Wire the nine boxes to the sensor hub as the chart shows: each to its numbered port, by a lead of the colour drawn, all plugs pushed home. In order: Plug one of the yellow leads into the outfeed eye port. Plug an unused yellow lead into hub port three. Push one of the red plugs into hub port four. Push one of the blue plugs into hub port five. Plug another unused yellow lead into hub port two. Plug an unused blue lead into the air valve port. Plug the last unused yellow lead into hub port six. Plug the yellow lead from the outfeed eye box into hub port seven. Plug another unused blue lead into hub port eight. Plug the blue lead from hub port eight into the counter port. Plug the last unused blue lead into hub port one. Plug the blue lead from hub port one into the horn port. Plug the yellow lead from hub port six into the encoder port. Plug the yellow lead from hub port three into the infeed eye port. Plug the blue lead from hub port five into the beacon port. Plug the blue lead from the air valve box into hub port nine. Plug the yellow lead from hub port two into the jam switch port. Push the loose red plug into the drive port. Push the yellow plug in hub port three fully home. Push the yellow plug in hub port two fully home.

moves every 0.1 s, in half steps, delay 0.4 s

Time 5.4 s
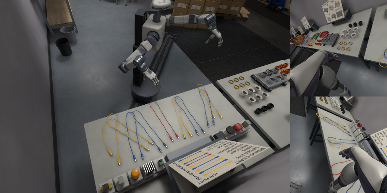C552 R525724465500600500595500467096t515488623i521606624m504606625r487607622l472604602e467732516 L665681546500600500405500533096t515512623i521394624m504394625r487393622l472396602e635666631

hold
Rm500498500
Ri498500500m500481499r500489501l500498501
Ri496500500m500456485r500458494l502476507
Ri495500500m502444462r502436467l506446496
Ri496500500m502457456r503447447l507438468
Rm502480467r502475452l504460454
Rm501495486
Rm500499493l501500485
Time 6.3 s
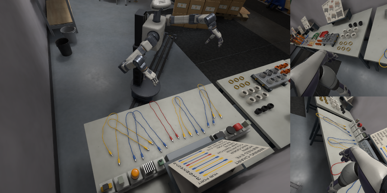C552 R525724465500600500595500467087t515488623i518605624m504574618r487580621l473591608e467732516 L665681546500600500405500533096t515512623i521394624m504394625r487393622l472396602e635666631

Rm500500495r500500498l501500497
R500496500l501500498 L500496500
R500482500e500482500 L500482500e500482500
R500466500l500500498e500464500 L500466500e500466500
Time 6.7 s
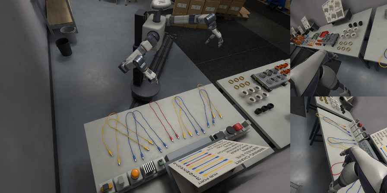C552 R525724465500600500595500467071t515488623i515605624m506543578r490540568l478539564e467732516 L665681546500600500405500533096t515512623i521394624m504394625r487393622l472396602e635666631

R500452500l500500498e499452498 L500450500e500452500
R498446501e502452495 L500446500e497450497
R500446500e502450495 L500446500e497450499
R500452500e499452498 L500452500e500452500
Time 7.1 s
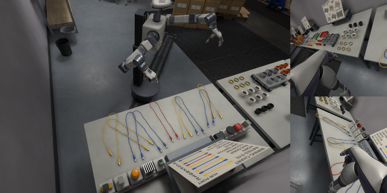C552 R525722465500600500594500467071t515488623i515605624m506543574r490540567l479539562e467731516 L665678546500600500405500533096t515512623i521394624m504394625r487393622l472396602e635665630

R500458500e498456501 L500458500e501456502
R500460500e501458502 L500460500e500458500
R500462500e499460503 L500462500e503460501
R500470500e498462507 L500468500e505464502
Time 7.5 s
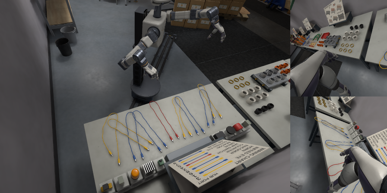C552 R525711465500600500594500467071t515488623i515605624m506543574r490540567l478539560e467721515 L665668546500600500405500533096t515512623i521394624m504394625r487393622l472396602e634655630

R500484500
hold
hold
hold
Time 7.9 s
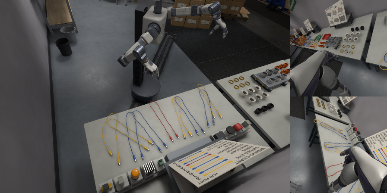C552 R525702465500600500595500467071t515488623i515605624m506543574r490540567l478539560e467712516 L665659546500600500405500533096t515512623i521394624m504394625r487393622l472396602e634646630

hold
hold
B500498501
B500493504
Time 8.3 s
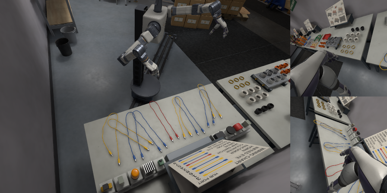C552 R525701465500600500595500467071t515488623i515605624m506543574r490540567l478539560e467709516 L665659546500600500405500533096t515512623i521394624m504394625r487393622l472396602e635644631

B500484510
B500474516
R498504494 B499465521
B499458525
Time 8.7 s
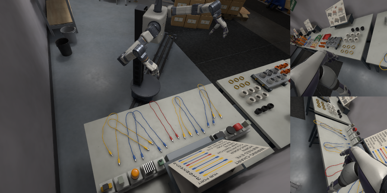C552 R525701464500600500595500468071t515488623i515605624m506543574r490540567l478539560e467709516 L665658546500600500405500532096t515512623i521394624m504394625r487393622l472396602e635644630

B498450530
L501500497 B496444533
B495438537
B493434540
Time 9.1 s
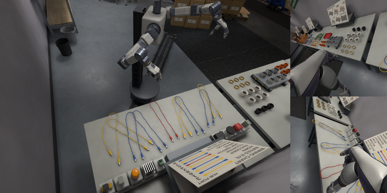C552 R529701453500600500596500472071t515488623i515605624m506543574r490540567l478539560e468709504 L665658542500600500404500528096t515512623i521394624m504394625r487393622l472396602e631644626

B490432541
B488431541
B486431542
B484432542
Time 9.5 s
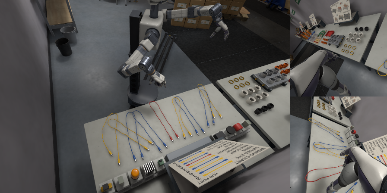C552 R537701432500600500598500482071t515488623i515605624m506543574r490540567l478539560e471709477 L663658534500600500402500518096t515512623i521394624m504394625r487393622l472396602e622644614

B483435540
B482440538
B481445535
B482450532
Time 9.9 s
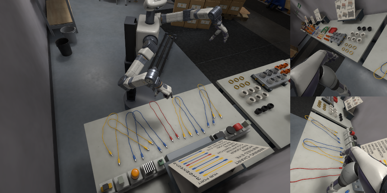C552 R546701407500600500600500495071t515488623i515605624m506543574r490540567l478539560e476709444 L659658524500600500400500505096t515512623i521394624m504394625r487393622l472396602e608644598

B483457528
B486470523
B494487518
B500498513
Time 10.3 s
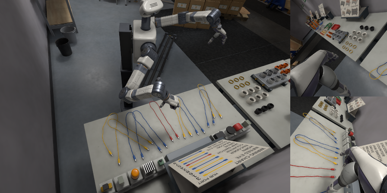C552 R554702387500600500600500506071t515488623i515605624m506543574r490540567l478539560e480709415 L653658515500600500400500494096t515512623i521394624m504394625r487393622l472396602e594644584

B501502508
hold
hold
hold
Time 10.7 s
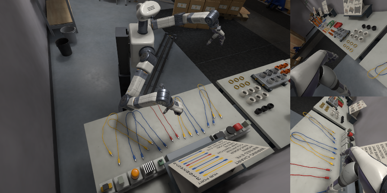C552 R559702378500600501599500512071t515488623i515605624m506543574r490540567l478539560e484709401 L649658513500600501401500488096t515512623i521394624m504394625r487393622l472396602e586644577

hold
hold
hold
hold
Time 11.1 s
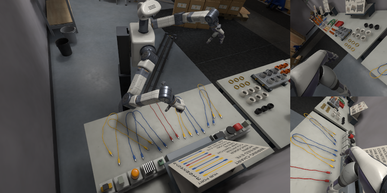C552 R561701381500600500599500513071t515488623i515605624m506543574r490540567l478539560e486709401 L650658517500600500401500487096t515512623i521394624m504394625r487393622l472396602e585644579

hold
hold
hold
hold
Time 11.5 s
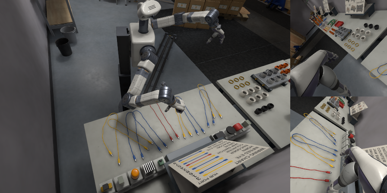C552 R561701381500600500599500513071t515488623i515605624m506543574r490540567l478539560e486709401 L650658517500600500401500487096t515512623i521394624m504394625r487393622l472396602e585644578

R499500496500504500500
R492502477503518497500
R480504450506540492500
R461508420510564486500
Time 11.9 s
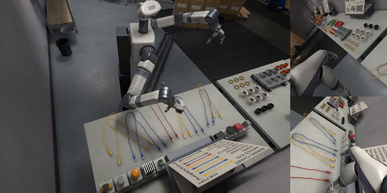C552 R561701381500600500599500513071t515488623i515605624m506543574r490540567l478539560e486709401 L650658516500600500401500487096t515512623i521394624m504394625r487393622l472396602e585644578

R437516395513586483500
R407526376517604477500e475546549
R372538365519620474500e476554559
R333556364520630472500
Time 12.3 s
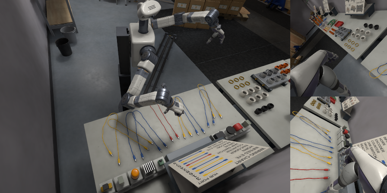C552 R559702374504600503600496494071t515488623i515605624m506543574r490540567l478539560e485711403 L650658517500600500401500487096t515512623i521394624m504394625r487393622l472396602e585644578

R298572378520634472500
R269588404518634472500
R259596441514628478500
R259602477511618483500
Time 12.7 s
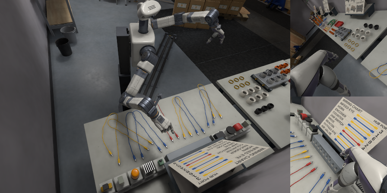C552 R539708349524597505567488427071t515488623i515605624m506543574r490540567l478539560e480719412 L650658517500600500401500487096t515512623i521394624m504394625r487393622l472396602e585644578

R278598508507604489500
R306590528504588494500
R346572538503570497500e495522553
R387552536502550499500
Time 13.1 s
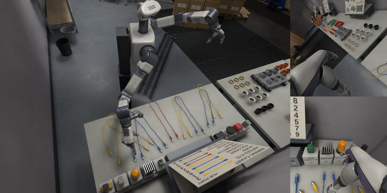C552 R493725331539591487480495402071t515488623i515605624m506543574r490540567l478539560e475729427 L650658517500600500401500487096t515512623i521394624m504394625r487393622l472396602e585644578

R438528522501528502500
R477512508
R496504501
hold
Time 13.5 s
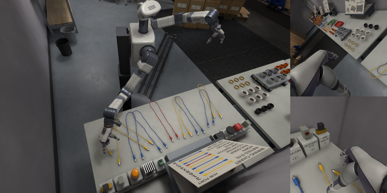C552 R456742335532590469430500429071t515488623i515605624m506543574r490540567l478539560e474736440 L650658517500600500401500487096t515512623i521394624m504394625r487393622l472396602e585644578

hold
R500502500t500501501i500498501
R504520499t500512502i500483500
R507542495t500512501i500484500
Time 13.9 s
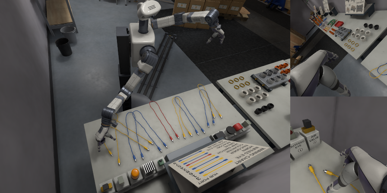C552 R450744337528590467424500435071t515488623i515605624m506543574r490540567l478539560e474737442 L650658517500600500401500487096t515512623i521394624m504394625r487393622l472396602e585644578

R510564492t500514501
R509574490t500508500i500489486
R508568493i501488483
R507552495t500500497i501490485
R505528496t500504494i501491494
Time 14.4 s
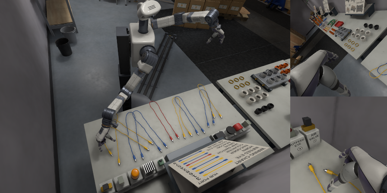C552 R451748337528590467425500434057t515495624i515591625m506543574r490540567l478539560e475738443 L650658517500600500401500487096t515512623i521394624m504394625r487393622l472396602e585644578

Rt501510486i501491499
R500500500500500500500t500511483i500495500
Rt500510487i500497500
Rt500509494i500499500
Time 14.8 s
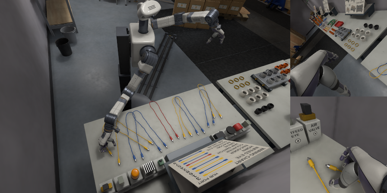C552 R453762335528590467425500434041t515504624i516577609m506543574r490540567l478539560e479741445 L650658517500600500401500487096t515512623i521394624m504394625r487393622l472396602e585644578

Rt501508499i500499500
Rt500505499i501493498m500500499r500500498l501500499
Rt500500499i500499500m500500501r500500499
Rt501502499m500500501
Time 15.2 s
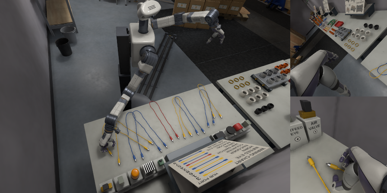C552 R453763335529590467424500434025t516516608i517570608m506543574r490540567l478539560e480741445 L650658517500600500401500487096t515512623i521394624m504394625r487393622l472396602e585644578

Rt501507498i501496498m500500499r500501499l500500499
Rt501503500i500502500m500501500r500500501l500500501
hold
Rm500500501r500500501l500500501
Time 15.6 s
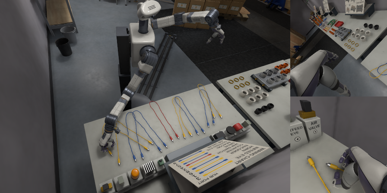C552 R453763335528590467424500434016t516523606i518565607m506543573r490540565l479539559e480741445 L650658517500600500401500487096t515512623i521394624m504394625r487393622l472396602e585644578

hold
hold
hold
hold
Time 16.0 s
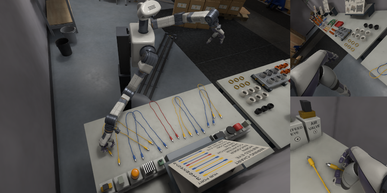C552 R453763335528590467424500434014t517526606i518567607m506544574r490540566l479539560e480741445 L650658517500600500401500487096t515512623i521394624m504394625r487393622l472396602e585644578

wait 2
R502512480t500498500i500501500
R503524465
R502534470
R500534487
R500522500500502500500
hold
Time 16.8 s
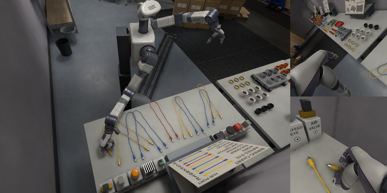C552 R453764333529590467425500434016t517525606i517569607m506543574r490540566l478539560e480741444 L650658517500600500401500487096t515512623i521394624m504394625r487393622l472396602e585644578

hold
hold
hold
R500504500
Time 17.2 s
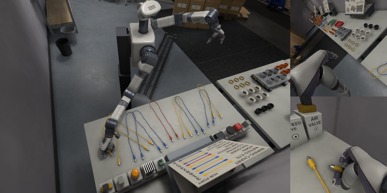C552 R453770330528590467424500435018t517524606i517570607m506543574r490540566l478539560e481740441 L650658517500600500401500487096t515512623i521394624m504394625r487393622l472396602e585644578

R500508500
R500510500
R500510500
R500508500
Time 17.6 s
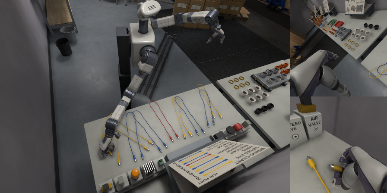C552 R453770330528590467424500435018t517524606i517570607m506543574r490540566l478539560e481740441 L650658517500600500401500487096t515512623i521394624m504394625r487393622l472396602e585644578

R500508500
R500508500
R500510500
R501510502
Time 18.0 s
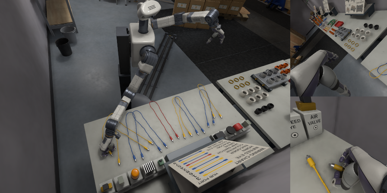C552 R453772330528590467424500435018t517524606i517570607m506543574r490540566l478539560e482741441 L650658517500600500401500487096t515512623i521394624m504394625r487393622l472396602e585644578

R500500500t499500501
Ri499500501
hold
hold
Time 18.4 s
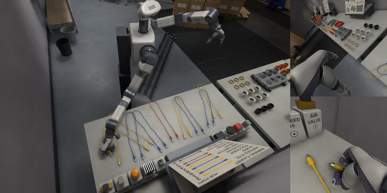C552 R453773330528590467424500435018t518524606i517570607m506543574r490540566l478539560e482741441 L650658517500600500401500487096t515512623i521394624m504394625r487393622l472396602e585644578

hold
Rt499500500
Rt500510500i501490500
R503504501t500512500i501488500
Ri501489500
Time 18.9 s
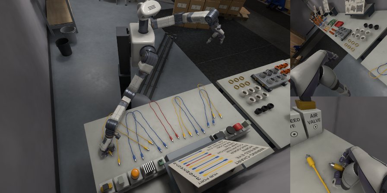C552 R453772330528590467424500435018t517524607i517570608m506543574r490540566l478539560e482741441 L650658517500600500401500487096t515512623i521394624m504394625r487393622l472396602e585644578

Rt500506500
Rt500498499i501497498
Rt500503495i502489493m500500498r500500498l501500498
Rt501512491i504482487m500500497r500500497l501500497
Rt502517490i504481487m500500497
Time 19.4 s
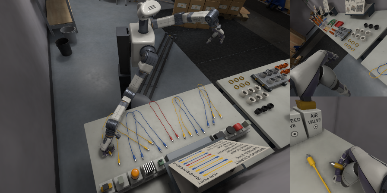C552 R453772330528590467424500435003t518533607i518560608m506543574r490540566l478539560e482741441 L650658517500600500401500487096t515512623i521394624m504394625r487393622l472396602e585644578

R503494497t501511494i503487492m500500497r500500497l501500497
R509478490t501510496i502487495m500500497r500500497
R522462477500506500500t501506498i502489497m500500497l501500497
R537454459500516500500i502489496m500500497r500500497
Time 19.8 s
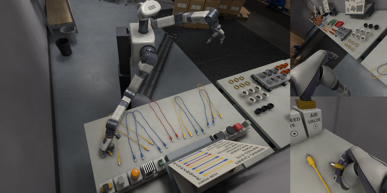C552 R453773330528590467424500435002t518533605i519557606m506543572r490540565l479539558e482741441 L650658517500600500401500487096t515512623i521394624m504394625r487393622l472396602e585644578

R548458443500526500500t500505497i500490495m500500497l500500498
R553472428500532500500t500504497i500491495m500500497r500501497l500500498
R554490424500534500500m500500497l500501498
R551500423501528502500t500503498i502492496r500501498
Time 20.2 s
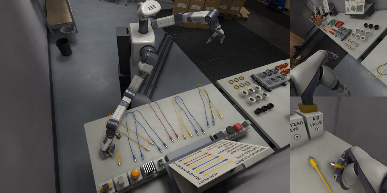C552 R455769328528590467423500436001t518534606i520557608m506543569r490540561l479539555e483741439 L650658517500600500401500487096t515512623i521394624m504394625r487393622l472396602e585644578

R544502432501520502500m500501498r500501498l500501499
R530502447t500504497i501491495l500501499
R518500466t500505497r499501499
R507500485t500504497m500501499r499502499l500501499
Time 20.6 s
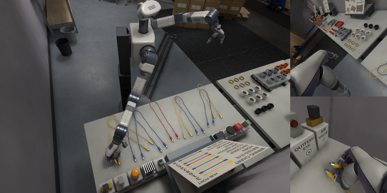C552 R465763315521590462412501453002t518534606i519557609m506543565r490540558l479539553e493738425 L650658517500600500401500487096t515512623i521394624m504394625r487393622l472396602e585644578

R502498495t500501499i501494497
hold
Rm500500501
Ri500494497r500500501l500500501
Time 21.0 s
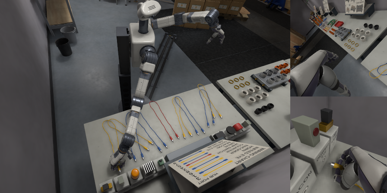C552 R472764303517590460408500461002t518533606i519557609m506544563r490541556l479541551e499732414 L650658516500600500401500487096t515512623i521394624m504394625r487393622l472396602e585644578

hold
hold
R503500490500502500500t500505497i502492495
R508500480t500508495i502489493
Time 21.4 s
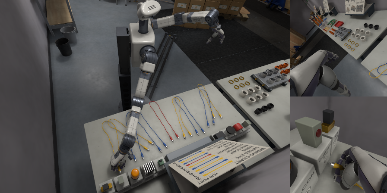C552 R472764303517590460408500461003t518533607i519557609m506545562r490543556l478541551e499731414 L650658517500600500401500487096t515512623i521394624m504394625r487393622l472396602e585644578

R511498477i503488493
R509500482t501510495i503487493r500501499l501500499
R505500490
R506498492498500501500t503512494i499485491m500500499
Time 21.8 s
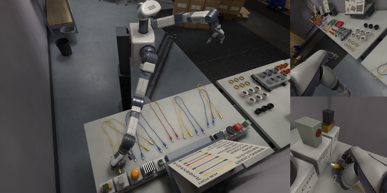C552 R472764302517590460408500462003t518533607i518557609m506545563r490543557l478541552e500731413 L650658517500600500401500487096t515512623i521394624m504394625r487393622l472396602e585644578

Rt505515491i504483490
R502500495t505517490i504481488
Rt506519488i505480486
R500498500t506522486i505477484
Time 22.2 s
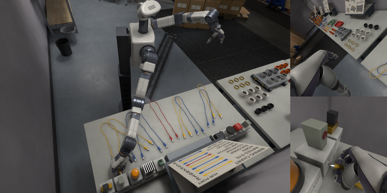C552 R474764299517590460408500462002t515533607i519557608m506545563r490543556l478541551e500728410 L650658517500600500401500487096t515512623i521394624m504394625r487393622l472396602e585644578

R497498510
R496500512t506522485
R495502510t505521486i505479485
Rt503517490i504483489m500500499r500500499l500501499
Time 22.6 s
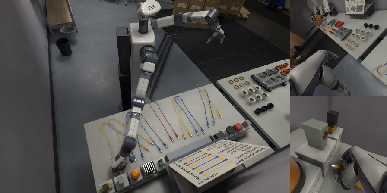C552 R474764299516590460407500462002t515533606i519556608m506545562r490543556l478541551e501728410 L650658517500600500401500487096t515512623i521394624m504394625r487393622l472396602e585644578

Rt502512493i503486492m500501498r500501498
Rt500510494i502488493m500500499r500500499
R502500499
R502500495500498500500i502487492m500500501l500500501
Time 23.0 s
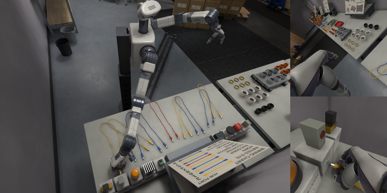C552 R473764301516590460408500462002t519533607i519556608m506545562r490543556l478541551e500730412 L650658517500600500401500487096t515512623i521394624m504394625r487393622l472396602e585644578

R506502492500496500500
R506502487
R505502485
R504498488
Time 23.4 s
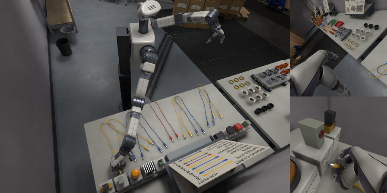C552 R473764301516590460407500462002t519533607i524556609m506545561r490543555l478542550e500730412 L650658517500600500401500487096t515512623i521394624m504394625r487393622l472396602e585644578

Rt503512493i503485491m500500501r500500501
Rt504515491i504483489
Rt504517490i504481488
Rt505519488i505479485
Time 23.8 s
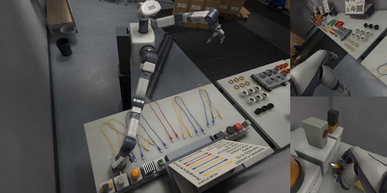C552 R474764299517590460408500461002t517533607i518557609m506546562r490543555l478542551e500729411 L650658517500600500401500487096t515512623i521394624m504394625r487393622l472396602e585644578

Rt505521487i505478484
R506498494t505522486i505477483
R503498501
R499498509
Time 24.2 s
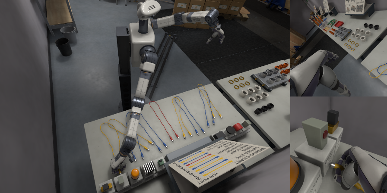C552 R474764299517590460408500461002t517534606i518556609m506546563r490543556l478542551e500729411 L650658517500600500401500487096t515512623i521394624m504394625r487393622l472396602e585644578

R499498509
R498500507t503520487i504479485
Rt502516491i503483489m500500499r500500499l500500499
Rt502511494i503487492m500500498r499501498
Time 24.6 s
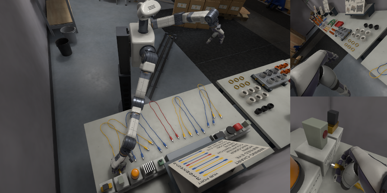C552 R474764299517590460408500460002t518533607i519556609m506546563r490543556l478542551e500729411 L650658517500600500401500487096t515512623i521394624m504394625r487393622l472396602e585644578

Rt501510495i502488493m500500499r500501499
R499502498t501510494l501500500
R498502494r500500501
R500502489
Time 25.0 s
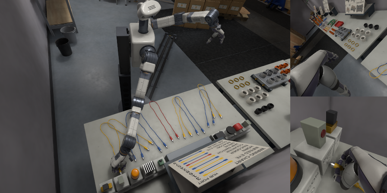C552 R474764301517590460408500460002t519533607i519556609m506546563r490543556l478542551e500730412 L650658517500600500401500487096t515512623i521394624m504394625r487393622l472396602e585644578

R504502486
R506500487
Rt501511494i503486492m500500501
Rt502513493i503484490
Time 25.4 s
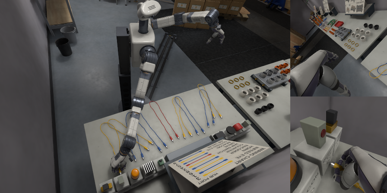C552 R473764300517590460408500460003t520533607i518556609m506546562r490544555l478542550e500730412 L650658517500600500401500487096t515512623i521394624m504394625r487393622l472396602e585644578

Rt503516491i504482488
Rt503518489i504480486
Rt504521487i505478483
R505498496t504522486i506477482
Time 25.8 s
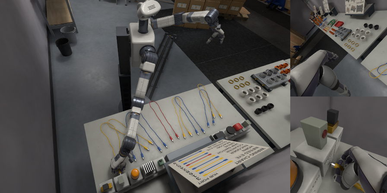C552 R473765299517590460408500461002t518533606i518557609m506546562r490544556l478542550e500728411 L650658517500600500401500487096t515512623i521394624m504394625r487393622l472396602e585644578

R502498506i505477483
R500498511
Rt502521487i505478484
Rt501516491i504482488m500500499r500500499
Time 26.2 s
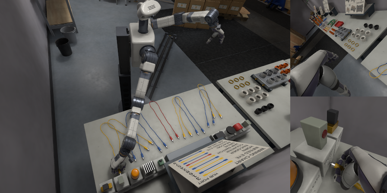C552 R473765299517590460408500461002t518534606i519556608m506546563r490544556l478542550e500728411 L650658517500600500401500487096t515512623i521394624m504394625r487393622l472396602e585644578

R498500501t501512494i503485491
R498500501t501509495i503488493
hold
hold
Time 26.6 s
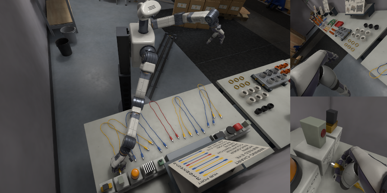C552 R473764300517590460408500460002t520534606i519556608m506546563r490544556l478542550e500730412 L650658516500600500401500487096t515512623i521394624m504394625r487393622l472396602e585644578

R501502497500498500500
R502502495500496500500
R504502488500496500500
R505500485
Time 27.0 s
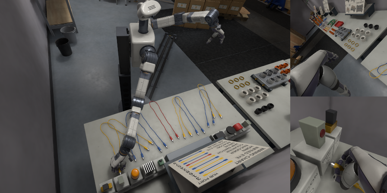C552 R473764301517590460408500460003t520533607i518556609m506546562r490544555l478542550e500730412 L650658517500600500401500487096t515512623i521394624m504394625r487393622l472396602e585644578

hold
R506496492t501512494i503485491m500500501r500500501
Rt502514492i504483489
Rt502517491i504481487
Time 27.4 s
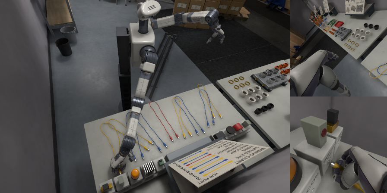C552 R473765300518590461409500459003t520533607i518556609m506546562r490544555l478542550e500729412 L650658517500600500401500487096t515512623i521394624m504394625r487393622l472396602e585644578

Rt503519489i505479485
R503498497t503522486i506477482
R500498506
R498498511
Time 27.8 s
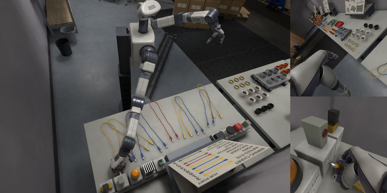C552 R473765299518590461409500459002t518533606i519556609m506546562r490544556l478542550e500729411 L650658517500600500401500487096t515512623i521394624m504394625r487393622l472396602e585644578

Rt502520488i505479484
Rt501516491i504482488m500500499r500500499
Rt501511494i503486491r500500498
Rt501509495i503487492r500500499
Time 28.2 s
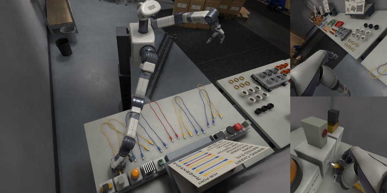C552 R473765299518590460409500458002t519533606i518556609m506546562r490544556l478542550e500729412 L650658517500600500401500487096t515512623i521394624m504394625r487393622l472396602e585644578

hold
R503496497t500510495m500500501
R506492494
R507494489
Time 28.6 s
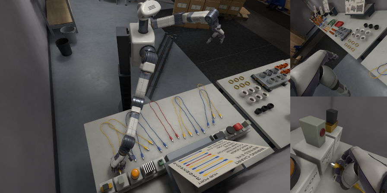C552 R473765301518590460409500458002t519533607i518556609m506546562r490544555l478542550e499730413 L650658517500600500401500487096t515512623i521394624m504394625r487393622l472396602e585644578

R506498487
R504498488500498500500
Rt502512493i503485490r500500501
R506498492t503515492i504483489
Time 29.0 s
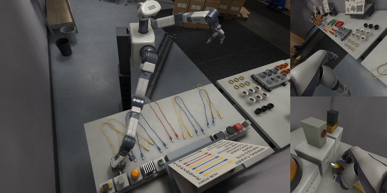C552 R474764300518590460409500458003t519533607i518556609m506546562r490544555l478542550e500730412 L650658517500600500401500487096t515512623i521394624m504394625r487393622l472396602e585644578

Rt503517490i504481487
Rt504519489i505479485
R503498501t504522486i505477482
R496498518
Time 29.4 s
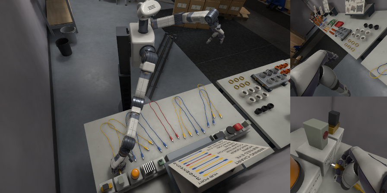C552 R473764299518590461409500458002t517533607i518556609m506546562r490544555l478542550e500728411 L650658517500600500401500487096t515512623i521394624m504394625r487393622l472396602e585644578

R487498541
R474494564t502518489i504480486r499500499
R467490580500502500500t502514492i503484489m500500499
R463492587500504500500t502515491i503482488
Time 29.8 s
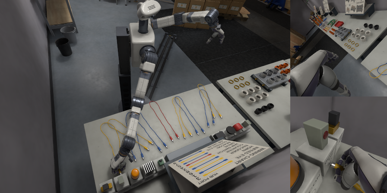C552 R474763299518590461409500458002t518533607i518556608m506546562r490544556l478542550e500729411 L650658517500600500401500487096t515512623i521394624m504394625r487393622l472396602e585644578

R467512575499506498500t502518489i504481486
R479540550t503520488i505479484m500500501
R490556525502502499500t503522486i505477482
R497550510t502518489i504480486
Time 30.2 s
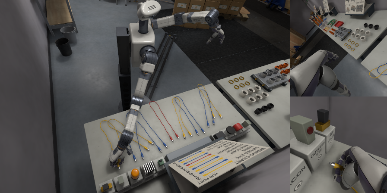C552 R469762311518590460409500458002t518533607i519556609m506546562r490543555l478542550e497736421 L650658517500600500401500487096t515512623i521394624m504394625r487393622l472396602e585644578

R499532503t501514492i503484489m500500499
R500514500t501510495i503488492
Rt500511494i502486493
Rt500513493i503484491
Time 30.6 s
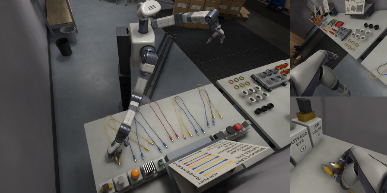C552 R464768322517590460408500461002t519533607i518556608m506546562r489543555l478542550e497742431 L650658517500600500401500487096t515512623i521394624m504394625r487393622l472396602e585644578

Rt501516491i504482489m500500501
Rt501518489i504480486
Rt501517490i504481487m500499502r500500501l500499501
Rt500509496i502492493m500499505r500499502l501498503
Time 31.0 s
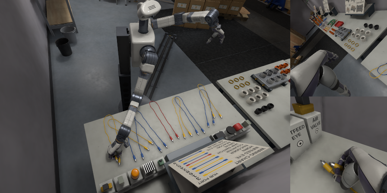C552 R464772322517590460408500461002t519533607i518556609m506546562r489543555l478542550e497743432 L650658517500600500401500487096t515512623i521394624m504394625r487393622l472396602e585644578

R500506500500502500500t499498500i500506498m500499506r501496506l501498506
R500504500t499493500i499512499m500499506r501497509l501498508
R498496501t498491500i498513500
R498482501t498491501m500500506r500500504l500499504
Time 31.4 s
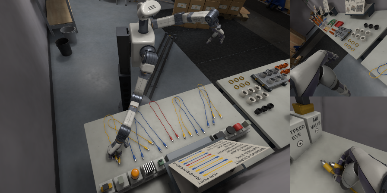C552 R464772322517590460408500461002t519533607i518556609m506545563r489543555l478542550e497743432 L650658517500600500401500487096t515512623i521394624m504394625r487393622l472396602e585644578

R496470508t498493500i499503500m500500505r500500502
R493460517t499497500i500499500
R490462525t500501500
R489470523t501503500
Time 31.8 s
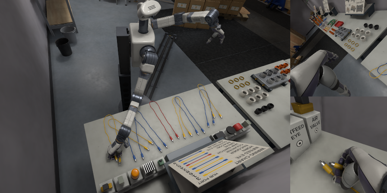C552 R464772322517590460408500462012t518528606i518566608m506544569r491540564l479539558e497743432 L650658517500600500401500487096t515512623i521394624m504394625r487393622l472396602e585644578

R493484517
R496494508
hold
hold
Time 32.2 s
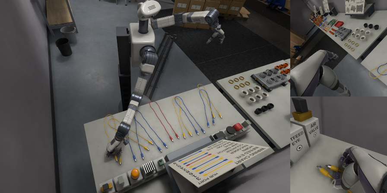C552 R463765325517590460408500462019t516522607i517569608m506544574r491540566l478539560e496743433 L650658517500600500401500487096t515512623i521394624m504394625r487393622l472396602e585644578

R506520481500496500500i500499500
R511538464500492500500t500505498i501494498m500500499r500501499l500500499
R512544468t500503500i500497500m500500501r499500500l501500500e497492486
R507538485t500506498i501493498m500500499r500500499l500500499
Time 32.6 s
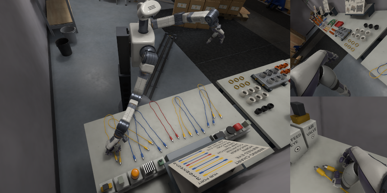C552 R462763327517590460408500462016t517525607i517569608m506544574r491540566l478539560e496744435 L650658517500600500401500487096t515512623i521394624m504394625r487393622l472396602e585644578

R501528497t501513495i502488494m500500497r500500497l501501498
R500516500t500501499i500497499m500500499r500500501l500501500
Rt500496502i499505502m500500501l500500501
Rt500494503i499507503r500500502
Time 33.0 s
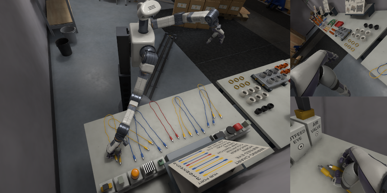C552 R464769323518590461409500458011t517528606i518565607m506544574r490540565l479539559e495742432 L650658517500600500401500487096t515512623i521394624m504394625r487393622l472396602e585644578

R500504500t500495503
Rt500496502i500501501
Rt499497501
Rt499501501i500497500
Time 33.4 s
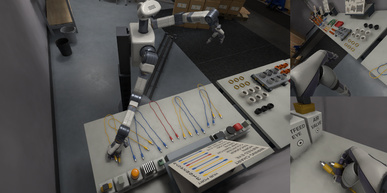C552 R464772322518590460409500458005t518532604i518561606m506543573r490540565l479540559e496742432 L650658517500600500401500487096t515512623i521394624m504394625r487393622l472396602e585644578

Rt499504500i500495500
Ri500495500
Rt500504499i501495500
Ri501495500
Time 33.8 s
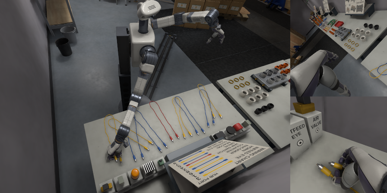C552 R464773322518590460409500458012t518527607i518566608m506543574r490540566l478539560e496743432 L650658517500600500401500487096t515512623i521394624m504394625r487393622l472396602e585644578

Rt500503500
Rt499501499i500497499
Rt500511495i502489494m500500498r500500498l501500498
Rt502520489i504481488m500500497r500500497
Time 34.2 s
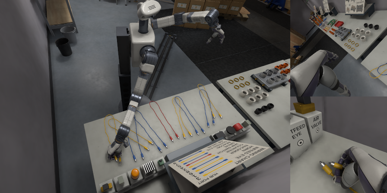C552 R464773322518590460409500458006t518530607i518561608m506543574r490540566l478539560e496743432 L650658517500600500401500487096t515512623i521394624m504394625r487393622l472396602e585644578

Rt502523487i504479485m500500497l501500497
Rt502521488i504480487m500500497r500500497l501500497
Rt502519489i504482488m500500497r500500497
R499500498t502516491i503484490m500500497l500500498
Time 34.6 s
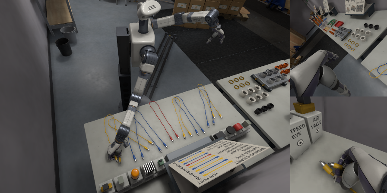C552 R464773322518590460409500458003t518532606i519558608m506543574r490540566l479539559e496743432 L650658517500600500401500487096t515512623i521394624m504394625r487393622l472396602e585644578

R502486495m500500497r500500497l500500498
R504468488t501515492i503485491m500500497l500500498
R513454470500502500500t501511495i502489494m500500497r500500497l500501498
R521450450500504500500t500506497i501493497m500500497r500501497l500501498
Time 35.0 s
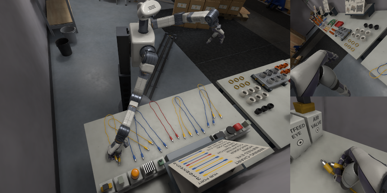C552 R464773322518590460409500458001t518534606i519557607m506544569r491540562l479539556e496743432 L650658517500600500401500487096t515512623i521394624m504394625r487393622l472396602e585644578

R527464433500504500500t500505498m500500497l500501498
R532488427i501493497m500501498r499501499
R527502438500502500500r499501499l500501499
R520502455t501507497i502492496r499502499
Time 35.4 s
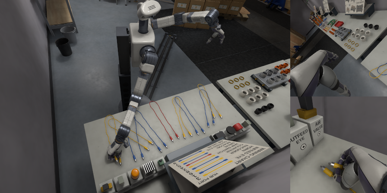C552 R465768320518590460409500459001t518534606i519557608m506544566r491540559l479539553e496741429 L650658517500600500401500487096t515512623i521394624m504394625r487393622l472396602e585644578

R510498475t501508496i502491495
Rt500505498i501493497l500501500
R500500500r500501500
Ri501494497
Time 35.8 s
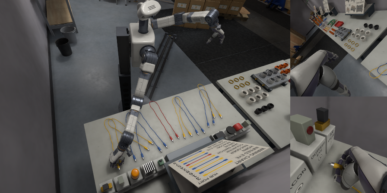C552 R471764306518590460408501461002t518533607i518558609m506544563r490541557l479541551e499733417 L650658516500600500401500487096t515512623i521394624m504394625r487393622l472396602e585644578

hold
Rt501505497
R502500493500502500500t501508496i501491495m500500501r500500501l501499501
R507498483500506500500t502511494i502488493
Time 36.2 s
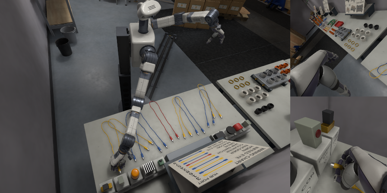C552 R472763303517590460408501461003t517533607i518558609m506545563r490542556l478542551e500731414 L650658517500600500401500487096t515512623i521394624m504394625r487393622l472396602e585644578

R509496478
R509498478t502512494m500500499r500500499l500500499
R505500485
R505498490498500501500t502513494i503486492
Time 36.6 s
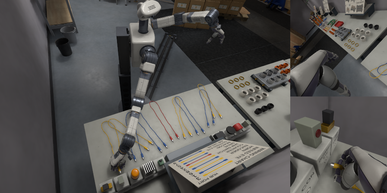C552 R472764302517590460408501462003t517533607i518558609m506545563r490543556l478542551e500731413 L650658517500600500401500487096t515512623i521394624m504394625r487393622l472396602e585644578

Rt503515492i503484490
Rt504517490i504482488r500501500
R506500494500500500500t505520489i505480487
Rt505521487i504479485
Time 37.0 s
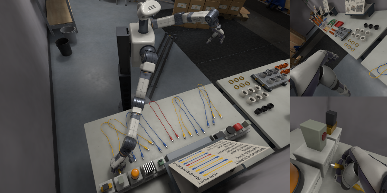C552 R473763299516590460407501464002t516534606i518557608m506545563r490542556l478541551e501728410 L650658517500600500401500487096t515512623i521394624m504394625r487393622l472396602e585644578

Rt505523486i505478485
hold
R503500497
R498498507t506523486
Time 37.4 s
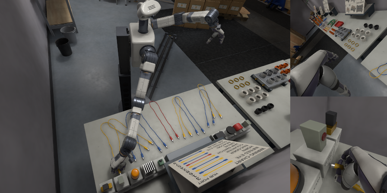C552 R473763299516590459407500464001t516534606i518557608m506545563r490543556l478541551e501728410 L650658517500600500401500487096t515512623i521394624m504394625r487393622l472396602e585644578

R498500511
Rt505522486i505480486m500501500l500501500
Rt503518490i503483490m500501499r499500499l500501499
Rt503513493i503487493m500501498r499501498
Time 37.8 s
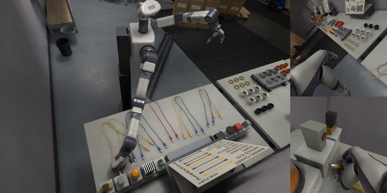C552 R473763299516590459407500464001t516534606i518557608m506545563r490543556l478541551e501728410 L650658517500600500401500487096t515512623i521394624m504394625r487393622l472396602e585644578

Rt502511494i502489494m500500499
R500500500r500500499
Rm500500501r500500501
R500502500
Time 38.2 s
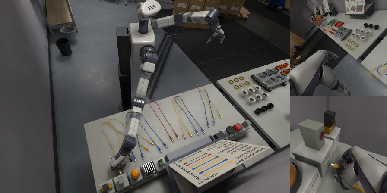C552 R473763301516590459407500464002t518534606i519557608m506545562r490543556l478542551e501730412 L650658517500600500401500487096t515512623i521394624m504394625r487393622l472396602e585644578

R499506496500502500500
R501506491
R505502485500502500500
R506500487
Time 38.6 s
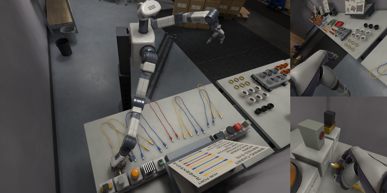C552 R473763301516590459407500464002t519534606i518557608m506545561r490544555l478542550e501730412 L650658517500600500401500487096t515512623i521394624m504394625r487393622l472396602e585644578

Rt502512494i503487492l501500501
R506498492t503514493i503485491
Rt503517491i504483489
Rt503519490i504481488r500499500
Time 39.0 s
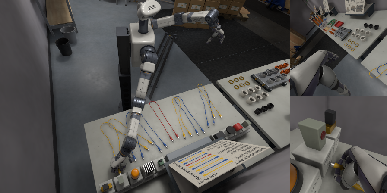C552 R473764299515590460406500465002t518534606i518557608m506546562r490544556l478542550e501728410 L650658517500600500401500487096t515512623i521394624m504394625r487393622l472396602e585644578

R504500494t504522487i505478485
R501500502t504523486i505478484
R498500511
hold
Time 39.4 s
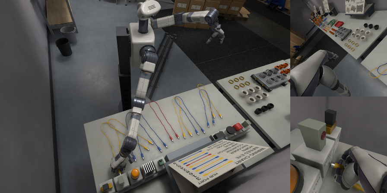C552 R473764299515590459406500466002t517534606i518557608m506546562r490544556l478542551e501728410 L650658517500600500401500487096t515512623i521394624m504394625r487393622l472396602e585644578

Rt503519489i504481488
Rt503515492i503485491m500500499r500501498l500500499
Rt502510495i502488494
R500500500r500501499
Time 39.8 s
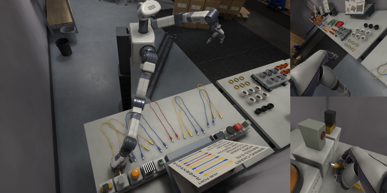C552 R473764300515590459406500465002t517534606i519557608m506546562r490543556l478542551e501729411 L650658517500600500401500487096t515512623i521394624m504394625r487393622l472396602e585644578

Rt502511495m500500501l500500501
hold
R504498499
R507496495
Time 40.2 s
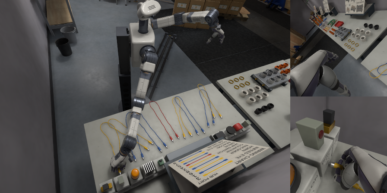C552 R473764301515590459406500465002t518534606i518557608m506546561r490544555l478542550e501730411 L650658517500600500401500487096t515512623i521394624m504394625r487393622l472396602e585644578

R509496488
R507498485
hold
Rt503513494i503486491r500499500
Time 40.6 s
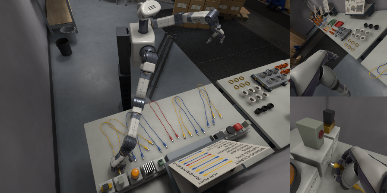C552 R473764301515590459406500465003t519534606i518557609m506546562r490544555l478542551e501730411 L650658517500600500401500487096t515512623i521394624m504394625r487393622l472396602e585644578

Rt503515492i503484489
Rt503518490i504482487
Rt504520488i504479485
R503498497t504523486i504478484
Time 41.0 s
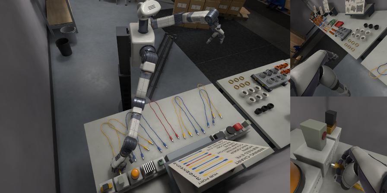C552 R474764299515590460406500465002t517534606i518557609m506546562r490544555l478542551e502728410 L650658517500600500401500487096t515512623i521394624m504394625r487393622l472396602e585644578

R501498508t505523486
R498500511
hold
Rt503519489i504481488
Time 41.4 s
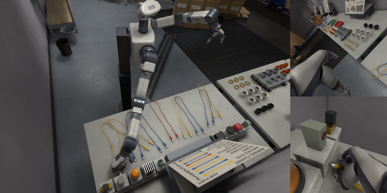C552 R474764299515590459406500466002t517534606i519557608m506546562r490543555l478542551e502728410 L650658517500600500401500487096t515512623i521394624m504394625r487393622l472396602e585644578

Rt503514493i503485492m500500499r500501499l500500499
Rt502510495i502489494
hold
R503498497500498500500t501511495m500500501l501500500
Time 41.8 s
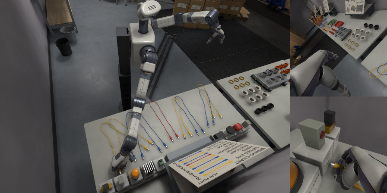C552 R474764301515590459406500465002t518534606i519557608m506546562r490543555l478542551e502730412 L650658517500600500401500487096t515512623i521394624m504394625r487393622l472396602e585644578

R504498494
R506498487500498500500
R507500485i502488493r500499501l501500501
hold
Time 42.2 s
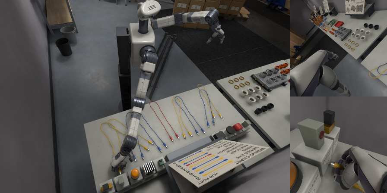C552 R473764301515590459406500465002t519534606i518557609m506546561r490544555l477542550e501730412 L650658517500600500401500487096t515512623i521394624m504394625r487393622l472396602e585644578

Rt503513493i503486491
Rt504515492i504484490
Rt504518491i504482488
Rt504520489i505479486
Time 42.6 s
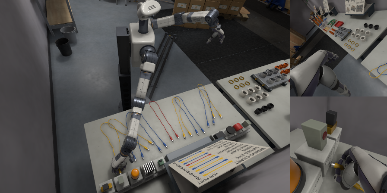C552 R474763299516590460407500464002t517534606i518558608m506546562r490544555l478542550e502728410 L650658517500600500401500487096t515512623i521394624m504394625r487393622l472396602e585644578

Rt504523487i505478484
R502498499
R499498509
R497500510
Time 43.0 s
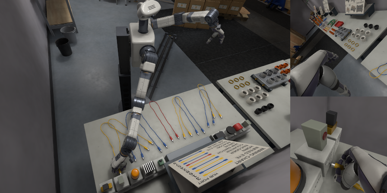C552 R474763299516590460407500464002t517534606i518557608m506546562r490543556l478542551e502728410 L650658517500600500401500487096t515512623i521394624m504394625r487393622l472396602e585644578

R498502507t504521487i505479485
Rt503517491i504482489m500500499r500501499
Rt503513494i503486492l500500499
Rt502510495i503488493
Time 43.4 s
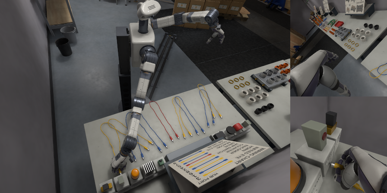C552 R474763300516590459407500464002t518534606i519557608m506546563r490543556l478542551e502729411 L650658517500600500401500487096t515512623i521394624m504394625r487393622l472396602e585644578

R498504501
R494508502500498500500t501511495l500500501
R494510500500496500500
R498508494
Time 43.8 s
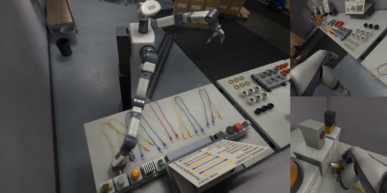C552 R474763301516590459407500464002t518534606i518557608m506546562r490544555l478542550e501730412 L650658517500600500401500487096t515512623i521394624m504394625r487393622l472396602e585644578

R502504489
R507500485
R507498485
Rt502512494i503487492m500499501r499499501
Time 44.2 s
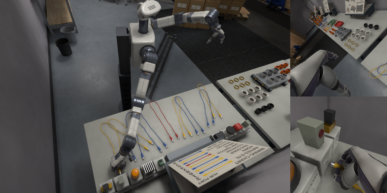C552 R473764301516590460407500463003t519534606i518557608m506546562r490544555l478542550e501730412 L650658517500600500401500487096t515512623i521394624m504394625r487393622l472396602e585644578

Rt503514493i504485491
Rt503517491i504483489
Rt503519490i504481487
Rt504521488i505479485
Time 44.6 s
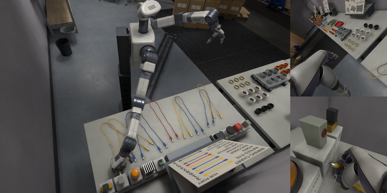C552 R473765299516590460407500463002t518534606i518557608m506546562r490544555l478542551e501728410 L650658517500600500401500487096t515512623i521394624m504394625r487393622l472396602e585644578

R504498499t504522487i505478484
R496498514
R487498534t504522487
R475494560t503520489i504480486m500501500r500501499
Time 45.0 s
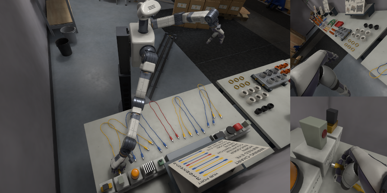C552 R473765299516590460407500463001t517534606i518557608m507545562r489543556l478542551e501728410 L650658517500600500401500487096t515512623i521394624m504394625r487393622l472396602e585644578

R468488577t503516492i504484490m500501499l500500499
R463486587t502512495i502487493
R467498580500498500500t502514493i503485491
R478530557t502517491i503483489l501500500
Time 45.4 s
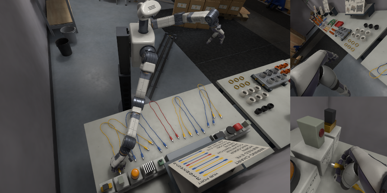C552 R472765302516590460407500462001t518534606i519557608m507545563r489543556l478542551e500731413 L650658516500600500401500487096t515512623i521394624m504394625r487393622l472396602e585644578

R487554530t503519489i502481486m500500501
R495552510
R499536503t503515493i503485490m500499500
Rt502511495i502488493m500500499
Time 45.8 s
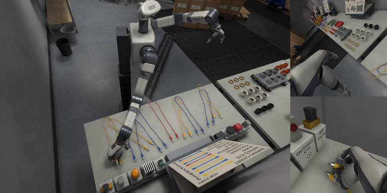C552 R465762318516590459407500462002t518534606i521557609m506546562r489544555l477542550e497740427 L650658517500600500401500487096t515512623i521394624m504394625r487393622l472396602e585644578

Rt500511495
Rm500500501
hold
hold
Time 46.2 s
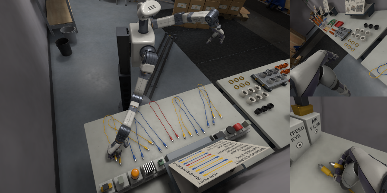C552 R464772322517590460408500462002t519534606i518557608m506545562r490544555l478542550e498743432 L650658516500600500401500487096t515512623i521394624m504394625r487393622l472396602e585644578

Ri498488493r500500501
R500500500500498500500t501506496i497493495m500499503r500499502l500499501
Rt501498499i495505498m500498507r500499504l501498505
R498498501t501493500i495511499m500499507r500497509l501497507
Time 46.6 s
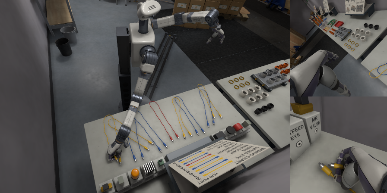C552 R464772322517590460408500462002t517534606i523557609m506545562r490544555l478542550e498743432 L650658517500600500401500487096t515512623i521394624m504394625r487393622l472396602e585644578

R499486503t500492500i497511499m500500506r500498505e490498501
R498474505t499491501i498509500m500500506r500499503
R496464512t499495500i499503500r500500502l500500502
R491460522t500499500
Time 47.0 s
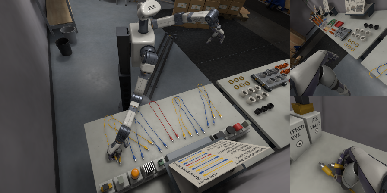C552 R464772322517590460408500461002t517534606i519559608m506544566r490543557l478541552e497743432 L650658517500600500401500487096t515512623i521394624m504394625r487393622l472396602e585644578

R490466525i500499500r500500502l501500502
R490480520r500500502
R495492510
hold
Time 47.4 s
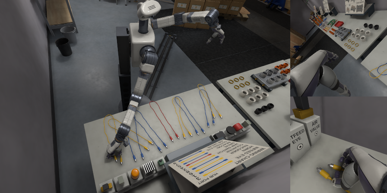C552 R463768323517590460408500461017t517524606i517570607m506543574r490541563l478539558e496743432 L650658517500600500401500487096t515512623i521394624m504394625r487393622l472396602e585644578

R500500500
hold
hold
R504520482500494500500t500502500i500498500
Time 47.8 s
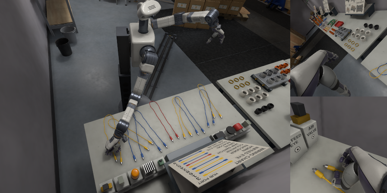C552 R462763327517590460408500461016t517525606i517569607m506543575r490541566l479539559e494743435 L650658517500600500401500487096t515512623i521394624m504394625r487393622l472396602e585644578

R506538464500488500500t501509497i502491497m500500498r500500498l500500498
R506544468500488500500t500503499i500497499m500500499r500499500l500500499
R505538483t501511496i502490496m500500497r500500498l500500498
R503528497t500499501i500499501m500500501r500500501l500500501
R502516499t500506499i501492498m500500498r500500498l500500499
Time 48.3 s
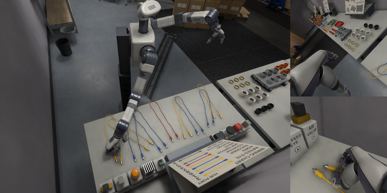C552 R462764326518590460409500460016t517525606i517569607m506543575r490541566l479539560e494743434 L650658517500600500401500487096t515512623i521394624m504394625r487393622l472396602e585644578

Rt500495502i499505503m500500502r500500502l500500502
Rt500495502r500500501
Rt500493503i499507503
Rt499495502i499503501
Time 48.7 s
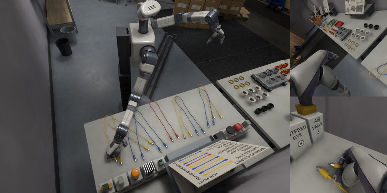C552 R463772322520590461411500455004t518533604i519561605m507543572r490540565l479539558e494742432 L650658516500600500401500487096t515512623i521394624m504394625r487393622l472396602e585644578

hold
Rt499503500i500495500
Rt500510500
R500504500i501494500
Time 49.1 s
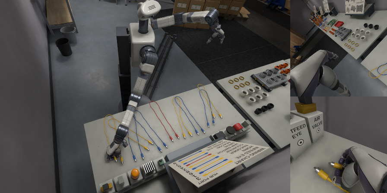C552 R463773322520590461411500455010t518528606i518565608m507543574r490540566l478539560e494742432 L650658517500600500401500487096t515512623i521394624m504394625r487393622l472396602e585644578

Rt500503499i501494499
R499502498t499498499i500499499
R502486495501502502500t500503496i502492495m500500499r500500499l501500499
R507468489t501514492i503484491m500500497r500500497l501500497
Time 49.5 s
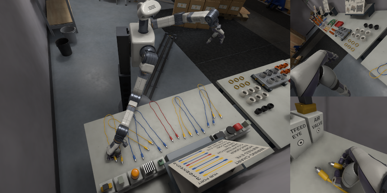C552 R463772322520590461411500455008t518529607i518563608m507543574r490540566l478539560e494742432 L650658517500600500401500487096t515512623i521394624m504394625r487393622l472396602e585644578

R517452469500504500500t502518491i504482490
R524452449500508500500t502512494i502488494m500500497r500500497
R532468434500510500500t501510495i501490495m500500497r500500497l501501497
R535490430500508500500t501509496i502491496m500500497
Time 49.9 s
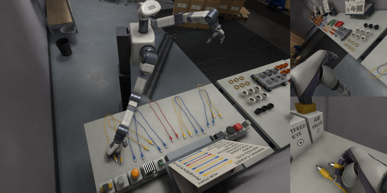C552 R463772322519590461411500455004t518532606i518559607m507543574r490540566l479539560e494742432 L650658517500600500401500487096t515512623i521394624m504394625r487393622l472396602e585644578

R529502439t500508496i501492496m500500497r500500497
R521502457t500509495i502490495m500500497r500501497l500500498
R509500478t501510494i502489494m500500497l500500498
Rt501509495i502490495m500500497r500501497l500500498
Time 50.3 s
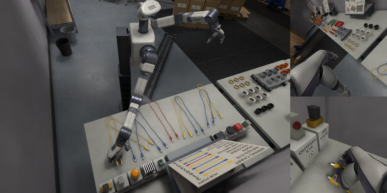C552 R468763312518590460408500460001t518533606i519557607m507543570r490540562l479539556e497737422 L650658517500600500401500487096t515512623i521394624m504394625r487393622l472396602e585644578

R500500500t500505497i501493497m500500497r500501497l500501498
Rm500501498
hold
Rt500504497i501493496m500501499r499501499l500501499
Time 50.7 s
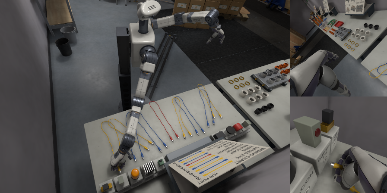C552 R472764303517590460408500461001t518534606i518557607m507543566r490541559l479540553e500731414 L650658516500600500401500487096t515512623i521394624m504394625r487393622l472396602e585644578

Ri501494496m500501499
R499500498500502500500t501505497i502492496
R504500488500504500500t501508495i502490494r500501500
R508500480500506500500i502489494
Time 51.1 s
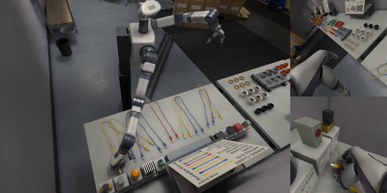C552 R472764303517590460408500461002t518533606i518558608m507544563r490542556l479541551e500731414 L650658517500600500401500487096t515512623i521394624m504394625r487393622l472396602e585644578

R509500478t500510495i502488494
R507500483
R505498490
Rt502512494i502486492
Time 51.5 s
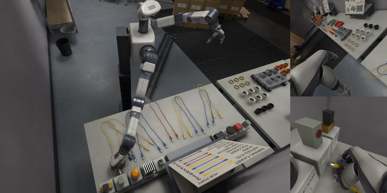C552 R473764301516590460407500463002t518534606i519558608m507545563r490543556l478542551e500731413 L650658517500600500401500487096t515512623i521394624m504394625r487393622l472396602e585644578

Rt503515492i502484490
Rt504517491i503482489
Rt505520488i504480486
Rt505522486i505478484
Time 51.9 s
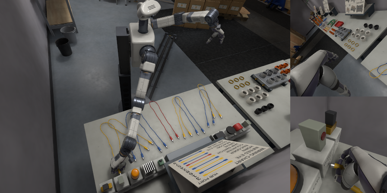C552 R473764299516590460407500464002t516534606i520557608m507545563r490543556l478542551e501728410 L650658517500600500401500487096t515512623i521394624m504394625r487393622l472396602e585644578

R501498502
R498498511
R498500511
Rt503518489i504481488
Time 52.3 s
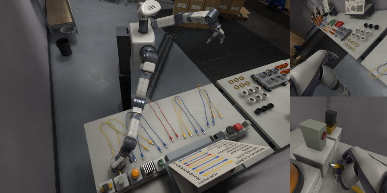C552 R473764299516590460407500464002t516534606i518557607m507545563r490543556l478542551e501728410 L650658517500600500401500487096t515512623i521394624m504394625r487393622l472396602e585644578

Rt502514492i503485491m500501498r500501498l500501499
Rt501510495i502489494m500501499
Rr500500499
R501502497500502500500m500499501l500500501
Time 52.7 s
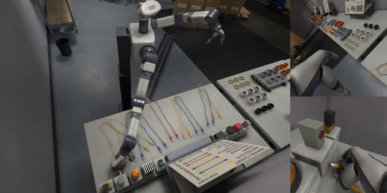C552 R473764301516590459407500464002t517534606i519557607m507545563r490543556l478542551e501730412 L650658516500600500401500487096t515512623i521394624m504394625r487393622l472396602e585644578

R502504495500504500500
R503504490
R505502485
R506500487
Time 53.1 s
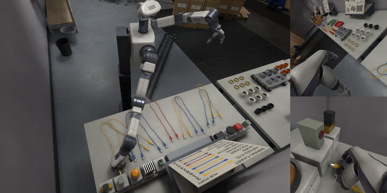C552 R473764301516590460407500464003t517534607i518557608m507546561r490543555l478543550e501730412 L650658517500600500401500487096t515512623i521394624m504394625r487393622l472396602e585644578

Rt503511494i503487493r500500501l501499500
R506498492t504514493i503485491
Rt504516491i504483489
Rt504518490i504481488
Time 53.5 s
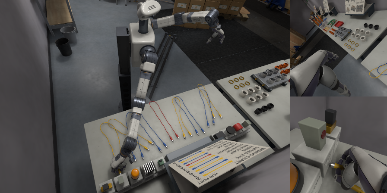C552 R473765299515590460406500466002t516534606i518557608m507545562r490543555l477543551e502728410 L650658517500600500401500487096t515512623i521394624m504394625r487393622l472396602e585644578

R504498494500500500500t505521487i505479485
R503498501t505522486i505478484
R500500511
R497500510
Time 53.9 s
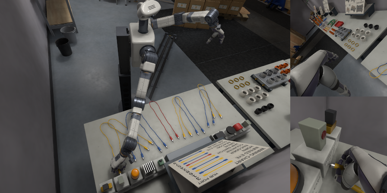C552 R473764299515590459406500466002t516534606i518557608m507545562r490543556l478542551e502728410 L650658517500600500401500487096t515512623i521394624m504394625r487393622l472396602e585644578

Rt504521488i505480486
Rt503516491i504483489m500501499r500501499l500501499
Rt503512494i503487493
Rt502510495i502489494
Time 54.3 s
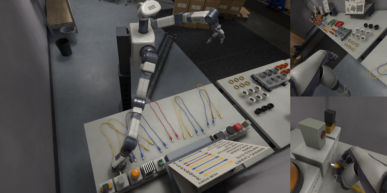C552 R473764300515590459406500466002t517534606i519557608m507545562r490543556l478542551e502729411 L650658516500600500401500487096t515512623i521394624m504394625r487393622l472396602e585644578

R502500499
R506496498m500499501l501499501
R506496494
R508498487
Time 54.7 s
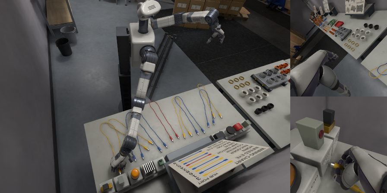C552 R473764301515590459406500466002t518534607i518557608m507546561r490544555l478543550e502729411 L650658517500600500401500487096t515512623i521394624m504394625r487393622l472396602e585644578

R506500487
Rt502513493i503487491r500499501
Rt503515492i504484490
Rt503517490i504483488
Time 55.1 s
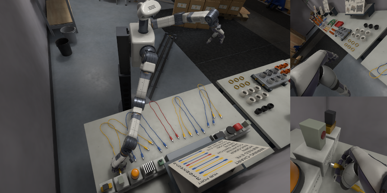C552 R474764300515590460406500466002t518533607i518557608m507545562r490544555l478542551e502729411 L650658517500600500401500487096t515512623i521394624m504394625r487393622l472396602e585644578

Rt503519489i504481487
Rt504521487i505479485
R504498494t504522487i505478484
R501498504
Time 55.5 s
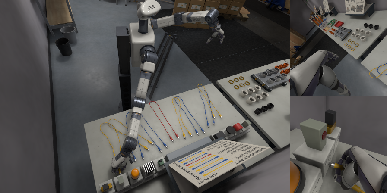C552 R474764300515590460406500466002t517534606i518557608m507545562r490543556l478542551e502728410 L650658517500600500401500487096t515512623i521394624m504394625r487393622l472396602e585644578

R499500509
R497502510
Rt503519489i504481487r499500499
Rt502515492i503485490m500501499r499501498l500501499
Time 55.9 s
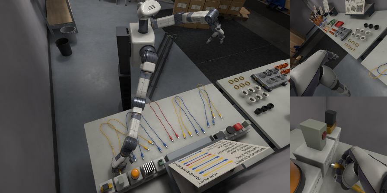C552 R474764300515590459406500466002t517534606i519557607m507545562r490543556l478542551e502728410 L650658517500600500401500487096t515512623i521394624m504394625r487393622l472396602e585644578

Rt502511495i502488493
Rt501510495i502489493r500501499
hold
R501498497
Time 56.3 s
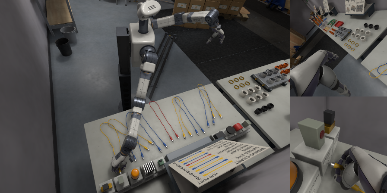C552 R473764301515590459406500466002t518534606i519557608m507545562r490543556l478542551e502730411 L650658517500600500401500487096t515512623i521394624m504394625r487393622l472396602e585644578

R502496495t503511495m500499501r500499501l500499501
R506496492
R506498487
R506500487
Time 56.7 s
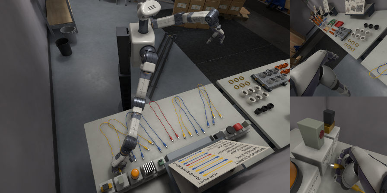C552 R473764301515590459406500466002t517533607i522557608m507546561r490544555l478543550e502730411 L650658517500600500401500487096t515512623i521394624m504394625r487393622l472396602e585644578

Rt504513493i500486492l501500500
Rt505515492i500484490
Rt506518490i502483488
Rt506520488i504481486
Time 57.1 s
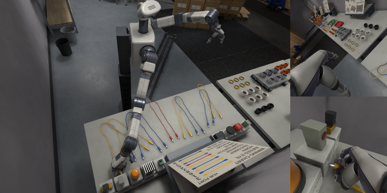C552 R474763300515590460406500466002t516534607i522557608m507545562r490543556l477542551e502729410 L650658517500600500401500487096t515512623i521394624m504394625r487393622l472396602e585644578

Rt507523486i505479484
R501500502
R497498510
R495500510
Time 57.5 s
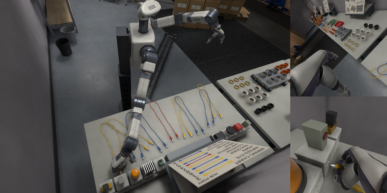C552 R474763299515590460406500466002t515534606i518557608m507545562r490543556l478542551e502728410 L650658517500600500401500487096t515512623i521394624m504394625r487393622l472396602e585644578

Rt504521488i505480486
Rt502516491i504484489m500501499r500501499l500501499
Rt501512494i502487492
Rt501510495i502489493
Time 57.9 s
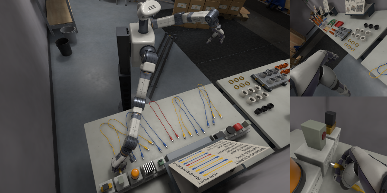C552 R474763300515590459406500466001t519534606i519557608m507545562r490543556l478542551e502729411 L650658517500600500401500487096t515512623i521394624m504394625r487393622l472396602e585644578

hold
R500502500500498500500i499488492m500500501l501499501
R497508503500494500500
R493514505500490500500
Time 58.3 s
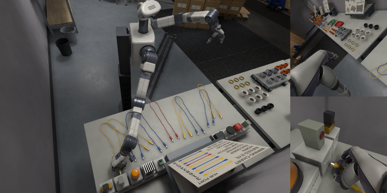C552 R473763301515590459406500466002t520533607i521557608m507546561r490544555l478543550e502730411 L650658517500600500401500487096t515512623i521394624m504394625r487393622l472396602e585644578

R497512499
R503506490
R507502485
R507500485t503511494i496488491m500499500r500500501
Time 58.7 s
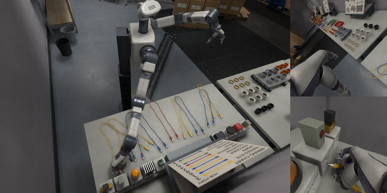C552 R473764301516590460407500463003t519533607i525556608m507546562r490544555l478542550e502730412 L650658517500600500401500487096t515512623i521394624m504394625r487393622l472396602e585644578

R504500488
Rt505513493i497486491
Rt507516491i500484489
Rt507518490i501483488
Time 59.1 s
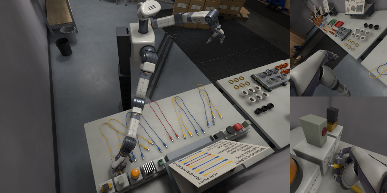C552 R474766299517590461408500461002t518533607i525556608m507546562r490544555l478542551e501729411 L650658517500600500401500487096t515512623i521394624m504394625r487393622l472396602e585644578

Rt507520488i503481486
Rt507522487i504480485
R501500497t507523486i504479484
R495498510i505479485
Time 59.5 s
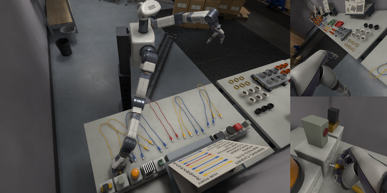C552 R474765299517590460408500461002t516534606i520557608m507545562r490544556l478542551e501728410 L650658517500600500401500487096t515512623i521394624m504394625r487393622l472396602e585644578

R489498529
R478494552
R470488572t502518490i504482488r500500499
R464484585t501514493i503486491m500501499l500501499
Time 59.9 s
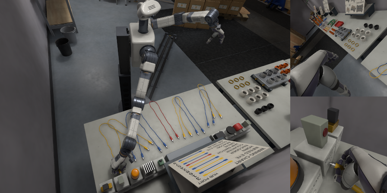C552 R474765299517590460408500461002t518534606i519557607m507545562r490544556l478542551e501729410 L650658517500600500401500487096t515512623i521394624m504394625r487393622l472396602e585644578

R464488585500498500500t500515493i503484490e476540570
R473518562t500518491i504482488m500501500e481530560
R483546536t500520489i504481486m500500501l500500501
R495554515
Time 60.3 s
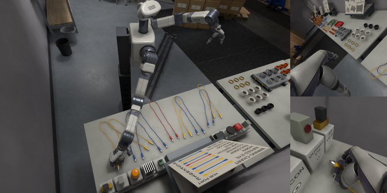C552 R469764310517590460408500461001t522534606i519557608m507545562r490544556l478542551e499735419 L650658516500600500401500487096t515512623i521394624m504394625r487393622l472396602e585644578

R499542504t500515492i503484489m500500499l501500500
R500522500t499510496i502488493l500500499
Rt499509496i502489493m500500499
Rt497511494i500488493m500499501
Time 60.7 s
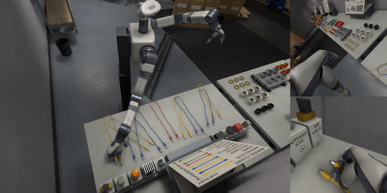C552 R464768322517590460408500461002t522534606i519557608m507546562r490544555l478542550e496742431 L650658517500600500401500487096t515512623i521394624m504394625r487393622l472396602e585644578

Ri498489494l501500501
Rt499513493i498487493
Rt501515492i495487492r500500501
R500504500t502510494i496492494m500500502r500499502l500499501
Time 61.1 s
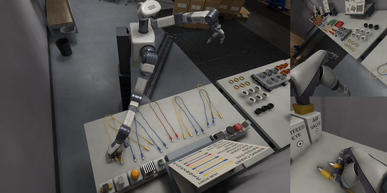C552 R464772322517590460408500461003t520533607i522557608m507546561r490544555l477542550e497743432 L650658517500600500401500487096t515512623i521394624m504394625r487393622l472396602e585644578

R501506502500502500500t502501498i496502498m500498507r500498506l501498505
Rt501493501i497510500m500499507r500498506l501497506
R501502502t500491501i498511500m500500506r500498508
R500488500t500490502i499511500m499500506
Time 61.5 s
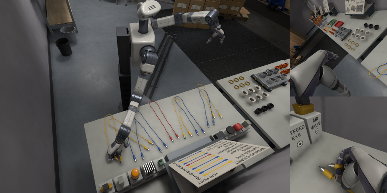C552 R464772322517590460408500461002t516534607i522557608m507545562r490543556l478542551e497742432 L650658517500600500401500487096t515512623i521394624m504394625r487393622l472396602e585644578

R499474503t499493500i499505500r500499503l500500502
R495462510i500501500r500500502l500500502
R490460520t500500499i500498500
R490468525t500502499l500500502
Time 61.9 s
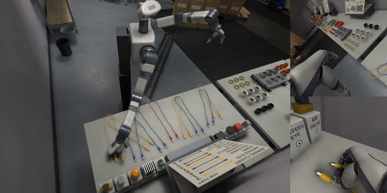C552 R464772322517590460408500461013t517527607i517567608m507544570r490541563l479539557e497743432 L650658517500600500401500487096t515512623i521394624m504394625r487393622l472396602e585644578

R491478522t500503500i500499500
R496488512t500502500
R498496505
hold
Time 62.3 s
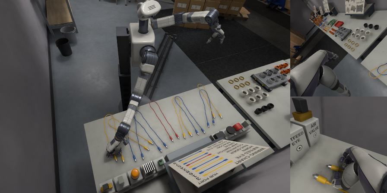C552 R463765325516590460408500462018t517523607i517569608m506543574r490540566l479539559e496743433 L650658517500600500401500487096t515512623i521394624m504394625r487393622l472396602e585644578

hold
hold
hold
hold
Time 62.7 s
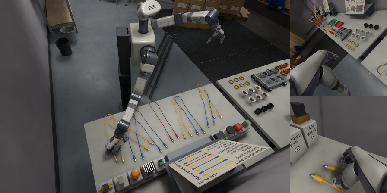C552 R462763328516590460408500461015t517525606i517569608m506543574r490540566l478539560e495743435 L650658517500600500401500487096t515512623i521394624m504394625r487393622l472396602e585644578

hold
hold
hold
hold
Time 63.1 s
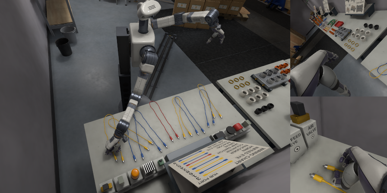C552 R462763328517590460408500461015t517526606i517569608m506543574r490540566l478539560e495744435 L650658517500600500401500487096t515512623i521394624m504394625r487393622l472396602e585644578

hold
hold
hold
R503518480500488500500t500501500i500498500
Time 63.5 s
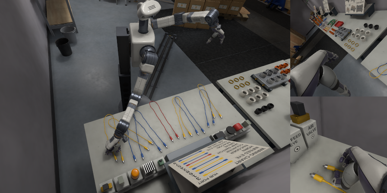C552 R462763328517590460408500461015t517526606i517569608m506543574r490540566l478539560e495744435 L650658517500600500401500487096t515512623i521394624m504394625r487393622l472396602e585644578

R508536461500480500500t500502499i500497499r500500499
R507544466500484500500t501509497i502490496m501500498r500500498l501500498
R505538483t500502499i500497499m501500500r500500499l501500500
R501526497t501509497i502491497m500500498r500500498l500500498
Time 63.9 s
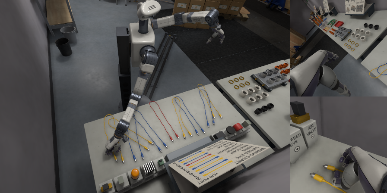C552 R462763327517590460408500461015t517526606i517569608m506543574r490540566l478539560e495744435 L650658517500600500401500487096t515512623i521394624m504394625r487393622l472396602e585644578

R500514500t500499501i500500501m500500501r500500501l500500501
R500506500t500497502i499503502m500501502
Ri499506503
hold
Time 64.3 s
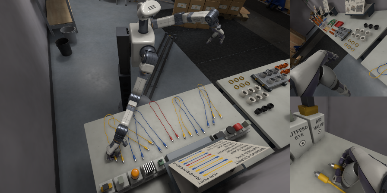C552 R463772322521590462412500453007t517531605i518562606m507543573r490540565l479539559e494742432 L650658516500600500401500487096t515512623i521394624m504394625r487393622l472396602e585644578

hold
hold
R500502500t500504500i500495500
hold
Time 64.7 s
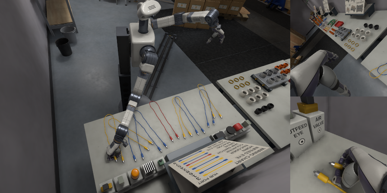C552 R463773322520590462412500453010t517529606i518565608m507544574r490540566l479539560e494742433 L650658517500600500401500487096t515512623i521394624m504394625r487393622l472396602e585644578

Ri500495500
R500500500t500503500i501495500
R502484495
R506466487500502500500t500501499i501496498m500500499
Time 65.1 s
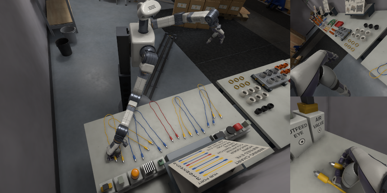C552 R463773322520590462412500453008t518530606i518564608m507544574r490540566l479539560e494742433 L650658517500600500401500487096t515512623i521394624m504394625r487393622l472396602e585644578

R516450467500506500500t501509494i502489493m500500497r500500498l500500498
R526452448500512500500t501512493i502488492r500500497
R535470430500512500500t501510495i501491495m500500497l501500497
R534492429500510500500t501507497i501493497m500500497r500500497l501501497
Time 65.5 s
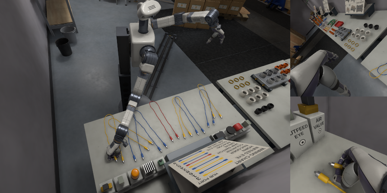C552 R464771321520590462412500453004t517533607i518560609m507544575r490540566l479539560e494742432 L650658517500600500401500487096t515512623i521394624m504394625r487393622l472396602e585644578

R528502441500506500500m500500497r500500497
R518502460t502509495i502491495m500500497l500500498
R508500480t501508496i502492495m500500497r499500497l500500498
R502498493t501505497i502494496m500500497l500500498
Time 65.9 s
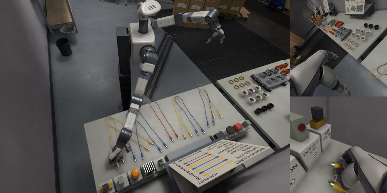C552 R469763310518590461409500459002t517534605i518558607m507544571r491540563l479539557e497737422 L650658517500600500401500487096t515512623i521394624m504394625r487393622l472396602e585644578

Ri501494496m500500497r500501497l500501498
Ri500494497m500500497l500501498
hold
Ri501493497m500501498r500501498l500501498
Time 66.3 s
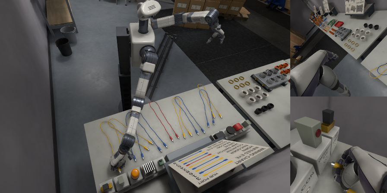C552 R472764303517590460408500461002t518534605i519558607m507544567r490540560l479540554e500731414 L650658517500600500401500487096t515512623i521394624m504394625r487393622l472396602e585644578

Rt500508497i502490496
R506500494500502500500t500509496i502489495r499501499
R511502483r499501499
R514500478t501510495
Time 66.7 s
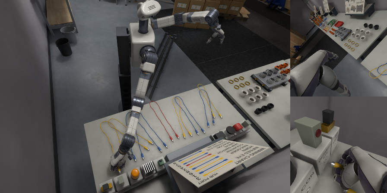C552 R472764303517590460408500461002t518534605i518559607m507544564r491541558l479541552e500731414 L650658517500600500401500487096t515512623i521394624m504394625r487393622l472396602e585644578

R510500480
R505500485
Rt502511495i502488494r500501500
R506498492498500501500t504514493i503486492
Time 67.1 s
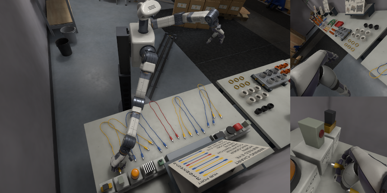C552 R474764301517590460408500462002t518534606i518558608m507545563r490542556l478542551e501730412 L650658517500600500401500487096t515512623i521394624m504394625r487393622l472396602e585644578

R506500494t504516491i503484490
Rt505518490i504482489
Rt505520488i504480487
R505498496t505521487i504479486
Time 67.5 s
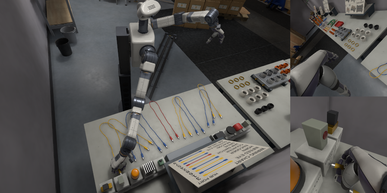C552 R474764299517590460408500462002t516534605i518558608m507545563r490543556l478542551e501728410 L650658517500600500401500487096t515512623i521394624m504394625r487393622l472396602e585644578

R501498504
R498500511
Ri504480487
Rt503517490i503484490m500500499r500500499
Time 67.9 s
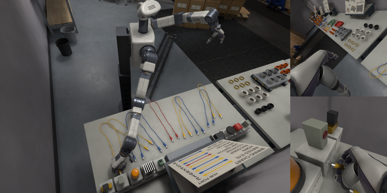C552 R474764299516590459407500462002t516535605i519558607m507545563r490543556l478542551e501729411 L650658517500600500401500487096t515512623i521394624m504394625r487393622l472396602e585644578

Rt503513493i503487493m500501498r500501498l500501499
Rt502510495i501490495r500501499
Ri502490495
Rm500499501r500500501l500500501
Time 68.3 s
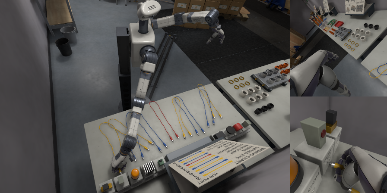C552 R474764301517590459408500462001t517535606i519557607m507545563r490543556l478542551e501730412 L650658517500600500401500487096t515512623i521394624m504394625r487393622l472396602e585644578

hold
R499500496500502500500
R501500491
R504500486500502500500
R506500487
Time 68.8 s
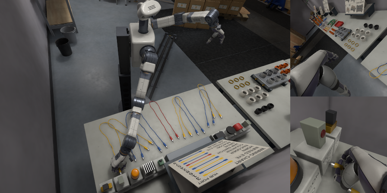C552 R474764301516590459408500462002t518534606i518558608m507546561r490544555l478543550e501730412 L650658517500600500401500487096t515512623i521394624m504394625r487393622l472396602e585644578

Rt502511494i502489494l501499500
Rt503514493i503486492
Rt504516491i504484490
Rt504518490i504483489
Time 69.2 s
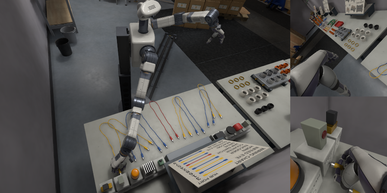C552 R474764299516590460407500463002t518534606i518558608m507545562r490544556l478543551e502729411 L650658517500600500401500487096t515512623i521394624m504394625r487393622l472396602e585644578

Rt505521487i505480486
R501498502t505522486i505479486
R497498510
R497500510
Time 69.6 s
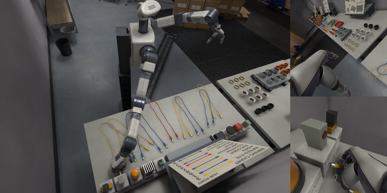C552 R474764299516590459407500463002t517534606i518558608m507545562r490544556l478542551e502729410 L650658517500600500401500487096t515512623i521394624m504394625r487393622l472396602e585644578

R498502507t503519489i504483489
Rt502515492i503486492m500501499r500500499l500501499
Rt501510495i502490495
hold
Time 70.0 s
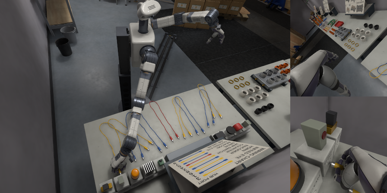C552 R474764300516590459407500463001t518534606i518557607m507545562r490544556l478542551e501730411 L650658517500600500401500487096t515512623i521394624m504394625r487393622l472396602e585644578

R501502497
R500504494500498500500
R503504490m500499501r500500501l500499501
R505502485
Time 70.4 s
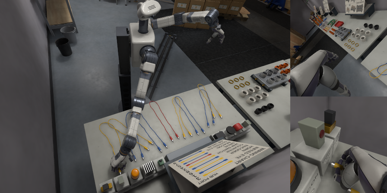C552 R473764301516590459407500463002t519534606i518558608m507546562r490543555l478542550e501730412 L650658517500600500401500487096t515512623i521394624m504394625r487393622l472396602e585644578

R505500485
R505498490t502511494i502489493l501500500
Rt504513493i503486492
Rt504516491i503484490
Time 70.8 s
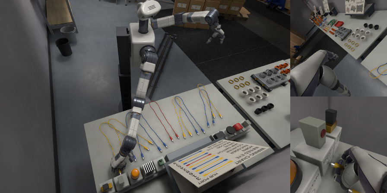C552 R473765300516590459407500462002t518534606i519558608m507546562r490543555l478542550e501729411 L650658517500600500401500487096t515512623i521394624m504394625r487393622l472396602e585644578

Rt504518490i504483489
R506498492t504520488i504481487
R504498494t505522487i504479486
R501498502
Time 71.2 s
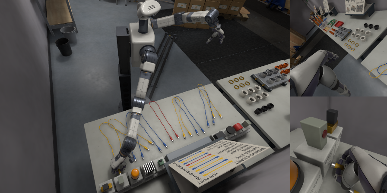C552 R473765299516590460407500463002t517534606i518558608m507545562r490543556l478542551e501728410 L650658517500600500401500487096t515512623i521394624m504394625r487393622l472396602e585644578

R499498509
R499500509
R498500507t503520488i504481487
Rt503516491i503485491m500501499r499500499
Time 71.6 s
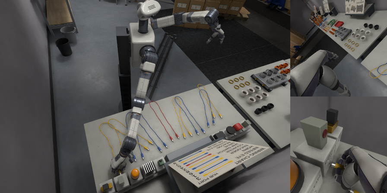C552 R473765299516590459407500463001t517535605i519558607m507545562r490543556l478542551e501729410 L650658517500600500401500487096t515512623i521394624m504394625r487393622l472396602e585644578

Rt502511494i502489494r499501498l500501499
Rt502510495i502490495r500500499
hold
Rm500499501l500499501
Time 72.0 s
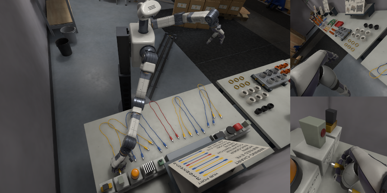C552 R473765300516590459407500462001t518534606i519557608m507545562r490543556l478542551e501730412 L650658517500600500401500487096t515512623i521394624m504394625r487393622l472396602e585644578

R500498500
R503494497
R506492494500498500500
R507494489
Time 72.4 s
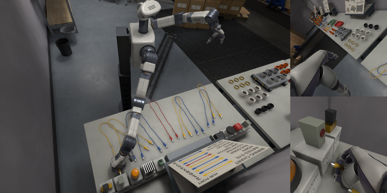C552 R473765300516590459407500462003t519534606i519558608m507546561r490544555l478543550e501730412 L650658517500600500401500487096t515512623i521394624m504394625r487393622l472396602e585644578

R506498487
Rt502511494i502489493r500500501l501500500
Rt503514493i503487492
Rt503516491i503484490
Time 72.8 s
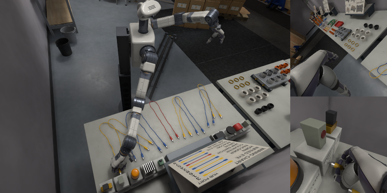C552 R474764300516590459408500462002t519534606i519558608m507545562r490543555l478542550e501730411 L650658517500600500401500487096t515512623i521394624m504394625r487393622l472396602e585644578

Rt504518490i504483489
Rt504520488i504481487
R504498494t505522486i505479485
R501498502
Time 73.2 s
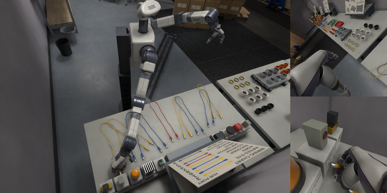C552 R474763299517590460408500462002t517534606i518558608m507545562r490543556l478542551e501729411 L650658517500600500401500487096t515512623i521394624m504394625r487393622l472396602e585644578

R498500511
Ri505480486
R498500505t502518490i504483489r499500499
Rt502513493i503487492m500501499r499501498l500501499
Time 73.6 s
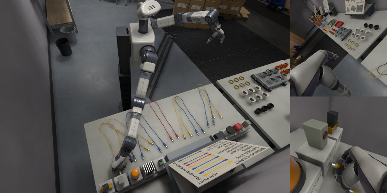C552 R474763299517590460408500462002t517534606i519557608m507545562r490543556l478542551e501729411 L650658517500600500401500487096t515512623i521394624m504394625r487393622l472396602e585644578

Rt501509496i502490495
Rr500500499
R498506501r500500501l500499501
R494512502500498500500
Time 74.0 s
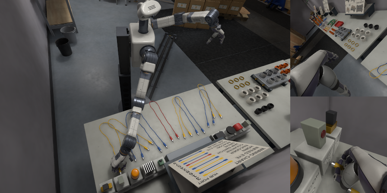C552 R474763301517590459408500461001t519535606i518557608m507545562r490543556l478542551e501730412 L650658517500600500401500487096t515512623i521394624m504394625r487393622l472396602e585644578

R494514500
R500508494500498500500t501511495m500499501
R506502487
R507498485
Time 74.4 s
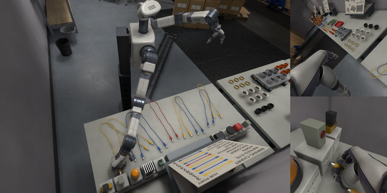C552 R474764301517590459408500461003t519534606i519558608m507546562r490544555l478543550e501730412 L650658517500600500401500487096t515512623i521394624m504394625r487393622l472396602e585644578

R506498487
R505496490t502512494i502489493r500499500l501500500
Rt503514493i503487492
Rt503516491i503485490
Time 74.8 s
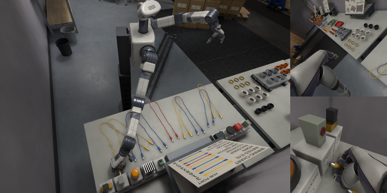C552 R473766300517590460408500460002t519534606i519558608m507545562r490544556l477542551e501729412 L650658517500600500401500487096t515512623i521394624m504394625r487393622l472396602e585644578

Rt504518490i504483489
Rt504521488i505481487
Rt504522487i504479486
R501498502
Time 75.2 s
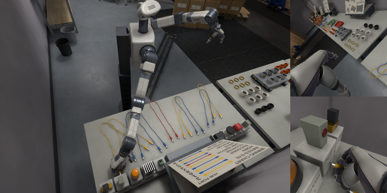C552 R473765299517590460408500461002t518534606i518558608m507545562r490543556l478542551e501729411 L650658517500600500401500487096t515512623i521394624m504394625r487393622l472396602e585644578

R494498519i505479486
R484496544i505479485
R473490567t503518490i504483489r500501499
R467484580t502514493i503487492m500501499
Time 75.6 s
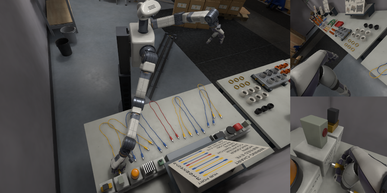C552 R473766299517590460408500461001t517534606i518558608m507545562r490543556l478542551e501729411 L650658517500600500401500487096t515512623i521394624m504394625r487393622l472396602e585644578

R463484587502502499500t502516491i503485490e476542570
R471506574t503518490i504483489
R481538549t503520488i504481487m500499501
R491554522t503522486i504479485
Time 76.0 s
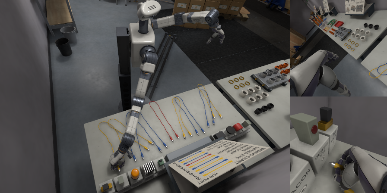C552 R471764306517590460408500460001t518534606i518557608m507545562r490543556l478542551e500734418 L650658516500600500401500487096t515512623i521394624m504394625r487393622l472396602e585644578

R496548508t502518490i504483489
R498528501t502514493i503487492m500501499r500500499l500501499
R500512500t502510495i502490494
hold
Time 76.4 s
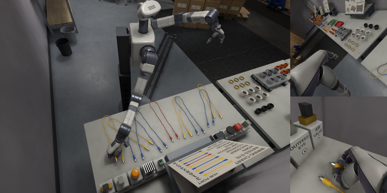C552 R465766321517590460408500461002t519534606i518557608m507546562r490544555l478542551e496742430 L650658517500600500401500487096t515512623i521394624m504394625r487393622l472396602e585644578

Rt501510495r500500501l501500501
hold
Rm500499501
Rt500505498i500495497
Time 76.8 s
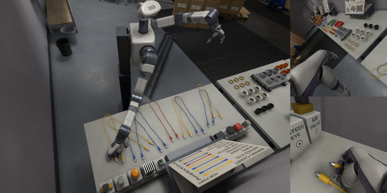C552 R464772322517590460408500461002t519534606i518557608m507546562r490544555l478542550e497743432 L650658517500600500401500487096t515512623i521394624m504394625r487393622l472396602e585644578

Rt501500500i500499500m500501500r500500499l500500499
Rt500498500i500502500m500501499
Rt500496500i500504500
R500492500t499490500i499510499m500499503r500499502l500499501
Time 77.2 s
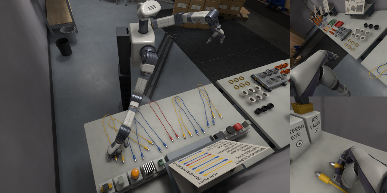C552 R464772322517590460408500461002t519534606i519558608m507546562r490544556l478542551e497743432 L650658517500600500401500487096t515512623i521394624m504394625r487393622l472396602e585644578

R499480503t498490500i498511499m500497507r500498506l500499503
R496466508t499495500i499507499m500499507r500498504l501498506
R491460518t499500500i499501500m500500506r500498506l501499504
R489464523m499500506r500500504l501498505
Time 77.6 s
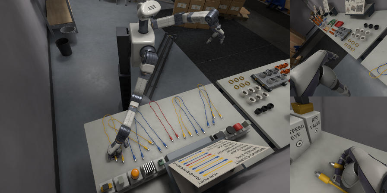C552 R464772322517590460408500461006t519532606i519560608m507546561r490544555l478542550e497743432 L650658517500600500401500487096t515512623i521394624m504394625r487393622l472396602e585644578

R490474525l500499504
R493486517m500499504r500500502l500499504
R498494507t500501500r500500502l500500502
Rm500500501
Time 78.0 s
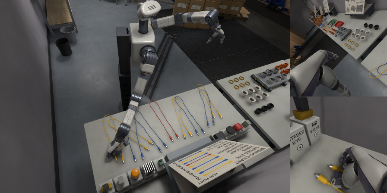C552 R463766324517590460408500461018t518524606i518570607m507544569r490541560l478540555e496743432 L650658517500600500401500487096t515512623i521394624m504394625r487393622l472396602e585644578

Rr500500502
Rr500499501
R501504497t500502500i500499500r500499501
R509520482t500505498i501495498m500500499r500499499
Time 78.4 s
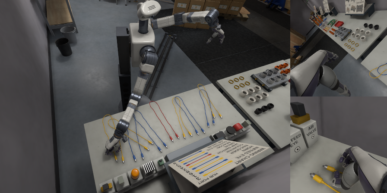C552 R462763327517590460408500461015t517525607i517568608m506543574r490541565l478539559e495744435 L650658517500600500401500487096t515512623i521394624m504394625r487393622l472396602e585644578

R514536467500498500500t500503500i500497500m500500501r500500501
R513544470t500506498i501493498m500500499r500500499l501500499
R507540485t500500501i500500501m500500501r500500501l501500501
R502528495t500504499i501495498m500500499r500500499l500500499
R500514500t500497501i499503501m500500501r500500501l500500501
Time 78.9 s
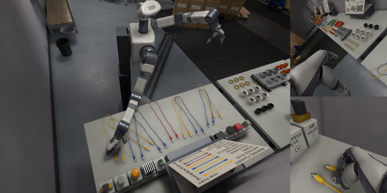C552 R463765325517590460408500461011t517528606i518566607m506544574r490540565l478539559e495743434 L650658517500600500401500487096t515512623i521394624m504394625r487393622l472396602e585644578

hold
Rt500497501
R500502500
hold
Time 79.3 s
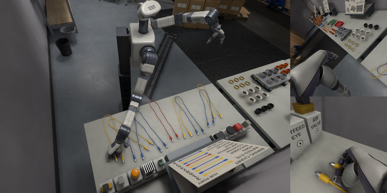C552 R464772322517590460408500460006t517531606i518562607m506543574r490540566l479539559e497743432 L650658517500600500401500487096t515512623i521394624m504394625r487393622l472396602e585644578

hold
R500502500500498500500t500502500i500498500
R501504497t500505500i501495500
hold
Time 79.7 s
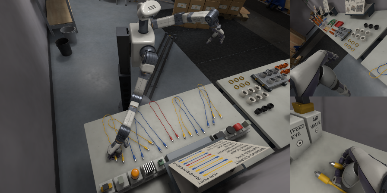C552 R464773322517590460408500460010t517529606i517566608m506543574r490540566l479539560e497743432 L650658517500600500401500487096t515512623i521394624m504394625r487393622l472396602e585644578

R501500497i501495500
R502484495i500495500
R504466486t500501498i500496498r500500499
R509452465498502501500t501509494i502489493m500500497r500500497l500500498
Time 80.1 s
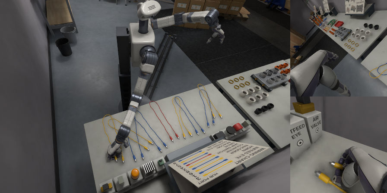C552 R464773322518590460409500460006t518532606i518563608m506543574r490540566l479539560e497743432 L650658517500600500401500487096t515512623i521394624m504394625r487393622l472396602e585644578

R517450445t502512493i503488492l501500497
R525470432500504500500t501508496i501493496m500500497r500500497
R526492429t501509497i501491497m500500497r500500497l501501497
R522502441t501510496i500490495m500500497r500500497
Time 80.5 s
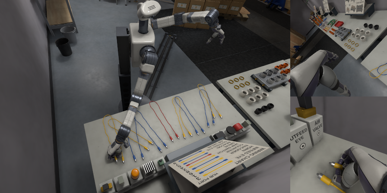C552 R465768320518590460409500460003t517533606i518559608m506543574r490540566l479539560e497742430 L650658516500600500401500487096t515512623i521394624m504394625r487393622l472396602e585644578

R517500458t501512495i502487494m500500497r500500497l500500498
R509498478t502514493i503486492m500500497r500500497l500500498
Rt501510495i502490494m500500497l500500498
R500500500t501507497i501492496m500500497r500501497l500501498
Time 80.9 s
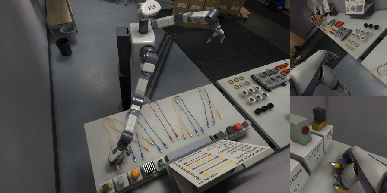C552 R469764307517590460408500462001t518534605i518559607m506543570r490540562l479540556e499735419 L650658517500600500401500487096t515512623i521394624m504394625r487393622l472396602e585644578

Ri501493496m500500497l500501498
hold
Rt501506497m500501498r499501499l500501498
Rt501507497
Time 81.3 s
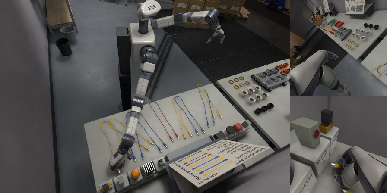C552 R471763303517590460408500462001t517534605i518558607m506543566r491540559l479540553e500731414 L650658517500600500401500487096t515512623i521394624m504394625r487393622l472396602e585644578

R504502492500502500500t501509496i502491495m500501499r499501499
R506504481500504500500r500501499
R508504476t501510495i502489494
R507502478r500501499
hold
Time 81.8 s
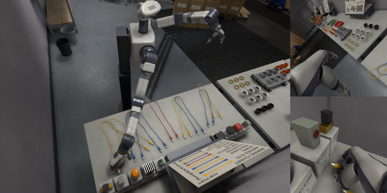C552 R471764303517590460408500462002t518534606i518559608m506544563r490542557l478541551e500731414 L650658517500600500401500487096t515512623i521394624m504394625r487393622l472396602e585644578

R502498495t501511495i502489494
Rt503514494i503486493
Rt503516492i504484491
Rt503518490i504482489
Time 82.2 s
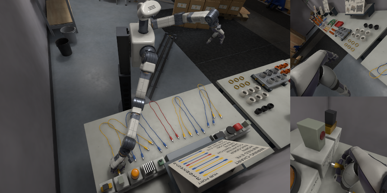C552 R472764299516590460407500463002t517534605i518558607m506545563r490542556l478542551e501728410 L650658516500600500401500487096t515512623i521394624m504394625r487393622l472396602e585644578

Rt503520488i504481487
Rt504522487i505479486
Ri505479485
R503498497
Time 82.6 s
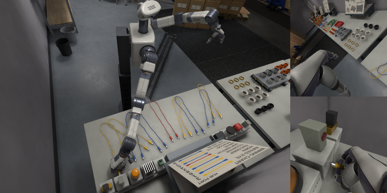C552 R472764298516590459407500463001t517535606i518558608m506545563r490543556l478542551e501728410 L650658517500600500401500487096t515512623i521394624m504394625r487393622l472396602e585644578

R505496496
R507494495
R507494491
R509496488
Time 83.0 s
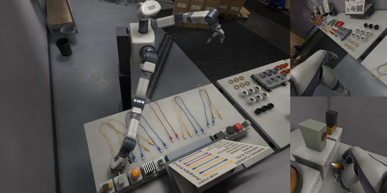C552 R473764298516590459407500463001t517535606i518558608m506545563r490543556l478542551e501728410 L650658517500600500401500487096t515512623i521394624m504394625r487393622l472396602e585644578

R510496486
R509496484
R510496481
R511496483
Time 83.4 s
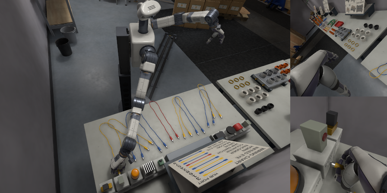C552 R473764298516590460407500464001t517535606i518558608m506545563r490543556l478542551e501728409 L650658517500600500401500487096t515512623i521394624m504394625r487393622l472396602e585644578

hold
hold
hold
hold
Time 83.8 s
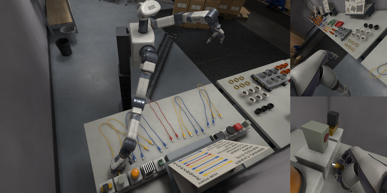C552 R473764297516590460407500464001t516535605i518558608m506545563r490543556l478542551e502726408 L650658517500600500401500487096t515512623i521394624m504394625r487393622l472396602e585644578

R511494488
R512492487
hold
hold
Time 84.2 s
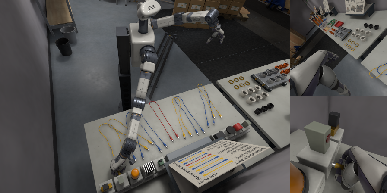C552 R474764297516590460407500464001t516535605i518558607m506545563r490543556l478542551e502726408 L650658517500600500401500487096t515512623i521394624m504394625r487393622l472396602e585644578

hold
R512492485
R514492485
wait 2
R512492492t502511494i502488494
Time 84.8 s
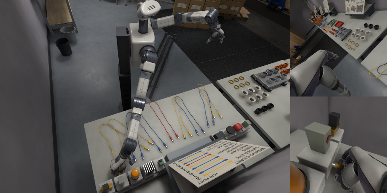C552 R474763296516590460407500464001t516535605i518558608m506545563r490543556l478542551e502726407 L650658517500600500401500487096t515512623i521394624m504394625r487393622l472396602e585644578

R508492499t501500500i500499500
R508492499t500498500i500501500
R506490500t500495501i500503499
R506480511t499490501i499508498m500499503r500499502l500499501
R509470526t500492501i499508498m500500506r500498506l500498505
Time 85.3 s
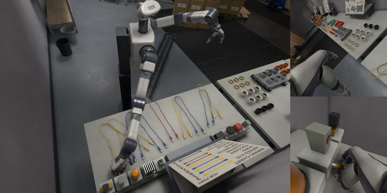C552 R474763297516590460407500464001t516535605i518558608m506545563r490543556l478542551e502726407 L650658517500600500401500487096t515512623i521394624m504394625r487393622l472396602e585644578

R532472542i499507499m500500507r500499504l500499504
R558480551t501499500i500502500m500500506r500499503l501498504
R579492557m500500505r500499505l501499504e532546548
R592500557i500498501m500499504l501499504e538542548
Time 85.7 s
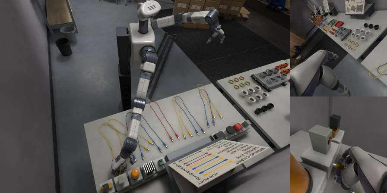C552 R475761297516590459407500463008t516531606i518564608m506544563r490542556l478541551e502727408 L650658517500600500401500487096t515512623i521394624m504394625r487393622l472396602e585644578

R596504555502502499500r500500504e544538546
R596506555502504499500i500499500r500500502e549534542
R596506555500506500500m500500501l500500501e549528542
R597504557500506500500e551524541
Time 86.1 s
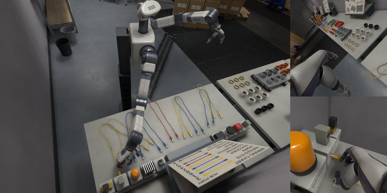C552 R485756307516590459407500463016t517526606i517570607m506544571r490540561l479539556e507735417 L650658517500600500401500487096t515512623i521394624m504394625r487393622l472396602e585644578

R598504556502506499500e552520539
R596504555502508499500e551518537
R598504556500508500500t500499500e551514537
R598504556500508500500e551512537
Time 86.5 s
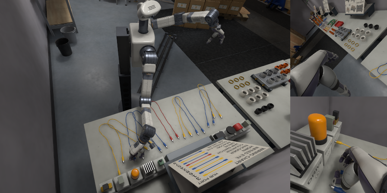C552 R504757318514590459406499466015t517526606i517568608m506543574r490540566l479539559e516743426 L650658517500600500401500487096t515512623i521394624m504394625r487393622l472396602e585644578

R596504555502508499500
R596504555502508499500
R596504555500506500500
R596504555500506500500
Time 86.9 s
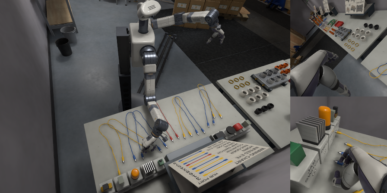C552 R524758330512590458404499471015t517526606i517568607m506543574r490540566l479539559e526746434 L650658517500600500401500487096t515512623i521394624m504394625r487393622l472396602e585644578

R596504555500508500500e549496531
R596504555500508500500e548492528
R596504555502506499500e549490529
R596504555502506499500e553488530
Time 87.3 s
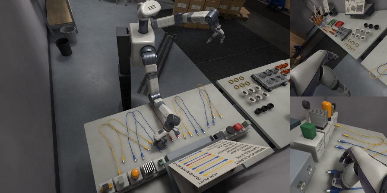C552 R543758342510590458403500476015t517525606i517568607m506543574r490540566l479539559e538747441 L650658517500600500401500487096t515512623i521394624m504394625r487393622l472396602e585644578

R594506556500506500500e550486529
R594508556500506500500
R588512552
R580514546
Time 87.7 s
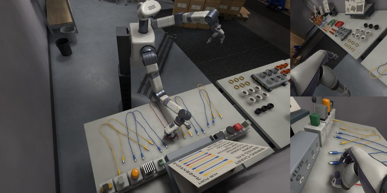C552 R563759353508590457402500481015t517525606i517568607m506543574r490540566l479539559e548746448 L650658517500600500401500487096t515512623i521394624m504394625r487393622l472396602e585644578

R564516537
R545514526
R522508514
hold
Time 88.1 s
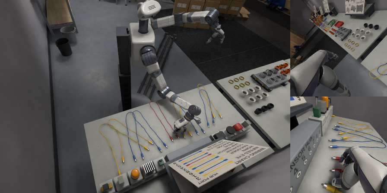C552 R582760365506590457401499485015t517525606i517568607m506543574r490540566l479539559e558743454 L650658517500600500401500487096t515512623i521394624m504394625r487393622l472396602e585644578

R500502500
hold
R500500500
R500508489500502500500t500503499i500498499
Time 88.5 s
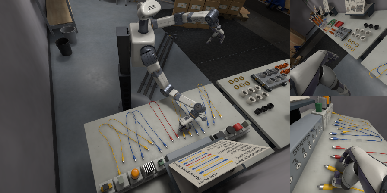C552 R592763371506590457401499485015t517525606i517568607m506543574r490540566l479539559e563741457 L650658517500600500401500487096t515512623i521394624m504394625r487393622l472396602e585644578

R503526471t501510497i501491497m500500498r500501498l500501498
R503540467t501504499i501496499m500500499r500501500l500501500
R503542478t502511496i502490496m500500497r500500498l500501498
R501534491t500498501i500499501m500500501r500500501l501500501
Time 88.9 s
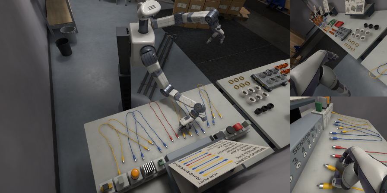C552 R592763371506590457401500485015t517525606i517568607m506543574r490540566l479539559e563741457 L650658517500600500401500487096t515512623i521394624m504394625r487393622l472396602e585644578

R499520498499500498500t501505498i501494498m500500499r500500498l501500499
R498512501t499494503i498506504m500500502r500500502l500500501
R500506500l500499501
Rt499494503i498507503l500500501
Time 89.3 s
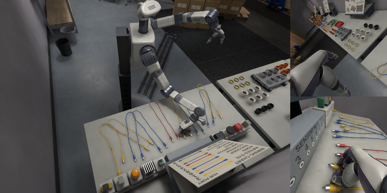C552 R593770366506590457401499486005t518532604i518562605m506543573r490541565l478540558e563740453 L650658516500600500401500487096t515512623i521394624m504394625r487393622l472396602e585644578

Rt500498501i500502500l500500501
Ri500501500
hold
Ri500499500
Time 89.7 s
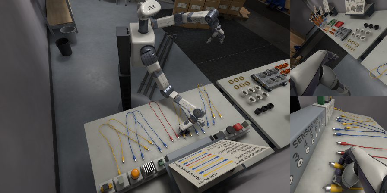C552 R593773365506590457401500486008t518530606i518564607m506543573r490540566l479539559e563740453 L650658517500600500401500487096t515512623i521394624m504394625r487393622l472396602e585644578

Rt500505500i501495500
hold
Ri501495500
Ri500495500
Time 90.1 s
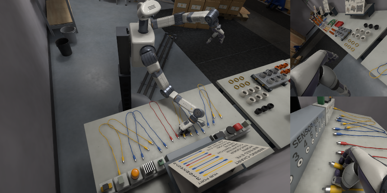C552 R593773365506590457401500486011t518529606i518566608m506543574r490540566l478539560e563740453 L650658517500600500401500487096t515512623i521394624m504394625r487393622l472396602e585644578

R505494496500496500500t500499500i500498500
R512482492500492500500t500506496i501492495m500500499r500500498l501500499
R521472486500486500500t501514491i503486490m500500497r500500497l501500497
R522470484500478500500t501512493i502488493
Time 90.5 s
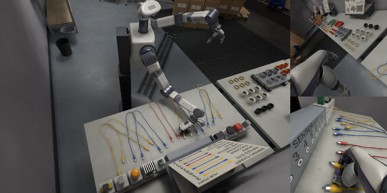C552 R593773365506590457401500486004t518533606i518561608m506543574r490540566l478539560e563740453 L650658517500600500401500487096t515512623i521394624m504394625r487393622l472396602e585644578

R522470479500472500500t501509496i502491496m500500497r500500497
R523472475500470500500m500500497r500500497l501500498
R522476473500478500500m500500497l501500498
R517486475m500500497r500500497l500500498
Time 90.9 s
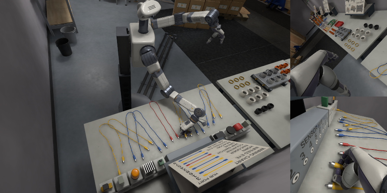C552 R595770364509590457402500481002t518534605i519558606m506543573r490540565l479539559e563740453 L650658517500600500401500487096t515512623i521394624m504394625r487393622l472396602e585644578

R510496481500496500500t501508496i501491496m500500497r500500497l500500498
hold
Rm500500497r500501497l500501498
Rt501507497l500501498
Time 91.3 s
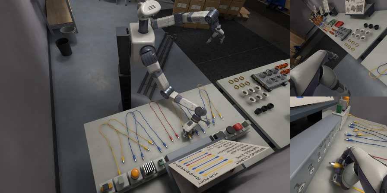C552 R600764359516590460407500463001t518534605i519558607m506543569r490540561l479539556e563739450 L650658517500600500401500487096t515512623i521394624m504394625r487393622l472396602e585644578

Ri501492496m500501498
R500500500m500501498r499501499l500501499
Rr499501499l500501499
Rt501506497m500501499
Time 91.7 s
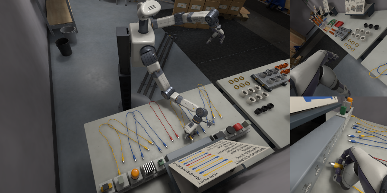C552 R601764357517590460408500461001t518534605i519558607m506543566r491540559l479540553e564738448 L650658517500600500401500487096t515512623i521394624m504394625r487393622l472396602e585644578

R501500496500502500500t501508496i500491495r500501499
R505500485500504500500i501490495
R508500476500504500500t501509496r500501499
R509502478
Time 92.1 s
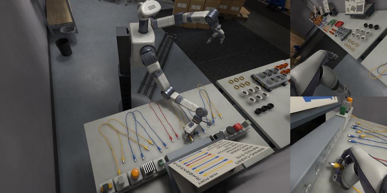C552 R601764357517590460408500461002t518534606i519558607m506544563r490542557l478541552e564738448 L650658517500600500401500487096t515512623i521394624m504394625r487393622l472396602e585644578

R507500483
hold
Rt502511494i502489493
Rt502514493i502486492
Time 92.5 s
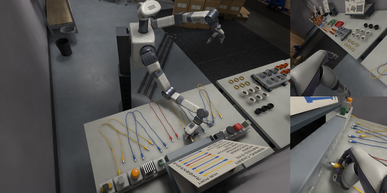C552 R602764354516590460407500463002t518534606i519558607m506545563r490542556l478542551e565736446 L650658517500600500401500487096t515512623i521394624m504394625r487393622l472396602e585644578

Rt503516491i503484490
Rt503518490i502482488
R503500497t503520489i503481487
R504498494t504521488i505480487
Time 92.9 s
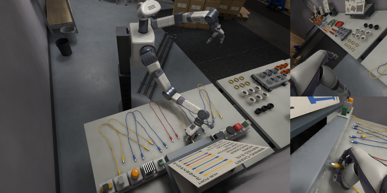C552 R603764353516590460407500464002t518534606i519558607m506545563r490543556l478542551e566735444 L650658517500600500401500487096t515512623i521394624m504394625r487393622l472396602e585644578

R507496491
R509496488
R510496486
R509496484
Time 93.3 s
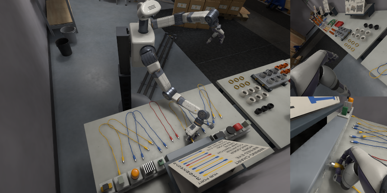C552 R603764353516590460407500463001t518535605i518558607m506545563r490543556l478542551e566735444 L650658517500600500401500487096t515512623i521394624m504394625r487393622l472396602e585644578

R510498481
hold
R507500489
hold
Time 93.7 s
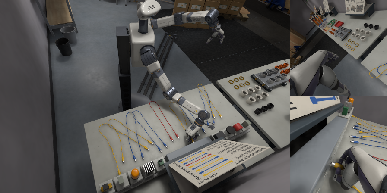C552 R604764352515590460407500464001t517535605i518558607m506545563r490543556l478542551e567734443 L650658517500600500401500487096t515512623i521394624m504394625r487393622l472396602e585644578

hold
hold
R505498496t504517491i504482488
R503498501t502507497i502491496
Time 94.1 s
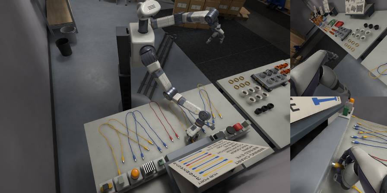C552 R604763351516590460407500464001t517535605i518558608m506545563r490543556l478542551e567733442 L650658517500600500401500487096t515512623i521394624m504394625r487393622l472396602e585644578

R503498501t500499500i500501500
R503494501t500497501i500502500
R497482510t499495501i499504500
R488470519t499490500i499509499m500499504r500500503l500500502
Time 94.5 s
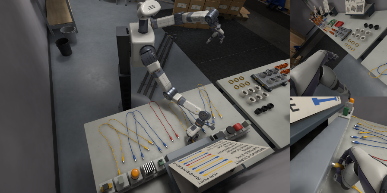C552 R604763351516590460407500464001t517535605i518558608m506545563r490543556l478542551e567734442 L650658517500600500401500487096t515512623i521394624m504394625r487393622l472396602e585644578

R464466536t500493500m500499506r500499503l500499503
R442470546500498500500i499505500r500498507l501498506e458542536
R423488553500494500500m500500506r500499503
R414506552500492500500m500500506r500500502l500500503
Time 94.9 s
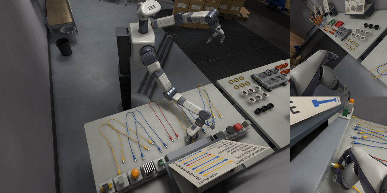C552 R604762351516590460407500463005t517532606i518561608m506545563r490543556l478542551e567734443 L650658517500600500401500487096t515512623i521394624m504394625r487393622l472396602e585644578

R417522546500494500500r500500502l500500502
R425530541501496502500l500500502
R446530532
R463524522500498500500r500500502
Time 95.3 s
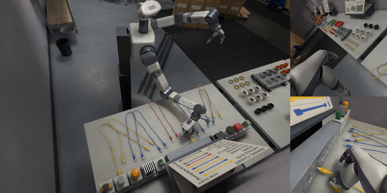C552 R594756360517590460408500461016t517525606i517569608m506544569r490541562l479540556e559742450 L650658517500600500401500487096t515512623i521394624m504394625r487393622l472396602e585644578

R481514511r500500502l500500501
hold
Rr500499501
Rr500499501
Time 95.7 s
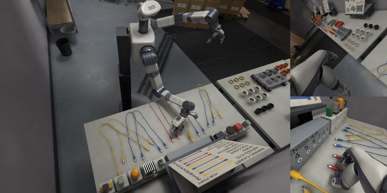C552 R579761369518590461409500458016t517525606i517569608m506544574r490541563l478540559e547749460 L650658517500600500401500487096t515512623i521394624m504394625r487393622l472396602e585644578

hold
R505510490t500502499i500497499
R513528472t501509497i502491496m500500498r500501498l501500498
R514542467501498502500t500504499i501496498m500499500r500501500l501500500
R509544478t501510497i502491496m500500498r500501498l501500498
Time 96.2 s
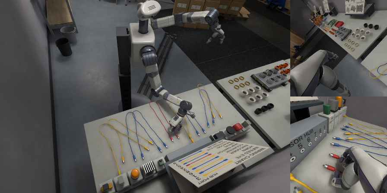C552 R576763370519590461409501458016t517525606i517569608m506544574r490540566l478540559e544750463 L650658517500600500401500487096t515512623i521394624m504394625r487393622l472396602e585644578

R504534492t500498501i500500501m500500501r500500501l500499501
R502520499t500504499i500495499m500500498r500500498l500500499
R501512502t499495502i498506503m500500502r500499501l500500501
Ri499505503r500500501l500500501
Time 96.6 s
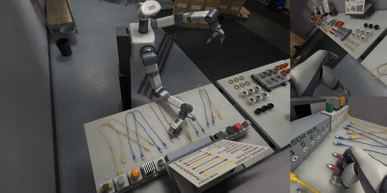C552 R578768366519590461410500457007t518531605i518562605m506544573r490541565l479540558e545750460 L650658517500600500401500487096t515512623i521394624m504394625r487393622l472396602e585644578

Rt500495502i499506503
Ri500502501
hold
hold
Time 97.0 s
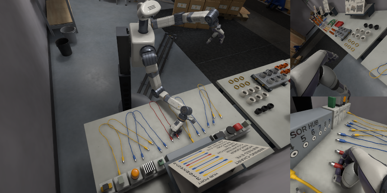C552 R579773365519590461410500457004t518533605i518560605m507543572r490540564l479539558e545750460 L650658517500600500401500487096t515512623i521394624m504394625r487393622l472396602e585644578

Rt500504500i500495500
R499502498
Rt500504500
R499498498t500503500i501495500
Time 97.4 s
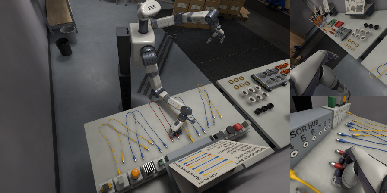C552 R578773365519590461410500457011t518528606i518566608m506543574r490540566l479539560e544750460 L650658517500600500401500487096t515512623i521394624m504394625r487393622l472396602e585644578

R506486500499500498500
R512470498502502493500t499500500i500499500e509494490
R521458495505504485500t500506496i501493495m500500499r500500499l500500499
R526456491509504478500t502515491i503485490m500500497r500500497l501500497
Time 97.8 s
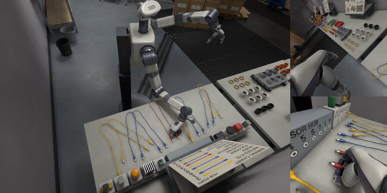C552 R578773365519590461410500457005t518532606i518561608m507543574r490540566l479539560e544750460 L650658517500600500401500487096t515512623i521394624m504394625r487393622l472396602e585644578

R534466484512504473500t503521487i505480486
R537482474513504472500m500500497r500500497
R539494465512504473500t503521488i504480488m500500497r500500497l501500497
R537502461511504477500i504481488m500500497
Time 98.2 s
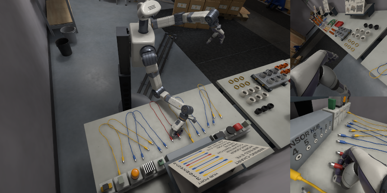C552 R581768364522590462409505458003t517533606i518559608m506543574r490540566l479539559e547749458 L650658517500600500401500487096t515512623i521394624m504394625r487393622l472396602e585644578

R530502464505502485500t502520489i504481489m500500497r500500497
R519500470t502518489i503482489m500500497r500500497l500500498
R509500484500500500500t502517490i503483490m500500497l500500498
Rt502515491i503484491m500500497r499501497
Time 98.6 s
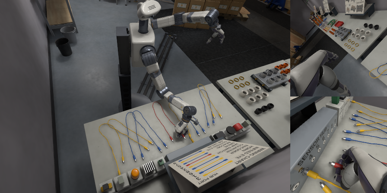C552 R589763360539587469411526462001t518535605i519558607m507544570r490540562l479539556e555744453 L650658517500600500401500487096t515512623i521394624m504394625r487393622l472396602e585644578

R500500500t502514492i502486492m500500497l500501499
Rt502513492m500501498l500501499
Rt502513493i502487493m500501498r500501499
R502500495t503519489i504482489m500501499r500502499l500501499
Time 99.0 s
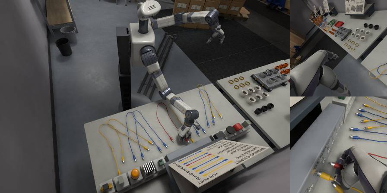C552 R594763354544585471413532464001t518535606i519558607m507544566r491540559l479539553e559741448 L650658517500600500401500487096t515512623i521394624m504394625r487393622l472396602e585644578

R505502483500502500500t503521486i503480486
R507502476t504523485i501478485
R507500476l500501500
R507500485
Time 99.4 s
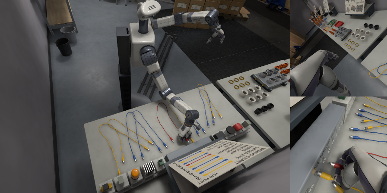C552 R594763354543585471413532464002t518534606i520558608m507544563r490541557l479540552e559741448 L650658517500600500401500487096t515512623i521394624m504394625r487393622l472396602e585644578

hold
hold
hold
hold
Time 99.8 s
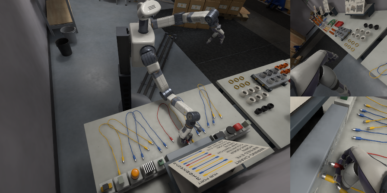C552 R595764350543585471412532465001t518535606i519557608m507545563r490543556l478541551e561739445 L650658517500600500401500487096t515512623i521394624m504394625r487393622l472396602e585644578

R502496495500500500500
R502494495
R504492492
R505492490
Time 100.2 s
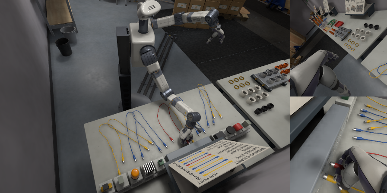C552 R595764349543585471412532465001t518535606i519557608m507545563r490543556l478542551e561739444 L650658517500600500401500487096t515512623i521394624m504394625r487393622l472396602e585644578

R508494487
R507496485
R509496482
R508498480
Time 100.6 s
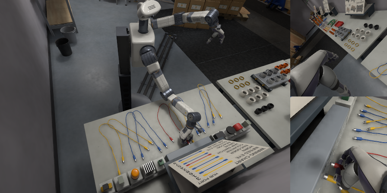C552 R595763349543585471412532465001t517535606i518558608m507545563r490543556l478542551e561738444 L650658517500600500401500487096t515512623i521394624m504394625r487393622l472396602e585644578

R509498484
hold
hold
R502496495t503517490i504482489
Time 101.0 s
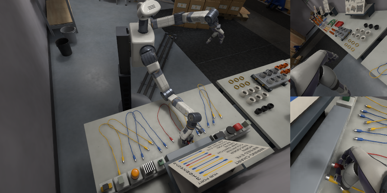C552 R596763348543585471412532465001t517535606i518558608m507545563r490543556l478542551e562737442 L650658517500600500401500487096t515512623i521394624m504394625r487393622l472396602e585644578

R500496500t501506497i501493497
R500496500t500499500i500501500
R500492500t500497500i500503500
R494480508t500495500i500504500
R481470517t499489501i499510499m500499505r500499502l501498502
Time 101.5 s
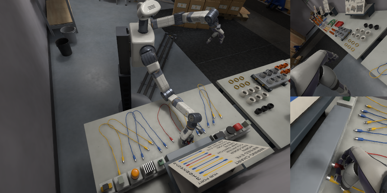C552 R596763348543585471412532465001t517535606i518558608m507545563r490543556l478542551e562737442 L650658517500600500401500487096t515512623i521394624m504394625r487393622l472396602e585644578

R454472520498496505500t500493501i499509499m500498507r500498506l500499503e474522511
R425482516495492510500t500496500i499506499m500499509r500499504l501498506e452532513
R405496508491486516500r500499503e433538515
R395506503488482521500t500501499i500499500m500501504r500500502l500500503e419540518
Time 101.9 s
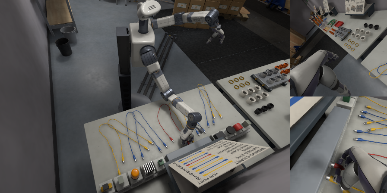C552 R595761348543585470412532465006t517532606i518561609m507545563r490543556l478542551e562737443 L650658516500600500401500487096t515512623i521394624m504394625r487393622l472396602e585644578

R396514501488480526500l500500502e411540519
R399514502488480526500m500500502r500500502l500500502e407536520
R403518500487482524500r500500502e409530524
R411520502489486517500r500500502e418522525
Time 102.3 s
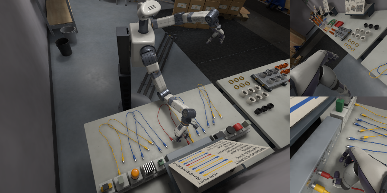C552 R582757351539587469412525459016t517525607i517569608m507543572r490541561l479540556e553743446 L650658517500600500401500487096t515512623i521394624m504394625r487393622l472396602e585644578

R428518500493490511500r500500502
R451514500
R477508500
Rr500499501
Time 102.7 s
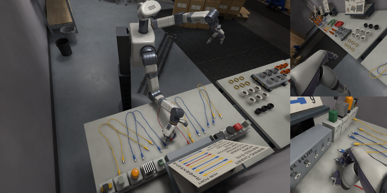C552 R561760351529590466416506445015t517525606i517568608m507544574r490541563l478539559e535751450 L650658517500600500401500487096t515512623i521394624m504394625r487393622l472396602e585644578

hold
R500500500
hold
R505510490t500502500i500498499
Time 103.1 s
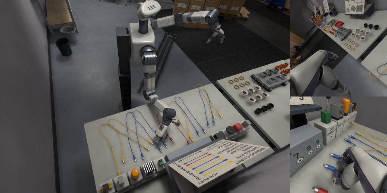C552 R549763351526590465419501441015t517526606i517568608m507543574r490541565l478540559e526753453 L650658517500600500401500487096t515512623i521394624m504394625r487393622l472396602e585644578

R519528474499500503500t501509498i502491497m500500498r500501498l501500499
R521540469t501504499i501496499m500500499r500500499l501500500
R514542480t501510496i501491496m500500497r500501498l500500498
R506534494t500498501i500500501m500500501r500500501l500500501
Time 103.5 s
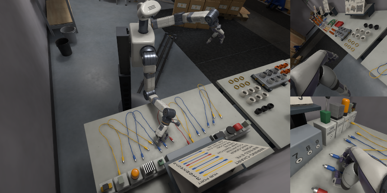C552 R549763351526590465419501442015t517526606i517568608m507543574r490540566l478540559e526753453 L650658517500600500401500487096t515512623i521394624m504394625r487393622l472396602e585644578

R502520499t500497502i499503502
R501512502t500495502i499506503
Rt500497501i499504501
hold
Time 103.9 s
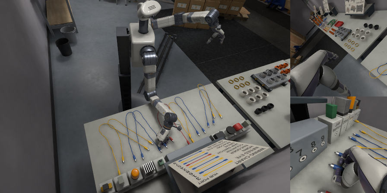C552 R553771346525590465419499442003t518534604i518560605m507543572r490540565l479540558e527752451 L650658516500600500401500487096t515512623i521394624m504394625r487393622l472396602e585644578

hold
Rm499500501
Rt500505500i501495500
R500502500500502500500
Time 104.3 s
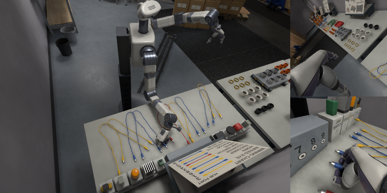C552 R553773346525590464419499442011t518529606i517566608m507543574r490540566l479540559e527752452 L650658517500600500401500487096t515512623i521394624m504394625r487393622l472396602e585644578

hold
Ri500495500
R500498500i500495500
R504484501t500501498i500496498m501500500
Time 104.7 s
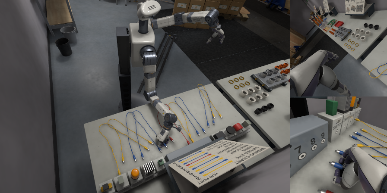C552 R553773346525590464419499442008t518530606i518564608m506543574r490540566l479540559e527752452 L650658517500600500401500487096t515512623i521394624m504394625r487393622l472396602e585644578

R513466506501502497500t501510494i502489493m501500497r500500498l500500498e507496491
R531452517505506490500t502515492i503487491r500500497
R550452527509510484500t501510496i502491495m500500497l501500497
R566464536512516479500i502491497m500500497r500500497
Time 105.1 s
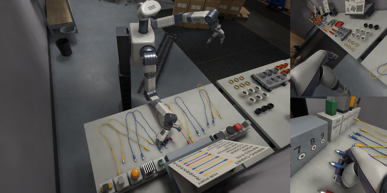C552 R553772347525590464418500442004t518533606i518560608m506543574r490540566l479540559e528752452 L650658517500600500401500487096t515512623i521394624m504394625r487393622l472396602e585644578

R573484540513520476500i501491496m500500497r500500497l501501498
R581498537514520474500m500500497l500500498
R584502528515518476500m500500497r500500497l500500498e568478508
R574504499510514481500t501508496m500500497l500500498e557476486
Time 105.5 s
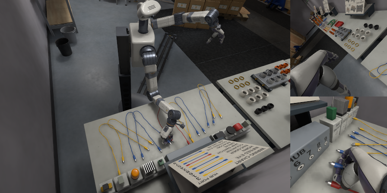C552 R560763351530589467416508447001t518534605i519558607m507543571r490540563l479540557e533751451 L650658517500600500401500487096t515512623i521394624m504394625r487393622l472396602e585644578

R561506470506510487500i500492496m500500497r500501497l500501498e546474467
R541506460i501491495m500500497l500501498
R523502464501502497500r500501498l500501498
R510500480t502510496i502490495m500501498r499501498
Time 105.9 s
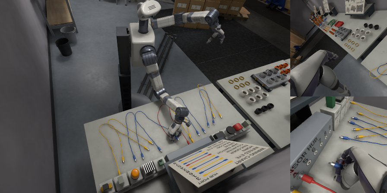C552 R577763358541586470412528460001t518534605i519558608m507543567r490540560l479540554e548747453 L650658517500600500401500487096t515512623i521394624m504394625r487393622l472396602e585644578

R502498493t501507497i501493496l500501498
Rr499501499
Rm500501499r500502499
Rt501506497
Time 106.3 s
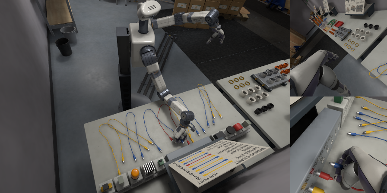C552 R585764350543585470412532464001t518534605i519558608m507543564r490541557l479541552e555743447 L650658516500600500401500487096t515512623i521394624m504394625r487393622l472396602e585644578

R502502495t501509496i502491495
R507502485i502490495
R512502479t501510496i502489495
R510502480
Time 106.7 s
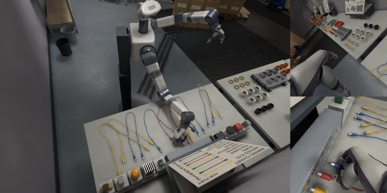C552 R585763350543585470412532464002t518534606i518559607m507545563r490543556l478542550e556742446 L650658517500600500401500487096t515512623i521394624m504394625r487393622l472396602e585644578

R507500485
hold
R503500497t503513494i503487493
Rt503515492i503485491
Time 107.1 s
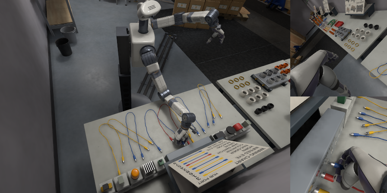C552 R586764347543585470412532464002t518534606i518558608m507545562r490543556l478542550e556741444 L650658517500600500401500487096t515512623i521394624m504394625r487393622l472396602e585644578

Rt503517490i504483489
Rt503519489i504482488
Rt503521487i504480486
R503500497t504522486i505479485
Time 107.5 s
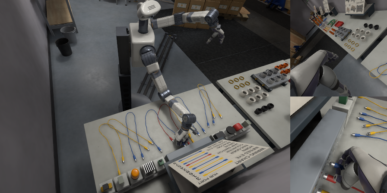C552 R587764346543585470412532464002t517534606i518558608m507545562r490543556l478542550e557740442 L650658517500600500401500487096t515512623i521394624m504394625r487393622l472396602e585644578

R506498492
R507494489
R508494487500500500500
R509496484
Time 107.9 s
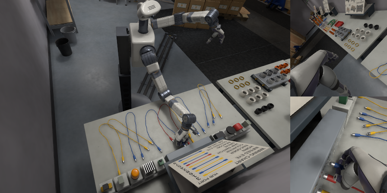C552 R587764346543585470412532464001t517535606i519558608m507545562r490543556l478542550e557740443 L650658517500600500401500487096t515512623i521394624m504394625r487393622l472396602e585644578

R509496482
R509496482
hold
hold
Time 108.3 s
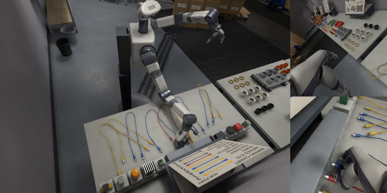C552 R587763345543585471412532465001t517535605i518558608m507545562r490543556l478542550e558740442 L650658517500600500401500487096t515512623i521394624m504394625r487393622l472396602e585644578

hold
Rt505520488i505480486
R502498495t502510495i502489494
R501496502t500499500i500499500
Rt500497500i500502500
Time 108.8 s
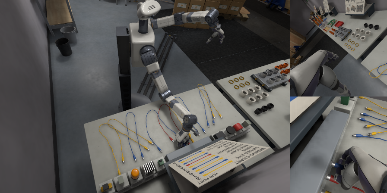C552 R588763344543585471412532465001t517535605i518558608m507545562r490543556l478542550e558739440 L650658517500600500401500487096t515512623i521394624m504394625r487393622l472396602e585644578

R501494502t500495501i500504500
R500482511t499491501i499509499m500499503r500498502l500499502
R500470523501500502500t500492501i499510499m500498507r500499504l500499503
R512468540500506506500t500495500i499507499m500499508r500498507l501498506
R525474553498514513500i500502500m500499507l500499504
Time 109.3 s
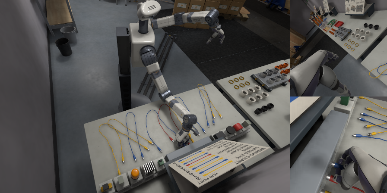C552 R588763344543585470412532465005t517533606i518560608m507545562r490543556l478542550e558739441 L650658516500600500401500487096t515512623i521394624m504394625r487393622l472396602e585644578

R538486559497520520500i500499500m500500505r500500504
R541498556495524523500t500501500r500500502l501499503
R542508553496524525500m500500502r500500502l501499503
R540512547496524525500
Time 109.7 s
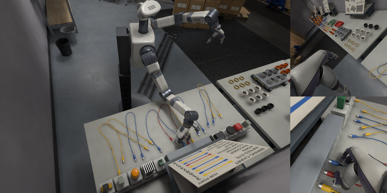C552 R589757350540586469411530467017t517525607i517570607m507543569r490541561l478540555e559739443 L650658517500600500401500487096t515512623i521394624m504394625r487393622l472396602e585644578

R540520547495524523500r500500502l500500502e543474525
R540526547495520521500r500499501e541474526
R536526542496514514500r500499501
R526520531499508509500
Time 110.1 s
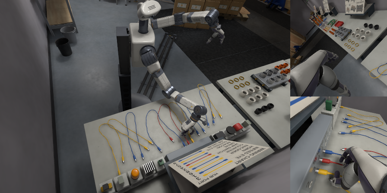C552 R596757361520590461403514482015t517525607i517569607m507543573r490541564l479539558e566737449 L650658517500600500401500487096t515512623i521394624m504394625r487393622l472396602e585644578

R512512517
hold
hold
hold
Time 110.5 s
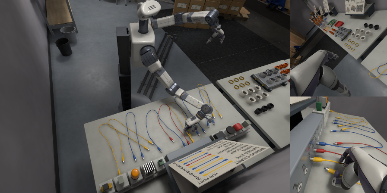C552 R603762370503590457400501494015t517526607i517569607m507543574r490540566l479539560e573733454 L650658517500600500401500487096t515512623i521394624m504394625r487393622l472396602e585644578

hold
R501520496t501504500i501496501
R501538491
R501546491i500495500
R500540494t500500499i500499500
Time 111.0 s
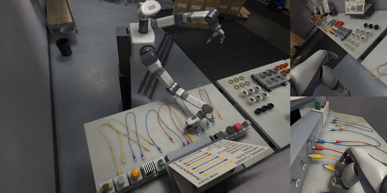C552 R604763371502590457400500495015t517526607i517569607m507543574r490540566l479539560e574732454 L650658517500600500401500487096t515512623i521394624m504394625r487393622l472396602e585644578

R499528498t500504498i501494497m500500499r500500499l500500499
R499514498t500501500i500499500m499501501r500500501l501500500
R500506500t500504499i501494498m500500499r500500499l500500499
Rt500499501i499502502m500500501r500500501l500500501
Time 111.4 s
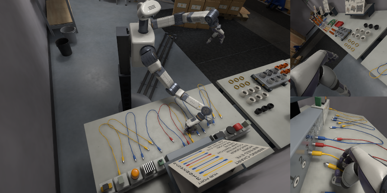C552 R604769370502590457400500495010t518529607i518565608m507543574r490540566l479539560e573732453 L650658517500600500401500487096t515512623i521394624m504394625r487393622l472396602e585644578

hold
Ri499504502
hold
Rt500502500i500499501l500500499
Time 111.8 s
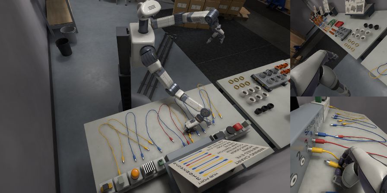C552 R604773369502590457400500495004t518532606i519560606m506543573r490540566l479539559e573733452 L650658517500600500401500487096t515512623i521394624m504394625r487393622l472396602e585644578

R500502500497500499500t500505500i500496500
R502502499
Rt500504500i500495500
R503502501i501496500
R501502515500496500500i501495500
R499502532500492500500t500500499i500498499r500500499
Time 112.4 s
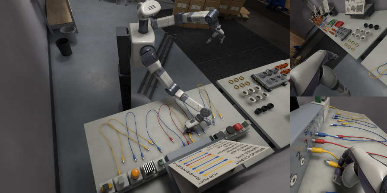C552 R604773369502590456400500494003t518533606i518560608m507543574r490540566l478539559e573733453 L650658517500600500401500487096t515512623i521394624m504394625r487393622l472396602e585644578

R498500547500488500500t501505497i501494497m500500497r500500497l501500498
R496500554500484500500t501509495i501492495
R495500559500482500500m500500497r500500497l501501497
R495500559500482500500m500500497r500500497
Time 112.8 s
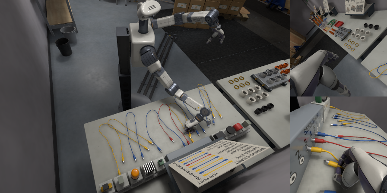C552 R604773371503590456400500493000t518536607i519556608m507543574r490540566l478539559e572733454 L650658516500600500401500487096t515512623i521394624m504394625r487393622l472396602e585644578

R497500552500486500500m500500497r500500497l501500498
R498500543500490500500t501508496m500500497r500500497l500500498
R499500526500494500500m500500497r500500497l500500498
R500500513
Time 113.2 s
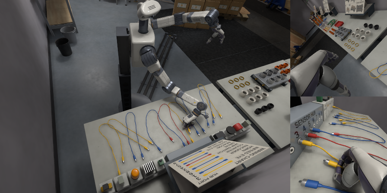C552 R603772382508590457402500481000t518537605i519554606m507543571r490540563l479540557e567739464 L650658517500600500401500487096t515512623i521394624m504394625r487393622l472396602e585644578

Ri502493497m500500497r500501497l500501498
hold
Rm500500497l500501498
Ri500492496m500501498
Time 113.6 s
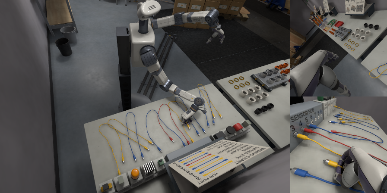C552 R603772390512590458403501475000t518538605i519554606m507543567r490540560l479540554e563742472 L650658517500600500401500487096t515512623i521394624m504394625r487393622l472396602e585644578

Rt501506497i499494497m500501500
R500502500501500502500t500498500i498503500m500500505r500499502l500500502
Rt499490502i497513501m500499509r500499506l500499504
Rt499487501i497516501m499500509l501498507
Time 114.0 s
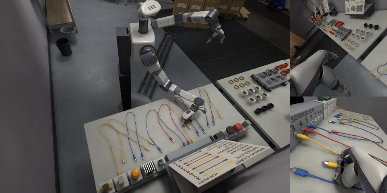C552 R603772390511590458403500475000t518537605i522554607m507543564r490541557l478541552e562742472 L650658517500600500401500487096t515512623i521394624m504394625r487393622l472396602e585644578

Rt499488501i497515500
R500498500t499491501i498507500r500500502l500499504
R500490500t499495500m500500501r500500502
R500478500l500500501
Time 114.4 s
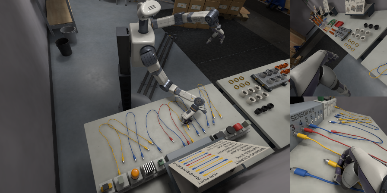C552 R603773390511590458403500475004t518532606i519561607m507543570r491540561l478540555e563742472 L650658517500600500401500487096t515512623i521394624m504394625r487393622l472396602e585644578

R499468503t500501499r500500502
R498464505
R498466507
R498472507
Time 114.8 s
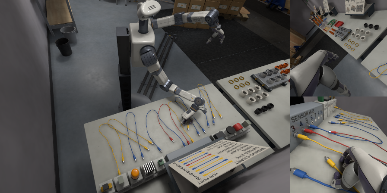C552 R603771390511590458403500475021t516521607i517571608m506544574r491540564l478539559e563742472 L650658517500600500401500487096t515512623i521394624m504394625r487393622l472396602e585644578

R500482506
hold
R500498500
R500500500
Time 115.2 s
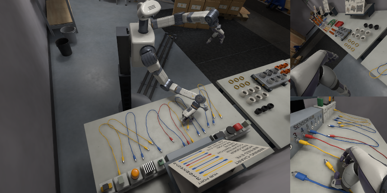C552 R603764391511590458403500475019t516523606i517571608m506544574r491540566l479539560e564741473 L650658517500600500401500487096t515512623i521394624m504394625r487393622l472396602e585644578

hold
hold
hold
hold
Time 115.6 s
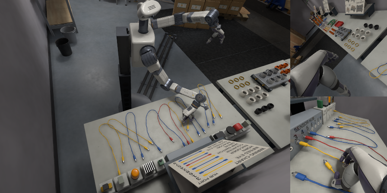C552 R603763391511590458403500475019t516523606i517571608m506544574r491540566l479539560e564741473 L650658517500600500401500487096t515512623i521394624m504394625r487393622l472396602e585644578

hold
hold
R494482496500498500500i500499500
R484468491500494500500t501505499i501495498m500500499r499501499l500500499
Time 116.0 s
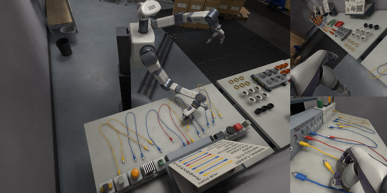C552 R603763391511590458403500475019t516523606i517571608m506544574r491540566l479539560e564741473 L650658517500600500401500487096t515512623i521394624m504394625r487393622l472396602e585644578

R458468477500490500500t500502500i500498500m501500500r500501500l501500500
R432480465500486500500t501506499i501494498m500500499r500501499l500500499
R411492453500484500500t500499501i500501501m500500501r500500501l500500501
R406500450500480500500t501504499i501495499m500500499r500500499l500500499e428536481
R403504447500478500500t500498501i500502501m500500501r500500501l500500501
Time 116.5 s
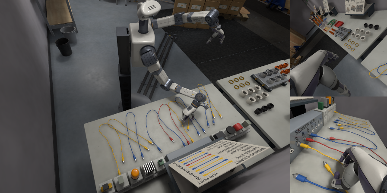C552 R601759390512590458404500473018t517524606i517570607m506544574r490540566l479539560e564741473 L650658517500600500401500487096t515512623i521394624m504394625r487393622l472396602e585644578

R404502449498474501500
R404502449498474501500i499503501
R404504449500474500500e414522478
R401504448500472500500e408518475
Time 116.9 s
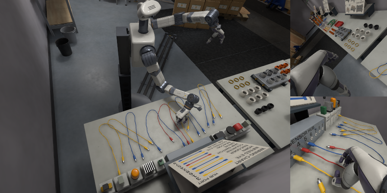C552 R585757382516590460407500462013t517527606i518567607m506544574r490540566l479539560e553747471 L650658517500600500401500487096t515512623i521394624m504394625r487393622l472396602e585644578

R401504448500472500500e407512476
R404502449500472500500e411506476
R404502449500474500500e410500474
R404504451500476500500e410496474
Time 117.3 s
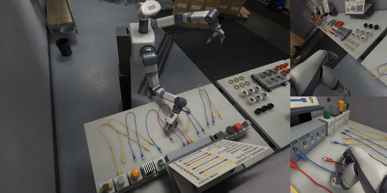C552 R566758371523590464416500446015t517526606i517568608m506544575r490540566l479539560e537752466 L650658517500600500401500487096t515512623i521394624m504394625r487393622l472396602e585644578

R404504449500476500500
R404506449499478498500
R405506449497480499500
R409512454500484500500
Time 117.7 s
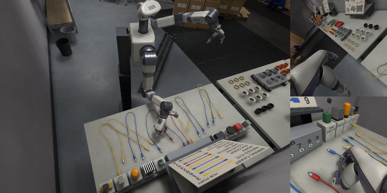C552 R546759361530590469429500430015t517526607i517568608m506544575r490540566l479539560e518754461 L650658517500600500401500487096t515512623i521394624m504394625r487393622l472396602e585644578

R420514458500488500500e436480482
R437516467e453484487
R453514476
R477508489
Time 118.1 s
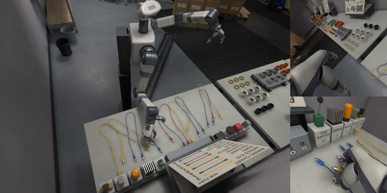C552 R527760350535590474441500419015t517526607i517568608m506544575r490540566l479539560e501751455 L650658517500600500401500487096t515512623i521394624m504394625r487393622l472396602e585644578

hold
hold
hold
R500502500
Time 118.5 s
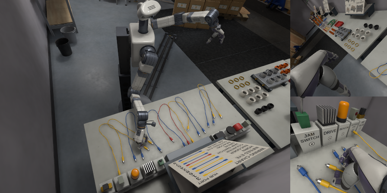C552 R513763343537590476445500416015t517526607i517568608m506544575r490540566l479539560e491748452 L650658517500600500401500487096t515512623i521394624m504394625r487393622l472396602e585644578

R508512493t500502499i500498499l500500499
R526530482t500509497i501492497m500500497r500500498l500500498
R531542480t500504499i500497499m500500499r500500499l500500499
R521542488t501510497i501491497m500500497r500500498l501500498
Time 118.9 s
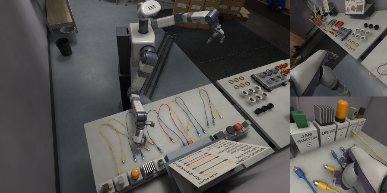C552 R512763343536590476445500416015t517526607i517568608m506544575r490540566l479539560e490748452 L650658517500600500401500487096t515512623i521394624m504394625r487393622l472396602e585644578

R507534495t500498501i500499501m500500501r500500501l501500501
R502520499t501504499i501494499m500500499r500500499l500501499
R500512500t500495502i499505502m500500502r500500502l500500501
R500504500i499505502m500500502l500500501
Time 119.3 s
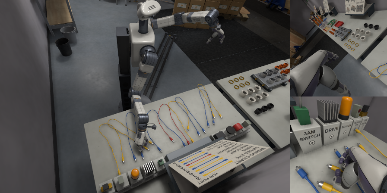C552 R516768340537590476445500416007t517531605i518563606m506544573r490540565l478539559e494749451 L650658517500600500401500487096t515512623i521394624m504394625r487393622l472396602e585644578

Rt500495502i499506502
hold
Rr499500500
hold
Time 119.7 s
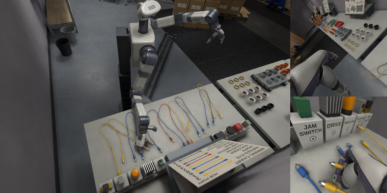C552 R517773340536590476445500416004t518533605i518560606m506543572r490540565l479539558e495749451 L650658517500600500401500487096t515512623i521394624m504394625r487393622l472396602e585644578

Rt499504500i500495500
hold
R500504500t500504500
Rt500503500i501495500
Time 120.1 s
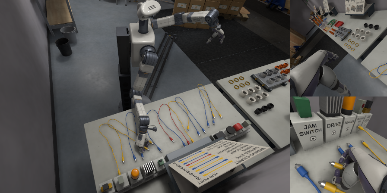C552 R517773340536590476445500416011t518529606i518566608m506543574r490540566l479539560e495749451 L650658517500600500401500487096t515512623i521394624m504394625r487393622l472396602e585644578

R502494499i501495500
R503476501t500499500i500499500
R509448501t500506497i501492496m500500499r500500498l500500499
R514424504498502501500t501513493i502487492m500500497r500500497l501500497
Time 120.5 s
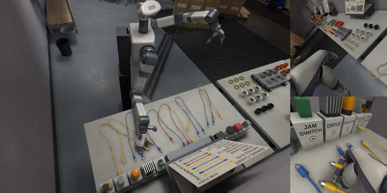C552 R517773340536590476445500416005t518532606i518562608m506543574r490540566l479539560e495749451 L650658517500600500401500487096t515512623i521394624m504394625r487393622l472396602e585644578

R531416508497506503500t501512494i502488493
R558430520496512506500t501510495i502490494m500500497r500500497
R584454528494516508500t502511494i503488493m500500497r500500497l501500497e557510493
R599482535494518508500t502513493i503487492m500500497e567514504
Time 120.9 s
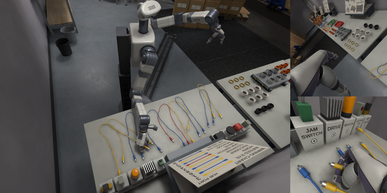C552 R518768340536590476445500416004t518532606i518559608m506543574r490540566l479539560e495749450 L650658516500600500401500487096t515512623i521394624m504394625r487393622l472396602e585644578

R604498537493520509500t502514492i502486491m500500497r500500497e576514511
R607504539491522512500t502516491i499485491m500500497r500501497l500500498e584512515
R607502539489524512500t503518490i503483490m500500497l500500498e588506514
R607504539489526512500m500500497r500501497l500501498e589502511
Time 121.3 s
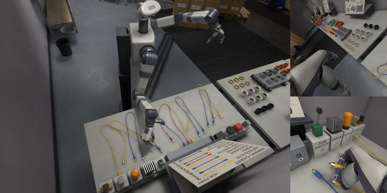C552 R528754344531590471439495421001t517534606i520558607m506543570r490540562l479539556e502750447 L650658517500600500401500487096t515512623i521394624m504394625r487393622l472396602e585644578

R604504537491526512500t503517491i503484491m500500497e587496507
R604504537491526512500t502515492i503486492m500501498r500501498l500501499e589490505
R604502537489524512500t502512494i502488494m500501498l500501499e588484503
R604502537489522512500t501508496i501492496r500501498l500501499e588480503
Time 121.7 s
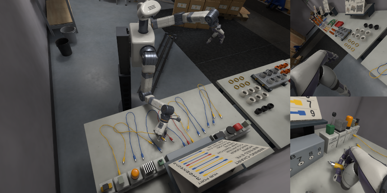C552 R549754351519590461428486432001t517534606i519557607m507543566r490540559l479539553e518752450 L650658517500600500401500487096t515512623i521394624m504394625r487393622l472396602e585644578

R604502537491522512500t501506497i501493497m500501499r500501499l500501499e589474500
R605504539493520509500i501494497l500501499
R603508534494516508500t501505497r500502499
R602516525498512505500e591456504
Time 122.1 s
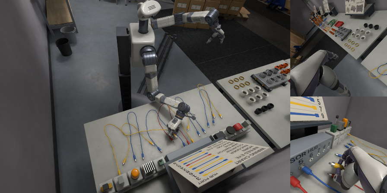C552 R570754359504588453419475448001t517534606i518557607m507544563r490541557l478541552e537751452 L650658517500600500401500487096t515512623i521394624m504394625r487393622l472396602e585644578

R594526507499506503500e587450505
R574540482t501506497r499500500
R551542465500500500500t502507497i502492496
R528530458t502509496i502490495
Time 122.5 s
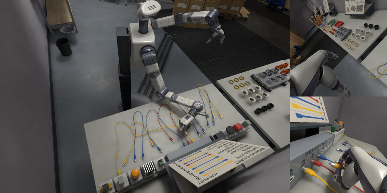C552 R591755366490585448414466461002t517534606i518558608m507545562r490542556l478542551e555744452 L650658517500600500401500487096t515512623i521394624m504394625r487393622l472396602e585644578

R516514467t501510495i502489494
Rt502512494i502488493
Rt501511495i502489494
R500500500t501507497i501493496
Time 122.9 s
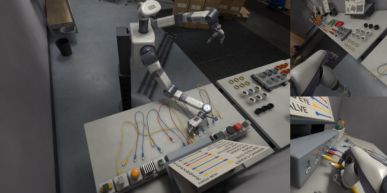C552 R607762364487584447414464465003t517534606i518558608m507545562r490543555l478542550e569735449 L650658517500600500401500487096t515512623i521394624m504394625r487393622l472396602e585644578

Rt501505498i500494497
hold
hold
hold
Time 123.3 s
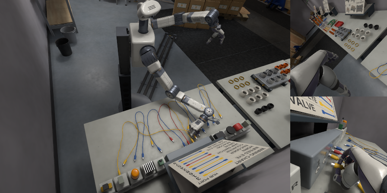C552 R609763360487584448414465464002t517534606i519558608m507545562r489543555l478542550e571732446 L650658517500600500401500487096t515512623i521394624m504394625r487393622l472396602e585644578

hold
R501498496
R499498490t502508496i502491495m500500501r500500501l501500501
Rt501511494i502489494
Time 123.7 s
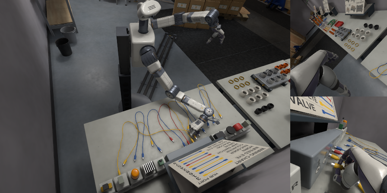C552 R609764360487584448414465464003t517533607i518558608m507545562r489543555l478542550e571732445 L650658516500600500401500487096t515512623i521394624m504394625r487393622l472396602e585644578

R499498496
Rt501512494i502489494
Rm500500499r500500499
hold
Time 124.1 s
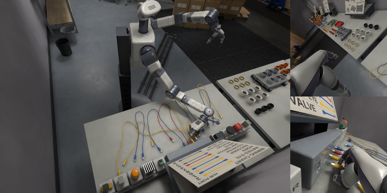C552 R609763359487584448414465464003t518533607i518558608m507545563r489543556l478542551e572731445 L650658517500600500401500487096t515512623i521394624m504394625r487393622l472396602e585644578

hold
hold
R504504494497504499500
R509504488497508499500
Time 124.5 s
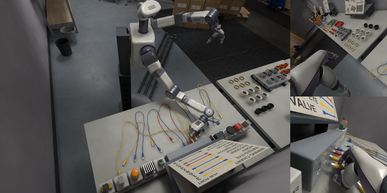C552 R608763358487584448414465464002t517534606i518558608m507545563r490543556l478542551e571731444 L650658517500600500401500487096t515512623i521394624m504394625r487393622l472396602e585644578

R509504484
R507502485
R505500490
R502498495
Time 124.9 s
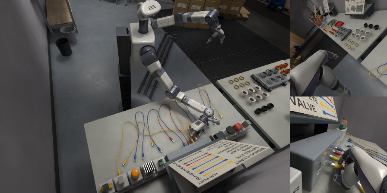C552 R609763358487584447413465465002t517534606i518558608m507545562r490543556l478542551e572730444 L650658517500600500401500487096t515512623i521394624m504394625r487393622l472396602e585644578

Rt503513493i503486492
Rt503516492i503484491
Rt504518490i504483489
R503500497t504521487i505480486
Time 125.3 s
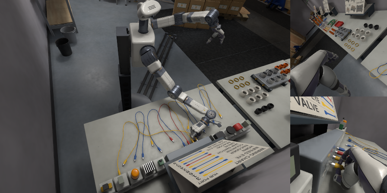C552 R610764355486584447412465468002t517534606i518558608m507545562r490543556l478542551e575727441 L650658517500600500401500487096t515512623i521394624m504394625r487393622l472396602e585644578

R506498498t504523485i505478484
R507496495t504523486
R508496493
R509496488
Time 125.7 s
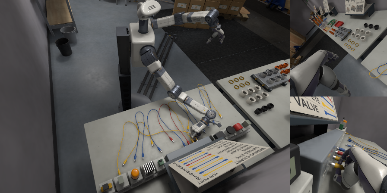C552 R610764355486584447412465468002t517534606i519557608m507545562r490543556l478542551e575727441 L650658517500600500401500487096t515512623i521394624m504394625r487393622l472396602e585644578

R510498486
R509498484
R510500481
hold
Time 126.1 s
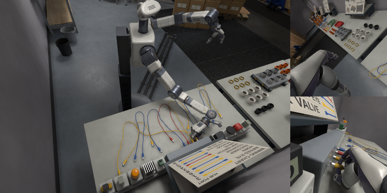C552 R611763355486584447412465468001t517535606i518558608m507545562r490543556l478542551e575726440 L650658517500600500401500487096t515512623i521394624m504394625r487393622l472396602e585644578

hold
R507500489
hold
hold
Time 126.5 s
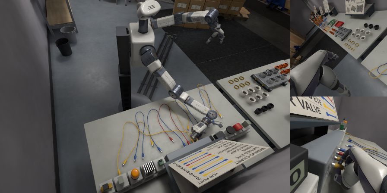C552 R612763354486584447412465468001t516535606i518558608m507545562r490543556l478542551e577723438 L650658517500600500401500487096t515512623i521394624m504394625r487393622l472396602e585644578

R504500494t502512494i502487493
R503500501t501500500i500499500
R503500501t499498500i499502500
R503496501t499496500i496503499
R497486510t499490500i498509499m500499503r500499502l500499501
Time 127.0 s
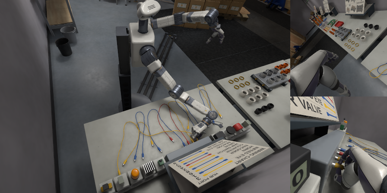C552 R612763354486584447412465468001t516535606i518558608m507545562r490543556l478542551e577723438 L650658517500600500401500487096t515512623i521394624m504394625r487393622l472396602e585644578

R492472520t501490500i498510498m500499506r500500504l500500503
R485462535502498493500t501495501i498507499m500500507r500499504l500499504
R478458546505496485500t501499500i499502499m500500506r500498506
R472466552512492479500i500499500m500500506r500498505l501498505
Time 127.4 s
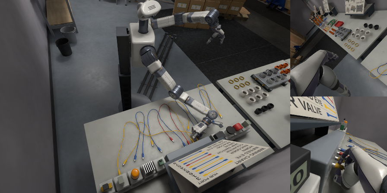C552 R612762354486584447412465468006t516532606i519561609m507545562r490543556l478542551e576724439 L650658516500600500401500487096t515512623i521394624m504394625r487393622l472396602e585644578

R469472551514490474500r500499504l501498503
R469476551513490472500l501499503
R472478552512492474500m500500501r500500502
R475482549512494479500l500500502
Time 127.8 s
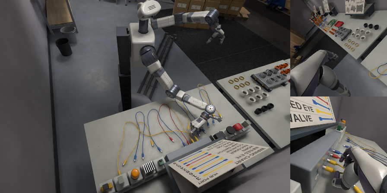C552 R609755362493586449411472465017t517525607i517569607m507544570r490541562l478541555e572731446 L650658517500600500401500487096t515512623i521394624m504394625r487393622l472396602e585644578

R477484542509494484500l500500501
R485490524
R494496508501500497500m500500501
hold
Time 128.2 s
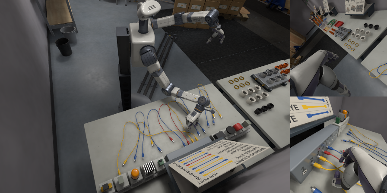C552 R603750373514590458410493456016t517525606i517569607m507544574r490541565l479539559e566739458 L650658517500600500401500487096t515512623i521394624m504394625r487393622l472396602e585644578

hold
hold
R500500500 B500500497
B500500488
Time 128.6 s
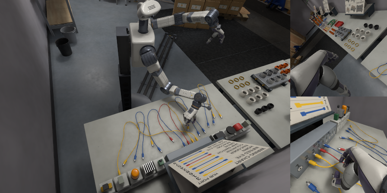C552 R601748378520590461411500455016t517525606i517569607m507544574r490540566l478539560e563741464 L650658517500600500401500487096t515512623i521394624m504394625r487393622l472396602e585644578

B500500474
B500500460
B500500449
B500500439
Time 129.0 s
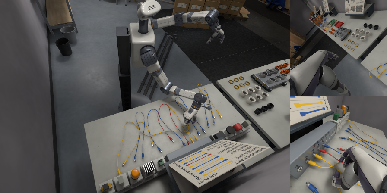C552 R600748377519590461411500455016t517525606i517569607m507544575r490540566l478539560e563741463 L650658516500600500401500487096t515512623i521394624m504394625r487393622l472396602e585644578

B500500431
B500500425
B500500423
B500500423
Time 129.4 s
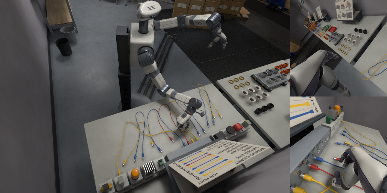C552 R581749365514590459406500467016t517525606i517569607m507544575r490540566l478539560e557741456 L648658496500600500400500500096t515512623i521394624m504394625r487393622l472396602e591644568

B500500427
B500500432
B500500440
B500500451
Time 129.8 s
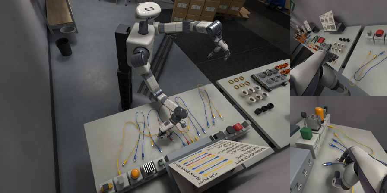C552 R544749349505590457401500488016t517525606i517569607m507544575r490540566l478539560e541741444 L639658463500600500402500522096t515512623i521394624m504394625r487393622l472396602e598644546

B500500463
B500500476
B500500489
hold
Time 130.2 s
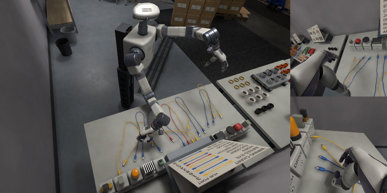C552 R510749343497590457400500508016t517525606i517569607m507544575r490540566l478539560e524741436 L624658436500600500409500540096t515512623i521394624m504394625r487393622l472396602e601644524

hold
hold
hold
hold
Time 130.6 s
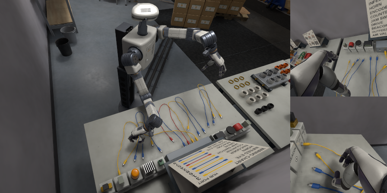C552 R499749342494590457401500514016t517525606i517569607m507544575r490540566l478539560e517741434 L619658428500600500411500546096t515512623i521394624m504394625r487393622l472396602e601644516

R499510490
R499522479
R499536468
R499544460
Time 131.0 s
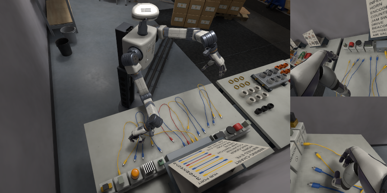C552 R499749342494590457401500514016t517525606i517569607m507544575r490540566l478539560e518741434 L619658428500600500411500546096t515512623i521394624m504394625r487393622l472396602e601644516

R497546456
R498544458
R499534466
R498526477
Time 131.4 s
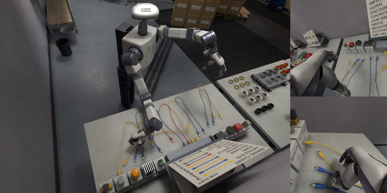C552 R499754338494590457401499514016t517525606i517569607m507544575r490540566l478539560e517741432 L619658429500600500411500546096t515512623i521394624m504394625r487393622l472396602e601644516

R498514488
hold
hold
hold
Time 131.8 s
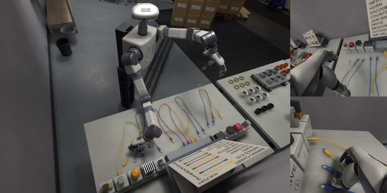C552 R499762330494590457401500514016t517525606i517569607m507544575r490540566l478539560e515739427 L619658428500600500411500546096t515512623i521394624m504394625r487393622l472396602e601644516

R500518481t500502500i500498500
R498536465499502498500t501510497i502491497m500500498r500500498l500500498
R497544467t500503499i500497499m500500499r500499500l501500500
R498538484t501511496i502490496m500500497r500500498l501500498
R499526496t500499501i500499501m500500501r500500501l500500501
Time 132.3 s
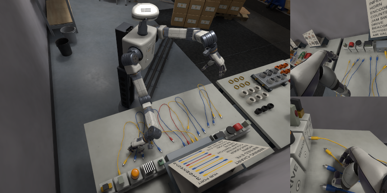C552 R498763329494590457401500514016t517525606i517569607m507544575r490540566l478539560e515739426 L619658428500600500411500546096t515512623i521394624m504394625r487393622l472396602e601644516

R500514500t501506499i501493498m500500498r500501498l500500499
Rt500495502i499505503m500500502r500500501l500500501
Rt500495502r500500501
Rt500494503i499507503
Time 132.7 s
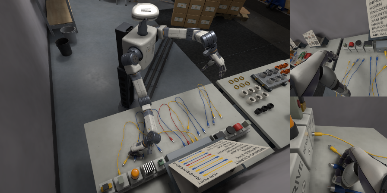C552 R498771323494590457401500515007t517531604i518563606m507544573r490540565l479539559e514737422 L619658428500600500411500546096t515512623i521394624m504394625r487393622l472396602e601644516

Rt500498501i500503501
Ri500501500
Rt500503500i500496500
Rt500505500i500495500
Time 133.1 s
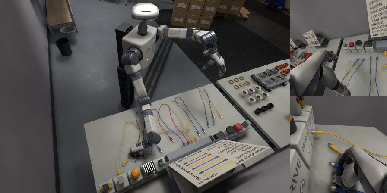C552 R498773323494590457401501515008t518530605i518563607m507544574r490540565l479539559e513737422 L619658429500600500411500546096t515512623i521394624m504394625r487393622l472396602e601644516

Ri500495500
Ri501495500
R498500501i501495500
R498486501t500499499i501498499
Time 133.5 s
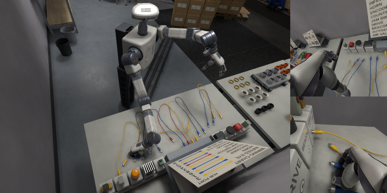C552 R498773323494590457401501515011t518529607i518565608m507544574r490540566l479539559e513737422 L619658429500600500411500546096t515512623i521394624m504394625r487393622l472396602e601644516

R496466499501498502500t501508495i502491494m500500498r500500498l500500499
R490440497501496502500t501513492i502488491m500500497r500500497l501500497
R483424495500492500500t501509495i501492495
R462424488500486500500t501509496i502491496m500500497r500500497
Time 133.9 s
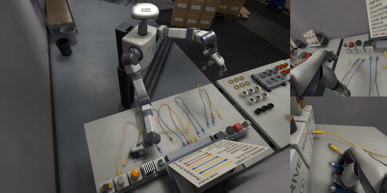C552 R498773323494590457401501515004t518533607i518560609m507544574r490540566l479539559e513737422 L619658428500600500411500546096t515512623i521394624m504394625r487393622l472396602e601644516

R438438480500480500500i502491497m500500497r500500497l501501498
R414462473500474500500m500500497l501500498
R404486468500468500500m500500497r500500497l500500498
R399502468500466500500i501490495m500500497l500500498e421518494
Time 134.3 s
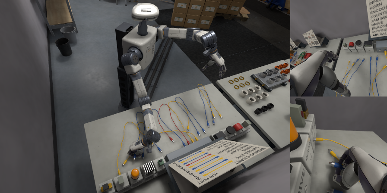C552 R496762323495590457401500512002t518534605i519558606m507544572r490540563l479539557e514736422 L619658428500600500411500546096t515512623i521394624m504394625r487393622l472396602e601644516

R399502468498468501500t501508496m500500497r500501497l500500498
R402504469498470501500t501509496i501490494m500500497l500501498
R399506468500470500500t501511495i500489493m500500497r500501498
R406514461500472500500t501512494i501487492m500501498r500501498l500501499
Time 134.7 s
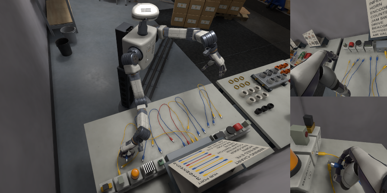C552 R481754318503590457400500494002t518534606i520558608m507544568r490540560l479539555e505738419 L619658428500600500411500546096t515512623i521394624m504394625r487393622l472396602e601644516

R415524452500478500500t502513493m500501498l500501499
R447536447500486500500t502514492i503486491r499501499
R482542443i503486492r499501499l500501499
R505536449t501514493r499502499
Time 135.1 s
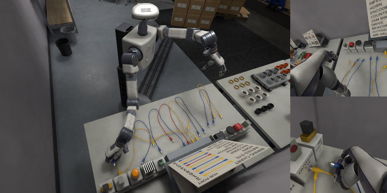C552 R461755311512590459404500472002t518534606i519558608m507544564r490541558l479540552e489739416 L619658428500600500411500546096t515512623i521394624m504394625r487393622l472396602e601644516

R513520459
R511508477
Rt500510495i502489494
Rt500505498i501493497
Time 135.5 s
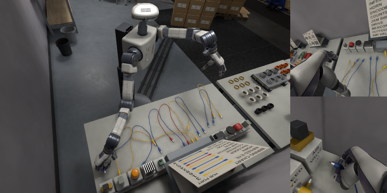C552 R450761300517590461408500461002t519534605i519558607m507545563r490542556l478541551e479734410 L619658428500600500411500546096t515512623i521394624m504394625r487393622l472396602e601644516

Rt500504498i501494497
hold
hold
hold
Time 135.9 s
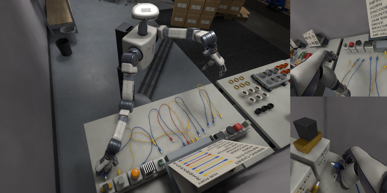C552 R451763295516590460408500461002t519534605i518558607m507545562r489543556l478542551e479731406 L619658428500600500411500546096t515512623i521394624m504394625r487393622l472396602e601644516

R502500499
hold
hold
hold
hold
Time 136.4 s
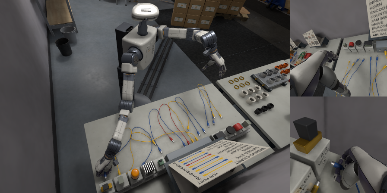C552 R451763295516590460408500462003t519534606i518558608m507545562r489543556l478542551e480731406 L619658428500600500411500546096t515512623i521394624m504394625r487393622l472396602e601644516

hold
R502502489500496500500
R505502479500494500500t500508496i502490494
R507500476t500509496
R506500481t500510496i502489494
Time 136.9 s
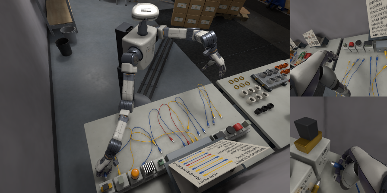C552 R452763295516590460408500462003t519534606i518558608m507545562r489543556l478542551e480731406 L619658428500600500411500546096t515512623i521394624m504394625r487393622l472396602e601644516

R505500490
Rt501511495i502488494
Rt502514493i503486492
Rt502516492i503484490
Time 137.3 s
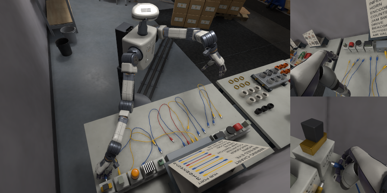C552 R453764291518590461409500459002t518534606i518558607m507545562r489543556l478542551e479728403 L619658428500600500411500546096t515512623i521394624m504394625r487393622l472396602e601644516

Rt502518490i504482488
R502500495t503521488i505479486
R506498492t503522487i504478485
R509498488
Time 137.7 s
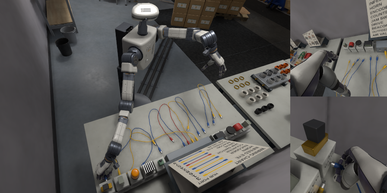C552 R453764291517590461409500459002t518534606i518558608m507545562r489543556l478542551e479727402 L619658429500600500411500546096t515512623i521394624m504394625r487393622l472396602e601644516

R510498486i505479485
R510500486
R511500483
R511500483
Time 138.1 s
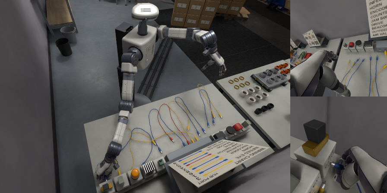C552 R453763290517590461409500459001t517535606i518558608m507545562r489543556l478542551e479727402 L619658429500600500411500546096t515512623i521394624m504394625r487393622l472396602e601644516

hold
hold
hold
R505500496t502511495i502488494
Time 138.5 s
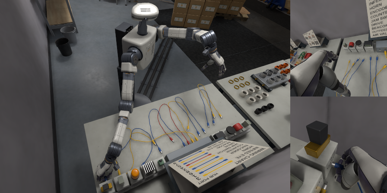C552 R454763289517590461409500460001t517535605i518558608m507545562r489543556l478542551e479725401 L618658429500600500411500546096t515512623i521394624m504394625r487393622l472396602e601644516

R503500501t500501500i500499500
R503500501t500498500i500502500
R503496503t500496501i500503500
R500482511t499491500i499509499m500499503r500499502l500499501
R496468525t500490501i499510499m500498507r501496504l501497503
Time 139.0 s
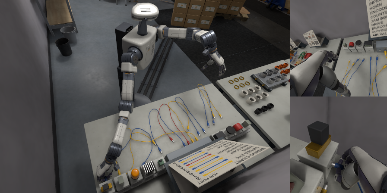C552 R454763289517590461409500460001t517535605i518558608m507545562r489543556l478542551e480725400 L619658429500600500411500546096t515512623i521394624m504394625r487393622l472396602e601644516

R499460551t500495500i499508499m500499508r500499505l500499504
R503460575t501499500i500502500m500499507r500499503l501499503e505552556
R512468593500500500500m500500505r500500506l501500506
R517474602
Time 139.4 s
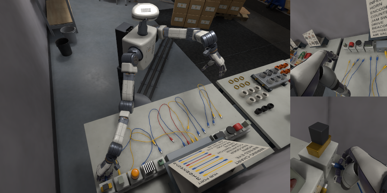C552 R454762289518590461409500459008t517530606i518562608m507545563r490543556l478542551e480727401 L619658428500600500411500546096t515512623i521394624m504394625r487393622l472396602e601644516

R519480608499502498500r500499505
R519480608m499501501r500500502
R519480608502502499500
R520480605502502499500e513534574
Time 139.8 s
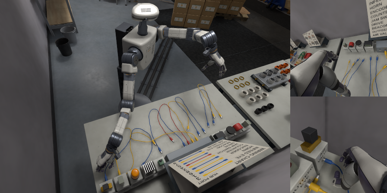C552 R454754303517590460409499459016t517525606i517569607m507543572r490541561l478540555e481736412 L619658428500600500411500546096t515512623i521394624m504394625r487393622l472396602e601644516

R520482605
R518482600500502500500
R515486586
R512488564
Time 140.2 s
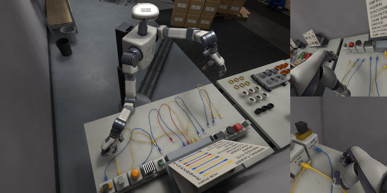C552 R458749325517590459408500460016t517525606i517569607m506544574r490540566l479539559e486746427 L619658428500600500411500546096t515512623i521394624m504394625r487393622l472396602e601644516

R508494535
R502498512502500499500
R500502500
hold
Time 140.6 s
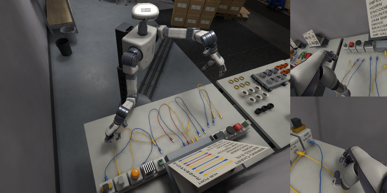C552 R462746345517589459408499462016t517525606i517569607m506544574r490540566l479539559e489751442 L619658429500600500411500546096t515512623i521394624m504394625r487393622l472396602e601644516

hold
B500500499
B500500494
B500500487
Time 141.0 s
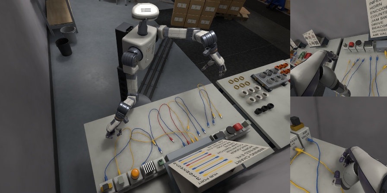C552 R463745350517590459408500462016t517525606i517569607m506544574r490540566l479539559e490752445 L619658428500600500411500546096t515512623i521394624m504394625r487393622l472396602e601644516

B500500480
B500500473
B500500466
B500500459
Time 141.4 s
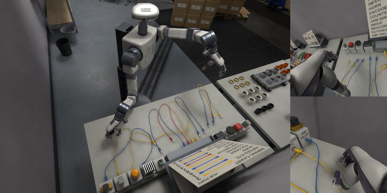C552 R461745350516590459407500463016t517525606i517569607m506544574r490540566l479539559e489752445 L618658427500600500412500547096t515512623i521394624m504394625r487393622l472396602e601644516

B500500453
B500500448
B500500443
B500500438
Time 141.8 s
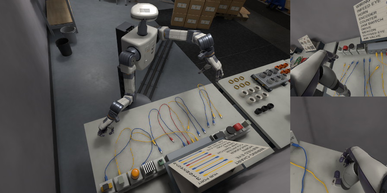C552 R446745353513590458404500471016t517525606i517569607m506544574r490540566l479539559e484752445 L609658417500600500416500554096t515512623i521394624m504394625r487393622l472396602e600644507

B500500432
B500500429
B500500425
B500500421
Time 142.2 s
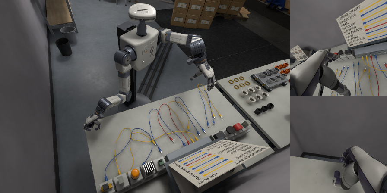C552 R420745363506590456401500487016t517525606i517569607m506544574r490540566l479539559e472752448 L591658400500600500426500567096t515512623i521394624m504394625r487393622l472396602e596644492

B500500419
B500500417
B500500415
B500500413
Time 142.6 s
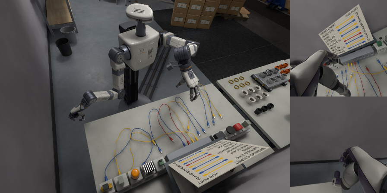C552 R387745383497590456400500508016t517525606i517569607m506544574r490540566l479539559e457752454 L562658382500600500442500581096t515512623i521394624m504394625r487393622l472396602e588644471

B500500413
B500500413
B500500414
B500500417
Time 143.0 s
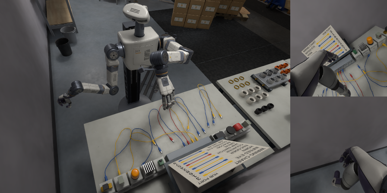C552 R356745413486590458405500532016t517525606i517569607m506544574r490540566l479539559e441752465 L525658369500600500464500593096t515512623i521394624m504394625r487393622l472396602e572644449

B500500418
B500500419
B500500422
B500500426
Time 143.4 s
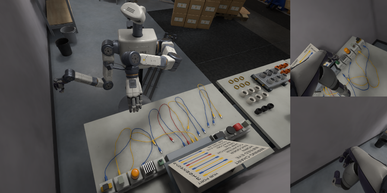C552 R333745452476590463417500555016t517525606i517569607m506544574r490540566l479539559e428752480 L485658366500600500489500599096t515512623i521394624m504394625r487393622l472396602e551644432

B500500431
B500500435
B500500440
B500500445
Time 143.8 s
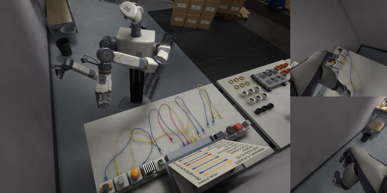C552 R321745492468590470432500573016t517525606i517569607m506544574r490540566l479539559e420752497 L449658372500600500512500599096t515512623i521394624m504394625r487393622l472396602e528644421

B500500451
B500500456
B500500463
B500500470
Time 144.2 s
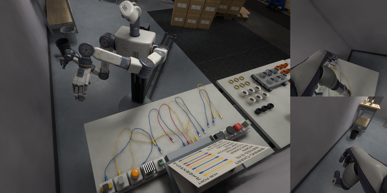C552 R318745525463590476447500585016t517525606i517569607m506544574r490540566l479539559e417752512 L422658383500600500530500595096t515512623i521394624m504394625r487393622l472396602e507644416

B500500477
B500500484
B500500490
hold
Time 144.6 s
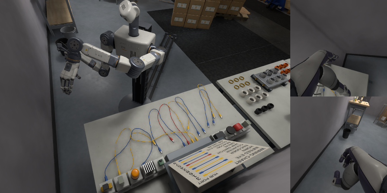C552 R320745546460590481458500591016t517525606i517569607m506544574r490540566l479539559e416752522 L405658393500600500542500591096t515512623i521394624m504394625r487393622l472396602e493644415

hold
hold
hold
hold
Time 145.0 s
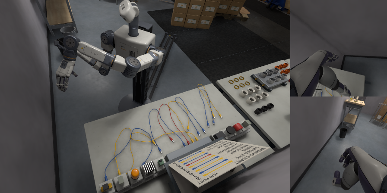C552 R321745554459590483462500592016t517525606i517569607m506544574r490540566l479539559e416752526 L400658397500600500546500589096t515512623i521394624m504394625r487393622l472396602e488644415

hold
Li499500500m500504500
Li498500500m500524497r500516501l500505502
Li496500500m501551480r500544493l502529507
Li495500500m502556456r502563465l506558492
Lm502536456r503550448l507559464
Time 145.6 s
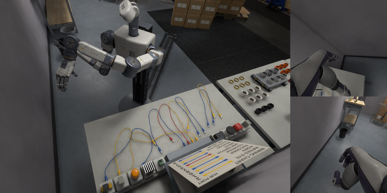C552 R321745553459590483462500592016t517525606i517569607m506544574r490540566l479539559e416752526 L400658397500600500546500589096t515512623i521394624m504394625r487393622l472396602e488644415

Lm501514472r502522456l505535455
Lr501504479l501508466
Lm500501495l500500486
Lr500500498l501500495
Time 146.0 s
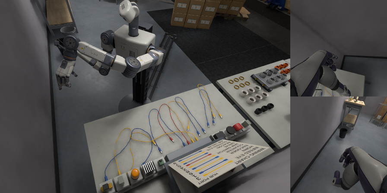C552 R321745553459590483462500592016t517525606i517569607m506544574r490540566l479539559e416752526 L400658397500600500546500589074t515512623i517395624m505451595r488449603l475440605e488644415

Lr500500496l501500497
L498504501503500501500r500499496l500500498
L496508501506502504500r500500498l500500499
L496514501508502506500r500500499
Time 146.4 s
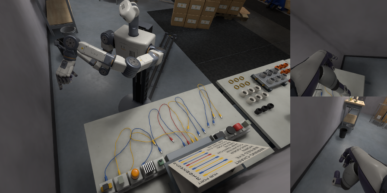C552 R321745553459590483462500592016t517525606i517569607m506544574r490540566l479539559e416752526 L400658397500600500546500589071t515512623i515396624m506457577r490460570l478461562e488644415

L496518501512502509500
L495522504514502510500
L493526505517502513500
L493528505521502516500e506546481
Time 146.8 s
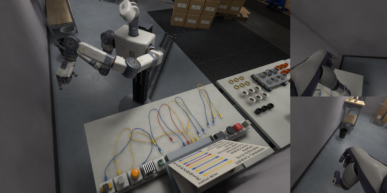C552 R321745554459590483462500592016t517525606i517569607m506544574r490540566l479539559e416752526 L399659398498600503546499589071t515512623i515396624m506456575r490460567l479461560e488644415

L492530503523502517500e512556481
L496532501528502520500e516562479
L498532501531500521500e521562480
L500532500532498525500e522566479
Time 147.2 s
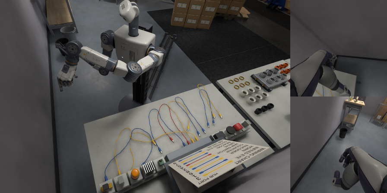C552 R321745554459590483462500592016t517525606i517569607m506544574r490540566l479539559e416752526 L398664399491599513548493587071t515512623i515396624m506456575r490460566l479461560e490649412

Re502500499 L503530497533496527500e528574482
L507530491536494530500e529586486
L514528485539492531500
L520528478541490532500
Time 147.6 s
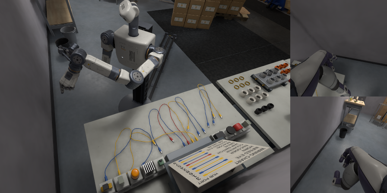C552 R321745553459590483462500592016t517525606i517569607m506544574r490540566l479539559e416752526 L397670400477592532550483585071t515512623i515396624m506456575r490460566l479461560e493661408

L530526472541486532500e545592497
L540526464541482532500e548600504
L549526457542480534500e555600510
L557528450542476534500e561598517
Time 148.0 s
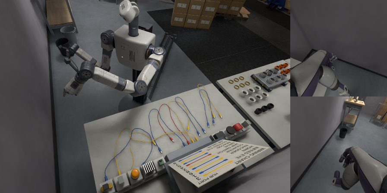C552 R321745554459590483462500592016t517525606i517569607m506544574r490540566l479539559e416751526 L398675399457574552551472581071t515512623i515396624m506456575r490460566l479461560e499678405

L570530441542474534500e566598525
L584532436539470533500e571596534
L597534432537468533500e578592540
L609538432537464532500e583588549
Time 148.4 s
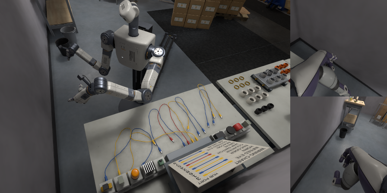C552 R321745553459590483462500592016t517525606i517569607m506544574r490540566l479539559e416752526 L405680391435544562549461578071t515512623i515396624m506456575r490460566l479461560e509697405

L623542433534462530500
L634540440531462527500
L642538446526462525500
L651536453523460524500
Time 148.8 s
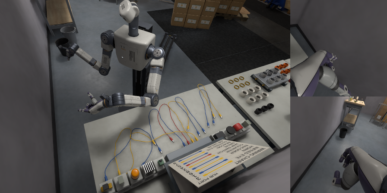C552 R321745553459590483462500592016t517525606i517569607m506544574r490540566l479539559e416752526 L423685378416510553542450576071t515512623i515396624m506456575r490460566l479461560e524717411

L654532462520460521500e595544577
L660528473515460518500e600532579
L662520483509462514500e600520579
L661518494503466503500
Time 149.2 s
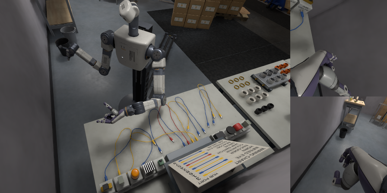C552 R321745553459590483462500592016t517525606i517569607m506544574r490540566l479539559e416752526 L450692365405484527531442575071t515512623i515396624m506456575r490460566l479461560e542732424

L665522503497470486500
L665528510492474467500e591484572
L667536515488480449500e580476565
L664540520487488434500e570472554
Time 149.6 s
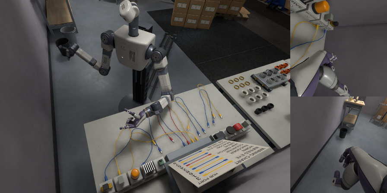C552 R321745553459590483462500592016t517525606i517569607m506544574r490540566l479539559e416752526 L483697359404472498517437576071t515512623i515396624m506456575r490460566l479461560e562739440

L662542526493494426500e562468544
L664538531496498423500e555468536
L669532534501496425500e546470533
L673524532504490433500e534476530
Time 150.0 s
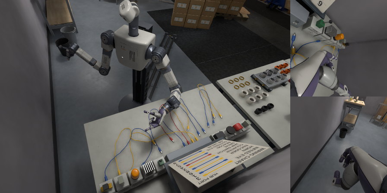C552 R321745554459590483462500592016t517525606i517569607m506544574r490540566l479539559e416752526 L518704360402497482487442580071t515512623i515396624m506456575r490460566l479461560e581736455

L682516529504482439500e524484532
L690516528503474448500e514496533
L698520532502464459500e502506535
L708528541501454466500e491516539
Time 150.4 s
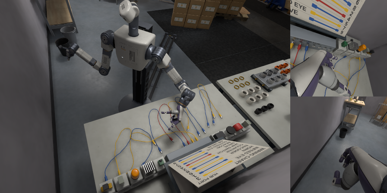C552 R321745553459590483462500592016t517525606i517569607m506544574r490540566l479539559e416752526 L552712367414546478457458580071t515512623i515396624m506456575r490460566l479461560e593730464

L707538552503448471500e482522540
L694548567504446475500e475526537
L677556580507448478500e470528536
L657562589508452480500e470528534
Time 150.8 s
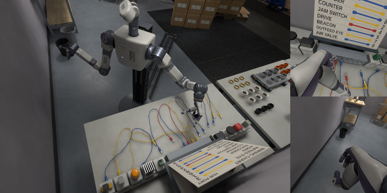C552 R321745553459590483462500592016t517525606i517569607m506544574r490540566l479539559e416752526 L593716373440571463430476567071t515512623i515396624m506456575r490460566l479461560e596728471

L633564593511458483500e470526530
L612562596512462485500e471524527
L595558594513466489500e472520523
L578558589514470491500e475518519
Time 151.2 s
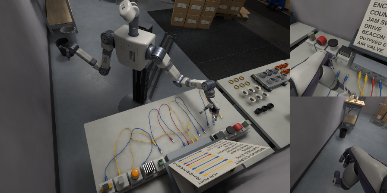C552 R321745553459590483462500592016t517525606i517569607m506544574r490540566l479539559e416751526 L632725386469580448408488538071t515512623i515396624m506456575r490460566l479461560e592733479

L560550579514476491500e478514516
L546546571513478493500e480514516
L535534556511484496500e484510510
L524528543508488497500
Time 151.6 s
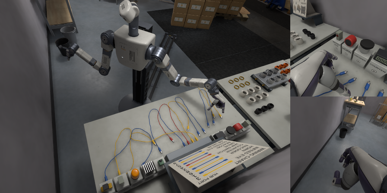C552 R321745554459590483462500592016t517525606i517569607m506544574r490540566l479539559e416752526 L655736406490585449401495512071t515512623i515396624m506456575r490460566l479461560e587737484

L514516527506492498500
L507508513
hold
hold
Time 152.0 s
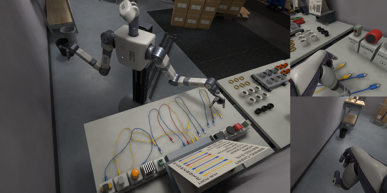C552 R321745554459590483462500592016t517525606i517569607m506544574r490540566l479539559e416752526 L665744419500589455400499499071t515512623i515396624m506456575r490460566l479461560e583739487

L499504498t500499500i500501500
L499520496t500488501i500512501
L499540492t500488501i500512501
L500560487t500486499i500510500
L500570483t500489493i500509490
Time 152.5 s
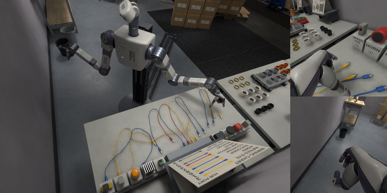C552 R321745553459590483462500592016t517525606i517569607m506544574r490540566l479539559e416752526 L666745422501590457400500496071t515512623i515396624m506456575r490460566l479461560e583740488

L499566485t500487486i500510485
L499550490t501489484i501510483
L499528496t501488488i501509489
L499510498t501487494i501510496
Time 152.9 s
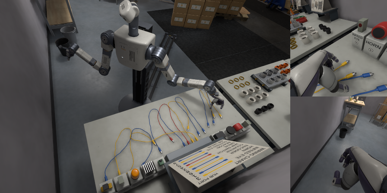C552 R321745554459590483462500592016t517525606i517569607m506544574r490540566l479539559e416752526 L666752420501590457400500496052t515500624i515409626m506456575r490460566l479461560e580741488

Lt500497500i500501500m500500499
Lt500491497i501509497m500500497r500500498l500500498
Lt500500499i500504500m500500499r500500499l501500500
Lt500499499m500500501l500500501
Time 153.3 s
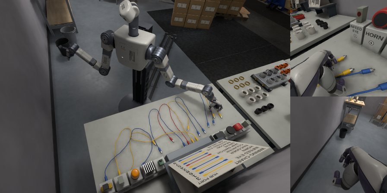C552 R321745553459590483462500592016t517525606i517569607m506544574r490540566l479539559e416752526 L666763418501590457400500496030t516485608i516423608m506456575r490460566l479461560e577743486

Lt501500501r500500501l500500501
Lt501493499i501507497m500500499r500500499l500500499
Lt500498500i500500499m501500500r500500501l501500500
Li500499500m500500501l501500500
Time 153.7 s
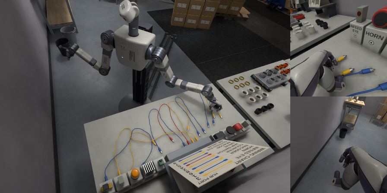C552 R321745553459590483462500592016t517525606i517569607m506544574r490540566l479539559e416752526 L666763418501590457400500496016t516475605i517431606m506456573r490460565l479461559e577743486

Lm500500501r500500501l500500501
hold
hold
hold
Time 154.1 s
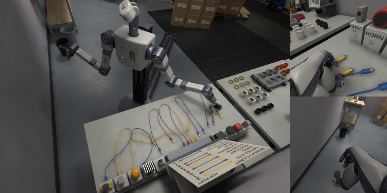C552 R321745553459590483462500592016t517525606i517569607m506544574r490540566l479539559e416752526 L666763418501590457400500496011t517472605i518435606m506456573r490460565l479461559e577743486

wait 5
L500518481t500498500i500502500
L500534464499498498500t501491497i501509497m500500498r500499498l500500498
L499542466t501496499i501504499m500500499r500500499l500500499
L500538481t502489496i502510496m500500498r500500498l500500498
L501528496t500501501i500501501m500500501r500500501l500500501
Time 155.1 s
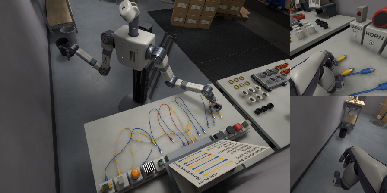C552 R321745553459590483462500592016t517525606i517569607m506544574r490540566l479539559e416752526 L666763418501590457400500496015t517474606i517432607m506456574r490460566l479461560e577743486

L500516500t501495499i501506498m500500498r500500498l501500499
Lt499506503i498495503m500500502r500500501l501500501
Li499494502r500500501
Lt499507503i498493503l500500501
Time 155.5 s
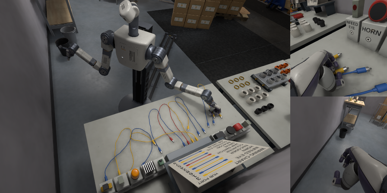C552 R321745553459590483462500592016t517525606i517569607m506544574r490540566l479539559e416752526 L666771412502590457400500495006t518468604i518438606m506457573r490460565l478461559e575744482

Li499497501
Lt499505502i500501500
Lt499504502
Lt500498501i501506500
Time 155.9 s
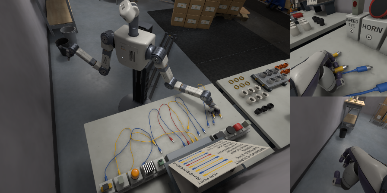C552 R321745554459590483462500592016t517525606i517569607m506544574r490540566l479539559e416752526 L666772412503590456400501495007t518468605i518436607m506457574r490460565l479461559e575745482

Lt500492501
Lt500496501i501505500
Li500505499
Lt499504500i500502499
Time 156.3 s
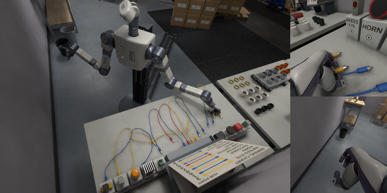C552 R321745554459590483462500592016t517525606i517569607m506544574r490540566l479539559e416752526 L666772412503590456400501495010t518471606i517435608m506457574r490460566l479461559e575745482

Lt500494496i502510494m500500498r500500498l500500499
Lt501484491i504518489m500500497r500500497l501500497
Lt502479488i505521486m500500497
Lt502479488m500500497r500500497
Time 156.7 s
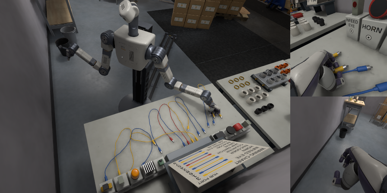C552 R321745554459590483462500592016t517525606i517569607m506544574r490540566l479539559e416752526 L666772412503590456400501495003t518466606i518440608m506457574r490460566l479461559e575745482

Lt502478488i505521486m500500497r500500497l501500497
L499492498t502479488m500500497
L499472496t501481489i504520487m500500497r500500497
L495446493t501483490i504518489m500500497r500500497l500500498
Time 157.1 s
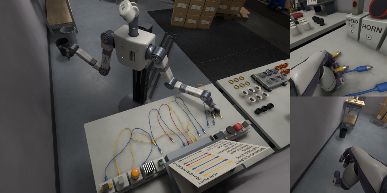C552 R321745554459590483462500592016t517525606i517569607m506544574r490540566l479539559e416752526 L666772412503590456400501495002t519466605i518442607m506457572r490460563l479461557e575745482

L490424489t501487493i503514492m500500497l500500498
L472420480501498497500t500492496i502510495m500500497r500499497l500500498
L448430467501496496500t500494497i502508496m500500497l500499498
L427454456502494495500i501507496m500500497e472514480
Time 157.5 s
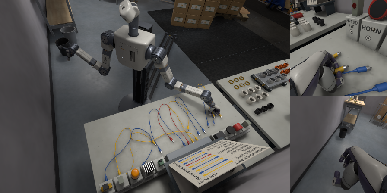C552 R321745553459590483462500592016t517525606i517569607m506544574r490540566l479539559e416752526 L666770412502590456400500495001t518466606i518442608m506457568r491460560l480461554e575744482

L414480450502492493500m500499498r499499499e458518479
L408496450503490490500t501493497i501508496l500499500e447522476
L407502448502490489500t501492496i502509495m500499500r499498499e442522474
L407504448502490489500l500499500e441520472
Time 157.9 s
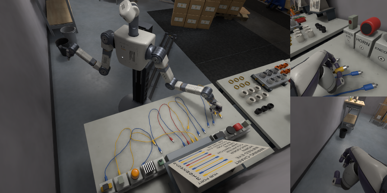C552 R321745554459590483462500592016t517525606i517569607m506544574r490540566l479539559e416752526 L661755408505590457400502494002t518466606i519443609m507456564r491460557l479461552e576744479

L407504448502488489500t501491496l500499500e441516470
L408504450502488489500
L407504448504488488500r500499500
L407504448504488488500e465504472
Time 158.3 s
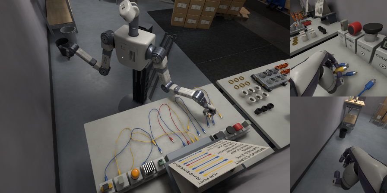C552 R321745553459590483462500592016t517525606i517569607m506544574r490540566l479539559e416752526 L643753398514590459401509487002t518466606i519443609m507456562r490458556l479459551e566748474

L405504447502488489500e488498477
L407504448502488487500e503494478
L410504449502488489500e489494464
L410504449502490489500
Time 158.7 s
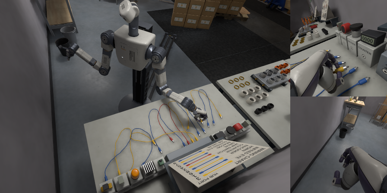C552 R321745553459590483462500592016t517525606i517569607m506544574r490540566l479539559e416752526 L624753388525589462404518479002t518466606i519443609m507455563r490457556l478458551e553751468

L405504449503490490500
L405504449504492492500
L407502448502492493500
L412510444502494493500
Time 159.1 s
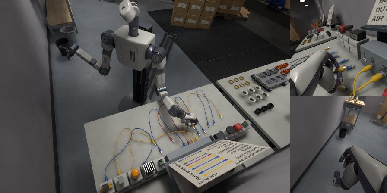C552 R321745554459590483462500592016t517525606i517569607m506544574r490540566l479539559e416752526 L606754377536587466408527471002t518466606i519443609m507455563r490457556l478458551e551751462

L421520439
L443532435e471476447
L475542437
L502538444
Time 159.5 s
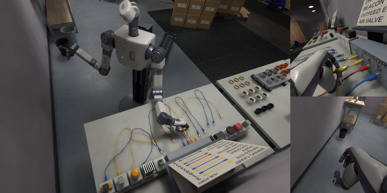C552 R321745553459590483462500592016t517525606i517569607m506544574r490540566l479539559e416752526 L587754366544585471412534466002t518466606i519443609m507455563r490457556l478458551e540749451

L512522456
L510508473
L504502488
hold
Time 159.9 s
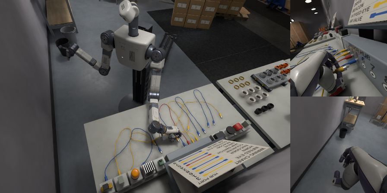C552 R321745553459590483462500592016t517525606i517569607m506544574r490540566l479539559e416752526 L575760353547584472414536465002t518466606i519443609m507455563r490457556l478458551e533744440

hold
hold
L501500502
L501498497t502487493i503513492m500500501r500500501
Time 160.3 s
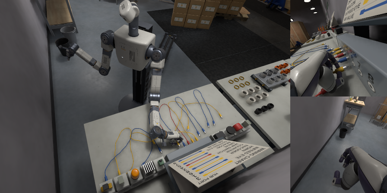C552 R321745553459590483462500592016t517525606i517569607m506544574r490540566l479539559e416752526 L577764347546584472413536465002t518466606i519443609m507455563r490457556l478458551e534741435

L506496487500498500500t503479487i504520486
L509494478t503477485i505522484
L509496478t503476485r500500499
L505498483t502479487i504520486m500500499
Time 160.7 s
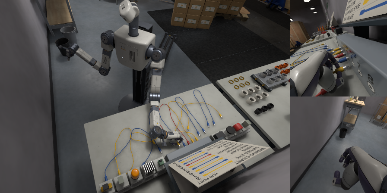C552 R321745553459590483462500592016t517525606i517569607m506544574r490540566l479539559e416752526 L577763347546584472413535465002t518466606i519443609m507455563r490457556l478458551e534741435

Lt502484491i504516490m500499498r500499498l500499499
Lt502486492i503514491
L501500497t502484491i503516490
Lt503481489i504518488
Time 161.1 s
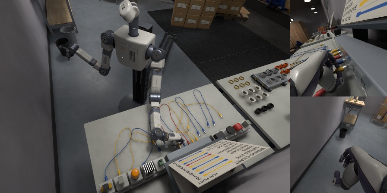C552 R321745553459590483462500592016t517525606i517569607m506544574r490540566l479539559e416752526 L578763343546584472414535464002t518466607i518443609m507455564r490457556l478458551e534738431

Lt503478486i505521485m500500501r500501500l501501501
L502498493t504476485i505523483
L500498489
L502496487
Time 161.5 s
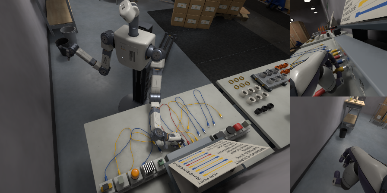C552 R321745554459590483462500592016t517525606i517569607m506544574r490540566l479539559e416752526 L578763343546584472414535464002t518466607i518443609m507454562r490456555l478457550e534738430

L503498484
L504498482
L506498481
hold
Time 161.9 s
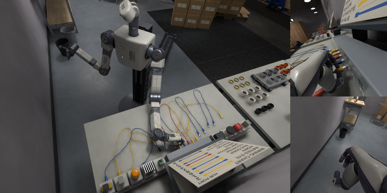C552 R321745554459590483462500592016t517525606i517569607m506544574r490540566l479539559e416752526 L578763342546584472414535464002t518466607i518442609m506454563r490457556l478458551e534737430

L504500486
hold
hold
hold
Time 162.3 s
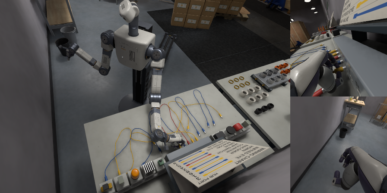C552 R321745554459590483462500592016t517525606i517569607m506544574r490540566l479539559e416752526 L579762341546584472414535464002t516465606i518442609m506454563r490457556l478458551e534736428

L500500494t503486493i503514492
L497500499t500499499i500502499
L496498501t500502500i500498500
L496494501500500500500t500504500i500496500
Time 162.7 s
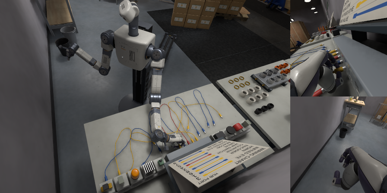C552 R321745554459590483462500592016t517525606i517569607m506544574r490540566l479539559e416752526 L579762341546584472414535464002t516465606i518442609m506454563r490457556l478458551e534736428

L490484508t500508501i499491499m500501502r500501502l500501501
L477472512m500501505r500502504l500501504
L448472503t501502500i500496499m500500506r500502507l500501503
L423482487501504502500t501499499i500500499m500500506l501501505
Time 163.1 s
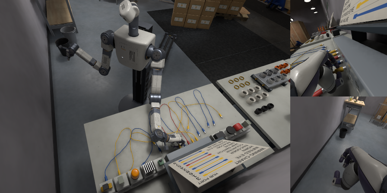C552 R321745553459590483462500592016t517525606i517569607m506544574r490540566l479539559e416752526 L579762341546584472414535464004t516467607i518440610m506454563r490457556l478458551e534736429

L403498473500512506500m500500506l500500503
L401506465501520508500m500501505r500500502l500500503
L402510463500528513500r500500502l500500502
L402510463500532517500m500501502r500500502
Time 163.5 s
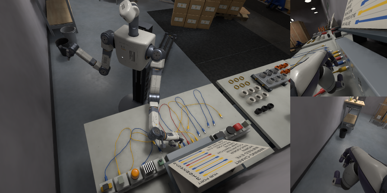C552 R321745554459590483462500592016t517525606i517569607m506544574r490540566l479539559e416752526 L572757342546584472414535464014t517473607i517433608m506455568r490459561l478460554e532737429

L407508465500534517500r500500502
L411508466500534517500l500500501
L416508466500536517500e500498500
L416506466500536517500e525498491
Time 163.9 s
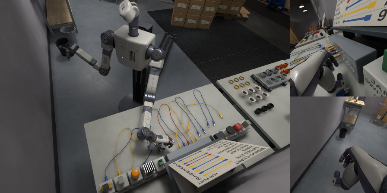C552 R321745553459590483462500592016t517525606i517569607m506544574r490540566l479539559e416752526 L551758334535587466407529478012t517472606i517434608m507456573r490459564l478460558e522734428

L417508468500536517500l501501501e534496484
L414510467500534517500e527490480
L406512463500534517500e505484479
L404514462500534517500e483478481
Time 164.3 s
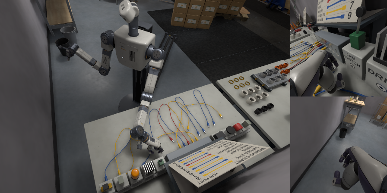C552 R321745553459590483462500592016t517525606i517569607m506544574r490540566l479539559e416752526 L532760327515590459402517502011t517472606i517434608m507457574r490459565l478460559e518733428

L406516463501530515500
L417518468500522511500
L434516475500512506500
L452516483
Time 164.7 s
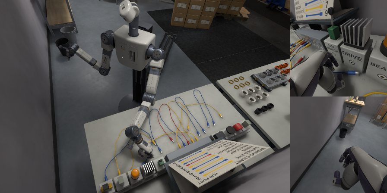C552 R321745554459590483462500592016t517525606i517569607m506544574r490540566l479539559e416752526 L513762320495591458403506525011t517472606i517434608m507457574r490459566l479461560e522731424

L475526490
L492538496
L500534500
L500522500
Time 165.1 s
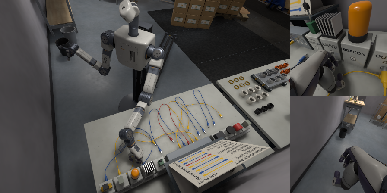C552 R321745553459590483462500592016t517525606i517569607m506544574r490540566l479539559e416751526 L496766314484590460407500538011t517472606i517434608m507457574r490459566l479461560e515724420

hold
L501504502
hold
hold
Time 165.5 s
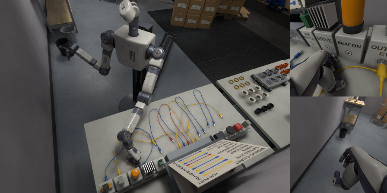C552 R321745553459590483462500592016t517525606i517569607m506544574r490540566l479539559e416751526 L494772313484590460407500538011t517472606i517434608m507457574r490459566l479461560e512721418

hold
hold
Lt500495500i501505500
hold
hold
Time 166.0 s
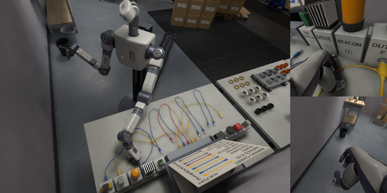C552 R321745554459590483462500592016t517525606i517569607m506544574r490540566l479539559e416751526 L494773313484590460407500538011t518472606i517434608m507457574r490459566l479461560e512721418

Li500505500
Li500505500
Lt499499500i500505500
Lt500498500i501505500
Lt500497500i501505500
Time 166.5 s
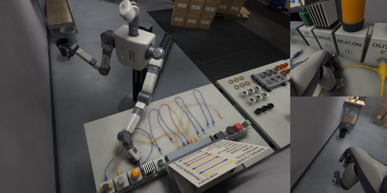C552 R321745554459590483462500592016t517525606i517569607m506544574r490540566l479539559e416751526 L494773313484590460407500538005t518467606i518439608m507457574r490459566l479461560e512721418

Lt500497500i501505500
Lt500497500i501505499
Lt499497500i500505499
Lt499497500i500504499
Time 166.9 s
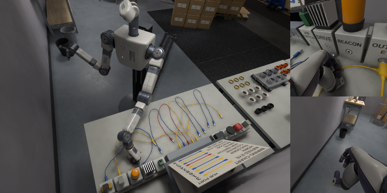C552 R321745554459590483462500592016t517525606i517569607m506544574r490540566l479539559e416751526 L494773313484590460407500538000t518466606i519445608m507457574r490459566l479461560e512721418

Lt499496500
Lt500495500
Lt500496498i501505497m500500499l500500499
Lt501492495i502509494m500500497r500500497l500500498
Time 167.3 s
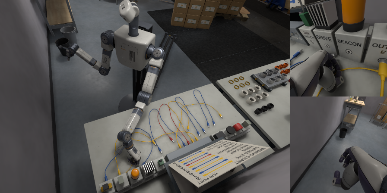C552 R321745554459590483462500592016t517525606i517569607m506544574r490540566l479539559e416751526 L494773313484590460407500538000t518463606i519449608m507457574r490459566l479461560e512721418

L501502502t502488492i503512491l501500497
L503498516m500500497
L508496533m500500497r500500497l501499497
L512494551t501490494i502510493m500500497
L516494564t501491495i502509494m500500497r500500497l500500498e540564554
L519496572t501490494i502510493m500500497r500500497l500500498e558560550
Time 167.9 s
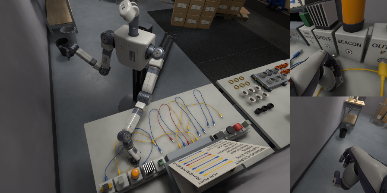C552 R321745554459590483462500592016t517525606i517569607m506544574r490540566l479539559e416751526 L494773313484590460407500538000t518462607i519449609m507457572r490460564l479461558e512721418

L520498574t501489493i502511492m500500497l500500498e570548543
L519500572t501488493m500500497r500499497l500499498e574536535
L517502572m500500497l500499498e566532538
L516502571i502512492e550530544
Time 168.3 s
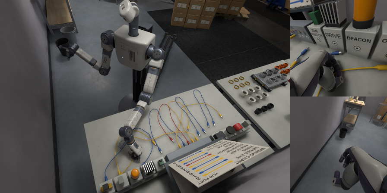C552 R321745554459590483462500592016t517525606i517569607m506544574r490540566l479539559e416752526 L496772322484590460407500538000t518462607i519449609m507456568r490460561l479460555e517732427

L517500566m500499498r499499499l500499499
L515500554
L511500536i502512491r499499499l500499499
L505500520t501489494i502510493r500499499
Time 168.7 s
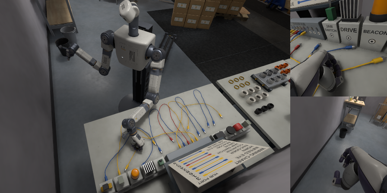C552 R321745553459590483462500592016t517525606i517569607m506544574r490540566l479539559e416752526 L500771338484590459407500538000t518462607i520449609m507456565r491459557l479460552e531741435

Lt500493496i501507495
Lt500494496r500499499
hold
Li500506495
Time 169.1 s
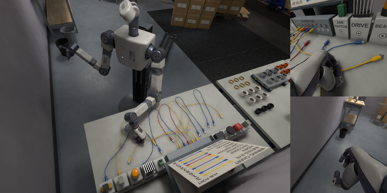C552 R321745554459590483462500592016t517525606i517569607m506544574r490540566l479539559e416752526 L503771349484590459407500538000t518462607i520450609m507455563r490458556l478459551e537745443

hold
Lt499499502i499501500m500500502r500500502l500501501
L500500500501502502500t497514510i497486509m500501506r500501504l501503503
Lt496527513i496468512m500502508r500502508l501502507
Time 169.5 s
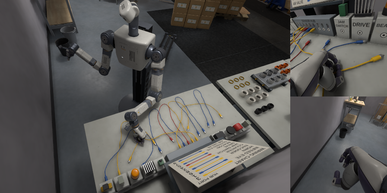C552 R321745553459590483462500592016t517525606i517569607m506544574r490540566l479539559e416752526 L503771350484590460407500538000t519463607i521450609m507455563r490457556l478458551e537746444

L502498499500500500500t496525510i495468509m499500506r500502505l501502507
Lt498524506i497474505m499500506
L500510500t498521502i497482501r500500502l500500503
L500510500t497520501i497487501m500500503r500500502
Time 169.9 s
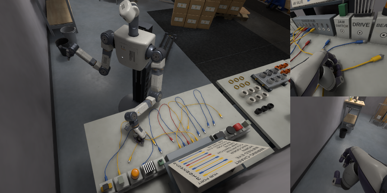C552 R321745553459590483462500592016t517525606i517569607m506544574r490540566l479539559e416752526 L503771350483590460408500538000t518464610i520448611m507456565r490458557l478459552e537746444

L500508500t495515500i497489500r500500502
L500506500t498510499r500500502
L500502500t497504499i498497500
L500498500t495499499i499500500
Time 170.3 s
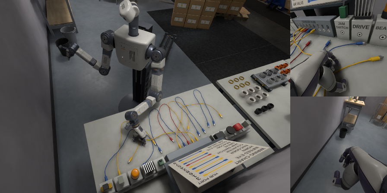C552 R321745554459590483462500592016t517525606i517569607m506544574r490540566l479539559e416752526 L503769350483590459408500538039t517490620i516415621m506457573r490459563l479461559e537746444

L502494499t499492500i500502500
L500488500t500490501i501504500
L500482500i501505500
L500480500i501505500
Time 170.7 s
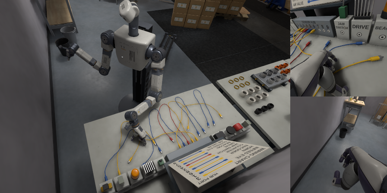C552 R321745554459590483462500592016t517525606i517569607m506544574r490540566l479539559e416752526 L503769350483590460408500538058t515504620i514406621m506456574r490459565l479461560e537746444

L500482500t502499500
L500484500
L500484500t499500500
L500482500
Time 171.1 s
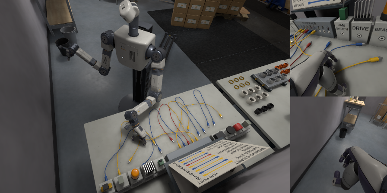C552 R321745553459590483462500592016t517525606i517569607m506544574r490540566l479539559e416752526 L503767350483590460408500538047t513495620i514409621m506456574r490459566l479461560e537745443

L500482500t500499500
L500488500t501500500
hold
hold
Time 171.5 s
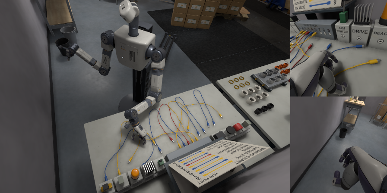C552 R321745553459590483462500592016t517525606i517569607m506544574r490540566l479539559e416752526 L503763350483590460408500538044t515494620i515413621m506456574r490459566l479461560e537745442

L496486489500504500500t500499498i500503496e504492486
L491476474500506500500t501491491i501512487e499486473
L481486447500512500500t502488486e490478461
L471506423500518500500t502490488i502510491e482472455
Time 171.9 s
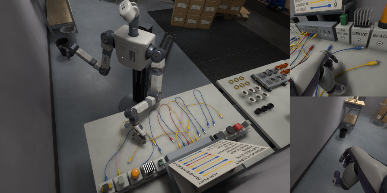C552 R321745553459590483462500592016t517525606i517569607m506544574r490540566l479539559e416752526 L503761350483590460408500538044t514493620i515413621m506456574r490459566l479461560e536744442

L466518415500520500500t501492493i501508497e477466453
L466522415498518501500i501505499
L472520432498514501500i500504500
L479516452
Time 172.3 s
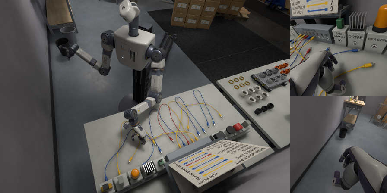C552 R321745554459590483462500592016t517525606i517569607m506544574r490540566l479539559e416752526 L501758344481590461409500542030t516485613i516423610m506456574r490459566l479461560e536742437

L489510474500504500500t500499500
Lt500497500i500501500
Li500504499m500500499l500500499
Li500501500m500500501l501500500
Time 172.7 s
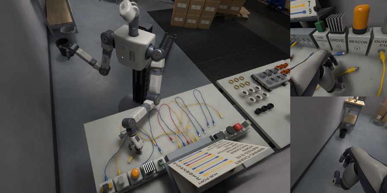C552 R321745553459590483462500592016t517525606i517569607m506544574r490540566l479539559e416751526 L495762328477590463415500553019t517478606i517430607m506456574r490459566l479461560e530735427

Lt501496499i501505498m500500499r500500499l500500499
Lt501500500i500498500m500500501r500500501l500500501
hold
Lt500502501
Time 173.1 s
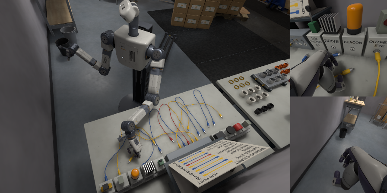C552 R321745553459590483462500592016t517525606i517569607m506544574r490540566l479539559e416752526 L493763325476590464416500555016t516475606i517432607m506456574r490459566l479461560e529733426

hold
L495510491t500498500i500502500r500500499l500500499
L482528474500498500500t500490497i501509497m500500497r500500497l500500498
L479540469t500496499i500503499m500500499r500500499l500500499
L484542480t501489496i502510496m500500498r500500498l501500498
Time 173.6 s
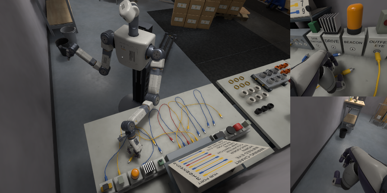C552 R321745553459590483462500592016t517525606i517569607m506544574r490540566l479539559e416752526 L493763325476590463416500554015t517474606i517432607m506457575r490459566l478461560e529733426

L495532493t500502501i500501501m500500501r500500501l501500501
L500520500t501495498i501507498m500500499r500500499l501500499
L501512502t500506503i499495504m500500502r500500502l500500501
Ll500500501
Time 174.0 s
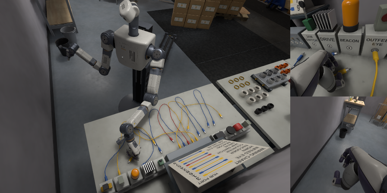C552 R321745554459590483462500592016t517525606i517569607m506544574r490540566l479539559e416751526 L491768321477590463416500554006t517468605i518437606m506457573r490459564l478461559e525731423

Lt499506503i498493503
Lt499502501i499497501
Li500499500
hold
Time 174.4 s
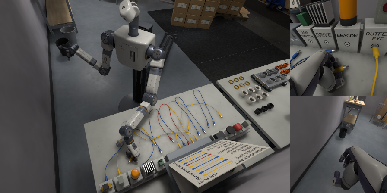C552 R321745554459590483462500592016t517525606i517569607m506544574r490540566l479539559e416751526 L490772320477590463416500554003t518467604i518440605m506457572r490459565l479461558e523730423

Lt501495500i501506500
L500502500t500495500
Li500506500
Li501505500
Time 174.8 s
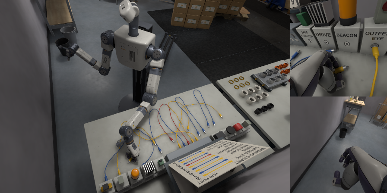C552 R321745554459590483462500592016t517525606i517569607m506544574r490540566l479539559e416752526 L490773320477590463416500554011t517472607i517434608m506457574r490459566l479461560e523730423

L502494499t500501499i500503498
L503476501t501492495i502511494m500500498r500500498l500500498
L507452502500498500500t502485491i503515490m500500497r500500497
L513428506499496498500t501489494i502511494m500500497l501500497
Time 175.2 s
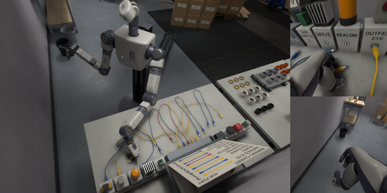C552 R321745554459590483462500592016t517525606i517569607m506544574r490540566l479539559e416751526 L490773320477590463416500554004t518467607i518439609m506457574r490459566l479461560e523730423

L526418514499490496500t501491496i502509496m500500497r500500497l501499497e516498492
L549428525499480492500t501489495i502511495m500500497r500500497e525502498
L569450533500472489500t502487494i503513493m500500497l500500498
L581476537500466487500t502486493i503515492m500500497r500500497l500500498
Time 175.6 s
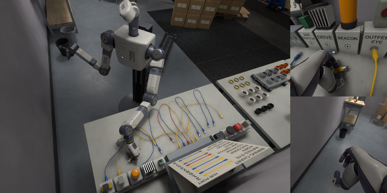C552 R321745553459590483462500592016t517525606i517569607m506544574r490540566l479539559e416752526 L491768320477590463415500553002t518466605i518442607m506457573r490459565l479461558e524730423

L584496538499464485500t502484492i503516491m500500497l500500498
L579504538499464485500t502484491i504517490m500500497r500499497l500499498
L577504537499464485500t502484492i504516491m500500497r500499497l500499498
L574504535499464485500t502486492i503515491m500500497l500499498
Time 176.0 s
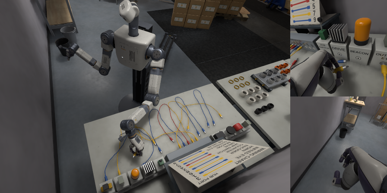C552 R321745554459590483462500592016t517525606i517569607m506544574r490540566l479539559e416752526 L500754325486591460410504542001t518466606i518442608m506457569r490459561l479460555e529731423

L572506536499464485500t502487493i503514492m500499498r499499498
L571504534499464485500t502488494i503513493l500499499
L571504534499466485500m500498499r499499499e508508510
L576504535499466485500t501490495i502511494m500499499r500499499e490516519
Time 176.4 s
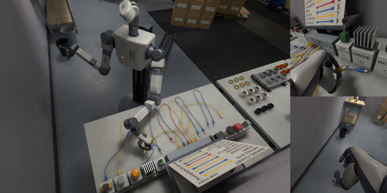C552 R321745553459590483462500592016t517525606i517569607m506544574r490540566l479539559e416752526 L517753332505591458403514519001t518466606i518443608m506457565r490459558l479459553e533734426

L579506538500464487500t500492496i502509495e478520527
L585506542502464487500t500491496i502510494e476520528
L591508540500468487500i502511494r500499500e495516523
L597516534500474487500t501490495e506516523
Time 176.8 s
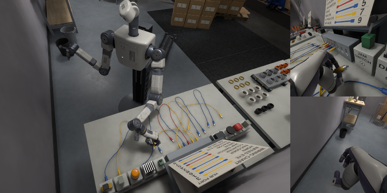C552 R321745553459590483462500592016t517525606i517569607m506544574r490540566l479539559e416751526 L533754340524589461403523494002t518466606i518443608m506456563r490458556l478458551e536736428

L592528514499482492500t501491495i502510494e514510514
L572542487t501493497i502509496
L547540464t501492496i502510495
L528528460t501490496i502511494
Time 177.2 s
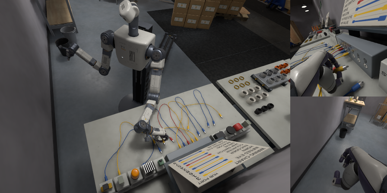C552 R321745554459590483462500592016t517525606i517569607m506544574r490540566l479539559e416752526 L551755348540586469409531471002t518466606i518442608m506455562r490457556l478458551e533740434

L517512469t501490495i502511493
L507502483
Lt500492496i502510494
Lt500494498i501507497
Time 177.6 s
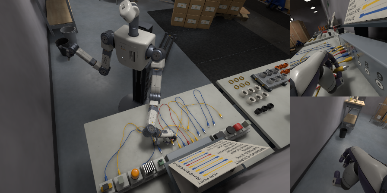C552 R321745554459590483462500592016t517525606i517569607m506544574r490540566l479539559e416752526 L566762347545585472413535464003t518466606i519442609m506455562r490457556l478458551e536740433

Lt500496498i501506497
hold
hold
hold
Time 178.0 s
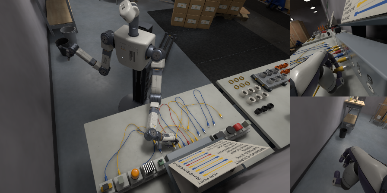C552 R321745553459590483462500592016t517525606i517569607m506544574r490540566l479539559e416752526 L568764343545585472413535464003t518466606i518442608m506455562r490457556l478458551e536737430

L505498490
L508496480t501493496i502509495m500500501
L509496478t501489495i503512493
L507500483
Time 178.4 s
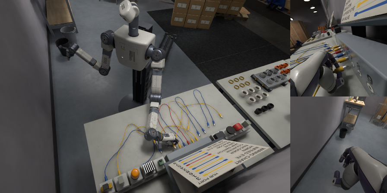C552 R321745553459590483462500592016t517525606i517569607m506544574r490540566l479539559e416752526 L568764343545585472413535464003t518467607i518442609m506455562r490457556l478458551e536737430

L505500490i501512493
Lt503486493i498513492
Lt505484492i498515491m500500499
Lt506482489i501517489
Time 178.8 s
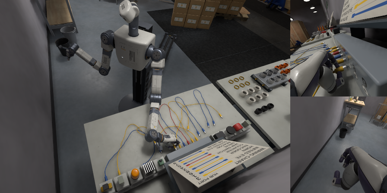C552 R321745553459590483462500592016t517525606i517569607m506544574r490540566l479539559e416752526 L570763340545585472413535464003t518467606i520442609m506455563r490457556l478458551e536735427

Lt506480488i504519488
Lt507477486i505520486
Lt507477485i505521485
L498502507
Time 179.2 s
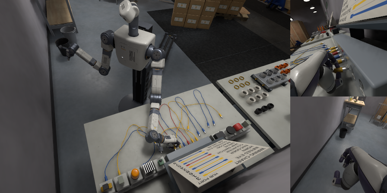C552 R321745554459590483462500592016t517525606i517569607m506544574r490540566l479539559e416752526 L570763339545585472413535464002t515466606i518443608m506455563r490457556l478458551e536734426

L495500515
L495502515t505478487i504520487
Lt503483490i504516490m500500499r500500499l500500499
Lt502487494i503512494m500499499r500499498l500499499
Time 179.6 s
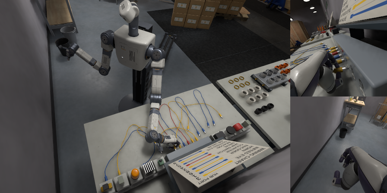C552 R321745554459590483462500592016t517525606i517569607m506544574r490540566l479539559e416752526 L570763339545585472413535465002t515466606i519443607m506455562r490457556l478458551e536734426

Lt501489495i502511494r500499499
Lt501489495
Lm500501501r500500501l500501501
L501500497
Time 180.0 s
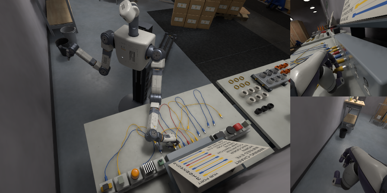C552 R321745553459590483462500592016t517525606i517569607m506544574r490540566l479539559e416752526 L569763341545585472413534464002t519466606i518443608m506455562r490457556l478458551e536736428

L502502495
L504502488
L505502485
L504500488500502500500
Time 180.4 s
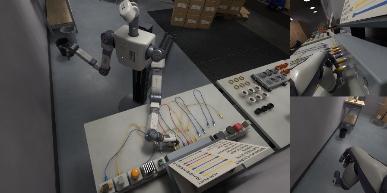C552 R321745553459590483462500592016t517525606i517569607m506544574r490540566l479539559e416752526 L569763341545585472413535464003t519466607i518443609m506454562r490456555l478457550e536736428

Lt502487494i503512493l501500500
Lt502485492i503515491
L501500496500500500500t502483491i502517489
Lt502482490i498520485
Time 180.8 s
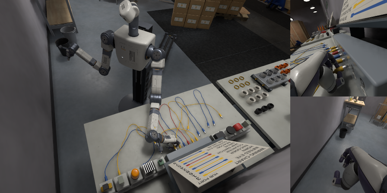C552 R321745553459590483462500592016t517525606i517569607m506544574r490540566l479539559e416752526 L570764339545585472413535464002t519466606i518443609m506455562r490456556l478458551e536735426

Lt503480488i502521484
Lt504478487i505523483
hold
hold
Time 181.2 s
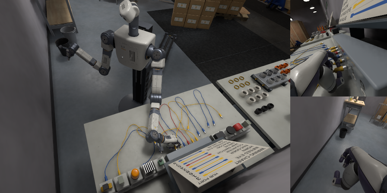C552 R321745554459590483462500592016t517525606i517569607m506544574r490540566l479539559e416752526 L571763339545585472413535465002t518465606i521442609m506455562r490456556l478458551e536734426

L499500496
L499500492
L502500489
L504500486
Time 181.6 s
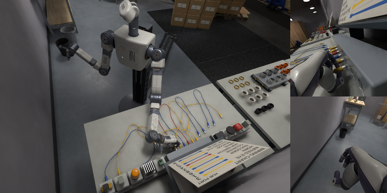C552 R321745554459590483462500592016t517525606i517569607m506544574r490540566l479539559e416752526 L570763339545585472413535465001t518465606i518443608m506455562r490456556l478458551e536734426

L505500483
L504500482
L505500483
L504502486
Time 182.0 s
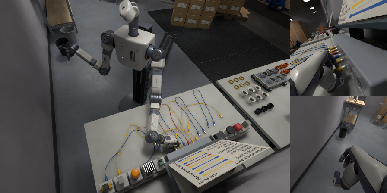C552 R321745554459590483462500592016t517525606i517569607m506544574r490540566l479539559e416752526 L570763338545585472413535465001t518465606i518443608m506455562r490456556l478458551e536734425

hold
hold
hold
L500500494t503484492i504517489
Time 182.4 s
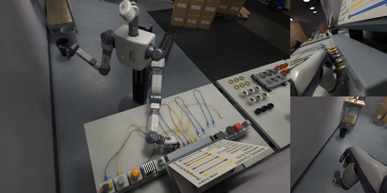C552 R321745554459590483462500592016t517525606i517569607m506544574r490540566l479539559e416752526 L571763337545585472413535464001t517465605i518442608m506455562r490456556l478458551e535732424

L499500498t501495498i501506497
L497500499t500501500i500499500
L498496501t500504501i500497500
L499482509t500505500i500495499m500500501
L503468520t500511501i499490498m500501505r500500503l500501501
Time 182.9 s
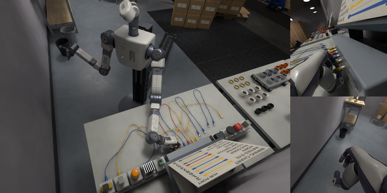C552 R321745554459590483462500592016t517525606i517569607m506544574r490540566l479539559e416752526 L571763337545584472413535464001t517465605i518442608m506455562r490456556l478458551e535732424

L522466539t500508501i499491499m500502507r500501504l501502505
L546470552499502503500t500504500i499495500m500501509r500503507l500502504
L572482559497504510500r500502504l501501506
L585492561496504514500t500499499i500501500m500499505
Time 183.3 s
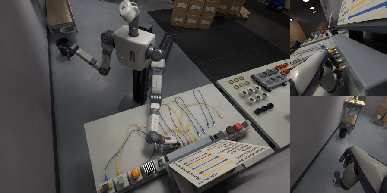C552 R321745553459590483462500592016t517525606i517569607m506544574r490540566l479539559e416752526 L570762337545585471413535465007t517469606i518439609m506455562r490456556l478458551e536733425

L590498562495506517500t500499500r500501503l501500504
L589500560494506519500l500500502e561522565
L591500559492506520500r500501503
L591500559493508522500
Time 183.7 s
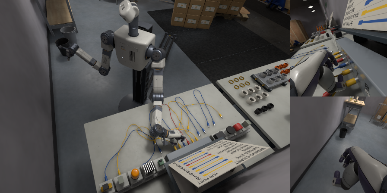C552 R321745554459590483462500592016t517525606i517569607m506544574r490540566l479539559e416752526 L578756347542586470411532466017t517476607i517431608m506457572r490459562l478460556e543740434

L590506562493508522500
L587510560494506519500
L579520555495506515500e536506555
L570528547496504512500e533504550
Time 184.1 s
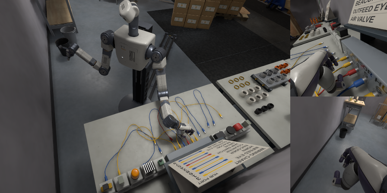C552 R321745554459590483462500592016t517525606i517569607m506544574r490540566l479539559e416752526 L596756359529589465407518469016t517475607i517431608m506456574r490460565l479461559e555745447

L552528534
L538524525
L519514512500500500500
hold
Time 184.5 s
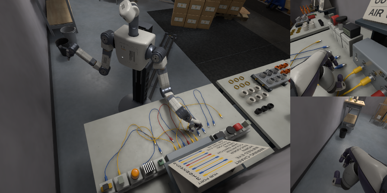C552 R321745554459590483462500592016t517525606i517569607m506544574r490540566l479539559e416752526 L613758371515590459404504473016t517475607i517431608m506456574r490460566l479461559e563747459

hold
L503520480t500498500i500501500
L506540464t500494498i501506498m500500499r500500499l500500499
L505546466t500497500i500503500m500501500r500500501l500501500
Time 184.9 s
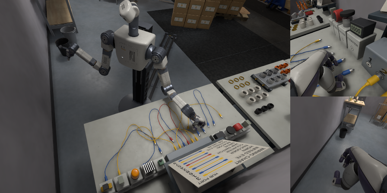C552 R321745553459590483462500592016t517525606i517569607m506544574r490540566l479539559e416752526 L622763377511590458403500474016t517475607i517431608m506456574r490460566l479461559e566747465

L503540484t500492497i501508497m500500499r500500499l500500499
L501528496t500501501i500500501m500500501r500500501l500500501
L500516500t501496498i501506498m500500499r500500499l501500499
Lt500503502i499497502m500500501r500500501l501500501
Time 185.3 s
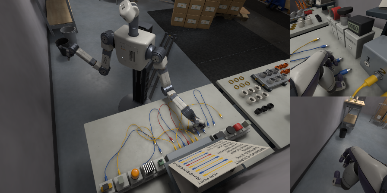C552 R321745554459590483462500592016t517525606i517569607m506544574r490540566l479539559e416752526 L622767373511590458403500474014t517473606i517433607m506456574r490460565l479461559e565747463

L500502500t500502501
Ll500500501
hold
Lt500502500
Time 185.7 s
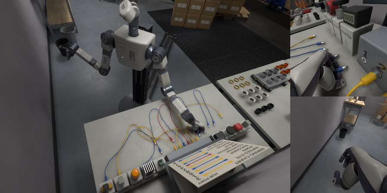C552 R321745554459590483462500592016t517525606i517569607m506544574r490540566l479539559e416752526 L623773371511590458403500474007t517469606i518437607m506456574r490460566l478461559e564747461

Lt500495500i501505500
Lt500495500
L501502502t500496500i501505500
Lt500498500i500505500
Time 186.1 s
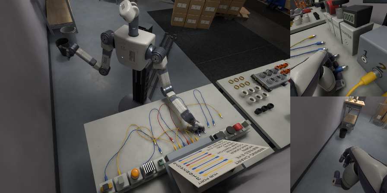C552 R321745554459590483462500592016t517525606i517569607m506544574r490540566l479539559e416752526 L623773371512590458403500474010t517471606i517435608m506456574r490460566l479461560e564747462

L500490500t500499499i500504498
L497470499t501490494i502512493m500500497r500500497l500500498
L493444498t502482489i504517488e510494492
L484422497501500497500t502486492i503513492m500500497l501500497e512490485
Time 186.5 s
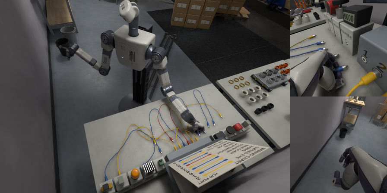C552 R321745554459590483462500592016t517525606i517569607m506544574r490540566l479539559e416752526 L623773371512590458403500474004t518467606i518439608m506456574r490460566l479461560e564747462

L463420492502498495500t501490496i502510496m500500497r500500497l501499497e503492478
L436430482503496490500m500500497
L412458474504496488500t501488495i502512494m500500497r500500497l500500498
L398482468505494483500t502487493i503514492m500500497r500500497l500500498
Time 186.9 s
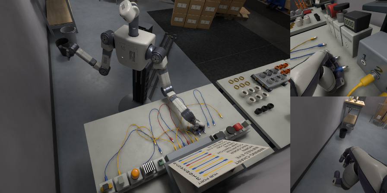C552 R321745553459590483462500592016t517525606i517569607m506544574r490540566l479539559e416752526 L622767371512590458403500474001t518466605i518442607m506456572r490460564l479461558e565746461

L395498467507494483500t502486492i503515491m500500497l500500498
L391504468507494483500t502484491i504516490m500500497r500499497l500499498
L394506470507492483500t501487493i503514492m500500497l500499498
L393508468506492481500t501491496i502510495m500500497r499499498l500499498
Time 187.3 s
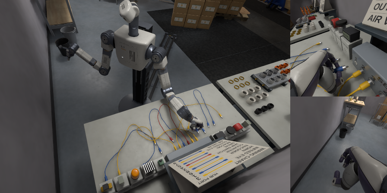C552 R321745554459590483462500592016t517525606i517569607m506544574r490540566l479539559e416752526 L611754368518590460404507472001t518466606i518442608m507456569r491460561l479460555e563746455

L395506467507494483500t501494498i502508497m500499498r499499498l500499498
L393504468505494485500
L396508465504496486500i501507496m500499499r500499499l500499499
L401518459502496489500r500498499
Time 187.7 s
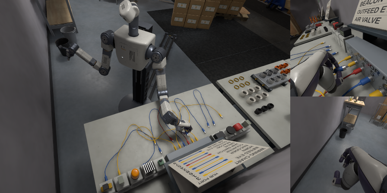C552 R321745553459590483462500592016t517525606i517569607m506544574r490540566l479539559e416752526 L589754362531589465407520468001t518465606i518442608m507456565r491459558l479459553e552746448

L425530450502498493500t501494497i500506496
L460542442
L493542443i501507497
L509528452501500502500t501492496i501508496
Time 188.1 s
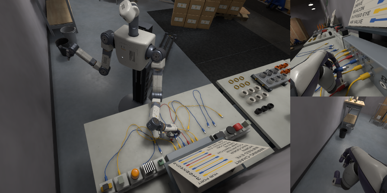C552 R321745553459590483462500592016t517525606i517569607m506544574r490540566l479539559e416752526 L568755355543585470412532465003t517466607i519442609m507455563r490459556l478458551e538744440

L510510469t501490495i502510495
L505502485t501489495i502511494
Lt502490495i502510494
Lt501494497i501506497
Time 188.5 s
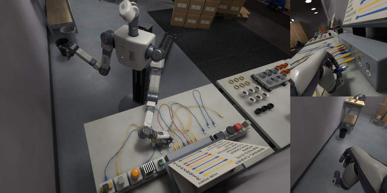C552 R321745553459590483462500592016t517525606i517569607m506544574r490540566l479539559e416752526 L558762344546584472414536464003t517466606i518442608m507455562r490457555l478458551e530737430

Lt502494497
hold
L500500500
hold
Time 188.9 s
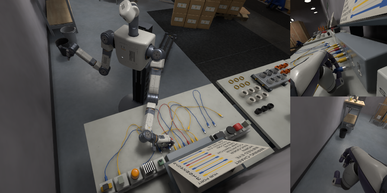C552 R321745554459590483462500592016t517525606i517569607m506544574r490540566l479539559e416752526 L560763340546584472413535464002t517466606i518442608m507455562r490457555l478458551e529734426

L503500497t501492496i502508495m500500501r500500501
L508498487499496498500t501489495i502511494
L511498477
L510498475
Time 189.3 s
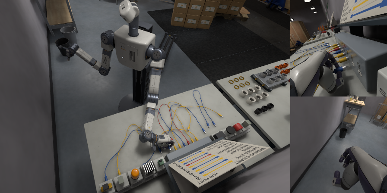C552 R321745553459590483462500592016t517525606i517569607m506544574r490540566l479539559e416752526 L560764340546584472413535464003t518466606i518442608m507455562r490457555l478458551e529734426

L509500482r500500499
hold
L501498496498500501500t503487493i503512493
L501500496t503485492i503514492
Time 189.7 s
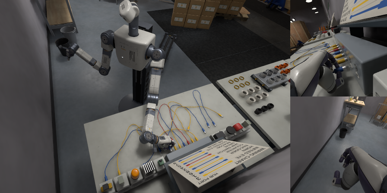C552 R321745554459590483462500592016t517525606i517569607m506544574r490540566l479539559e416752526 L561763337547584472414536463002t517466606i518442608m507455563r490457556l478458551e529731423

Lt503482490i502517489
Lt503480488i500520486
Lt504479487
Lt505477486i504522485
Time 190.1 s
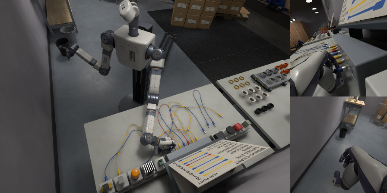C552 R321745554459590483462500592016t517525606i517569607m506544574r490540566l479539559e416752526 L562763336547584472414536462002t517466606i519442608m507455563r490457556l478458551e529730421

hold
L496500495
L493498492i505521485
L494498489
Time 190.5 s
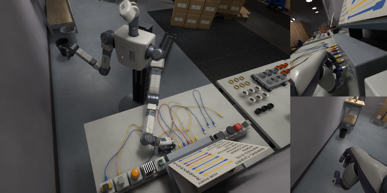C552 R321745554459590483462500592016t517525606i517569607m506544574r490540566l479539559e416752526 L562763335547584472414535462002t516465606i519442608m507455563r490457556l478458550e529729421

L497498486500500500500
L500498483
L502498482
L502500480
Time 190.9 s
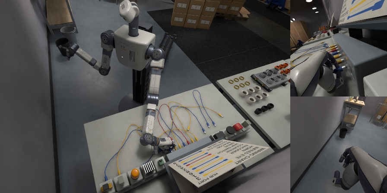C552 R321745554459590483462500592016t517525606i517569607m506544574r490540566l479539559e416752526 L562763335547584472414535462001t517465606i518442608m507455563r490457556l478458550e529729421

L503500480
hold
hold
hold
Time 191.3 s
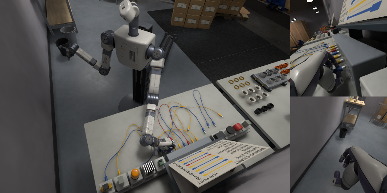C552 R321745554459590483462500592016t517525606i517569607m506544574r490540566l479539559e416752526 L562763334547584473415535462001t517465606i518442608m507455563r490457556l478458550e528727419

L497500492t503484491i504517490
L495500498t501495498i501506498
L495498498t500501500i500499500
L496496499t500504501i500497500
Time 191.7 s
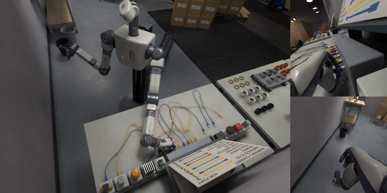C552 R321745554459590483462500592016t517525606i517569607m506544574r490540566l479539559e416752526 L562763333547584473415535462001t516464606i518442609m507455563r490457556l478458550e528726418

L496484508t500506501i499495499r500500501
L501472521t500511500i499491498m500501505r500501502l500501501
L524468538t500507500m500500506r500502506l500501504
L550474552i500496499m500500506r500501504l501502507
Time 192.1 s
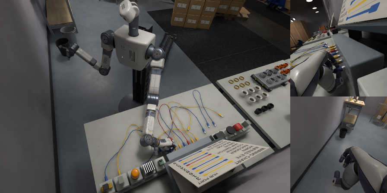C552 R321745554459590483462500592016t517525606i517569607m506544574r490540566l479539559e416752526 L562763333547584472415535462002t516465606i518440609m507455563r490457556l478458550e528727419

L573488557499500504500t501500500m500500506r500501506l501502506
L586498557496500508500i500501500m500501505r500501505l500501502
L591504555495502510500r500501505l500500502
L590504555496502512500r500500502l500500502
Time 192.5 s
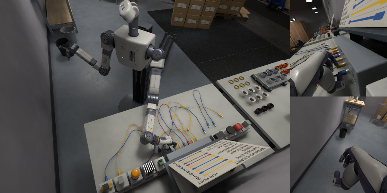C552 R321745553459590483462500592016t517525606i517569607m506544574r490540566l479539559e416752526 L563758337547584472414535462016t516474607i517432608m507456567r490458558l478459552e530731423

L590504557495502515500m500500501r500500501
L592504557495500515500e555520555
L592506557495500515500e555516555
L591506555493502517500
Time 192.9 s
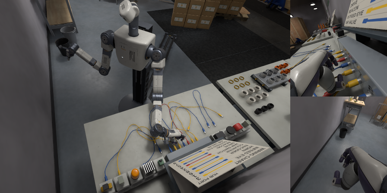C552 R321745553459590483462500592016t517525606i517569607m506544574r490540566l479539559e416752526 L579757348542586470412530462016t517475607i517431607m507456573r490460565l478460557e542740435

L590506555493502517500
L588504556495502515500
L590506555495502515500
L590508555494502513500e541500545
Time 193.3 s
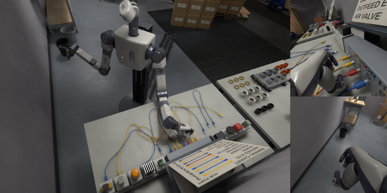C552 R321745554459590483462500592016t517525606i517569607m506544574r490540566l479539559e416752526 L597758360533588466409519462015t517474607i517431607m507456574r490460566l478461559e553745446

L582512552495500510500e537498540
L574516546498500507500e532498535
L557516535
L541514526
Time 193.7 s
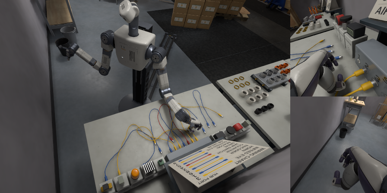C552 R321745554459590483462500592016t517525606i517569607m506544574r490540566l479539559e416752526 L615759371521590462407506463015t517474607i517431607m507456574r490460566l478461559e561747456

L522508514
hold
hold
hold
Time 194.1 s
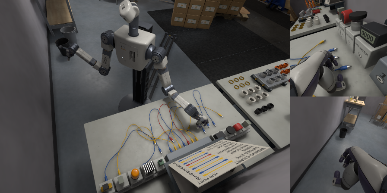C552 R321745554459590483462500592016t517525606i517569607m506544574r490540566l479539559e416752526 L630762381516590459407500464015t517474607i517431607m507456574r490460566l478461559e567746464

L510518481500514500500t500498499i500502499
L520536465500528500500t501490497i502509497m500500498r500500498l501500499
L517544471500524500500t500496499i500504499m499500500r499500500l501500500
L507540485t501489496i502510496m500500498r500500498l500500498
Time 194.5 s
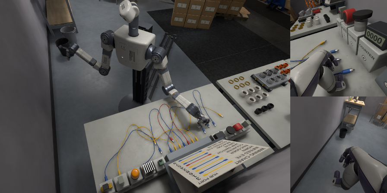C552 R321745553459590483462500592016t517525606i517569607m506544574r490540566l479539559e416752526 L633763382516590460407500464015t517474607i517431607m507456574r490460566l478461559e568746465

L499528496498502501500t500502501i500501501m500500501r500500501l500500501
L497516499t500496499i501506499m500500498r500499498l500500499
Lt500506502i499495503m500500502r500500502l500500501
Ll500500501
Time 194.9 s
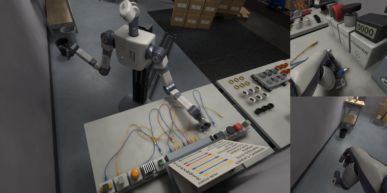C552 R321745553459590483462500592016t517525606i517569607m506544574r490540566l479539559e416752526 L636770377510590458403500477006t518468605i518437606m506457573r490460565l479461559e571745465

Lt500506502i499493503m500500502
Lt499502501i499498501
hold
Lt500497500i500504500
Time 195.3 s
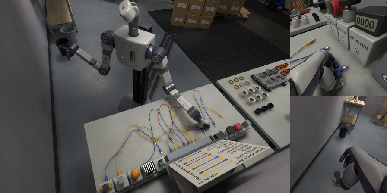C552 R321745554459590483462500592016t517525606i517569607m506544574r490540566l479539559e416752526 L635773377510590457403500477006t518468605i518438606m506457573r490460565l478461558e570746466

Lt501495500i501505500
L502502499i501506500
Lt500497500i501506500
L502500499
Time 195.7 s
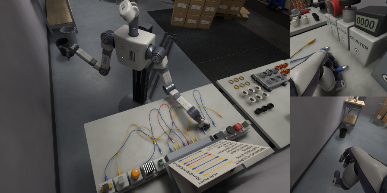C552 R321745554459590483462500592016t517525606i517569607m506544574r490540566l479539559e416752526 L635773377510590457403500477012t517472606i517434608m506457574r490460566l478461560e570746466

L502488499500496500500t500501499i500502498
L503474497500490500500t501492495i502510494m500500498r500500498l501500498
L507460491500482500500t502485491i503515490m500500497r500500497e506488470
L510456486500476500500t501488494i502511494m500500497l501500497
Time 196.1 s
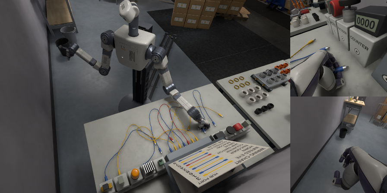C552 R321745554459590483462500592016t517525606i517569607m506544574r490540566l479539559e416752526 L636773377510590457403500477004t518468607i518440609m506457574r490460566l478461560e570746466

L512466481500480500500t501490496i501509496m500500497r500500497
L511484477t501491496m500500497r500500497l501500498
L509494482502496499500m500500497r500500497l500500498
Lt501492496i502509496m500500497r500500497l500500498
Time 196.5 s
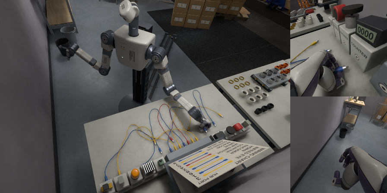C552 R321745553459590483462500592016t517525606i517569607m506544574r490540566l479539559e416752526 L637767376514590458405500468002t518467605i519443607m506457572r490460564l479461558e570745462

Lt501493497i502508496m500500497r500500497l500500498
Lt500494497m500500497l500499498
Li501507496m500500497r500499497l500499498
L501500497t501492496i501509495l500499498
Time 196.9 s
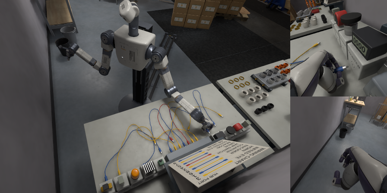C552 R321745553459590483462500592016t517525606i517569607m506544574r490540566l479539559e416751526 L639764372517590460408500461002t518466606i518442608m506457568r490460561l479460555e571742455

L506498487500498500500t501491495i501510494m500499498
L508498480r499499499l500499499
L507498478500498500500l500499499
L507500483
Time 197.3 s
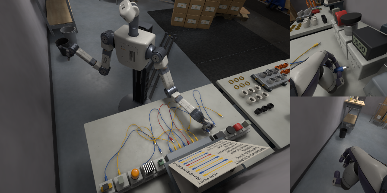C552 R321745553459590483462500592016t517525606i517569607m506544574r490540566l479539559e416751526 L639764372517590460408500461002t518466606i519442608m506457565r490460558l479460553e571742455

Lm500499499r500498499
Lt501490495i502511494
Lt502488493i503513492
Lt502485492i503516491
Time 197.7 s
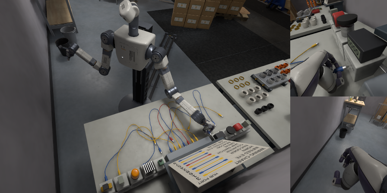C552 R321745553459590483462500592016t517525606i517569607m506544574r490540566l479539559e416751526 L640763369517590460408500460002t518466606i518442608m506456563r490459557l478458551e572740451

Lt502482490i504518488
L500500494t503480488i505520486
L500500489t503479487i504521485
L502500487
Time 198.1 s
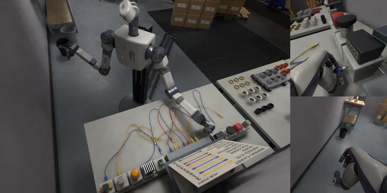C552 R321745554459590483462500592016t517525606i517569607m506544574r490540566l479539559e416751526 L641763368518590460408500460002t518466606i518442608m506455562r490457556l478458551e572739450

L503500484
L504500482
L503498480
L504498482
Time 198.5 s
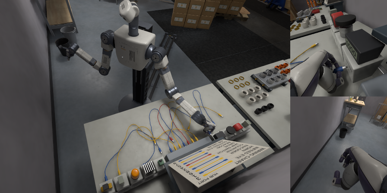C552 R321745554459590483462500592016t517525606i517569607m506544574r490540566l479539559e416751526 L641763368518590460408500460002t518466606i518442608m506455562r490457556l478458551e572739450

hold
hold
L500498494t504482490i504518488
L497498499t501492496i501509496
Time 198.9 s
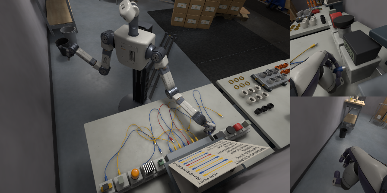C552 R321745554459590483462500592016t517525606i517569607m506544574r490540566l479539559e416751526 L641763366518590461409500460002t517465605i519442608m506455562r490457556l478458551e573738448

Lt500501500i500499500
L497494499t499503501i500497500
L494482506t500505501i500496500
L494472519t499509499i499491499m500501504r500501504l500501503
L500468542500506500500t500507499i499491499m500502507
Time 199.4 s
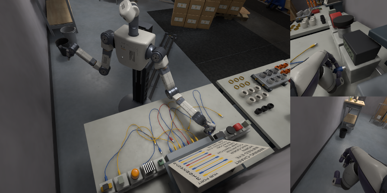C552 R321745554459590483462500592016t517525606i517569607m506544574r490540566l479539559e416751526 L641763366518590460408500460002t518465606i518442608m506455562r490457556l478458551e573738448

L508470565500514500500t500504500i499494500m500501508r500502507l501502506e516518562
L519488583501524502500i500499500m500501507e519520589
L525506589501530502500m500500505r500500504l500500503e516518600
L527522584500528500500r500500502l500500502e507516599
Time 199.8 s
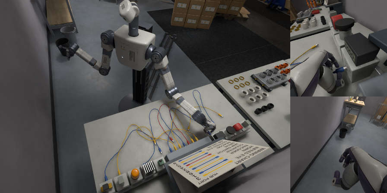C552 R321745553459590483462500592016t517525606i517569607m506544574r490540566l479539559e416751526 L640760368518590460408500460010t517471606i518437608m506455563r490457556l478459551e572739449

L523528572500522500500m500500502r500500502l500500502e502510584
L517528555500514500500l501501502e499506562
L511522538r500500502
L507514519500502500500r500501501
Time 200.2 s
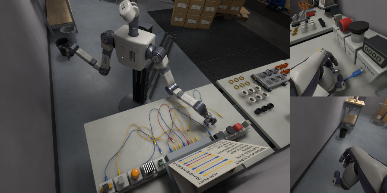C552 R321745554459590483462500592016t517525606i517569607m506544574r490540566l479539559e416752526 L643757383511590458403500474016t517475606i517431608m506457572r490459563l479460557e575743466

hold
hold
L500500500
hold
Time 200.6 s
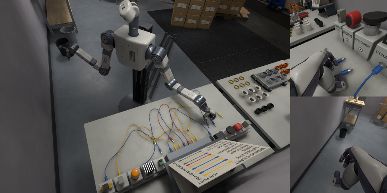C552 R321745554459590483462500592016t517525606i517569607m506544574r490540566l479539559e416752526 L647762395506590457401500485016t517475606i517431608m506457574r490459565l479461559e575744479

L500510489t500497499i500502499
L504528469500502500500t501490497i501509497m500500498r500499498l500500498
L504540463t500496499i500504499m500500499r500499500l500499500
L502542476t501490496i502510496m500500497r500499498l500499498
L501534491t500502501i500501501m500500501r500500501l500500501
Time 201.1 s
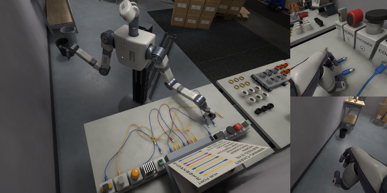C552 R321745553459590483462500592016t517525606i517569607m506544574r490540566l479539559e416752526 L647763396506590457401500485015t517475606i517432608m506457574r490460566l479461559e575744480

L500520500t500504502i499497502
L498512501i499494504
L499506498i499496502
hold
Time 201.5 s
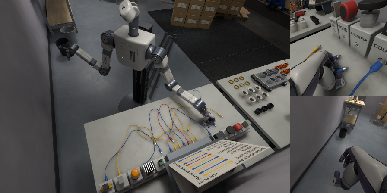C552 R321745553459590483462500592016t517525606i517569607m506544574r490540566l479539559e416752526 L648771390506590457401500486003t518466604i519440605m506457572r490459565l479460558e575745476

hold
Lt500495500i501505500
L503502501
Li501505500
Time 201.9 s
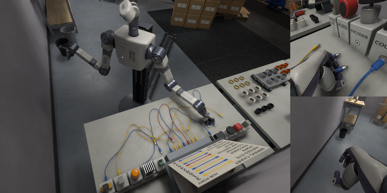C552 R321745553459590483462500592016t517525606i517569607m506544574r490540566l479539559e416752526 L648773390506590457401500486011t517472606i517435608m506457574r490459566l479461559e574745476

L500498500i500505500
L497482499t500500499i500504498
L495460498498500501500t501491495i502511494m500500498r500500498l500500498
L487434494498496505500t501489493i502511492m500500497r500500497l501500497e513492489
L475422490497492510500t501492496i502508496m500500497e513492476
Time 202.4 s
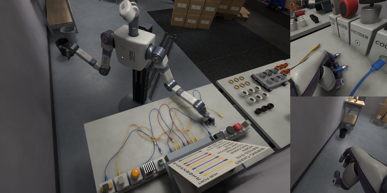C552 R321745554459590483462500592016t517525606i517569607m506544574r490540566l479539559e416752526 L648773390506590457401500486004t518467606i518439608m506457574r490459566l479461559e574745476

L452428477495486517500t501489495i502511495m500500497r500500497l501499497e498496458
L427450467495482523500t501487494i502512494m500500497r500500497e479502446
L409476460494480525500t502485493i503515492m500500497l500500498e465506442
L402496456494480525500t502484492i503515491m500500497r500500497l500500498
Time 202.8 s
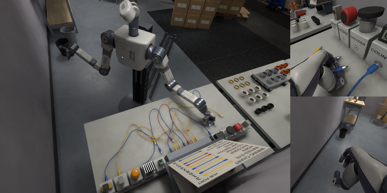C552 R321745554459590483462500592016t517525606i517569607m506544574r490540566l479539559e416752526 L646763389505590456401497484002t518466605i519442606m507457572r490460564l479461557e575744475

L404512451494482525500t502483491i504517490m500500497l500500498
L417522445495484523500t502482490i504518489m500500497r500499497l500499498
L451536439497488516500t502486493i503514492m500500497r500499497l500499498
L484544438499494509500t501491496i502510495m500500497l500499498
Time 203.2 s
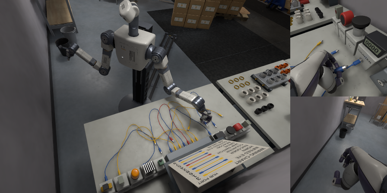C552 R321745553459590483462500592016t517525606i517569607m506544574r490540566l479539559e416751526 L630755383497588452406482473001t518466606i518442608m507457568r490460561l479460555e572744465

L505534447t500494498i501507497r499499498l500499498
L509516461498500501500t500493497i501507496m500499498
L507502478t501492496i502508495m500498499r499499499
Lt501495497i501506497r500498499
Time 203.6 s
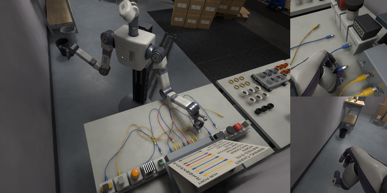C552 R321745553459590483462500592016t517525606i517569607m506544574r490540566l479539559e416752526 L616760371490585449412468464001t518466606i518443608m507457564r490459557l479459552e562745454

Li501505497
Lr500499500
Lt500495498m500500501l500500501
L504502494t501492497i502508496r500500501e510496499
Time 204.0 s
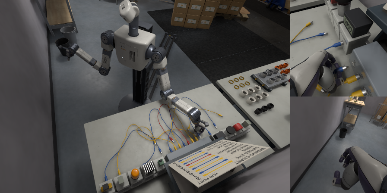C552 R321745553459590483462500592016t517525606i517569607m506544574r490540566l479539559e416752526 L618763364490585448413467464002t518466606i518442608m507455562r490458556l478458550e562743448

L509504484t501489495i502511494
L513504476
L511502477t501489494i502512493
L505502485
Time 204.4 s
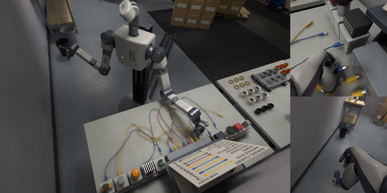C552 R321745553459590483462500592016t517525606i517569607m506544574r490540566l479539559e416752526 L618763364490585448413467464003t518466606i518442608m507455562r490457556l478458551e562743448

hold
Lt502486493i503514492
Lt502484491i503516490
Lt503482490i504518489
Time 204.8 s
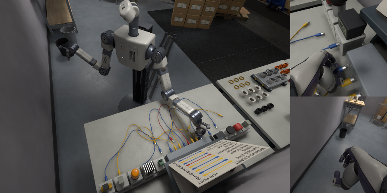C552 R321745553459590483462500592016t517525606i517569607m506544574r490540566l479539559e416752526 L620764360490585448413467464002t517466606i518442608m507455563r490457556l478458551e564741446

L501500497t503480488i504520486
Lt504478486i505521484
Lt504477485i505522483
L501498496
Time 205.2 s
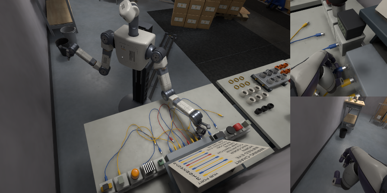C552 R321745554459590483462500592016t517525606i517569607m506544574r490540566l479539559e416752526 L620764360490585448413467464002t517466606i519442608m507455563r490457556l478458551e564741445

L502494495
L504492492
L503490490
L504490488
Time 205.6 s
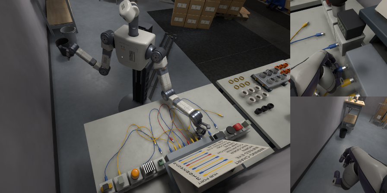C552 R321745554459590483462500592016t517525606i517569607m506544574r490540566l479539559e416752526 L620764359490585448413467464002t517466606i518442608m507455563r490457556l478458551e564741445

L506492487
L507494485
L506494481
L506494481
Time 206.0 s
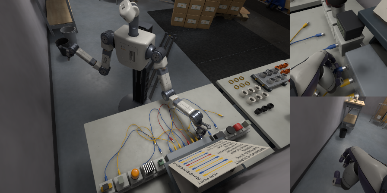C552 R321745554459590483462500592016t517525606i517569607m506544574r490540566l479539559e416752526 L620763359489585449413467464002t517465606i518442608m507455563r490457556l478458551e565740444

hold
hold
hold
hold
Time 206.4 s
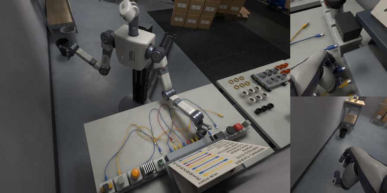C552 R321745554459590483462500592016t517525606i517569607m506544574r490540566l479539559e416752526 L621763358489585449413467463002t516465606i518442608m507455563r490457556l478458551e565739443

hold
L502496493t504481488i504520486
L499494498t502491496i502509496
L500494500t500501500i500499500
L500490500t499503500i499497500
L499482509t499505499i499496499
L502474523t500510501i499489499m500501504r500502503l501502502
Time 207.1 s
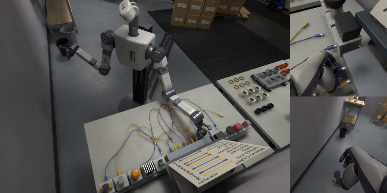C552 R321745554459590483462500592016t517525606i517569607m506544574r490540566l479539559e416752526 L621763358490585449413467463002t516465606i518442608m507455563r490457556l478458551e565739443

L521476541501502497500t501507501m500501506r500501503l501502503
L545482554502502495500t501504500i499494499m500500506r500502507l501502506
L566494561505504490500m500500506
L576502560507506483500i500501500m500501505r500500504e540504552
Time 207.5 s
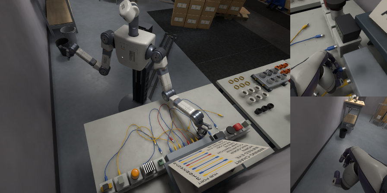C552 R321745553459590483462500592016t517525606i517569607m506544574r490540566l479539559e416752526 L621761358490585448413467464006t516468606i518439609m507455563r490457556l478458551e565740443

L583508562507508478500m500501504r500500502l500500502e542502559
L583508560508510476500r500500502l500500502
L581510561508508476500
L579512561507508478500
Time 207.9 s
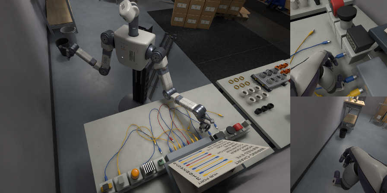C552 R321745554459590483462500592016t517525606i517569607m506544574r490540566l479539559e416752526 L628757368492586450411471465017t516475606i517430607m507455570r490459563l479461557e569741449

L573516557506506481500r500501501
L566518549505504485500m500500501
L551516537503502490500e520494531
L537512527
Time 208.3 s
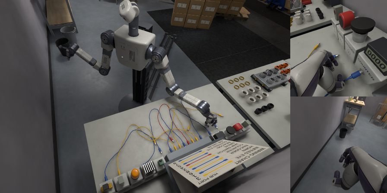C552 R321745554459590483462500592016t517525606i517569607m506544574r490540566l479539559e416752526 L646759381503589455406488469016t517475606i517431608m507456574r490459565l479461559e576741461

L518508515
hold
hold
hold
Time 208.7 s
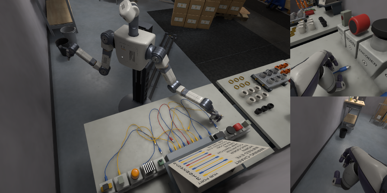C552 R321745554459590483462500592016t517525606i517569607m506544574r490540566l479539559e416752526 L660762391511590458404499473016t517475606i517431608m507457574r490460566l479461559e581740469

L503518480t500498500i500503499
L508536463t501490497i501510496m500500497r500499498l500500499
L508544468t501496499i501504498m500500499r500500499l501500500
L505538483t502488496i502510496m500500497r500500498l500500498
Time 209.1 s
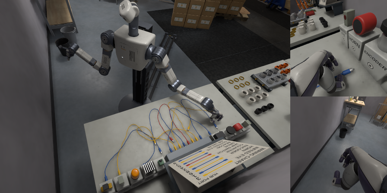C552 R321745553459590483462500592016t517525606i517569607m506544574r490540566l479539559e416752526 L662763393512590458404500473016t517475606i517431608m507456574r490460566l479461559e582740471

L501526497t500502501i500500501m500500501r500500501l500500501
L500514500499500498500t501496499i501506499m500500499r500500499l500500499
L498510501t499506502i498495503m499500502r500500502l500500502
Lt500504502i499495503
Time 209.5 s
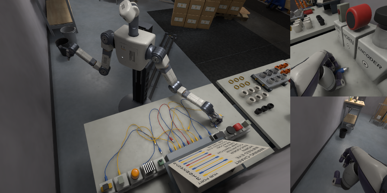C552 R321745553459590483462500592016t517525606i517569607m506544574r490540566l479539559e416752526 L663770388511590458404499473006t517469604i518437605m507457573r490460565l479461559e582739466

Lt499506503i498493503m500500502
Lt500502501
hold
Lt500495500i501505500
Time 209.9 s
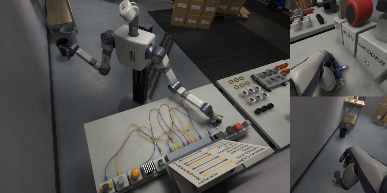C552 R321745554459590483462500592016t517525606i517569607m506544574r490540566l479539559e416752526 L663773388512590458404500473006t518469605i518438606m506457573r490460565l478461559e581739466

hold
L502502499500498500500i501505500
Li501506500
L502494499
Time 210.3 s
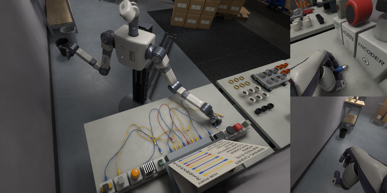C552 R321745554459590483462500592016t517525606i517569607m506544574r490540566l479539559e416752526 L663773388512590458404500473011t518472607i517434608m507457574r490460566l478461560e581740466

L503478503t500500499i500504498r500500499l501500499
L510460511500498500500t501490494i502510493m500500497r500500497l501500497
L517448524500494500500t501488493i502511492
L529454534500490500500t501492496i501507496m500500497r500500497
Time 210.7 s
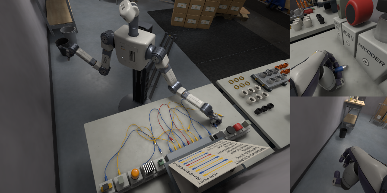C552 R321745554459590483462500592016t517525606i517569607m506544574r490540566l479539559e416752526 L663773388512590458404500472004t518467607i518440609m507457574r490460566l478461560e581739466

L546476541500488500500t501491496i501509496m500500497r500500497l501500497e524486508
L553494524502488499500m500500497r500500497e528478494
L547504488502490499500m500500497r500500497e527472469
L533504463500494500500t501491495i502510495m500500497r500500497l500500498
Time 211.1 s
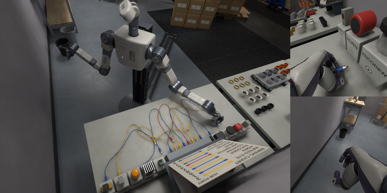C552 R321745553459590483462500592016t517525606i517569607m506544574r490540566l479539559e416752526 L666765391514590458405500469002t518466605i519442607m507457572r490460564l479461557e582739466

L521504463t501489494i502512494m500500497l500500498
L513500476t502488494i503513493m500500497r500499497l500500498
L505500490t501489495i502512494m500500497l500499498
Lt501494497i502507497m500500497
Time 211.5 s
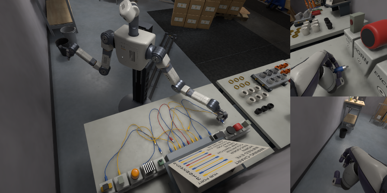C552 R321745554459590483462500592016t517525606i517569607m506544574r490540566l479539559e416751526 L676763393517590460407500462002t518466606i518442607m507456568r491460560l480461555e587735464

Lm500499498r499499498
Ll500499499
Li501507496m500499499r499499499
Lt500495497r500498499
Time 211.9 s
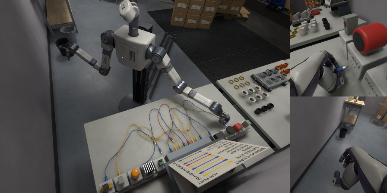C552 R321745554459590483462500592016t517525606i517569607m506544574r490540566l479539559e416752526 L678764389517590460408500462002t518466606i518442608m507456564r491459557l479460552e590731459

L501498497t501493496i501509495r500498500l500499500
L506498487500496500500t501491495i501510494
L510496480
L509498478500496500500
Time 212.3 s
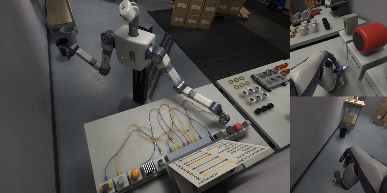C552 R321745553459590483462500592016t517525606i517569607m506544574r490540566l479539559e416752526 L678764389517590460408500462002t518466606i519442608m507455563r490458556l478459551e590731459

L505498485
L504500492
Lt501490495i502511494
Lt502488494i503513493
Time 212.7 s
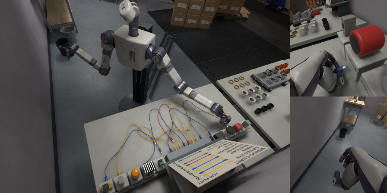C552 R321745553459590483462500592016t517525606i517569607m506544574r490540566l479539559e416752526 L679763386518590460408500460002t518466606i518442608m507455562r490457556l478458551e590729456

Lt502485492i503515491
Lt503482490i504518488
L500500494t504480488i505520487
L500500489t504479487i504521486
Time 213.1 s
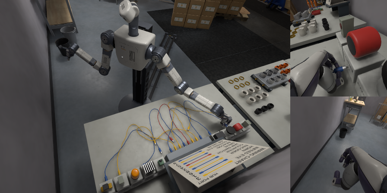C552 R321745554459590483462500592016t517525606i517569607m506544574r490540566l479539559e416752526 L680763385518590460409500459002t517466606i518442608m507455562r490457556l478458551e591728454

L502498487i505520486
L503498484
L504498482
L505498479
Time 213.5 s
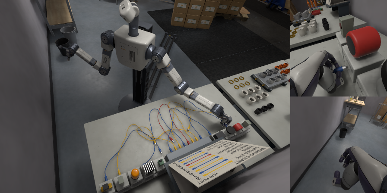C552 R321745554459590483462500592016t517525606i517569607m506544574r490540566l479539559e416752526 L680763384518590460409500459002t517466606i518442607m507455562r490457556l478458551e591728454

hold
hold
hold
hold
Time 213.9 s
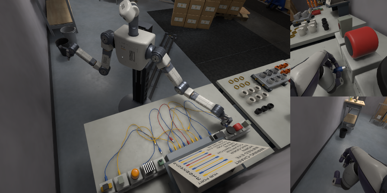C552 R321745554459590483462500592016t517525606i517569607m506544574r490540566l479539559e416752526 L680763383518590461409500459001t516465605i518442607m507455562r490457556l478458551e591727452

L500498494t503487493i503514492
L497498499t500498499i500503499
L497498499500502500500t500502500i500499500
L497494499t500504501i500497500
L494484508t499508500i499492499m500500502r500501501l500501501
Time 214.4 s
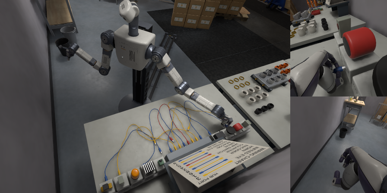C552 R321745554459590483462500592016t517525606i517569607m506544574r490540566l479539559e416752526 L681763382518590461409500459001t516465605i518442608m507455562r490457556l478458551e591726451

L492472520500498500500t500510501i499490499m500501506r500500503l500500503
L491472541500488500500t500506501i499492500m500502507r500501504l500501504
L490480556500478500500t501502500i500497500m500501508r500501503l501503504
L491494558500470500500i500501500m500500506r500503504l501502505
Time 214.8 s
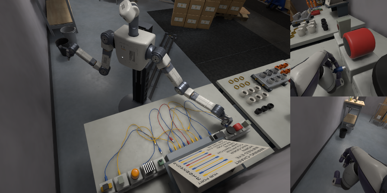C552 R321745554459590483462500592016t517525606i517569607m506544574r490540566l479539559e416752526 L680762383518590460409500459006t517468606i518439608m507455562r490457556l478458551e591727452

L493502553500466500500r500502504
L495508546502464499500m500500502
L496510544503464501500r500500502l500500502e494504500
L496512544501464502500r500500502
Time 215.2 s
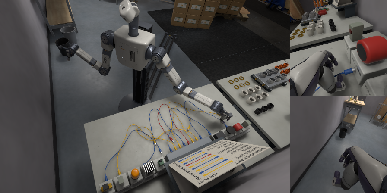C552 R321745554459590483462500592016t517525606i517569607m506544574r490540566l479539559e416752526 L678757392522590462413500450016t517475607i517430608m507457571r490458560l478461556e590730456

L496512548500464500500r500500502
L495514551500464500500m500500501
L495516553500468500500
L496514548500476500500
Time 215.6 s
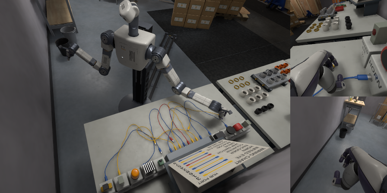C552 R321745553459590483462500592016t517525606i517569607m506544574r490540566l479539559e416752526 L678759402530590469428500430015t517475606i517432607m507457574r490460564l478461559e587733457

L498512541502486499500
L498508524502494499500
hold
hold
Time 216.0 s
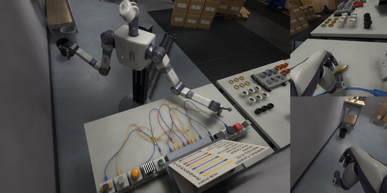C552 R321745553459590483462500592016t517525606i517569607m506544574r490540566l479539559e416752526 L677762412537590476447500415015t517475606i517432607m507457574r490460566l478461560e585734457

hold
L519518487501488502500t500498500i500502500
L534536475501480502500t501490497i502509496m500500498r500499498l501500498
L531544479500484500500t500496499i500504499m500500499r500499500l501500500
L514540491500494500500t501488496i502511496m500500497r500500498l501500498
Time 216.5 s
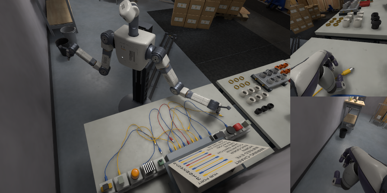C552 R321745553459590483462500592016t517525606i517569607m506544574r490540566l479539559e416752526 L676763417538590479451500413015t517475606i517432607m507457574r490460566l478461560e584736459

L502526499t500502501i500500501m500500501r500500501l500500501
L500512500t501495499i501506499m500500498r500500498l500500498
L498510501t500505502i499494503m499500502r500500502l500500501
Li499495502
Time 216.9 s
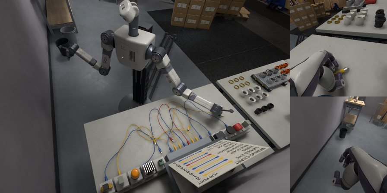C552 R321745553459590483462500592016t517525606i517569607m506544574r490540566l479539559e416752526 L681769413540590483459500409006t518469604i518438605m507457573r490459565l479461559e588730452

Lt499506502i498493502
Li499498500
Lm500499501
Lt500497500i501503500
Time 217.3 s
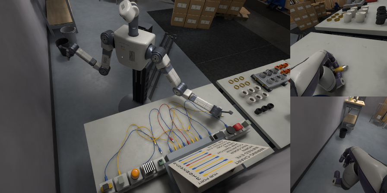C552 R321745554459590483462500592016t517525606i517569607m506544574r490540566l479539559e416752526 L682772413540590483460500409003t518467605i519440606m507457572r490460564l479461558e588730451

Lt500495500i501505500
L501502502
Li500505500
L501500502i500505500
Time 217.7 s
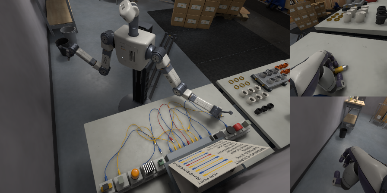C552 R321745554459590483462500592016t517525606i517569607m506544574r490540566l479539559e416752526 L682773413540590483459500409012t518472606i517434608m506457574r490460566l479461559e588730451

L499486498t500499500
L497466497t500496498i501506497m500500499r500500499l500500499
L493444492500508500500t501488493i502512492m500500497r500500497l500500497
L487432488500520500500t501490494i502510493l501500497
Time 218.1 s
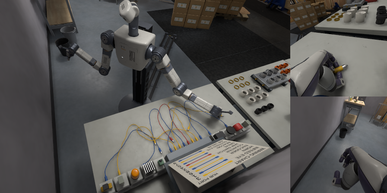C552 R321745554459590483462500592016t517525606i517569607m506544574r490540566l479539559e416752526 L682773414540590483459500409005t518468606i518439608m506456574r490460566l479461559e588730451

L476434481500528500500t501490495i502510495m500500497r500500497e495518527
L468446475500532500500t501490496m500500497r500500497l501499497e492520531
L459468468500536500500t502487494i503513494m500500497
L458482464500536500500m500500497r500500497
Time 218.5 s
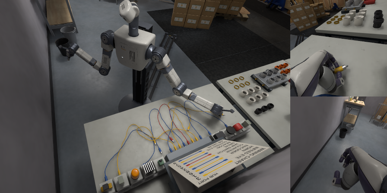C552 R321745553459590483462500592016t517525606i517569607m506544574r490540566l479539559e416752526 L681765412539590481456500410002t518466605i518442607m506456573r490460564l479461558e587730452

L456494465500536500500t501491496i502510495m500500497r500500497l500500498
L456498465500536500500t501493497i502508496m500500497l500500498
L456502465498536501500m500500497r500499497l500500498
L454504461498536501500i501507496m500500497l500499498
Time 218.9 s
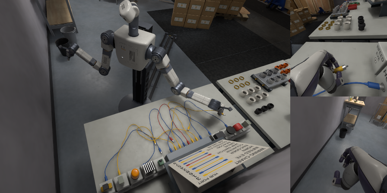C552 R321745554459590483462500592016t517525606i517569607m506544574r490540566l479539559e416752526 L673755407533590473436500423002t518466605i518442607m506456569r490460561l479460555e585734457

L457512456500534500500t501494497e488512519
L458522447500534500500m500499498r499499499e492506513
L473534442500528500500l500499499
L492540441498518501500r499499499
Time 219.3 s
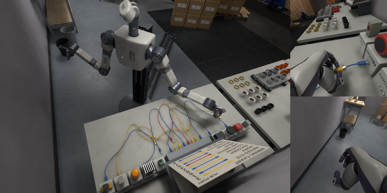C552 R321745554459590483462500592016t517525606i517569607m506544574r490540566l479539559e416752526 L664755399525590465419500441002t518466606i519442608m506456565r491459558l479460552e581739462

L507532449t501493497i502508496r500499499
L511518458t501491496i502510495
L508504476500500500500t501489495i502511494r500499500
hold
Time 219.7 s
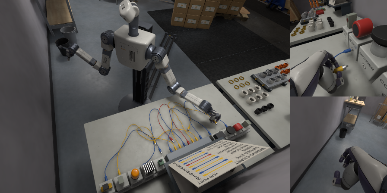C552 R321745554459590483462500592016t517525606i517569607m506544574r490540566l479539559e416751526 L657760388518590461408500460002t518466606i518442608m506455563r490458557l478459551e579740464

Lt501494497i501507496m500500499r500499499
Li501507497
L500500500
L502502495t501492496i502509495
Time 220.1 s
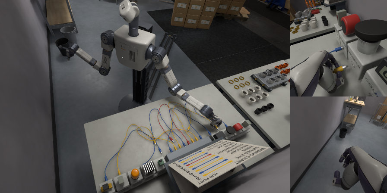C552 R321745553459590483462500592016t517525606i517569607m506544574r490540566l479539559e416751526 L658764380516590460408500462002t518466606i518442608m506455563r490457556l478458550e580738458

L505504485500502500500t501491496i502510494m500500501
L509504478t501490496i502512494
L509502478
L507500483t501489495
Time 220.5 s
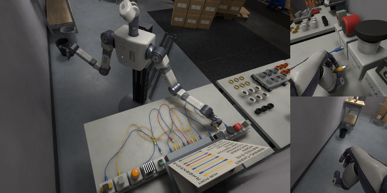C552 R321745553459590483462500592016t517525606i517569607m506544574r490540566l479539559e416751526 L659764380517590460408500462003t518466606i518442608m506455562r490457555l478458550e580738458

hold
L501500496t502487494i503513493
Lt503485492i504515490
Lt503482491i504517489
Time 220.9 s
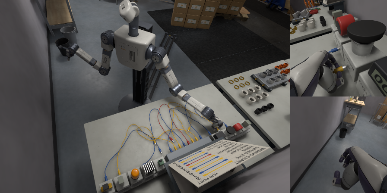C552 R321745553459590483462500592016t517525606i517569607m506544574r490540566l479539559e416751526 L660764377516590460407500462002t518466606i518442608m506455563r490457555l478458550e581736455

Lt503480489i504519487
Lt504479488i505520486
Lt504478487i505521485
L501500496
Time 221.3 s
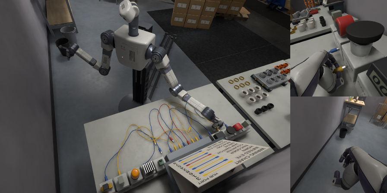C552 R321745554459590483462500592016t517525606i517569607m506544574r490540566l479539559e416751526 L660764376516590460407500462002t517466606i518442608m506455563r490457555l478458550e582735454

L502498493
L502494489
L504494486
L505496483
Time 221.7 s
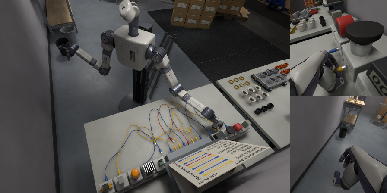C552 R321745554459590483462500592016t517525606i517569607m506544574r490540566l479539559e416751526 L660764376516590460407500462001t517465605i518442608m506455563r490457555l478458550e582735454

L504498482
L503498480
hold
L503498484
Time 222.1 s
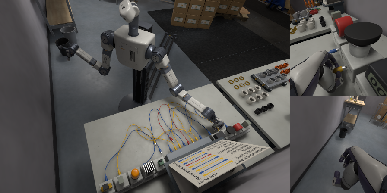C552 R321745554459590483462500592016t517525606i517569607m506544574r490540566l479539559e416751526 L661764376516590460407500462001t516465605i518442608m506455563r490457555l478458550e582735453

hold
hold
hold
hold
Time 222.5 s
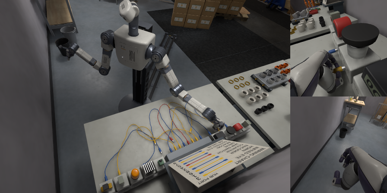C552 R321745554459590483462500592016t517525606i517569607m506544574r490540566l479539559e416751526 L661764374516590460408500462001t516465605i518442608m506455563r490457555l478458550e582734451

hold
hold
hold
L500498494t504488494i503513493
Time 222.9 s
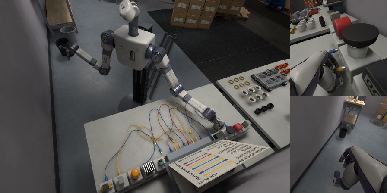C552 R321745554459590483462500592016t517525606i517569607m506544574r490540566l479539559e416751526 L661764374516590460408500462001t516465605i518442608m506455563r490457555l478458550e582734451

L497498499t500499500i500502500
L497498499t500502500i500499500
L497494499t499504500i500497500
L491482505t499508501i499493499m500501502r500501502l500501501
L483470512500502500500t500508501i499492499m500501506r500501504l500502505
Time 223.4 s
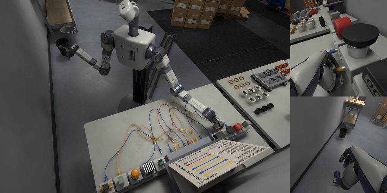C552 R321745554459590483462500592016t517525606i517569607m506544574r490540566l479539559e416751526 L661763374516590460408500462002t516465606i518442608m506455563r490457555l478458550e582734452

L459468517500506500500t501503500i499494499m500502507r500502507l500501504e491518529
L435472514500512500500i500498500m500501507r500500505l501501506e483526536
L422484508500522500500i500501500m500500505r500501502l501501504e478530540
L422494500500530500500t501499500m500499504r500500502l501501504e477526542
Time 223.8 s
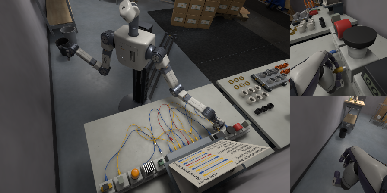C552 R321745553459590483462500592016t517525606i517569607m506544574r490540566l479539559e416751526 L660761375516590459407500463010t515471606i518436608m506456564r490457556l478459551e582734452

L427500496502534499500t501500500e483520542
L431500497500536500500r500500502l500500502e489516542
L437502497501536502500r500500502
L439500496501538502500
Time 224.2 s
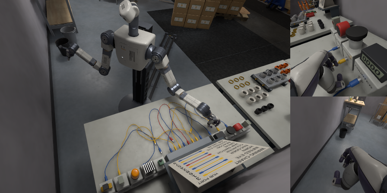C552 R321745554459590483462500592016t517525606i517569607m506544574r490540566l479539559e416752526 L647756377512590458404500473013t517473606i517433608m506457572r490459562l479461557e579739459

L441500495500538500500
L439502496500536500500r500501501
L435506497500536500500
L433506496498534501500
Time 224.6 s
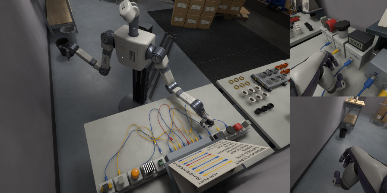C552 R321745554459590483462500592016t517525606i517569607m506544574r490540566l479539559e416752526 L632756376501590457400500498013t517473606i517433608m506456574r490459564l479461559e576743468

L431512497499532503500
L430516495501530502500e497502529
L439518496500520500500e493504522
L457516498500510500500
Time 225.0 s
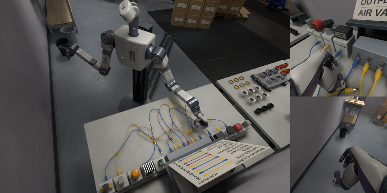C552 R321745553459590483462500592016t517525606i517569607m506544574r490540566l479539559e416752526 L619757376490590458403501524013t517473606i517433608m506456574r490460566l479461560e575744475

L476508498
L491504499
hold
hold
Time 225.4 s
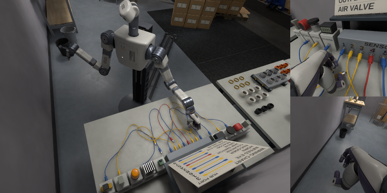C552 R321745554459590483462500592016t517525606i517569607m506544574r490540566l479539559e416752526 L606760375483590460408501540013t517473606i517433608m506456574r490460566l479461560e573745480

hold
hold
L503520501500496500500
L505538502500494500500t500497499i500503499l500500499
L510540503t500499500i500501500l501500500
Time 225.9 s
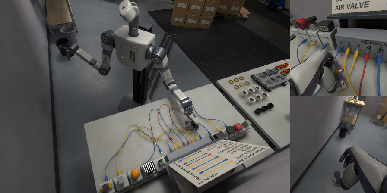C552 R321745553459590483462500592016t517525606i517569607m506544574r490540566l479539559e416752526 L603761375482590460409500541013t517473606i517433608m506456574r490460566l479461560e572746481

L516528503t500496499i500504499m500500499r500500499l500500499
L521518505t500501500i500500501m500500501r500500501l500500501
L521514505t500500501
L515518505m500500501
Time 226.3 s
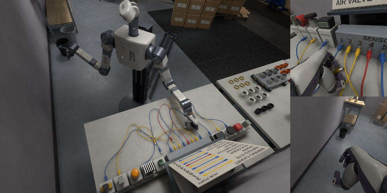C552 R321745553459590483462500592016t517525606i517569607m506544574r490540566l479539559e416752526 L604765375483590460408500539011t517472606i517434607m506456574r490460566l479461559e570747481

L507522502
L503520501
L500514500
hold
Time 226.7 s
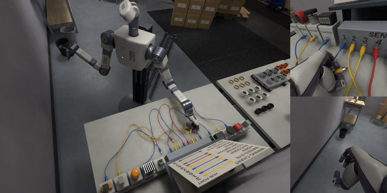C552 R321745554459590483462500592016t517525606i517569607m506544574r490540566l479539559e416752526 L608769376483590460408500538010t517471606i518435608m506456574r490460566l479461560e571747483

hold
Li499499500
hold
hold
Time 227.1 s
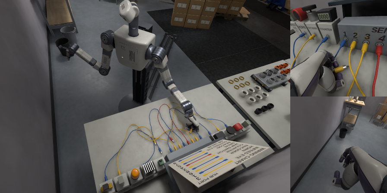C552 R321745553459590483462500592016t517525606i517569607m506544574r490540566l479539559e416752526 L609773376483590460408500539010t517471607i518435608m506456574r490460566l479461560e570747483

L502502499t500495500i501505500
L501504497
Li501505500
L500502500i500505500
L503500509i500501500
L508496516t500499498i500505497r500500499l500500499
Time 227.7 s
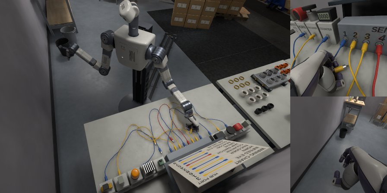C552 R321745554459590483462500592016t517525606i517569607m506544574r490540566l479539559e416752526 L609773376484590460408500538010t517470607i517435608m506456574r490460566l479461560e570747483

L507480514t501488493i503514492m500500497r500500497l500500497
L507460508t502484491i504517490l501500497e520490502
L511436502500498500500t502488494i502512494m500500497r500500497e527486493
L522422503500496500500t501490495i500510495m500500497r500500497l501499497e531484487
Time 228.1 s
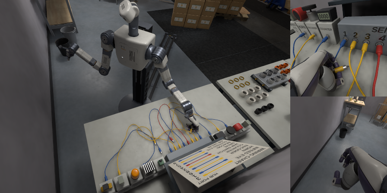C552 R321745553459590483462500592016t517525606i517569607m506544574r490540566l479539559e416752526 L609773376484590460408500538004t518467607i518440609m506456574r490460566l479461560e570747484

L544426512499490498500t501491496i502509496m500500497e530486487
L567440523501482496500m500500497r500500497e529486492
L585466531500476494500m500500497r500500497l500500498
L595488534500472494500t501492496i501508496m500500497l500500498
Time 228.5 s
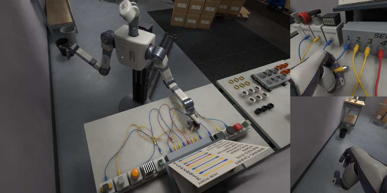C552 R321745554459590483462500592016t517525606i517569607m506544574r490540566l479539559e416752526 L611765379484590460407500538002t517466606i519443607m506456571r490460563l479461557e573745485

L600502537501470491500m500500497r500499497l500500498
L597504536501468491500m500500497l500499498
L598504537500466489500t501491495i501509495
L597504536500464489500t501489494i502510494m500499498r499499499e512492487
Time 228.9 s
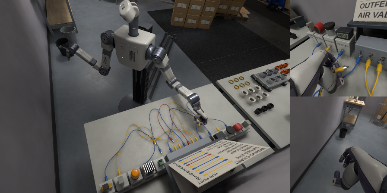C552 R321745554459590483462500592016t517525606i517569607m506544574r490540566l479539559e416752526 L623753382491590458404503527002t517466606i519442607m506456568r491460560l479460555e578743483

L595504534500464489500t501488494i502512494r499499499l500499499e517490483
L597504536500466489500t502487493i503513493
L597504536499468492500t502485492i503514492r500499499
L596502536499468492500t502486492
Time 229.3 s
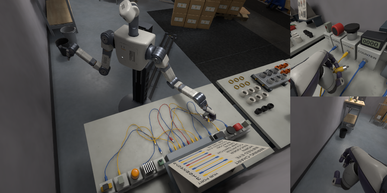C552 R321745553459590483462500592016t517525606i517569607m506544574r490540566l479539559e416752526 L644754390505591458400508505002t518466606i518442607m506456564r491459557l479459552e580742481

L597502536501470491500i503513492r500499499
L599506533502474493500t501487493e534472475
L597514523500482494500e538466476
L593524512501488496500i502512493
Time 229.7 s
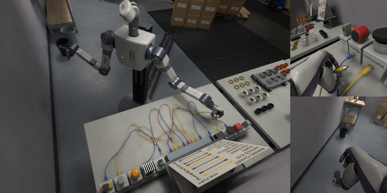C552 R321745553459590483462500592016t517525606i517569607m506544574r490540566l479539559e416752526 L665754398521590461403514482002t518466606i518443607m506455563r490458556l478458551e584739477

L574536489
L550540467
L530532460i495510494
L519516464t504488494
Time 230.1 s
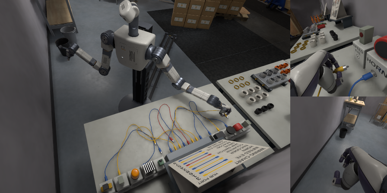C552 R321745553459590483462500592016t517525606i517569607m506544574r490540566l479539559e416752526 L685756404531589466408519465002t518466606i518443607m506455563r490457556l478458551e590734472

L509504478t505489494
Lt505491495i495508495
Lt504495497i494505497m500499499
Lt504496498i495504498
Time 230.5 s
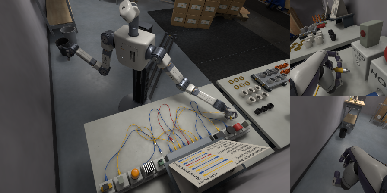C552 R321745553459590483462500592016t517525606i517569607m506544574r490540566l479539559e416752526 L697763400533589467409519462001t515466606i527445607m506455563r490457556l478458551e596726462

Li498504498
Lt501496497
hold
L501500496t499494497i501506497m500501501
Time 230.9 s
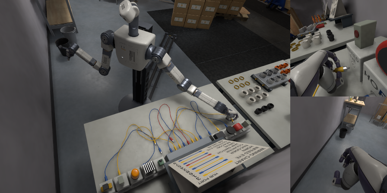C552 R321745553459590483462500592016t517525606i517569607m506544574r490540566l479539559e416752526 L698764397533588467409520463002t518466607i521442608m506455563r490457556l478458551e597724459

L504502488500506500500t500490495i502510495r500500501
L505502479502510499500i502511494
L507502478t500489495i502511494
L507500483r500499499
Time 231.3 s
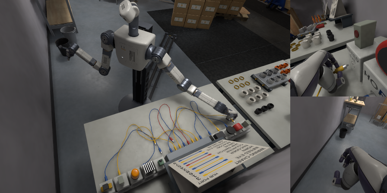C552 R321745553459590483462500592016t517525606i517569607m506544574r490540566l479539559e416752526 L698764397533588467409520463003t520467606i518442608m506454562r490457556l478458551e597724459

hold
L501500496t501487494i503512493
Lt501485492i503515491
Lt502483490i503517489
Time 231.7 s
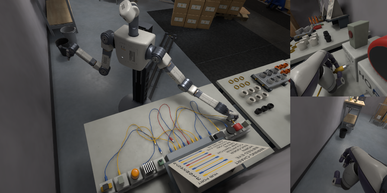C552 R321745553459590483462500592016t517525606i517569607m506544574r490540566l479539559e416752526 L699764394532589466408520467002t519466606i518443608m506455563r490457557l478458551e598722457

Lt501481489i499521485
Lt502480489i503521485
Lt503478487i505522484
hold
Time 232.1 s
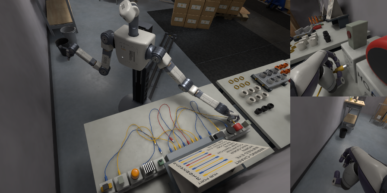C552 R321745554459590483462500592016t517525606i517569607m506544574r490540566l479539559e416752526 L700765394532589467408520466002t520465606i524441609m506455563r490457556l478458551e598721455

L499496496
L496492495
L497490492
L500492489
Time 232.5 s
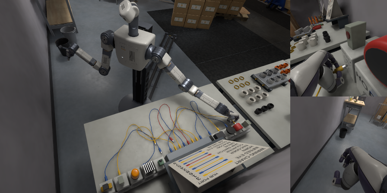C552 R321745554459590483462500592016t517525606i517569607m506544574r490540566l479539559e416752526 L700764393532589466408520467001t518465606i518442608m506455563r490457556l478458551e598721455

L502492487
L502494482
L504494482
L503494480
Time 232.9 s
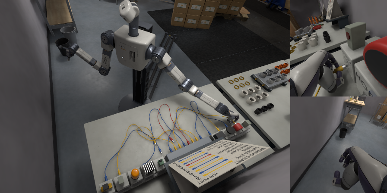C552 R321745554459590483462500592016t517525606i517569607m506544574r490540566l479539559e416752526 L699764393532589467408520466001t518465606i518442608m506455563r490457556l478458551e598721455

L504494482
hold
hold
hold
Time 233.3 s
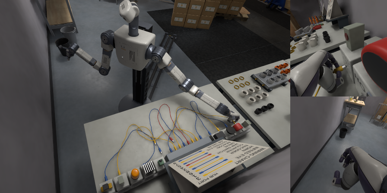C552 R321745554459590483462500592016t517525606i517569607m506544574r490540566l479539559e416752526 L700763392531589467408520466001t517465606i518442608m506455563r490457556l478458551e599720454

L497496492t503483491i504519487
L497496497t501493497i502508496
L497494497t500501500i500499500
L495492498t500503500i500497500
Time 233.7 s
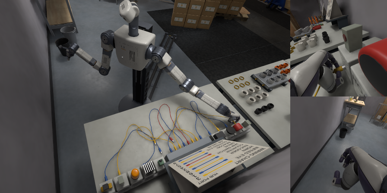C552 R321745554459590483462500592016t517525606i517569607m506544574r490540566l479539559e416752526 L700763391531589467408520466001t517465606i518442609m506455563r490457556l478458551e599719452

L491480505t500505500i499496499
L483472519t500511501i499491498m500501505r500501502l500501501
L464468536t500508502m500500506r500502506l501502505
L445468547499496503500t500505500i499495499m500500507r500502504l500502504
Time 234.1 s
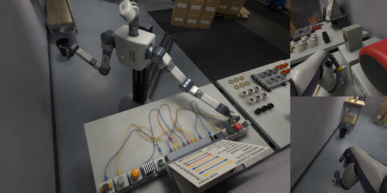C552 R321745554459590483462500592016t517525606i517569607m506544574r490540566l479539559e416752526 L700763391531589466408520467003t517465606i518439609m506455563r490457556l478458551e599719453

L428474553497484503500i500499500m500500506r500502507l501502504e461556558
L421482551496474506500t500500499i500501500m500501505l500501504
L425490546494466506500r500501505
L431492539494464506500m500500502
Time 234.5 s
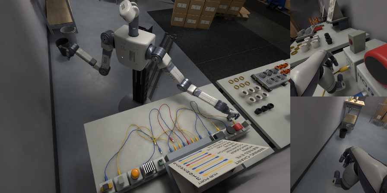C552 R321745554459590483462500592016t517525606i517569607m506544574r490540566l479539559e416752526 L695757395532589466408520467016t517475607i517431608m506456568r490458559l479460554e597725459

L438494535494464506500l500500502
L442494533494464506500
L444494533494462508500e470516487
L444494533494462508500
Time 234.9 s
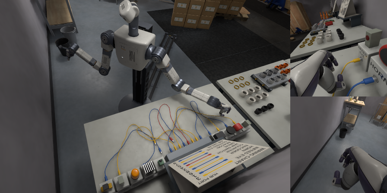C552 R321745554459590483462500592016t517525606i517569607m506544574r490540566l479539559e416752526 L680753406535588469415515449016t517475606i517431607m506457573r490460565l478461558e588735468

L444492533494464506500
L440494534494462506500
L437492537494464506500
L433492539494464506500
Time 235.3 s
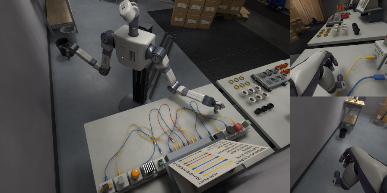C552 R321745553459590483462500592016t517525606i517569607m506544574r490540566l479539559e416752526 L668752413538589474430509429016t517475606i517431607m506456574r490460566l478461560e580740466

L439492537496470506500e449516476
L449494529498478505500e447514470
L470498517e465508478
L487500507
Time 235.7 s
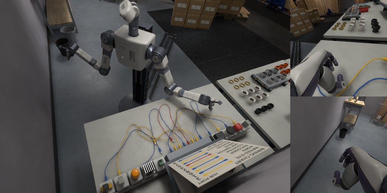C552 R321745553459590483462500592016t517525606i517569607m506544574r490540566l479539559e416752526 L655750421540589479450503413016t517475606i517431607m506456574r490460566l478461560e573744464

hold
hold
hold
B500500497
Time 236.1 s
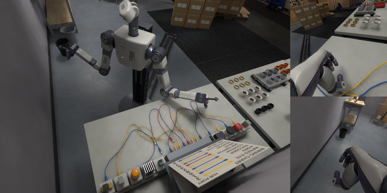C552 R321745553459590483462500592016t517525606i517569607m506544574r490540566l479539559e416752526 L647749426540590483461500408016t517475606i517431607m506456574r490460566l478461560e564747459

B500500490
B500500478
B500500465
B500500454
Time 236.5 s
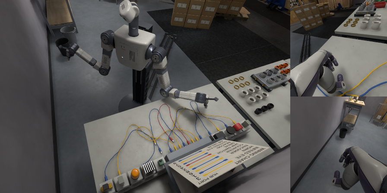C552 R321745554459590483462500592016t517525606i517569607m506544574r490540566l479539559e416752526 L646749426540590483461500408016t517475606i517431607m506456574r490460566l478461560e563747459

B500500444
B500500437
B500500430
B500500425
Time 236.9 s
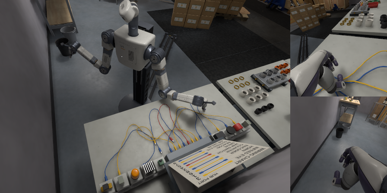C552 R324745567458590486469500595016t517525606i517569607m506544574r490540566l479539559e417752531 L639749414539590480454500411016t517475606i517431607m506456574r490460566l478461560e560747455

B500500422
B500500419
B500500421
B500500425
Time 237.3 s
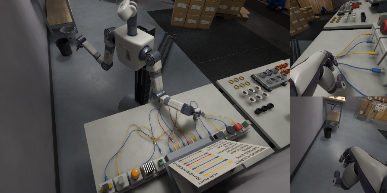C552 R336745598456590494488500599016t517525606i517569607m506544574r490540566l479539559e419752545 L615749389535590473438500421016t517475606i517431607m506456574r490460566l478461560e546747444

B500500429
B500500435
B500500443
B500500453
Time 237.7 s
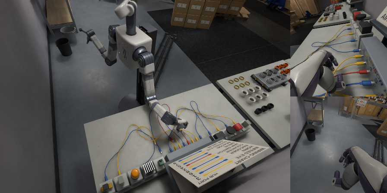C552 R358745634456590505511500599016t517525606i517569607m506544574r490540566l479539559e427752562 L580749364527590466421500438016t517475606i517431607m506456574r490460566l478461560e527747434

B500500462
B500500473
B500500486
hold
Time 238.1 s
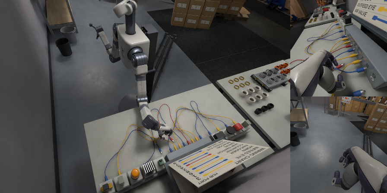C552 R381745657458590513530500596016t517525606i517569607m506544574r490540566l479539559e436752574 L550749351521590461411500454016t517475606i517431607m506456574r490460566l478461560e509747430

hold
hold
hold
hold
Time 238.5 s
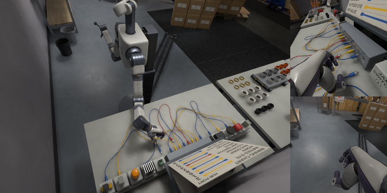C552 R390745664459590516536500593016t517525606i517569607m506544574r490540566l479539559e440752579 L538749347518590460408500460016t517475606i517431607m506456574r490460566l478461560e501747429

L502516495e484502502
L506534487e469502502
L509552482
L510556480
L510552481
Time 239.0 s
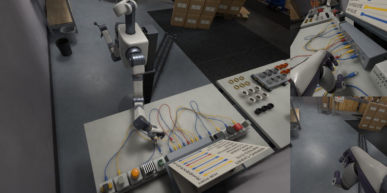C552 R390745664459590516536500593016t517525606i517569607m506544574r490540566l479539559e440752579 L538749347518590460408500460016t517475606i517431607m506456574r490460566l478461560e501747429

L507538485500498500500
L504522492
hold
hold
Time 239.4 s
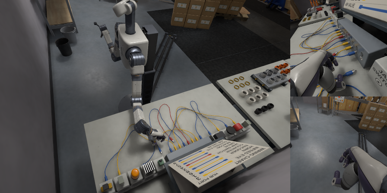C552 R390745664459590516536500593016t517525606i517569607m506544574r490540566l479539559e440752579 L540758344518590460408500460016t517475606i517431607m506456574r490460566l478461560e497747429

hold
L508518480500502500500t500498499i500502499
L515536465t501490497i502509497m500500498r500499498l501499498
L513544470t500496499i500504499m500500499r500500499l501500499
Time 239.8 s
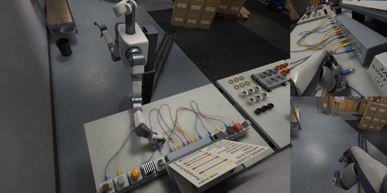C552 R390745664459590516536500593016t517525606i517569607m506544574r490540566l479539559e440752579 L541763342518590460409500459016t517475606i517431607m506456574r490460566l478461560e497747429

L505540485t501489496i502510496m500500498r500500498l501499498
L501526497t500501501i500501501m500500501r500500501l500500501
L500514500t500495499i501507498m500500499r500500499l500500499
Lt500505502i499495503m500500502r500500502l500500501
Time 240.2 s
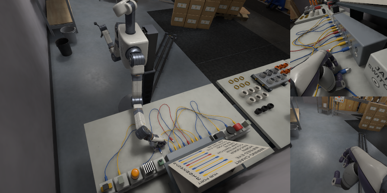C552 R390745664459590516536500593016t517525606i517569607m506544574r490540566l479539559e440752579 L543768338518590460408500460009t518470605i518436606m506456573r490460565l479461559e498746427

Lt500505502l500500501
Lt500506503i499493503
L500502500t499503502i499498501
Lt500501500
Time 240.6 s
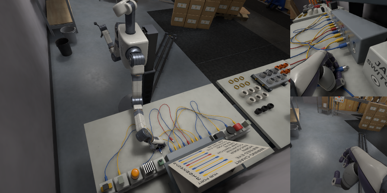C552 R390745664459590516536500593016t517525606i517569607m506544574r490540566l479539559e440752579 L543772337518590460408500460003t518467604i519440605m506456573r490460565l479461558e498746426

Lt500496500i500504500
Lt500495500i501505500
Li501505500
L502502499i501505500
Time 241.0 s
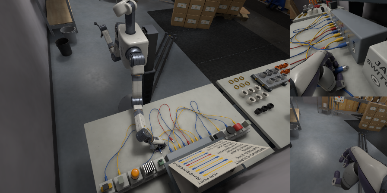C552 R390745664459590516536500593016t517525606i517569607m506544574r490540566l479539559e440752579 L543773337518590460408500460012t518472607i517434608m506456574r490460566l479461560e498746426

L502500499i500505500
L500486500t500501499i500502499
L496464501t501492495i502510494m500500498r500500498l500500498
L487438500t501485491i503515490m500500497r500500497
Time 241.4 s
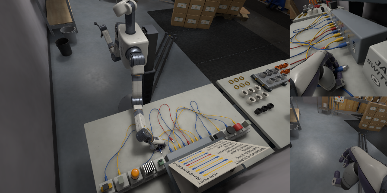C552 R390745664459590516536500593016t517525606i517569607m506544574r490540566l479539559e440752578 L543773337518590460408500460005t518468607i518439608m506456574r490460566l479461560e498746426

L478420499t501489494i502511493m500500497l501500497e498490482
L457422492t501491496i501509495m500500497r500500497
L433438485t501489496i501511495m500500497r500500497l501499498
L410464479500502500500t501489495m500500497l501500498
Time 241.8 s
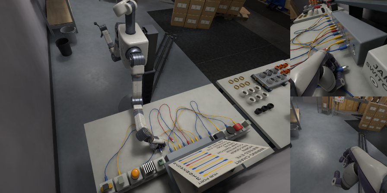C552 R390745664459590516536500593016t517525606i517569607m506544574r490540566l479539559e440752579 L543768337518590460408500460003t518467605i519442607m506456573r490460565l479461559e498745426

L400488474t501492496i502509495m500500497r500500497l500500498e426484482
L395502473t501493497i502508496m500500497l500500498
L393506472t501494497m500500497r499500497l500500498
L395506473500502500500i501508496m500500497r499499497l500499498
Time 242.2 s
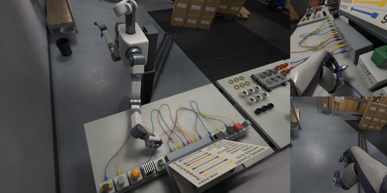C552 R390745664459590516536500593016t517525606i517569607m506544574r490540566l479539559e440752578 L532754335518590460408500460002t518466606i518442608m506456569r491460562l479460556e494743421

L394506472t501495497i500507496m500500497l500499498
L399512468t501495498m500499498
L408522461r500499499l500499499
L438534450m500499499r500499499l500499499
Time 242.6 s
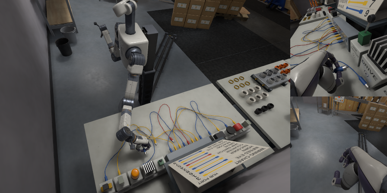C552 R390745664459590516536500593016t517525606i517569607m506544574r490540566l479539559e440752579 L511754329518590460408500461002t518466606i519442608m507456566r490460559l479460553e481739418

L475544441
L502536446t501493496i502509495r500498499
L510520456499502503500t501491495i502510494
L510506475t501490495i502512493
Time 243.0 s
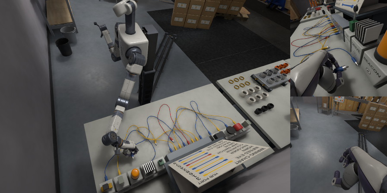C552 R390745664459590516536500593016t517525606i517569607m506544574r490540566l479539559e440752579 L491757322517590460408501461002t518466606i518442608m507455563r490459557l478459552e470733413

L505500490t502488494i503513492
Lt501491496i502510494
L500500500t501495498i501507497
hold
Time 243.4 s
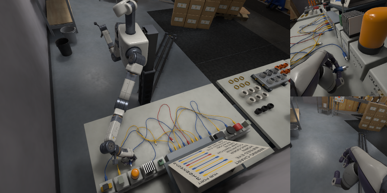C552 R390745664459590516536500593016t517525606i517569607m506544574r490540566l479539559e440752579 L491763312517590460408500462002t518466606i518442608m507455563r490457556l478458551e470725404

hold
Lt501495498
hold
L502502495500498500500t501492496i502510494
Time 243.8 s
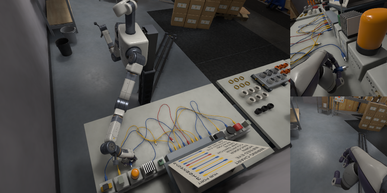C552 R390745664459590516536500593016t517525606i517569607m506544574r490540566l479539559e440752579 L491763311516590459408500462002t518466606i518442608m507455563r490457556l478458551e471724403

L509504484500496500500t501491495i502511493
L511504477500494500500t502489495i503512493
L511504477
L505502485i502512494
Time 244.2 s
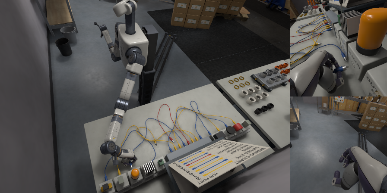C552 R390745664459590516536500593016t517525606i517569607m506544574r490540566l479539559e440752579 L491764311516590459408500462003t518466606i518442608m507455563r490457556l478458551e471724403

L504498492
Lt504487493i497513492
Lt505485492i500515491
Lt506482490i502517489
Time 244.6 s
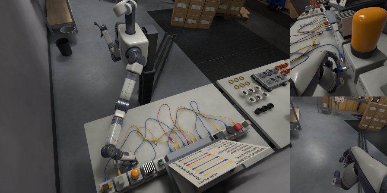C552 R390745664459590516536500593016t517525606i517569607m506544574r490540566l479539559e440752579 L493765307518590460409500459002t517466606i524443608m507455563r490457556l478458551e472719398

L501500497t506479488i502520486
L496500506t507477486i504521485
L495500515
L495502515t506479487i504520487
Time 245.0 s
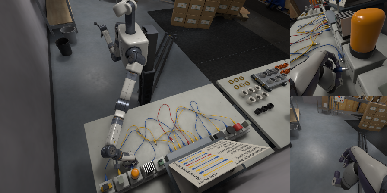C552 R390745664459590516536500593016t517525606i517569607m506544574r490540566l479539559e440752579 L493764307518590460409500459002t515466606i521443608m507455563r490457556l478458551e472718398

Lt504483491i503516491m500499499r500499499l500500499
Lt503487494i502512494m500499498l500499499
L500500500t502489495i501511494m500500499
hold
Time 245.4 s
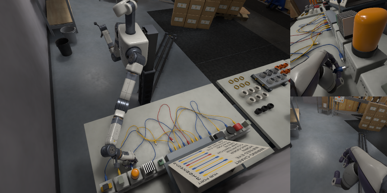C552 R390745664459590516536500593016t517525606i517569607m506544574r490540566l479539559e440752579 L492764309518590460409500459002t517466606i519443607m507455563r490457556l478458551e472720399

Ll500501500
hold
L501500497502496499500
L502502493502494499500
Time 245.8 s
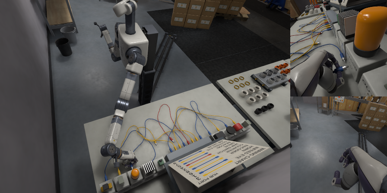C552 R390745664459590516536500593016t517525606i517569607m506544574r490540566l479539559e440752579 L492764309518590460409500459003t519466606i518443608m507454561r490456555l478457550e472721400

L504500488500496500500
L505500485
hold
Lm500500501r500501501l501500501
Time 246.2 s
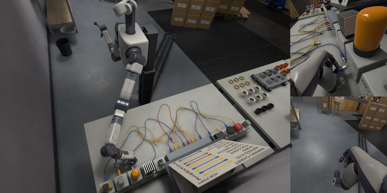C552 R390745664459590516536500593016t517525606i517569607m506544574r490540566l479539559e440752579 L492764309519590461409500458003t519466607i518443608m507455561r490456555l478458550e472720400

L501500497t503486493i503513492
Lt503484491i503516490
Lt503481489i504518488
Lt504479488i505520486
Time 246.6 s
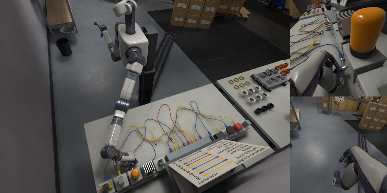C552 R390745664459590516536500593016t517525606i517569607m506544574r490540566l479539559e440752579 L493764307519590461410500457003t518466606i518443608m507455561r490456555l478458550e472716397

L501496496t504477486i505522484
L500494494
L501492491
L502492489
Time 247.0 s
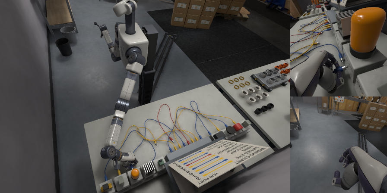C552 R390745664459590516536500593016t517525606i517569607m506544574r490540566l479539559e440752579 L493765307519590461410500457002t518466606i519443608m506455562r490457556l478458551e472716397

L504494486
L505496485
L507496483
L509496482
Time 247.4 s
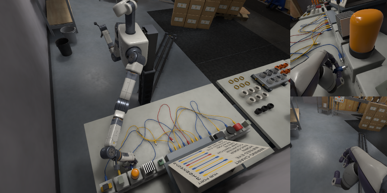C552 R390745664459590516536500593016t517525606i517569607m506544574r490540566l479539559e440752579 L493764307519590461410500457002t518465606i518443608m506455562r490457556l478458551e472715396

L509496482
hold
hold
L504498488
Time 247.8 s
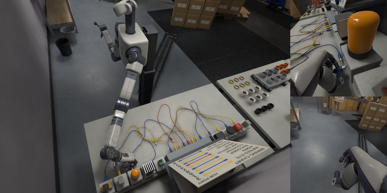C552 R390745664459590516536500593016t517525606i517569607m506544574r490540566l479539559e440752579 L493763305519590461410500456001t518465606i518443608m506455562r490457556l478458551e473713394

hold
hold
L502498495t503486493i503515491
L500498500t501498499i501503499
L498496501t500502500i500499500
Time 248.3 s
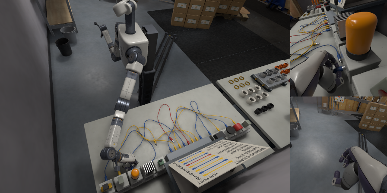C552 R390745664459590516536500593016t517525606i517569607m506544574r490540566l479539559e440752579 L493763305519590461410500456001t517465606i518442608m506455562r490457556l478458551e473712393

L498494501t499504501i499497500
L501482508t499507500i499493499m500501502r500501501l500501501
L505470521t499507500i499493498m500501506r500502504
L529474539500508500500t500503500i499495499l501502505
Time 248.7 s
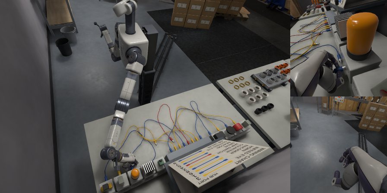C552 R390745664459590516536500593016t517525606i517569607m506544574r490540566l479539559e440752579 L493763305519590461410500456003t518466606i519441609m506455562r490457556l478458551e473713394

L555488546500516500500i500499500m500500506r500502507l501501504
L574504546502526499500t501498500m500500506r500501505l501502504
L577512538502532499500r500500504l500501504
L573516533499536498500t500499500m500500504r500500502l500500504
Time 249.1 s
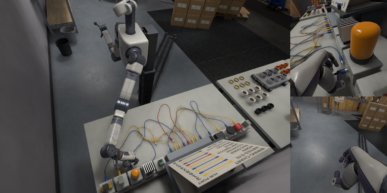C552 R390745664459590516536500593016t517525606i517569607m506544574r490540566l479539559e440752578 L494759308518590460410500457013t517473606i517434608m507456566r490459558l478459552e472717397

L568514531499538498500r500500502
L566514532500538500500
L568516531500536500500
L574518529500534500500e568532554
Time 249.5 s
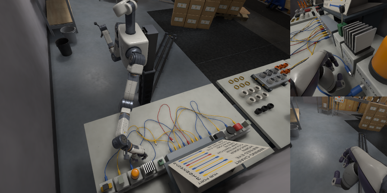C552 R390745664459590516536500593016t517525606i517569607m506544574r490540566l479539559e440752579 L508760317510590458403500476012t518472606i517434608m507456573r490460564l479461558e479734410

L575520526499530498500
L565518522500520500500
L545514514500510500500
L524506507
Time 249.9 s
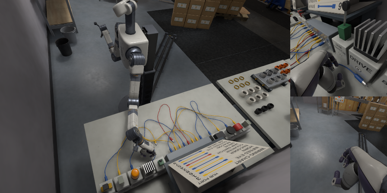C552 R390745664459590516536500593016t517525606i517569607m506544574r490540566l479539559e440752579 L521763323499590457400500502011t517471607i517434608m507456574r490460566l479461560e490744423

hold
hold
L500502500
hold
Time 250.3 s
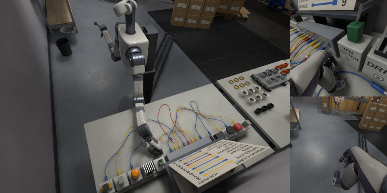C552 R390745664459590516536500593016t517525606i517569607m506544574r490540566l479539559e440752579 L533766327494590457401500515011t517471607i517434608m507456574r490460566l479461560e501747431

L500502500500506500500
L502502499500518500500
L504512501500520500500
L504528501500512500500
L501536502
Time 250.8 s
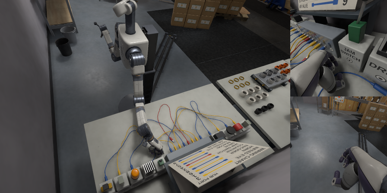C552 R390745664459590516536500593016t517525606i517569607m506544574r490540566l479539559e440752578 L533766327494590457401500515011t517471607i517434608m507456574r490460566l479461560e502748431

L498530501
L500518500
hold
hold
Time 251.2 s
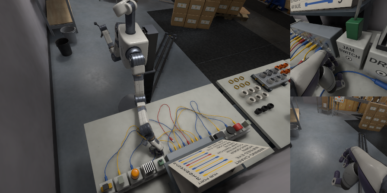C552 R390745664459590516536500593016t517525606i517569607m506544574r490540566l479539559e440752579 L534769327489590458403500525011t517471607i517434608m507456574r490460566l479461560e505748434

hold
Lt500496500i501505500
hold
Lt500496500i500505500
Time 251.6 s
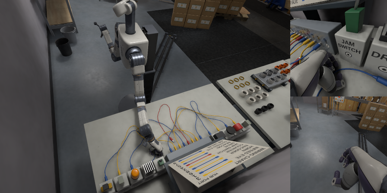C552 R390745664459590516536500593016t517525606i517569607m506544574r490540566l479539559e440752579 L534773327489590458403500525011t518471606i518434608m507456574r490460566l479461560e504749435

Li500505500
Lt499498500i500505500
Li500505500
Lt500497500i501505500
Lt500497500i501505500
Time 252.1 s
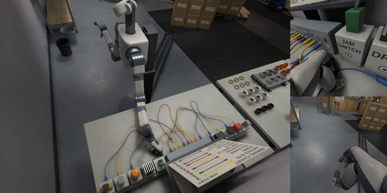C552 R390745664459590516536500593016t517525606i517569607m506544574r490540566l479539559e440752578 L534773327489590458403500525006t518468606i518439608m507456574r490460566l479461560e504749435

Lt500497500i501505500
Lt499497501i500504500
Lt499497500i500504499
Li500504499
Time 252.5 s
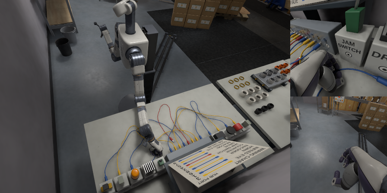C552 R390745664459590516536500593016t517525606i517569607m506544574r490540566l479539559e440752578 L534773327489590458403500525001t518466606i519444608m507456574r490460566l479461560e504749435

Lt500496500
Lt500500499i500501499
Lt500495497i501505496m500500499r500500499l500500499
Lt501491495i502509494m500500497r500500497l500500497
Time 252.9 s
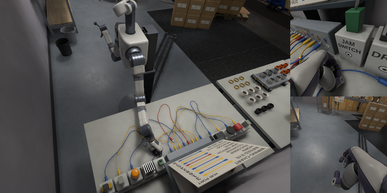C552 R390745664459590516536500593016t517525606i517569607m506544574r490540566l479539559e440752579 L534773327489590458403500525000t518463606i519449608m507456574r490460566l479461560e504749435

L499502503t501488494i502511493l501500497
L497492510m500500497r500500497
L493482522m500500497r500500497l501499498
L489472536t501490495i502510494m500500497l501500498e501508527
L485472548t500493497i501507496m500500497r500500497l500500498
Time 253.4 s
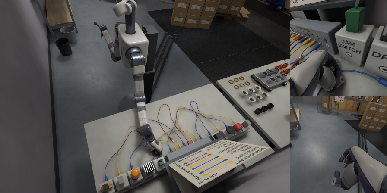C552 R390745664459590516536500593016t517525606i517569607m506544574r490540566l479539559e440752579 L534773327489590458403500525000t518463606i519449608m507456572r490460564l478461558e504749435

L481476555t500494497i501506496m500500497r500500497l500500498
L481486560t500493496i501507495m500500497l500500498
L481496560t500492495i500508494m500500497r499499498l500499498
L483502555t500491495i501509494m500500497r499499498l500499498
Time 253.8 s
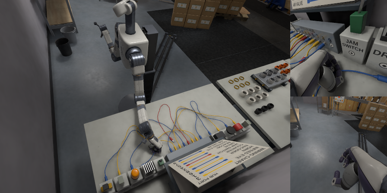C552 R390745664459590516536500593016t517525606i517569607m506544574r490540566l479539559e440752579 L532769332489590458403500525000t518462607i519449608m507456569r491460561l479460555e504750438

L486504543t501492495i502508494
L490504531t500494497i501506496m500499498r500499499l500499498e501504532
L495502515e503502516
L498502505r500498499
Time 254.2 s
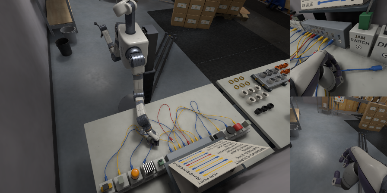C552 R390745664459590516536500593016t517525606i517569607m506544574r490540566l479539559e440752578 L528767344489590458403500525000t518462607i519449609m507456565r490460558l479460553e502752448

hold
hold
hold
Lt500499502i500500501m500501502r500500501l500500501
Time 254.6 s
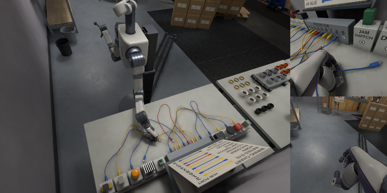C552 R390745664459590516536500593016t517525606i517569607m506544574r490540566l479539559e440752578 L526767350489590458403500525000t518463607i519449609m507455563r490459557l478458551e501753455

Lt498514510i497483509m500502504r500501504l501501503
L500498500t497526512i496468512m500503508r500502508l501502507
Lt496525510i497470509m500501506r500501505l500502505
L500496500t497520505i499478504m499500506l500501503
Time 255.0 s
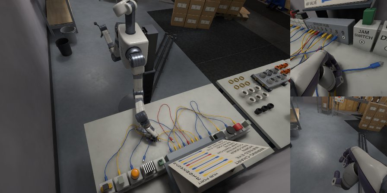C552 R390745664459590516536500593016t517525606i517569607m506544574r490540566l479539559e440752578 L526767350489590458403500525000t518463607i519449609m507455563r490457556l478458551e501753455

L500496500m499499505r500500502l500500502
L500496500
L500494500
L500492500r500500502l500500502
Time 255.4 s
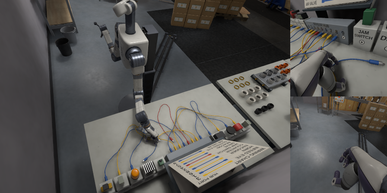C552 R390745664459590516536500593016t517525606i517569607m506544574r490540566l479539559e440752578 L526767350489590458403500525033t514486619i515419620m507457570r490459563l478461557e501753455

L500488500
L500488500t502500500
L500486500r500501501
L500484500
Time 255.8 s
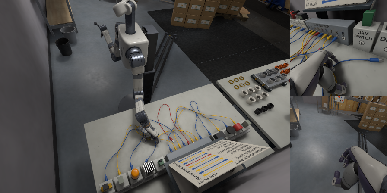C552 R390745664459590516536500593016t517525606i517569607m506544574r490540566l479539559e440752578 L526766350489590458403500525044t513493621i515413621m506457575r490459564l478460558e500753454

L500482500
L500482500
L500482500
L500482500
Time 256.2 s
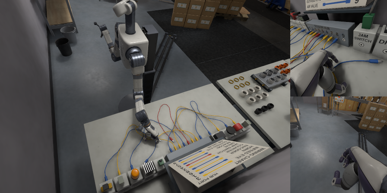C552 R390745664459590516536500593016t517525606i517569607m506544574r490540566l479539559e440752578 L526763350489590458403500525044t515493621i515412621m506457575r490460566l478461560e500753453

L500484500
L500484500
L500490500
hold
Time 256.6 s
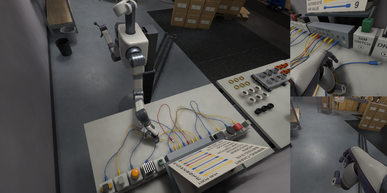C552 R390745664459590516536500593016t517525606i517569607m506544574r490540566l479539559e440752578 L526759350489590458403500525044t515493621i515412621m506457575r490460566l478461560e500753452

hold
hold
hold
hold
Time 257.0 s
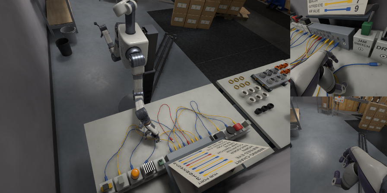C552 R390745664459590516536500593016t517525606i517569607m506544574r490540566l479539559e440752578 L526757350489590458403500525044t515493621i515412621m506457575r490460566l478461560e500753450

hold
hold
hold
hold
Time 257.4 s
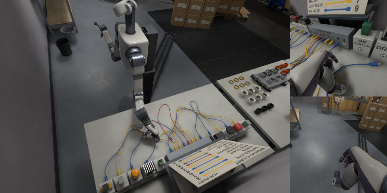C552 R390745664459590516536500593016t517525606i517569607m506544574r490540566l479539559e440752578 L526757350489590458403500525044t515493621i515412621m506457575r490460566l478461560e500753450

hold
hold
hold
hold
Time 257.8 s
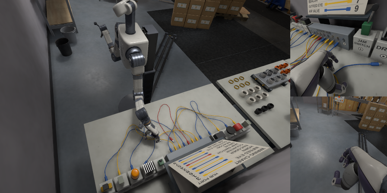C552 R390745664459590516536500593016t517525606i517569607m506544574r490540566l479539559e440752578 L526757350489590458403500525044t515493621i515412621m506457575r490460566l478461560e500753450

hold
hold
hold
hold
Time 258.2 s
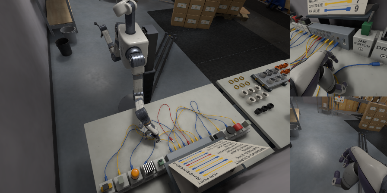C552 R390745664459590516536500593016t517525606i517569607m506544574r490540566l479539559e440752578 L526757350489590458403500525044t515493621i515412621m506457575r490460566l478461560e501753450

hold
L498504484500502500500t500496495i500508489
L497512463500504500500t501488486i501512486
L494520441500506500500i501511488e509492459
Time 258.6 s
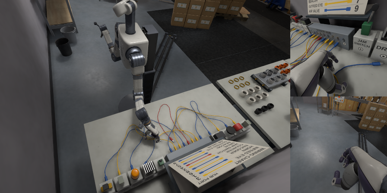C552 R390745664459590516536500593016t517525606i517569607m506544574r490540566l479539559e440752578 L526757350489590458403500525044t515493621i515412621m506457575r490460566l478461560e501753450

L491524427500508500500t501491490i501509495e512488451
L491526420500510500500t501493497
L492524424498508501500t501496499i501505500
L493520439498506501500i500505500
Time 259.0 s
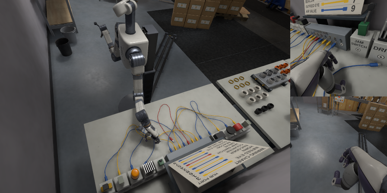C552 R390745664459590516536500593016t517525606i517569607m506544574r490540566l479539559e440752578 L526758345489590458404500527030t516485612i516423610m506457575r490460566l478461560e501752448

L495514455i500504500
L498506475t500499500i500503500
L499502492500500500500t500497500
L500500500t500496500
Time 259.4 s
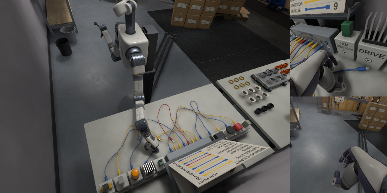C552 R390745664459590516536500593016t517525606i517569607m506544574r490540566l479539559e440752579 L524764330486590459405500532019t517477606i517430608m506457575r490460566l478461560e502750437

Lt500497499i501504498m500500499r500500499l501500499
Lt500498500i500501500m501500500l501500500
Lt501497499i501504498m500500499l501500499
Lt500500501i499498501m500499500l500500501
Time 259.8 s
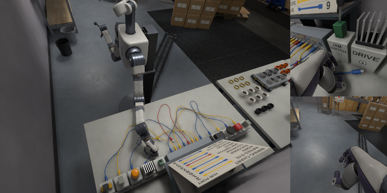C552 R390745664459590516536500593016t517525606i517569607m506544574r490540566l479539559e440752578 L524765325485590459406500533015t517475606i517433608m506457574r490460566l478461560e502748433

hold
Lm500500501
Li500499500
hold
L495506493500498500500t500497499i500503499l500500499
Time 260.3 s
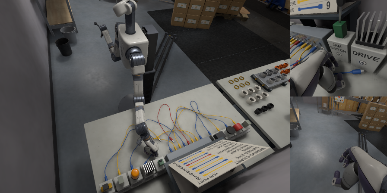C552 R390745664459590516536500593016t517525606i517569607m506544574r490540566l479539559e440752578 L524765325485590459406500533011t517472606i518435607m506457574r490460566l479461559e502748433

L489518481500496500500t501490496i502510496m500500497r500499498l500500498
L485528476500494500500t500496499i500503499m500500499r500499500l500500499
L490536482t501489496i501509496m500500498r500499498l500500498
L495532493t500502501i500501501m500500501r500500501l500500501
L500520500t501495498i501508498m500500499r500500499l500500499
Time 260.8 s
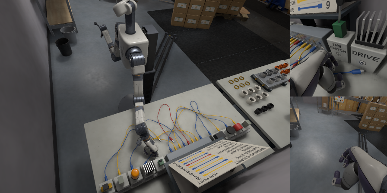C552 R390745664459590516536500593016t517525606i517569607m506544574r490540566l479539559e440752578 L523766324486590459405500532011t517472606i517434607m506457574r490460566l479461560e502748432

L500508500t500506503i499495503m500499502r500500502l500500501
Lr500500501
L500502500
hold
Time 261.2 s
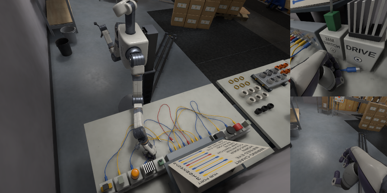C552 R390745664459590516536500593016t517525606i517569607m506544574r490540566l479539559e440752578 L521772321487590459405500530000t518464604i519442605m506457573r490459565l478461559e500747430

hold
Lt499496500i500504500
hold
Li501505500
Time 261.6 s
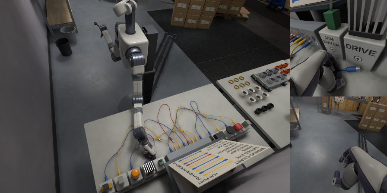C552 R390745664459590516536500593016t517525606i517569607m506544574r490540566l479539559e440752578 L521773321487590459405500530007t518468606i518437607m506456574r490459566l478461559e500747431

Lt500498500i501505500
Li500505500
Lt500499500i500505500
Lt500503500i500505500
Li501505500
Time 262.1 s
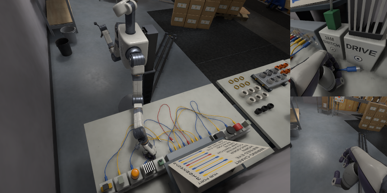C552 R390745664459590516536500593016t517525606i517569607m506544574r490540566l479539559e440752578 L521773321487590459405500530001t517465606i518441608m506456574r490459566l478461559e500747431

Li501505499
Li501505499
Lt500498500i500502499
Lt500495498i500503497m500500498r500500498l501500499
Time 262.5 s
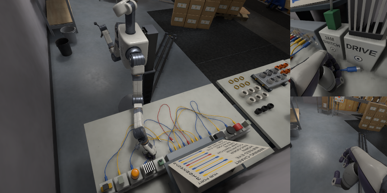C552 R390745664459590516536500593016t517525606i517569607m506544574r490540566l479539559e440752578 L521773321487590459405500530000t518464606i519446608m506456574r490459566l478461559e500747431

Lt500494498i500503497m500500497r500500497l501500497
Li501504497
L501500502m500500497r500500497
L503498516500502500500t500496499m500500497r500500497l500500498
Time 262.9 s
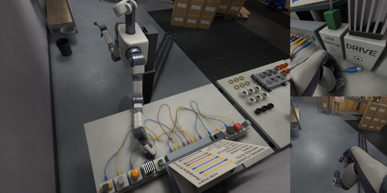C552 R390745664459590516536500593016t517525606i517569607m506544574r490540566l479539559e440752578 L521773321487590459405500530000t518467606i520450608m506456574r490459566l478461559e500747431

L507496532m500500497l500500498e513512531
L501496544500504500500i501505497m500500497r500500497l500499498
L491496548t500495498m500500497l501499498
L485500541500504500500m500500497r500499497l501499498
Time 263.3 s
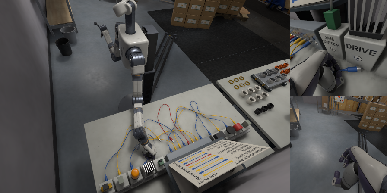C552 R390745664459590516536500593016t517525606i517569607m506544574r490540566l479539559e440752578 L521773321487590459405500530000t518464606i519450607m506456571r490459562l479460556e500747431

L483500531m500500497l500499498
L489502517i501506497m500500497
L496500506r499499498l499499499
Lt500494497i501506496m500499498l500499499
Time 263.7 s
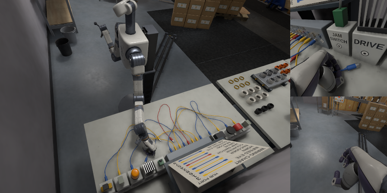C552 R390745664459590516536500593016t517525606i517569607m506544574r490540566l479539559e440752579 L521772329486590459405500532000t518464606i520450608m506456567r490460559l479460554e501750438

Lr499499499
Lt500493497i500507495r500499499
hold
L500502500t499496498i498503497m500501502r500500501l501501501
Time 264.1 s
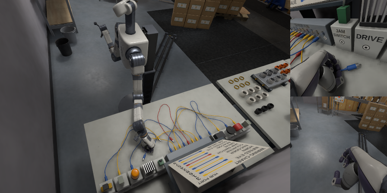C552 R390745664459590516536500593016t517525606i517569607m506544574r490540566l479539559e440752579 L519772334485590459406500533000t518464606i520450608m506456564r490459557l478459552e500751443

Lt499504501i498491499m500502507r500503503l501503503
L500502500t499511501i498481500m500500507r500502506l501502507
Lt499513502i497480500m500500505l500501504
Li498487500m500500502r500500504l500501503
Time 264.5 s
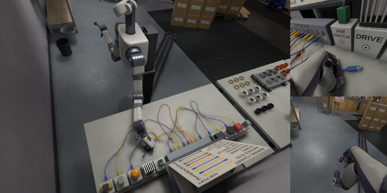C552 R390745664459590516536500593016t517525606i517569607m506544574r490540566l479539559e440752579 L519772334485590459406500534000t518464606i520450608m506455563r490457556l478458551e500751443

L500498500i499495500m500501505l500500502
L500488500t500502499r500500502
L499474498r500500502l500500502
L497464492t500500499r500500502
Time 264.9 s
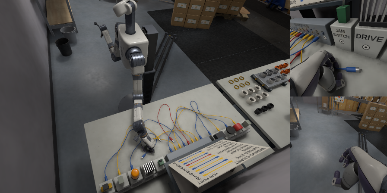C552 R390745664459590516536500593016t517525606i517569607m506544574r490540566l479539559e440752579 L519773333485590459406500534013t517473607i518434608m506456569r490460561l479460556e500751443

L495462487r500500502
L494466483r500500502
L494474483
L496484489
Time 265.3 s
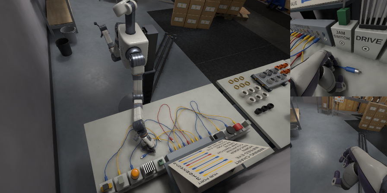C552 R390745664459590516536500593016t517525606i517569607m506544574r490540566l479539559e440752579 L519770333485590459406500533019t517477607i517429608m506457574r490460564l479460558e500751442

hold
hold
hold
hold
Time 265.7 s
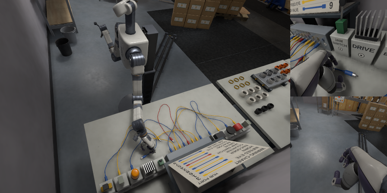C552 R390745664459590516536500593016t517525606i517569607m506544574r490540566l479539559e440752579 L518763330485590459406500533019t517477606i517429608m506457574r490460566l478461559e499750437

hold
hold
hold
hold
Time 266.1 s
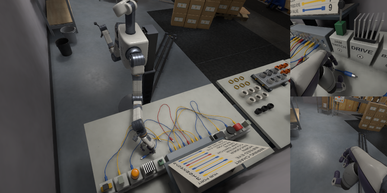C552 R390745664459590516536500593016t517525606i517569607m506544574r490540566l479539559e440752579 L518762330485590459406500533019t517477606i517429608m506457574r490460566l478461559e499750436

hold
hold
hold
hold
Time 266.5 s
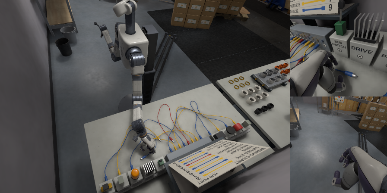C552 R390745664459590516536500593016t517525606i517569607m506544574r490540566l479539559e440752579 L518762330485590459406500533019t517477606i517429608m506457574r490460566l478461559e499750436

hold
hold
hold
hold
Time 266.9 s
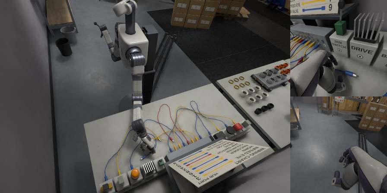C552 R390745664459590516536500593016t517525606i517569607m506544574r490540566l479539559e440752579 L518763330485590459406500533019t517477606i517429608m506457574r490460566l478461559e499750436

hold
hold
hold
hold
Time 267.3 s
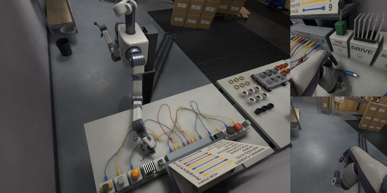C552 R390745664459590516536500593016t517525606i517569607m506544574r490540566l479539559e440752579 L518763330485590459406500533019t517477606i517429608m506457574r490460566l478461559e499750436

hold
hold
hold
hold
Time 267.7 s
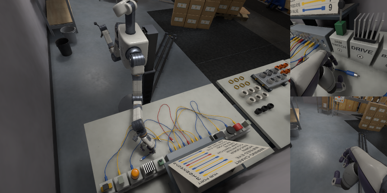C552 R390745664459590516536500593016t517525606i517569607m506544574r490540566l479539559e440752579 L518763330485590459406500533019t517477606i517429608m506457574r490460566l478461559e499750436

hold
L501500497500514500500t500498500i500501500
L502502495500526500500t500494498i501505498m500500498r500500498l501500499e539500509
L506502494500532500500t500497499i500503499m500500499r500500499l501500500
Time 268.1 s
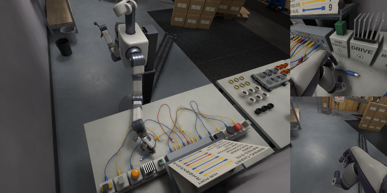C552 R390745664459590516536500593016t517525606i517569607m506544574r490540566l479539559e440752579 L518763330485590459406500533019t517477606i517429608m506457574r490460566l478461559e499750436

L504500494500534500500t500492497i501508497m500500497r500500498l500500498
L503500497498534501500t500500501i500501500m500500501r500500501l500500501
L503500497498534501500t501495499i501506499m500500498r500499498l500500499
L505500496500534500500t500505502i499496502m500500502r500500501l500500502
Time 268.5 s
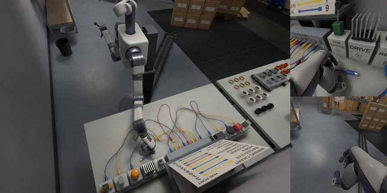C552 R390745664459590516536500593016t517525606i517569607m506544574r490540566l479539559e440752579 L518763329482590461409500541016t517475606i517430607m506457574r490460566l479461559e502750437

L504500494500532500500r500500501
L502502495500532500500
L502502495500532500500
L502500495500532500500
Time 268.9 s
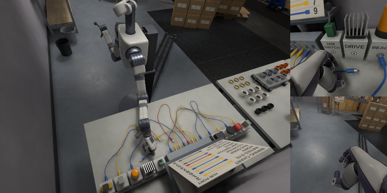C552 R390745664459590516536500593016t517525606i517569607m506544574r490540566l479539559e440752579 L518763329473590466422500562009t517471605i518435606m506457573r490460565l479461559e511749439

L504500494501530502500
L503500497499518503500
L502500499498508501500
hold
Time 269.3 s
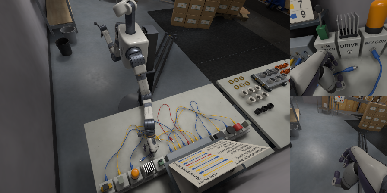C552 R390745664459590516536500593016t517525606i517569607m506544574r490540566l479539559e440752579 L518763328466590473438500578015t517475606i517432607m506457574r490460566l478461560e520747439

hold
hold
L487510488502488499500t500497500i500503500
L474520475502476499500t501494498i501505498m500500499r500500499l501500499
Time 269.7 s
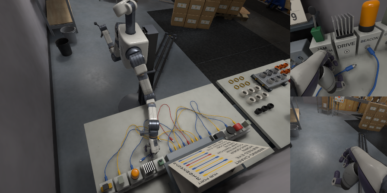C552 R390745664459590516536500593016t517525606i517569607m506544574r490540566l479539559e440752579 L519763327462590478450500587015t517475606i517432607m506457574r490460566l478461560e525745439

L465524466500470500500t500497500i500502500m500500501r499500500l501500500
L468524469500472500500t500493498i501506498m500500499r500500499l500500499
L478528480500482500500t500501501i500499501m500500501r500500501l500500501
L490534491t500497499i501505499m500500499r500500499l500500499
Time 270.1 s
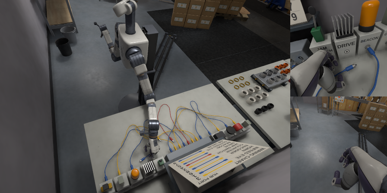C552 R390745664459590516536500593016t517525606i517569607m506544574r490540566l479539559e440752579 L518764327463590477448500585015t517474606i517432607m506457574r490460566l478461560e524745438

L497528499t500503501i499497501m500500501r500500501l501500500
L498516501i499498501
hold
L500502500
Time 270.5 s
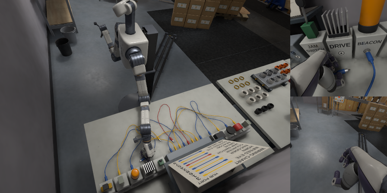C552 R390745664459590516536500593016t517525606i517569607m506544574r490540566l479539559e440752579 L512769320467590471433500575006t517468605i518437606m507457574r490460565l479461559e513747434

hold
hold
hold
Lt500495500i501505500
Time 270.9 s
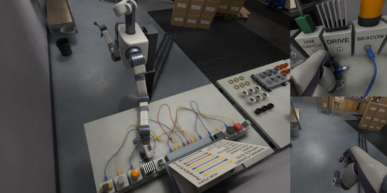C552 R390745664459590516536500593016t517525606i517569607m506544574r490540566l479539559e440752579 L512773320468590471433500574010t517471606i517435608m507457574r490460566l479461559e512747435

L500502500
hold
L500500500i500505500
L499484504t500499498i500504498r500500499
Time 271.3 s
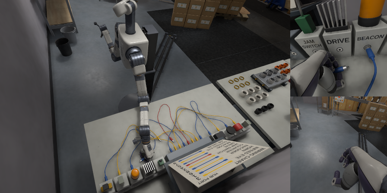C552 R390745664459590516536500593016t517525606i517569607m506544574r490540566l479539559e440752579 L512773320468590471433500574010t517471606i517435608m507457574r490460566l479461559e512747435

L501464510499498498500t501491494i502511493m500500497r500500497l500500498e509498501
L503444516499488496500t502486492i503514491
L505436520498480494500t501490496i502509495m500500497r500500497l501500497
L508444523499472492500t501490497i502510496m500500497r500500497
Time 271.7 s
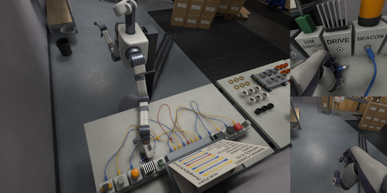C552 R390745664459590516536500593016t517525606i517569607m506544574r490540566l479539559e440752579 L512773321468590471433500574003t518467606i518440608m507457574r490460566l479461559e512747435

L514456523499468490500t501488495i501512495m500500497r500500497l501500497
L521466524499466490500t502486493i502514492m500500497r500500497
L526476527499466490500t502484491i503516490m500500497r500500497l500500498
L528486526498466488500t503483490m500500497r500499497l500500498
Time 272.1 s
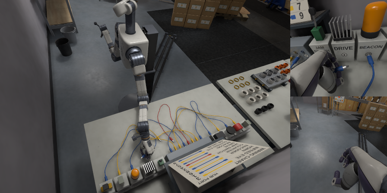C552 R390745664459590516536500593016t517525606i517569607m506544574r490540566l479539559e440751578 L513761324473591467426503567001t518466605i519442606m507457571r490460563l479461557e511748435

L530492524498466488500t502481489i503519488m500500497l500500498e486504503
L530496524498466488500t502482490i502518489m500500497r500499498l500499498e488502502
L529500522499466490500t503484492i502516491e485502501
L529502522499466490500t502489495i501512494m500499498r499499498l500499499
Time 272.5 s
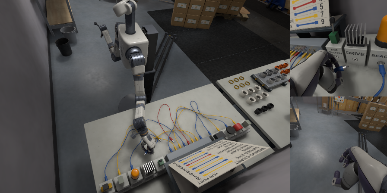C552 R390745664459590516536500593016t517525606i517569607m506544574r490540566l479539559e440752578 L518755329488592461413509548001t517465605i520442607m507457567r490460560l479461554e506749435

L531502521499466490500t502493497i501508496m500499498l500499499
L531500521498466488500t501494498i501507497
L531502521498466488500m500499499r500498499l500499499
L531502523498464488500
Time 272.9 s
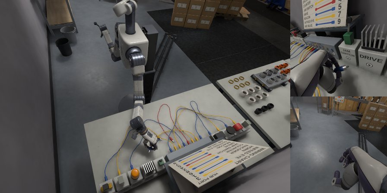C552 R390745664459590516536500593016t517525606i517569607m506544574r490540566l479539559e440752579 L525754333505591459405517525001t517465606i518442608m507457564r491459557l479460552e503749436

L533502522499466490500
L536504523499466490500t501494497i501506497
L540508522499466490500
L546514516496466489500e507494483
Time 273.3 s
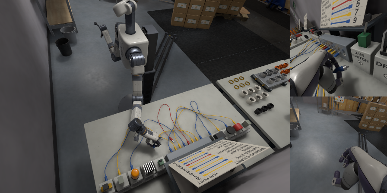C552 R390745664459590516536500593016t517525606i517569607m506544574r490540566l479539559e440752579 L532755338522589461403525501003t517466606i518442608m507455562r490458556l478459551e500749435

L549522506497468491500e511490477
L547534488499476492500
L539540467501486496500
L528530460t501493497i502507496
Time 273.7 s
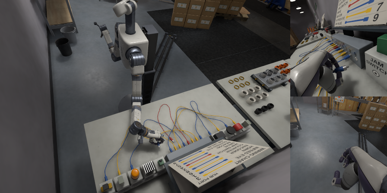C552 R390745664459590516536500593016t517525606i517569607m506544574r490540566l479539559e440752579 L540756343537587467408531478003t517466606i518442608m507455562r490457556l478458551e498749433

L518516466t501492496i502509495
L509504482t501490496i502510495
L504500494t501492496i501509495
Lt501493497i501507496
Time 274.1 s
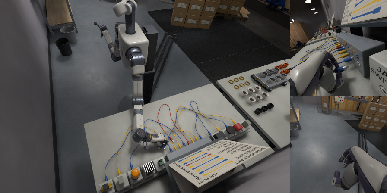C552 R390745664459590516536500593016t517525606i517569607m506544574r490540566l479539559e440752579 L550762339546584473414536464003t517466606i518442608m507455562r490457556l478458551e500746427

hold
hold
L503500490497496499500t501490496i501510495m500500501
L509498482497492499500t502489495i502511494
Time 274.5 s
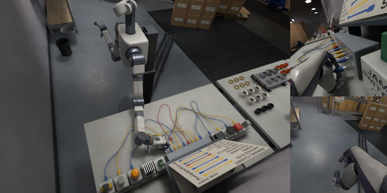C552 R390745664459590516536500593016t517525606i517569607m506544574r490540566l479539559e440752579 L552763336546584472414536464003t517466606i519442608m507455562r490457556l478458551e501744423

L509498478497492499500
L508500480
hold
Lt502488494i501512493
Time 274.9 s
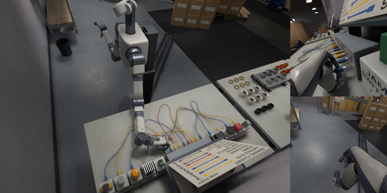C552 R390745664459590516536500593016t517525606i517569607m506544574r490540566l479539559e440752578 L552763335547584472414536462003t517466606i518442608m507455563r490457556l478458551e501743422

Lt502486492i501514491
Lt503483491i501517490
Lt503481489i500518488
L498500494t504478487i503521486
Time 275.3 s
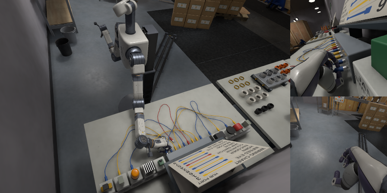C552 R390745664459590516536500593016t517525606i517569607m506544574r490540566l479539559e440752579 L553763332548583473416536460002t517466606i520442608m507455563r490457556l478458551e501741418

L496500495t504477486i505522485
L495502491
L496502489
L499502485
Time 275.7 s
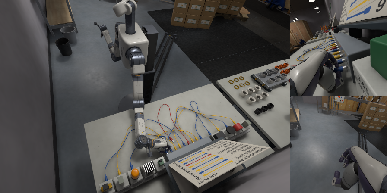C552 R390745664459590516536500593016t517525606i517569607m506544574r490540566l479539559e440752578 L553763332548583473416536460002t517465606i518442608m507455563r490457556l478458551e501741418

L500502483
L502502482
L503500480
L505502479
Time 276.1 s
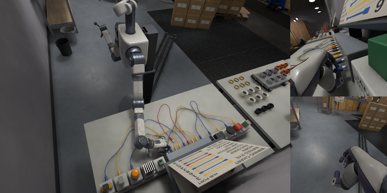C552 R390745664459590516536500593016t517525606i517569607m506544574r490540566l479539559e440752578 L553763331548583473416536459001t517465606i518442608m507455563r490457556l478458551e501740417

L503502484
hold
hold
L498502494i505522485
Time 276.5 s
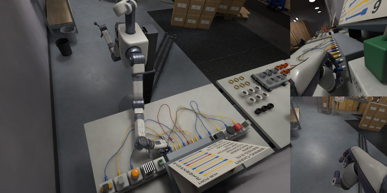C552 R390745664459590515536500593016t517525606i517569607m506544574r490540566l479539559e440752579 L553763330548583473416536459001t516464605i518442608m507455563r490457556l478458551e501739415

L496502499t504485492i504516490m500501502r500501502l500501501
Lt502498499i501502497m500500506r500502506l501501503
L496498499t500508501i499492499m500501510r500502509l501502507
L494484506t500509502i499491500l501501505
L491472518t500511502i499491500l500501503
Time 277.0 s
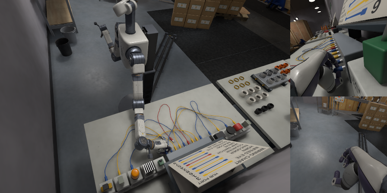C552 R390745664459590516536500593016t517525606i517569607m506544574r490540566l479539559e440752578 L553763330548583473416535459001t516464606i518442608m507455563r490457556l478458551e501739415

L486468539499498503500t500505500i499496500m500500502r500500502l500500502
L480474558496492508500t500501499i500499500
L477486572492486513500i500501500l500500502
L476500576489480517500
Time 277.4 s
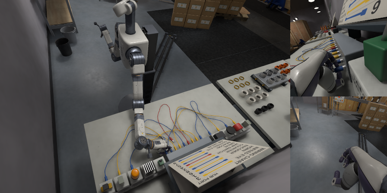C552 R390745664459590516536500593016t517525606i517569607m506544574r490540566l479539559e440752578 L552762330548583473416535460009t517470606i518436607m507456572r490459564l479460556e501740416

L476508576488478519500i500501500l500500501e448518540
L476510570488476521500e424510531
L476512570488476521500e416504527
L477514572488476519500e432502530
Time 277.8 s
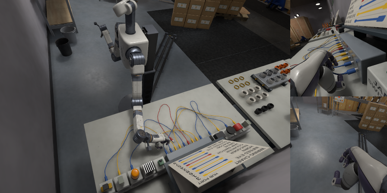C552 R390745664459590516536500593016t517525606i517569607m506544574r490540566l479539559e440752578 L549757341545585472416530455015t517474606i517432608m507456574r490459566l479461558e497744423

L479516571489480517500
L481518566491484516500e451502536
L484516552495488510500e447496529
L486512539e459496523
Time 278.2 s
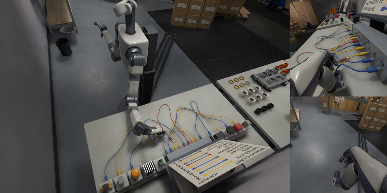C552 R390745664459590516536500593016t517525606i517569607m506544574r490540566l479539559e440752579 L543759356537588471421513440014t517474606i517432607m507456574r490459566l478461559e484747431

L492508520500498500500
L498504507
hold
hold
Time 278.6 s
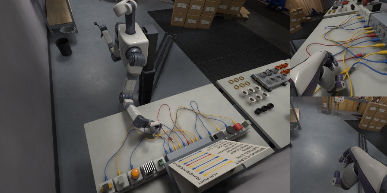C552 R390745664459590516536500593016t517525606i517569607m506544574r490540566l479539559e440752579 L539762369530590468428500431014t517474606i517432607m507456574r490459566l478461559e473747438

hold
L500518500t500498500i500502500
L503538501500502500500t500492497i501507497m500500498r500500498l501500499
L503546501t500497499i500503499m499500500r500501500l501500500
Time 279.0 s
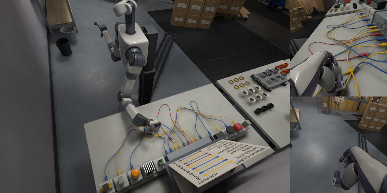C552 R390745664459590516536500593016t517525606i517569607m506544574r490540566l479539559e440752579 L538763372531590469429500430014t517474606i517432607m507456574r490459566l478461559e471747440

L503540497t501491497i501508497m500500498r500500498l500500498
L512524485t500501501i500501501m500500501r500500501l500500501
L519512476t500503502i499497502m500500501r500500501
L524504472
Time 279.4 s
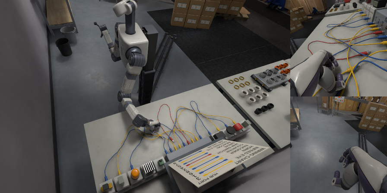C552 R390745664459590516536500593016t517525606i517569607m506544574r490540566l479539559e440752579 L538767372530590469428500430011t517472606i518435607m507456574r490459565l479461559e471747441

L524502472t500504501
L522502477i500499500
L515502482t501502501
L509504490
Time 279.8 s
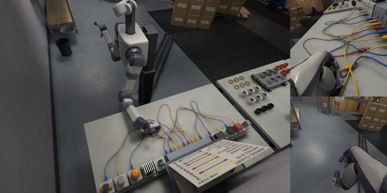C552 R390745664459590516536500593016t517525606i517569607m506544574r490540566l479539559e440752579 L540772369530590469428500430006t517468605i518438607m506456573r490460565l479461559e473748440

hold
hold
hold
L508502497t501500500
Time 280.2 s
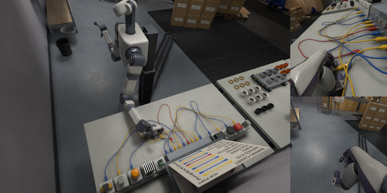C552 R390745664459590516536500593016t517525606i517569607m506544574r490540566l479539559e440752579 L545773365530590468428500431011t517472606i518435608m506456574r490460566l479461560e476747436

L516502497
L516502492t500499500
L512502492
L506502494
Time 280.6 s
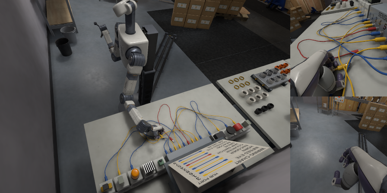C552 R390745664459590516536500593016t517525606i517569607m506544574r490540566l479539559e440752579 L545773364530590468428500431012t517473607i518435608m506456574r490460566l479461560e476747435

hold
Lt500499500
hold
hold
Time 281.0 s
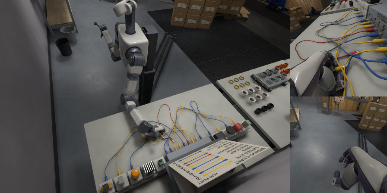C552 R390745664459590516536500593016t517525606i517569607m506544574r490540566l479539559e440752579 L548773363530590468428500431012t517472606i518435608m506456574r490460566l479461560e478747434

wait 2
L504504499t500495500i500505500
hold
L504504499502500499500
L501504502i500499500
L488502515
L474500528t500501500i500501500
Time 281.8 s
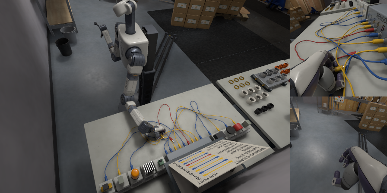C552 R390745664459590516536500593016t517525606i517569607m506544574r490540566l479539559e440752579 L548773363530590468428500431009t517470606i518436608m506456574r490460566l479461560e478747433

L464498536t501494497i502510496m500500499r500500499l500500499
L461496539t501486492i503518490m500500497r500500497l500500497e477506542
L464496536t503479487i505522486l501500497
L469492532t499501503i498497504m500500502r500500501l500500501
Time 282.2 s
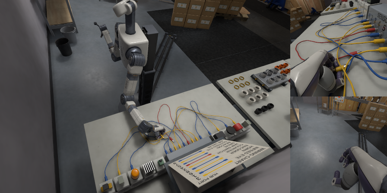C552 R390745664459590516536500593016t517525606i517569607m506544574r490540566l479539559e440752579 L547773365530590469428500431005t518467606i518437608m506456574r490460566l479461560e478747434

L479478518t499503502i498499503m500500502l500500502
L489460500500502500500t501495498i501507498m500500499r500499500l500499500
L494440477500506500500t499502502i499497502m500500501r500500501l500500501
L490430459500512500500t500502502i499495502
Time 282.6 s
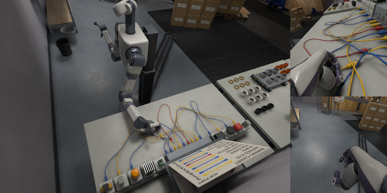C552 R390745664459590516536500593016t517525606i517569607m506544574r490540566l479539559e440752579 L540772372530590469428500431000t518460602i521448603m506456571r490460563l479461557e473748442

L484440436500520500500
L479460416500526500500
L475482405500528500500e516486450
L472496397500530500500
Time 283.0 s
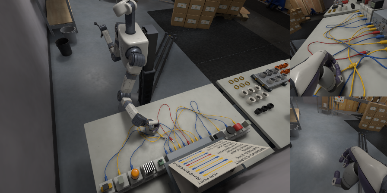C552 R390745664459590516536500593016t517525606i517569607m506544574r490540566l479539559e440752578 L537762371529590468426500433000t518461605i519447606m506457573r490460565l479460559e470747442

L475512399500530500500
L480524401498526501500
L491536414498518501500
L500542428
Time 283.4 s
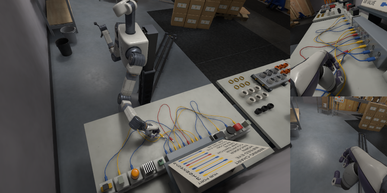C552 R390745664459590516536500593016t517525606i517569607m506544574r490540566l479539559e440752578 L532755353523590463415500447000t518463606i518443608m506457574r490460566l478461560e472744431

L509534446500504500500
L511518460
L508506480
hold
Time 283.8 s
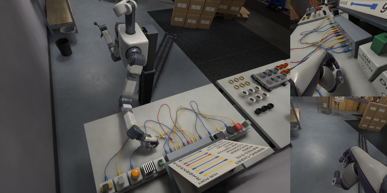C552 R390745664459590516536500593016t517525606i517569607m506544574r490540566l479539559e440752579 L529760334517590460408501461000t518463606i518443608m506457574r490460566l478461560e475741422

hold
L500500500
hold
L501492502498498501500t500510500i499490500
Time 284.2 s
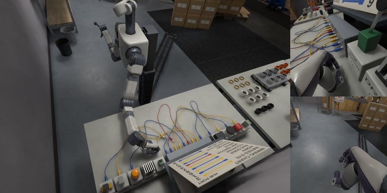C552 R390745664459590516536500593016t517525606i517569607m506544574r490540566l479539559e440752579 L531764327517590461408501462000t518463606i518443608m506457574r490460566l478461560e478738416

L503474508498496501500
L507466525500490500500i499492500
L514472552500484500500
L522486579501476502500
L528500592501470502500e493522541
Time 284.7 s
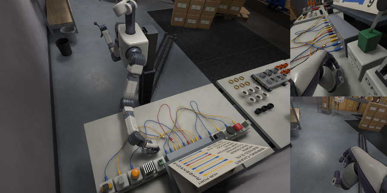C552 R390745664459590516536500593016t517525606i517569607m506544574r490540566l479539559e440752579 L531763327517590460408500461000t518464606i518441608m506457574r490460566l478461560e478738416

L530508597502468499500t499500500
L531514599502468499500
L527516594500470500500
L524518587500474500500
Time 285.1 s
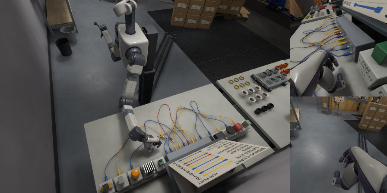C552 R390745664459590516536500593016t517525606i517569607m506544574r490540566l479539559e440752579 L533758337521590462412499452012t518473606i517434608m506457574r490460566l478461560e476739419

L522518573502482499500
L518516557502490499500
L512510534
hold
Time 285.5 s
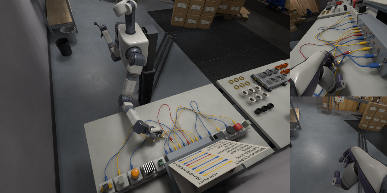C552 R390745664459590516536500593016t517525606i517569607m506544574r490540566l479539559e440752578 L540760357528590467425499434012t517473606i517434608m506457574r490460566l478461560e474743429

L501502502
hold
hold
L501518502
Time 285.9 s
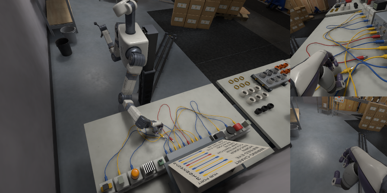C552 R390745664459590516536500593016t517525606i517569607m506544574r490540566l479539559e440752578 L543763370531590470431499428012t517473606i517434608m506457574r490460566l478461560e473746436

L501536502t500497500i500503499m500500499r500500499l500500499
L503542501t500500501i500501500m499500500r499500500l501500500
L505536496t501497499i501503499m500500499r500500499l500500499
L512524487t501500500i500500501m500500501r500500501l500500501e518504496
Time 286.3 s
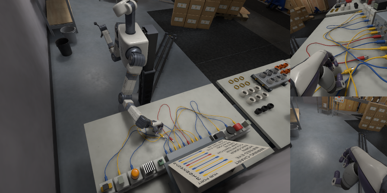C552 R390745664459590516536500593016t517525606i517569607m506544574r490540566l479539559e440752578 L543763370531590470431500428012t517473606i517434608m506457574r490460566l478461560e473746436

L520512478
L527504474t500501501
L523506475
L516504484
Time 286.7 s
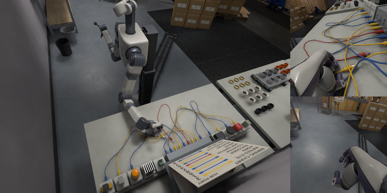C552 R390745664459590516536500593016t517525606i517569607m506544574r490540566l479539559e440752578 L544771370531590470431500428010t517471606i518435607m506457574r490460566l479461559e474747438

hold
Li500500499
Lt500501500
hold
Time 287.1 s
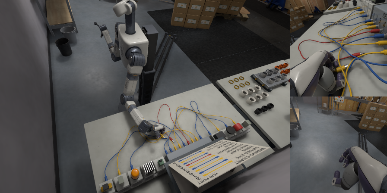C552 R390745664459590516536500593016t517525606i517569607m506544574r490540566l479539559e440752579 L548773365531590470431500428010t517471606i518435608m506457575r490460566l478461560e478747434

L502504499t500495500i500505500
L503504497t500495500
L503506497
L504506499502500499500t500497500i501505500
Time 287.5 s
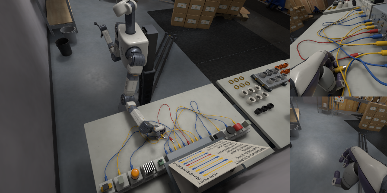C552 R390745664459590516536500593016t517525606i517569607m506544574r490540566l479539559e440752579 L549773364531590470431500428010t517471606i518435607m506457574r490460566l478461560e479747433

Li500502500
Lt500501500i500501500
L495504504t501492496i502509495m500500498r500500498l501500498
L484502516t502483491i504517490m500500497r500500497
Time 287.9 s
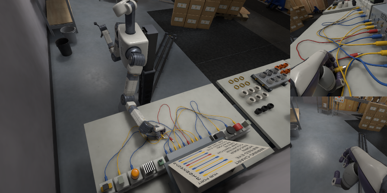C552 R390745664459590516536500593016t517525606i517569607m506544574r490540566l479539559e440752578 L549773364531590470431499428005t517468606i518439608m506457574r490460566l478461560e479746433

L471500527t503477486i505521485l501500497
L462498537t502478487i504520486m500500497r500500497l501500497
L458496538t502479488i504520487m500500497r500500497
L462496537t501483491i503517490m500500497r500500497l500500498
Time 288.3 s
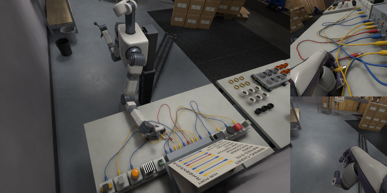C552 R390745664459590516536500593016t517525606i517569607m506544574r490540566l479539559e440752578 L549773365531590470431500428003t518467606i519442607m506457573r490460565l479461559e479747433

L473498526t501487494i502513493m500500497r500500497l500500498
L488500513t500492496i501509495m500500497r500500497l500500498
Lt501493497i500508496m500500497l500499498
Lt501494497m500500497r500499497l500499498
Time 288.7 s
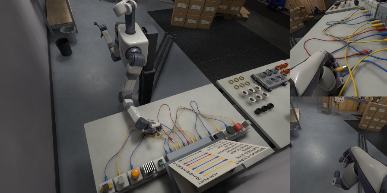C552 R390745664459590516536500593016t517525606i517569607m506544574r490540566l479539559e440752578 L541772372531590470431500428001t518465605i519442607m506457569r490460562l479461556e473747440

Li500507497m500500497l500499498
Li501507497m500499498l500499498
L499490498t501494497r499499499
L498472494m500499499l500499499
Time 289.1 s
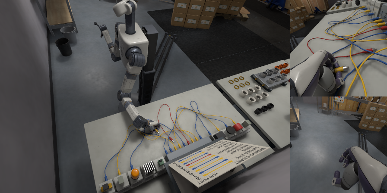C552 R390745664459590516536500593016t517525606i517569607m506544574r490540566l479539559e440752579 L539772374531590470431500428002t517466606i519442608m506457566r490460559l479460553e470748443

L497450484500504500500m500499499r499498499
L492432471500510500500t500495497
L488430453500516500500i501506497e508492463
L479444429500524500500r500499500
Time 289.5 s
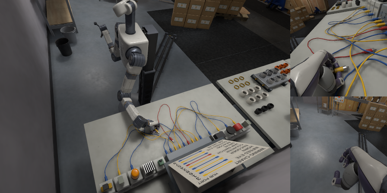C552 R390745664459590516536500593016t517525606i517569607m506544574r490540566l479539559e440752579 L539771374531590470431500428002t517466607i519442608m506456563r490459557l478459551e470748443

L472466410500530500500
L468486399500534500500
L468502399498534501500t500493497i501508496
L473514399498532501500t500492496i501509495
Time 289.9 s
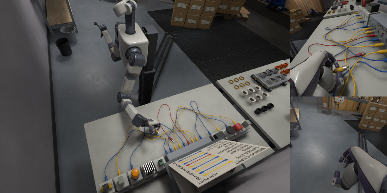C552 R390745664459590516536500593016t517525606i517569607m506544574r490540566l479539559e440752579 L537758367529590468425500434003t517466606i519442608m506455562r490458556l478458551e470746437

L482526407497524499500t501490495i502511494
L492540418497516499500t501489494i502512493
L503540435498508501500t502488494i503513493
L510526450i503513492
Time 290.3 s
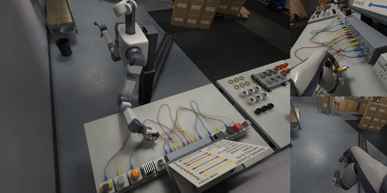C552 R390745664459590516536500593016t517525606i517569607m506544574r490540566l479539559e440752579 L530756346521590462412500453003t517466606i519442608m506455562r490457556l478458551e472743427

L510512467
L505504485t501489495i502511494
Lt501493497i502507496
Lt500495497i501506497
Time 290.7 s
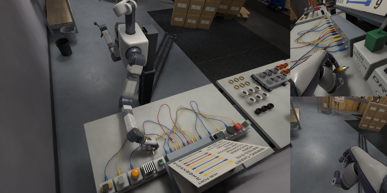C552 R390745664459590516536500593016t517525606i517569607m506544574r490540566l479539559e440752579 L529763330517590460408501462002t516466606i518443608m506455562r490457556l478458551e476739420

hold
Li501506497
L501500497t501493496i502508495m500500501
L506500494t501490495i502511494
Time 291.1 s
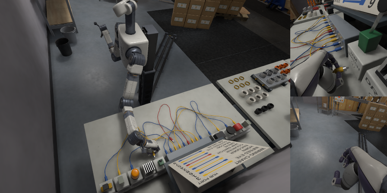C552 R390745664459590516536500593016t517525606i517569607m506544574r490540566l479539559e440752579 L530763327517590460408500462003t516466607i519442608m506455562r490457556l478458551e478738416

L510498492
Lt501489495i502512494
Lm500500499
hold
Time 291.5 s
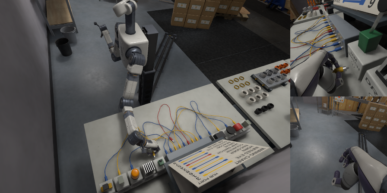C552 R390745664459590516536500593016t517525606i517569607m506544574r490540566l479539559e440752579 L530764327517590460408500462003t516466606i519442608m506455563r490457556l478458551e478738416

hold
L502500493500494500500
L504500486500488500500
L506498481500488500500
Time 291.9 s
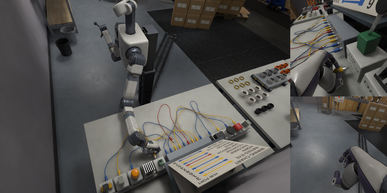C552 R390745664459590516536500593016t517525606i517569607m506544574r490540566l479539559e440752579 L532763326517590460408500462002t515466607i518443608m506455563r490457556l478458551e479737415

L507500483
L505500490
Lt502488493i502512492
Lt503486492i503515491
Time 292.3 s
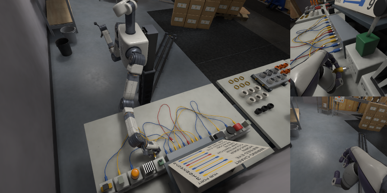C552 R390745664459590516536500593016t517525606i517569607m506544574r490540566l479539559e440752579 L532763325519590461410500457002t515466607i518443608m506455562r490457556l478458551e479736413

Lt503484491i501516490
Lt504482489i497517489
Lt506480488i502520486
Lt506482490i503518488
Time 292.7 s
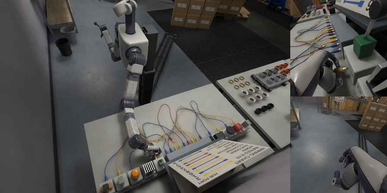C552 R390745664459590516536500593016t517525606i517569607m506544574r490540566l479539559e440752579 L533763324520590461411500455002t515466606i524443608m506455562r490457556l478458551e480734411

Lt505486492i503515490r500499499
L497500497t504490495i502511493
L494500494t505490495
L492498490t505489495i503513493
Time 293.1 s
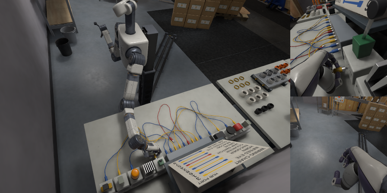C552 R390745664459590516536500593016t517525606i517569607m506544574r490540566l479539559e440752579 L533763323520590461410500455001t513465606i519443608m506455562r490457556l478458551e480734410

L495500487t504487493i503515491
L499500485t504484491i504517489
L503500484t504482490i505519487
L504500482500502500500t504480489i505521485
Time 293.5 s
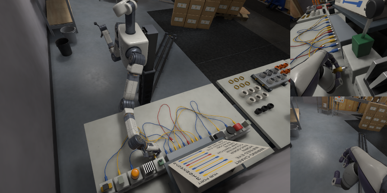C552 R390745664459590516536500593016t517525606i517569607m506544574r490540566l479539559e440752579 L532763323520590461410500455002t515465606i518442608m506455562r490456555l478458551e480733410

L504500482t504479487i505523483
L504500482t505479488
Lt506479487i505523484
hold
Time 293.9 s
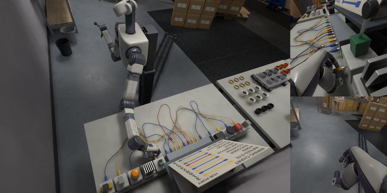C552 R390745664459590516536500593016t517525606i517569607m506544574r490540566l479539559e440752579 L532763322520590461411500455001t515465605i518442608m506455562r490456555l478458551e480732409

hold
hold
L498500494t504488494i503514492
L495500498t500499499i500502499
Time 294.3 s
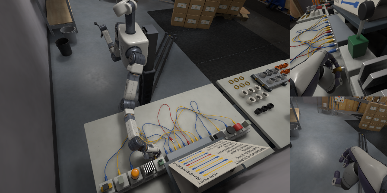C552 R390745664459590516536500593016t517525606i517569607m506544574r490540566l479539559e440752579 L533763320520590461411500455001t514464605i518441608m506455562r490456555l478458551e481732408

L495498498t500502500i500498500
L496496499t500504501i500497500
L495484510t500508500i499493499m500501502r500501502l500501501
L497472522t502507502m500501507r500501504l500501504
L512468545t502504501m500502508r500502507l500501503
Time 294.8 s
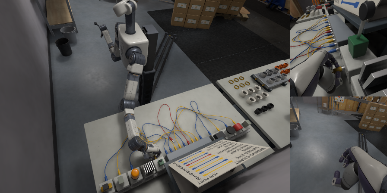C552 R390745664459590516536500593016t517525606i517569607m506544574r490540566l479539559e440752579 L532763321520590461410500455002t514464605i518441609m506455562r490456555l478458551e480732408

L529472564502496499500t502501501i500499500m500501507r500501504l501502506e503528537
L548484574500492500500i500501500m500500505l500500503e510532541
L558494579500490500500t501500500m500499504r500500502l500499503
L561500582502488499500l500500502
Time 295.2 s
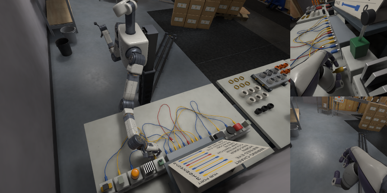C552 R390745664459590516536500593016t517525606i517569607m506544574r490540566l479539559e440752579 L531760322519590461410500456012t514471606i517434608m506456565r490457557l478459552e479733410

L564500584502486499500l501500502
L562506580500486500500r500500502
L560512579500488500500l501500501
L556520574502490499500l500501501
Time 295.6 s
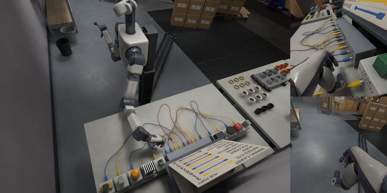C552 R390745664459590516536500593016t517525606i517569607m506544574r490540566l479539559e440752578 L540756337521590461412500452013t516473607i517433608m506457573r490458562l478460557e480739418

L548524564502492499500r500501501e517520536
L536524547500494500500e516518533
L527520535r500501501
L515512518
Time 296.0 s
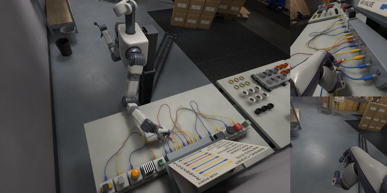C552 R390745664459590516536500593016t517525606i517569607m506544574r490540566l479539559e440752578 L553757354524590463417500445013t517472607i517433608m506456574r490458564l479460559e482744426

hold
hold
hold
L491512505502498499500t501498499i501502499
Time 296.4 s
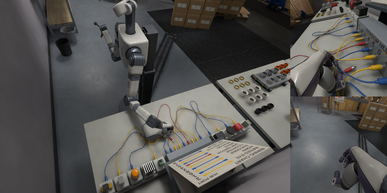C552 R390745664459590516536500593016t517525606i517569607m506544574r490540566l479539559e440752579 L561762364525590465419500441013t517472607i517433608m506456574r490459565l478461560e485748432

L485526512502496499500t501496498i501505498m500500498r500500498l501500498
L487534511500496500500t500498499i500502499m500501500r500500501l501500500
L496532501t500501501i500500501m500500501r500500501
L510522486t500502501l500500501
L520514474i500499501
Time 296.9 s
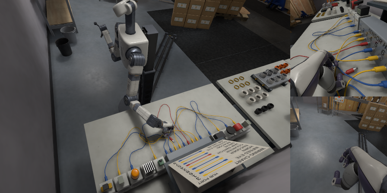C552 R390745664459590516536500593016t517525606i517569607m506544574r490540566l479539559e440752579 L561763366526590465419500441012t517472607i517434608m506456574r490460566l478461560e485748433

L525512468
L524516470
L524514470
L520512472
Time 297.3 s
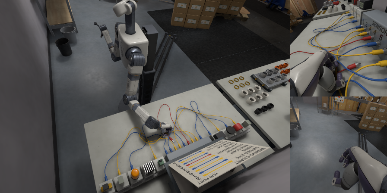C552 R390745664459590516536500593016t517525606i517569607m506544574r490540566l479539559e440752579 L560769366526590466420500440010t517471606i518435608m506456574r490460566l479461559e484748435

L512508481
Li499500499
hold
hold
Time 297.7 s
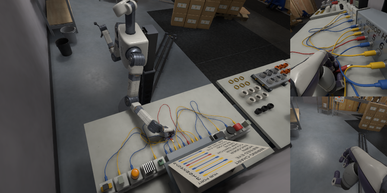C552 R390745664459590516536500593016t517525606i517569607m506544574r490540566l479539559e440752579 L565772360526590466420500440011t517472606i518435608m506456575r490460566l479461560e488747430

L502502499
L506504494t501499500
L511504490
L509504490
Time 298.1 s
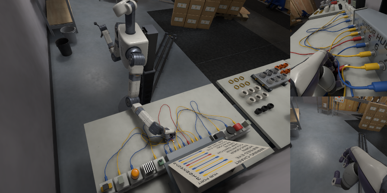C552 R390745664459590516536500593016t517525606i517569607m506544574r490540566l479539559e440752579 L566773358526590466420500440011t517472606i517434607m506456575r490460566l479461560e489746428

hold
Li500501500
hold
Lt501500501i500501501
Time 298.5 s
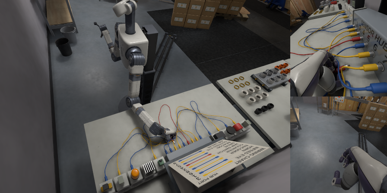C552 R390745664459590516536500593016t517525606i517569607m506544574r490540566l479539559e440752579 L568773357526590466420500440011t517471606i517434607m506456575r490460566l479461560e490746427

L503504497t500495500i500505500
L502504495
L502504495i501505500
L503504497i501505500
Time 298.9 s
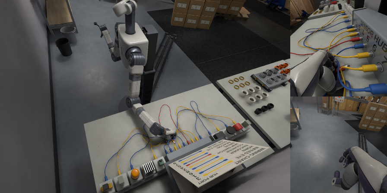C552 R390745664459590516536500593016t517525606i517569607m506544574r490540566l479539559e440752579 L568773356526590465420500440011t517471606i517434607m506456575r490460566l479461560e491746427

Li501505500
Lt501499499i501504498m500500499
L497504503t502488494i502513493m500500497r500500497l500500498
L492500513t503479488i504520486l501500497
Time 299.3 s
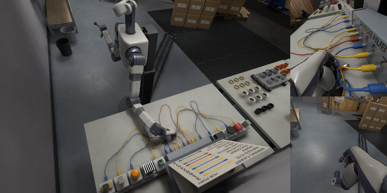C552 R390745664459590516536500593016t517525606i517569607m506544574r490540566l479539559e440752579 L568773356526590465420500440005t517468606i518439608m506456575r490460566l479461560e491745426

L481496526t503477487i505521486m500500497r500500497
L474494535t502479489i504519488m500500497r500500497l501499497
L470494540t502484492i503515491m500500497r500500497
L469494543t501488495i502512494m500500497l500500498e475512543
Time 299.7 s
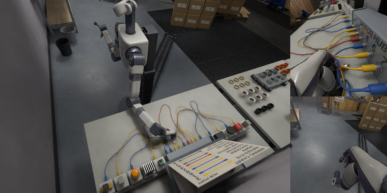C552 R390745664459590516536500593016t517525606i517569607m506544574r490540566l479539559e440752579 L568773356526590466420500440003t518467605i518442607m506456573r490460565l479461559e491746426

L470494540t502491496i502510495m500500497r500500497l500500498
L472496535t502490495i502511494m500500497l500500498
L480498526t502493497i501508496m500500497r500499497l500499498
Lt501493497m500500497r500499497l500499498
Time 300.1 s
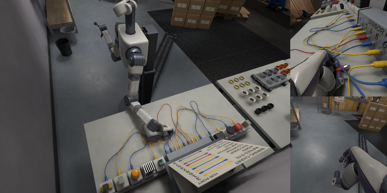C552 R390745664459590516536500593016t517525606i517569607m506544574r490540566l479539559e440752579 L562772364526590465420500440001t517466605i519443608m506456569r490460561l479460555e486748432

L499500503i498507496m500500497l500499498
Lt501494497m500499498r499499498
Li500507496l500499499
Lt501495498r499498499
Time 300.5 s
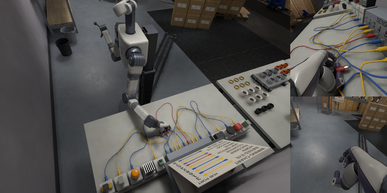C552 R390745664459590516536500593016t517525606i517569607m506544574r490540566l479539559e440752578 L557771370526590465420500440002t517466606i521442609m506456565r490459558l479460553e481749439

L496492501
L492476503
L481458500
L466446493
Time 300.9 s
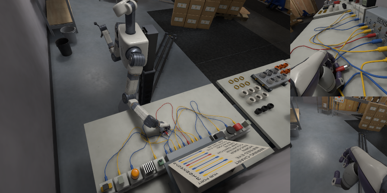C552 R390745664459590516536500593016t517525606i517569607m506544574r490540566l479539559e440752578 L557771370526590466420500440003t517466606i518442609m506455563r490458556l478459551e481749439

L448450478500504500500
L434466464500508500500e476490485
L426484454500510500500
L424492448500510500500
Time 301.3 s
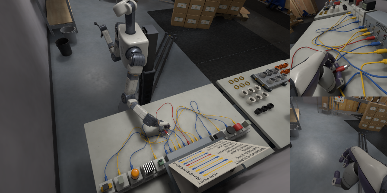C552 R390745664459590516536500593016t517525606i517569607m506544574r490540566l479539559e440752578 L555765370526590466420500440003t517466606i518442609m506455563r490457556l478458551e480749439

L424496446500512500500
L425498444500514500500
L424500442500514500500
L428500441500514500500
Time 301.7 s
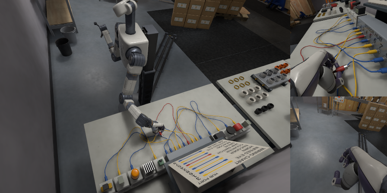C552 R390745664459590516536500593016t517525606i517569607m506544574r490540566l479539559e440752579 L541759362524590464417500444003t517466606i518442609m506455563r490457556l478458551e474747436

L430502440498514501500
L431504437498512501500e489482474
L434506434500510500500t502493497
L439510430500510500500i502509495
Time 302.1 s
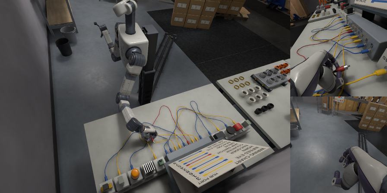C552 R390745664459590516536500593016t517525606i517569607m506544574r490540566l479539559e440752579 L526759351521590462412501452003t517466606i518442609m506455563r490457556l478458551e468743432

L452514426t503491496i502511495
L478520425498504501500t503490495i502512493
L501520432t503488494i502512493
L513514447i503513493
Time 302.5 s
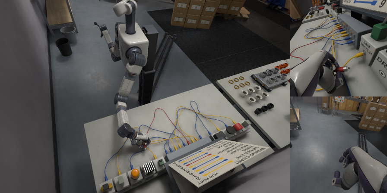C552 R390745664459590516536500593016t517525606i517569607m506544574r490540566l479539559e440751578 L513760337518590461409501459003t516466606i518441609m506455563r490457556l478458551e466739426

L513506466i502512493
Lt502489495i502511494
Lt502493497i502507497m500500499
Lt501495498i501506498
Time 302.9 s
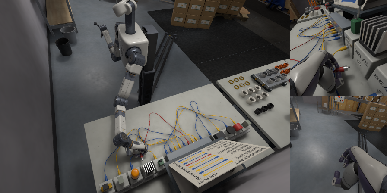C552 R390745664459590516536500593016t517525606i517569607m506544574r490540566l479539559e440751578 L509763323518590460408501461002t516466606i518442608m506455563r490457556l478458551e467733416

Li501506497
hold
Lm500500501
Li501506497
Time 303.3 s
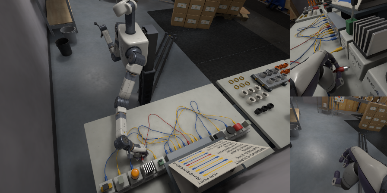C552 R390745664459590516536500593016t517525606i517569607m506544574r490540566l479539559e440751578 L510764320517590460408500461003t517466606i519442609m506455563r490457556l478458551e469731412

Lr500500501
Lm500500501l500500501
L503500497t501492496i501508495
L509502495t502489494i503511493
L511502494t502488494i503512493
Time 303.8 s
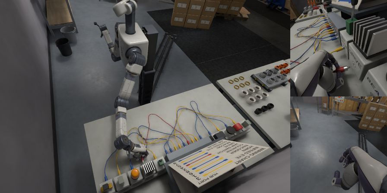C552 R390745664459590516536500593016t517525606i517569607m506544574r490540566l479539559e440751578 L510764320517590460408500462003t517467607i518442609m506455563r490457556l478458551e469731412

Lr500500499
Lm500500499l501500499
L500500500i496510494
hold
hold
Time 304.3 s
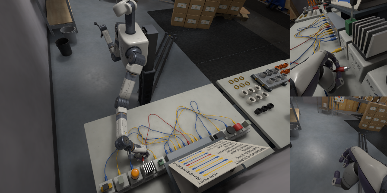C552 R390745664459590516536500593016t517525606i517569607m506544574r490540566l479539559e440751578 L512764319517590460408500461002t517466606i522443608m506455564r490457557l478458552e470731411

hold
L500502500500490500500
L502504499500480500500
L502506499500476500500
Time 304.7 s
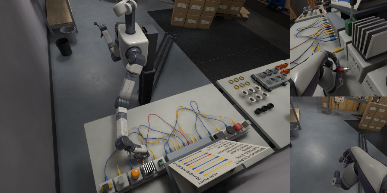C552 R390745664459590516536500593016t517525606i517569607m506544574r490540566l479539559e440751578 L512764319517590460408500461002t516466607i520443608m506455563r490457556l478458551e470731411

L502506499500478500500
L502506495502486499500
L505502490
L507500485501498502500
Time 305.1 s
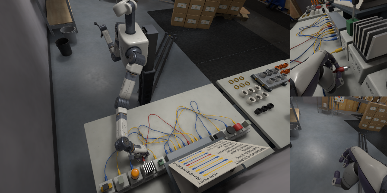C552 R390745664459590516536500593016t517525606i517569607m506544574r490540566l479539559e440751578 L512764319520590461410500455002t516466607i518443608m506455563r490457556l478458551e470729409

L507500483
hold
Lt504487493i503512493
Lt504485492i503514492
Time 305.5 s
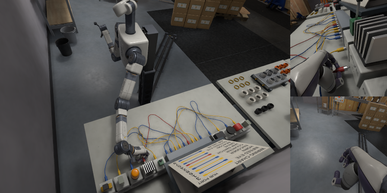C552 R390745664459590516536500593016t517525606i517569607m506544574r490540566l479539559e440751578 L513766318524590464416501446002t516466607i518443608m506455563r490457556l478458551e471725405

Lt504483490i501517490
L502500495t505480488i498518488
Lt507478486i502520486
Lt508477485i504521485
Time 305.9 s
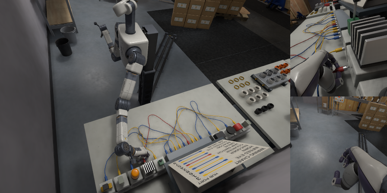C552 R390745664459590516536500593016t517525606i517569607m506544574r490540566l479539559e440751578 L514766317523590464416500446002t516466606i520443608m506455563r490457556l478458551e472724403

L499496498
L498494494
L499492492
L500492489
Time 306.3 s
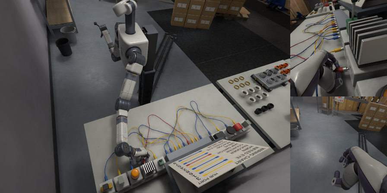C552 R390745664459590516536500593016t517525606i517569607m506544574r490540566l479539559e440751578 L514766316523590464416500446001t514466606i519443608m506455563r490457556l478458551e473724402

L504492486
L507494483
L509496482
L510496480
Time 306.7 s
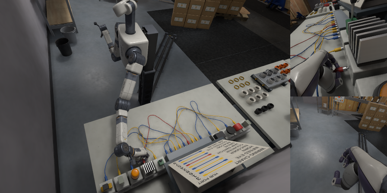C552 R390745664459590516536500593016t517525606i517569607m506544574r490540566l479539559e440751578 L513765316523590464416500446001t514465606i518443608m506455563r490457556l478458551e472723402

L510496480t506478486i505522484
hold
hold
hold
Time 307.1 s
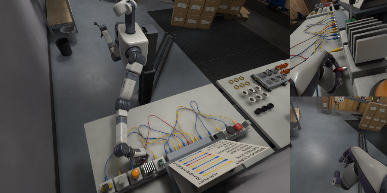C552 R390745664459590516536500593016t517525606i517569607m506544574r490540566l479539559e440751579 L513765315523590464416500446001t514465606i518442608m506455563r490457556l478458551e473722401

L506492481
L505490479
L507490478
hold
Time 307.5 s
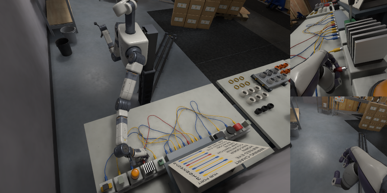C552 R390745664459590515536500593016t517525606i517569607m506544574r490540566l479539559e440751579 L513765315523590464416500446001t512464605i518442608m506455563r490457556l478458551e473721400

hold
hold
hold
L502500493t505488494i503513493
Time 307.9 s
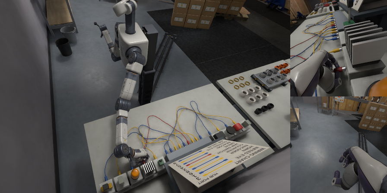C552 R390745664459590516536500593016t517525606i517569607m506544574r490540566l479539559e440751578 L513763313523590464416500446001t512464605i518442608m506455563r490457556l478458551e474720399

L499498498t501500500i500501500
L498498501499502498500t500502500i500498500
L500496500t499504501i500497500
L501484508t500511500i499490499m500501503r500501502l500501501
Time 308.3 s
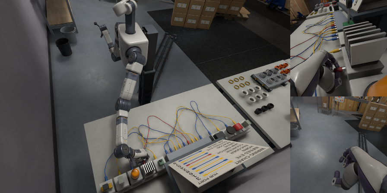C552 R390745664459590516536500593016t517525606i517569607m506544574r490540566l479539559e440751578 L513763313523590464416500446001t512464605i518442608m506455563r490457556l478458551e474720399

L505468521t503511500i499490498m500501507r500503503l501503503
L525462536t504506500i499493499m500502507r500502506l501502505
L553464543t504501500m500501507r500501504l500501503
L579474544i500501500m500500505r500500503l500500502
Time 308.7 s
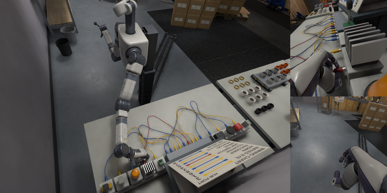C552 R390745664459590516536500593016t517525606i517569607m506544574r490540566l479539559e440751578 L513762313524590463416500446005t512467606i518439609m506455563r490457556l478458551e473721400

L592482544502502499500t502499500r500500502l500500502
L598486544501504497500i500501500r500500502
L598486544501506497500m500500501r500500502
L598486544501506497500r500500502l500500502
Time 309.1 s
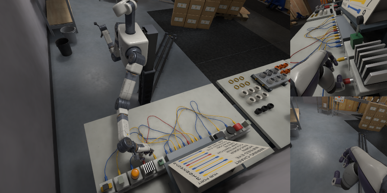C552 R390745664459590516536500593016t517525606i517569607m506544574r490540566l479539559e440751578 L520755321524590463416500446016t516475606i517430607m506457571r490460561l478461555e472726405

L598486542501506497500r500500502
L598488542502508495500r500500502
L598488542502508495500l501500501
L596486543501508497500l501500501
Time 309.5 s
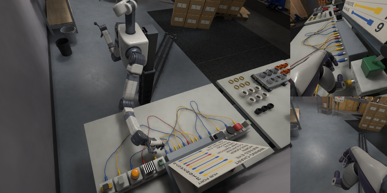C552 R390745664459590516536500593016t517525606i517569607m506544574r490540566l479539559e440751578 L540752330523590463414501449015t517475606i517431607m506457574r490460564l478461557e478732409

L598484544501506497500
L598486544501506497500
L598488542501506497500e555510510
L598490542501506497500
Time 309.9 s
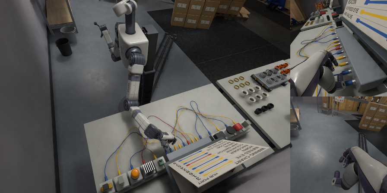C552 R390745664459590516536500593016t517525606i517569607m506544574r490540566l479539559e440751578 L560750338523590463411504454015t517474606i517431607m506457574r490460566l478461559e487737413

L598494537501506497500
L595500530501504497500
L586508522501504497500
L569512514
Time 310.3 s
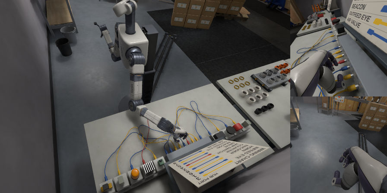C552 R390745664459590516536500593016t517525606i517569607m506544574r490540566l479539559e440752579 L580747347522590463409505459015t517474606i517431607m506457574r490460566l479461559e497739414

L547512507
L524506502
hold
hold
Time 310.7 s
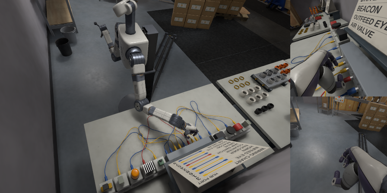C552 R390745664459590516536500593016t517525606i517569607m506544574r490540566l479539559e440752579 L599747353522590463408507462015t517474606i517431607m506457574r490460566l479461559e508738415

hold
Lt500501501i500499502
Lt500506509i498492511
Lt500519517i497478517
Lt501529516i499470514
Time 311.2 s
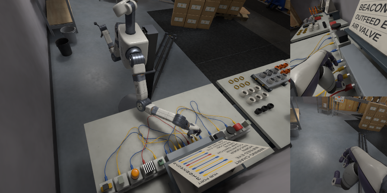C552 R390745664459590516536500593016t517525606i517569607m506544574r490540566l479539559e440752579 L603748354522590463408507462015t517474606i517431607m506457574r490460566l479461559e512737415

Lt499531508i501476506
Lt499520501i501487500
Lt498509499i500494498
Lt499504499
hold
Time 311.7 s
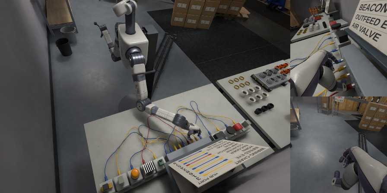C552 R390745664459590516536500593016t517525606i517569607m506544574r490540566l479539559e440752579 L603749354522590463408507462043t517491622i514410625m506457574r490460566l479461559e512737415

L500502500t499493501i500506501
L497508503t499483501i500518502
L493514509i500518502
L492512507t500487500i500514500
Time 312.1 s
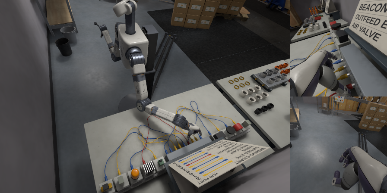C552 R390745664459590516536500593016t517525606i517569607m506544574r490540566l479539559e440752579 L603749354522590463408507462070t516511623i515396624m506457574r490460566l479461559e512737415

Lt500487500i500512500
Lt500485500i500512500
Lt500486500i500512500
Lt500489500i500512500
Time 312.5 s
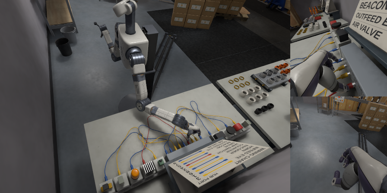C552 R390745664459590516536500593016t517525606i517569607m506544574r490540566l479539559e440752579 L603750354522590463408507462049t515498624i515410625m506457574r490460566l479461559e511738416

Lt500492500i500511500
Lt500492500i500505500
Lt500498500i500504500
Lt500497500
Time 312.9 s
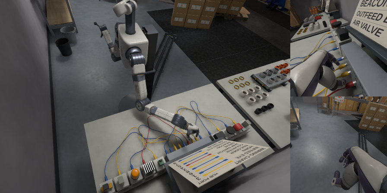C552 R390745664459590516536500593016t517525606i517569607m506544574r490540566l479539559e440752579 L602751355522590463408507462027t515482624i515425625m506457574r490460566l479461559e510739416

Lt500498499i500505499
Lt501488497i502513496m500500498r500500498l500500498
Lt500497499i500503499m499500500r501500500l500500501
Lt501492498i501507498m500500498r500500498l500500499
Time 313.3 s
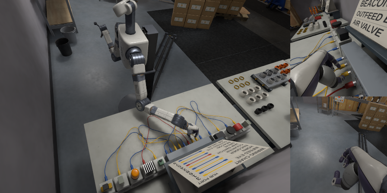C552 R390745664459590516536500593016t517525606i517569607m506544574r490540566l479539559e440752579 L602751355522590463408507462013t515474624i515434626m506457574r490460566l479461559e510739416

Lt500505502i499492502m500500501r500500501l500500501
Lm500500501
Lt499505502
Li499497501
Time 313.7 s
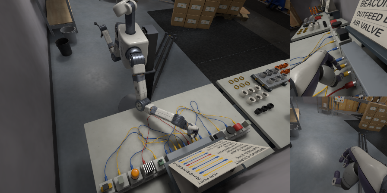C552 R390745664459590516536500593016t517525606i517569607m506544574r490540566l479539559e440752579 L602751355522590463408507462002t515467623i516442623m506457573r490460565l479461559e510739416

hold
hold
hold
hold
hold
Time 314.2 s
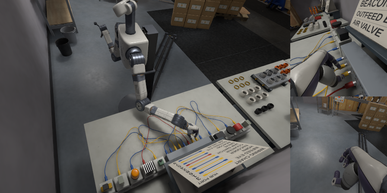C552 R390745664459590516536500593016t517525606i517569607m506544574r490540566l479539559e440752579 L602751355522590463408507462010t515471625i515435626m506457574r490460566l478461559e510739416

hold
L503512497
L506524492
L507532489e507504508
L505534490e507504508
L504532492
L503528497
L502516499
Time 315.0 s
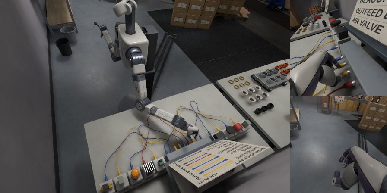C552 R390745664459590516536500593016t517525606i517569607m506544574r490540566l479539559e440752579 L603754354522590463408507462010t515471625i515435626m506457574r490460566l478461559e510739416

L500506500
hold
hold
L500500500498500501500t500494500i500505500
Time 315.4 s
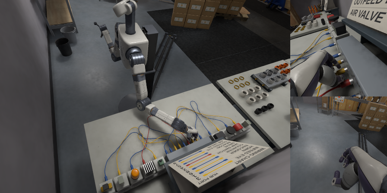C552 R390745664459590516536500593016t517525606i517569607m506544574r490540566l479539559e440752579 L604760352522590463408507462010t515471625i515435625m506457574r490460566l478461559e512739418

hold
Lt500494500i501506500
Lt501496499i501504499
Lt502483494i503515494m500500498r500500498l501500499
Lt503471487i505527487m500500497r500500497l501500497
Lt504467484i506531484
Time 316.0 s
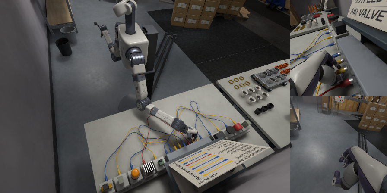C552 R390745664459590516536500593016t517525606i517569607m506544574r490540566l479539559e440752579 L603760352522590462408506462004t515467625i515439626m506457574r490460566l478461559e511739418

L500500500t505464481i507534480m500500497r500500497
Lt505463480i507536479m500500497r500500497l501500498
Li508536478m500500497l501500498
L500498500499500498500t505463479i508537477m500500497r500500497l500500498
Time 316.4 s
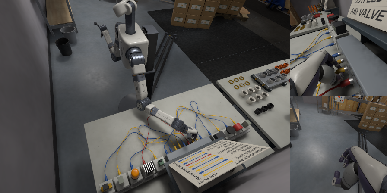C552 R390745664459590516536500593016t517525606i517569607m506544574r490540566l479539559e440752579 L603760352522590462408507462001t515465624i516442625m506457572r490460564l479461558e511739418

Lm500500497l500500498
hold
Lt506464480m500500497r500499498l500499498
hold
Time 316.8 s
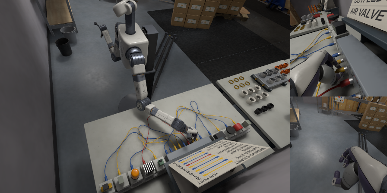C552 R390745664459590516536500593016t517525606i517569607m506544574r490540566l479539559e440752579 L603760352522590462408507462000t515463624i516442625m506456569r490460561l479461555e511739418

hold
Lm500499498r499499499l500499499
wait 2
L501498497r500499499l500499499
L501498496
L502496493
L503496490500500500500
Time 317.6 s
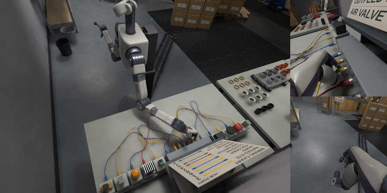C552 R390745664459590516536500593016t517525606i517569607m506544574r490540566l479539559e440752579 L603760352523590462408507462000t515463623i516441625m506455563r490459557l478459552e511740418

L503498490
L502498489
L502498489
hold
hold
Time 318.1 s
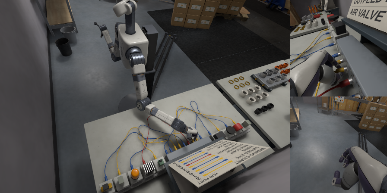C552 R390745664459590516536500593016t517525606i517569607m506544574r490540566l479539559e440752579 L604760352523590462408507462000t513463623i516441625m506455563r490458556l478458551e512739418

L502498487
L501496485t509464480r500499499
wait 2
L501498485
L500496483
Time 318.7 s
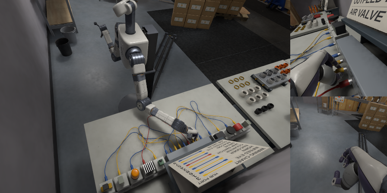C552 R390745664459590516536500593016t517525606i517569607m506544574r490540566l479539559e440752579 L604760352523590463408507461000t512463623i516441625m506455563r490458556l478458551e512739417

L500496481t511465481i509538477
L499496479
Lt508464480i508538477
hold
hold
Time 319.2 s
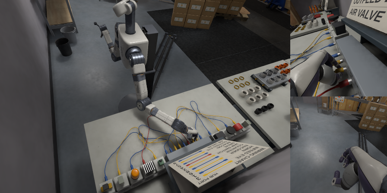C552 R390745664459590516536500593016t517525606i517569607m506544574r490540566l479539559e440752579 L604760352523590463408507461000t512462623i516441625m506455563r490457556l478458551e512739417

L497496491t505479491i504523490
L494496500t501499500i500503500
Lt500503500i499499500
L496494495t499505500i495497499
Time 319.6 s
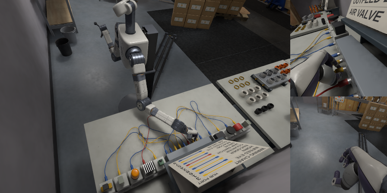C552 R390745664459590515536500593016t517525606i517569607m506544574r490540566l479539559e440752579 L603760351523590463408507461000t511461623i516440625m506455563r490457556l478458551e512738416

L497496499i498498499
L498492501t500503500
L499482503
L499470503
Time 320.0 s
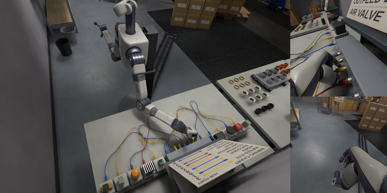C552 R390745664459590516536500593016t517525606i517569607m506544574r490540566l479539559e440752579 L603760351523590462408507461002t512463623i517437626m506455563r490457556l478458551e511739417

L496456508t501503501i500501500m500500502r500501502l500501501
L494452513t502503501m500500504r500502506l501503503
L493458515t502503501m500501504r500501504l500501504
L495472515m500501507r500503504l500501503
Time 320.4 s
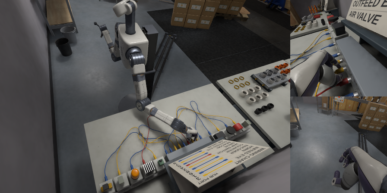C552 R390745664459590516536500593016t517525606i517569607m506544574r490540566l479539559e440752579 L602758351523590462408507462006t512467623i515435625m506455563r490457556l478458551e511739417

L497486510t501501501m500501506r500501505l500499504
L499496503m500500505l501501505
Ll501501504
Lm500500502r500500502
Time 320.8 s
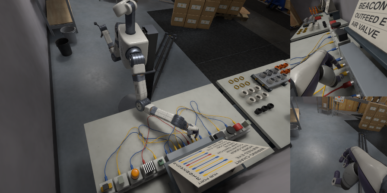C552 R390745664459590516536500593016t517525606i517569607m506544574r490540566l479539559e440752579 L601749353523590462408507462009t514469624i515435626m506456566r490459560l478460553e510738416

Lr500500501
L507502502m500500502
L521506505
L532512508
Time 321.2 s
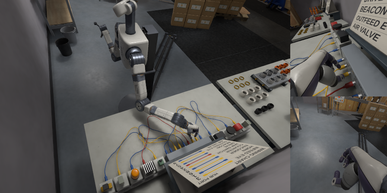C552 R390745664459590516536500593016t517525606i517569607m506544574r490540566l479539559e440752579 L601747354523590462408507462009t515470625i515436625m507456572r490460565l479461559e510738416

L536514511
L535516509
L532522506
L523528500
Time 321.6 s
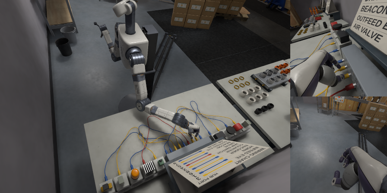C552 R390745664459590516536500593016t517525606i517569607m506544574r490540566l479539559e440752579 L604748355523590462408507462009t515470625i515436625m507457574r490460566l479461559e511738416

L514536497
L504536494e508504510
L501534497
L500524500
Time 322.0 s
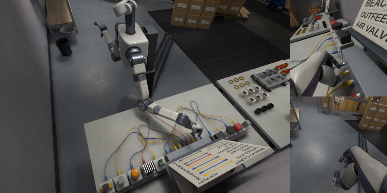C552 R390745664459590516536500593016t517525606i517569607m506544574r490540566l479539559e440752579 L611752357523590462408507462009t515470625i515436625m507457574r490460566l479461559e515737416

hold
hold
hold
hold
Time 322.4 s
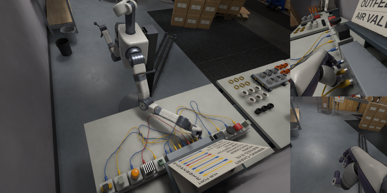C552 R390745664459590516536500593016t517525606i517569607m506544574r490540566l479539559e440752579 L612759356523590462408507462009t515470625i515436625m507457574r490460566l479461559e517738418

Lt500494500i500505500
hold
L501500497503500501500t500494500i500505500
Lt501496499i501504499
L502500499500500500500t502482493i503517493m500500498r500499498l500500499
Lt504470486i505528486m500500497r500500497l500500497
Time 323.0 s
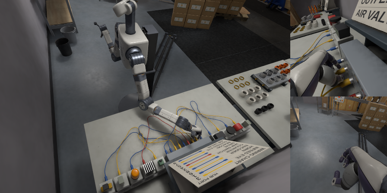C552 R390745664459590516536500593016t517525606i517569607m506544574r490540566l479539559e440752579 L612760356523590462408507462008t515469625i515436626m507457574r490460566l479461559e516738419

Lt505468485i506529485l501500497
Lt506465482i507533482m500500497r500500497
Lt506463479i507536478m500500497r500500497l501499498
Lt506462479i508537478m500500497l501500498
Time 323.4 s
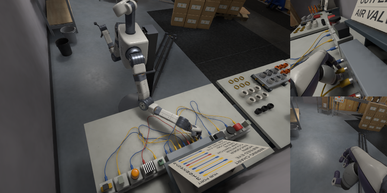C552 R390745664459590516536500593016t517525606i517569607m506544574r490540566l479539559e440752579 L612760356522590463408507462002t514466625i516441625m507457574r490460565l479461559e517738418

Lm500500497r500500497l500500498
Lm500500497l500500498
Lm500500497r500499497l500500498
hold
Lm500500497l500499498
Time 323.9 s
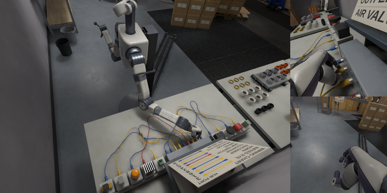C552 R390745664459590516536500593016t517525606i517569607m506544574r490540566l479539559e440752579 L612760356522590463408507462000t514464624i516441625m507456569r491460560l479461555e517738418

hold
Lt507462479m500499497r499499499
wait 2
L501500497r500498499l500499499
L503498497
L504498494
L506498492
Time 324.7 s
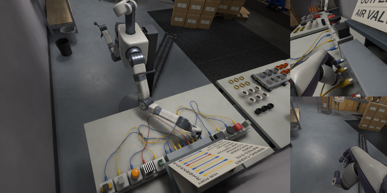C552 R390745664459590516536500593016t517525606i517569607m506544574r490540566l479539559e440752579 L612760356522590463408507462000t514464624i516441625m507455563r490459557l479459551e517738418

L505498490
L504498488
hold
hold
L500500487
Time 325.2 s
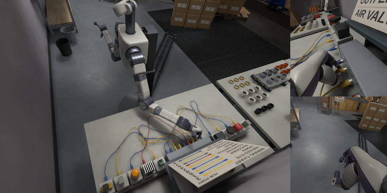C552 R390745664459590516536500593016t517525606i517569607m506544574r490540566l479539559e440752579 L612760356522590463408507462000t513464623i516441625m507455563r490457556l478458550e517738418

L499500485t511463479
L498500484
L498500482
hold
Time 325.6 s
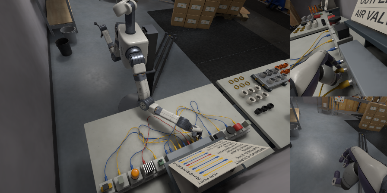C552 R390745664459590516536500593016t517525606i517569607m506544574r490540566l479539559e440752579 L613760355522590463408507461000t511463623i516441625m507455563r490457556l478458550e518737417

hold
hold
L498498482t512464480i509539477
L495498479
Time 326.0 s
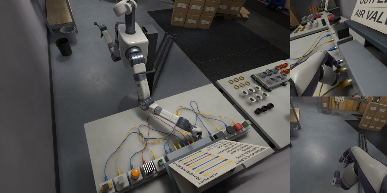C552 R390745664459590515536500593016t517525606i517569607m506544574r490540566l479539559e440752579 L612760355523590463408507461000t512462623i516440625m507455563r490457556l478458550e517737417

hold
L497498480t507464479i508539477
hold
L500498481
hold
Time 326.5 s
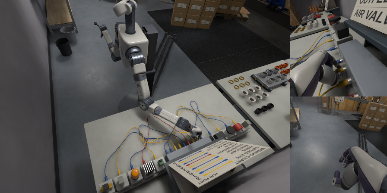C552 R390745664459590515536500593016t517525606i517569607m506544574r490540566l479539559e440752579 L612760355523590464408507461000t513462623i516440625m507455563r490457556l478458550e517737417

L502498487
L505498496
L504498501
L504498499
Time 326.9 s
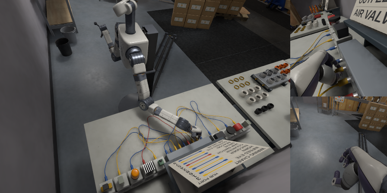C552 R390745664459590516536500593016t517525606i517569607m506544574r490540566l479539559e440752579 L611760354523590464408507461000t512461622i515438625m507455563r490457556l478458550e517737417

hold
hold
L503498497t504481492i504522491
L504498499t500499500i500501500
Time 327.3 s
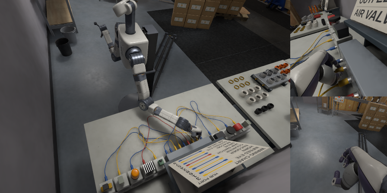C552 R390745664459590516536500593016t517525606i517569607m506544574r490540566l479539559e440752579 L611760355523590463408507461000t513461622i516439625m507455563r490457556l478458550e517738417

Lt500502500i499498500
Lt500503500i499495500
L501498497i499496500
L500494500i500498500
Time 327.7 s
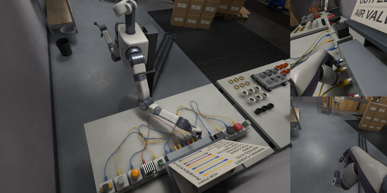C552 R390745664459590516536500593016t517525606i517569607m506544574r490540566l479539559e440752579 L612760355522590463408507461000t513462623i517439625m507455563r490457556l478458550e517738418

L501482502i500501500
L499468503t500500499i500502500
L496456508
L494452513t501503501m500501504r500502504l501502502
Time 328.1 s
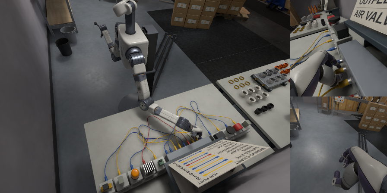C552 R390745664459590516536500593016t517525606i517569607m506544574r490540566l479539559e440752579 L612759355522590463408507462006t512466623i516434626m507455563r490457556l478458550e517738418

L492458513t502504502m500501507r500501503l500502505
L493470511m500501505r500502507l500501504
L496486508t501502501l500501506
Lm499501504r500500504
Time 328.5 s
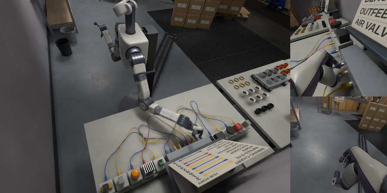C552 R390745664459590516536500593016t517525606i517569607m506544574r490540566l479539559e440752579 L612753356523590462408507462005t513466622i516436626m507455563r490457556l478459551e517737417

L500500500r500500502l501501504
Lr500500502
Lm500500502
L496496508t501511500i500489500m500499502r500500502
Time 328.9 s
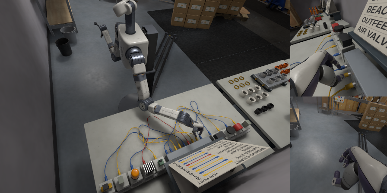C552 R390745664459590516536500593016t517525606i517569607m506544574r490540566l479539559e440752579 L611747358522590462408507462009t514470624i516436626m507457568r490459563l478461557e516737416

L492488520t501513500i500487500r500501501
L487480534
L481470549499500503500i499495500
L475464562m500500501
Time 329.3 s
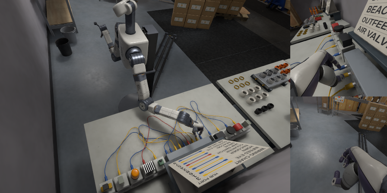C552 R390745664459590516536500593016t517525606i517569607m506544574r490540566l479539559e440752579 L610747358522590462408507462009t514470624i516436626m506458572r490459565l479461559e516737416

L472458571498500505500e486516520
L472460571496500508500e491512516
L475462566498500507500e495508510
L479468554500500506500e496504506
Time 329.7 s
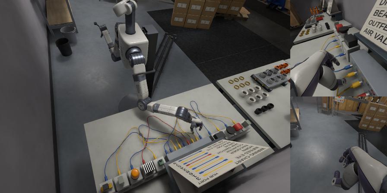C552 R390745664459590516536500593016t517525606i517569607m506544574r490540566l479539559e440752579 L607742366522590462408506462028t515483624i515423626m506457574r490460566l479461559e514739418

L484476540499500504500e499502504
L490484527
L496494512
hold
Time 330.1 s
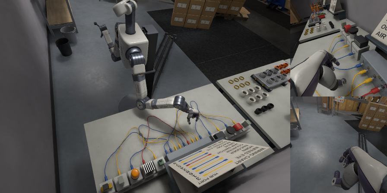C552 R390745664459590516536500593016t517525606i517569607m506544574r490540566l479539559e440752579 L602734380518590460408502462028t515483624i515423626m506457574r490460566l479461559e511742421

hold
L500500500
hold
hold
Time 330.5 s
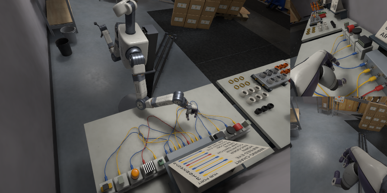C552 R390745664459590516536500593016t517525606i517569607m506544574r490540566l479539559e440752579 L600731385517590460408500462028t515483624i515423626m506457574r490460566l479461559e511742422

hold
hold
hold
hold
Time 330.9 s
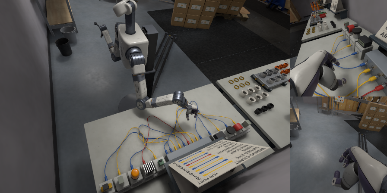C552 R390745664459590516536500593016t517525606i517569607m506544574r490540566l479539559e440752579 L600731385517590460408500462028t515483624i515423626m506457574r490460566l479461559e511742422

hold
hold
hold
hold
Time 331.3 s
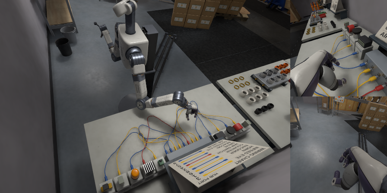C552 R390745664459590516536500593016t517525606i517569607m506544574r490540566l479539559e440752579 L600731385517590460408500462028t515483624i515423626m506457574r490460566l479461559e511742422

done
